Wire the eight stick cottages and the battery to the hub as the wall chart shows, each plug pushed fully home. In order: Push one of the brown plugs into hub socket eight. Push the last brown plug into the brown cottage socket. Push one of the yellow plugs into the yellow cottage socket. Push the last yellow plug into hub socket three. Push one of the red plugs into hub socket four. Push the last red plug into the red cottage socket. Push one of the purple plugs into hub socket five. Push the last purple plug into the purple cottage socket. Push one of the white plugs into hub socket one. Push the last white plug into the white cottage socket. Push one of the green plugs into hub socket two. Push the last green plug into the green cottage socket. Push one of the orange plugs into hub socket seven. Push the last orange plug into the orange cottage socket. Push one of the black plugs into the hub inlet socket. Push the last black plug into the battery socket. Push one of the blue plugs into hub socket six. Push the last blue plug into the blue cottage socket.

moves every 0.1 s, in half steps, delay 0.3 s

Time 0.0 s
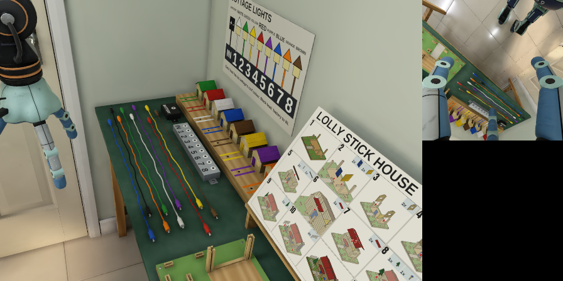C535 R431602376500600499436500577142t500418647i571541647m429541647e363498340

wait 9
R501502502t500501500i499500500m501500500
R505510509502504499500t500512500i490494500m510494500
R509520518505508497500
R516534535509514494500t500511499i491495499m509495499
R521548548511520493500t500507499i491495499m509495499
R527556555512524491500t500506500i490495500m510495500
R528562559516524490500t500505500i490494500m510494500
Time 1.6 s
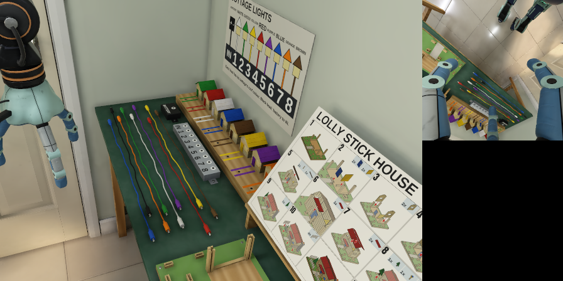C535 R433605379502600502440499580126t500429647i561535647m439535647e366499342

R526562559516524490500t500506500i489494500m511494500
R526560559516526490500t500507500i490494500m510494500
R526560559516526490500t500508500i490494500m510494500
R526560559516524490500t500508500i490494496m510494496
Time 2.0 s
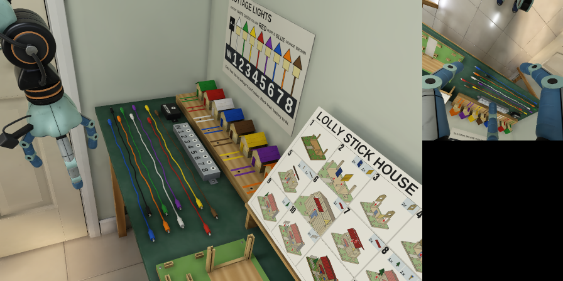C535 R439618391509599510454495589104t500437647i551529647m449529647e376502349

R526558557516524490500t500508500i490494493m510494493
R524554552514522490500t500509500i489494488m511494488
R517540541510516491500t500510499i489494489m511494489
R511526526507512494500t500512494i490494493m510494493
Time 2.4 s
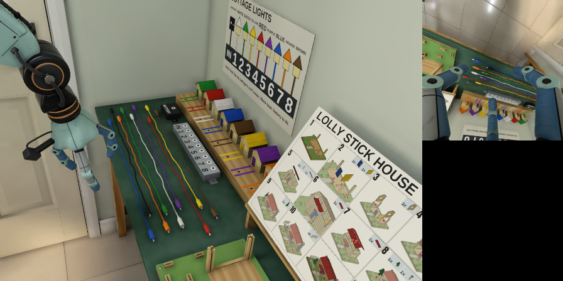C535 R445631404519597518471488595078t500446646i538522645m462522645e385508359

R506512513t500512490i491494497m509494497
Rt500512488i490494499m510494499
Rt500511492i490494500m510494500
R500500500t500509496i495498500m505498500
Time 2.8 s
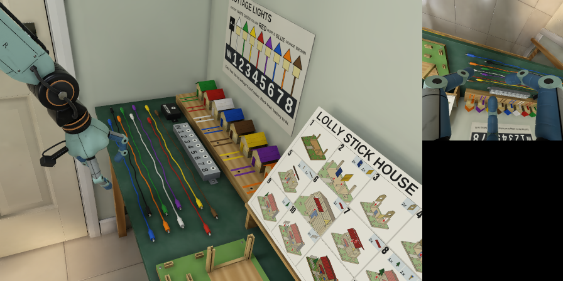C535 R448639412526594521481484597053t500457645i526515633m474515633e389512364

Rt500506499i496498500m504498500
Rt500505499
Rt500504500 B502502499
Rt500507500 B504506497
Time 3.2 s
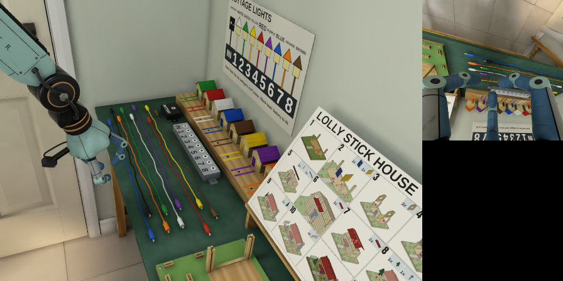C535 R449639412526594521482483597027t500473633i516509633m484509633e390512364

Rt500506500 B507510495
Rt500506500 B510513494
Rt500501499i497498499m503498499 B513516492
Rt500503497i494496496m506496496 B516520490
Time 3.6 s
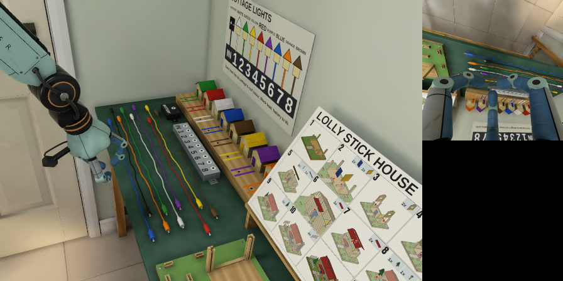C535 R449639413526594521482483597021t500478633i514508633m486508633e390512365

Rt500501500i501500500m499500500 B518523489
Ri502501501m498501501 B520526488
B522528486
B524531485
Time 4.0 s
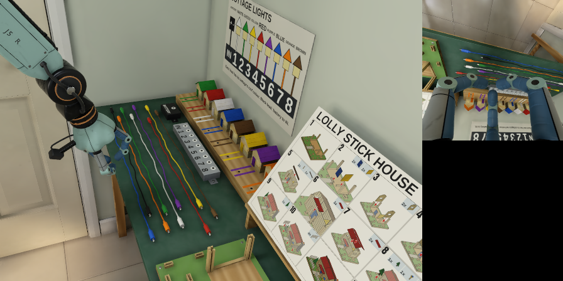C535 R451639421527594521485483597012t500483631i511506631m489506631e390512376

B525533484
B526534483
B528535482
B529536482
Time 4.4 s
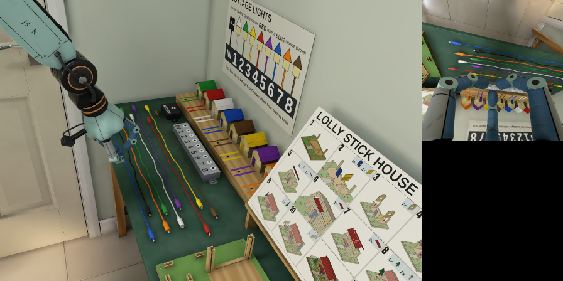C535 R454639433528594519489483598016t500484633i514508633m486508633e392512391

B529537482
B530538481
B530538481
B530538481
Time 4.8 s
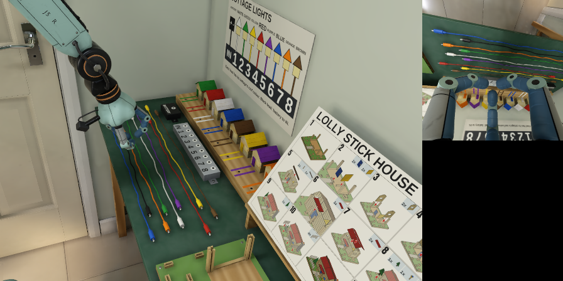C535 R459639447529594518494483598016t500484633i514508633m486508633e394512409

B529537482
B528536483
B526534484
B525532484
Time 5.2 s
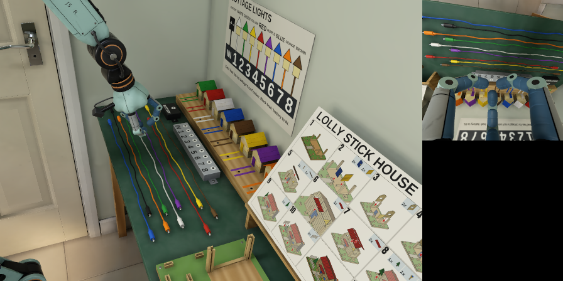C535 R465639462530594516500483599016t500484633i514508633m486508633e398512428

B523530485
B522528486
B520525487
B517522489
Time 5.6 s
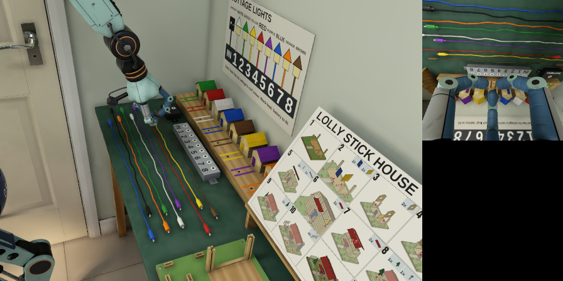C535 R471639476530594515505483598016t500484633i514508633m486508633e402512444

B515519491
B512516492
B509512494
B507509496
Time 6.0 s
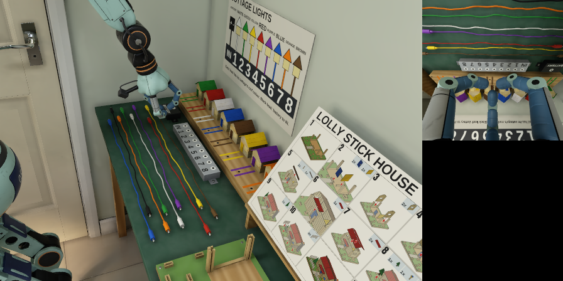C535 R476639485531594513508483598016t500484633i514508633m486508633e406512455

B504505498
hold
hold
hold
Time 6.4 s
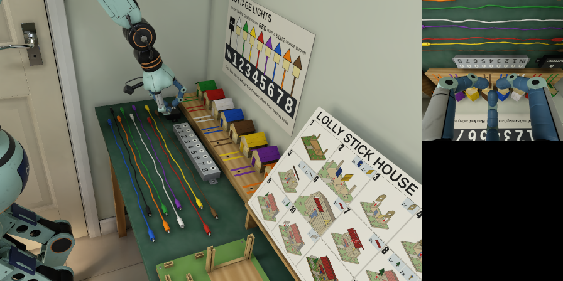C535 R478639489531594513510483598016t500484633i514508633m486508633e408512460

hold
hold
R507504488497496503500
R517510471491492505500
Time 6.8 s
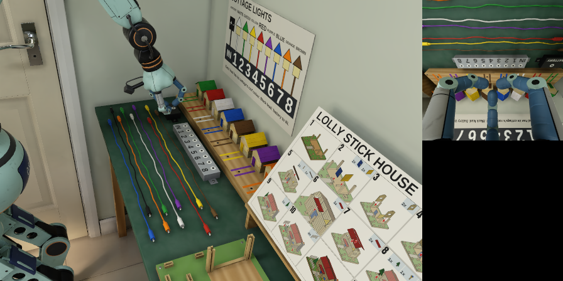C535 R478639489531594513510483598016t500484633i514508633m486508633e407512459

R532516450484488509500
R543522435478482512500
R550524423476478512500
R551528418474478513500
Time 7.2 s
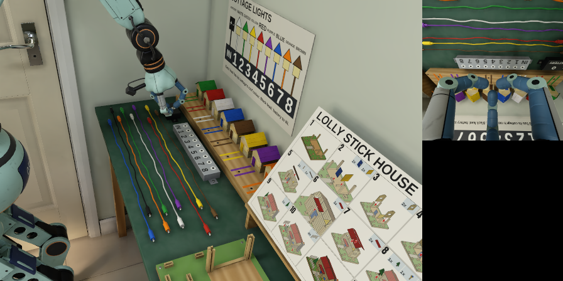C535 R480641485528595510506488599016t500484633i514508633m486508633e411515459

R551530418472478512500
R551532420472476510500
R549536421472474505500
R547540421474474503500
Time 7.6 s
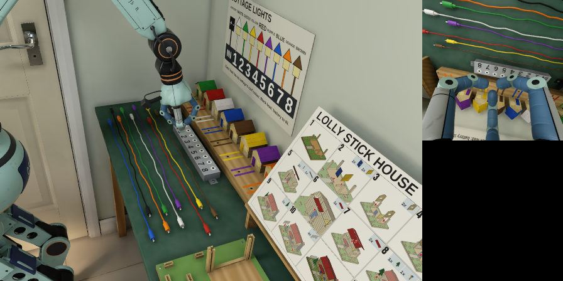C535 R490647467517598496490506599016t500484633i514508633m486508633e422522456

R547544421473474501500
R546548424473474499500
R542554431472472495500
R536560441473474493500
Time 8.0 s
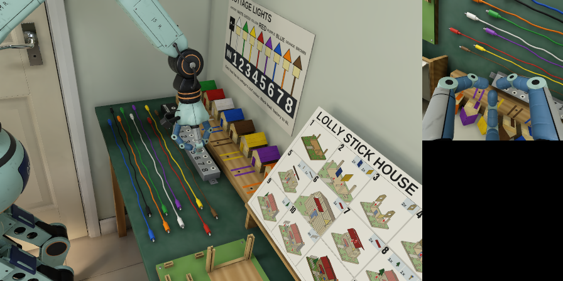C535 R501655449515597480471523593016t500484633i514508633m486508633e432532453

R529564453475476490500
R525566460476476488500
R518552474482482488500
R510536485490488492500
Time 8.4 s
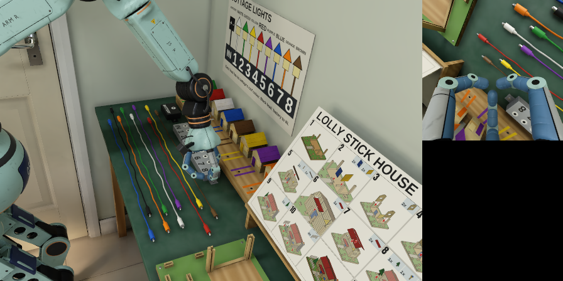C535 R509667433522591465454541579016t500484633i514508633m486508633e440544451

R505516495495494495500
hold
hold
R498522499500512500500
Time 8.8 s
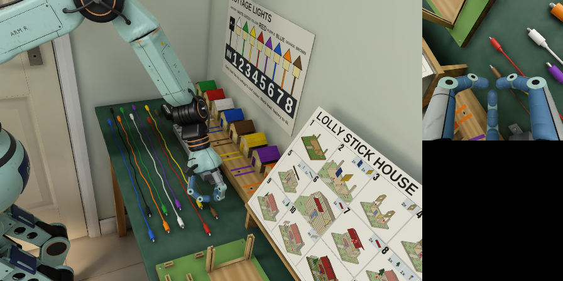C535 R512676428531586459448552568016t500484633i514508633m486508633e444550451

R495542495500520500500
R497538497500514500500
R499524498t500505500i496498500m504498500
R500518500
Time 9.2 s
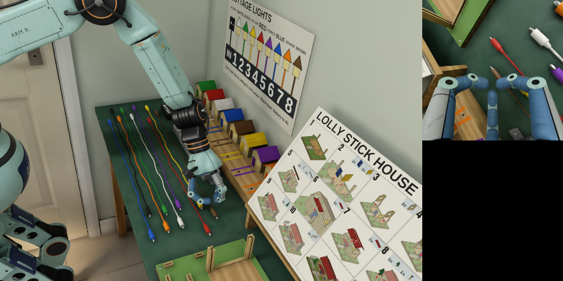C535 R512680427530585456452553570016t500484633i514508633m486508633e446555452

R500514500t500505500i495498500m504498500
R499516502t500499500i495498500m504497500
R498516501i496498500m504497500
R498516501i499500500m501500500
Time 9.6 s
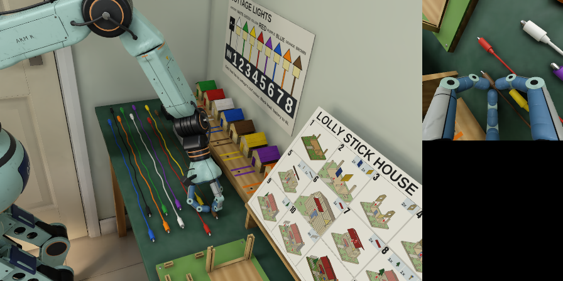C535 R512684427528585455455553572011t500486633i511506633m489507633e447558452

Rt500505498i495499496m505499496
hold
R501510498
R499498498
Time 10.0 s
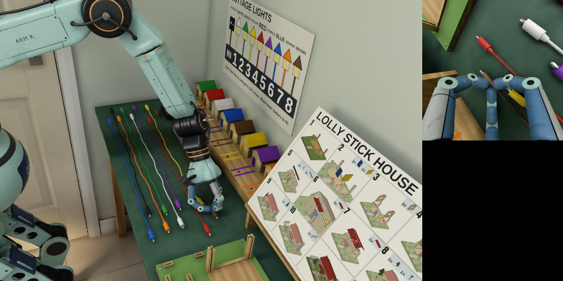C535 R512685427528585455455553572008t500483632i510503633m491503633e447558453

R501484496
R509460485
R513444472t500502500i494498497m506498497
R516440460i494497497m506498497
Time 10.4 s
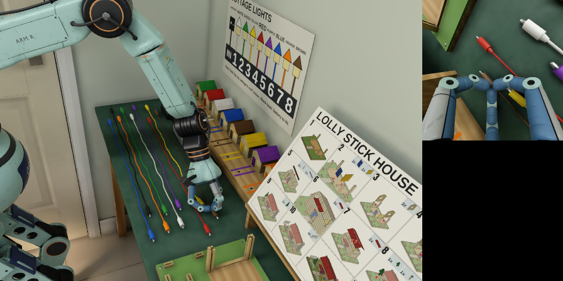C535 R512684427528585455455553572005t500488630i509504632m491504632e446557452

R516442460t500502499i493497496m506497496
R512462474t500503499i492497495m507497495
Rt500504498i491497494m508497494
Ri491496494m509497494
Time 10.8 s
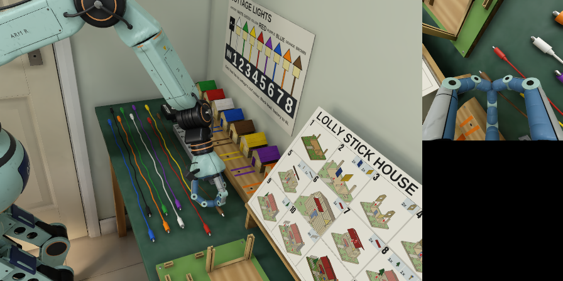C535 R515672420528585455455553572002t500490630i508503632m493503632e443549447

R500500500t500504498i490496493m510496493
Rt500504498i489495492m511495492
Rt500505498i488495492m512495492
Rt500505497i488495491m512495491
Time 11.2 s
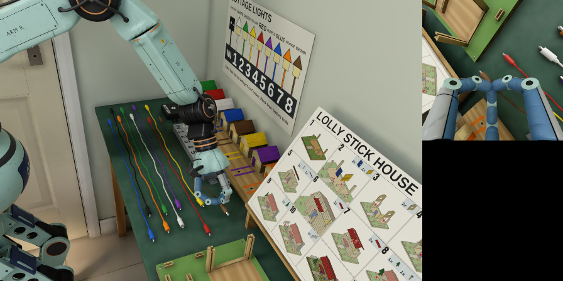C535 R516669418528585455455553572001t500491630i507503632m492503632e443548447

R499500502t500506497i487494490m513494490
R498494509505500503500t500507496i486494489m514494489
R496486518510498508500i485493488m515493488
R491474529518496512500t500508495i484493487m516493487
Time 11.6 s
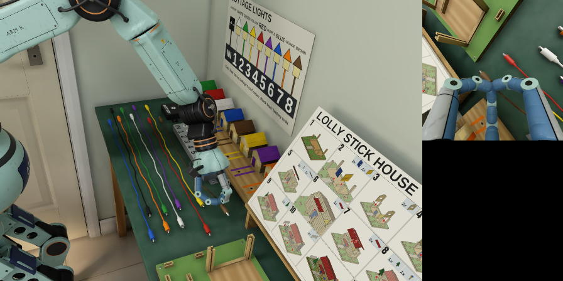C535 R516669418528585455455553572000t500491630i507502632m492502632e443548447

R490464542525494516500
R488460549528494519500t500509494i483492486m517492486
R489460553530494521500i482491485m518491485
R488460555532494520500t500510493i482491484m518491484
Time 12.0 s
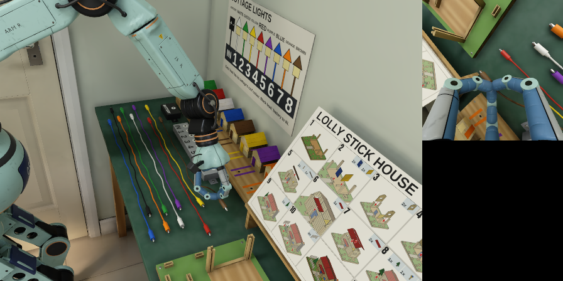C535 R514666422524589462452545575000t500492630i507503633m493503633e441545446

R488462555532494520500t500511493i481491483m519491483
R488466557533500522500t500512492i480490482m520490482
R491474558533504522500t500512491i479490481m521490481
R494484562532506520500
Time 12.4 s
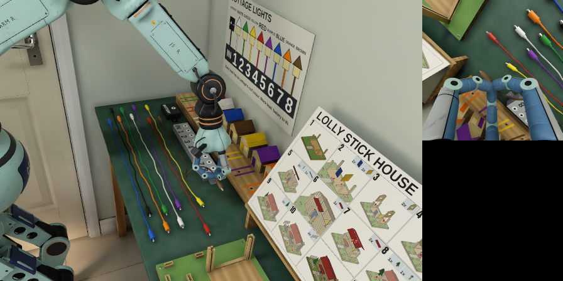C535 R511657435511598486443518580000t500492631i507502633m493502633e438538445

R496490563532508520500t500513490i478489479m522489479
R496500563532504520500t500514489i477489478m523489478
R498512561532502520500i477488477m523488477
R498528556532500518500t500515488i476488476m524488476
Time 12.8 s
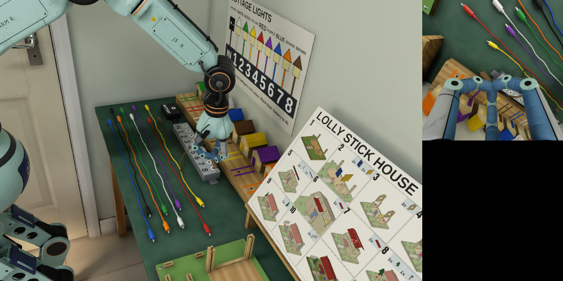C535 R509652449496600509445490583000t500492631i507502633m493502633e440542444

R500542548529500517500i476488475m524488475
R501554535527500518500
R502558524524500514500
R502548514517500510500
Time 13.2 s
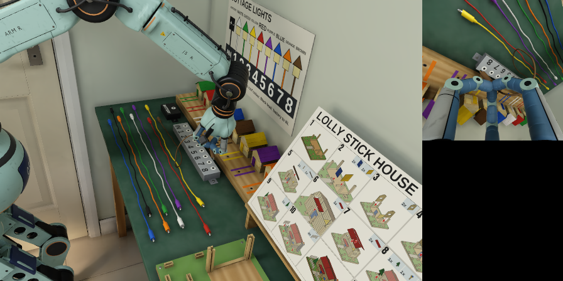C535 R509655463483593531449464578000t500492631i507502634m493503634e446553444

R500532508510500506500
R499516504505500503500
hold
hold
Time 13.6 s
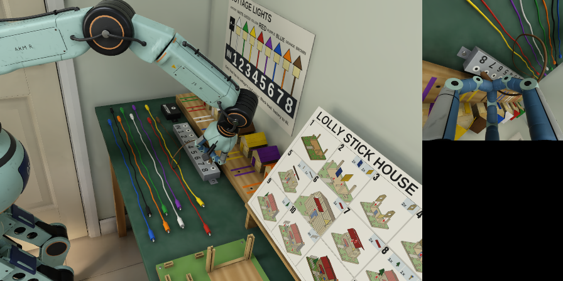C535 R509665467475586544453449572000t500492631i507503634m493503634e450565442

hold
hold
hold
hold
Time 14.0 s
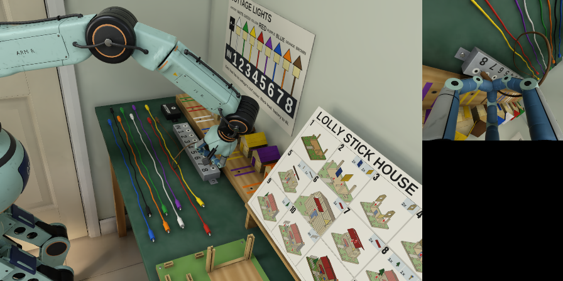C535 R509667468473585546453447571000t500492631i507503634m493503634e451568442

R502500501
R509506504
R514512505
R510514508
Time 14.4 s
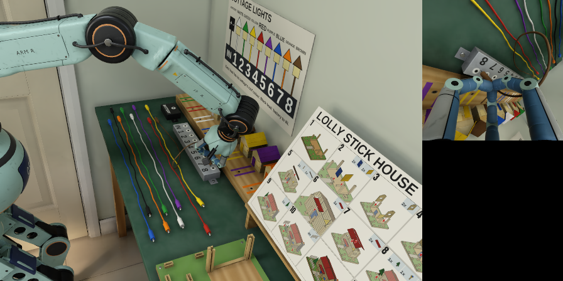C535 R509667468474585546453447571000t500492631i507503634m493503634e451568442

R505512509
R501512510
R500514508
R504512499
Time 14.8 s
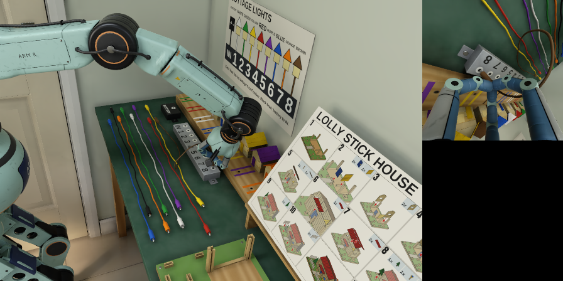C535 R511669469473585546453447571000t500492631i507503634m493503634e452572442

R505512488
R506512478
R507516473
R505522480500500500500
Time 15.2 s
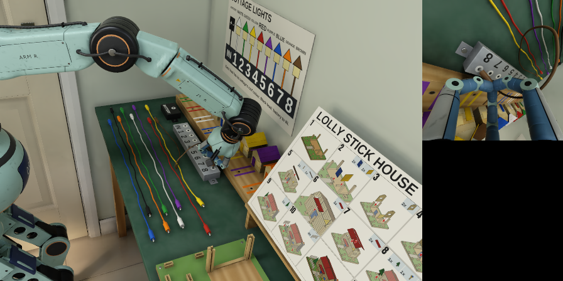C535 R511670471474585546453447571000t500493631i507504634m493503634e452574443

R500524492
R498522501
R498524501
hold
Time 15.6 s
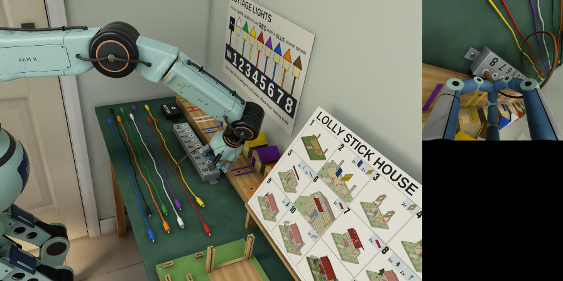C535 R513672467474585546453447571000t500494631i507504634m493504634e453577441

hold
R500512500i476485476m524485476
R502504499t500508493i482489483m518489483
R504502499t500498499i495497494m505497494
R503498497t500491502i505503499m495503499
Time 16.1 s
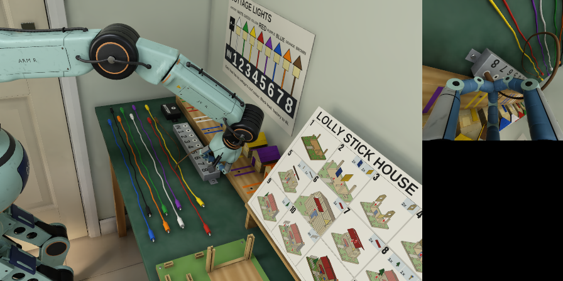C535 R513672467474585546453447571000t500494630i507505633m493505633e453577441

R506492492t500490502i507504499m493504499
R507480488t500493502i508505500m492505500
R505464488499504502500i505503501m495503501
R501448496499508504500i501501501m499501501
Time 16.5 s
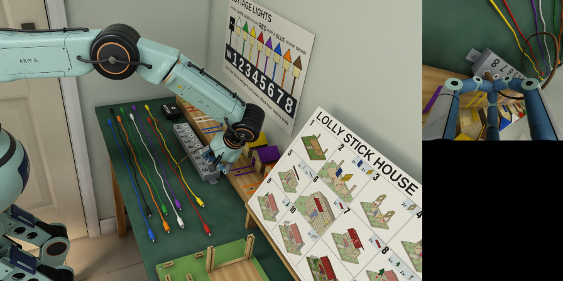C535 R513672466474585546453447571002t500491630i508504632m492504632e453577441

R487436514496514507500
R472432534494520510500
R457440557493524512500
R446458570493526514500
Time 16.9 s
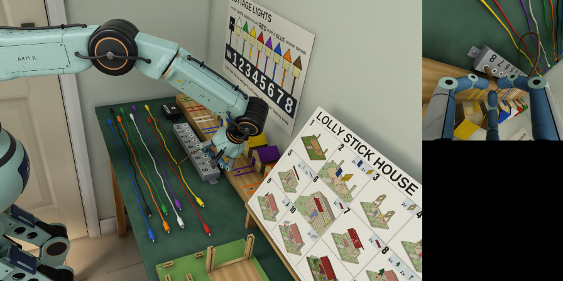C535 R514662465474585546457447573017t500484632i515508633m485508633e451569440

R439472582494528516500
R436482585492530517500
R436492585492530517500
R434498586492528517500
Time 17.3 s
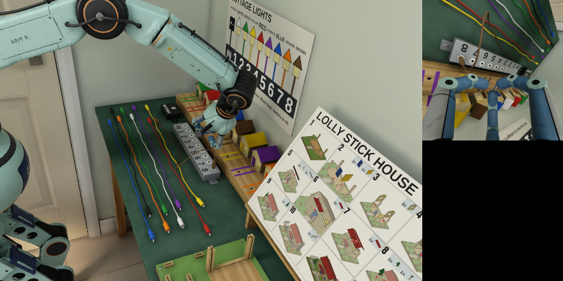C535 R504651478475585547477448582016t500484633i514508633m486508633e444550448

R437510583494528516500
R438520585494528516500
R438528585493528514500
R435532583491530515500
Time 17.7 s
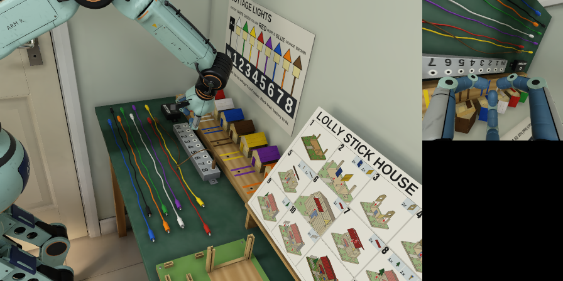C535 R490650497476585547502452588016t500484632i514508633m486508633e438541458

R437532583492530517500
R441534580493528514500
R445546575493528514500
R451556565493530514500
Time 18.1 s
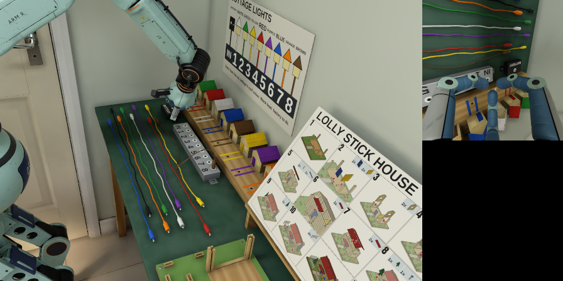C535 R478655514477585548524458587016t500484632i514508633m486508633e434540465

R460562552493528514500
R468566542495526514500
R479552530496520509500
R487534520497512505500
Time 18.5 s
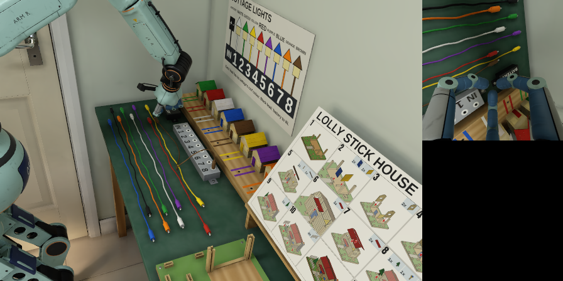C535 R465667532478585548550468580016t500484632i514508633m486508633e432545478

R492516508499506502500
hold
hold
R500500500
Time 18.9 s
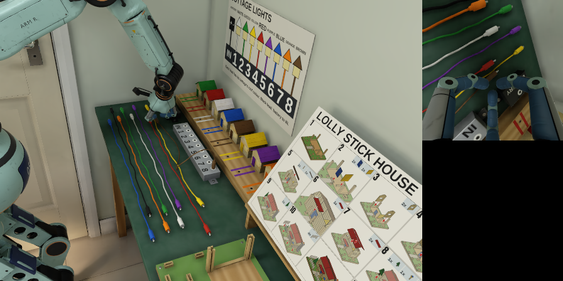C535 R461676537478585548561473574016t500484632i514508633m486508633e433550482

R501502502500498500500
R503506503500488500500
R505514503500478500500
R507524502500478500500
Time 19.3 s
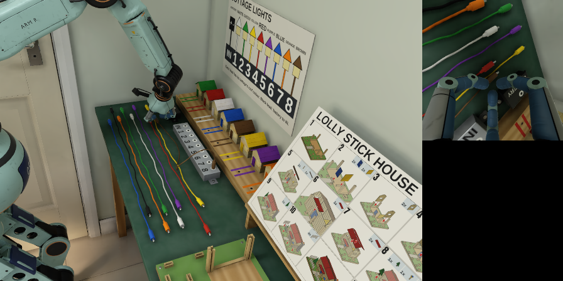C535 R461677538478585548562474574016t500484632i514508633m486508633e433551482

R505530503500486500500
R502528501500494500500
R500522500t500505500i495497500m505497500
R500516500
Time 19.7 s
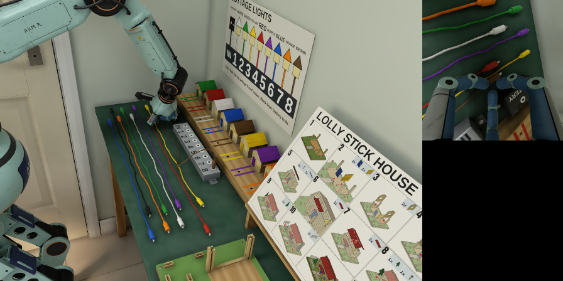C535 R462681538472585545552474582016t500484632i514508633m486508633e435556483

R500514500
R501516502t500504501i499500500m505497500
R501518502t500504501i499500500m505497500
Rt500499501m502499500
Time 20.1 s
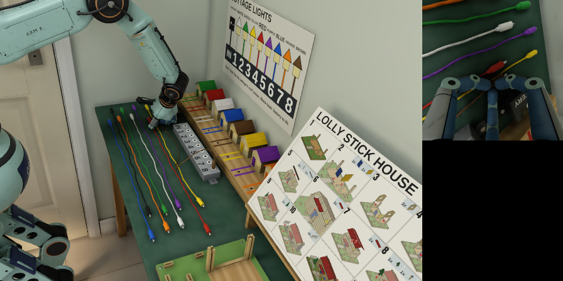C535 R462684538471585545550474582008t500489632i512507633m490506633e436560484

Rt500502498i493496497m505496496
Rt500502498
R499510502
R499500502
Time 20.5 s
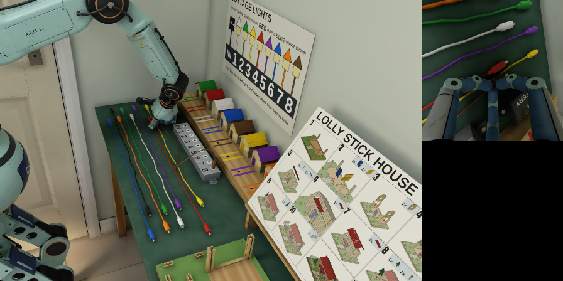C535 R462685538471585545551474582007t500490632i513507632m492505633e436560484

R501486502
R500464500t500504498i495497497m507496495
R498446501t500504498i496498498m507496495
R500436500t500505497m508495494
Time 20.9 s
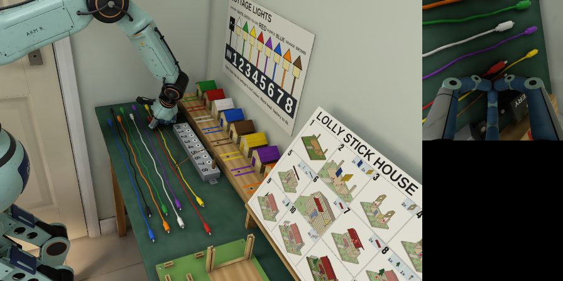C535 R462683538471585544550474582003t500490632i508504630m493505633e436559484

R500442500t500505497i495498497
R500464500t500506497i495497497m509494493
Rt500507496i494497496m510493492
Ri493496495
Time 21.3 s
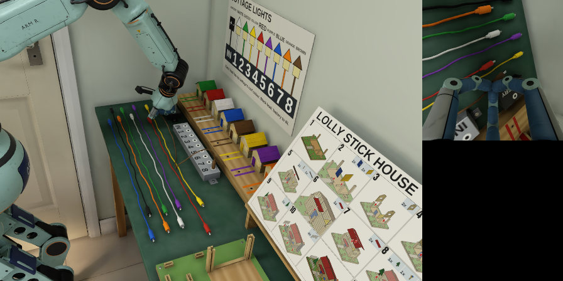C535 R462672538472585545550473582001t500490632i507504630m493505633e434552482

R500500500t500508495i492496495m511492491
R501498498i492496494m512491490
R506490490497498497500t500509494i491495493m513491489
R512480482494494491500
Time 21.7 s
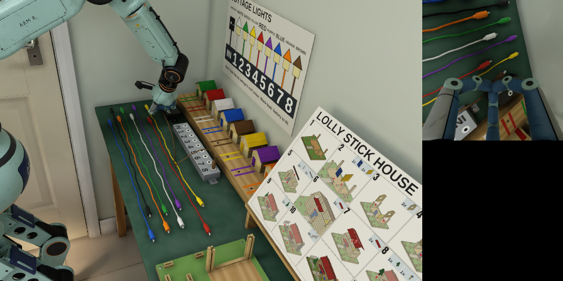C535 R462669538472585545550474582000t500491632i506503630m493505633e432549482

R520466468489490482500t500510493i490495492m514490487
R529452453486488477500i489494491m515490486
R535444445483486474500t500511492i488494491m516489486
R536444443480484472500i488493490m516489485
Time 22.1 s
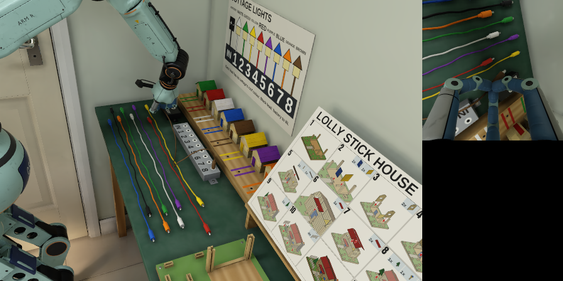C535 R465665534476589540545474585000t500491632i506503630m493506633e430544480

R538444442478484471500t500512491i487493489m517488484
R540450442478484473500t500513490i486493488m518488483
R550460441480484472500
R557474441480484470500t500514490i485492487m519487482
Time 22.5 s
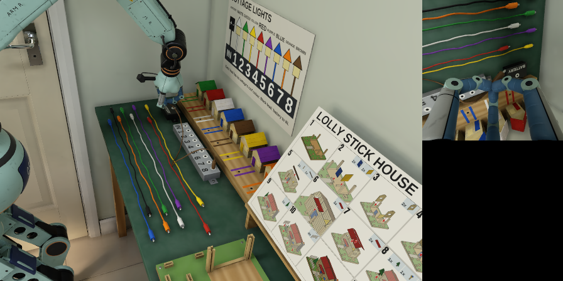C535 R473653521491596525530479593000t500491632i506503631m493505633e424532474

R563484442478484471500
R569488447480484470500t500515489i484491486m520487480
R574492453480486470500t500515488i483491485m521486479
R578496460480486470500t500516487i482490484m522486478
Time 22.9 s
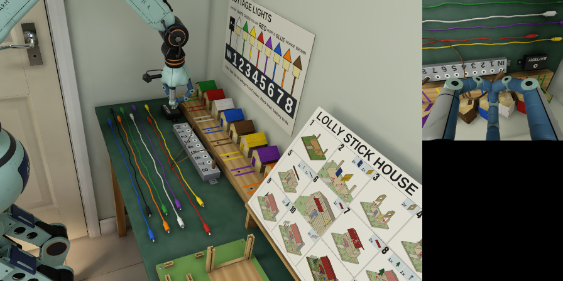C535 R483647509507599512517487598000t500492633i506503631m494506634e421527471

R580500473480484470500
R582504482480484470500t500517486i481490482m523485476
R578510491480486470500t500518485i481489481m523485475
R570518500480486470500i480489480m524484474
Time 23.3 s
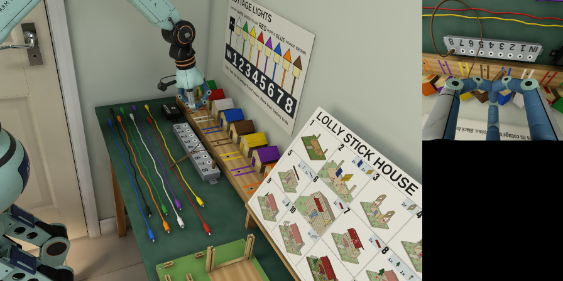C535 R502645499530596499502501600000t500492633i506503631m494506634e424529470

R549534504482486472500
R530552504483486474500
R513566503486488477500
R503570503489490480500
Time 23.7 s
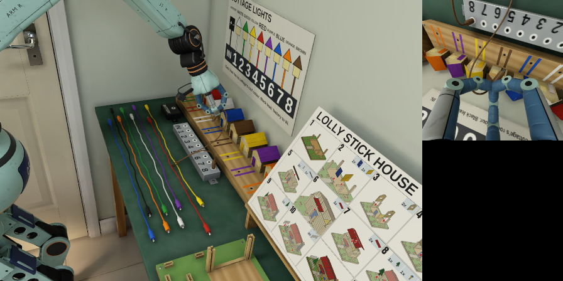C535 R516648497547588490494514599000t500492633i506503631m494506634e427535473

R499556504492492486500
R499536502493496489500
R498518501t500516487i481490482m522485476
R498508501t500513490i485492487m518488482
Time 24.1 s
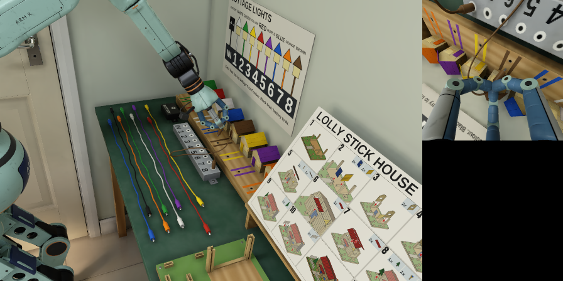C535 R519662497561578487488526596000t500493633i506503631m494505634e432546479

hold
hold
R493500498
R489500497
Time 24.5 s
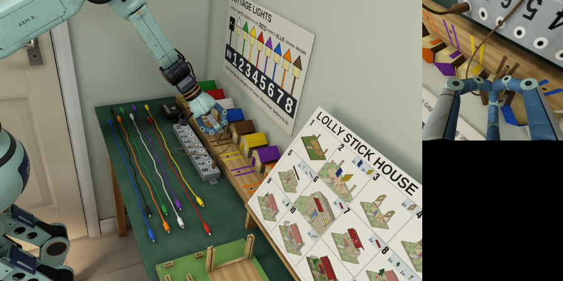C535 R519664497563576485488528595000t500493633i506503632m494505634e433548480

R496504501
R505510503
R507512504
R507512504
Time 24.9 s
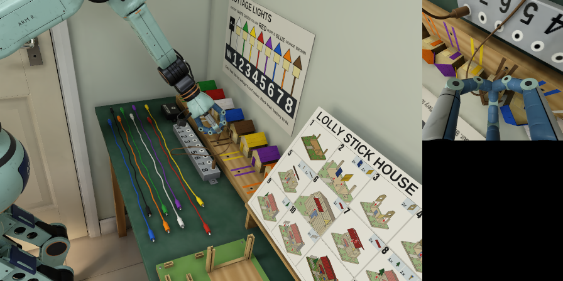C535 R518664497563576486488528595000t500493633i506503632m494505634e432547480

R501510502
R493508498t500514489i484492485m519487480
R487508497t500515488i482491483m521486478
R485512498t500517486i480490481m523485475
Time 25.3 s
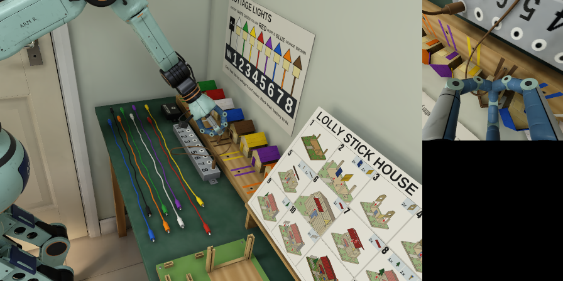C535 R519667498563576485488528595000t500493633i506503632m494505634e433550480

R489516499t500518485i479489479m524485473
R495518497
R498522499m524485474
R499522498
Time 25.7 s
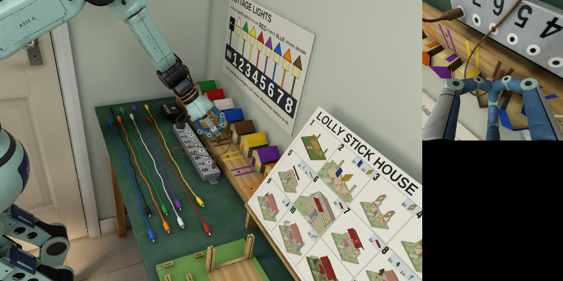C535 R517667498563576486488528595000t500493633i506503632m494505634e433549481

R499518498t500517487
hold
hold
R499516498
R499510498t500514489i482491483m521487478
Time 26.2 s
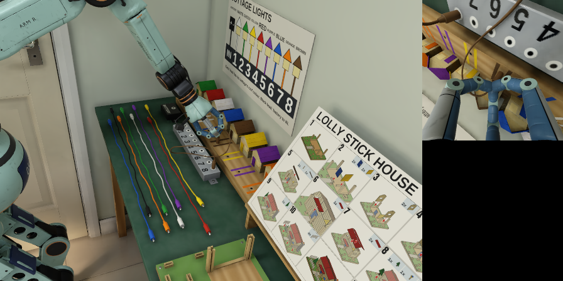C535 R517669498563576486488528595000t500493632i506502631m494505634e433550481

R500504500t500504495i493497492m510493489
R498502501t500494500i504504500m497501497
R496498501t500491501i508506501m492503499
R492490502t500491501m491504499
R488480501t500494501m493503501
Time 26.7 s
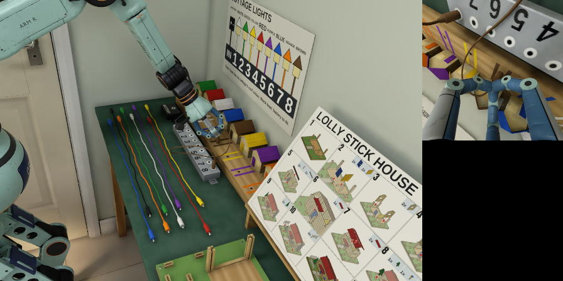C535 R516669498563576486488528595000t500492631i507502630m493505633e433550481

R481466499499498502500t500498501m498501501
R478452494497498503500t500501500
R479442477494498508500t500501500
R484442457489498511500
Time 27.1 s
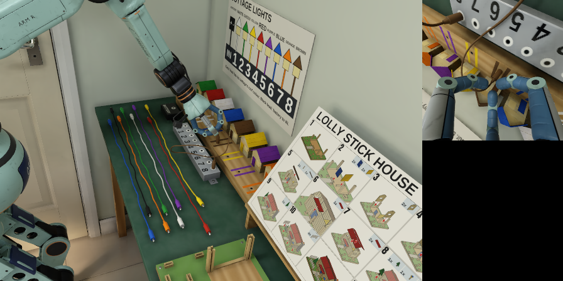C535 R514666498563577486488528595017t500483632i513508632m486508632e432547481

R488450433485496514500
R490464416484496517500
R489480406484496519500
R487494404482496519500
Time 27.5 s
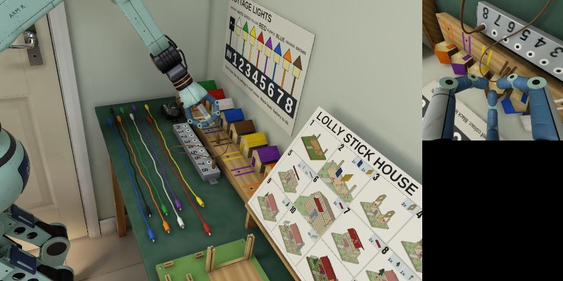C535 R510652489557580481483534592016t500484633i514508632m486508633e426534474

R488514408482496517500
R488530410482496517500
R491542413482496517500
R490550416484496517500
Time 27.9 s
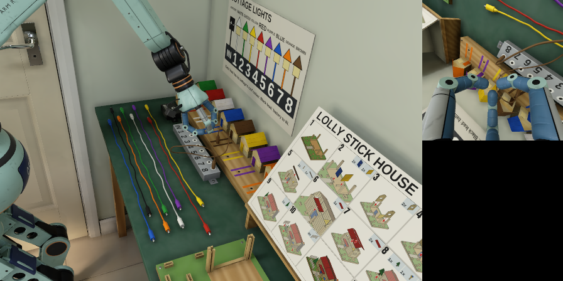C535 R507651468547584473474542587016t500484633i514508632m486508633e426530466

R491558426484496517500
R492564432482496517500
R493566444484496517500
R494564454485496514500
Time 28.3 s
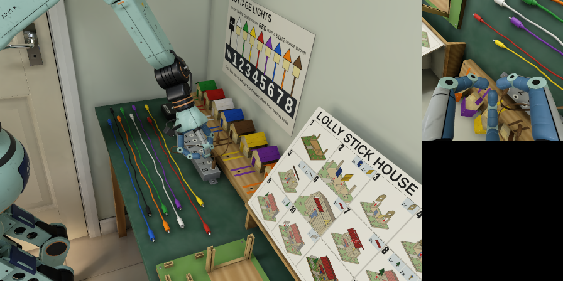C535 R504662450537586464465549580016t500484633i514508632m486508633e433536461

R495550466489498511500
R497532480491498506500
R497516490
hold
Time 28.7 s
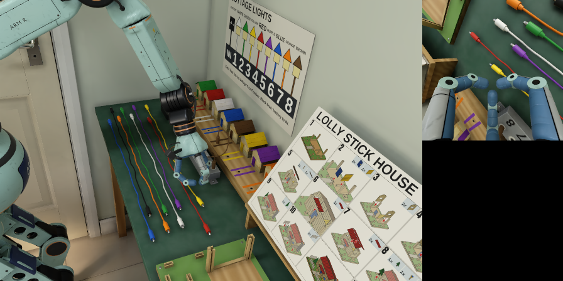C535 R502675439528585456457552574016t500484633i514508632m486508633e440546459

hold
R499522498500504500500
R499542496500506500500
R499538498500504500500
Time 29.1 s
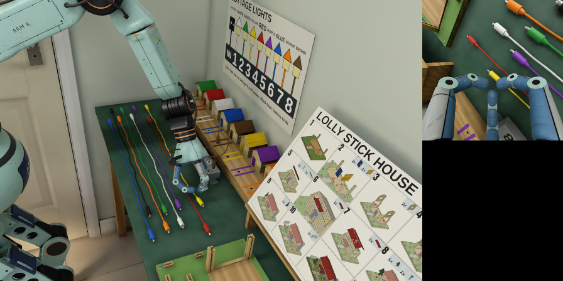C535 R502677438527585454456553573016t500484633i514508632m486508633e441548459

R499526498500502500500t500505500i496498500m505497499
R500516500
R500514500t500505500m505498500
R500518500t500499500i496498500m504498500
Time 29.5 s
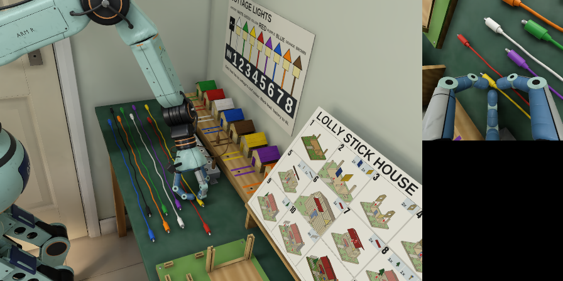C535 R502684437526585453459553574014t500485633i513507632m487507633e444554460

Ri496498500m504498500
R498518501i496499501m500501500
Rt500499501i500502501m501501500
R499514496t500504499i495500497m505499497
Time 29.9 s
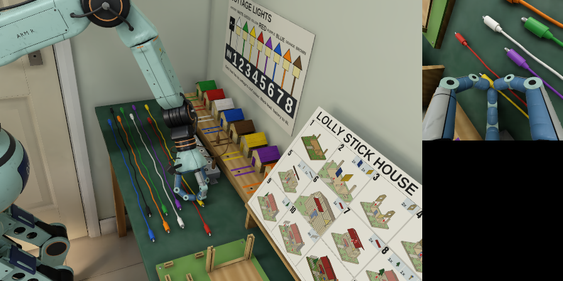C535 R502685437526584453459554574008t500484632i510503632m491504633e444555460

R501510496m506499497
R501500496
R499484496
R499462498
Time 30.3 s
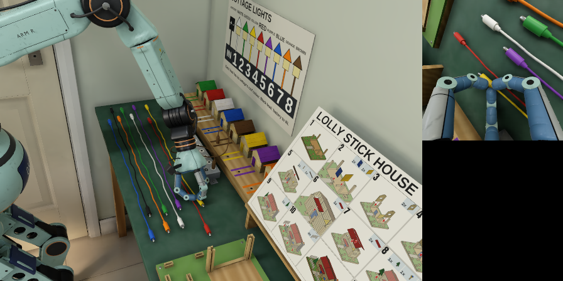C535 R502685437526585454459553574008t500484631i509502632m491503632e444555460

R500446500t500502499i494498496m507498496
R500440500t500503499i493498496m508497495
R500442500i492497495m509497495
R500462500t500503499i491497495m509496494
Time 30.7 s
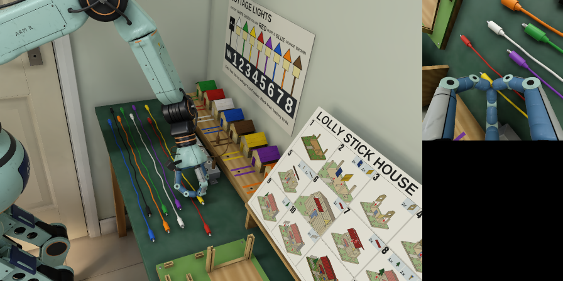C535 R502677437526585454459553574005t500487631i509503632m492503633e442549459

Rt500504499i490496494m510496493
Rt500504498i489496492m511495492
Rt500504499i488496492m512495492
Rt500504498i487496491m513495491
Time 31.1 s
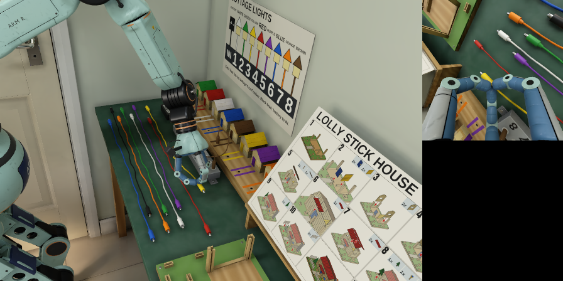C535 R501669437526585453459553574002t500490630i509502633m492502633e438543458

R501498502m514495490
R500492506504504501500t500505497i485495489m515494489
R500482515511508501500t500506497m516494488
R500470523519512501500i484494488m516493487
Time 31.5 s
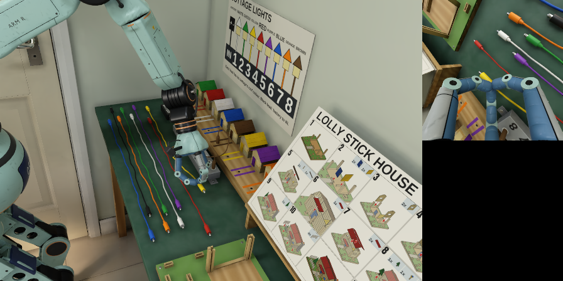C535 R501669437526585453459553574001t500491630i509502633m492502633e438543458

R500458531525514500500t500507496i483494487m517493486
R500452537529518501500i483493486m518492485
R500450539532520502500t500508495i482493485
R500452539532518502500m519492484
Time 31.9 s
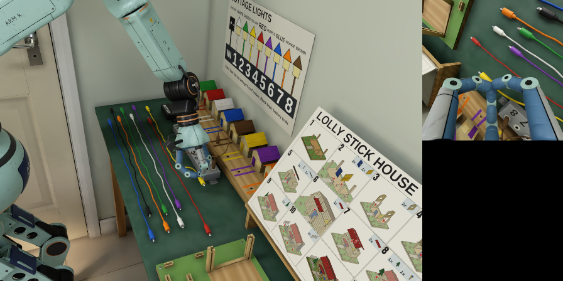C535 R501663442522590462465543583001t500491630i508502633m492502634e435537457

R503454541532518502500t500509494i481492484m520491483
R507458542532520502500i480492483m520491482
R512464544531520500500t500510493i479491482m521490481
R517472549531518500500i479491481m522490480
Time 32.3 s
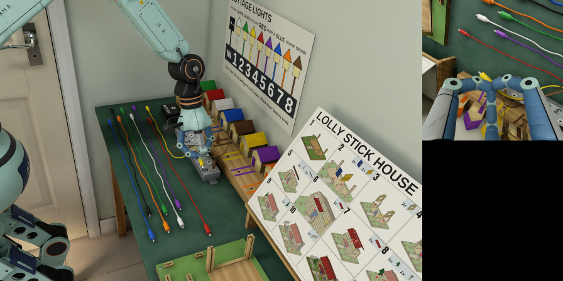C535 R501653452518597481478522595001t500491630i509502633m492502634e430530454

R526480551532518502500t500511492i478491480
R534490549532518502500i477490479m523489479
R539496545532518502500t500512491i477490478m524489477
R543500544532520502500
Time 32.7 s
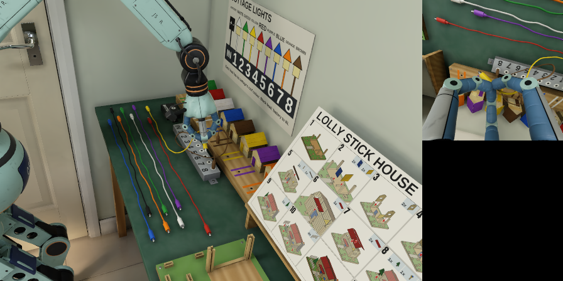C535 R505646462517599501493500600001t500491630i508502634m492502634e429528453

R544502540531520500500t500513490i476489476m525489475
R545504536531520500500t500514490i475489476m525488475
R544506532531518500500i475489475m526488474
R543512528533518499500
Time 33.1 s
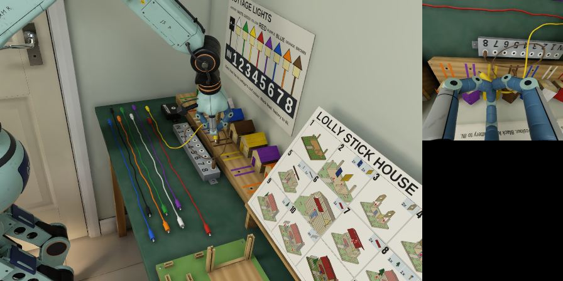C535 R515646473518596521508477597000t500491630i508501634m492502634e433534452

R539520521531520500500t500514489
R526538514531520500500i474488474
R514556507531518500500
R506566500529518501500
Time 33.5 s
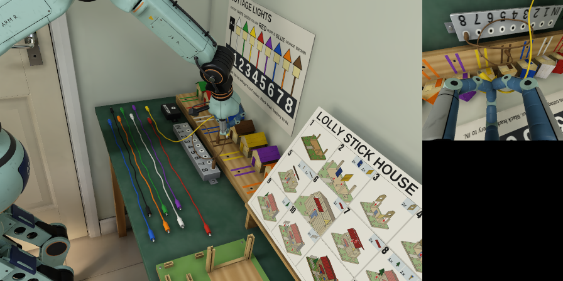C535 R524648479522589539521456587000t500492631i508502634m492502634e439541450

R501566498527516499500
R499554496521512501500
R497536497513508501500
hold
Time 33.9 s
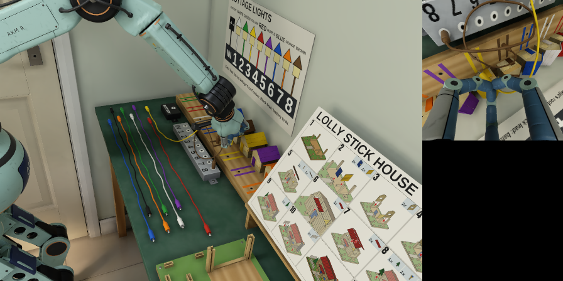C535 R526660481528579554532439573000t500492631i508501634m492502634e445551446

R498506501502502499500
hold
hold
hold
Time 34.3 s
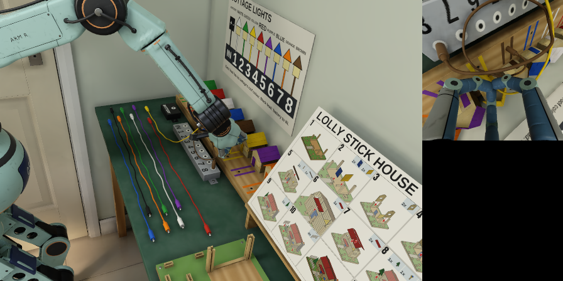C535 R526665481530576558534435568000t500492631i508501634m492502634e446554445

hold
hold
hold
hold
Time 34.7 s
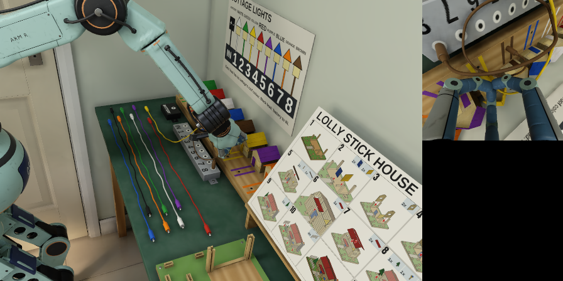C535 R526665481530576558535435567000t500492631i508501634m492502634e446554445

hold
hold
hold
hold
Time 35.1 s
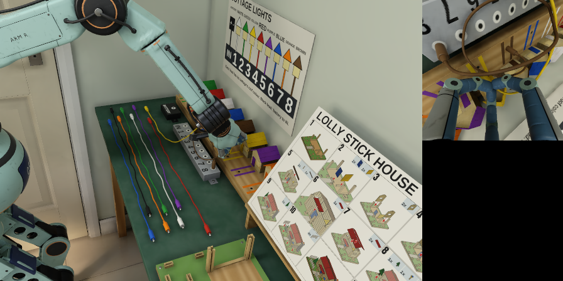C535 R526665481530576558535435567000t500492631i508501634m492502634e446554445

hold
R494506500
R488512501
R495512503
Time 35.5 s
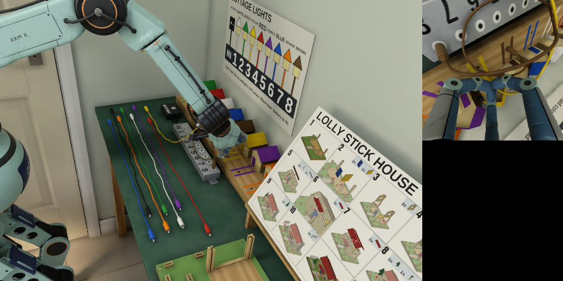C535 R526665481530576558535435567000t500492631i508501634m492502634e446554445

R503512505
R510512506
R509512504
R501512498
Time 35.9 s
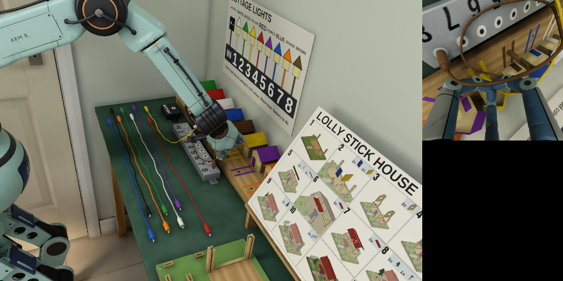C535 R525667481530576558535435567000t500492631i508501634m492502634e446555446

R495512491
R491512484
R489516482
R493520488m526486473
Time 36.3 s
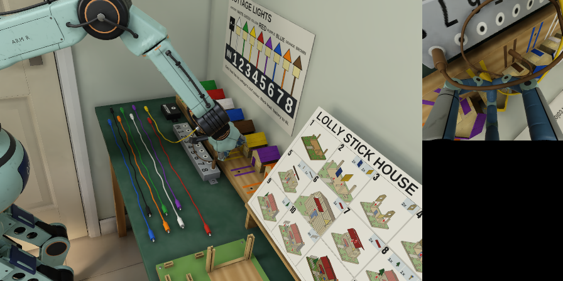C535 R526668481530576558534435567000t500493630i508503634m493503634e447557446

R494522493t500513489
R497522497
R497520497
R498522499t500513489
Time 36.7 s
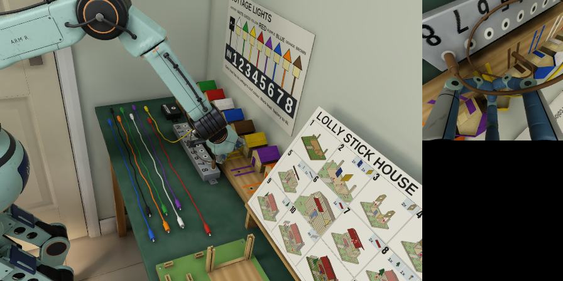C535 R524670479531575558534434567000t500493630i508503635m493503635e447557445

Rm527485473
hold
hold
hold
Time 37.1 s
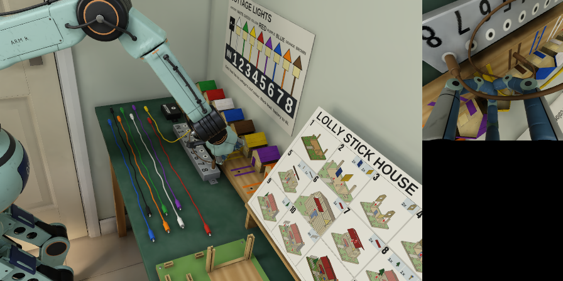C535 R524670479531575558534434567000t500494630i508504635m493504635e448557444

hold
hold
R498512499t500512490i475486475m526485475
R500506500t500506494i483491483m517490483
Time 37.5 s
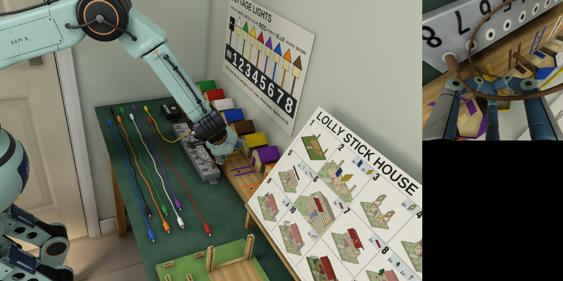C535 R524670479531575558534434567000t500494630i508504635m493504635e448557444

R499502498t500496500i497499494m503499494
R497500495t500491502i505504498m494504498
R495492491t500491502i506505498m493505498
R493482488i506506500m493505500
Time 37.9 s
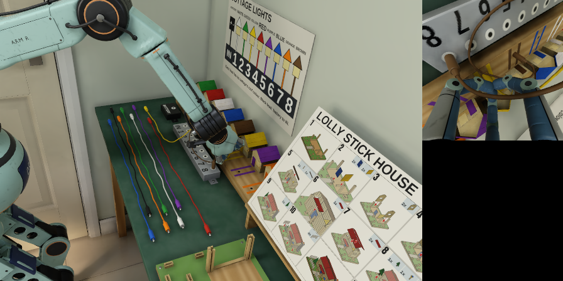C535 R524670479530576558534434567000t500493630i508503634m492503634e447557445

R487468489i504503501m496503501
R480454493499500504500i501501500m499501500
R470442510498502509500i500499500m501500500
R459440532499502511500
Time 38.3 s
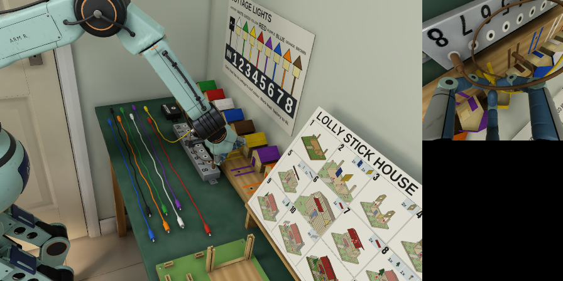C535 R522666477530576558535435567017t500484632i514509632m485508632e446553444

R450448553499502513500
R443462565500502515500
R439476572498502515500
R435486575498504515500
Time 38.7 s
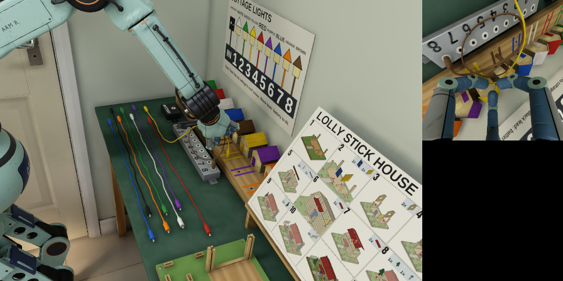C535 R514654483526578557541438567017t500484632i514508632m486508632e439540447

R433490576500504515500
R433490576500504515500
R432496578498502515500
R432502578498502515500
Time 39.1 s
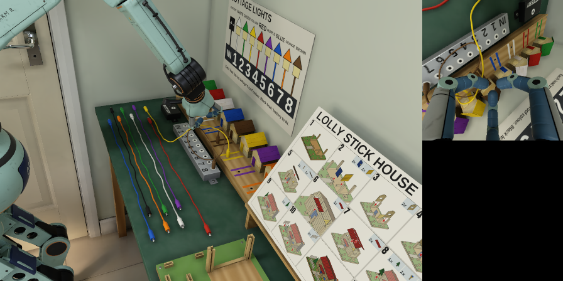C535 R502650497520581555548443567017t500484632i514508632m486508632e433534454

R433510576500504515500
R435518573500504515500
R435522575500504516500
R435524575498504517500
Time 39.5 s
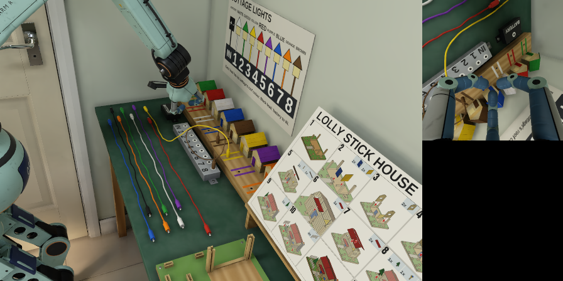C535 R485650517512583554557450565016t500484632i514508632m486508632e426529465

R435524573498502515500
R435526573500502515500
R437528573500504515500
R439530572500504515500
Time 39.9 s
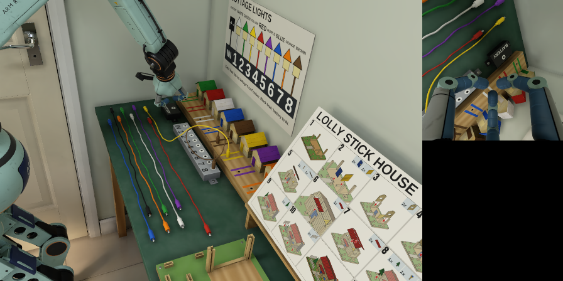C535 R471655533503585552564458564016t500484632i514508632m486508632e423531474

R445540564500504515500
R450550555500504515500
R460560546500504515500
R469562537499502513500
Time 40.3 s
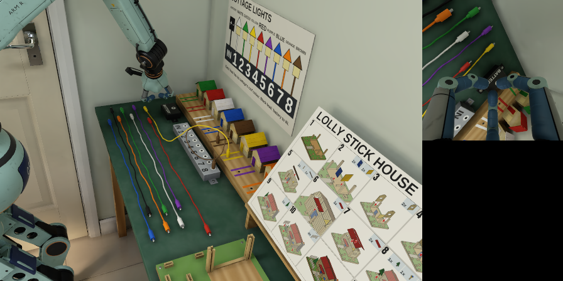C535 R459661547497585552569464563016t500484632i514508632m486508632e422535482

R480550526500502508500
R486532516502502506500
R493514506
R499504502
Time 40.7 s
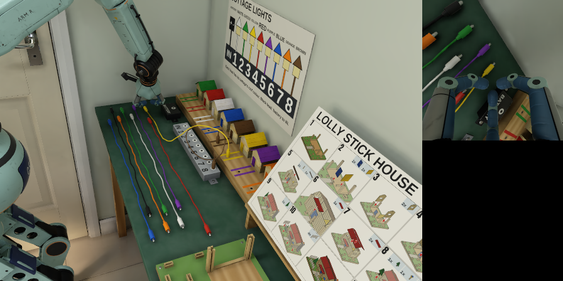C535 R450675557489585551574473561016t500484632i514508632m486508632e424547493

hold
hold
R498520501500502500500
R498540501500504500500
R498538501
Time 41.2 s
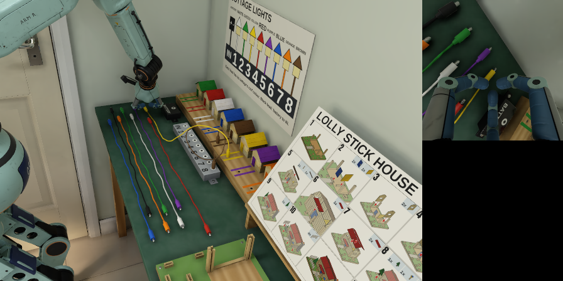C535 R449677558488585552575473560016t500484632i514508632m486508632e424549494

R500526500t500505500i496498500m504497500
R499518498
R500512500t500505500i496498500m504497500
R500514500t500504500i500501500m504497500
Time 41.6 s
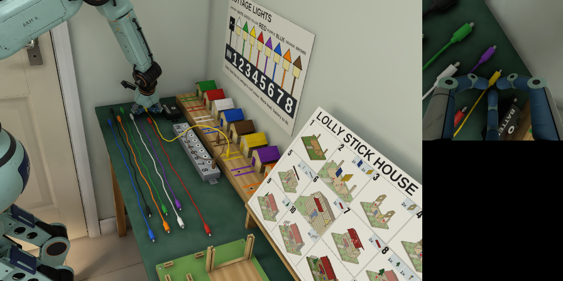C535 R449684559489585552576473559016t500484632i514508632m486508632e425555496

R500516500t500504500m504497500
Rt500499500i499500500m500499500
Rt500502498i494496497m504496496
R501512502t500502498
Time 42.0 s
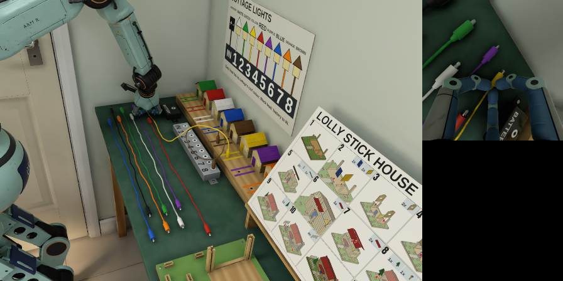C535 R449685558489584552576473559008t500490632i513507632m491506633e426555496

R501508502
R501498502i494497498m503496497
R500482500
R500460500m504496497
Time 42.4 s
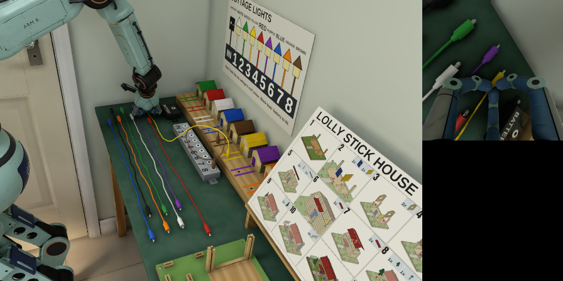C535 R449685558489585552576473559007t500490631i512507631m492506632e426555496

R500444500t500504498i498499499m505496497
R498438501i498499499m505496496
R498442501t500505498i497498499m506495496
R500464500t500505497i496498498m507495495
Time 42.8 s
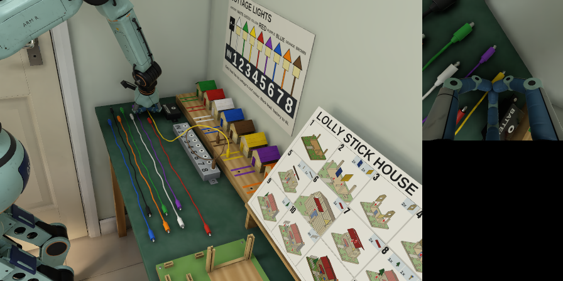C535 R449679558489585552576473559003t500490632i507504629m492506632e424549494

R500488500t500506496i496498498m508494494
Rt500507496i495497497m509493493
Rt500507495i494497496
Rt500508495i494496496m510492492
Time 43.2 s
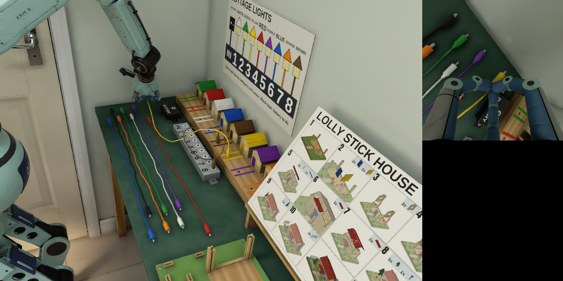C535 R449669558490585552576473559001t500491632i507504629m493506632e421543492

Rt500509494i493496495m511492491
hold
R501498498498500501500t500510493i491495493m512491489
R507490488494502500500m513490488
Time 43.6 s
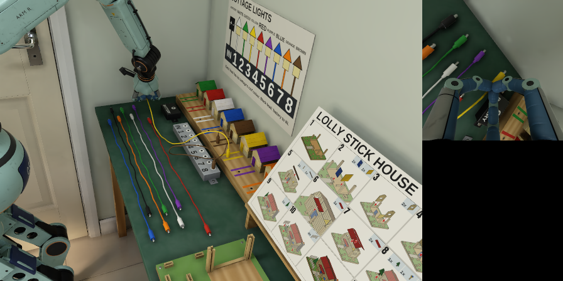C535 R449669558489585552576473559001t500492632i506504630m493506633e421543492

R514480474489502497500t500511492i490494492
R523466455480502493500m514489487
R531454438471504493500i489494491m515489486
R537448430467506492500t500512491i488493490m516489485
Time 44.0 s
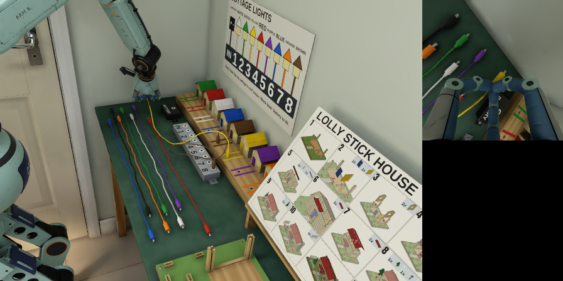C535 R449668557490586550577475559000t500492632i506504630m493506633e421542491

R542448425464504491500t500513491m516488485
R545452422464502489500t500513490i487492489m517488484
R548460423464502489500t500514489i486492488m518487483
R554470422464500489500m518487482
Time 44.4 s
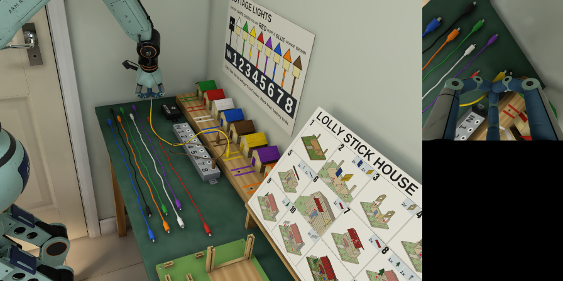C535 R457658542496595531577483561000t500492632i506504630m493506633e417531484

R557482419463496491500t500515488i485491486m519487481
R559488420463494491500
R564490423462496489500t500516487i484491485m520486479
R570494428464498489500
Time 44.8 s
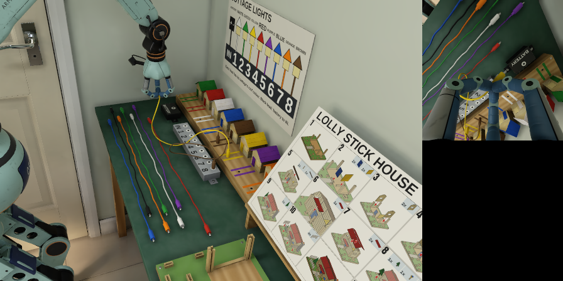C535 R467650525503600506576494564000t500492633i506504630m493506633e416528480

R574500437464498489500t500517486i483490484m521485478
R574510451464498489500
R567522465466500490500t500518485i482489482m522485476
R547540481471500491500
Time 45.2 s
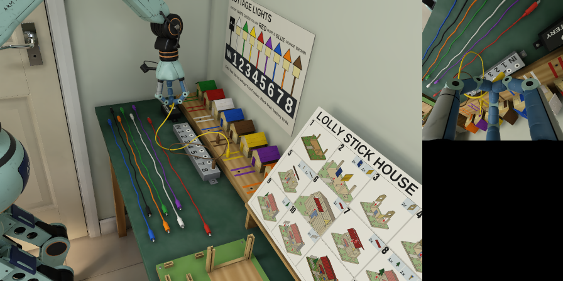C535 R482648507510598480574506567000t500492633i506504630m493507633e421533480

R527556493473500491500
R512566499477500492500
R502566501481500493500
R501552502486500495500t500516487i484490485m520485479
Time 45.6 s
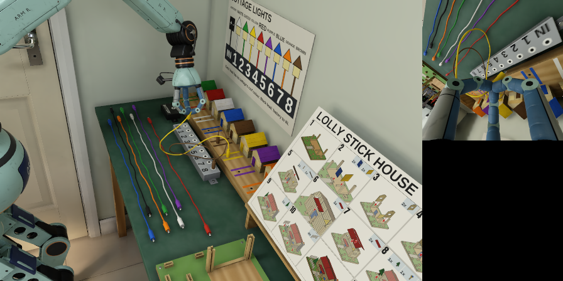C535 R494654500515590459575517564000t500493633i506504630m493507633e428547486

R499532502491498496500t500513490i487492489m517487484
R498514501
hold
hold
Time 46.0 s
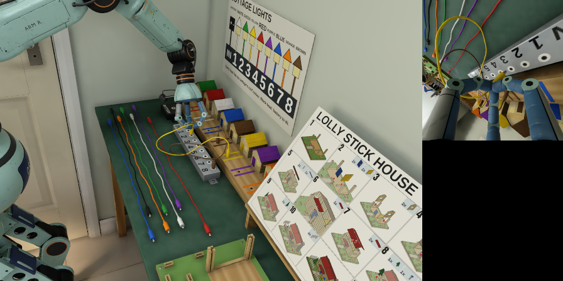C535 R495666500519583448576522562000t500492633i506504630m493507633e430558492

hold
R509506504
R519512507
R518514506
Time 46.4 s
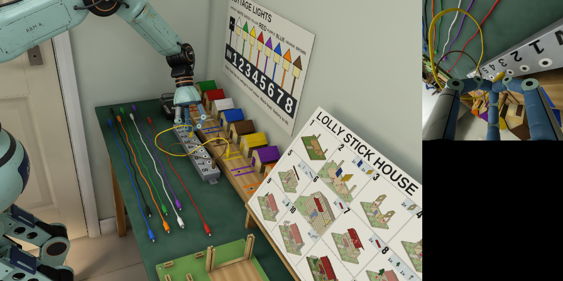C535 R495667500520582447575522562000t500492633i506504630m493506633e430559492

R512510499
R507510496
R508510498
R502510506t500515488i485491486m519486481
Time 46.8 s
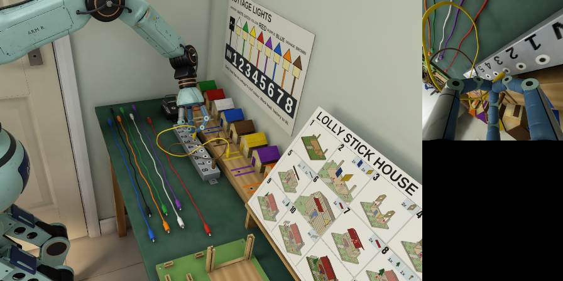C535 R498670501520582447575522562000t500492633i506504630m493506633e432563492

R495510512t500517486i483490484m521485478
R491510519t500518485i481489482m522485476
R487514522
R490520515
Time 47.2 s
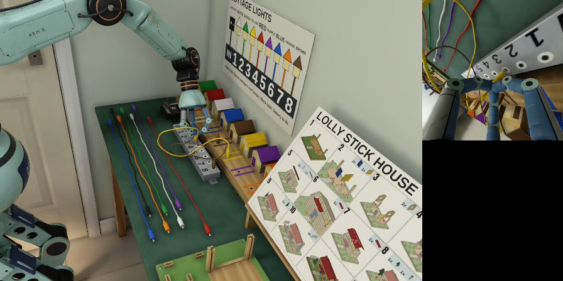C535 R499671501520582447576522562000t500492633i506503630m493506633e432565493

R495522505
R499520498m523485476
R498522499
hold
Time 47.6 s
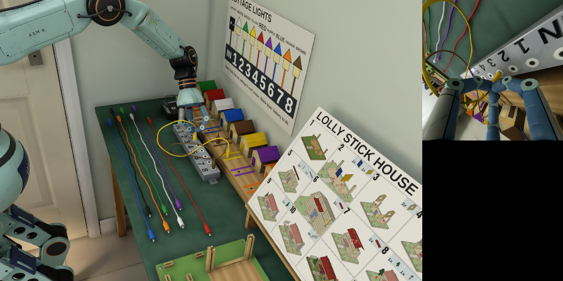C535 R497672504520582447575522562000t500492633i506503631m493506634e432566494

hold
hold
R499514498t500516487i484490484m521486479
R500506500t500507493i493495493m511492489
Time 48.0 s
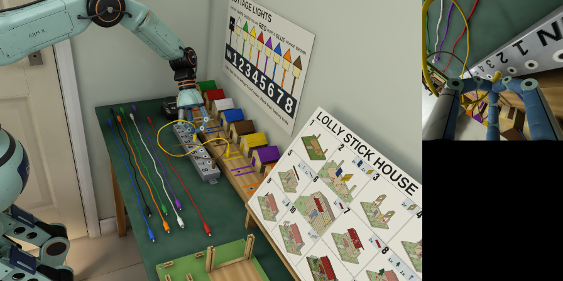C535 R497672504520582447575521562000t500492633i506503631m493506633e432566494

R501502502t500496498i504502500m498499497
R499500504t500492500i508505502m493502499
R498492509t500492501m492503500
R497480511t500495501
R497466511499498502500m498501501
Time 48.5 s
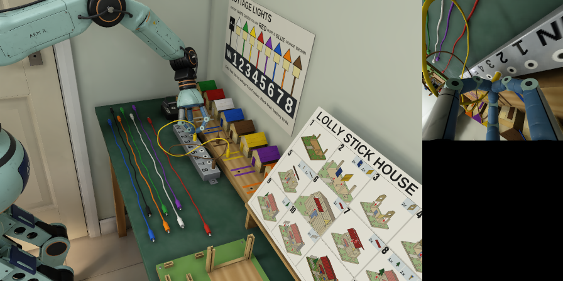C535 R497672504520582447575522562002t500490632i507503630m492506632e432566494

R498452507499496504500
R501440487498490507500
R502434462497482511500
R506440438495478514500
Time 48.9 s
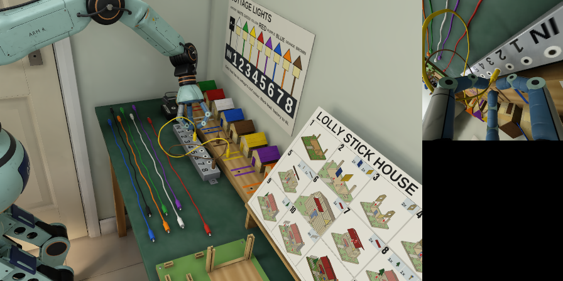C535 R497666506519582447574523563016t500484633i513508632m486508633e430562494

R510452421493478514500
R513468410494476516500
R514482403494476516500
R514490399494476516500
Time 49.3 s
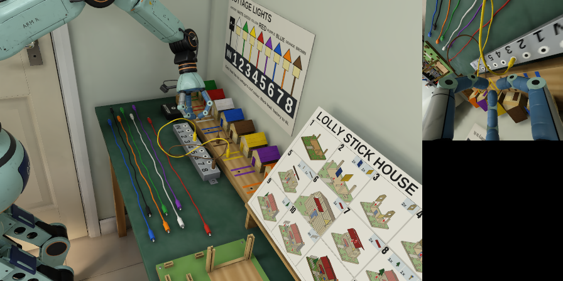C535 R498653497520583448563530571016t500484632i513508632m486508633e429548486

R514492397494474516500
R512498399496474516500
R513508401496476516500
R514518403493476514500
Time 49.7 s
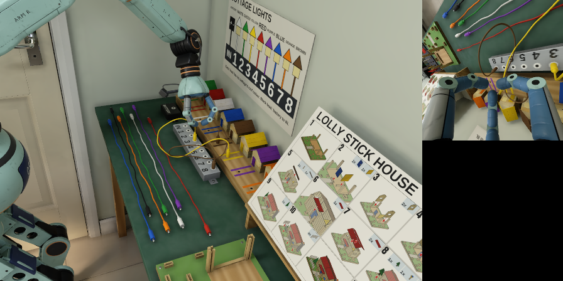C535 R501649475519583448544540580016t500484632i513508632m486508633e430539475

R515524401493474514500
R514528403494476516500
R514530403494476516500
R514530405495474514500
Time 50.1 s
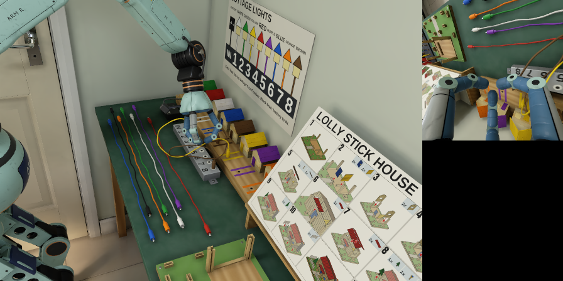C535 R503652453520584449523547585016t500484632i513508632m486508633e433537464

R512534406495474514500
R511544416493476514500
R510554427494476516500
R509562440495476514500
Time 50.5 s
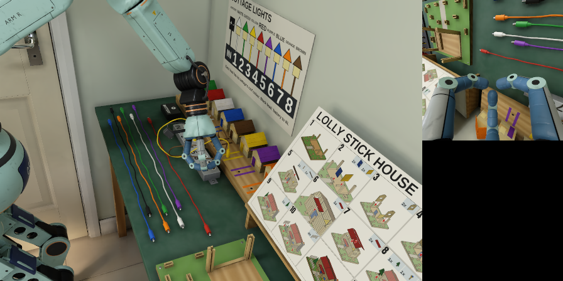C535 R505658434519584450503551586016t500484632i513508632m486508633e436539457

R507562450495478512500
R503550466496482509500
R503532479498488507500
R501516489
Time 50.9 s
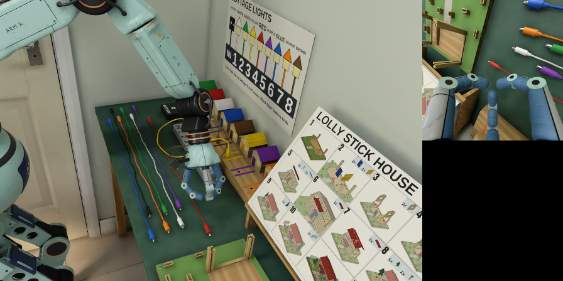C535 R507671416518585450479553582016t500484632i513508632m486508633e444549447

hold
hold
hold
R498520499
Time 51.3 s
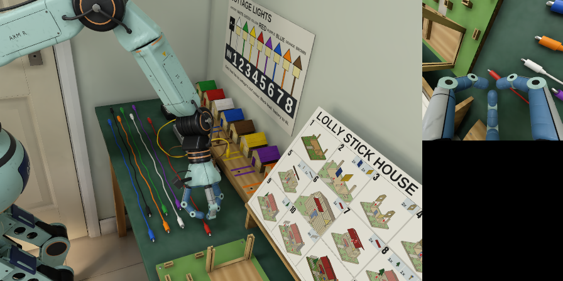C535 R508677412518585450471553580016t500484632i513508632m486508633e445553445

R493540498500498500500
R495538497
R498526501t500505500i496497500m505497500
R500518500
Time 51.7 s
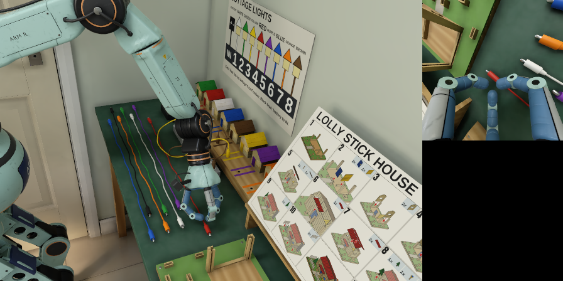C535 R507681412518585450470553579016t500484632i513508632m486508633e447555445

R500514500t500505500i496498500
R500516500t500499500i495498500m505498499
R498518501i495498500m505498500
Rm501500500
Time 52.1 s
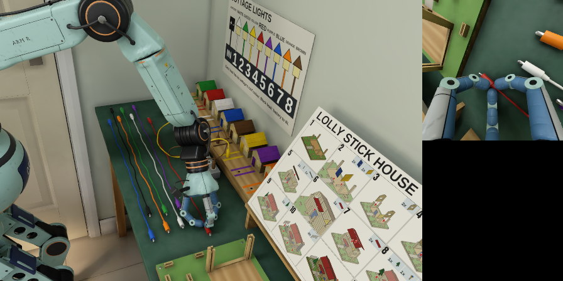C535 R507684412519585450470553579009t500486632i511505633m490506633e448558445

Rt500503499i495500497m505499496
R499514496t500505499
R501510496
R499498498i495500497m505499497
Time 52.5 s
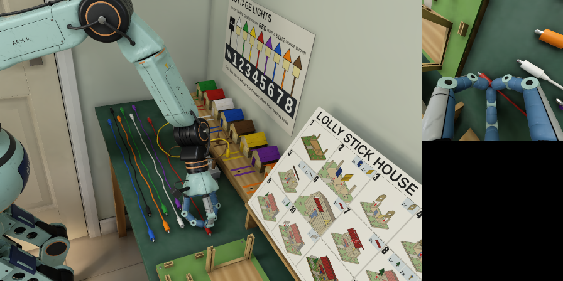C535 R507685413519585450470553579007t500484632i508502633m491503633e448558446

R499484498
R499462498m506497496
R500444500t500503499i493497496m507497496
R500438500i492497495m508496495
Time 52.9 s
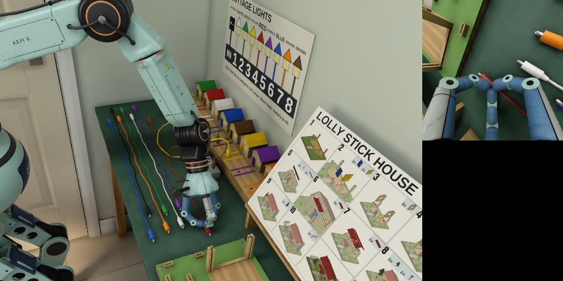C535 R507684412518585450470553579006t500487631i508504633m491504633e448558445

R500442500t500503498i492497494m509496494
R500464500t500504498i491496493m510496493
R500488500i490496493m510495493
Rt500503499i489496492m511496492
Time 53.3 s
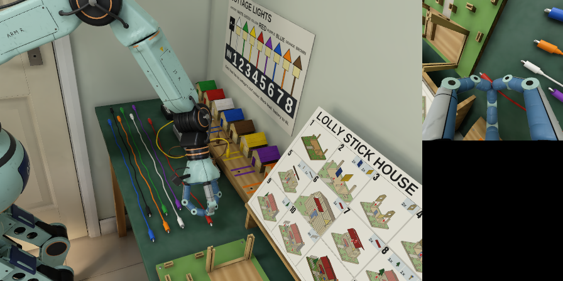C535 R507671412519585450470553579003t500489630i508503633m492503633e443547445

Rt500503499i488496492m512495492
R499498502t500504498i487496491m513495491
R497492511503496503500i486495490m514495490
R492482525508492506500t500505497m514494489
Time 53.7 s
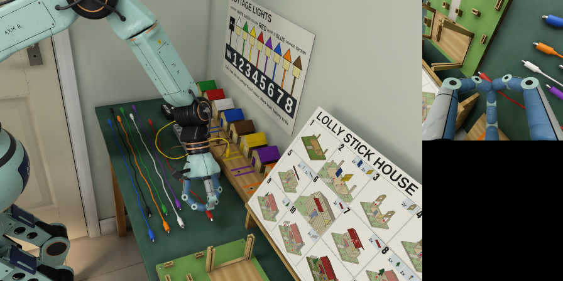C535 R507669412519585450470553579001t500491629i508502633m492502633e442546445

R485470543515488509500t500506497i485494488m515494488
R477458560520484513500i484494488m516494488
R475452569523480517500t500507496i484494487m516493487
R474450575526478518500i483493486m517493486
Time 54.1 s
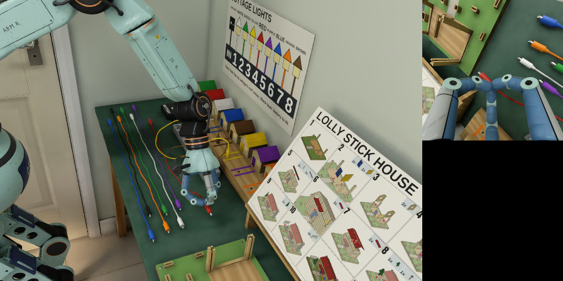C535 R505665418518588456464547580001t500491630i508502633m492502633e440542446

R476452579527482518500t500508495i482493485m518492485
R475458583527486518500i481492484m519492484
R478468589527494518500t500509494m519491483
R480478594528504519500i480491483m520491483
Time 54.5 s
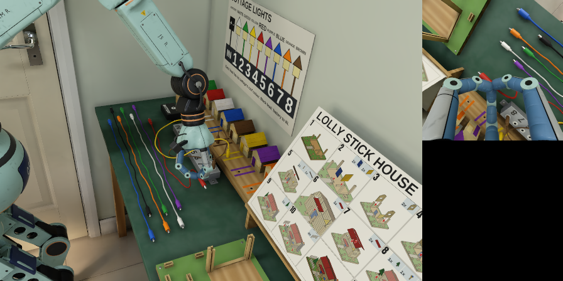C535 R500655434512596475448527581001t500491630i508502633m492502633e432531448

R481486598528510521500t500510494i479491482m521491482
R482490602530514521500t500511493i479491481m521490481
R489492604530512519500t500511492i478490480m522490480
R496494602530508519500t500512491i477490478m523489478
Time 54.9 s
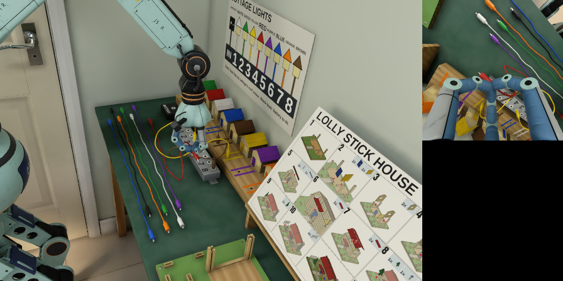C535 R495650455499600495446504584000t500492630i508502634m492502634e430530452

R505498602530502519500i477489478
R514502600531498516500t500513491i476489477m524489477
R524508589531496516500t500513490i476489476m524488476
R531516577529496517500t500514490i475488475m525488475
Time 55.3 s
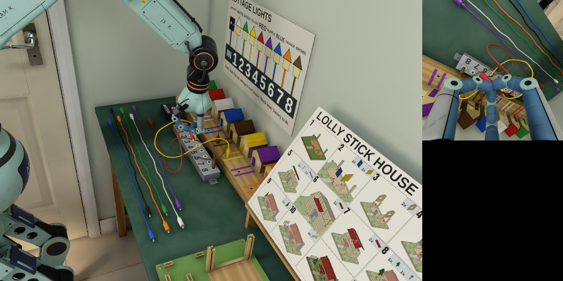C535 R494648478486598516453479586000t500492630i508502634m492502634e433535456

R528536550526496514500t500514489m525488474
R520554528524498512500
R511566511522498511500
R504568501519498507500
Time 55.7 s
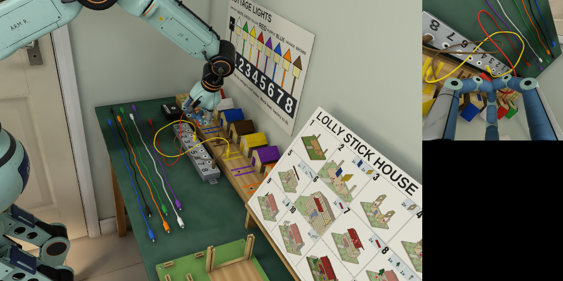C535 R499652495475590534453457577000t500492630i508502634m492502634e442550459

R501556498514500505500
R501536498507500504500
R500516500
R500506500502500499500
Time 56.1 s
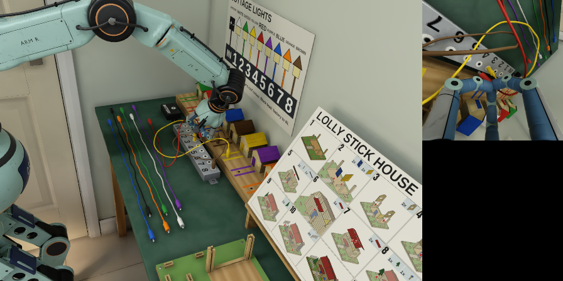C535 R501665497469583546455445570000t500492630i508502634m492502634e448564457

hold
hold
hold
hold
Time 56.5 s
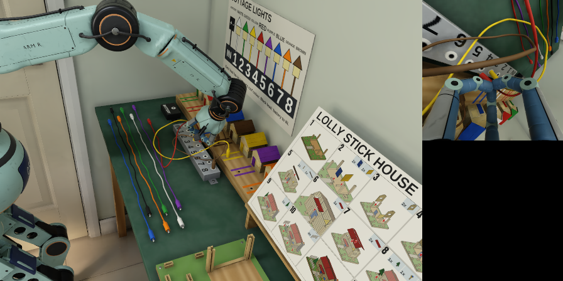C535 R501667497468582547456443569000t500492630i508502634m492502634e449567456

R491500505
R481502507
R485506506
R497512505
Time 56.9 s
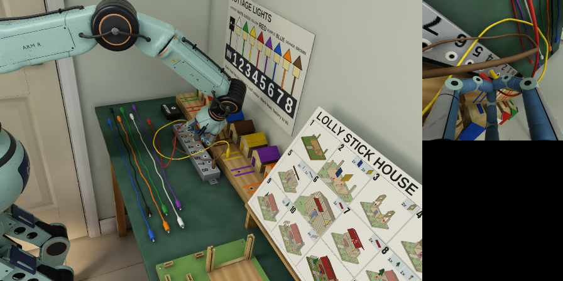C535 R500667497468582547456443569000t500492630i508502634m492502634e449566457

R502514506
R500510506
R500510508
R500512508
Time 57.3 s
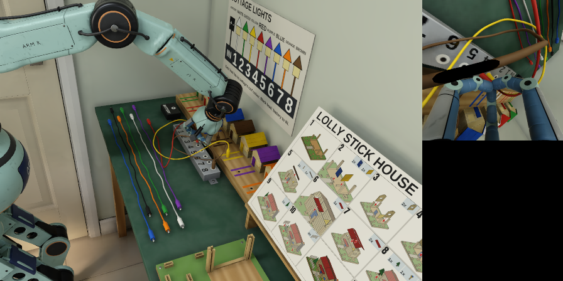C535 R498669498468582547456443569000t500492630i508502634m492502634e449566458

R504510499
R508508490
R510508483
R511510478i474487474m526487474
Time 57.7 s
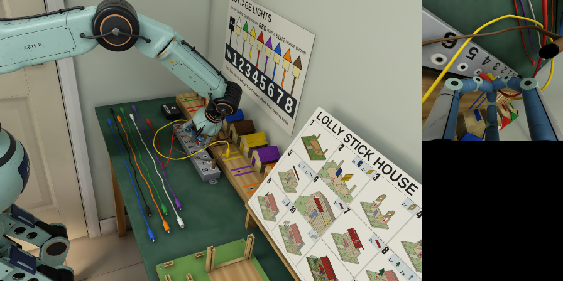C535 R498671500468582547456443569000t500493630i508502634m492503634e449568458

R508516483
R504520493
R501522498
R499518498
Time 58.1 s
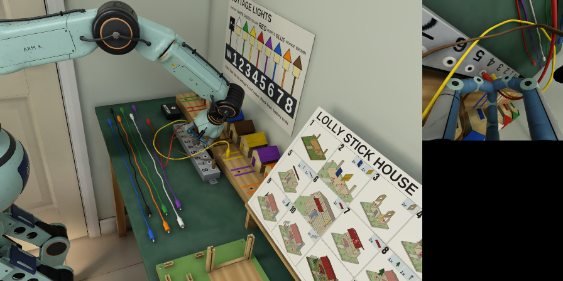C535 R500671497468582547456443569000t500493630i508503634m493504634e450569457

R499518498m526486474
hold
hold
hold
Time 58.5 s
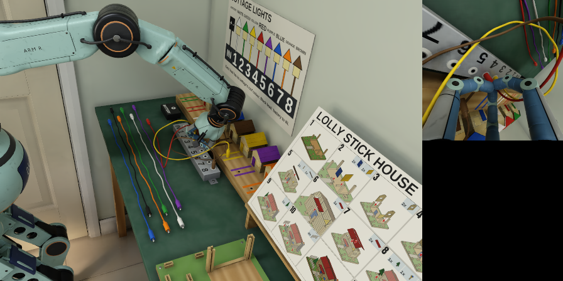C535 R500672496468582548456443569000t500494630i508504634m493504634e450571456

hold
hold
R498516499t500513489
R498510501t500511491i477488477m523487477
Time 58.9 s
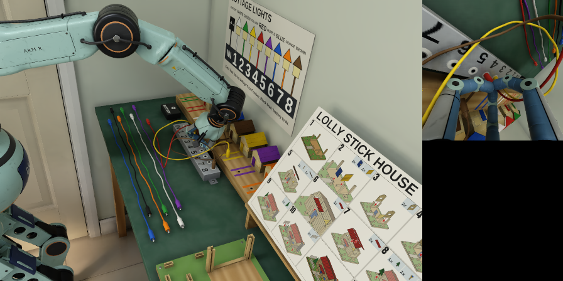C535 R500672496468582548456443569000t500494630i508504634m493504634e450571456

R500504500t500502496i488494488m511494488
R501502498t500493501i501502496m498502496
R503498495t500491502i506505498m494504498
R506490492i507506499m493506499
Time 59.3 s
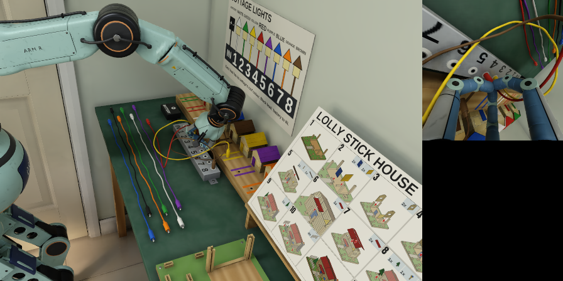C535 R500672496468582547456443569000t500493630i508503634m493504634e450570456

R506480490m494504501
R505466488499504502500i502502501m498502501
R503448489497508505500i500500501m500500501
R490434501496516507500
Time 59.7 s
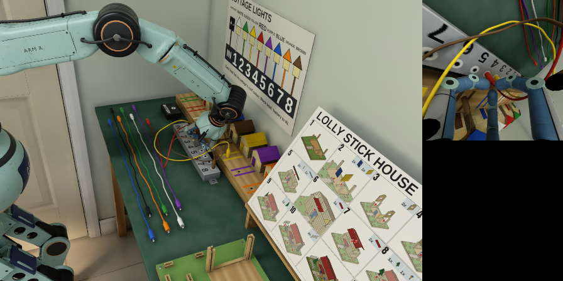C535 R501670495468582547456443569016t500485632i514508632m486508632e450569455

R475428515492524510500
R459440532491528513500
R446452545490530517500
R438470554490532517500
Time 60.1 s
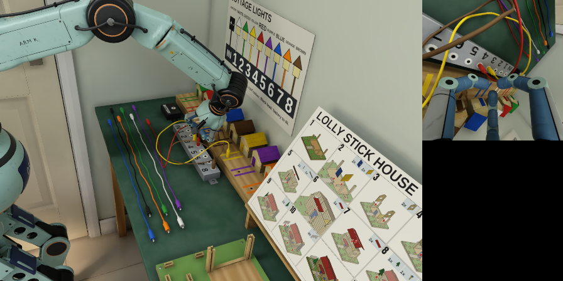C535 R499657495470582548467444576016t500484632i514508633m486508633e446557455

R432484557490532515500
R430498556490532515500
R432510557490532517500
R432526557492532517500
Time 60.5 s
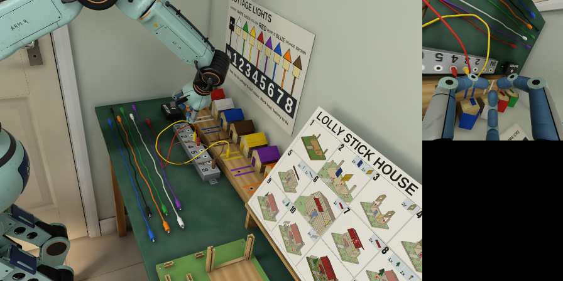C535 R488650505472583549490447584016t500484632i514508633m486508633e440545459

R436536554491532515500
R435542552490532515500
R439546551490532515500
R448554545490532515500
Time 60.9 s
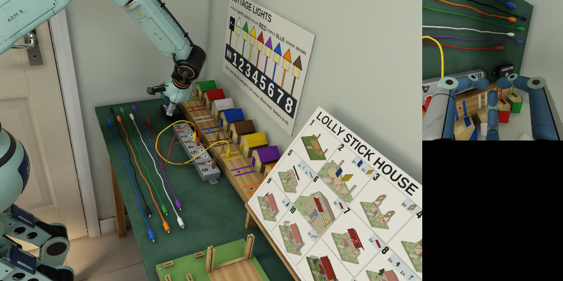C535 R472654519475583550521454587016t500484632i514508633m486508633e432538468

R455560539491532515500
R459562534491532515500
R466560528491530513500
R477544521494522510500
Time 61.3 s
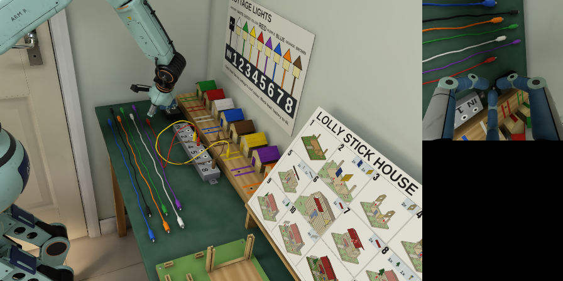C535 R461664528477584549543464583016t500484632i514508633m486508633e431540474

R483530515498514507500
R491514506499506502500
R498504501
hold
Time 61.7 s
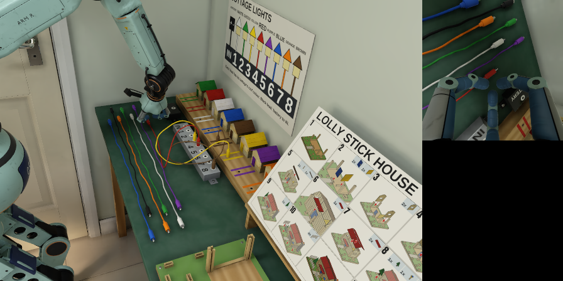C535 R454676534479585549562473573016t500484632i514508633m486508633e431547481

hold
R498520501500506500500
R498540499500512500500
R498538499500510500500
R500526500t500505500i495497500m504497500
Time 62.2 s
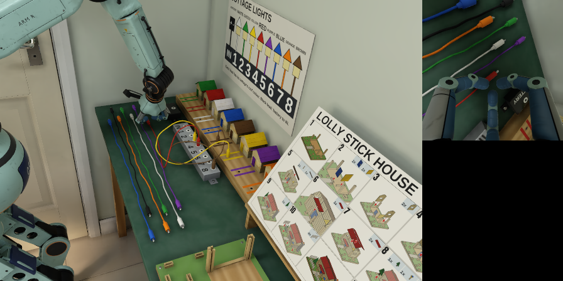C535 R454677534479585549563473573016t500484632i514508633m486508633e432548482

R500518500
R500512500m505497500
R501514502t500504501i500500499m504497500
R501516502t500504501i500499500m505497500
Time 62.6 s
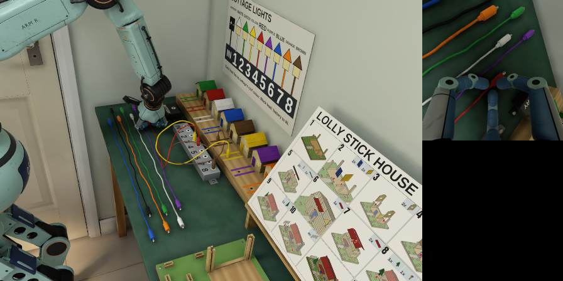C535 R454684534482585550567474569015t500485632i513508633m487508633e433552483

Rt500504500i500500501m500500499
Rt500502498i495498498m504497497
R499512502t500503497i494497497m505496496
R499508502
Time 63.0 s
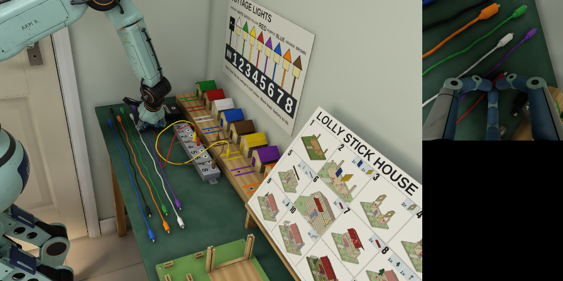C535 R454685534482585550567473569007t500491633i514508632m492506633e434553483

R499498502t500503498
R499482502m505495496
R501460502t500504498i496497499m506495496
R500446500t500504497i497498499m506494495
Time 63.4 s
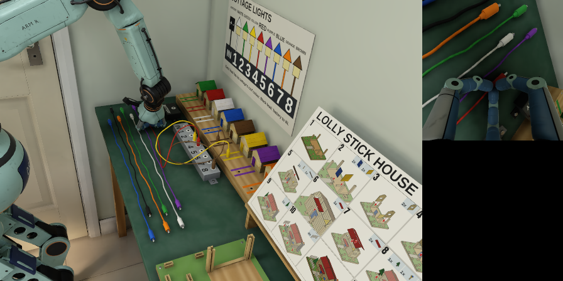C535 R454685534482585550567473569005t500492632i512507631m492506633e433552483

R500440500t500505497i497498499m507494495
R500440500t500506497i496498498m508493494
R500464500t500506496m509493493
R500488500t500507495i495497497m510492492
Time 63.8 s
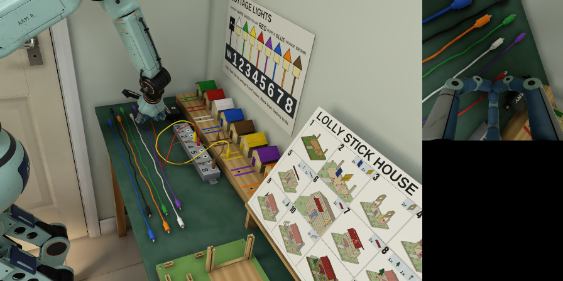C535 R454676534482585550567473569001t500492632i507504629m493506633e431546481

Rt500508495i494497496m510492491
Rm511491491
R500500500t500509494i493496495m512491490
R502494501497496497500i492496494m512490489
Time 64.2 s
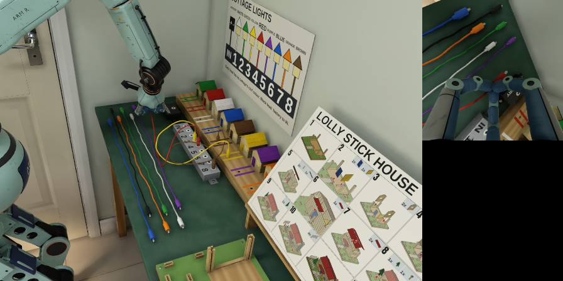C535 R454669534482585550567473569000t500492632i507504630m494506633e428540480

R505486503494494493500t500510493i491495493m513490488
R508474506488490487500m514489488
R513464509482486480500t500511492i490494492m514489487
R515458510480484478500m515488486
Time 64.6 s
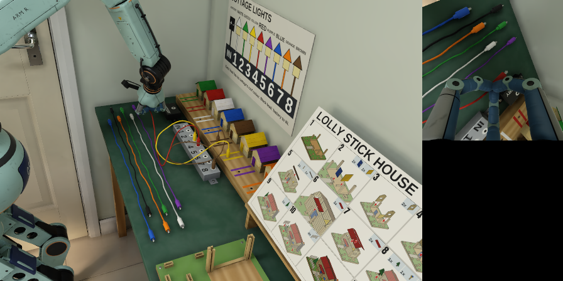C535 R454668534483586548565473571000t500493632i507504630m494506633e427539480

R515458510480482478500t500512491i489494491m516488485
R517456510479482477500i488493490m516488484
R519458509481484476500t500513490m517487484
R522466513481484476500t500514490i487493489m517487483
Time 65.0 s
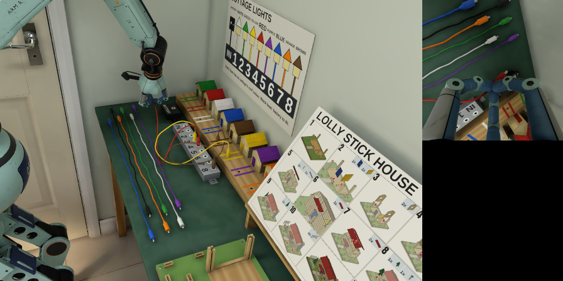C535 R457661536491593536554475581000t500493633i507504630m494506633e422534481

R527472516479482475500t500514489m518487482
R531480516479482477500t500515488i486492487m519486481
R538486519479482477500i485491487m519485480
R541494520479482477500t500516487i484491486m520485479
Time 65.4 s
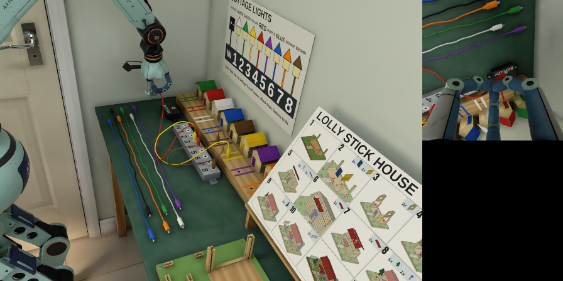C535 R463652538506598519536480591000t500493633i507504630m494507634e414529484

R541500520479484475500i484491485
R539504521479484475500m521485478
R541506520479482475500t500517486i483490484m522484477
R541508520481482476500i482490483m522484476
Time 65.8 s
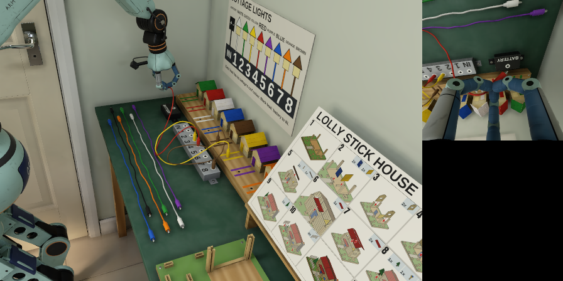C535 R472650542521598506521490597000t500493633i507504630m494507634e414532489

R540510518481482476500t500518485m522484475
R538514519479482475500
R538520519479482475500
R536532517479482475500
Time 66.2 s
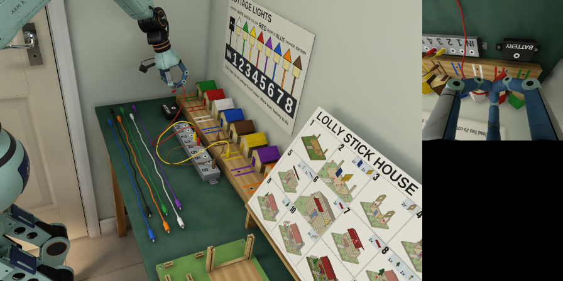C535 R482651546538592495507502600000t500493633i507504630m494507634e414539496

R533542516481484474500
R533546516481484476500
R529544515482484478500
R521536509487488483500
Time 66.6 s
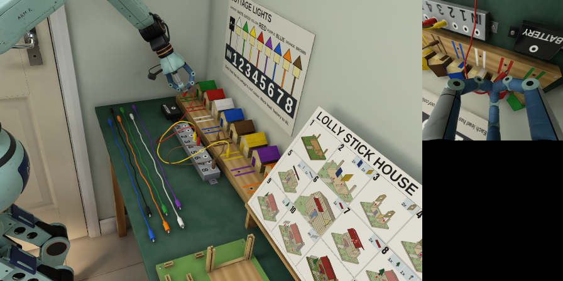C535 R490656549553584488497516599000t500493633i507504630m494507634e415547501

R514524505491492490500
R506512500495496495500t500517486i483490484m521484477
Rt500513490i487492489m517486483
hold
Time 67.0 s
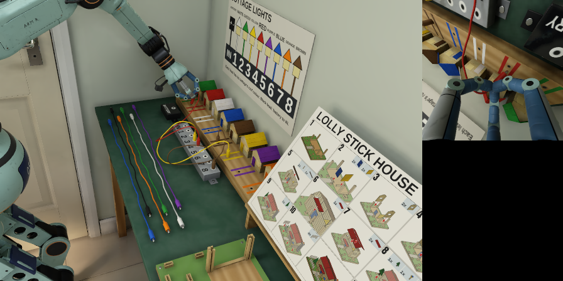C535 R496663552565574485490528595000t500493633i507504630m494507634e416559507

R500502500
R500502500t500514489
R497506497
R497510495
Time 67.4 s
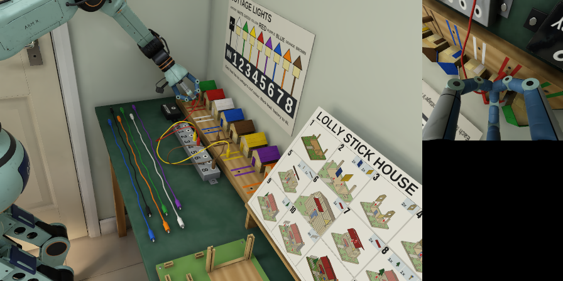C535 R496664552566573485489530595000t500493633i507504631m494507634e416561508

R501512498
R507512502
R510512506
R507512504
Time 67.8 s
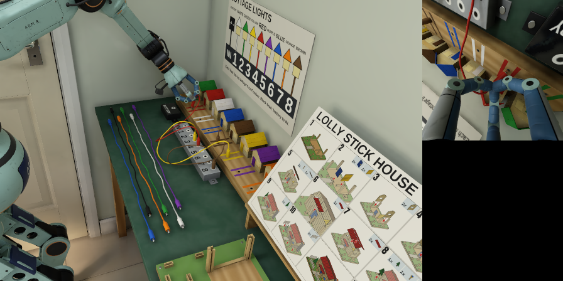C535 R496666551566573485489530595000t500493633i507504631m494507634e416561508

R499512502i486492487m518486481
R490510503t500516487i484491485m520485479
R482512503t500518485i482490483m522484476
R478514502i481489482m523484475
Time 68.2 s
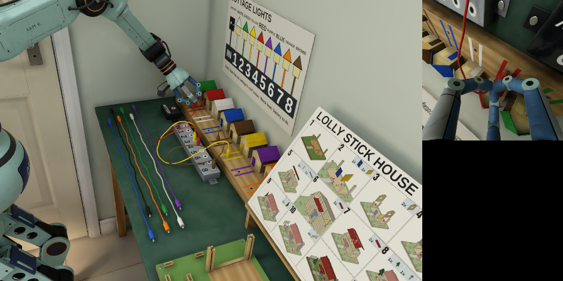C535 R497668552567573485490530595000t500493633i507504631m494507634e417564509

R484520500
R492522500
R498526499
R499522498
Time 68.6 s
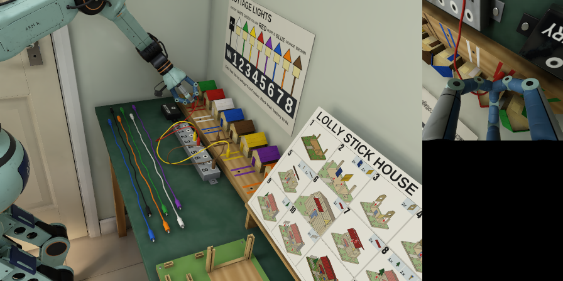C535 R494668553567573485490529595000t500493633i507504631m494506634e416563509

hold
hold
R499514498t500516486i483491484m521485477
R499506498t500507493i492496493m511491488
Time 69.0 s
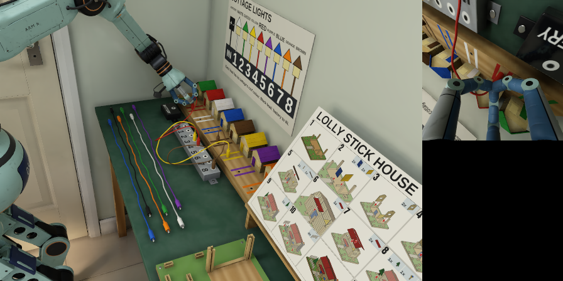C535 R494669553567573485490529595000t500493633i507504631m494506634e416564510

R498504499t500495498i503502500m497499496
R496500501t500491500i507504502m492502499
R490492503t500491500m491502499
R485480504m493503501
R477466506503502503500t500498500m497501501
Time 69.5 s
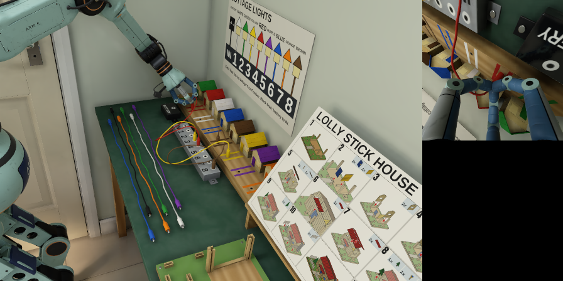C535 R494669553567573485489530595000t500492632i507503630m494506633e416564510

R471452508506504507500m500500501
R469446506510508514500t500501500i501501500m501500500
R468444504516514521500
R462450504519518524500
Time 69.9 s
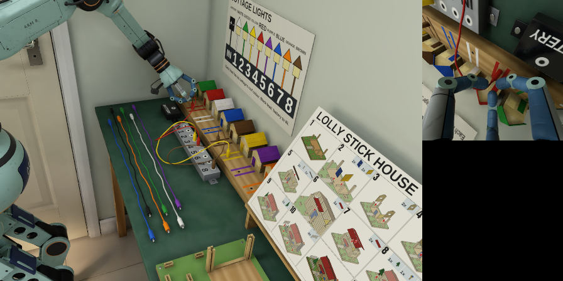C535 R490664554565574485490528595017t500483632i513507632m485508633e413557509

R455458502522518527500
R449472503522518529500
R445482504520518528500
R441490503520520528500
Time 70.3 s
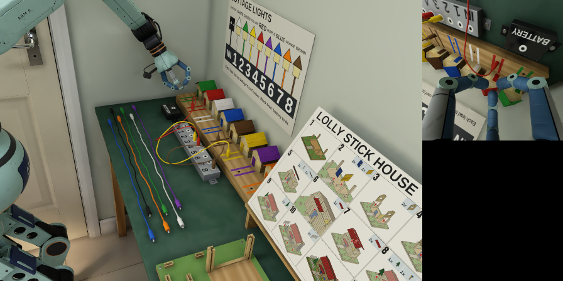C535 R482653555552584489497515599016t500484632i514508632m486508632e410545503

R441496503522520529500
R445508502522518529500
R447518504522518529500
R449530503522518529500
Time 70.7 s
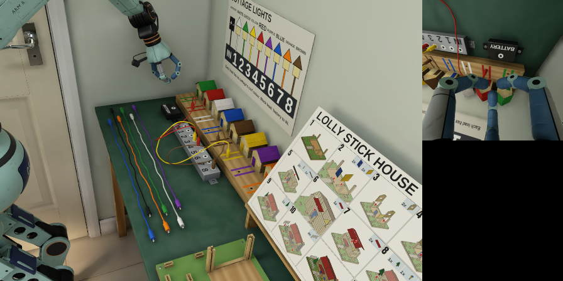C535 R469649556534594498510499600016t500484632i514508632m486508632e408537499

R449536503522518529500
R451538501522518527500
R452538500522518527500
R457542501522518529500
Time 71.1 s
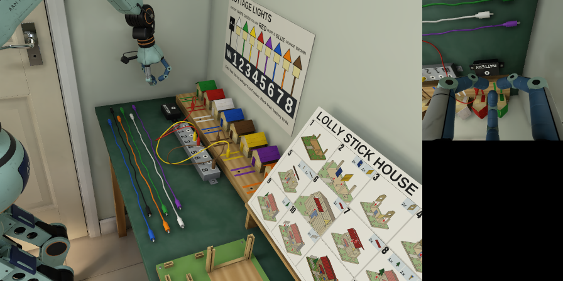C535 R456654558514598511525486596016t500484632i514508632m486508632e409535497

R463546502522518529500
R469548500522518527500
R471550499522518527500
R473550499522518527500
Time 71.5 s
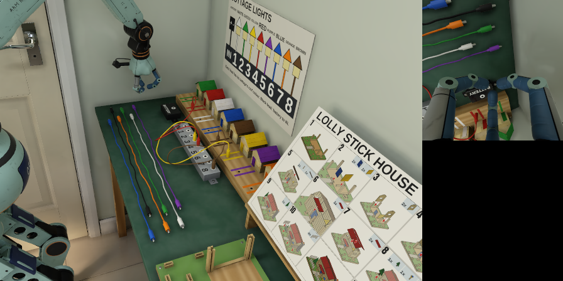C535 R446662559497597526541478588016t500484632i514508632m486508632e413538496

R475546500521518525500
R484536500517514518500
R490524501511508511500
R494512500
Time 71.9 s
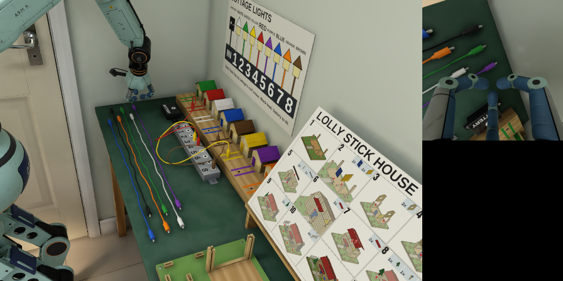C535 R439673559484589542558474578016t500484632i514508632m486508632e419545496

hold
hold
hold
R501522502
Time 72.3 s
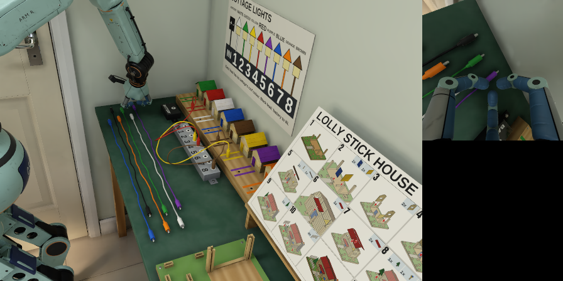C535 R437677560480585549563474573016t500484632i514508632m486508632e420547496

R501542502
R501540502
R501526502t500505500i496498500m504497500
R500518500
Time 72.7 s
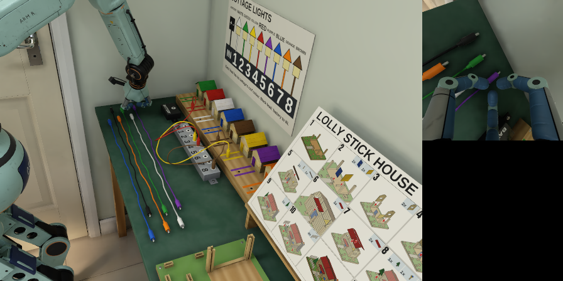C535 R437681560480585548563474573016t500484632i514508632m486508632e422551498

R500514500i496498500m504498500
R500514500t500504500i500499500m504497500
R500516500t500504500m504497500
Ri499500500m499500500
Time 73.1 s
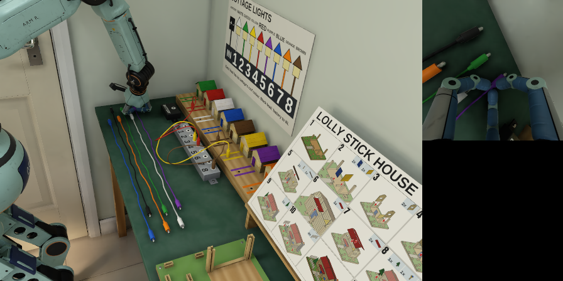C535 R437685560480585549563473573010t500489632i513508633m490506632e423554499

Rt500502499i496498498m503497497
R501512502t500502498i494497497m504496496
R501508502m504495497
R501498502i494497498
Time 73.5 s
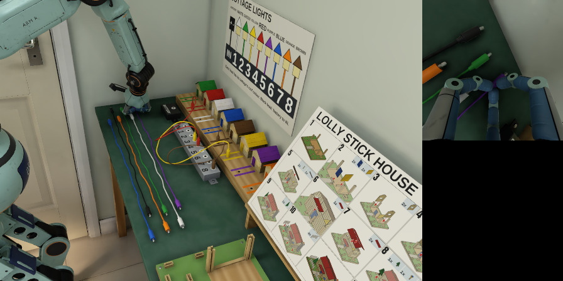C535 R437685560480585549563473573008t500492632i515508632m492507632e423554499

R501482502t500503498m505495496
R501460502i495498498
R500446500t500505497i496498498m507495495
R499438498t500505497i496498498m507494495
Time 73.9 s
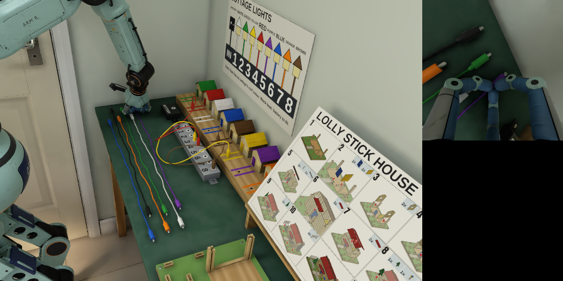C535 R437683560480585548563474573004t500491632i510505630m492506632e422553498

R500440500t500506496m508494494
R500464500501500502500t500506496i496498498m508493493
R500488500t500507496i495497497m509493493
R500500500t500507495m510492492
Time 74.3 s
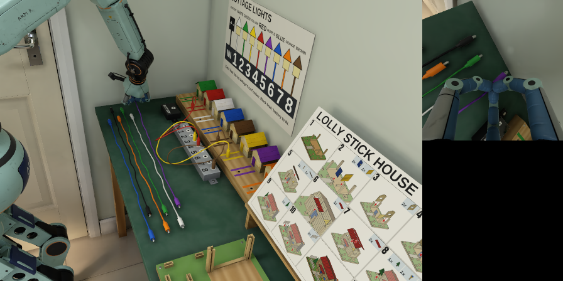C535 R437671560480585549563473573001t500492632i507504629m493506632e419543495

Rt500508495i494497496
Rt500509494i493496495m511491490
R501498498m512491490
R507492488497504497500t500510493i492495494m513490489
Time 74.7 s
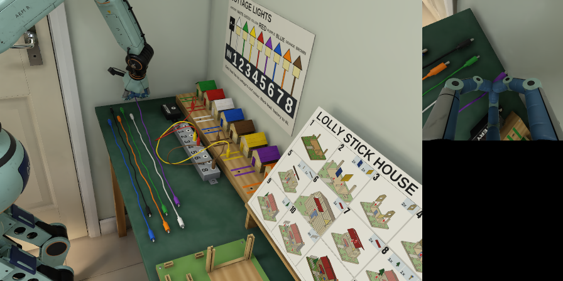C535 R437669560479585549564474573000t500492632i507504629m494506632e418542494

R512482474492508494500i491495493m514490488
R521466455485514491500t500511492i490494492m514489487
R530456440480520489500
R533450431477522485500t500512491i489494491m516488486
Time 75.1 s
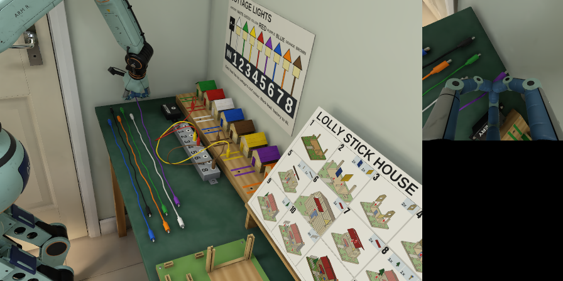C535 R438668558482586548565474572000t500493632i507504630m494506633e418541493

R537448428476522486500t500513491m516488485
R541454427476518486500t500513490i488493490m517488484
R546460424473512484500t500514490i487492489m518487483
R551472420474504486500t500514489i486492488m518486482
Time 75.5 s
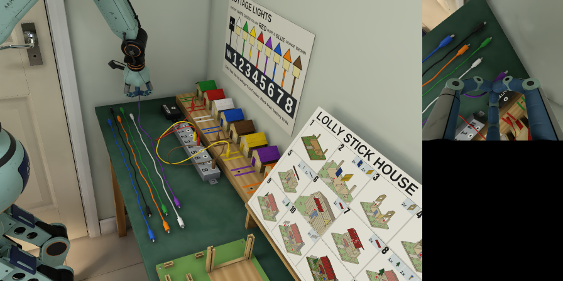C535 R446657542498594535574478564000t500493632i507504630m494506633e412527484

R556482421472496489500t500515488i486492487m519486481
R559490420470490489500t500516487i485491486m520486480
R561492419470488489500
R561494418470486489500i484490485m521485479
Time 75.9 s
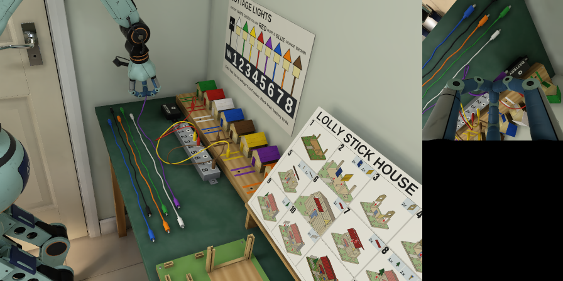C535 R456650525508598517574483565000t500493633i507504630m494507633e410521477

R561494419472484489500t500517486i483490484m521484478
R557494427474482488500t500517485m522484476
R554496438476478488500t500518485i482489483
R549498452480474489500
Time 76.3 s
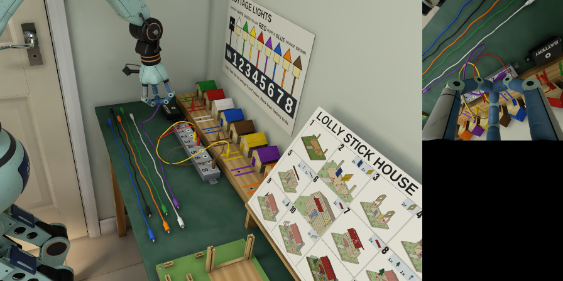C535 R469649506514599498565492575000t500493633i507504630m494507634e413522474

R542500464485470491500
R540500471485468491500
R538500473487466491500t500517486i483490484m521485478
R536500474488466493500t500514489i486492488m518486482
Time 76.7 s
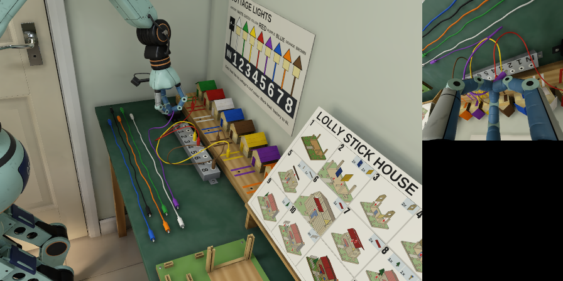C535 R479648496522597489552498585000t500493633i507504630m494507634e415522472

R537500476488468493500
R543502476487468491500i487492489m517487483
R550504478486472487500
R556510483486478485500t500515487i485491486m519486480
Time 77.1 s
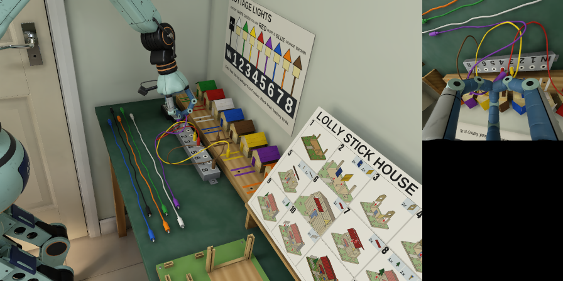C535 R489648489531594486526506596000t500493633i507504631m494507634e418524470

R557520489483482484500t500517486i483490484m521485478
R544536494483486484500t500518484i481489482m523484475
R526552497485490483500
R513562501488492485500
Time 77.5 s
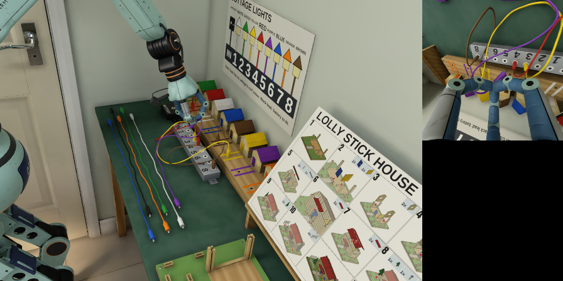C535 R499650485541590484510514599000t500493633i507504631m494507634e421527470

R502564501491494488500
R501550502493496489500
R498532501496496493500t500517486i483490484m521485478
R498514501t500514489i487492488m518487483
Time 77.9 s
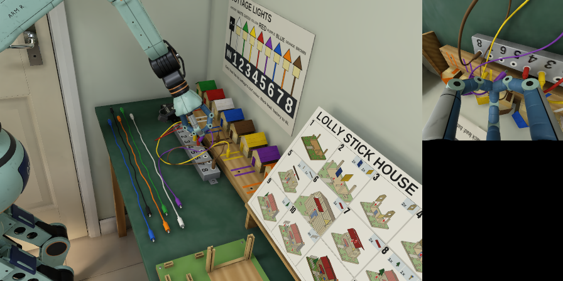C535 R504663484552582477504524597000t500493633i507504631m494507634e429539476

hold
hold
R501500502
R505500509
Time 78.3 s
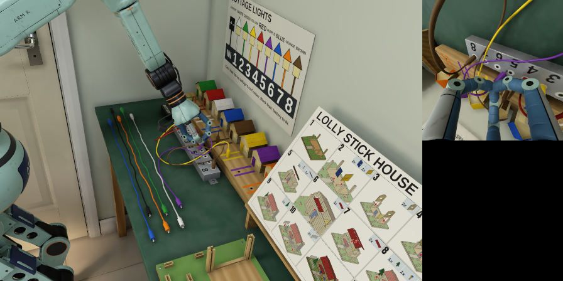C535 R504667485555580477503526597000t500493633i507504631m494507634e430542477

R509500516
R507506512
R503512505
R505512503
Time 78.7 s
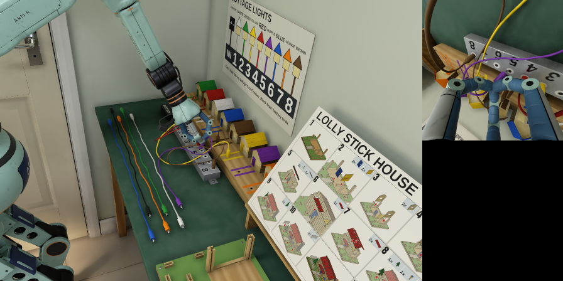C535 R505667486555580477503526597000t500493634i507504631m494507634e430543478

R507510504
R507510504
R505512503
R497510503t500515488i486492487m518486481
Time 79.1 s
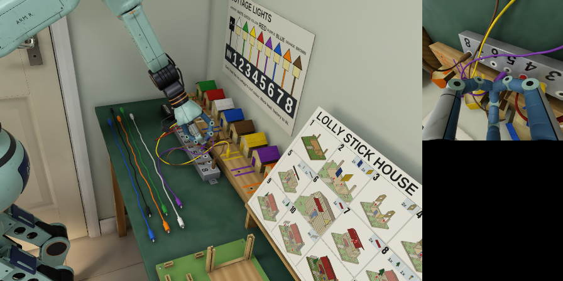C535 R506669487555580477503526597000t500493634i507504631m494507634e431545479

R486510504t500516486i484491485m520485479
R478512504t500518485i482490483m522484476
R474514505t500519484i481489482m523484475
R480520503i481489481
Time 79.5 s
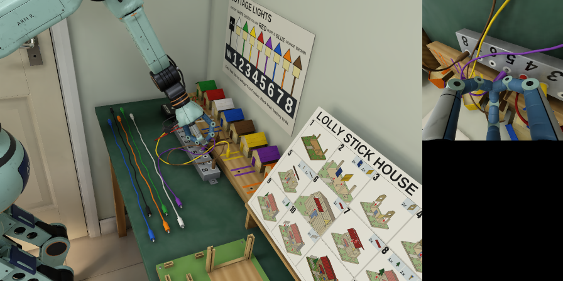C535 R507670488556580477503526597000t500493633i507504631m494507634e432546479

R492522500
R498522499
R498522499
R498522499499500502500
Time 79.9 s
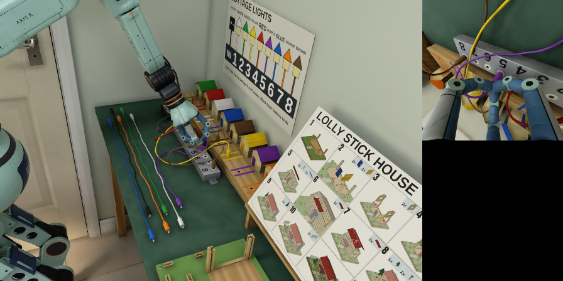C535 R503671489556580477503526597000t500493633i507504631m494506634e431546480

hold
hold
hold
R499514498t500516486i484491484m521485478
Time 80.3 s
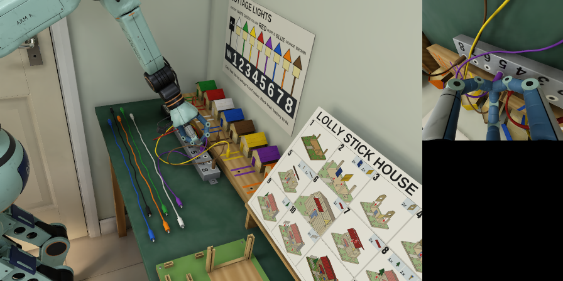C535 R503671489556579477503526596000t500493633i506504631m494506634e431546481

R499506498t500506493i493496493m509492489
R498502501t500494498i504502500m497499497
R496498501t500491500i507504502m492502499
R492490502t500490501m491503500
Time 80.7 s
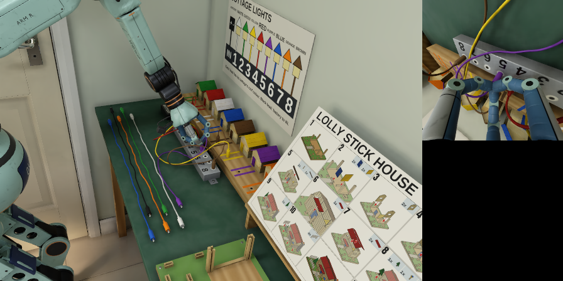C535 R503671489555580477503526596000t500493633i507504631m494506634e431546481

R488482503t500494501m493503501
R483468505t500498500m498501501
R480452501497498503500
R480438489494496508500t500501500
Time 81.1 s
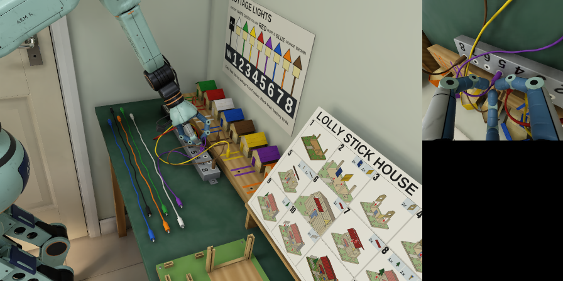C535 R502670489555580477503526596014t500484633i512507632m487508632e430545481

R484432471491496513500
R489438449488494516500
R488452433486494516500
R486472417484494519500
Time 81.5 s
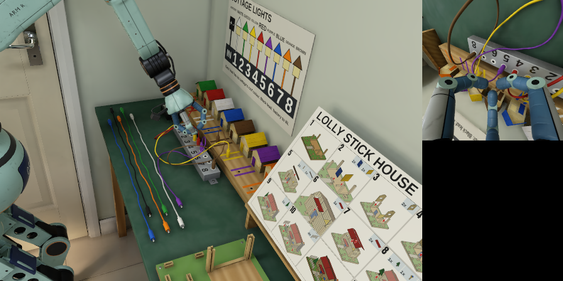C535 R498659488553581475500529596016t500483633i513508633m486508633e425536478

R485490411484492519500
R485512411484492519500
R485528413486494516500
R487542419486494516500
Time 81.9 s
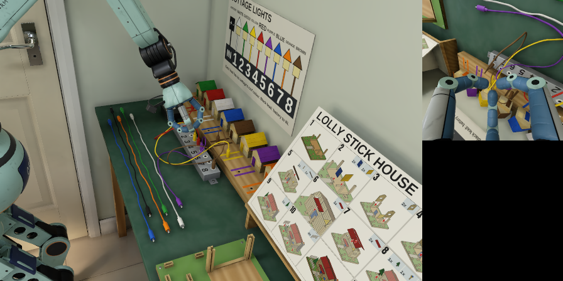C535 R494650470542585469489539591016t500484633i513508633m486508633e421526468

R488552423484492517500
R488562431484492517500
R490566439484494519500
R492564448486494516500
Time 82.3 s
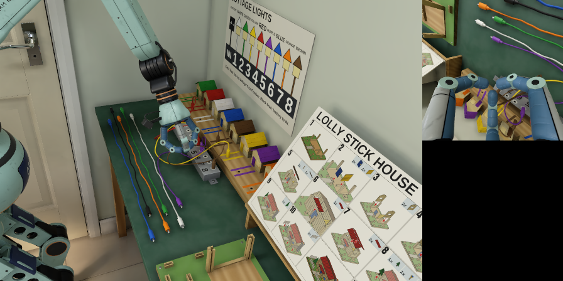C535 R491658451533586461478547586016t500484633i513508633m486508633e427529462

R492562455487494514500
R494548469490494511500
R497532480494496508500
R497514490
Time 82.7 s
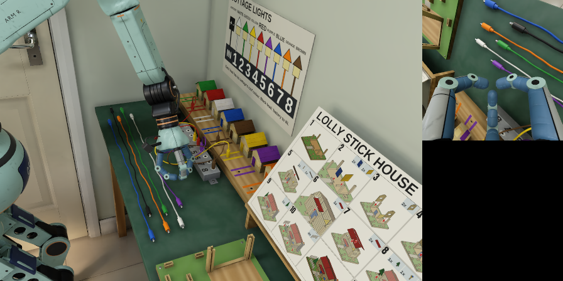C535 R488672439524585454468552579016t500484633i513508633m486508633e436540460

hold
R500500500
hold
R500504500
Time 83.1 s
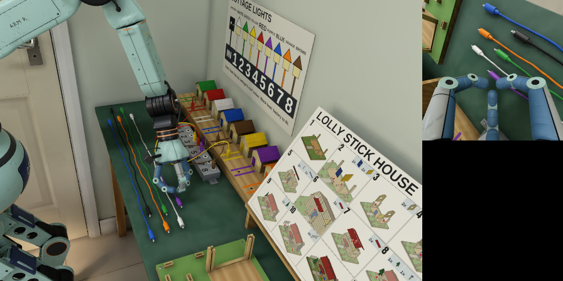C535 R487677436522585452465553577016t500484633i513508633m486508633e438543460

R498524501
R498540499
R499536498
R500526500t500505500i496498500m505497500
R500518500
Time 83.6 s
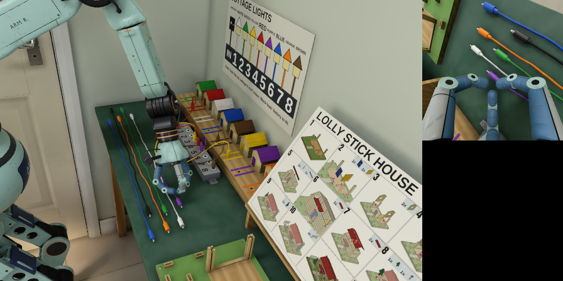C535 R487680436522585452465553577016t500484633i513508633m486508633e440547460

R500514500t500502500i496498500
R500518500t500500499i496498501m505498500
R500520500i496499500m505498499
R500518500t500499501i500502501m505498500
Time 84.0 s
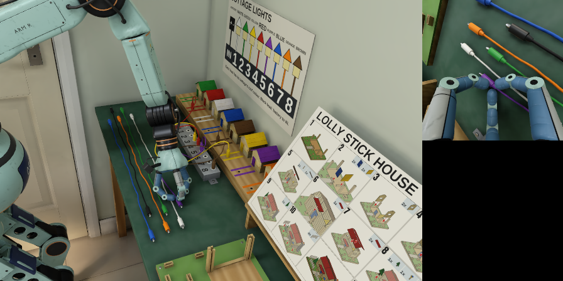C535 R487684436522585452465553577010t500485633i511505632m490506633e442550461

Rt500504499i495500498m505499497
R501514498i495501497m505500496
R501510496
R501500498
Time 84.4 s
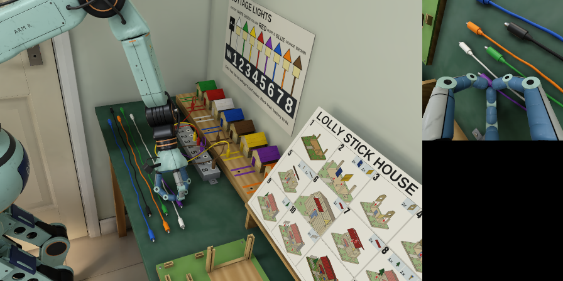C535 R487685436522585452465553577008t500482632i510502632m492502633e442550461

R501486498
R499464498t500503499i494499497m506498497
R500446500t500503499i493498496m507498496
R500438500i492498496
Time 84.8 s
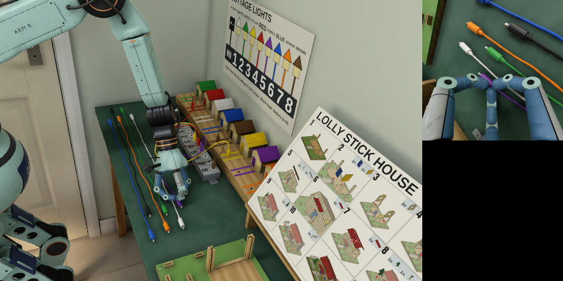C535 R487684436522585452464553577007t500485631i510503632m492503632e441549461

R500440500t500503499i491497495m508497495
R500464500t500503499i490497494m509496494
R500488500t500504498i489496493m511496493
Rt500504498i489496492m512495492
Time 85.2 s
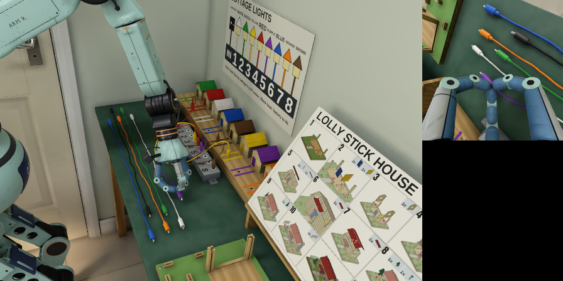C535 R487672436522585452465553577005t500488631i509503633m492503633e436539459

Rt500504498i488496491m512495491
R500498500i487496491m513495491
R502490501504504499500t500504498i486495490m514495490
R508480506510508499500t500505498m515495489
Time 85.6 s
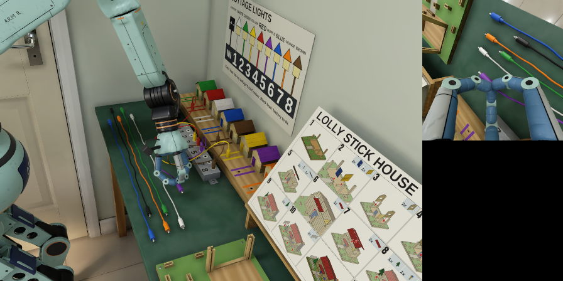C535 R487669436522585452465553577002t500490629i509502633m492502633e435538459

R513464511516512500500i485495489m515494488
R518450514523514500500t500506497i484494488m516494488
R521440515529518499500t500506496i483493487m517493486
R521440517531520498500t500507496i483493486m518493486
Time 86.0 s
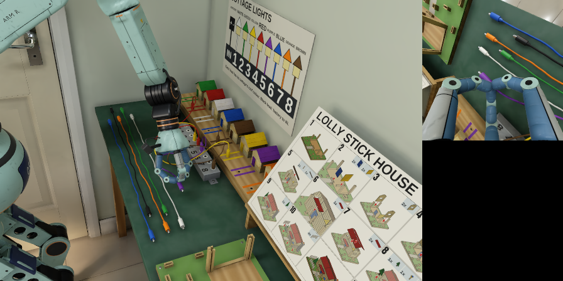C535 R488666437521587455468549581001t500491630i508502633m492502633e433534457

R526444520531520498500t500508495i482493485m519492485
R533452522531518498500i481492484m519492484
R544462526531520498500t500509494m520491483
R551474528531520498500i480492483m521491482
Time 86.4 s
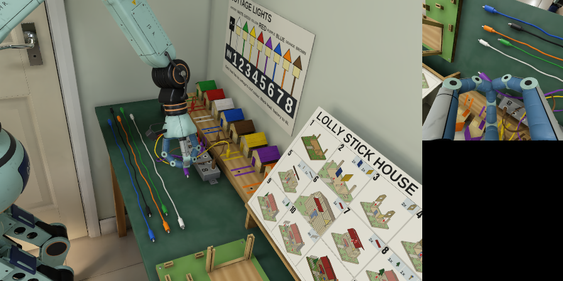C535 R493654441517594472481531593001t500491630i508502633m492501634e427526452

R555486529531520498500t500510493i479491481m521491481
R558492530532520498500m522490480
R559498528532518498500t500511492i478491480m522490479
R559500528531518498500i477490479m523490478
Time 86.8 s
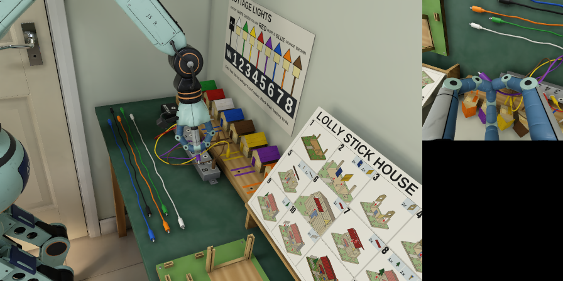C535 R503647447516598491496510599001t500491630i508501634m492501634e428527449

R559502526531520498500t500512492
R556502524531520498500t500512491i476490477m524489477
R554504525532520498500t500513491m525489476
R552506523532520498500t500513490i475489475m525488475
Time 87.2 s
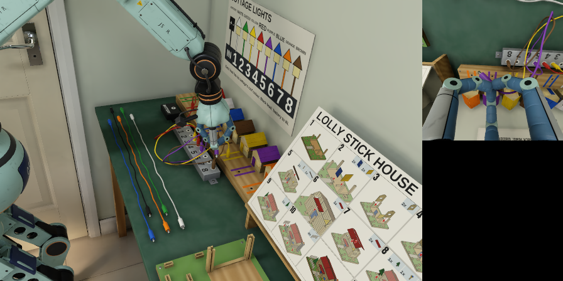C535 R516646454518598511510487599001t500491630i508501634m492501634e435534446

R549512520531520498500t500514490m526488474
R542518518530520496500
R530536511530520496500
R518554504529518499500i474488474
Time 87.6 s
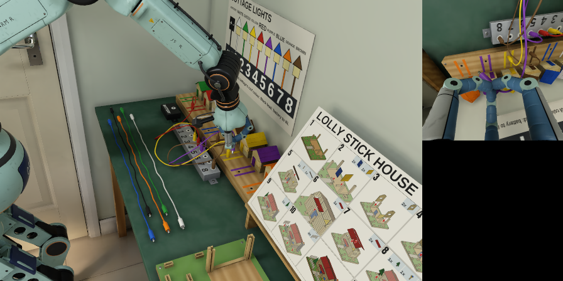C535 R528647459522593530525465590000t500492630i508502634m492502634e441543443

R508564500526518497500t500514489
R502568499526516497500
R498554499520512499500
R498538499512508499500
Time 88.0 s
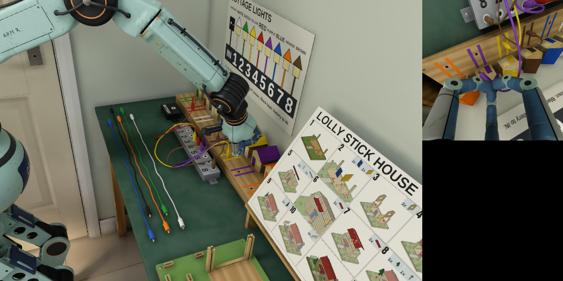C535 R534655462529584545535446577000t500492630i508502634m492502634e445552439

R498518499506506498500
R498506499502502499500
hold
hold
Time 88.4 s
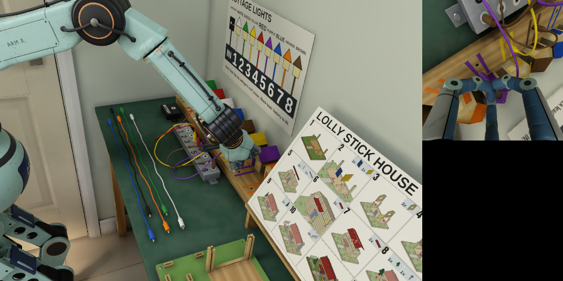C535 R534665462534578553540437566000t500492630i508502634m492502634e448558437

R492508502
R486514504
R495512505
R505510505
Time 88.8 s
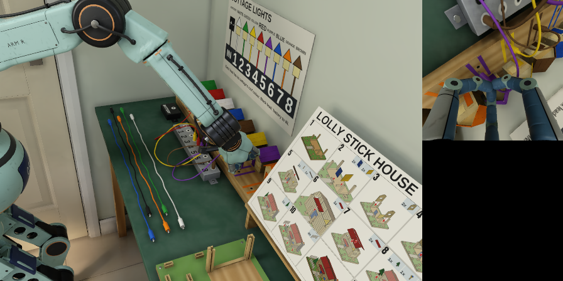C535 R534665462535577553540436566000t500492630i508502634m492502634e448558437

R510512506
R507512504
R501512498
R495512491
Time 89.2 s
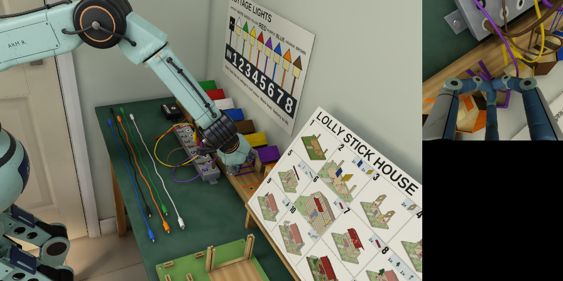C535 R533668463535577553541436566000t500492630i508502634m492502634e449560437

R490514484
R487516481
R490522486m527486473
R496522493
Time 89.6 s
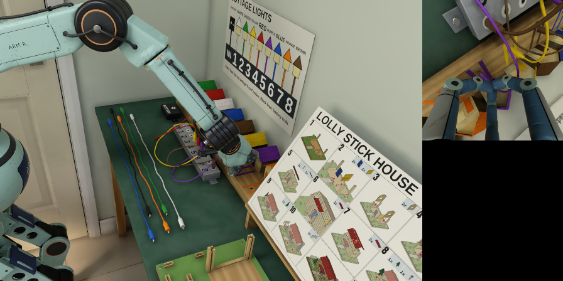C535 R533668463535577553540436566000t500493630i508503634m492503634e449560437

R498522499t500513489
R498522499
hold
R498522499
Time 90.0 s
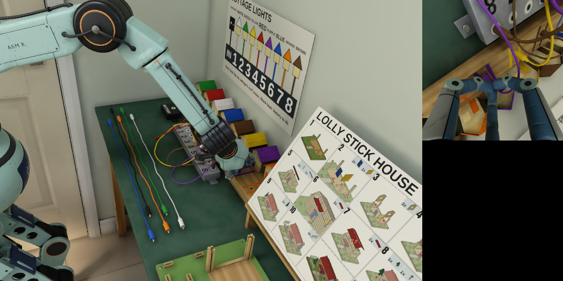C535 R532670461535577554540436565000t500493630i508503635m493503635e449560436

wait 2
R498514499t500511491i476487476m524486476
R498506501t500503496i487493487m513493487
R498504499t500494501i500501496m499501496
R497500495t500490502i506504498m494504498
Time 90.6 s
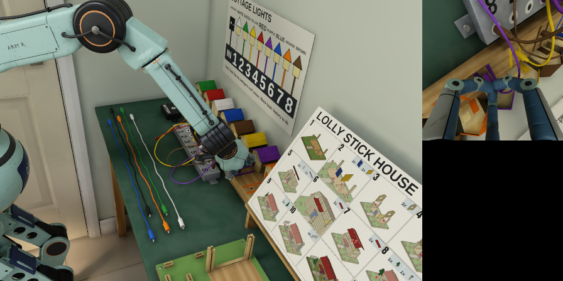C535 R532670461536576554540436565000t500494630i508504635m492504635e449560436

R494492491i507505499m493505499
R493480488t500495502i507505500m494505500
R489468482496498501500i503502500m497502500
R484458477492496502500i500501500
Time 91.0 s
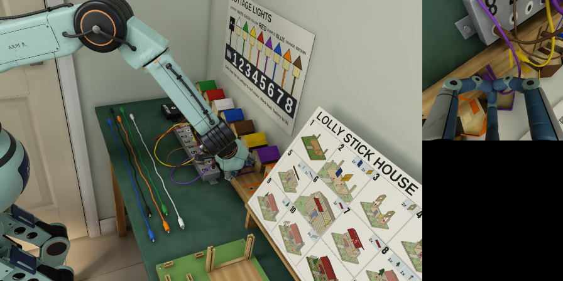C535 R531670460535577553541436566008t500487632i510505632m490506632e448559435

R484448477486490502500m501499500
R482446478480486501500
R477448477473482501500
R472458474469480502500
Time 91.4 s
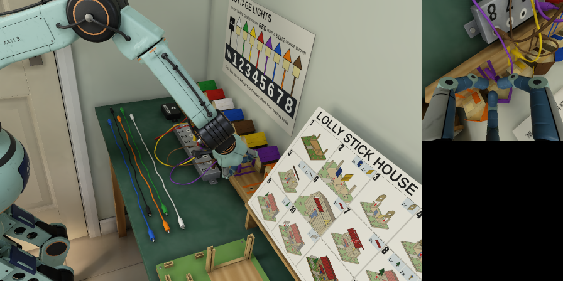C535 R528662456533579551539439569017t500484633i515509632m485509632e445550434

R468468467469480502500
R464480464470480504500
R463486460468480504500
R460490459468480502500
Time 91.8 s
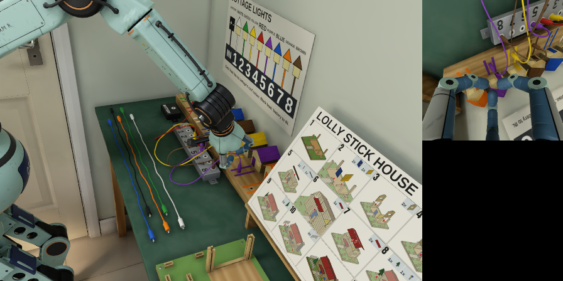C535 R523652450527589538529455584016t500484633i514509632m486508632e439540436

R461498461469480502500
R461508463468480504500
R464518466468480504500
R464528466468480502500i500499501
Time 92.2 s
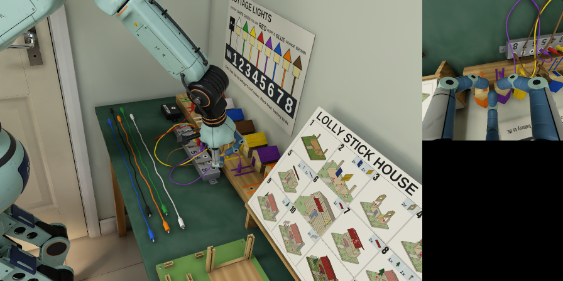C535 R514649441521596521516476596016t500484633i514509632m486508632e434533437

R464532466469480502500
R464534466469480502500
R465538468468480502500
R467538469468480502500
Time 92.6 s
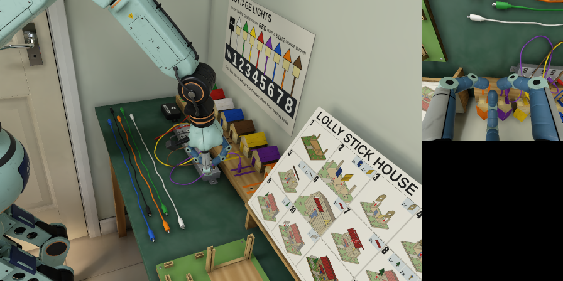C535 R506653432517599501501499600016t500484633i514508633m486508632e432531440

R472540472469482502500
R475544476469482502500
R476546480468480502500
R476546481468480502500
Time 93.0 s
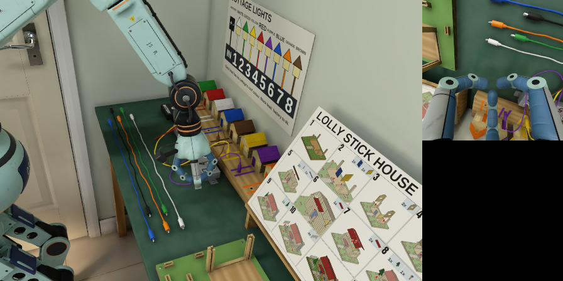C535 R498661425517597481486521597016t500484633i514508633m486508632e434533442

R479544483469480502500
R483540482473482501500
R488532487479488499500
R492520492485492500500
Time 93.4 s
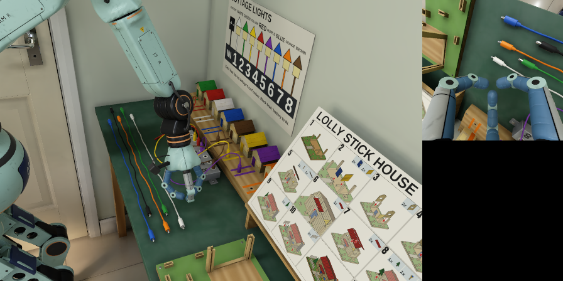C535 R493671420519591462472542586016t500484633i514508633m486508632e438539446

R495508497
R498504499
hold
hold
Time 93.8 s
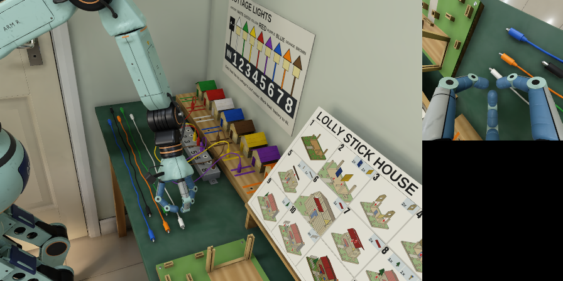C535 R491677417522585452464553577016t500484633i514508633m486508632e441544448

R498520499500498500500
R494538500
R496538499500498500500
R500526500t500505500i495497500m504498501
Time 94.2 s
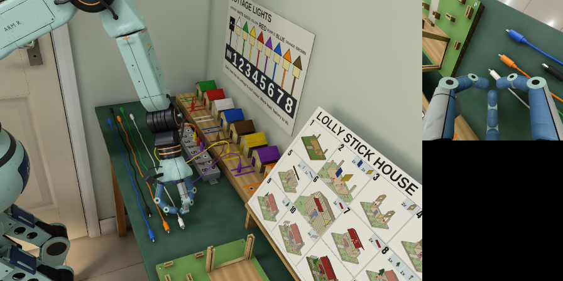C535 R491677417522585452464553577016t500484633i514508633m486508632e441545448

R500518500
R500514500t500502500i495498500m504498500
R498516501500500500500t500499500i495498500m505497500
R498518501i499500499m505497499
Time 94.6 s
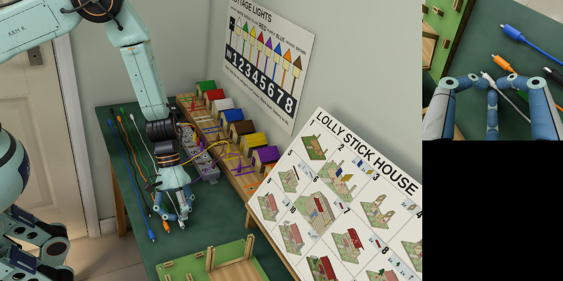C535 R490684417523585452463553576012t500486633i512506633m488507633e444550448

Rm503499499
Rt500504498i494499496m505499496
R499514496
R499510496
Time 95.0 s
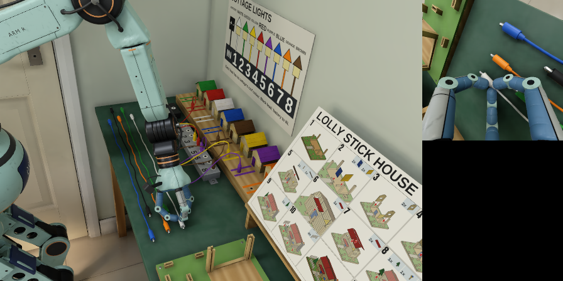C535 R490685417523585452463553576008t500483632i510503633m491503633e444550449

R499498498
R499484498
R501462498t500502500i494499497
R500444500t500502499i493498496m506498496
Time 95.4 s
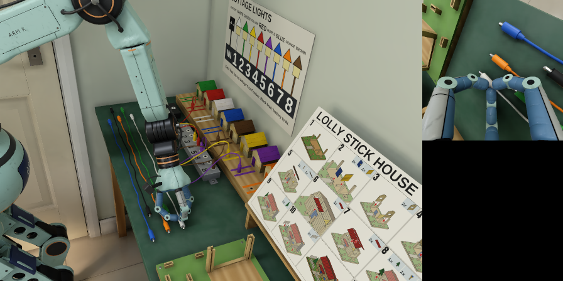C535 R490685417523585452463553576007t500484631i510502632m491503632e444550449

R500438500t500503500m507498496
R500442500t500503499i492498495m508497495
R500464500t500503499i491497494m509497494
Rt500504498i490496493m510496493
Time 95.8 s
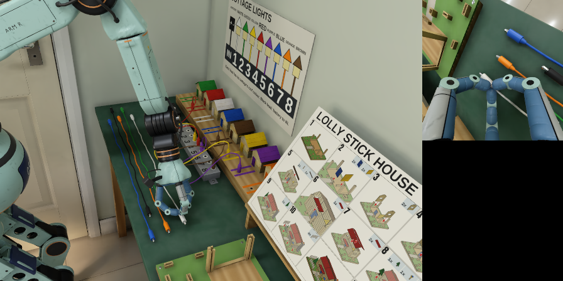C535 R490676417523585452463553576005t500487630i509503632m491503632e439541448

R500500500i489496493
Rt500503499i489496493m511496493
Rt500503499i488496492m512496492
R499498502t500504498i487495491m513495491
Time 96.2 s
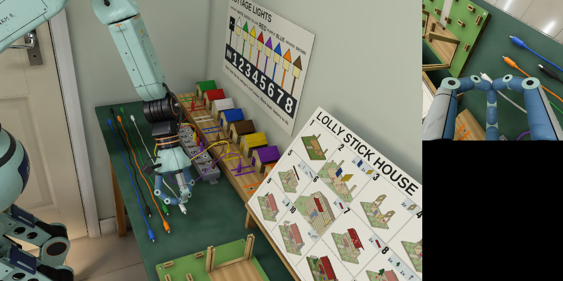C535 R490669417523585452463553576002t500490629i508502632m492502632e437538448

R495492514503498503500t500505498i486495490m514495490
R491480527508494506500t500505497i485494489m514494489
R484466548513490509500t500506497i484494488m515494488
R476456564516488512500t500507496i484493487m516493487
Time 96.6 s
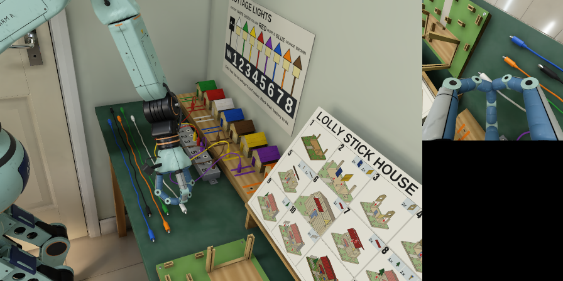C535 R490669417523585452463553576001t500491629i508502633m492502633e437537448

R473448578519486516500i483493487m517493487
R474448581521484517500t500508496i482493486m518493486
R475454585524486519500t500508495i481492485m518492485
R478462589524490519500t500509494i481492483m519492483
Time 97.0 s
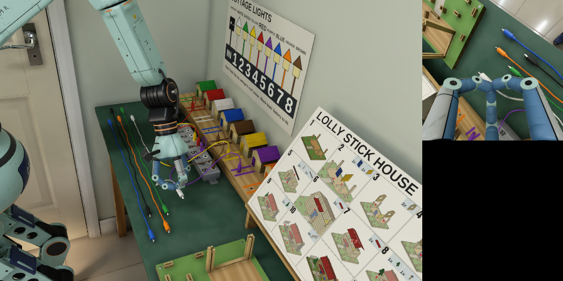C535 R486661429520591463453542578001t500491630i508502633m492502633e428527451

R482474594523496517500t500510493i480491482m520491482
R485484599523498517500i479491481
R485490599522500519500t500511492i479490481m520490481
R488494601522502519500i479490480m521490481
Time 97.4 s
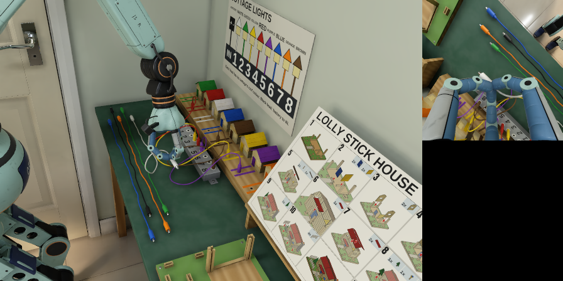C535 R481652446512597477443526578001t500492630i508502634m492502634e422522453

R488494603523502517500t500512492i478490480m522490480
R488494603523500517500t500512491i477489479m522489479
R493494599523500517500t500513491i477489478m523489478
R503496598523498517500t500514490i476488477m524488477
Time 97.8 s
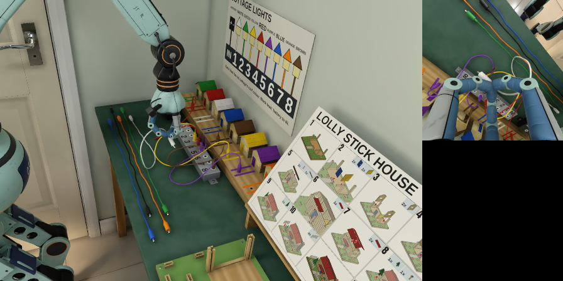C535 R478650471499600495441504581000t500492630i507502633m493502633e421523460

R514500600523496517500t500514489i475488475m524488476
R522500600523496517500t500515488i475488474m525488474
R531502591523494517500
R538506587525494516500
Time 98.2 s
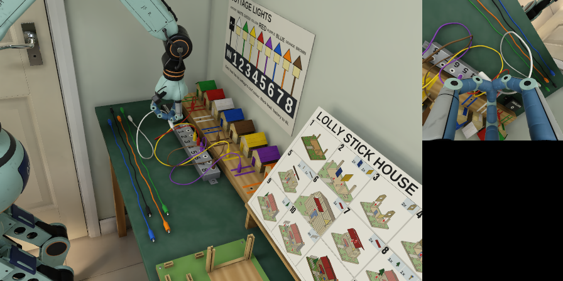C535 R477648493487599511441484579000t500492631i507502634m493502634e425529465

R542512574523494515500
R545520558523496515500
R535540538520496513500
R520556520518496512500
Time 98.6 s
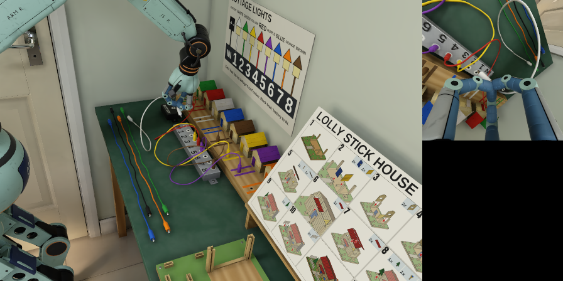C535 R483649511476594524441467573000t500492631i507502634m493502634e432538470

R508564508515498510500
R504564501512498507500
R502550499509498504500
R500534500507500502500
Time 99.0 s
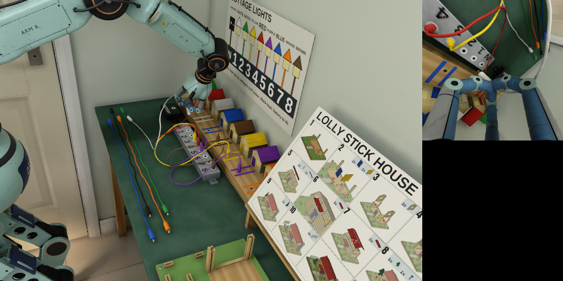C535 R490658521465586537443449564000t500492631i507502634m493502634e443560472

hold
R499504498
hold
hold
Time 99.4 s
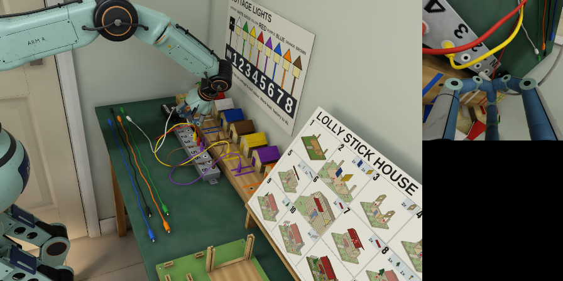C535 R490667521462583541444444561000t500492631i507502634m493502634e445567471

hold
hold
hold
hold
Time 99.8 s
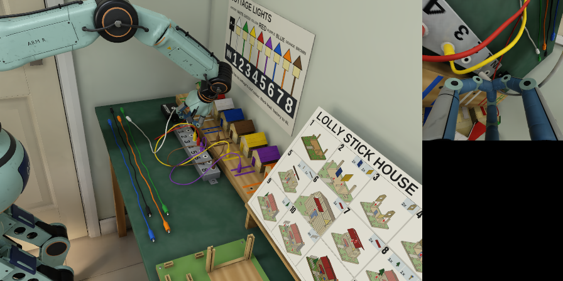C535 R490667521462583542444444561000t500492631i507502634m493502634e445567471

hold
R497498497
R494498493
R495502495
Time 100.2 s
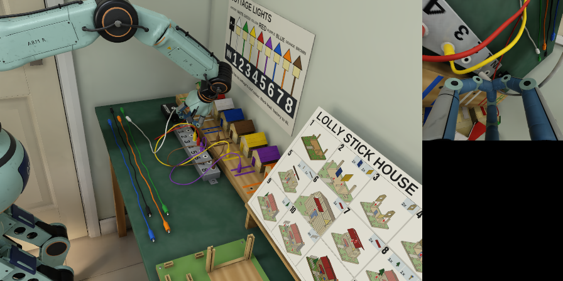C535 R490667521462583542444444561000t500492631i507502634m493502634e445567471

R498510501
R499512504
R500510506
R500510508
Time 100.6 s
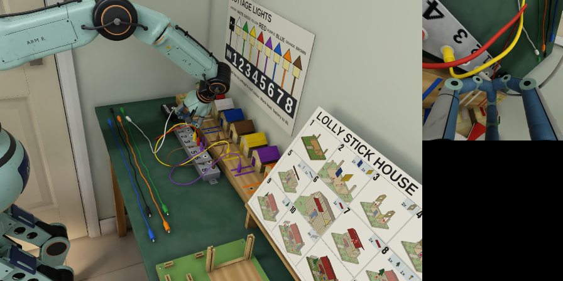C535 R489668520462583542444444561000t500492631i507502634m493502634e445566471

R500512508
R504512501
R508510492
R512510482m525487474
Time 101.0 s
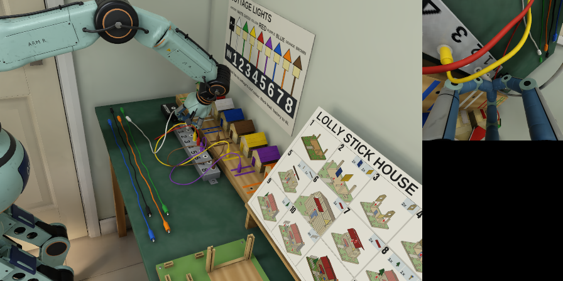C535 R489670521462583542444444561000t500492631i507502634m493502634e445568471

R515514477i474486474
R510518483t500514488
R502522493
R498524501
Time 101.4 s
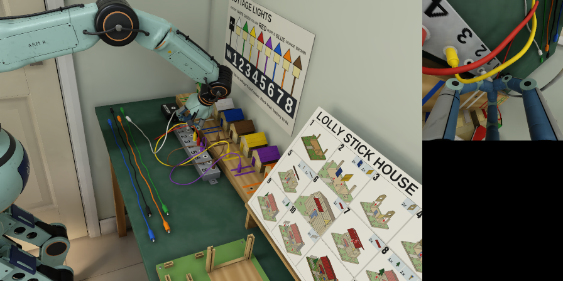C535 R491670520462583542444444561000t500493631i507503634m493503634e446570471

R498522501
hold
hold
R500512500t500512490i476487477m523487477
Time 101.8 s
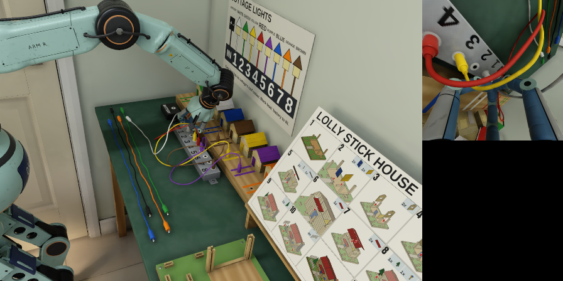C535 R491671518462583542444444560000t500493631i507503634m493504634e446571470

R502506499t500504495i487493487m512493487
R502502499t500494500i501502496m499501496
R503498497t500491502i507505499m493505499
R507490494t500492502i508506499m492506499
R510480489i507506501m493505501
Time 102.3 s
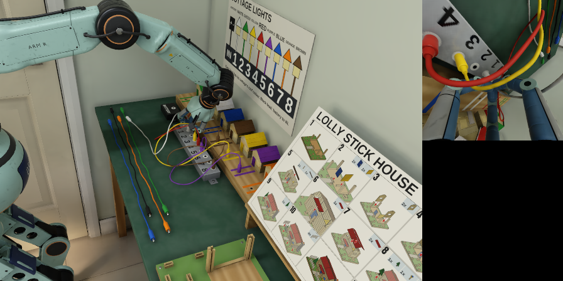C535 R491671518462583542444444561000t500493631i507503634m493503634e446571470

R507466488499502502500i503502500m497502500
R503450489497508505500
R489436497494516508500i499499500m501499500
R470430506490522511500
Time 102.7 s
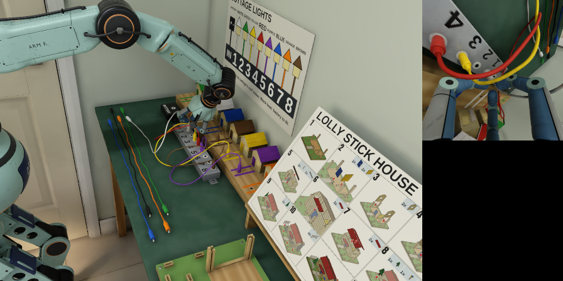C535 R493668516462583542444444561017t500484632i515509632m486508632e446569468

R448440516489528511500
R434456524489532513500
R423472529487532514500
R417484530488532516500
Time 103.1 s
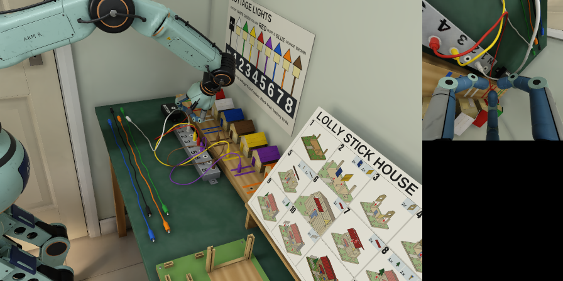C535 R490656516463583542454444569017t500484632i514508632m486508632e443558468

R416498533488532516500
R419512532487530514500
R421526529487530514500
R423536529488532516500
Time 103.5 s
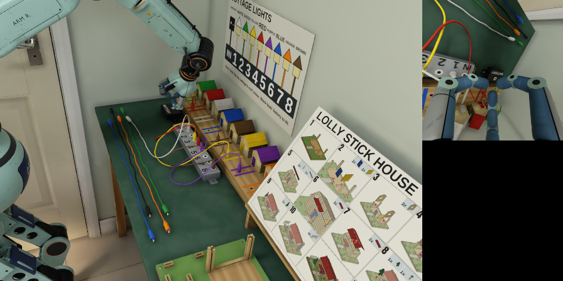C535 R472649524465583544482448583016t500484632i514508632m486508632e432539471

R427542528487532514500
R426548526487532514500
R436554523489532513500
R446558521489532513500
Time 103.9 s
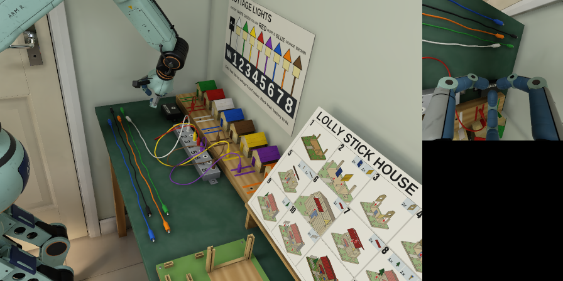C535 R455656530467583544508456589016t500484632i514508632m486508632e426536476

R453560517489530513500
R459560515489528513500
R472546512492522508500
R481530507495514505500
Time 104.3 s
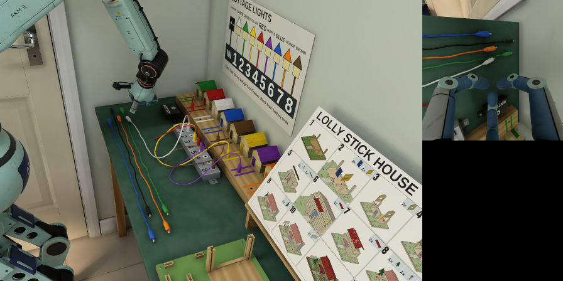C535 R443666535469584544531465588016t500484632i514508632m486508632e425538481

R490514503
hold
R500500500500500500500
hold
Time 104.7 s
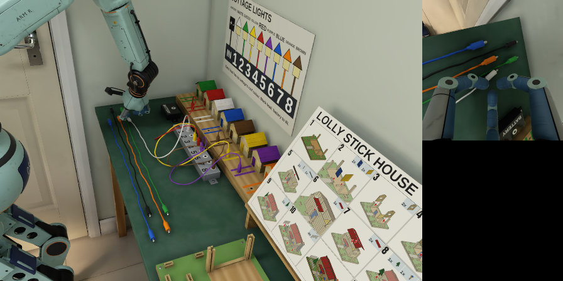C535 R436677538470585544548473584016t500484632i514508632m486508632e426544487

R500502500
R501520504500502500500
R500538506
R499538504500502500500
R501524502t500505500i496498500m504498500
R502516499
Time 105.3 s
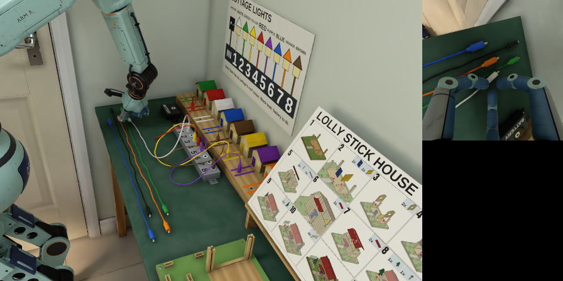C535 R436680538471585544549473583016t500484632i514508632m486508632e427548488

R502514499i496498500
R500514500t500503501i500499500m504498500
R500516500t500503501i500499500m504498500
Rt500498501i500500501
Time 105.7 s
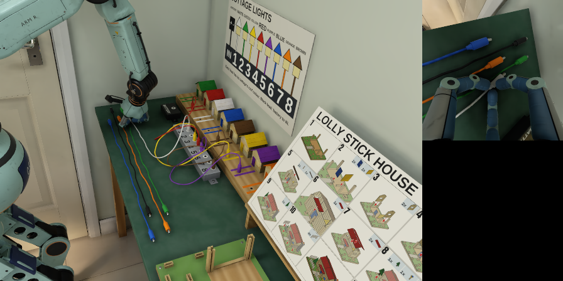C535 R435684539471585545549473583010t500488631i512507633m489507632e428550489

Rt500501499i494497497m504497497
R501512502t500501499
R501508502
R501498502t500502499i494497498m504496496
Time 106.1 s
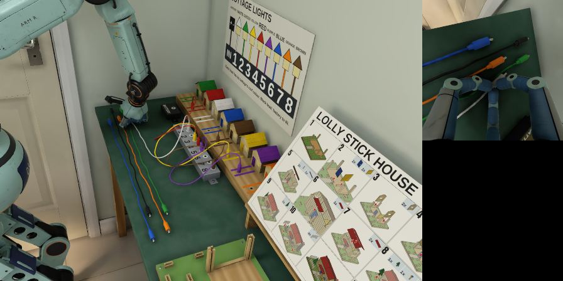C535 R435685538471585545549473583008t500490631i514507632m492506633e428551489

R501482502
R500462500t500504498i495497498m506496495
R500446500i496498498m506496495
R500438500t500505497i496498498m507495495
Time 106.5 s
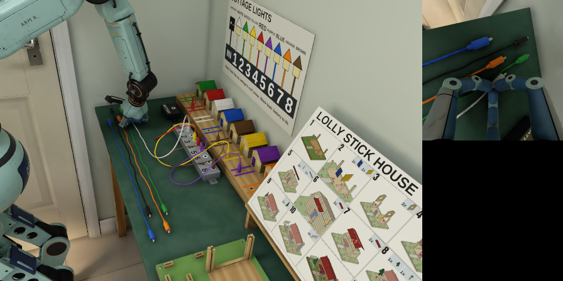C535 R436684539471585544550473583005t500490631i509505630m492506632e428549489

R499442498t500506497i496498498m508494494
R500464500
R500488500t500507496i495497497m509493493
Rt500507495i494497496m510492492
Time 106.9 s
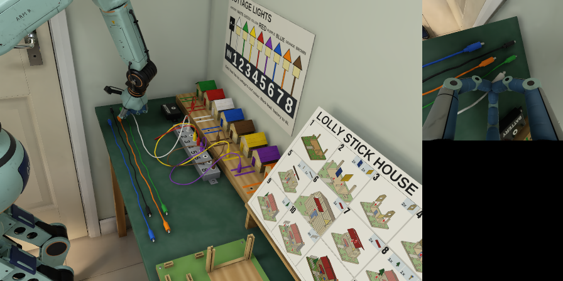C535 R436672539471585545549473583001t500491631i506503629m493506632e423539485

Rt500508495i493496495m511492491
R499498498t500509494i492496494m512491490
R505488495497498497500
R514476490494496491500t500510493i491495493m513490488
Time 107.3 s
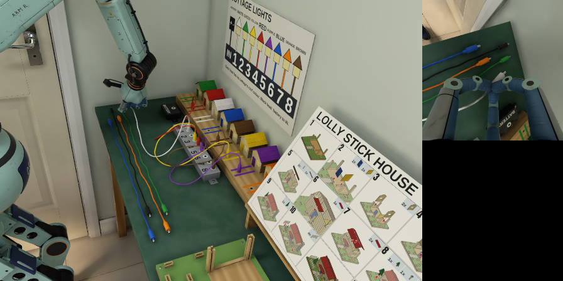C535 R436669539471585544549473583001t500491632i506503629m493506632e423538485

R524456481489490482500
R533438475486486477500t500511492i490494492m515490487
R540430471483486474500i489494491m515489486
R546432471480486472500t500512492i488493491m516489486
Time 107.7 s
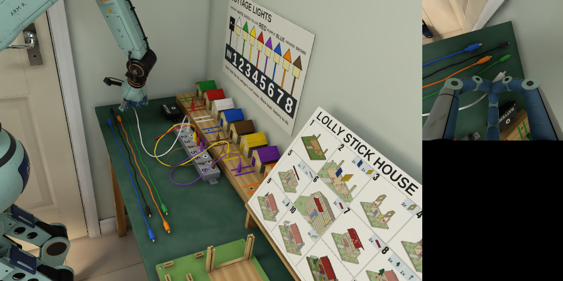C535 R437666537473587542547474584001t500491632i506503629m493506633e421536484

R557446474480486470500t500512491i488493490m517488485
R569458480480484470500t500513490i487493489m517488484
R581472487480484470500t500514489i486492488m518487482
R587484493480486470500i485492487m519487482
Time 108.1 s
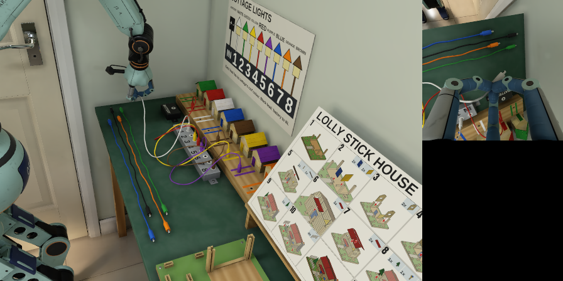C535 R447651530489596527532478592000t500492632i506503630m493506633e412523477

R591492501480484470500
R589496507480484470500t500516488i484491486m520486480
R590500513480486470500
R588502518480486470500t500517487i483490484m521486478
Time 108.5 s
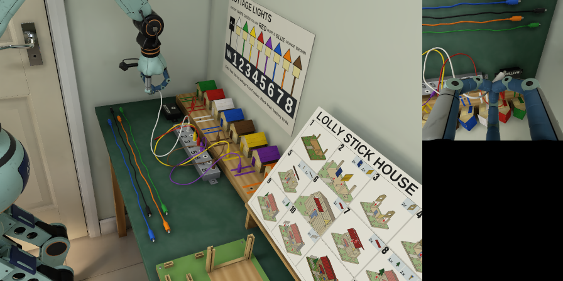C535 R466646527507599513516486598000t500492632i506503630m493506633e413524479

R584502521479484468500t500517486i482490483m522485477
R578504523481484468500
R572510522482486470500t500518485i481489482m523484476
R566518522482486470500
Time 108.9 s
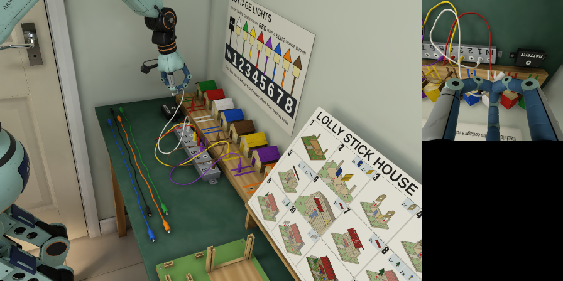C535 R486646529527596500503500600000t500492633i506504630m493506634e417532485

R548534518484486471500
R528552513485486475500
R512564507486488477500
R503568503489490480500
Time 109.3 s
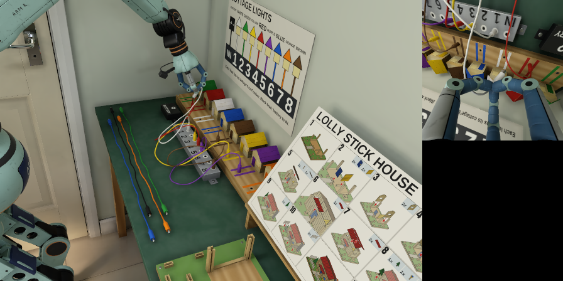C535 R501648533547588491493514599000t500492633i506504631m493506634e421542492

R498556501492492486500
R498538501493496489500
R500518500t500515488i484491486m520486480
R500506500t500514489i486492488m518487483
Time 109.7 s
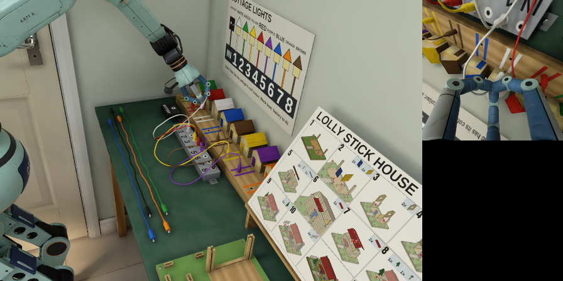C535 R504661534560579487488525596000t500492633i506504631m493506634e422552497

hold
hold
R495506497
R491512496
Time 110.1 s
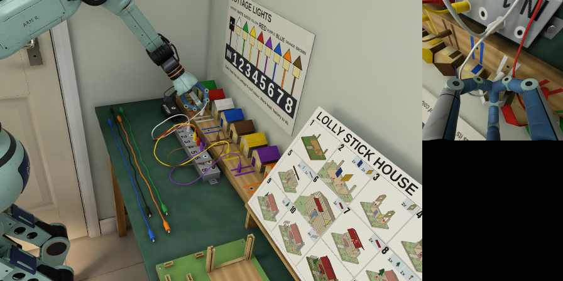C535 R504665534563576486488527595000t500492633i506504631m493506634e423554498

R498514499
R505512503
R509512504
R507512504
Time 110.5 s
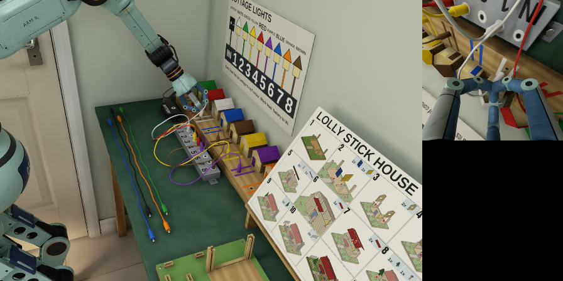C535 R503666534563576486488527595000t500492633i506504631m493506634e423555499

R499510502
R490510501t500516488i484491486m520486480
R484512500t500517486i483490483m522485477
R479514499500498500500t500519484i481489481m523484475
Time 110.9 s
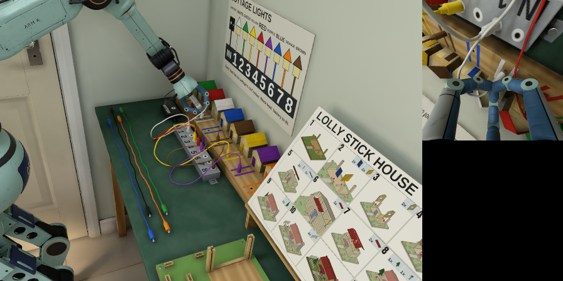C535 R505668534563576486488527595000t500492633i506503631m493506634e423557499

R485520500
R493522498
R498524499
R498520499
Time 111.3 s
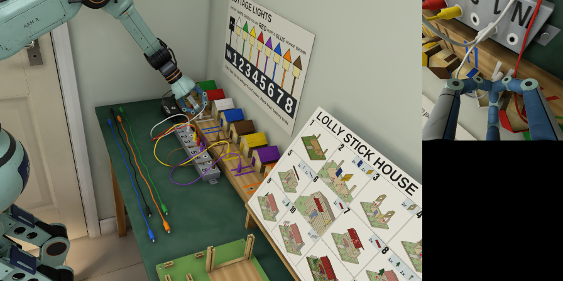C535 R502668535564576487487527595000t500492633i506503631m493506634e422556500

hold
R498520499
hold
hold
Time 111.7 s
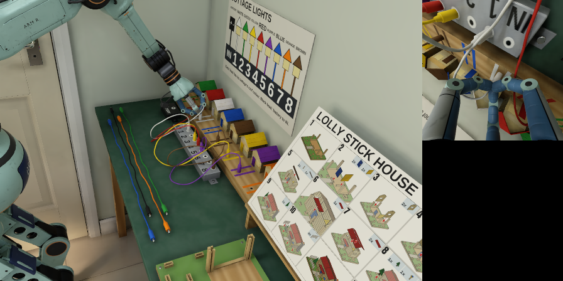C535 R501670535564575487487527595000t500492633i505503631m493506634e423557500

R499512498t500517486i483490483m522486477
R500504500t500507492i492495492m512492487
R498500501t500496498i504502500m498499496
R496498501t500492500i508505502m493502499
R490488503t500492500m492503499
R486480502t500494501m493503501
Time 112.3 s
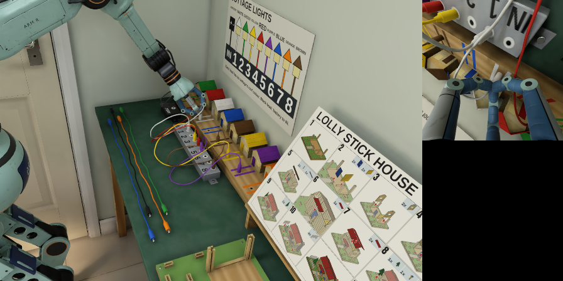C535 R502670535564576487487527595000t500491633i506503631m493506634e422557500

R481466497499500502500t500498500m497501501
R476452486497500503500m500500501
R478440463495502505500t500501500m501500500
R482438441492502510500
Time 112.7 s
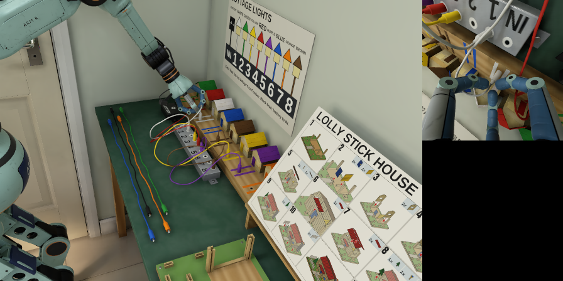C535 R499667535563576487487527595016t500483633i513508633m485508632e420552499

R485452419491500513500
R485466405489500513500
R487478396487502514500
R486486394487502514500
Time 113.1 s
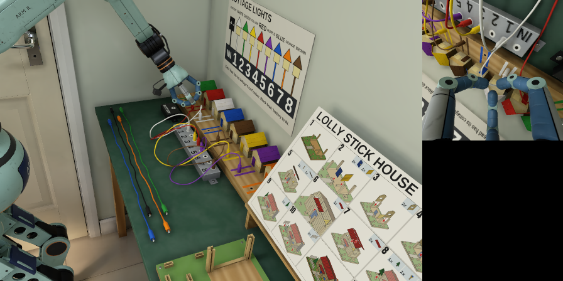C535 R494654526559579484486530594016t500484633i513508633m486508633e417538491

R485492390487500514500
R483494391489500513500
R483502391489502513500
R486510394487502514500
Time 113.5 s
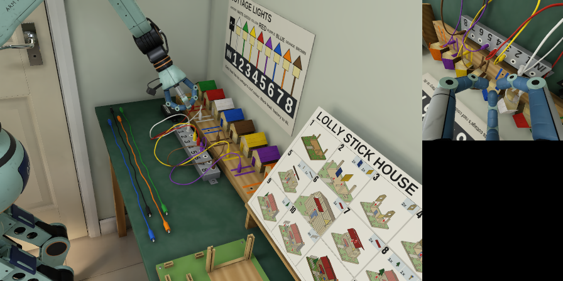C535 R491649503551583477482537591016t500484633i513508633m486508633e417528480

R486520394487500514500
R485526396487500514500
R484528394487500514500
R485528396489500511500
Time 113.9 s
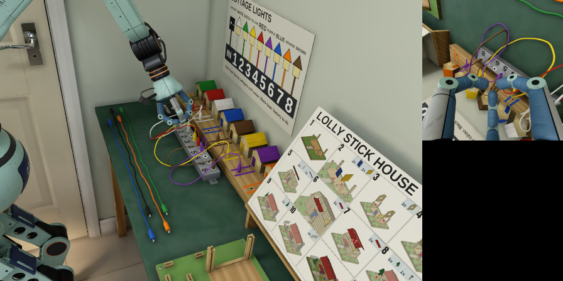C535 R487650479543585470478542588016t500484633i513508633m486508633e418524471

R484528394489502511500
R486530400489502513500
R488542410487500514500
R489554420487500512500
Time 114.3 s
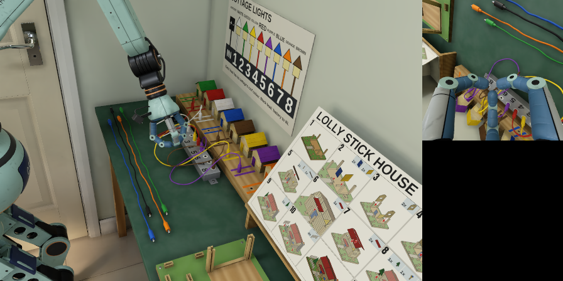C535 R483656458536586464474546585016t500484633i513508633m486508633e422525465

R491564434489500511500
R492564448490500511500
R494552462492500508500
R496536476493500506500
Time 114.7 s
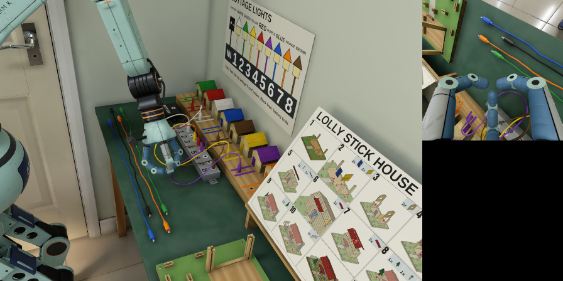C535 R479667436526586456469551580016t500484633i513508633m486508633e432533458

R499518490
R499504498
hold
hold
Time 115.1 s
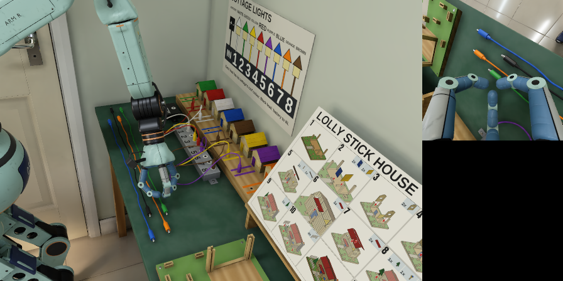C535 R478676429521585452466553578016t500484633i513508633m486508633e437540457

R496522499500496500500
R494542500500490500500
R496538501
R498526501t500505500i496497500m504497500
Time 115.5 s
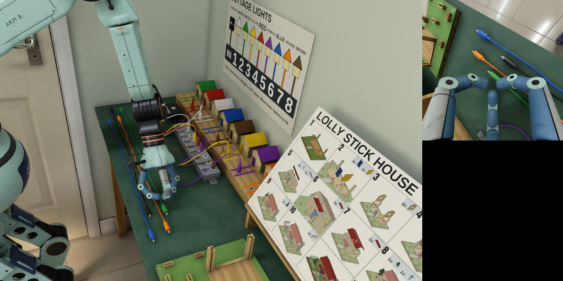C535 R478677429521585451466553578016t500484633i513508633m486508633e438542457

R500518500
R500516500t500505500m504498500
R500518500t500499500i496499501m505498500
R500520500i496499501m500501500
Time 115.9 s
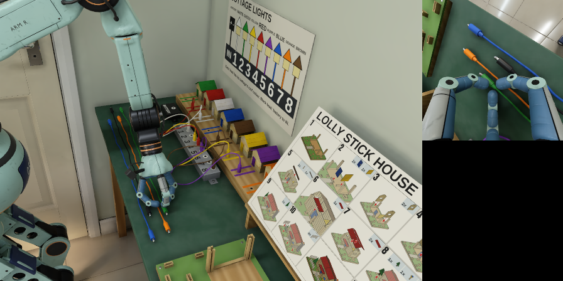C535 R477684429523585452463553576012t500486633i512506632m487507632e441547457

Ri496499501m500501500
Rt500499501i496500501
R501514498t500503499i496501498m505500498
R503510497
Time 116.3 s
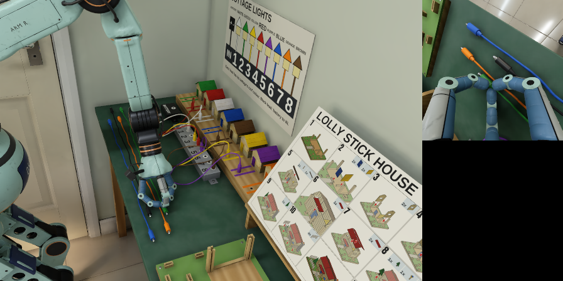C535 R477685429524584452463553576008t500483632i508502632m490503632e441547458

R503500497
R504484493i495500497m506500497
R512462476t500503500i494499497m507499497
R520446457t500503499i493498496m507498496
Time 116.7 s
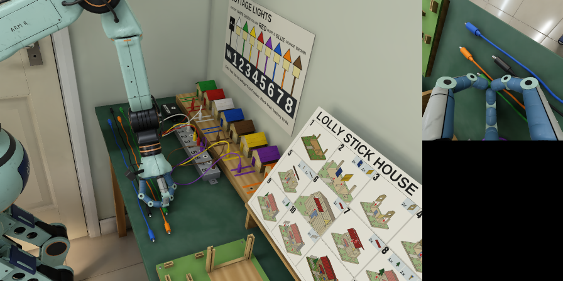C535 R477685429523585452463553576007t500484631i508502632m490503632e441547457

R528438443t500503499i492497495m508497496
R528442443t500504498i491497494m509497494
R517464464i490496494m510496494
R507486488t500504498i489496492m511496493
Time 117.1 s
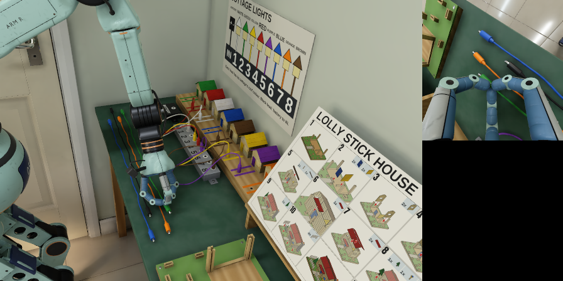C535 R480676422523585452463553576005t500487631i508503632m491504632e437538451

Rt500503499i488496492m511496493
Rt500504499i487496491m512496492
Rt500504498i487495490m513495491
R499498502t500505497i486495489m514495490
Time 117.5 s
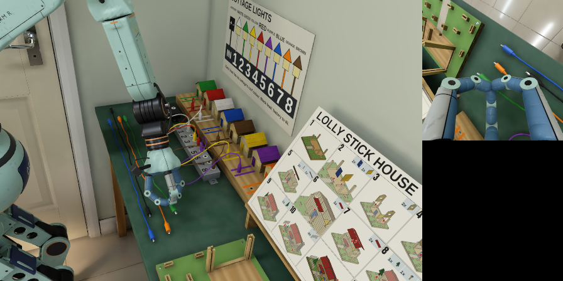C535 R483669416523585452463553576002t500490629i507501632m491502632e435535448

R495492514505496503500t500505497i485494488m515495489
R491480527510494506500t500506497i484494488m515494489
R486464547516490512500i483493487m516494488
R480454565521484517500t500507496m517494487
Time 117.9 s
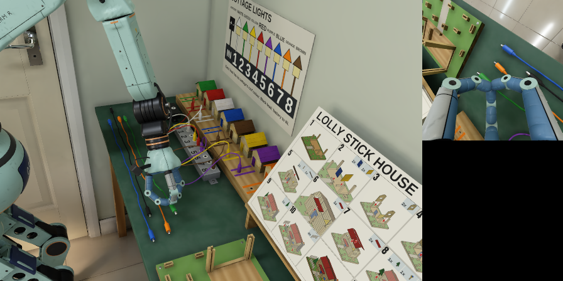C535 R483669417523585453462553576001t500490630i507501633m491502633e434534448

R478446572524482519500t500508495i482492485m518493486
R477446577526484520500t500509495i481492484m518493485
R481452586528490519500t500509494i480492483m519492484
R485462593528496519500t500510493i479491482m520492483
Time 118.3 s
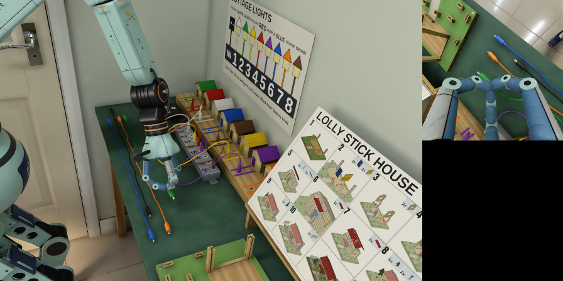C535 R480662427519591464453541578001t500490630i507501633m492502633e428527449

R489474600528506519500i479491481m520491482
R494484603527514518500t500511492i478490480m521491481
R495490607527520518500m522491480
R497492604527522518500t500512492i477490479
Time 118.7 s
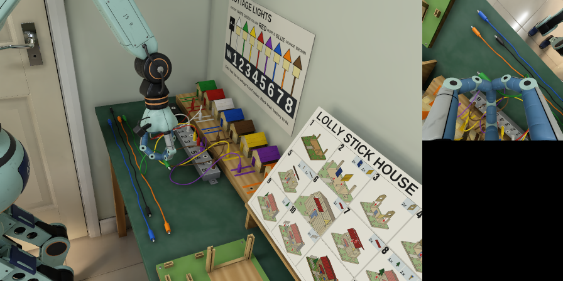C535 R476651448507599485443516580001t500491630i507501634m492502634e419519452

R499492598525522516500t500512491i476489478m523490479
R503494588522524513500t500513491i476489477m523490478
R509496574519530507500t500513490i475488476m524489477
R514500560516534506500t500514489i474488474m525489475
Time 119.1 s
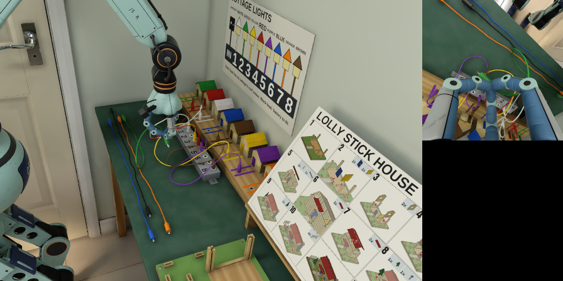C535 R475649471495600504455494589000t500491630i507501634m492502634e421522457

R518500553514536505500
R519500549511536503500
R519500549511536503500
R521500548513536503500
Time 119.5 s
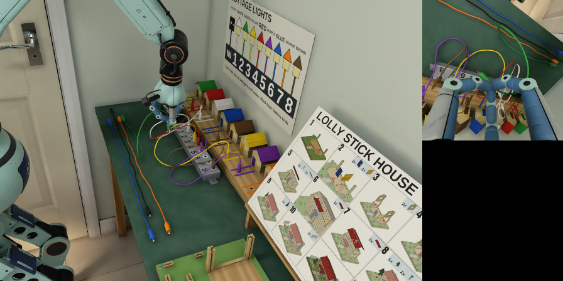C535 R477648487492598518477481595000t500491631i507501634m492502634e423525460

R527500549515534500500
R534504551518530499500
R545510552522526498500
R548518549526522497500
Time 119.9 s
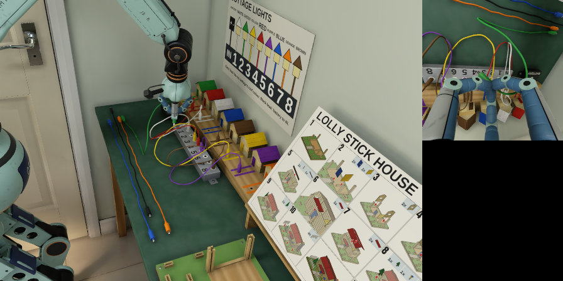C535 R481648496495596526500474597000t500491631i507501634m492502634e424526462

R537534538528516495500
R525552522525514493500
R512564507523512492500
R504568499520510490500
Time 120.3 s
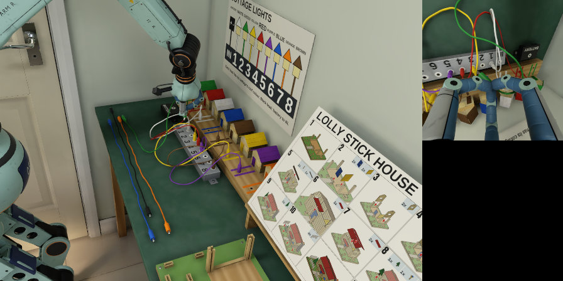C535 R490650508503591541519460589000t500491631i507501634m492502634e429532463

R499554496514506492500
R499534498507504496500
R499516498
R499506498502502499500
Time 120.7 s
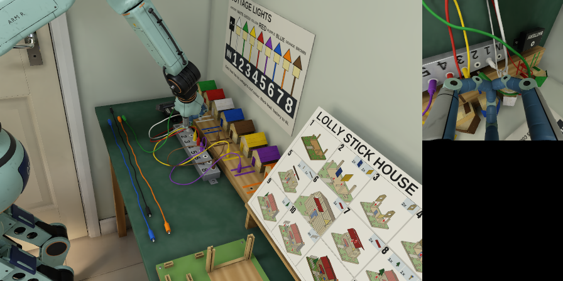C535 R494664511512582556524443579000t500491631i507501634m492502634e437543463

hold
R500500500
hold
hold
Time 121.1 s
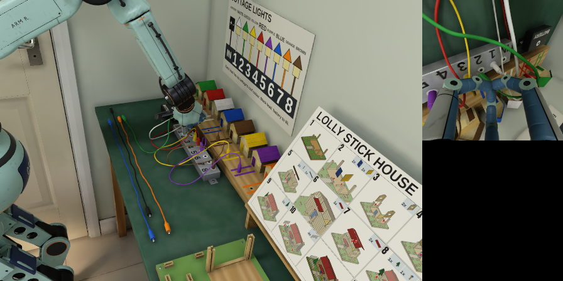C535 R494667511514581557525441577000t500491631i507501634m492502634e438544463

R501498510
R503498518
R502504514
R502512506
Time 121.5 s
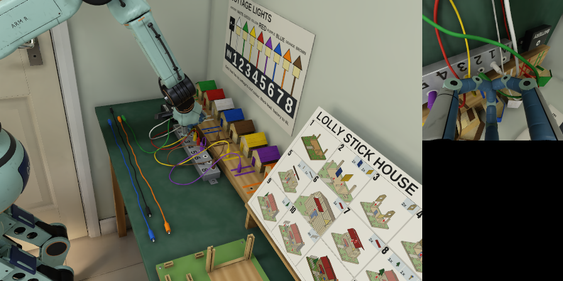C535 R494667511515581558525441577000t500491631i507501634m492502634e438544464

R505512505
R506510507
R506510507
R507512504
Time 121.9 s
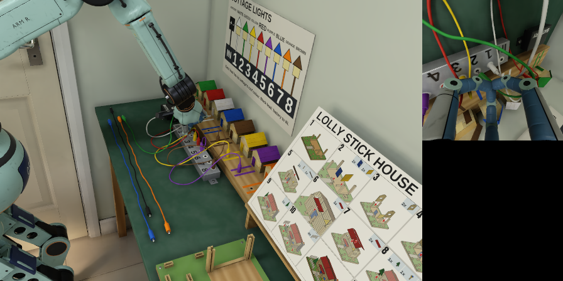C535 R494669514514581557525441577000t500491631i507501634m492502634e438546465

R503510495t500514489
R496508486
R490508480t500514489
R488512476m526488474
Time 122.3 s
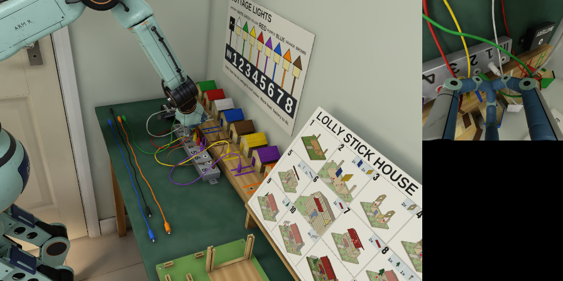C535 R496670515514580558525441577000t500492631i507502634m492502634e439548465

R490516484i474486473
R496520493m526487474
R497522497
R498520499i473486473
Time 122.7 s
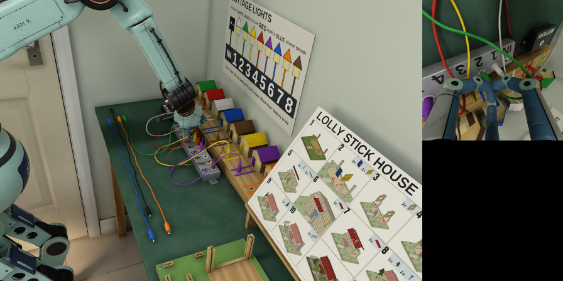C535 R494671512515580558525440576000t500493631i507503634m492503634e439547464

R498520499
hold
hold
R500510500t500512490i476487476m524488477
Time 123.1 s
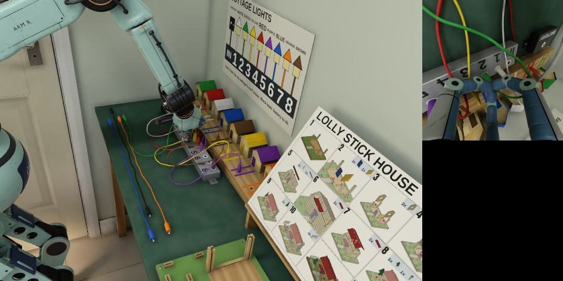C535 R494672511515580558525440576000t500493631i507503634m492503634e440548463

R500504500t500504495i487493487m513494487
R499502498t500495500i501502496m500502496
R498498494t500491502i507505498m494505498
R497490490t500491502i508506499m494506499
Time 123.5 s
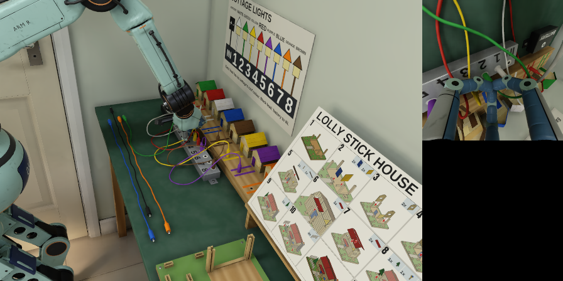C535 R494672511515580558525440576000t500493631i507503634m492503634e439547464

R494480487t500492503i507505501m494505501
R490468484i503502501m497502501
R485454483499500502500t500500501i500500501m499500501
R474440495498500509500t500502499
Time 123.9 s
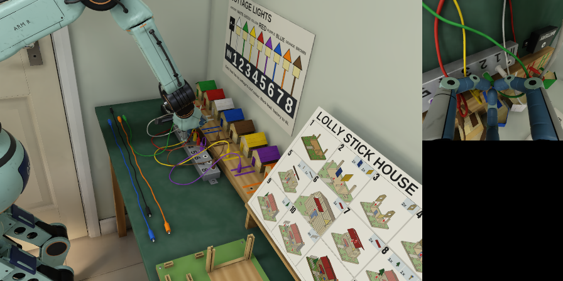C535 R494671510515580558525441576012t500486632i512506632m488506632e439546463

R463430508497502513500t500502499
R450438524496504516500m501500500
R435452534496504516500
R424468541496504518500
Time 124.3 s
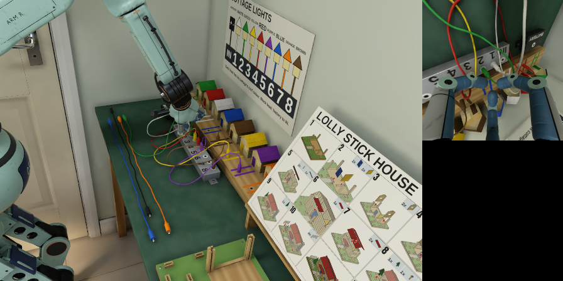C535 R490661507513581557527442577018t500483633i514508633m485508633e434538461

R417482545496504518500
R415496545494502518500
R417508545494502518500
R419524544497504519500
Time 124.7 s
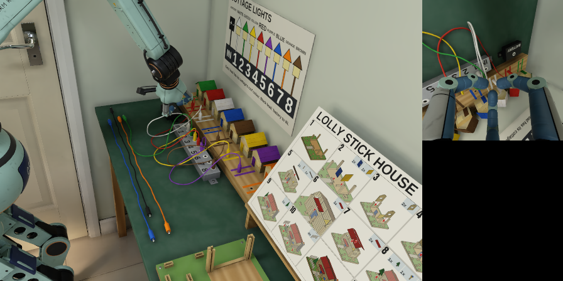C535 R474650515504584554537448577017t500484633i514508633m486508633e422525465

R421536544497504519500
R422542541496504518500
R426544540496504518500
R433552535496504518500
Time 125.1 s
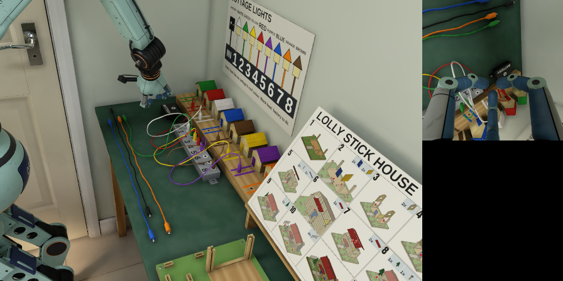C535 R456653525494586551546456577016t500484633i514508633m486508633e419525472

R440560532496504518500
R453564527496504518500
R460562521498502515500
R471548516499502511500
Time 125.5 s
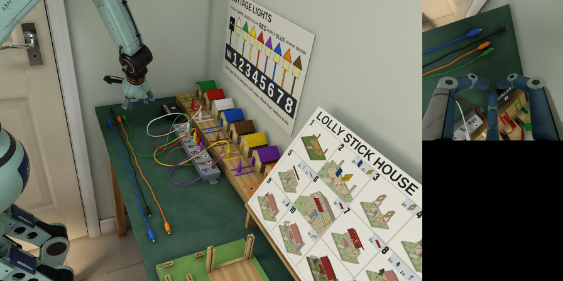C535 R440664534485586549554466577016t500484633i514508633m486508633e420532481

R482532509498502507500
R491514505
R498504501
hold
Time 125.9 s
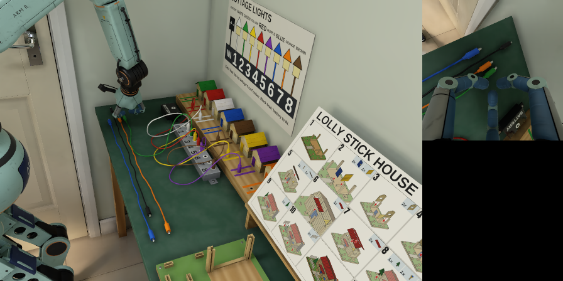C535 R432675538478585548558472577016t500484633i514508633m486508633e423540487

R500500500
R500502500
R501520502500504500500
R501538504500506500500
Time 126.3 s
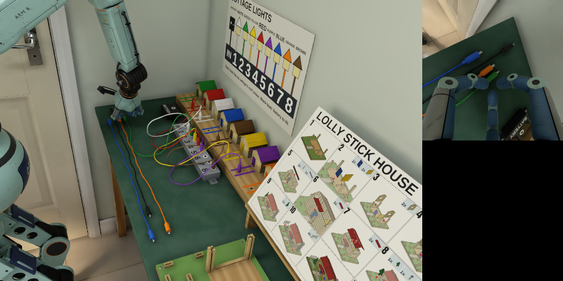C535 R431677539477585547559474576016t500484633i514508633m486508633e423542488

R501538502500504500500
R500526500t500505500i495497500m504497500
R500518500
R500514500m505497500
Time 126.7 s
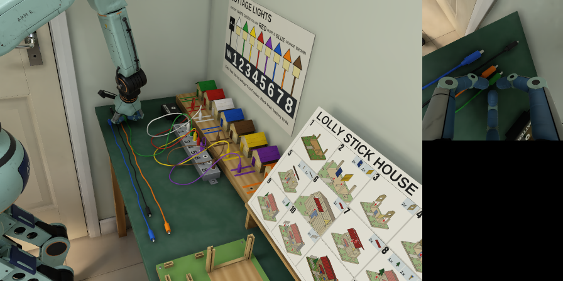C535 R431682539478585548561474575016t500484633i514508633m486508633e425545489

R500514500t500504501i499500500m505497500
R500516500t500504501m505497500
Rt500504501i499500500m500500499
Rt500502498i495497497m504496496
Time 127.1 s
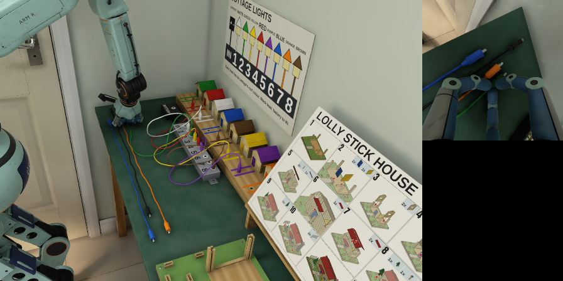C535 R431684539478585548561473575008t500489632i513507633m491506633e426548490

Rt500502498i493496497m505495496
R499508502
R499498502
R499484502
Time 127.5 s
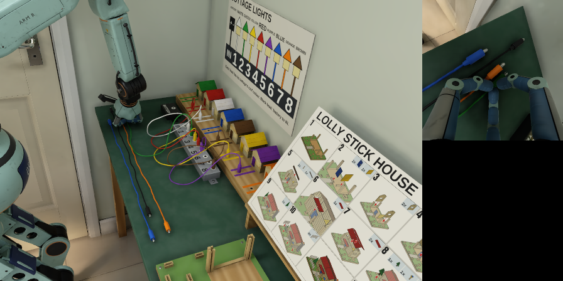C535 R431685539478585548561473575007t500492632i514508632m492506633e426548490

R499462502
R500444500t500505497i497498499m507495495
R499438498i497499499
R500442500t500506496i497498498m508494493
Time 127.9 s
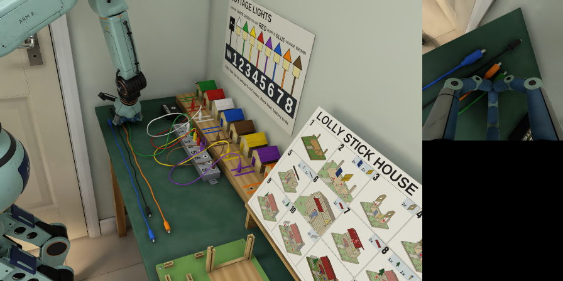C535 R431682539478585548561474575002t500491633i508505630m493505633e425547490

R500464500t500506496i496498498m509493493
R500488500t500507495i496497497m510493492
Ri495497497m510492492
Rt500508495i494497496m511492491
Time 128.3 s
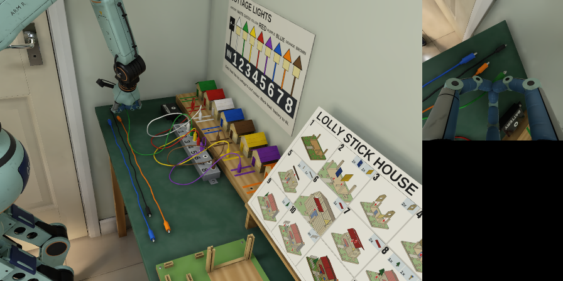C535 R431669539478585548561473575001t500492633i507504630m493506633e420536486

R500500500t500509494m512491490
R503490503499496498500i493496495
R508478506496492493500t500510493i492496494m513490488
R511460511494486485500
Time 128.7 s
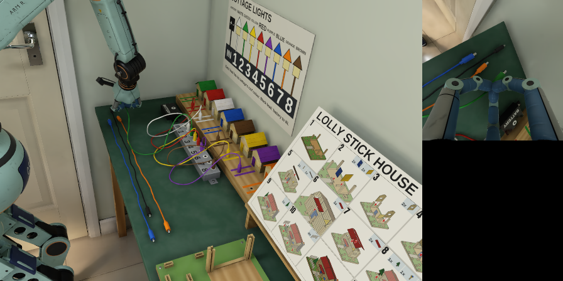C535 R431669539478585548561474575000t500492633i507504630m494506633e420535485

R516444514490482480500t500511492i491495493m514489487
R517436518488478478500i490494492m515489486
R522436521488478476500
R531444525489476474500t500512491i489494491m516488485
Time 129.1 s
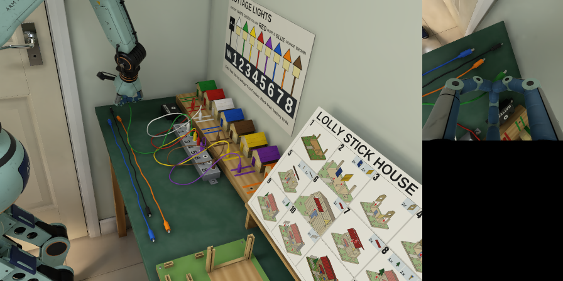C535 R433663541481588543553472580000t500492633i507504630m494506633e417532485

R538456527489476476500i488493490m517487484
R548470531488476476500t500513490m517487483
R557480535487476474500
R561490535487476474500t500514490i487493489m518487482
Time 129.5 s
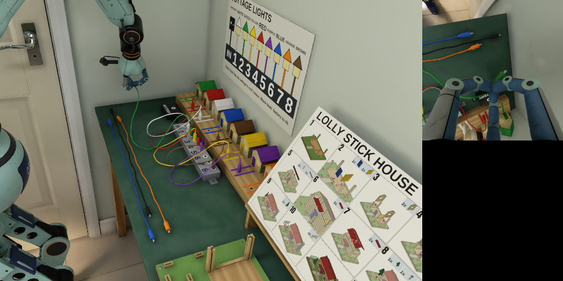C535 R440650545491594533532471590000t500492633i507504630m494507634e409524483

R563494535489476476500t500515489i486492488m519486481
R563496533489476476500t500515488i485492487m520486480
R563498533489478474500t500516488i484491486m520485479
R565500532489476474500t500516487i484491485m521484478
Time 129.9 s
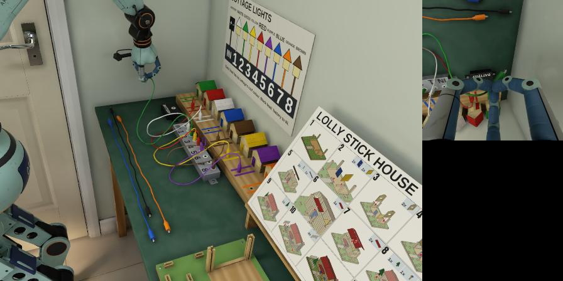C535 R455646553505597523508477597000t500493633i507504630m494507634e409528488

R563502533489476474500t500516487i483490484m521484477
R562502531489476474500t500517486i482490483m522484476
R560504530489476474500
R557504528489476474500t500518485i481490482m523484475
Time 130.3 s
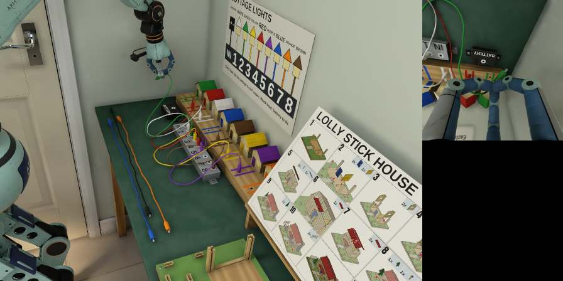C535 R469646560519597516487486598000t500493633i507504630m495506634e412535494

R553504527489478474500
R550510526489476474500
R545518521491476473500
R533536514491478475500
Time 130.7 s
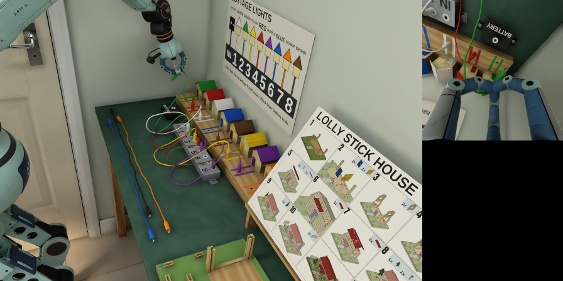C535 R482646566534593512468499595000t500494633i507504631m495507634e414543499

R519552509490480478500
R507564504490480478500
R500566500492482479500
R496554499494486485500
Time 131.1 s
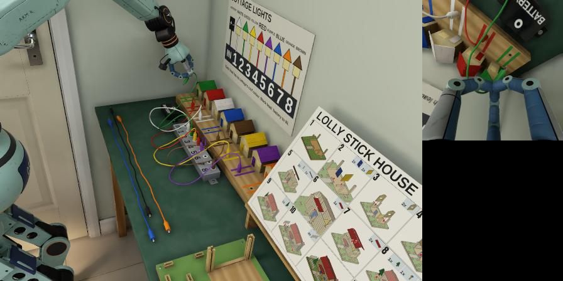C535 R491653569548587512454514587000t500494633i507504631m495507634e416551504

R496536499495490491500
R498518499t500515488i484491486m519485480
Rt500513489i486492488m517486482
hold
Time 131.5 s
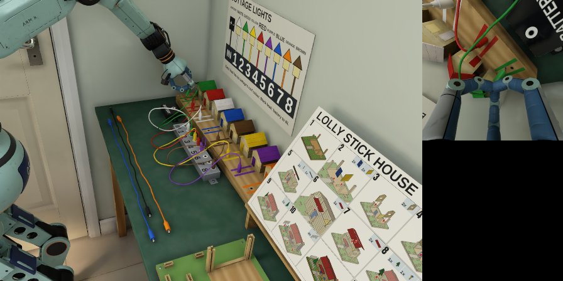C535 R491664569556582513446524581000t500494633i507504631m495507634e416557507

R500500500
R501500502
R495504512
R491508521
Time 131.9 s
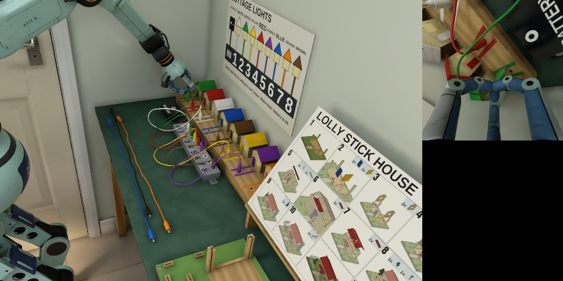C535 R491665569556582513446524581000t500494633i507504631m495507634e416557507

R494510518
R501510512
R505510509
R503512505
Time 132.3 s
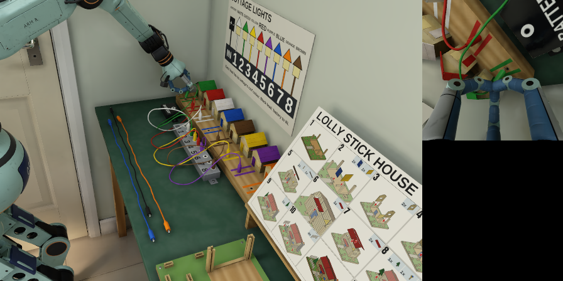C535 R489666572556582513446524581000t500494633i507504631m495507634e415560508

R498508499
R490508492t500515488i484491486m520485479
R482510486t500516487i482490484m521484477
R479514483t500518485i480489481m523483474
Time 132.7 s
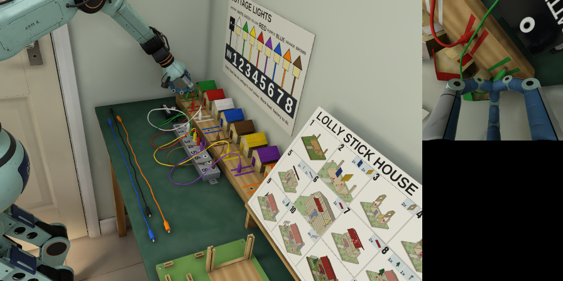C535 R490668574556582513446524581000t500494633i507504631m495507634e415562509

R484518488
R494522493
R499524496
R501522498
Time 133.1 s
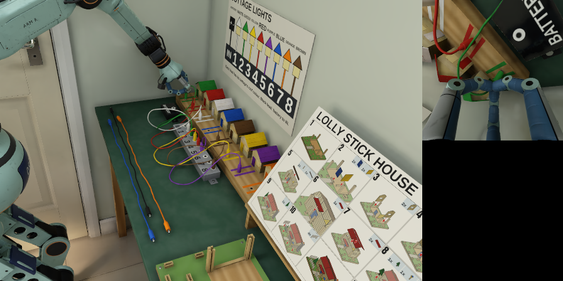C535 R487668571557581514446524581000t500494633i507503631m494507634e414559509

hold
hold
R499512498t500516486i482490483m521484477
R500506500t500506493i491496492m511491488
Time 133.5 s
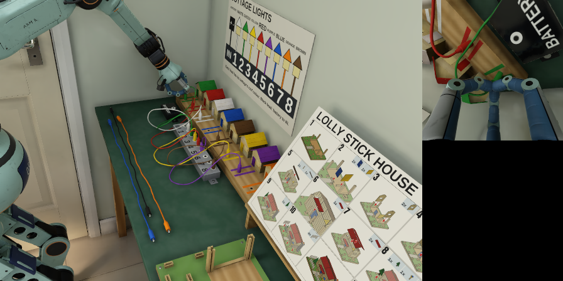C535 R487669571557581514446524581000t500494633i507503631m495507634e415560509

R498502501t500495498i503502499m497498496
R496498499t500491500i507505501m492502498
R491490498t500490500i507505502m490503499
R487480497t500493501
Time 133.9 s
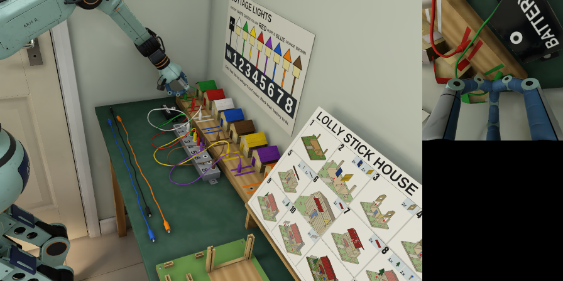C535 R487669571556582513446524581000t500492632i507503630m494506633e414560509

R478466495501502504500t500498500m497501501
R471456491504506507500
R467446486506512513500
R466446482507518519500
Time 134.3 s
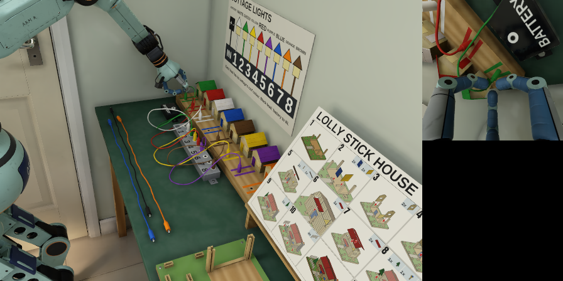C535 R483665571555582513446523581017t500483632i513508632m485508632e413555508

R463452477509522525500
R457464472512524528500
R452476469512524528500
R449484466510524528500
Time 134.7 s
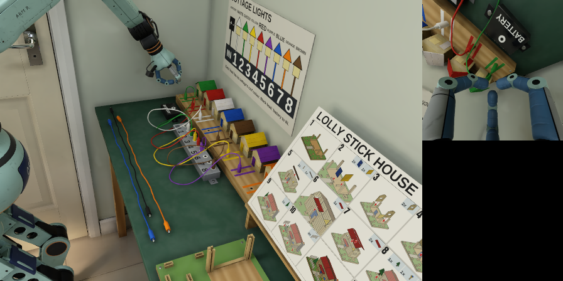C535 R477655568548587512453514587016t500484632i514508632m486508633e410546504

R447488464510524528500
R447492464512524528500
R449500466512524528500
R451508465510524528500
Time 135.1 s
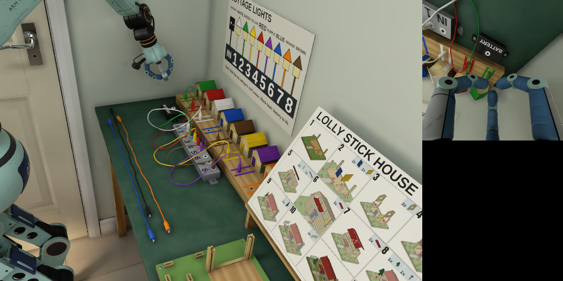C535 R465650561533594513469498595016t500484632i514508632m486508633e408536498

R452518467510524528500
R452526467512524528500
R452530467512524528500
R454530467512524528500
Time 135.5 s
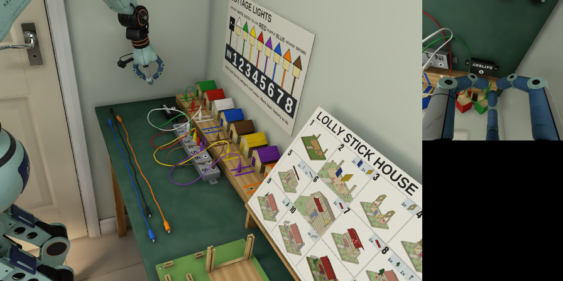C535 R452651553514597518491484598016t500484632i514508632m486508633e407528491

R456532468512524528500
R456534468512522528500
R459538472512524528500
R464542474512524528500
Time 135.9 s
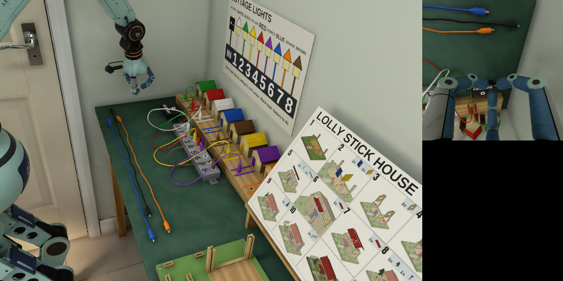C535 R443656547500597524511476596016t500484632i514508632m486508633e408528489

R470546479512524528500
R472548481512524528500
R474548482511522526500
R479544483510520522500
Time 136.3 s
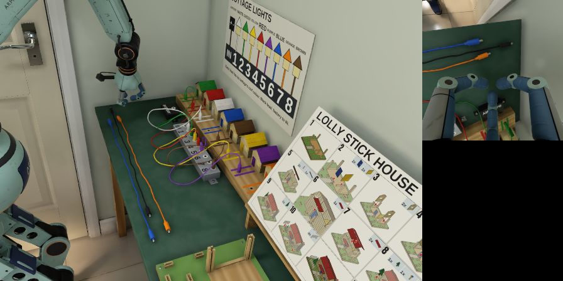C535 R433666541485592535536472589016t500484632i514508632m486508633e414532488

R482534486509516516500
R490522492505512511500
R495510497503506505500
hold
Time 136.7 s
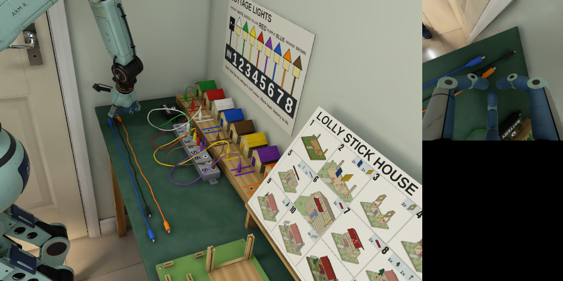C535 R427676538476586545553473580016t500484632i514508632m486508633e421539488

R499500498
hold
hold
hold
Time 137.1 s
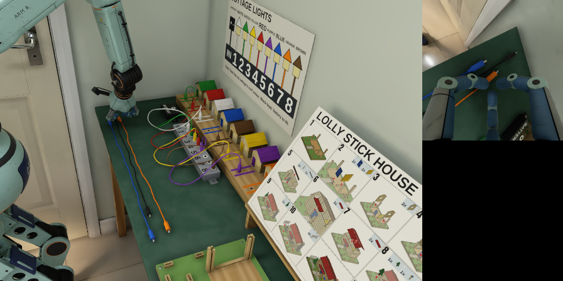C535 R427677537475585547556473578016t500484632i514508632m486508633e422541488

R501522502498502501500
R499540502
R499538502500502500500
R501526502t500505500i496498500m504498500
R500518500
R500512500t500505500m504498500
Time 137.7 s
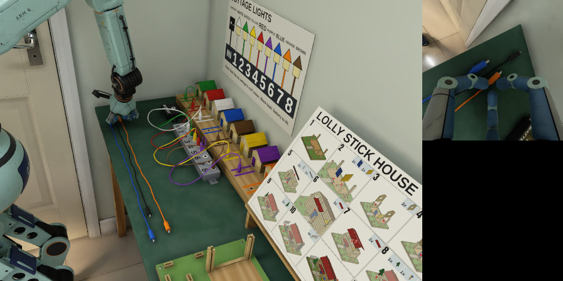C535 R426682537475585546557474578016t500484632i514508632m486508633e424546490

R500514500t500504501i500500501m504497500
R500516500t500504501m504497500
Rt500504501m501498500
Rt500499501i500500501
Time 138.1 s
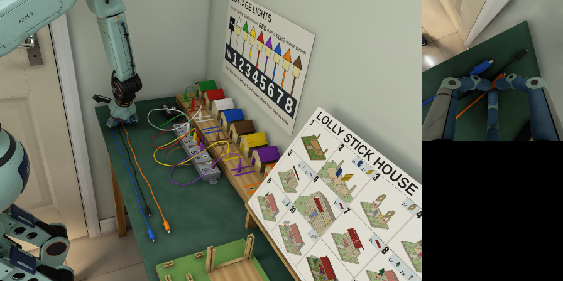C535 R426684537476585547557473578009t500489632i513507632m490507632e425547491

Rt500502498i494497497m504495496
R501510504t500502498
R501498502i494497498
R501482502m504495497
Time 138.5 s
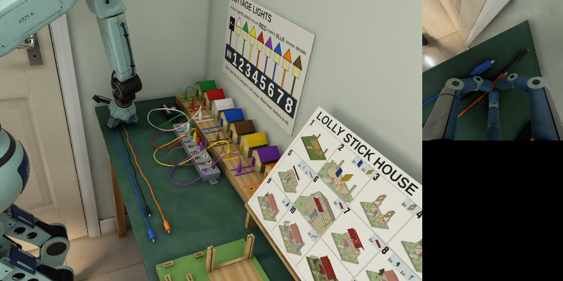C535 R427685537476585547557473578007t500492632i514508632m492507633e425547491

R499462502t500504498i496498499m505495496
R498446501m506495495
R500438500t500505497i497498499m507494495
R500440500t500506496i497498498m508494494
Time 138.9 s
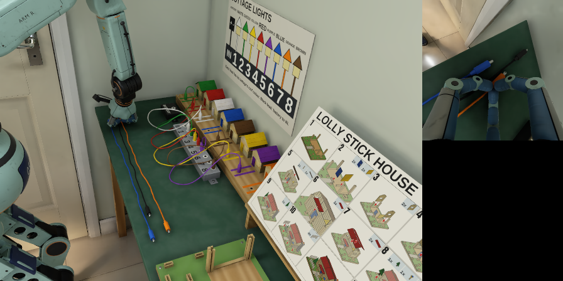C535 R427682537476585547557474578004t500491632i510506630m492506633e423544490

R500464500i497498498m508493493
R500490500501500502500t500507496i496498498m509493493
R500500500t500507495i495497497m510492492
hold
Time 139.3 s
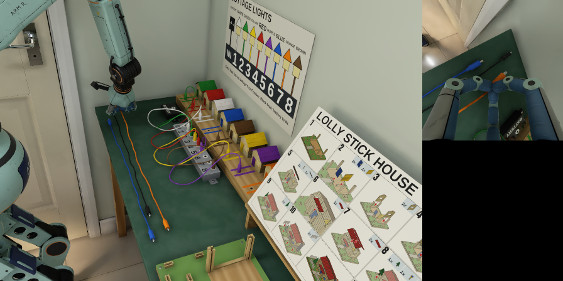C535 R427671537476585547557473577001t500492632i507504629m493506633e419535486

Rt500509494i494496496m511491490
hold
R501498498t500510493i493496494m513490489
R507490488496504499500
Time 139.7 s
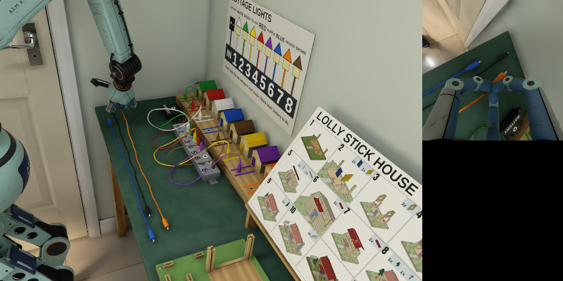C535 R427669537476585547558474577001t500492632i507504629m493507633e419535486

R514480476491510498500t500511492i491495493m514489487
R524466456484516496500
R532456442478520495500t500512492i490494492m515488486
R538448434476524496500
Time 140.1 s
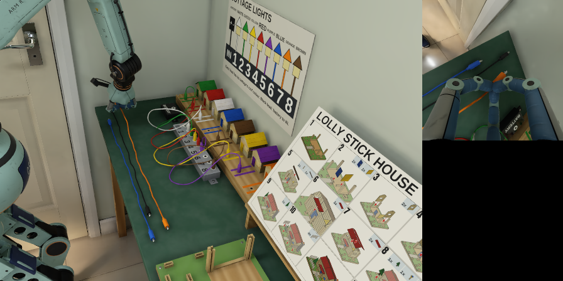C535 R428668536477586546559475577000t500493632i507504629m494507633e418532484

R541448429474526497500t500513490i489493490m516487484
R544452426472522495500t500514490i488493490m517486483
R553462426472516495500t500514489i487492489m518486482
R560474428472510495500i486492488
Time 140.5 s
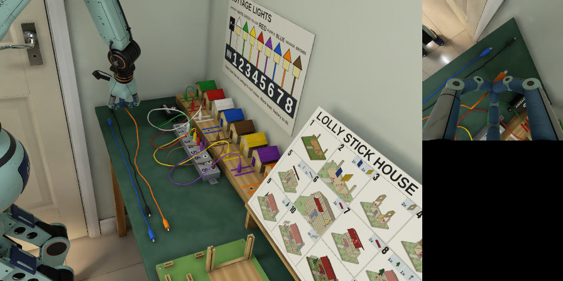C535 R434659524485592537569483571000t500493633i507504630m494507633e414523477

R567484426472504495500t500515488m519485480
R571490423469500494500i485491487
R571494423469498494500t500516487i485491486m520484479
R571494425470498496500i484490485m521484478
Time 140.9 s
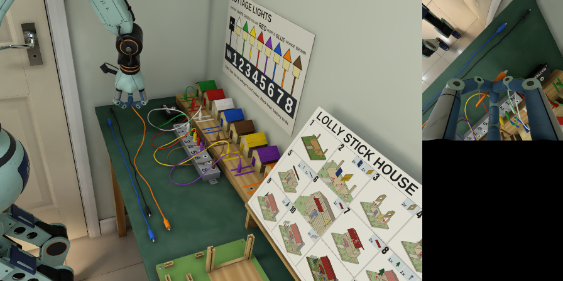C535 R447651506492598518577495564000t500493633i507504630m494507634e410517468

R574494427472498495500t500517486m521484477
R579496431471500493500t500518485i483490484m522484476
R585498440469504494500
R590500451469508494500i482489483m522483475
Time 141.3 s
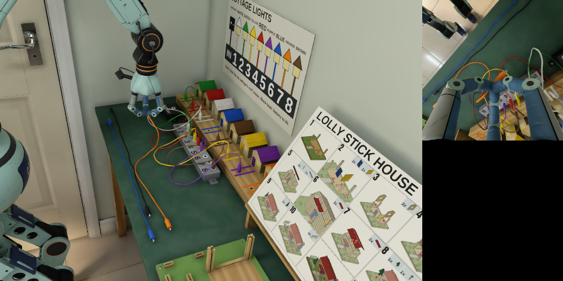C535 R462649488495600497576506564000t500493633i507504630m494507634e415520465

R595502460471508491500
R598504470473510491500
R596506479471510491500
R589510491471510491500
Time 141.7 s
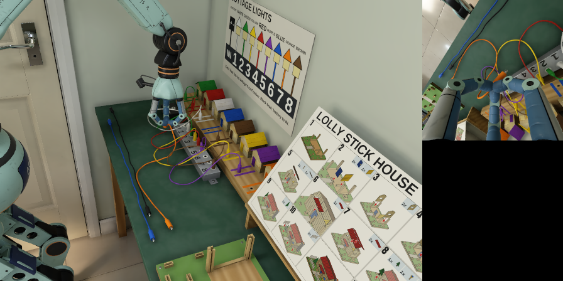C535 R481648475498597476579516559000t500494633i507504630m495508634e424528466

R579520500473510491500
R555538504477508492500
R535554505480506493500
R516566504482506494500
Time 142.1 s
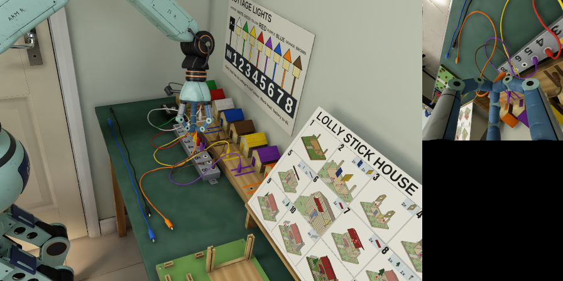C535 R499649470501591459584522550000t500494633i507504630m495508634e433540470

R503566503484504496500
R499552502489502497500t500517486i484490485m520484478
R500532500493502496500t500514490i487492490m517486483
R500516500
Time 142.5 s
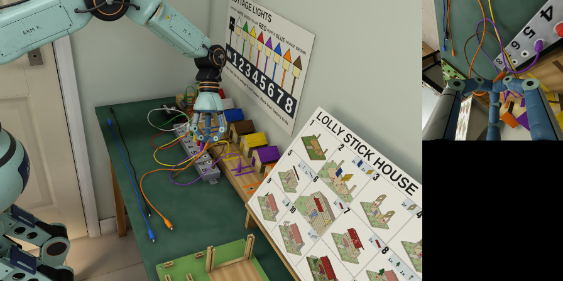C535 R507661471501583444588526540000t500494633i507504630m495508634e441561477

Rt500514489i487492489
hold
hold
hold
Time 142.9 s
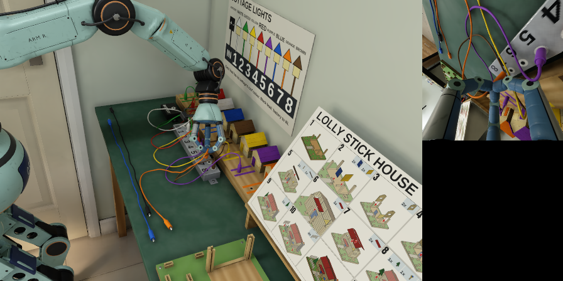C535 R507667470502580440589526538000t500494634i507504631m495508634e441566478

hold
hold
hold
hold
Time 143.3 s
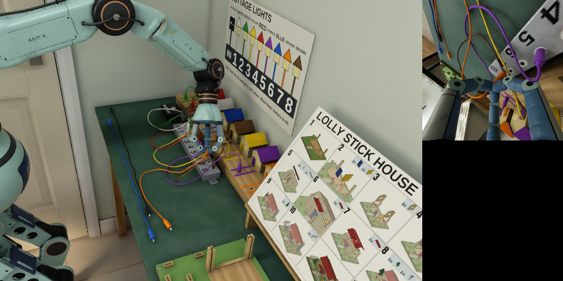C535 R507667471502580441589526538000t500494634i507504631m495508634e441565478

hold
R505508511
R507516519
R508512508
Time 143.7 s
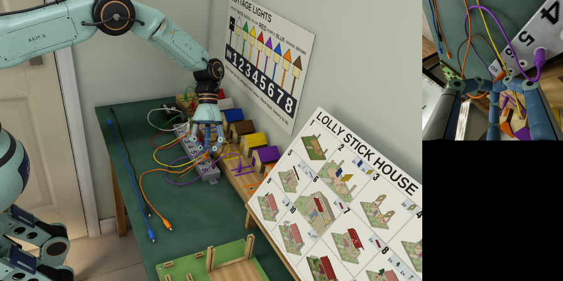C535 R507667471502580441589526538000t500494634i507504631m495508634e441565478

R508504492500500500500
R507500488
R504500491
R502502493
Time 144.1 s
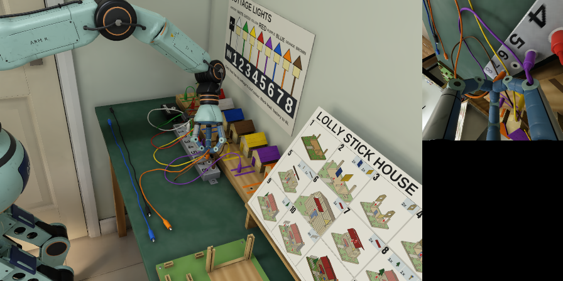C535 R509669472502580440589526538000t500494634i507504631m495508634e442569479

R503504495
R505506497
R506510498
R502510506
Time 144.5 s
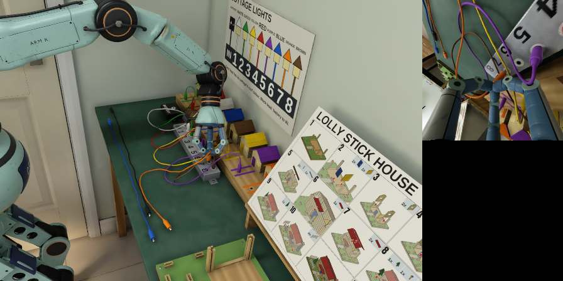C535 R509670471502580441589526538000t500494634i507504631m495508634e443569478

R495510514t500516487i485491486m519484479
R493512520t500517486i483490484m521483477
R494514524t500519484i481489482m523483474
R494520518
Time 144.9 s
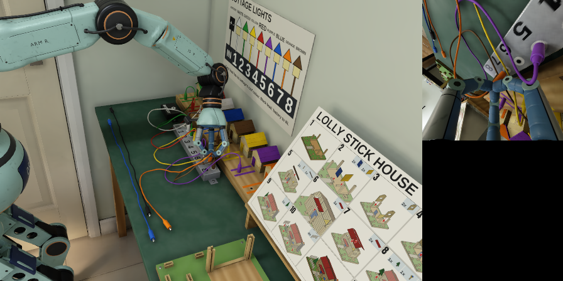C535 R510670470502580441589526538000t500494633i507504631m494508634e443571478

R496522507
R498522501
R498522501
hold
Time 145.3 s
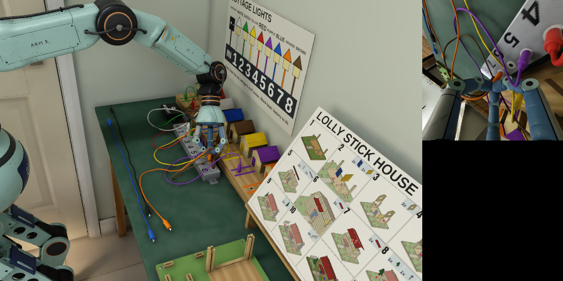C535 R509671474502580440589526538000t500494633i506504631m494507635e442573480

hold
R498514501t500517486i483490484m521484477
R498506501t500507492i492495492m511490487
R499502502t500495498i503502500m498498496
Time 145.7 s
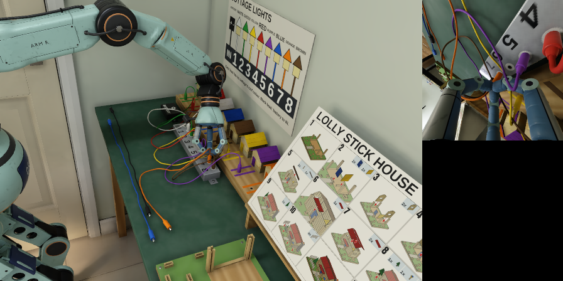C535 R509672474503580440589525538000t500493633i506504631m494507634e442573480

R499500504t500491500i507504502m492501498
R501490510t500490500m491502499
R499480513
R498468515501496502500t500498500i503502501m497501501
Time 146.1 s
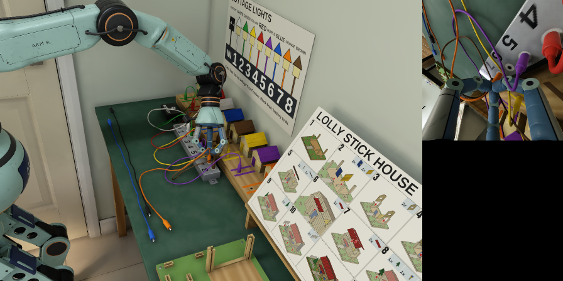C535 R509672474502580440589526538004t500489632i508505630m492506632e442573480

R497454513499492504500
R494444500498484509500m501500500
R489438482497476511500t500501500
R482442465497470513500
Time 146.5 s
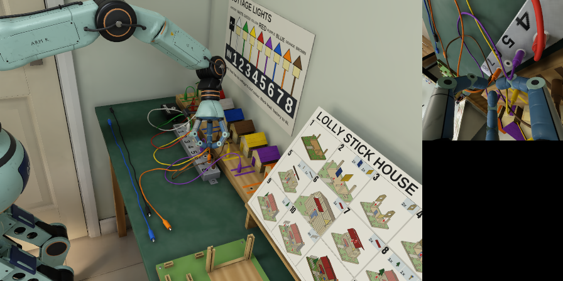C535 R509665477503580441587527541017t500483633i514508633m485508633e441569481

R477454454498468515500
R475468445496468516500
R471482439496468516500
R470486435496466516500
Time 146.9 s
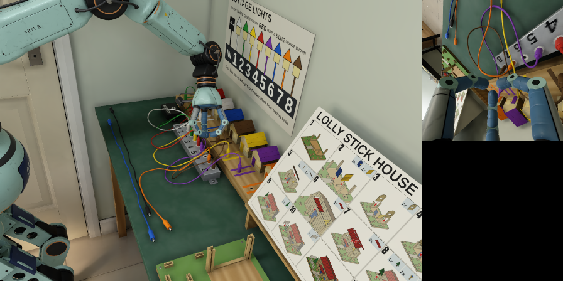C535 R506653471508580441573536558016t500484633i514508633m486508632e436552477

R472488433496468516500
R470496434496468516500
R470504435496468516500
R473512439496466516500
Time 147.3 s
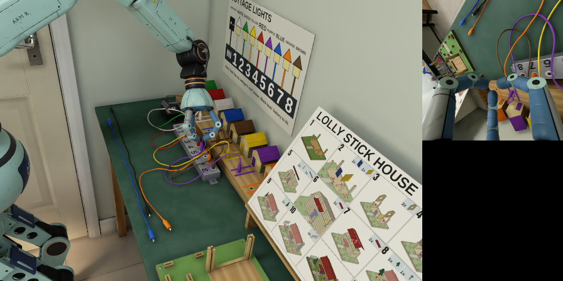C535 R499649457514580441552545573016t500484633i514508633m486508632e432539470

R473520439496466516500
R473528439497468513500
R473530439497468513500
R473530437496468516500
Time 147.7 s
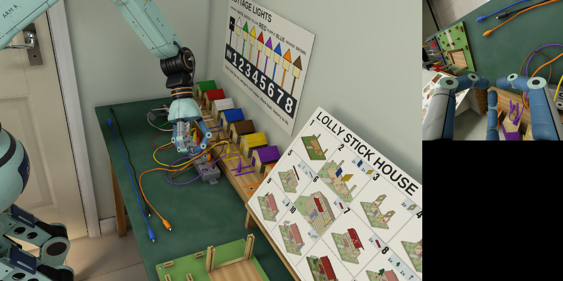C535 R493652443519580443526552582016t500484633i514508633m486508632e429532463

R473530439496468516500
R477534444496468516500
R478540450496466516500
R480548458498466515500
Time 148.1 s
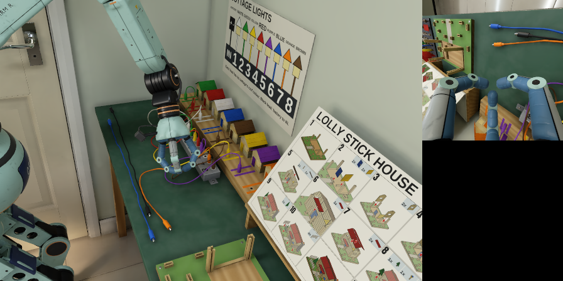C535 R488657431523581447502555584016t500484633i514508633m486508632e430531458

R482550463497468513500
R484550465495468514500
R487546468497470513500
R490534478498478509500
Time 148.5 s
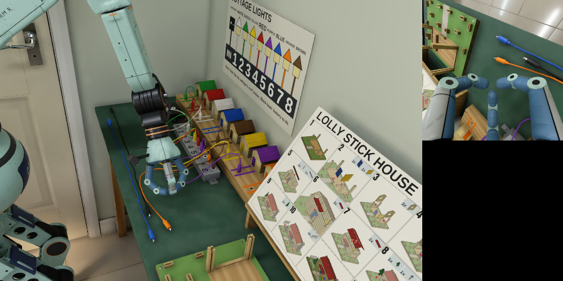C535 R483667421527583451475555580016t500484633i514508633m486508632e433533452

R492522486500486506500
R496512493
R499504498500498500500
hold
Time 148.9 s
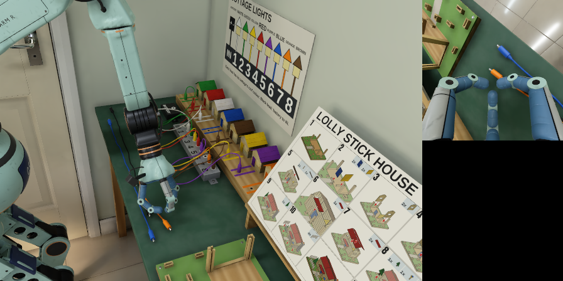C535 R480676415529585456454553571016t500484633i514508633m486508632e438539446

hold
R500520500500498500500
R498540499500496500500
R498538499
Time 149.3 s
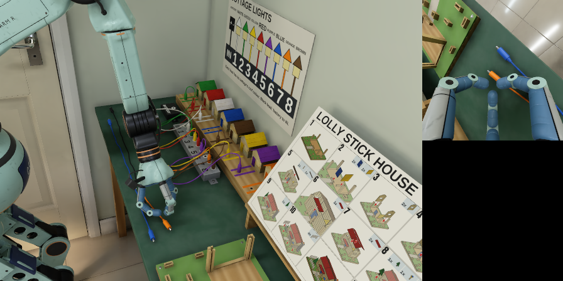C535 R480677415529585456453553571016t500484633i514508633m486508632e438539446

R498526501t500505500i495497500m504497500
R500516500
R500514500t500505500m504498500
R500516500t500499500i495498500m504498500
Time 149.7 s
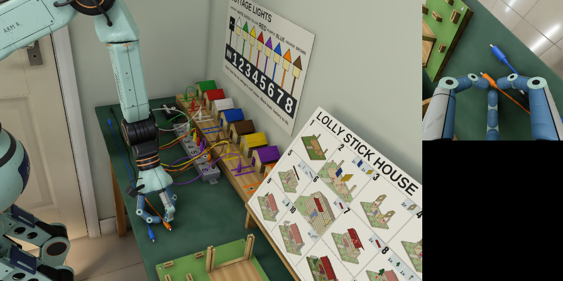C535 R480684415530585456452553570014t500485633i513507633m487508632e442546446

R500518500i495498500m504498500
Ri499501500m504498500
Rt500499501m505499500
R501514498500500500500t500503499i494500497m505499497
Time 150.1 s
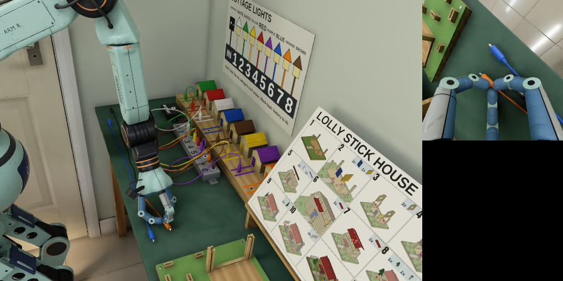C535 R480684415530585456452553570008t500485632i509504633m491505632e442546446

R501510498t500504499i494500497
R501498498
R501484498i494500497
R501462498t500503499i493499496m506499496
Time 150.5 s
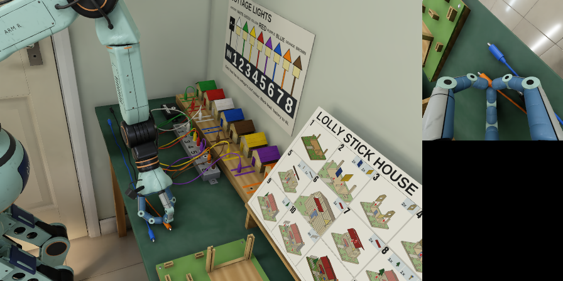C535 R480685415530585456452553570007t500483632i509502632m492502632e442546446

R500444500t500503499i492498496m507498496
R500436500i491497495m508497495
R500442500t500503499
R500466500t500503498i490496493m510496493
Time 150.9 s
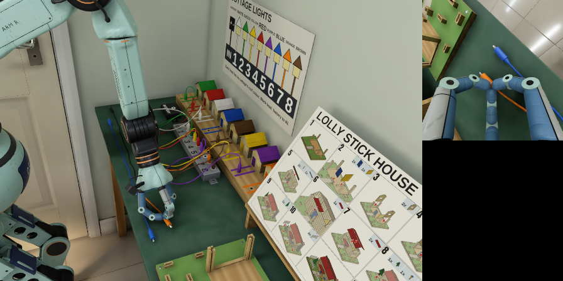C535 R480677415530585456452553570005t500487631i509503633m492503633e438540446

R500490500t500504498i489496492
Ri488496492m511496492
R500500500t500503499i487496491m512496491
Rt500504499m513496491
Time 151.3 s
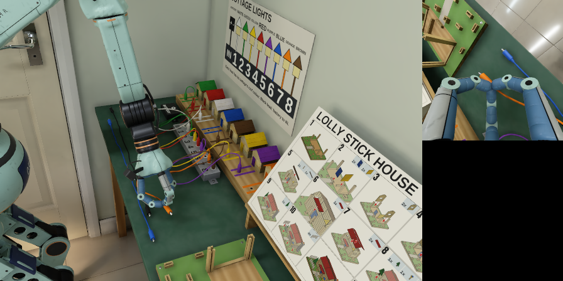C535 R480669415530585456452553570002t500490629i508501633m492502633e434533446

Rt500504498i486495490m514495490
Rt500505497i485495489
R502490501504504499500t500505497i484494488m515494488
R507478504508510500500t500506497m516494488
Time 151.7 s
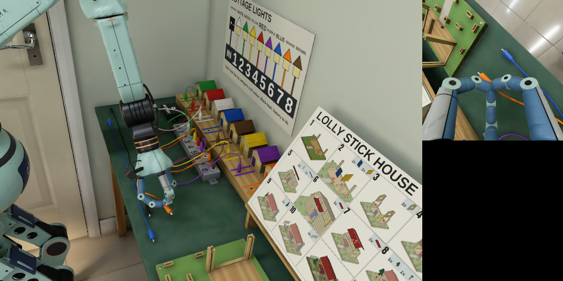C535 R480669415530585456452553570001t500491629i508501633m492502633e434533446

R512462507514516498500i483493487m517494487
R515448510520522497500t500507496i482493486m518493486
R518440514524526496500t500508495i481492485m519493485
R523438515526526495500i480492484m519492484
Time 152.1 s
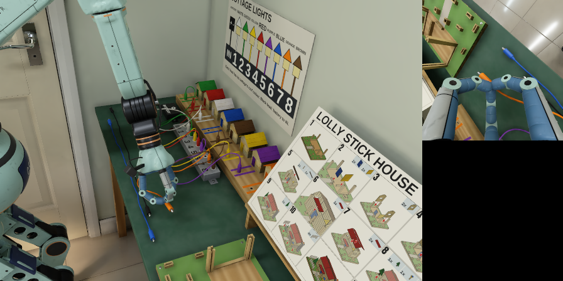C535 R481666415528586458456550575001t500491630i508501633m492501633e432531445

R530444519526526495500t500509494i480492483m520492483
R537454521526528495500t500510494i479491482m521492482
R546470525526528497500t500510493i478491481m521491481
R554482531526526497500t500511493i478490480m522491480
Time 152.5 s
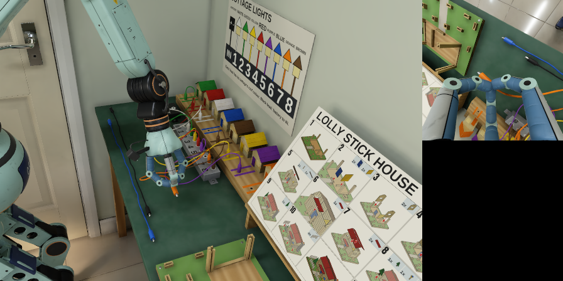C535 R486651419525592470476535590001t500491630i508501634m492501634e423521443

R561488533526526497500t500511492i477490479m523490479
R560490532526528495500t500512491i476490477m523490478
R560494530526528495500i476489477m524490477
R562498529526526495500t500513490i475489476m524489476
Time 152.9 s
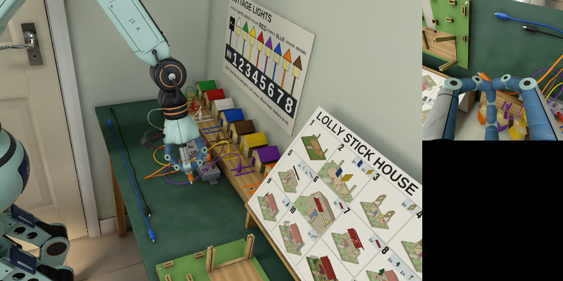C535 R498646426522596483497518598000t500491630i508501634m492501634e424522442

R564500529528526495500i475489475m525489475
R561500527526528495500t500514490
R561500527526528495500t500514489i474488473m526488474
R561500527525526493500
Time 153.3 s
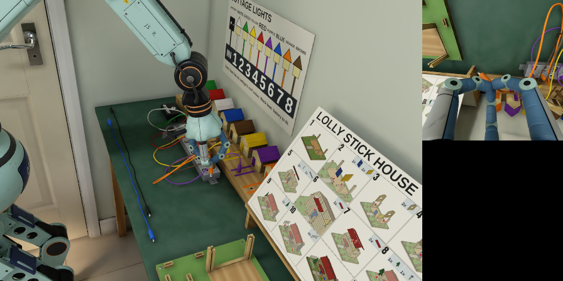C535 R512646433524597497518498598000t500491630i508501634m492501634e430528441

R559502526525526493500
R556502524526528495500
R554504523526528495500
R554504523527528493500
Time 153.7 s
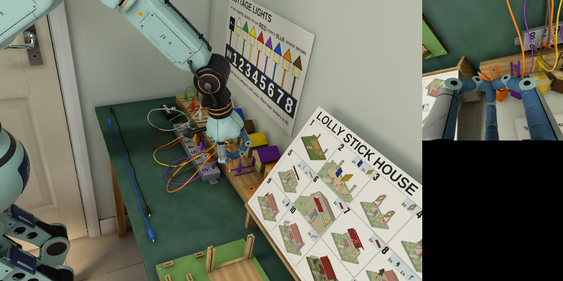C535 R524646438527596508535482592000t500492630i508501634m492501634e435534440

R549508522525526493500
R544514519526526495500
R533532514526526495500
R521550509525526493500
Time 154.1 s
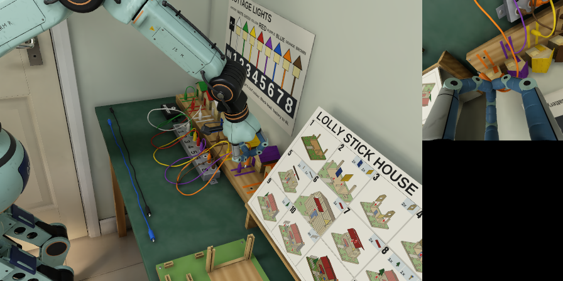C535 R536646443534592520552464577000t500492630i508501634m492501634e440542438

R509562504523524494500
R501566498520524497500
R499554496514518496500
R499536498510512497500
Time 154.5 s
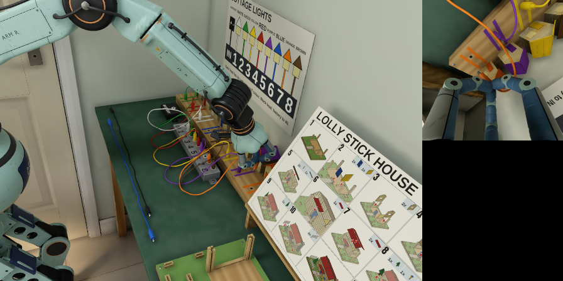C535 R543656447543585530565448555000t500492630i508501634m492501634e445552437

R498518499506506498500
hold
hold
hold
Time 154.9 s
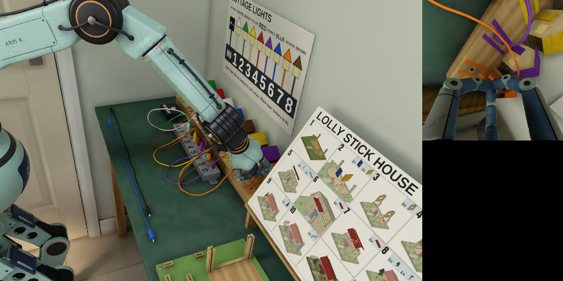C535 R542665446547582532569443544000t500492630i508501634m492501634e447556435

R496506493
R494514487
R499514490
R507512494
R510512497
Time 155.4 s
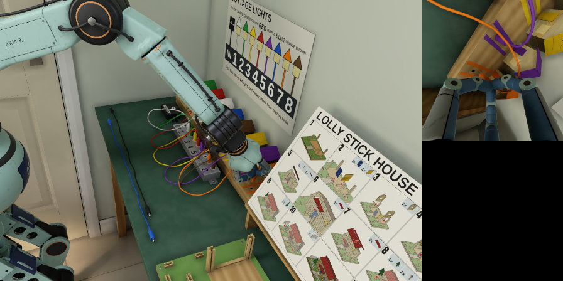C535 R542666445548582532569443544000t500492630i508501634m492501634e447557435

R506512498
R499510496
R490510492
R480512489
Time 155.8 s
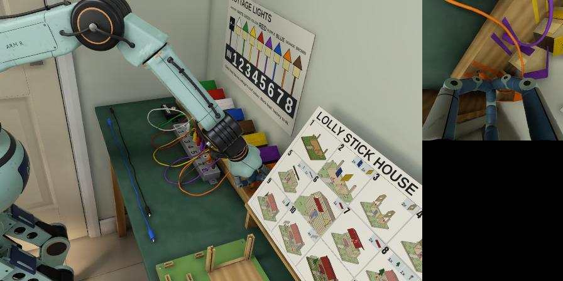C535 R543668444547582532569443544000t500492630i508502634m492501634e448559434

R478514487
R483518490
R491522496
R494524500i474486473
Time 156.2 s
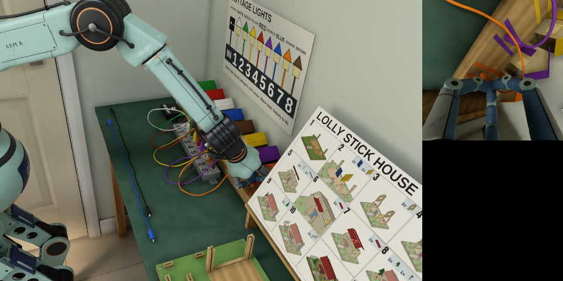C535 R541668443548581532569442544000t500493630i507503634m492502635e448557433

R496522501
R496522499
hold
hold
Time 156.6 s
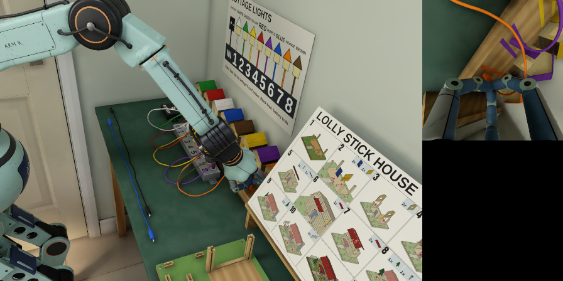C535 R540670442548581532568442544000t500493630i507503634m492503635e448558433

R498512501t500511491i476487476m524488476
R500504500t500504496i487493487m513494487
R498502501t500495501i501502496m500502496
R495498497t500491502i506505498m494505498
R492490494i507506499m494506499
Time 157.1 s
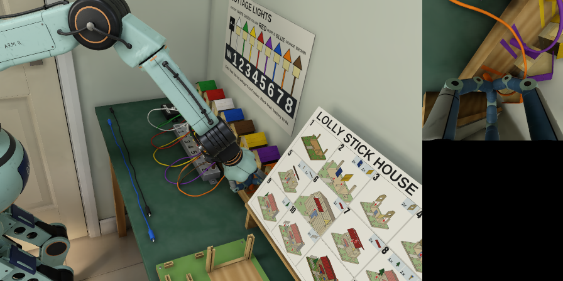C535 R540670442548581532569442544000t500493630i507503635m492503635e448558433

R488480493i507505500m494505500
R481468491496496501500i503502501m498502501
R474456486492492502500
R468448488488488503500
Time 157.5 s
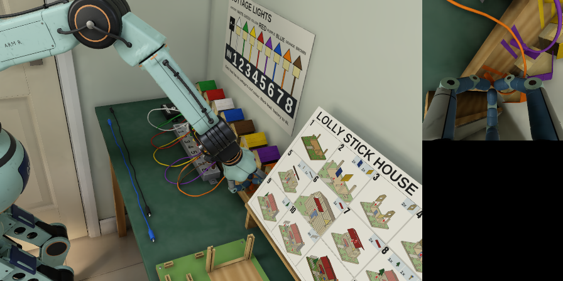C535 R538668441548582532569443544014t500485632i513507632m487507632e447555433

R464446489483482507500i499499500
R461452492477478508500
R454458492473474509500
R446472492473474509500
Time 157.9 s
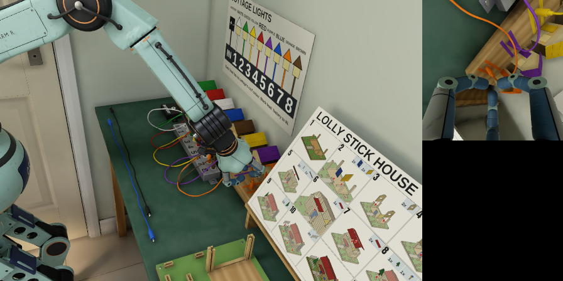C535 R532658439544585530566447553017t500484632i515508633m486508633e441544433

R442484491473474509500
R437488490473474509500
R437490490473474509500
R439494489473474509500
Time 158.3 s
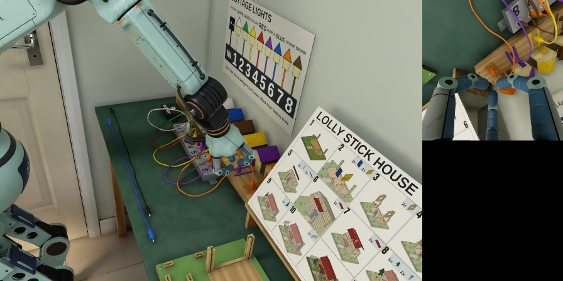C535 R521651437534592521557462573016t500484632i514508633m486508633e435534436

R439498489473474509500
R440508491472474510500
R442518491472474510500
R442524491473474509500
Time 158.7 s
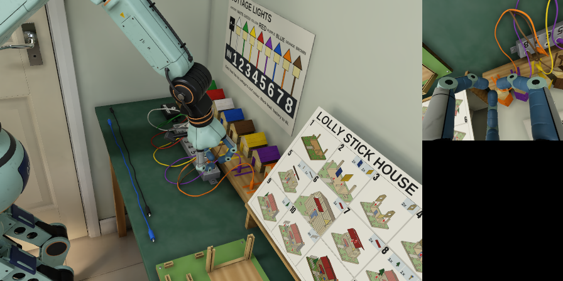C535 R508649434526596508543481588016t500484632i514508633m486508633e429527439

R442526491473474507500
R442528491473474507500
R444528492473476509500
R444530490473476509500
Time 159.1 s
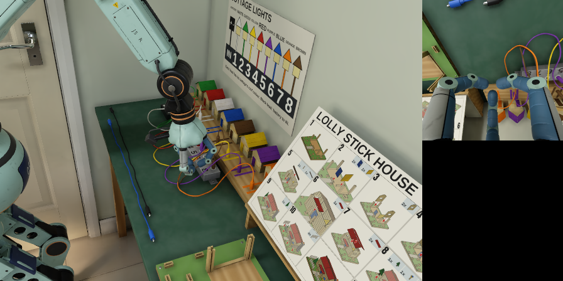C535 R496652432520598495527499596016t500484632i514508633m486508633e426524441

R444534490473474509500
R450538493473474509500
R459540494473474507500
R465544495473474507500
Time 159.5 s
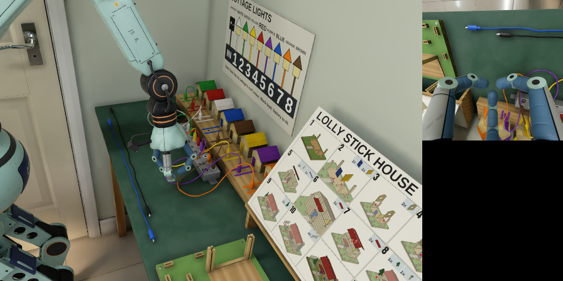C535 R482659429517596478505522597016t500484632i514508633m486508633e426524446

R465548495473474507500
R470546496475476507500
R472542497477478506500
R479532497483484505500
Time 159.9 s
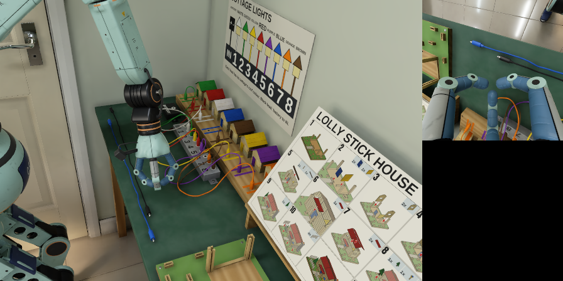C535 R473668428517591462484540590016t500484632i514508633m486508633e431531452

R487520497488488503500
R493510498
hold
hold
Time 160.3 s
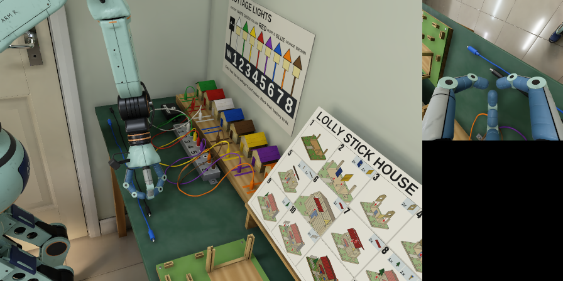C535 R467676427519586452470552580016t500484632i514508633m486508633e435538456

hold
R497520503
R495540503
R497540503
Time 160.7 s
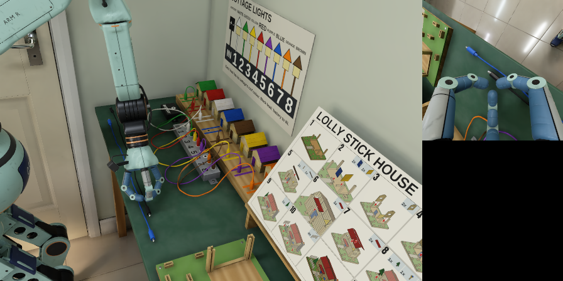C535 R467677427520585451468553579016t500484632i514508633m486508633e436538457

R498526501t500505500i496498500m505497500
R500518500
R502514499i496499501
R501516498t500499501i496499501m505498500
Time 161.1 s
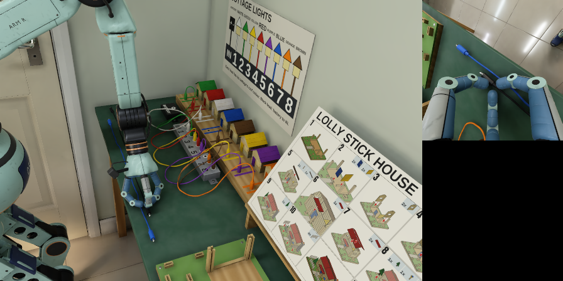C535 R466684427519585451469553579014t500485632i513506631m487507633e439545458

R499518498i496499501m505498500
R499518498t500498501i496499501m500501500
Ri498501501
R501514496t500503499i495501497m506499496
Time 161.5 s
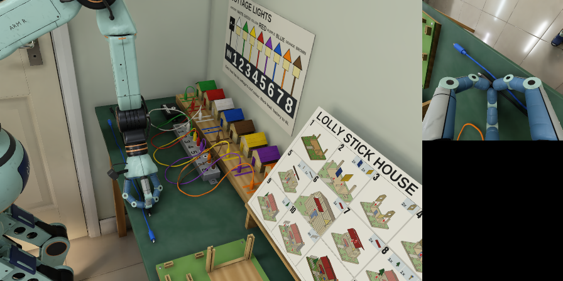C535 R466684428520585451469553579007t500485631i509503632m491504633e440545458

R503510495
R503498495
R501484496i495500498m507499497
R501462498t500503500i494499497m507498496
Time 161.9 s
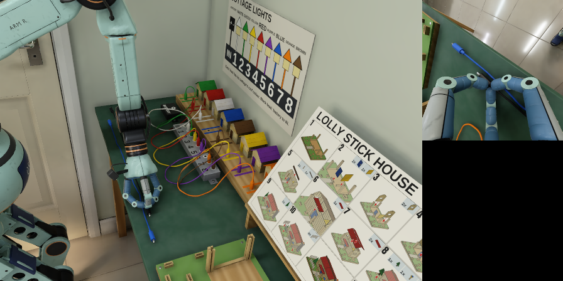C535 R466685428520585451469553579007t500483631i508502632m491502632e440545458

R500446500t500503499i493498496m508497495
R498438501t500503499i492498495m509497495
R500440500t500503499i491497494m510496494
R500464500t500503499i490497494m511496493
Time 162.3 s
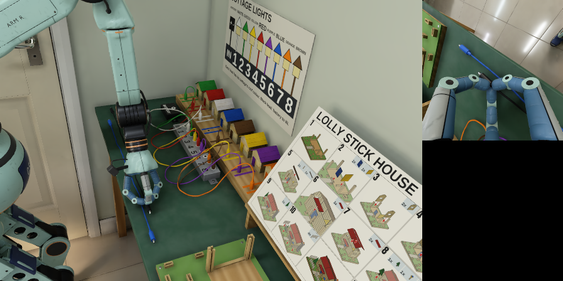C535 R466679427520585451468553579005t500486631i508503632m492503633e438541457

R500490500t500503499i489497493m511496492
Rt500504499i488496493m512496492
Ri487496492m513496491
R499498502t500504498i486496491m514495490
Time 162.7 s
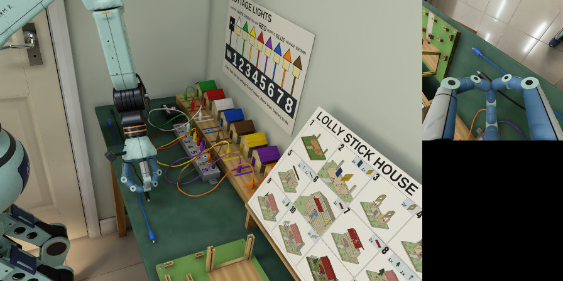C535 R466669427520585451468553579002t500489629i508502632m492501633e431532456

R497492511502496501500t500505497i485495489m515494489
R494482524506492507500t500506496m516494488
R487466543511486511500i484494488m517494487
R482452558518480514500t500507496i483494487
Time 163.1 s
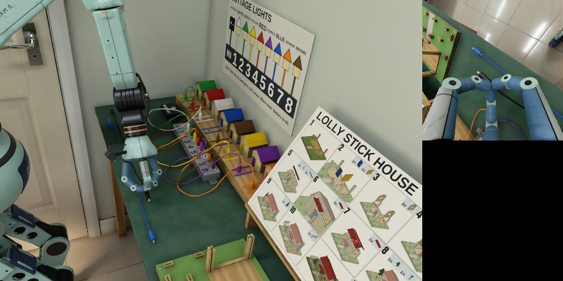C535 R466669428520585452467552579001t500490630i508501633m492501633e430531456

R479446570521478517500t500508495i482494486m518493485
R479446576524478519500i482493485m519493485
R482452581523482517500t500509494i481493484m520492483
R488460586523488517500i480492484
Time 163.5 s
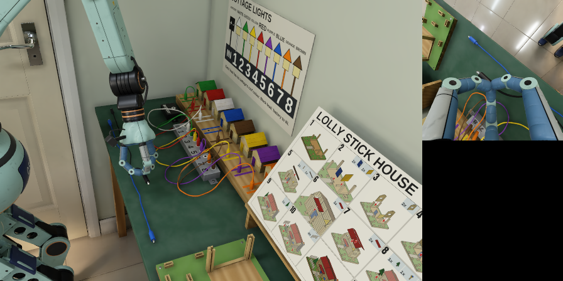C535 R462659441517592464452539579001t500490630i508501633m492501634e420521457

R492474595525500516500t500510494i480492483m521491482
R498484602524510514500t500510493i479492482m521491481
R501490605524516514500t500511492i478491481m522490480
R501492605524518514500i478491480m523490479
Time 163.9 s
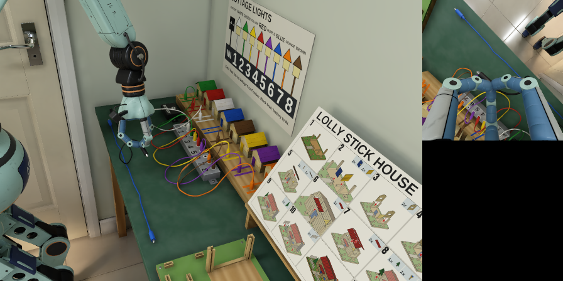C535 R460651460508598482443520580001t500491630i508501634m493501634e411514458

R501494605524520514500t500512491i477490479m523490478
R503494598522520513500i477490478m524489477
R510494591521524509500t500513490i476490477
R514496577519528507500i475489476m525489476
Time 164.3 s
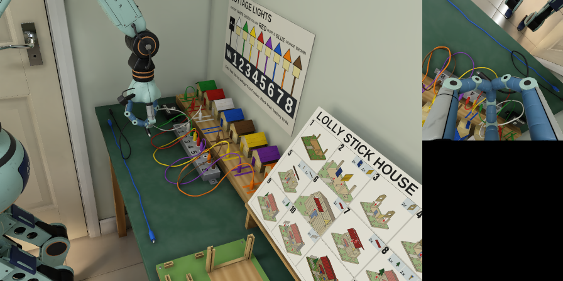C535 R460649483498600498453501588000t500491631i508501634m493501634e412517463

R521500565516532504500t500514489i475489475m526488474
R525502555513534503500
R526500551513536503500
R526500551513536501500
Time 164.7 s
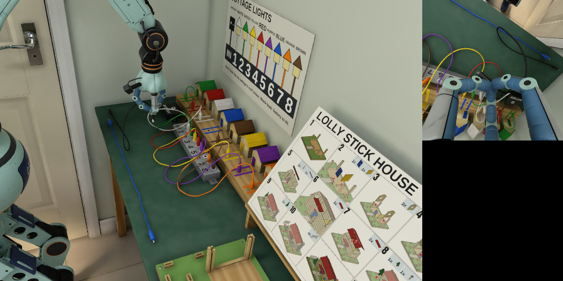C535 R463648501494599512472487595000t500491631i508501634m493501634e415520467

R528500550513536501500
R530500550513534501500
R538502550516530500500
R547504554520526499500
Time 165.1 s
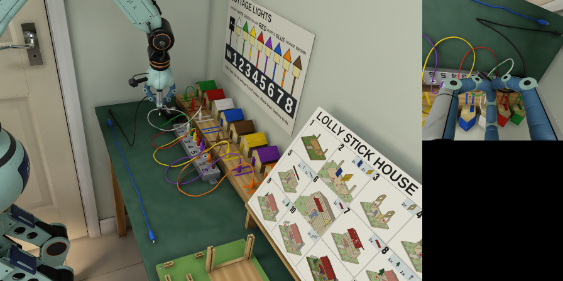C535 R469648512498598521499479598000t500491631i508501634m493501634e418523470

R553508552524520498500
R554516548526516495500
R542532534525514493500
R528550521525512491500
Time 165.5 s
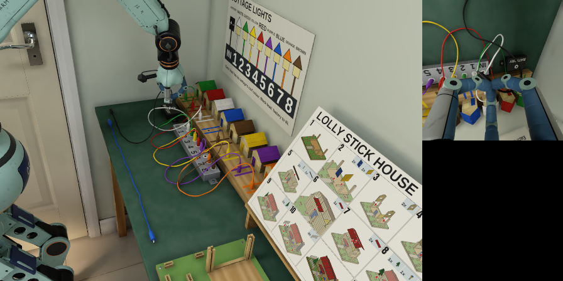C535 R479649524503594535518465592000t500491631i508501634m493501634e422529472

R513564509522510490500
R504566499518508491500
R501554496514506492500
R501536496509504494500
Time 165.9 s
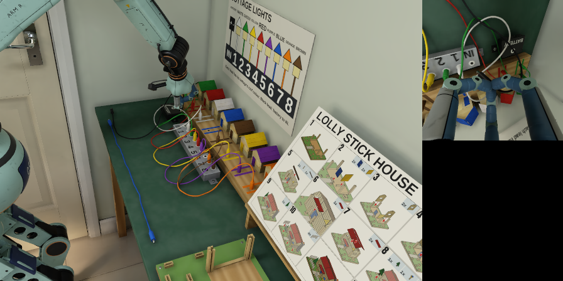C535 R486659530512586550524449583000t500491631i508501634m493501634e429537474

R499518498
R498506501502500499500
hold
hold
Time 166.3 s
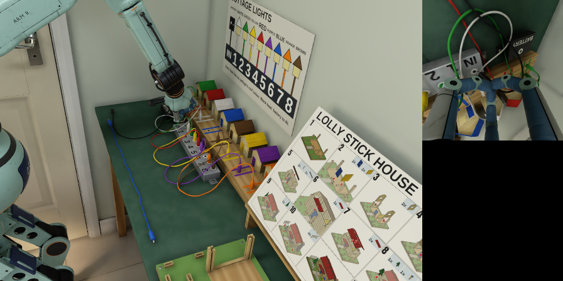C535 R486667530517582555524443578000t500491631i508501634m493501634e432542474

hold
hold
hold
hold
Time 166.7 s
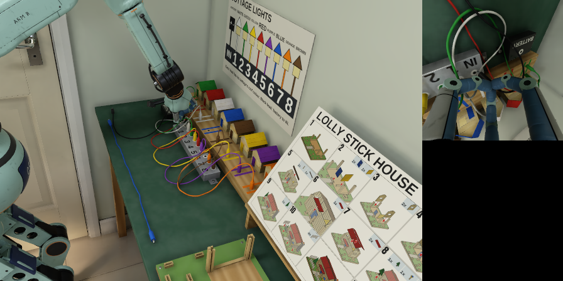C535 R486667530517582555524442578000t500491631i508501634m493501634e432542474

hold
R500492500
R500482500
R500470500
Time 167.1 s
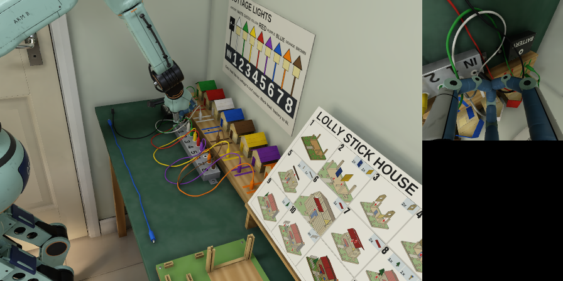C535 R486667530517582555524442578000t500491631i508501634m493501634e432542474

R500460500
R500454500
R499456498
R499468498
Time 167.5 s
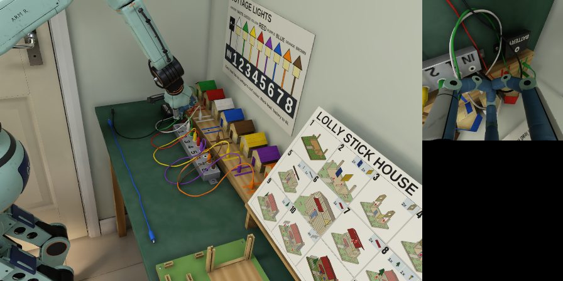C535 R486661530517582555524442578000t500491631i508501634m493501634e430538473

R500478500
hold
hold
R500500500
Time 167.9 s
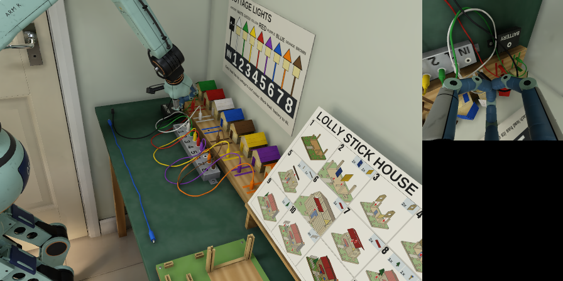C535 R486653529517582555524442578000t500491631i508501634m493501634e427533471

hold
hold
R493510498
R488520495
R488534495
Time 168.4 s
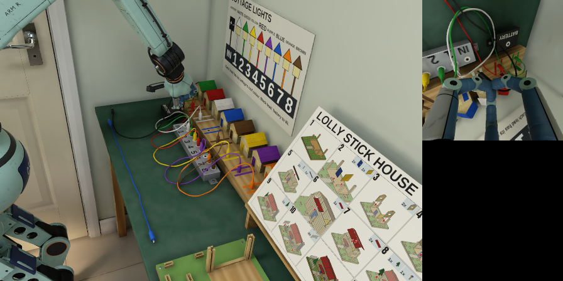C535 R486653530517582555524442578000t500491631i508501634m493501634e427533471

R493544496
R500544500
R507540504
R512530505
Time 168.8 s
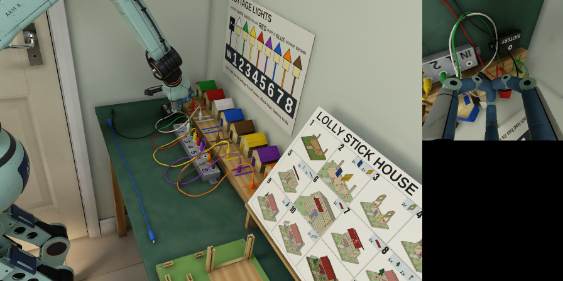C535 R484659529517582555524442578000t500491631i508501634m493501634e429536473

R512520505
hold
R502502501
hold
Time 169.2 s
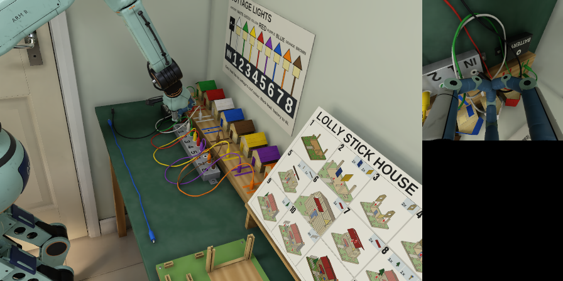C535 R485666529517582555524442578000t500491631i508501634m493501634e432542474

hold
R510500497
R518500497
R512506499
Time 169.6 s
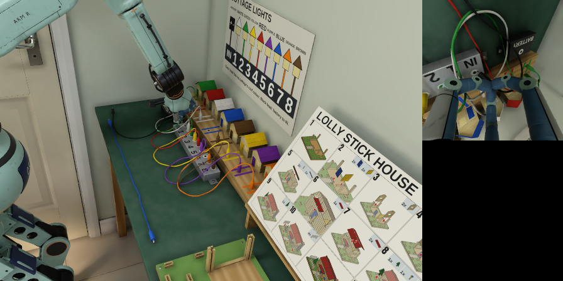C535 R486667530517582555524442578000t500491631i508501634m493501634e432543474

R506512500
R505512503
R507510504
R507510504
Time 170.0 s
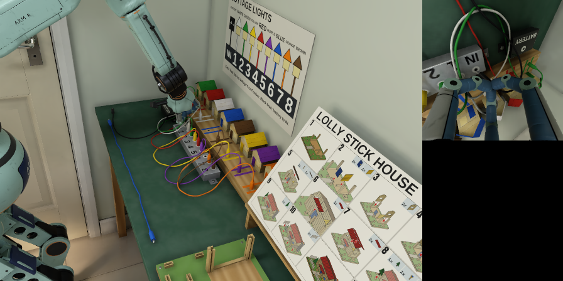C535 R489668529517582555524442578000t500491631i508501634m493501634e434544474

R507512502
R501510496t500515489i475489475
R494510487
R490510480
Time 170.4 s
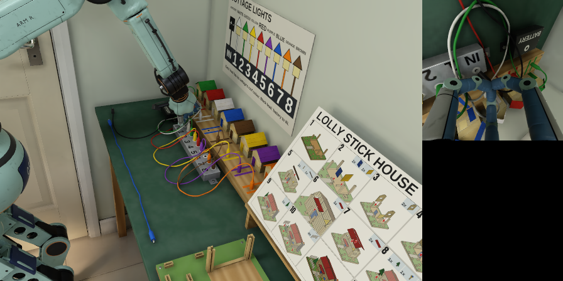C535 R490670530517581555524442578000t500491631i508501634m493501634e435547475

R489514474t500514488i474487474m526487473
R493518481t500514488m527486473
R495524491
R497526497
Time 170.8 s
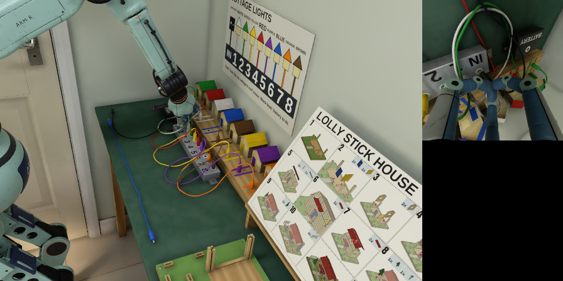C535 R489670528517581556524441578000t500493631i508503634m493503634e435546474

R498522499
hold
hold
R500514500t500512489i476488476m524487476
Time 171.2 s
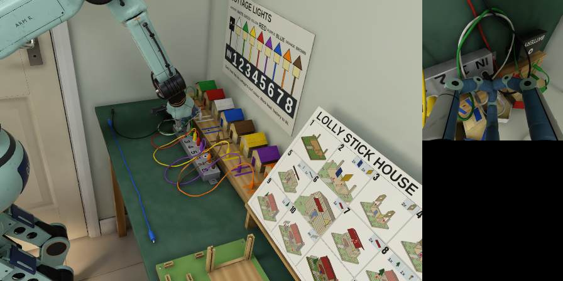C535 R488671526518581556524441577000t500493631i508503634m493503634e435546473

R499504498t500504495i487494487m513493487
R499502498t500495500i501502496m499502496
R499498496t500492501i506506498m493505498
R497490490t500491502i507507499m492506499
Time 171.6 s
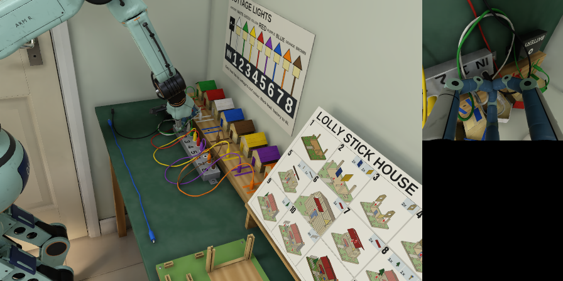C535 R488671526517581556524442578000t500492631i508502634m493503634e435546473

R494480487i507506501m492506501
R490466484t500496501i503502501m494504500
R481450484499502504500t500500501m496502500
R467436494498504509500t500501500i499499500m499500500
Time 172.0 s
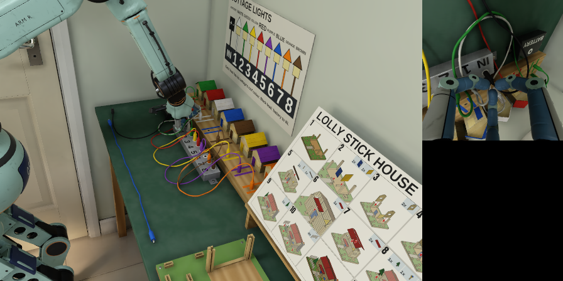C535 R488669524517581555524442578016t500484632i514508632m487508632e434544472

R455432508497504513500i499499500m502498501
R438442523498504517500
R424458533496506518500
R411472538497506519500
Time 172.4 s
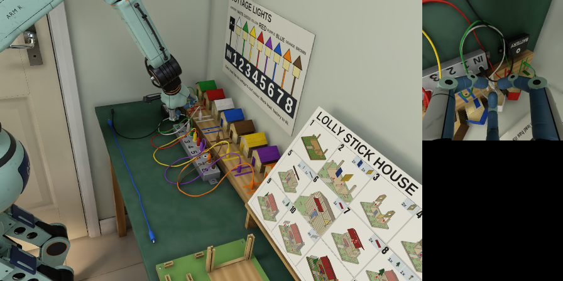C535 R481656523514583554529444578019t500484633i514508632m484510632e427532469

R406484542497506519500
R404498542497506519500
R407510539499506519500
R407522539499506519500
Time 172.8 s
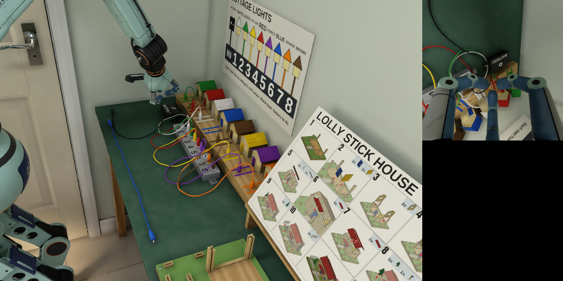C535 R465650530506585552539450577017t500484633i514508632m486508633e419525471

R409534539499504519500
R413540540499504519500
R415544537497506519500
R422550533496506518500
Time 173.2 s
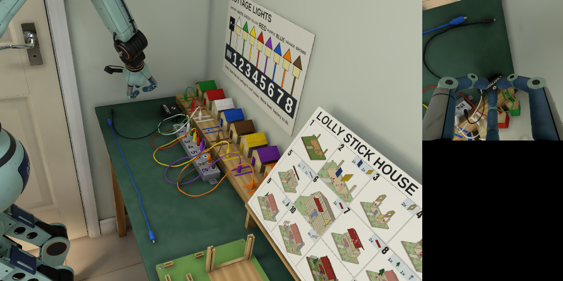C535 R442654540496586551550458576017t500484633i514508632m486508633e412524479

R431560529498506517500
R445566525498506517500
R456564520498506517500
R467550515499504513500
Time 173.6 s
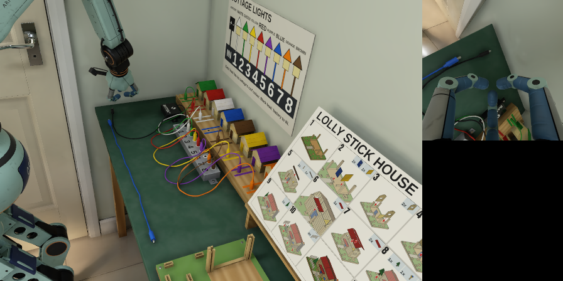C535 R424665548487586549559467574017t500484633i514508632m486508633e412531489

R479534508500502508500
R490516503
hold
hold
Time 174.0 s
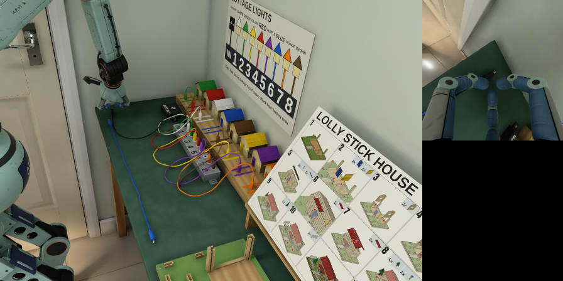C535 R417676552480585549564473572017t500484633i514508632m486508633e414540497

hold
R504520499500512500500
R507540496500522500500
R505538495500516500500
R503526497t500505500i496497500m505497500
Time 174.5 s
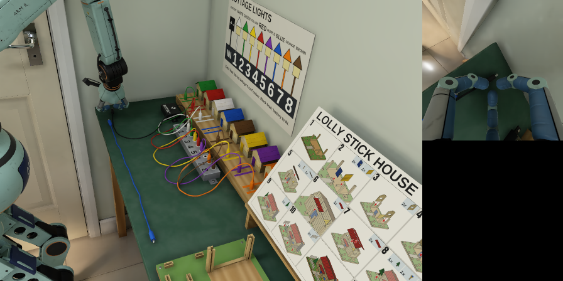C535 R416677552481585549565473571016t500484633i514508632m486508633e414542498

R502518499
R500512500i496497500m505497499
R498514501t500499500i500501500m505497500
R500516500t500499500m504497500
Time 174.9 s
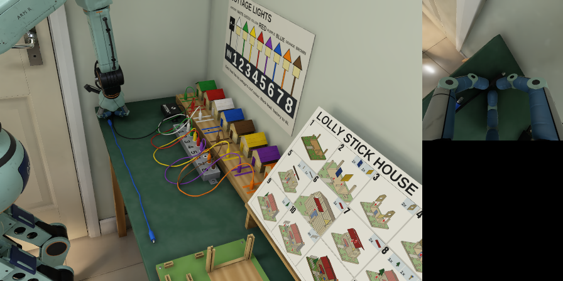C535 R417684551485585551571474565012t500486632i512507633m488507633e416547500

Rm504497500
Rt500501500i497498499m503497497
Rt500502499i495497498m504497496
R501510502
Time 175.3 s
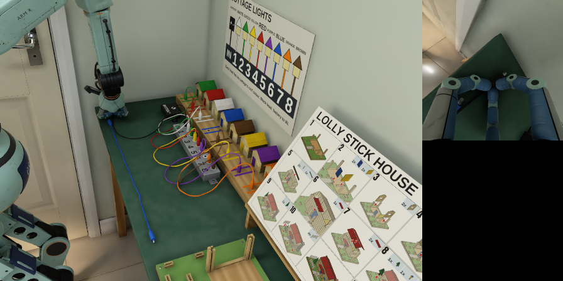C535 R417685551485585551572474565007t500489631i513508632m493505633e416547500

R501498502
R500482500
R500460500t500503499
R500446500t500504499i497498499m505496496
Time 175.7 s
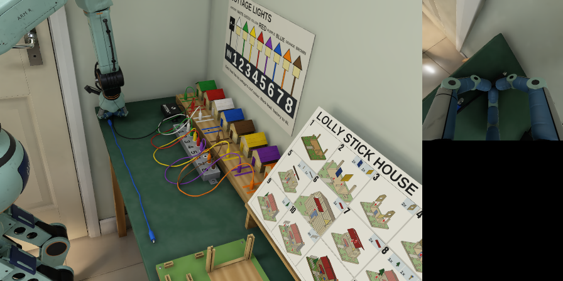C535 R417684551485585551572474565006t500488631i511507631m493505633e416547500

R498438501t500504498i497498498m506496495
R498440501t500504498i496498498m506495495
R500464500t500505498i496498498m508495495
Rt500505497i495498497m508494494
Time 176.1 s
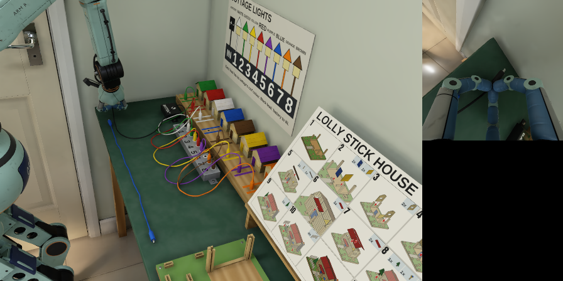C535 R417674551485585551572473565002t500490631i508504630m494504632e412537496

Rt500506496i494497496m509494493
Rt500507496m510493492
R500498500t500507495i493496495m511493491
R506488498497496497500t500508495i492496495m512492491
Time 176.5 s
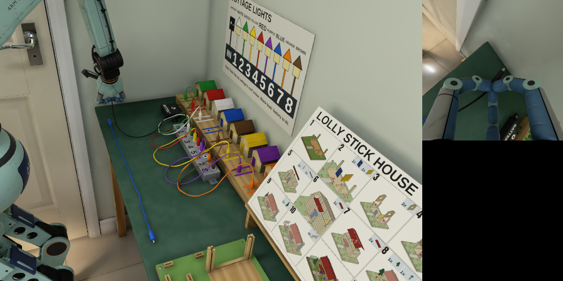C535 R417669551485585551571473565001t500491632i508504630m494504632e411534494

R512478497494492493500i491495494m513492490
R519462493490486486500t500509494i491495493m513491489
R528448490485480481500t500510493i490494492m514491488
R535440491484478477500i489494491m515490487
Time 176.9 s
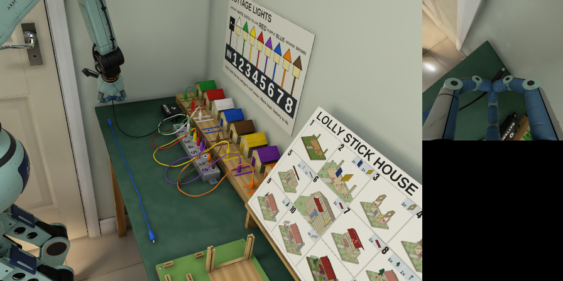C535 R419667551486586549569473567000t500491632i508504631m495504633e410532492

R539442492483478476500t500511492i488494490m516490486
R547450496481478476500t500512492m516490485
R556458500481478476500t500512491i487493489m517489484
R564472506481476476500t500513490i486493488m518489483
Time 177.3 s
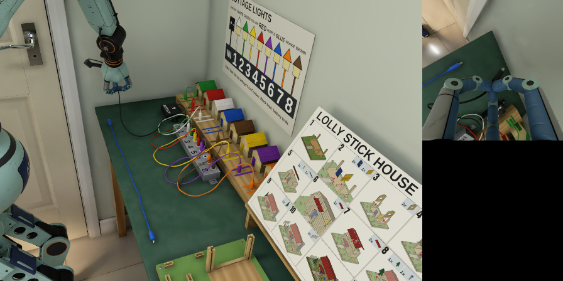C535 R426655548493593537553472580000t500491632i507503631m495504633e404523486

R572482512481476474500
R574492515481478474500t500514490i485492487m519488482
R574498520481478474500
R572500522481476474500t500515488i484491485m520487480
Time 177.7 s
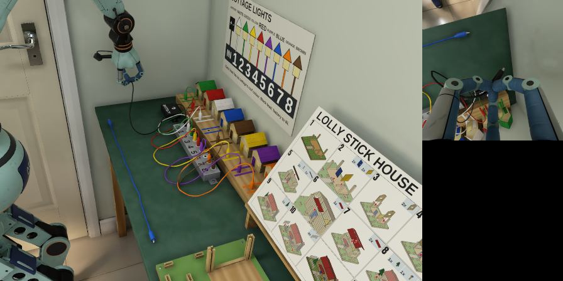C535 R440648549505597524532476592000t500492632i507504631m495504633e403522486

R570502523481476476500i483491485m521486479
R568504521481476476500t500516487i482490484m522486478
R564506522481476474500
R558510524483476474500t500517486i481490482m523485476
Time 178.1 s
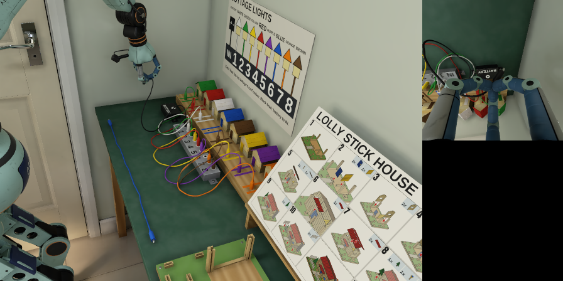C535 R454647552518597513514484598000t500492633i507504631m495505634e405526490

R554516523483478474500t500518485i480489481m524485475
R540530516483478476500i480489480m524485474
R524548512483478476500
R510564506484480477500
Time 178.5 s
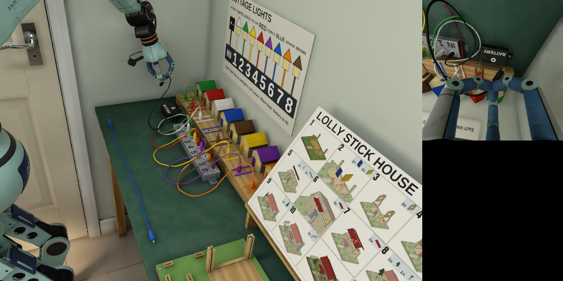C535 R469649557533594505495497600000t500492633i507504631m495504634e408534496

R502572501485482481500
R498560501490486484500
R498542501493490489500
R498522499497494495500t500517485i481490481m523485475
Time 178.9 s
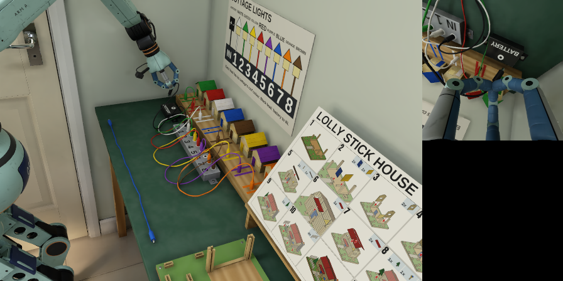C535 R474661558549587499478513597000t500492633i507503632m495504634e410546505

Rt500514489i485492487m519488482
hold
R500500500
hold
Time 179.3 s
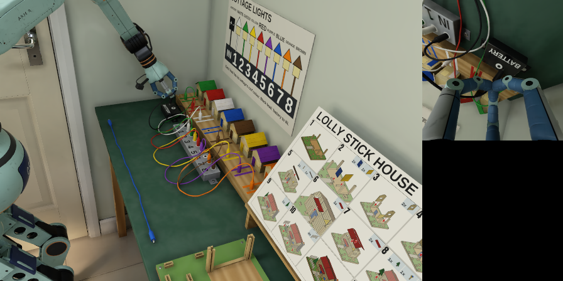C535 R474667558554584499474517595000t500492633i507503632m495504634e410550507

hold
R502500499
R512504493
R524508489
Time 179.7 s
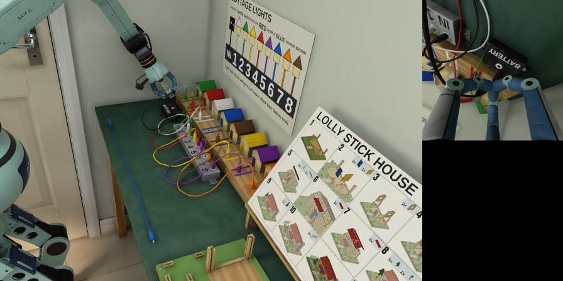C535 R474667558554584499474517595000t500492633i507503632m495504634e410550507

R521510494
R513510503
R507510504
R505512505
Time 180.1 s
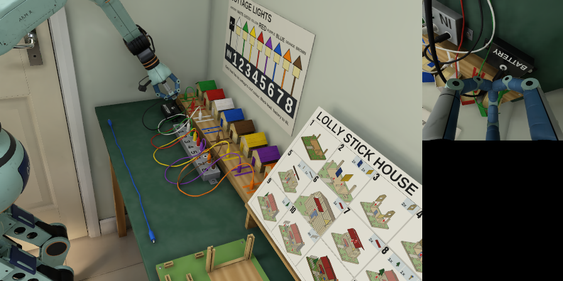C535 R478668557553584499474517595000t500492633i507503632m495504634e412552507

R499510502
R487508499i484491485m520487480
R478508495t500516487i482490484m522486478
R476510496t500518485i480489481m524485475
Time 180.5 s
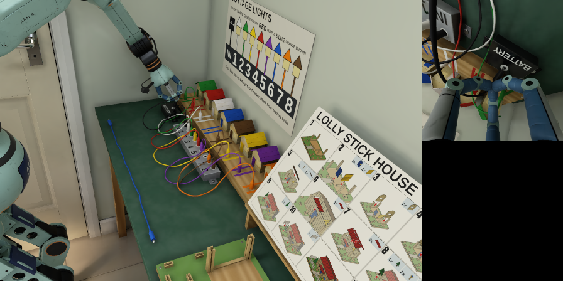C535 R479670558554584499474517595000t500492633i507503632m495504634e412554507

R482516496t500518484i480489479m525485473
R493518498
R498522499
R499524498
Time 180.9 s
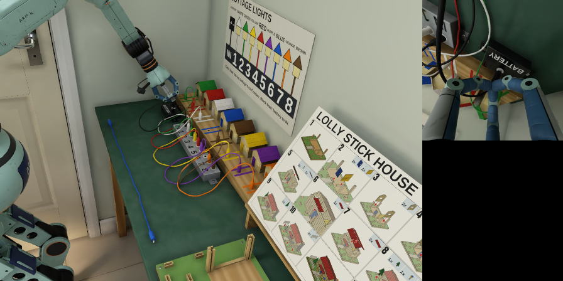C535 R475670557554584500474517595000t500492633i507503632m494504634e411552508

R499524498
hold
hold
hold
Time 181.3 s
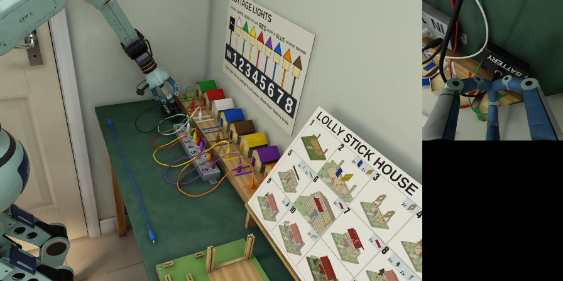C535 R475671557554584500474517595000t500492633i507503631m494504634e411553508

hold
Ri480489480m525485474
R499510498t500516487i482491483m522486478
R500504500t500506493i492497492m510493489
R498502501t500495499i503503500m496501497
R496498499t500492500i507505501m492504499
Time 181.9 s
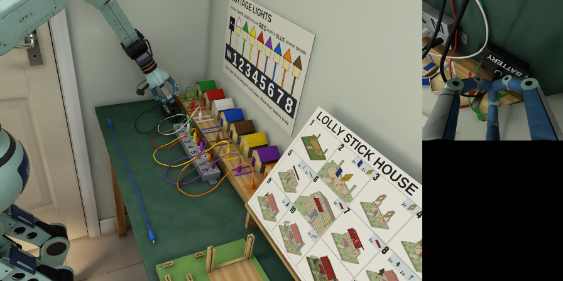C535 R475671557554584500474517595000t500492633i507503632m494504634e411553508

R490488501t500491500m491504499
R486480502t500495501
R482468494m497501500
R481454484498500501500t500501500
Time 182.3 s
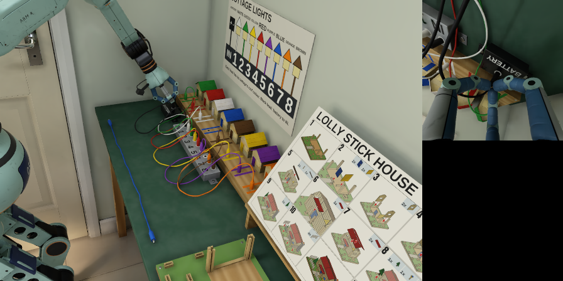C535 R474670557554584499474517595012t500485633i512506632m488507632e410552508

R486444462495502503500m501500501
R492440440491502506500
R500446421491502506500m501500500
R503458410489502507500
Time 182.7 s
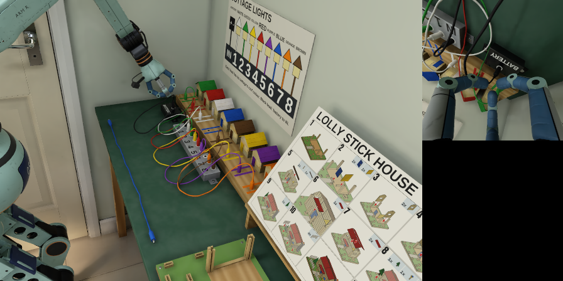C535 R470661554553585498475518595016t500484633i514508633m485508632e408543504

R503472402489502507500
R505484395489502507500
R507492393489502507500
R505494393489502507500
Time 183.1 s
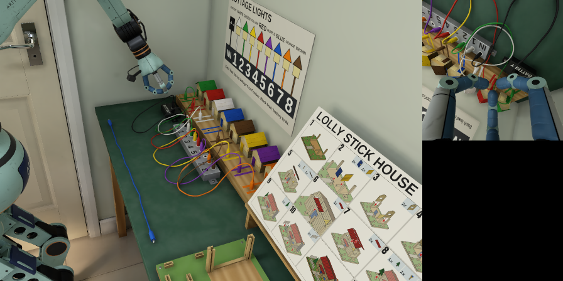C535 R470651535549587492474523594016t500484633i514508633m486508632e407530493

R505494393488502507500
R505492393488504507500
R505494393489504507500
R503498396489502507500
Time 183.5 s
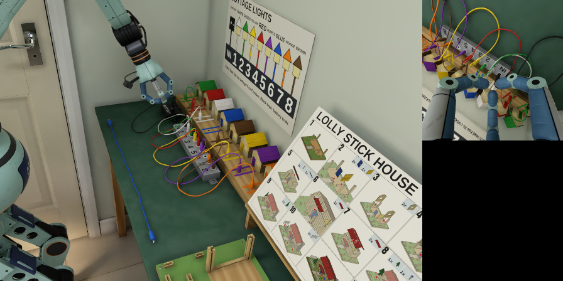C535 R470649511544588485474529592016t500484633i514508633m486508632e408523482

R503504396489502507500
R506510397489502507500
R505514395489502507500
R505518393489502507500
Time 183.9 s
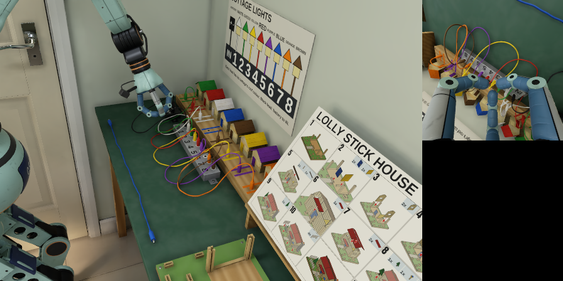C535 R471649487539589478474534590016t500484633i514508633m486508632e410519473

R505518393489502505500
R504518398489502505500
R503518396489502507500
R505518395489502507500
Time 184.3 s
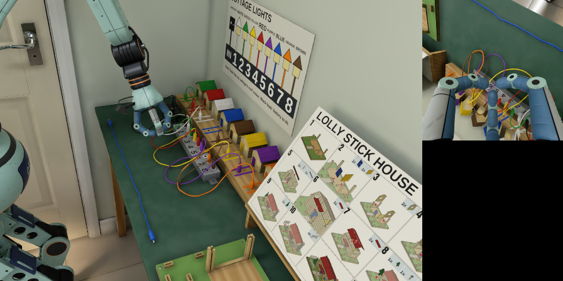C535 R471652464534589471473539588016t500484633i514508633m486508632e414518465

R505518395489504505500
R505518395489502505500
R504520398488502507500
R504524400488502507500
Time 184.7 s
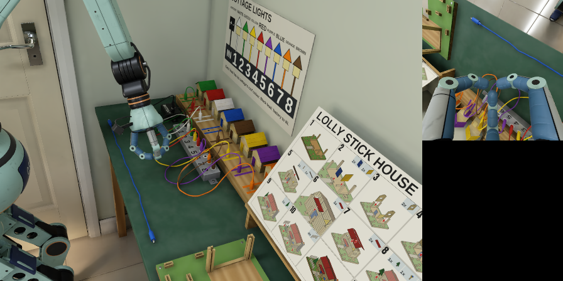C535 R472656440529589464472544586016t500484633i514508633m486508632e420520456

R505534410489502505500
R504548422489502505500
R504560437489502505500
R503564449491502505500
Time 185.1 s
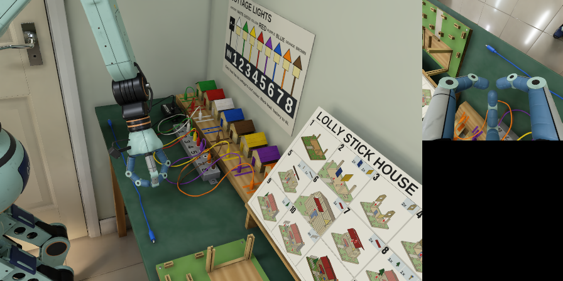C535 R472661421524587458470548583016t500484633i514508633m486508632e425524449

R503550464493502504500
R501534479
R501516489498500501500
hold
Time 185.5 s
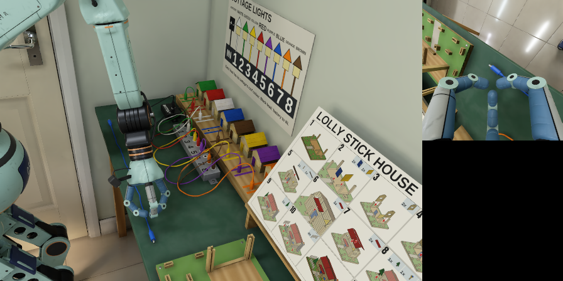C535 R472675406519585451469552580016t500484633i514508633m486508632e437537442

hold
hold
R498522501
R496542501
R496538501
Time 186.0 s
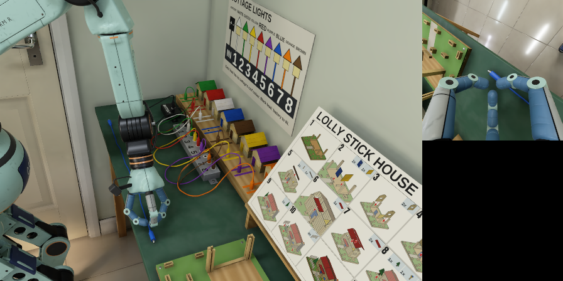C535 R472677405519585451469553579016t500484633i514508633m486508632e438539442

R498526501t500505500i496498500m504498500
R500518500
R500514500t500499500i496499500m504498500
R498518499t500499500i495498500m504498500
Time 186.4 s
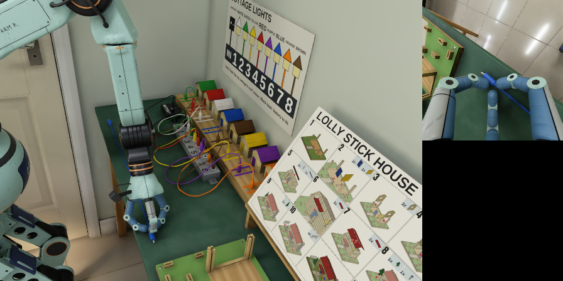C535 R472683405519585451469553579016t500484633i514508633m486508632e442545442

R498518499m504498500
R499518498t500499501i496500501m504499501
Ri500503500m505500500
R501514496t500502500i496501498m504500498
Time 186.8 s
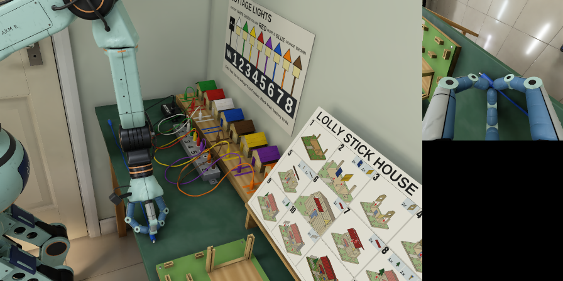C535 R472685405519585451469553579009t500484632i510503632m490503632e442546442

R501510496t500504499i494501497m505500497
R501500496
R501484496
R501462498t500503499i493499496m506499496
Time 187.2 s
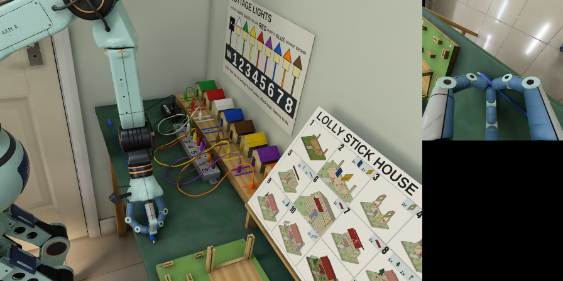C535 R472685406519585451469553579008t500483631i510502632m492502633e442546442

R500446500t500503499i492498496m507498495
R498440501i492497495m508497495
R498442501t500503499i491497494m509497494
R500464500t500503499i490496494m510496494
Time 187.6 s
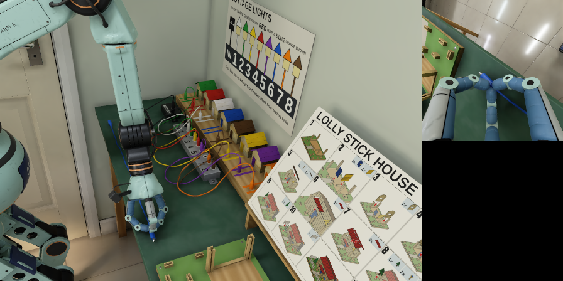C535 R472679405519585451469553579005t500486630i509503632m492503633e439540442

Rt500503499i489496493m511496493
R500500500t500504499m512496492
Rt500503499i487496492m513496491
R501498502t500504499i487496491
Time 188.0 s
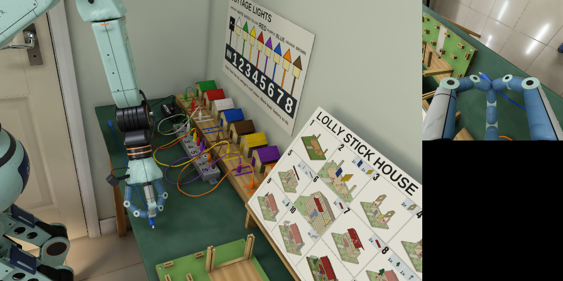C535 R472669405519585451469553579003t500489629i508502633m492502633e434533442

R498492509503496503500t500504498i486495490m514495490
R497484519508492506500t500505498i485495489m515495489
R493470535513488509500t500505497i484494488m516494488
R490458546518482514500t500506497m517494487
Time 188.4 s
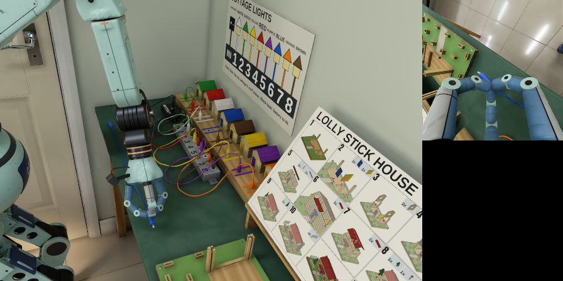C535 R472669406519585451469553579002t500490630i508501633m492501633e433532442

R489452553523478515500t500507496i483493486m518493486
R492452554523478517500i482493485m518493485
R495454559523482517500t500508495i481492484m519492484
R498458569525488516500i480492484
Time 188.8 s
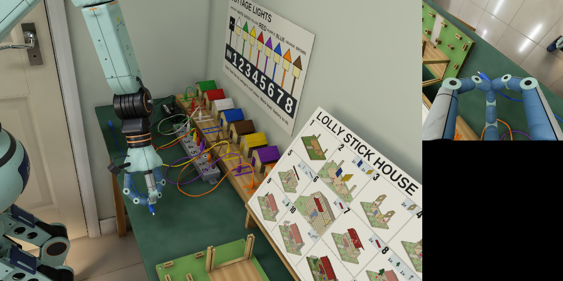C535 R470662414517591463456541580001t500491630i508501633m492501634e425523443

R505468579527498516500t500509494i480492483m520492482
R514478590527510516500i479491482m521491482
R519484596527518516500t500510493i479491481m522491481
R522488598526524514500i478491480m522490480
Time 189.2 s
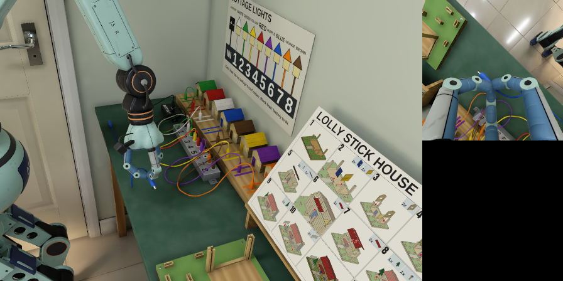C535 R469652429509598481444521580001t500491630i508501634m492501634e417516445

R524492589524528512500t500511492i477490479m523490479
R526494576522530511500t500512492i477490478m524490478
R531498560519532507500t500512491i476490477m524490477
R534500549516534504500t500513491m525489476
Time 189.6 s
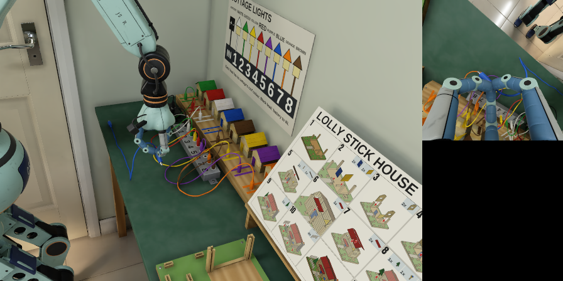C535 R473649449499600498455501589001t500491630i508501634m492501634e420519449

R534500543513536503500t500513490i475489475m525489475
R534500543513536503500m526488474
R534502543513536503500t500514489i474488474
R536500542515534502500
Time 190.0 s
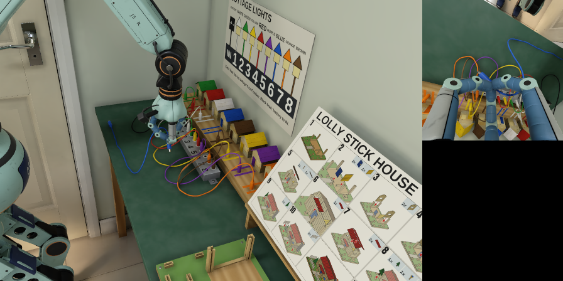C535 R480648462495599511479488597000t500491630i508501634m492501634e424523451

R545502544519530501500
R554502546520526499500
R559508544524524498500
R561514542528520495500
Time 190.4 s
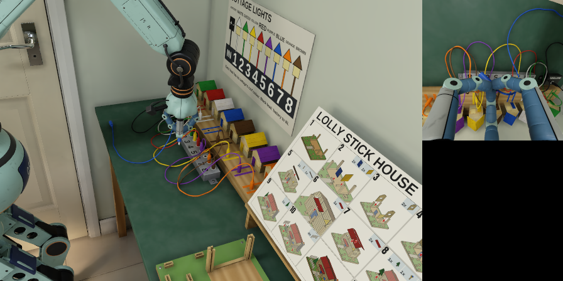C535 R488648472498597522505478597000t500491631i508501634m492501634e428527452

R549532530529516492500
R532548520527514491500
R517562508522512490500m527488473
R504568501518510489500
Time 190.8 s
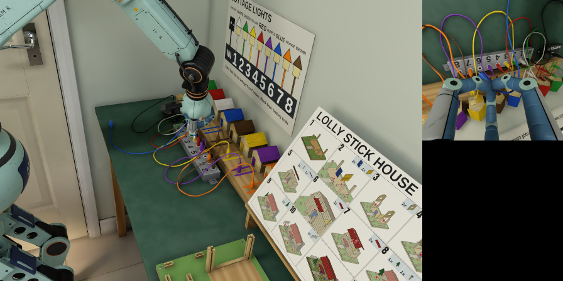C535 R501651482505592539520461590000t500491631i508501634m492501634e435535451

R499556498514506490500
R499538496509504494500
R499520496505504497500
hold
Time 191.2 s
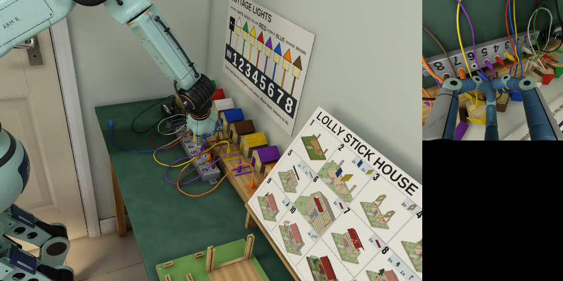C535 R504664484514584552524446581000t500491631i508501634m492501635e441544449

hold
hold
hold
hold
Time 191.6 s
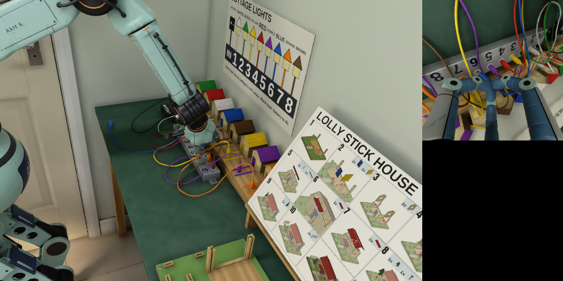C535 R505667484517582554524443578000t500491631i508501634m492501635e442546449

hold
hold
R507500502
R514502505
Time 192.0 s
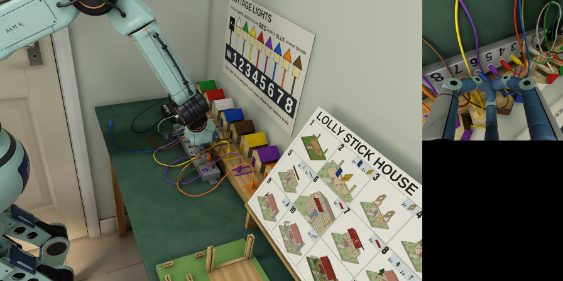C535 R504667484517582554524443578000t500491631i508501634m492501635e442546449

R509508504
R505510503
R505510503
R507510504
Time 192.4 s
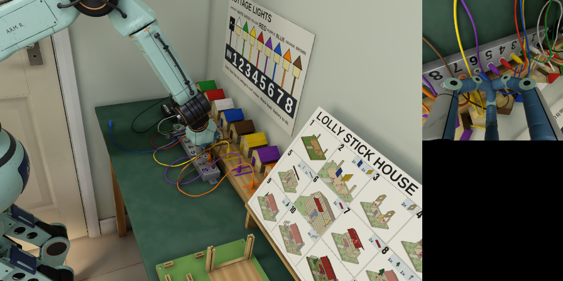C535 R506668484517582554524443578000t500491631i508501634m492501635e442547449

R508512506
R507512504
R501510496
R496508486
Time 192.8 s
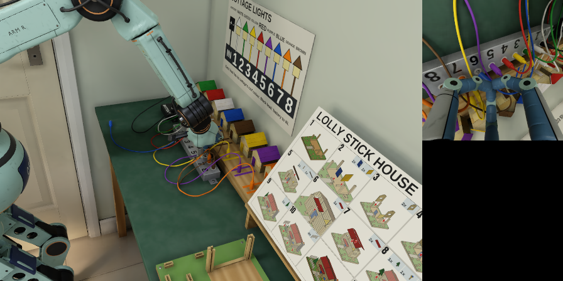C535 R507670485517582554524443578000t500491631i508501634m492501635e443549449

R492510479t500514489
R489512474i473487473
R490518480
R495522491
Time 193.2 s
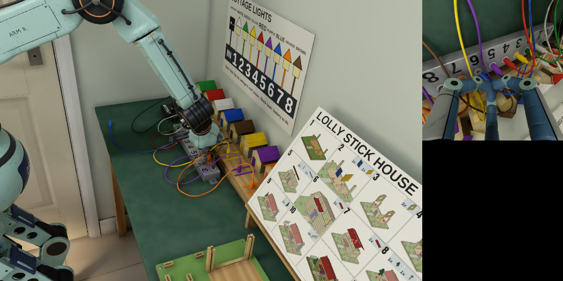C535 R508671485517582555524443578000t500492631i508502635m492502635e444550449

R497524497
R498520499
Rt500513489
hold
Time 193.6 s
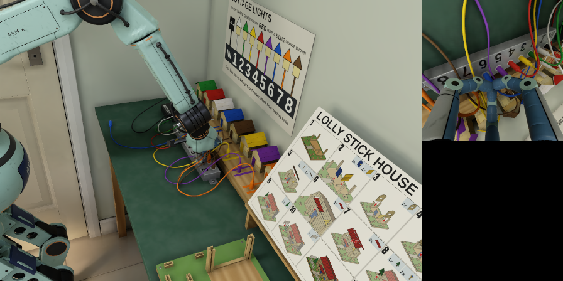C535 R506672482518582555524442578000t500493631i508503635m492503635e444550447

hold
R498512501t500511490i475487475m525487475
R498506501t500503496i486493487m514493487
R498502499t500494500i501502495m499502495
R497500495t500491502i506505498m494505498
R497492490i507506498m493506498
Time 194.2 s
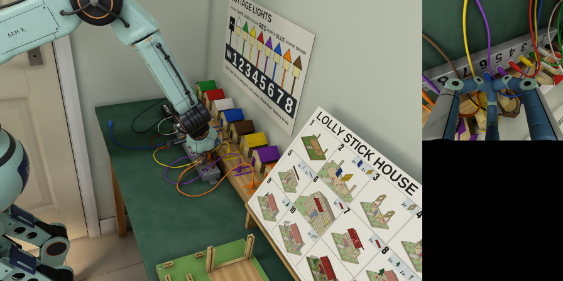C535 R506672482518582555524442578000t500493631i508503635m492503635e444550447

R494480487m493505500
R488466487i503502501m497502501
R482452486499502504500i500500501m500500501
R468438498500504508500
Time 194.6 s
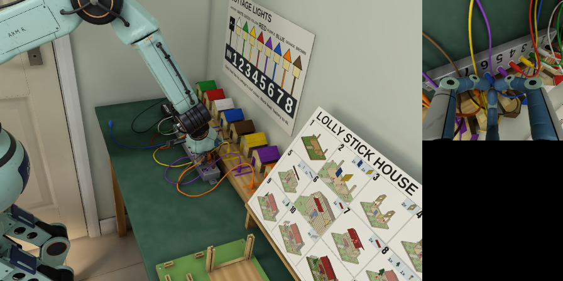C535 R506671480517582554524443578014t500485632i513507632m487507632e443548447

R457432516501506510500
R442440530499508513500
R430452539500510515500
R422470548500510515500
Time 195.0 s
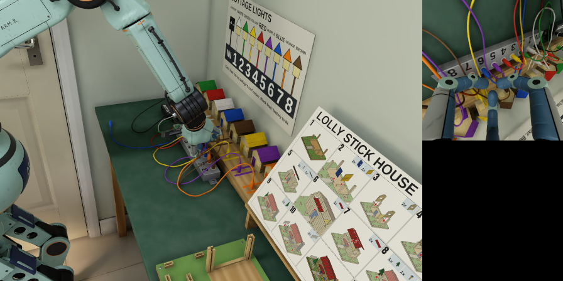C535 R500659479516583554528444578017t500484633i514508633m486508633e436536447

R414484552500508516500
R411490553500508516500
R411492553500510516500
R411500553500510516500
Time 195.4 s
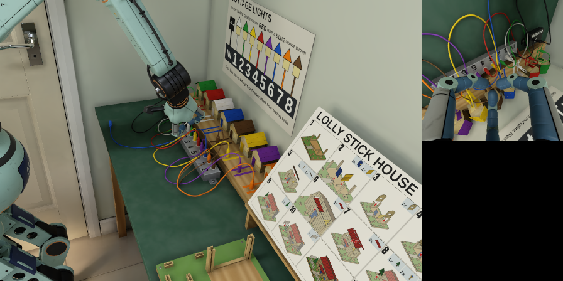C535 R485650488512584553540447575016t500484633i514508633m486508633e426525452

R414508550500508515500
R412518550500510515500
R416526549500510515500
R416528549500508516500
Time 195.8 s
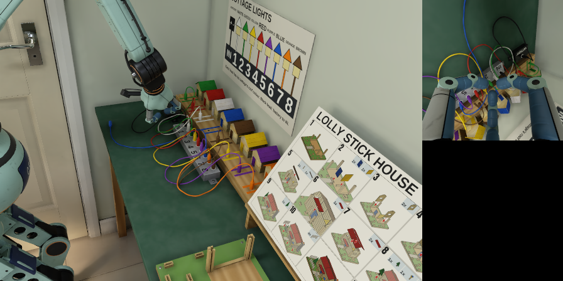C535 R465649500506585552551453572016t500484633i514508633m486508633e418520458

R414530550500510516500
R416530549500510515500
R416534549500510515500
R425544545500510516500
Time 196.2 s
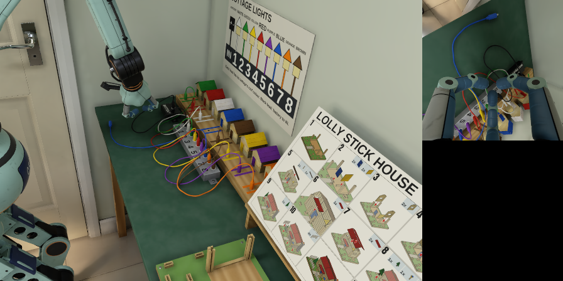C535 R446655511500586552561459568016t500484633i514508633m486508633e416520466

R438554537500510516500
R448562530502508514500
R457562524501508512500
R470552518501506510500
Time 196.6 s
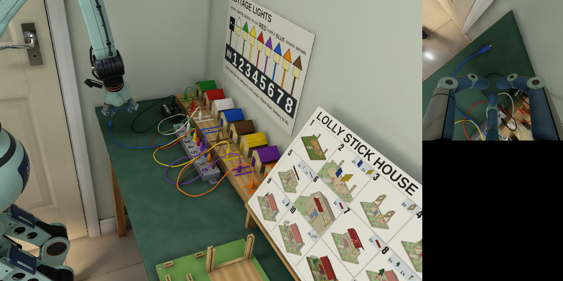C535 R429663522495586551571467562016t500484633i514508633m486508633e416526477

R480532511500504506500
R491516505
hold
hold
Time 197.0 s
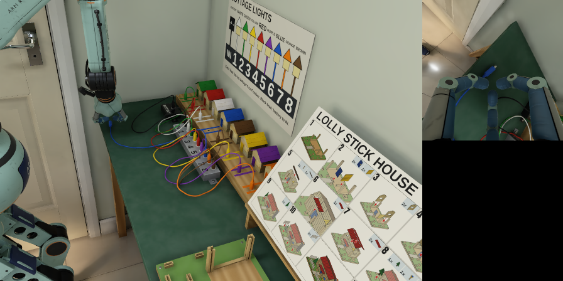C535 R421675527490585552577473558016t500484633i514508633m486508633e420536486

hold
R499520502500498500500
R500540506500496500500
R499538504
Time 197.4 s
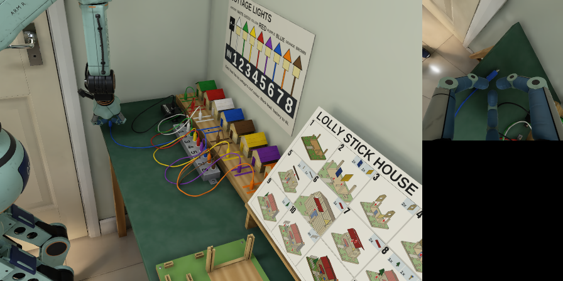C535 R420677527490585552577474558016t500484633i514508633m486508633e420537486

R501524502t500505500i496498500m505497500
R500518500
R499514498t500505500i496497500
R499514498t500505500i500499500m505497500
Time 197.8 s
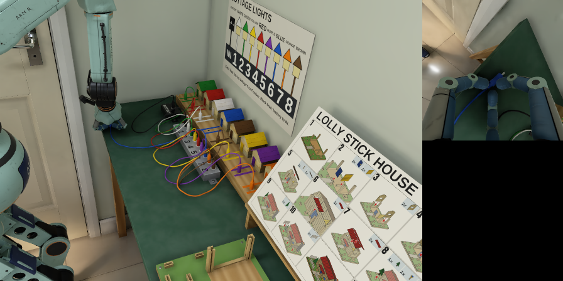C535 R420684528489585552576474559015t500485633i513508633m487508633e423543489

R500516500t500504500i499500500
Rt500499500m502498500
Rt500503498i494496497m504496496
hold
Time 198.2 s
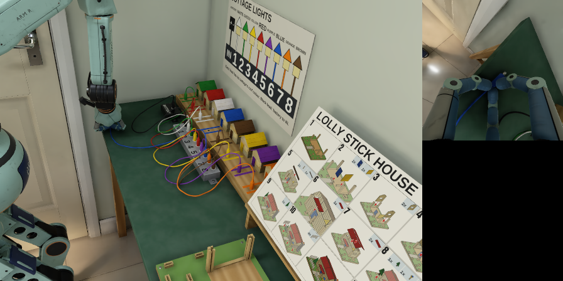C535 R420685528489585552576474559007t500491632i514508632m493506633e424544490

R501510502
R501498502
R501482502
R500462500i496498499m505496496
R499446498t500504497i497498499m506495495
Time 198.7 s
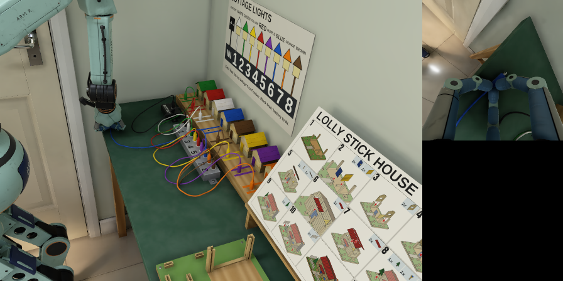C535 R420684528489585551576474559005t500491632i511506630m493506633e424544490

R500438500t500505497i497499499m507495495
R498442501i497499499m507494494
R500464500t500506496i496498498m508493493
R500488500
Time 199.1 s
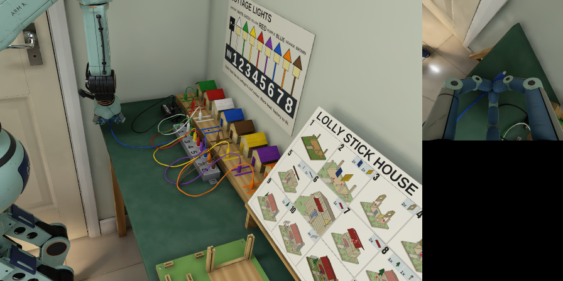C535 R420675528489585552576474559002t500491632i508504629m493506633e420537487

Rt500507495i495497497m510492492
hold
R502498499500498500500t500508495i494497496m511492491
R507488494499496496500t500509494i493497495m512491490
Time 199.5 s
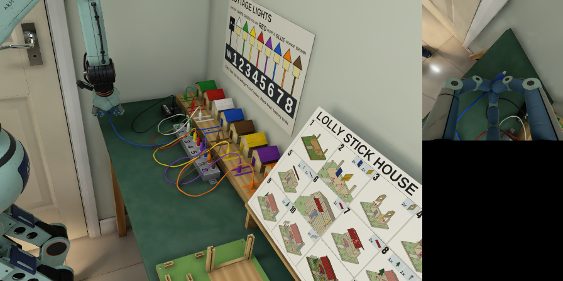C535 R420669528489585551576474559001t500491632i507503629m493506633e416530483

R515476486496492493500
R524456473491484488500t500510493i492496494m513490488
R534438464487478483500
R543430458486474479500t500511492i490495493m514489487
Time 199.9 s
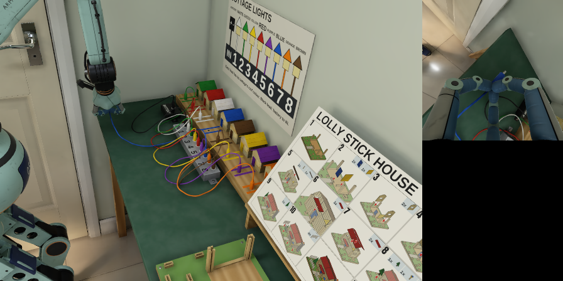C535 R421667527490586551574473561001t500492632i507503629m494506633e416529482

R551434457484474477500m515489486
R564448460483472476500t500512491i489494492m516488485
R576466465483472476500t500513491i489494491
R586478467484474477500t500513490i488493490m517488483
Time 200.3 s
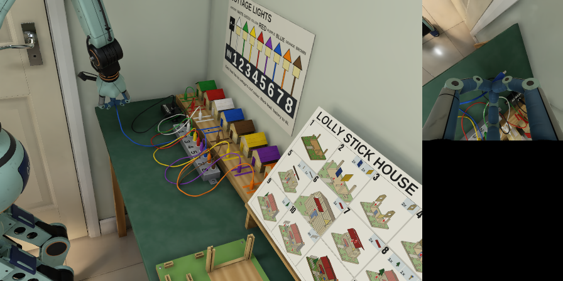C535 R430652517495592540556470577000t500492633i506503629m494506633e406515470

R593488469484474477500t500514490i487493490m518487483
R594492473483472476500t500514489i487493489m518487482
R594494479483472476500t500515488i486492488m519486481
R596496489483474476500i485492487m520486480
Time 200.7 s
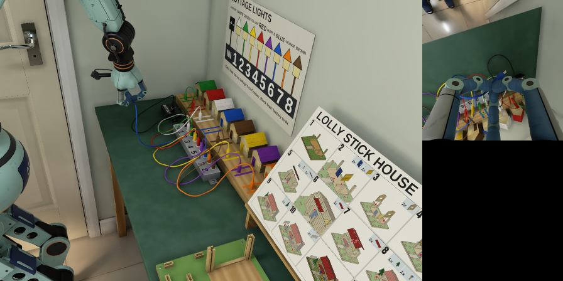C535 R446647510503595530537471588000t500492633i506503630m494506633e405513466

R599498498483474476500
R597500507483474476500t500516487i484491486m521485478
R598502511485474475500
R597502514485472475500t500517485i483490484m522484476
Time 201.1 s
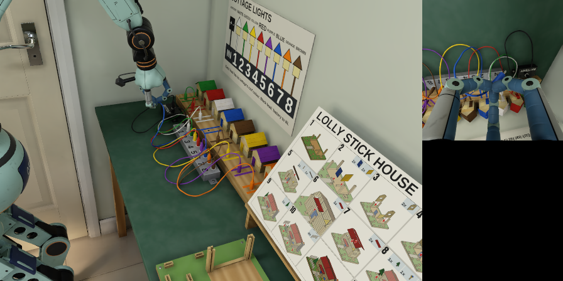C535 R470646506516597519510480597000t500492633i506503630m494506634e412517467

R593502516483472476500
R588504520483474476500t500518485i482490483m523484475
R585506523485474475500
R579508524485472475500
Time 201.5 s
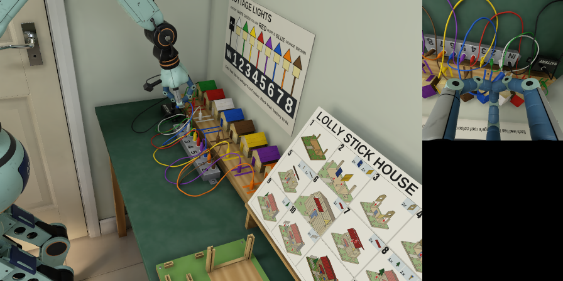C535 R491646508529595512487492599000t500492633i506503630m494506634e419525471

R572514522485474475500
R554530517486476477500
R536550511489478480500
R517564508489482482500
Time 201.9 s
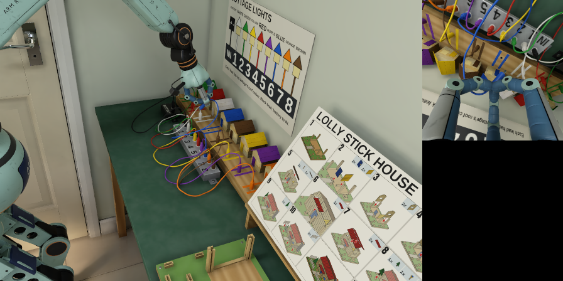C535 R507647512541591509469505595000t500492633i506503630m494507634e423531474

R505568503491484484500
R499556504495486489500
R499538502496492493500
R498518501t500515488i485492487m519486480
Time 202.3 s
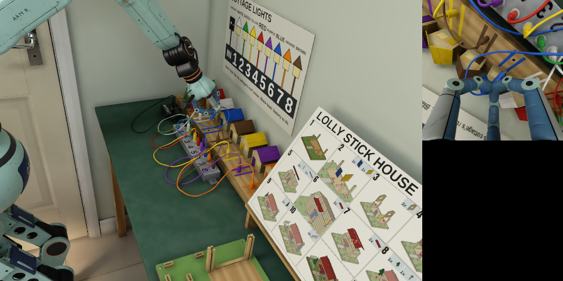C535 R514660514553584508455520587000t500492633i506503630m494507634e430542479

R500506500499498498500t500514490i487493490m518487483
hold
Rt500514489i487493489
hold
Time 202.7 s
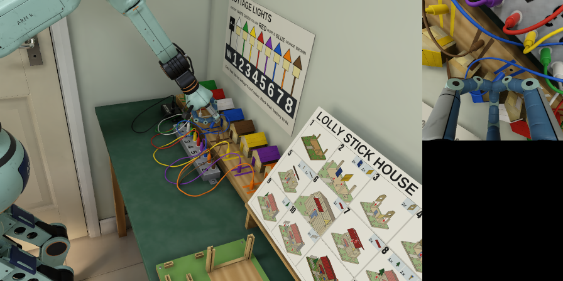C535 R514665514555583509453523585000t500492633i506503630m494507634e431545480

Rm518486482
R497502503
R489508507
R490512509
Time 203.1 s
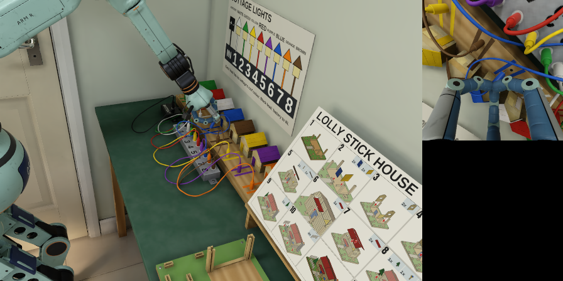C535 R514665514555583509452523585000t500493634i506503631m494507634e431546480

R498512509
R502512508
R504512507
R499510504
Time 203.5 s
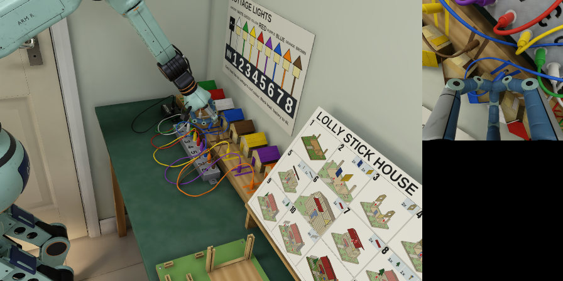C535 R513667516555583509453523585000t500493634i506503631m494507634e431547481

R492508500
R482508496t500516487i485491486m520485479
R474512495t500517486i483490484m522484477
R476514496t500519484i481489482m524483474
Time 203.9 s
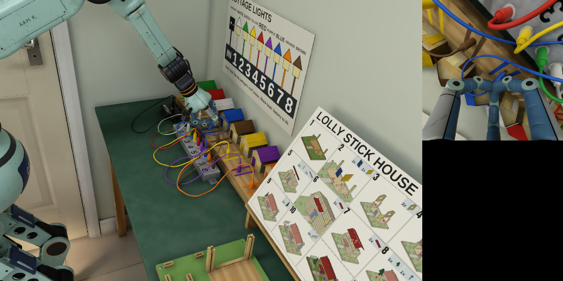C535 R513668517556582509453523585000t500493634i506503630m494507634e432548482

R485520498
R495522497m524483473
R497524497i481489481
R497520497
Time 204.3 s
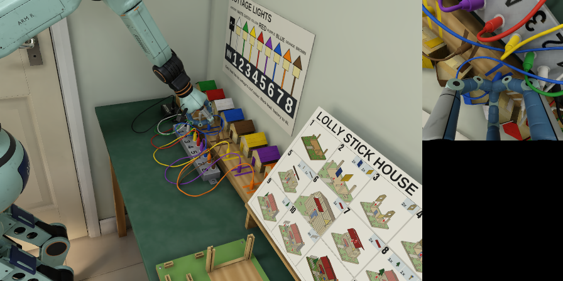C535 R509669516556582509453523585000t500493634i506503631m494506635e431547482

hold
hold
R498512499
R500504500t500513489i487493488m518487481
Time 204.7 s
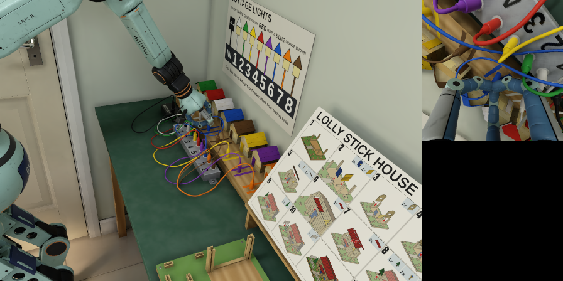C535 R509670516556582509453523585000t500492633i506503631m493506635e431547483

R498502501t500501496i498499497m504495492
R496498499t500492499i507504501m494501497
R491490498t500491500i508505502m492502498
R485480498t500492501m492503500
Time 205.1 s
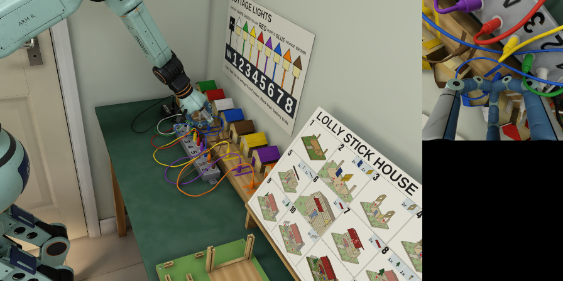C535 R509669516556583509453523585000t500492633i506503631m493506634e431547482

R476466496t500497500m495502501
R472450495m499500501
R469432492
R466420488t500495500i506503500m495503500
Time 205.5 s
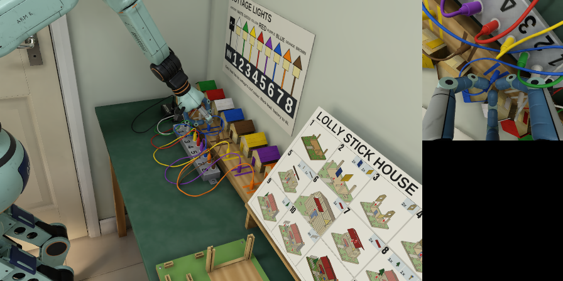C535 R506665516556583509452523585017t500483633i513508632m486508632e428542482

R462414483t500483502i516509503m485509502
R459420478t500480508i524514513m477514513
R445432471t500465513i529517513m471517513
R431446465t500467511i534520510m466520510
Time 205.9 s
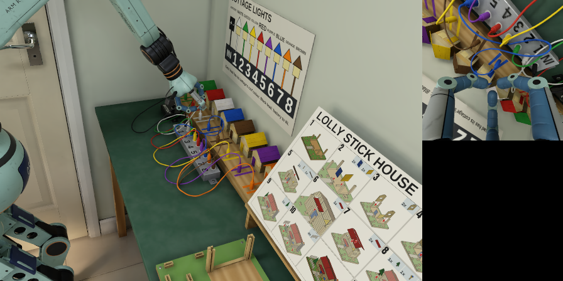C535 R499648514556582509453523585028t500478633i519511633m481511633e419528477

R421460461t500462506i535520503m465520503
R414468457t500471501i524514500
R410470456i513508499
R411472455t500492499
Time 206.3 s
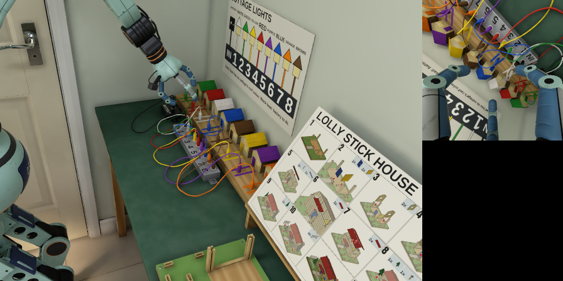C535 R485635507556582509453523585115t500437647i558533648m443533648e406515469

R414474457
R421476461t500499500
R440482470
R461490479
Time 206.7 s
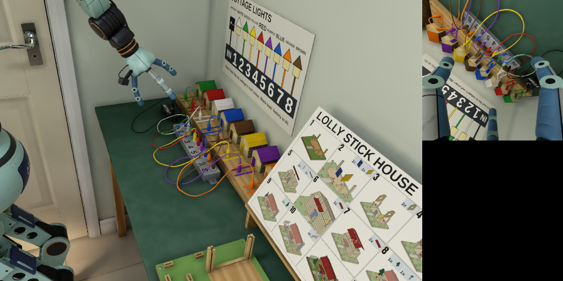C535 R465628498556582509452523585142t500418647i571541647m429541647e392505460

R483496490
R495500497
hold
hold
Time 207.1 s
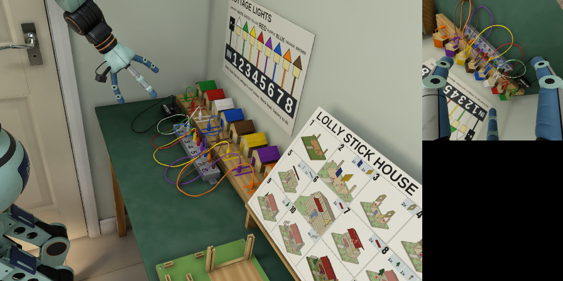C535 R456625493556582509452523585142t500417646i571541647m429541647e384501454

hold
hold
hold
hold
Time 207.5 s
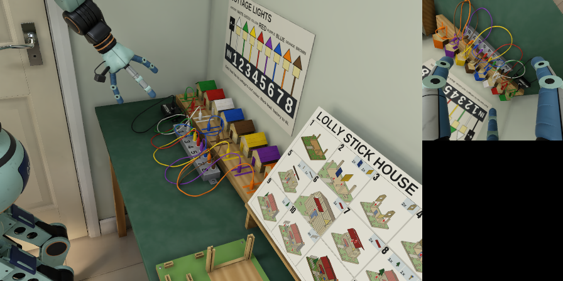C535 R456625493556583509452523585142t500417646i571541647m429541647e385501455

hold
hold
hold
hold
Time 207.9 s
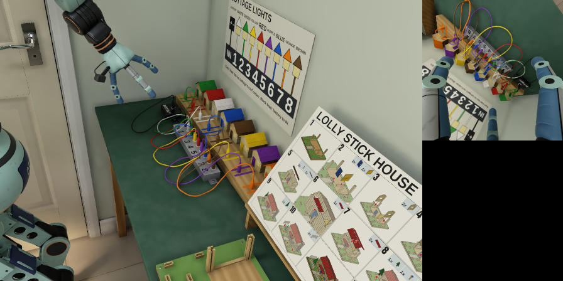C535 R456625493555583509452523585142t500417646i571541647m429541647e385501455

hold
hold
hold
hold
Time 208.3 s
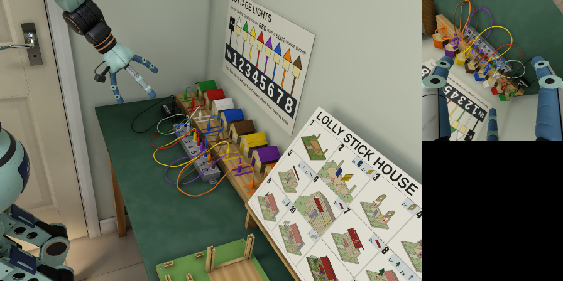C535 R456625493555583509452523585142t500417646i571541647m429541647e385501455

done
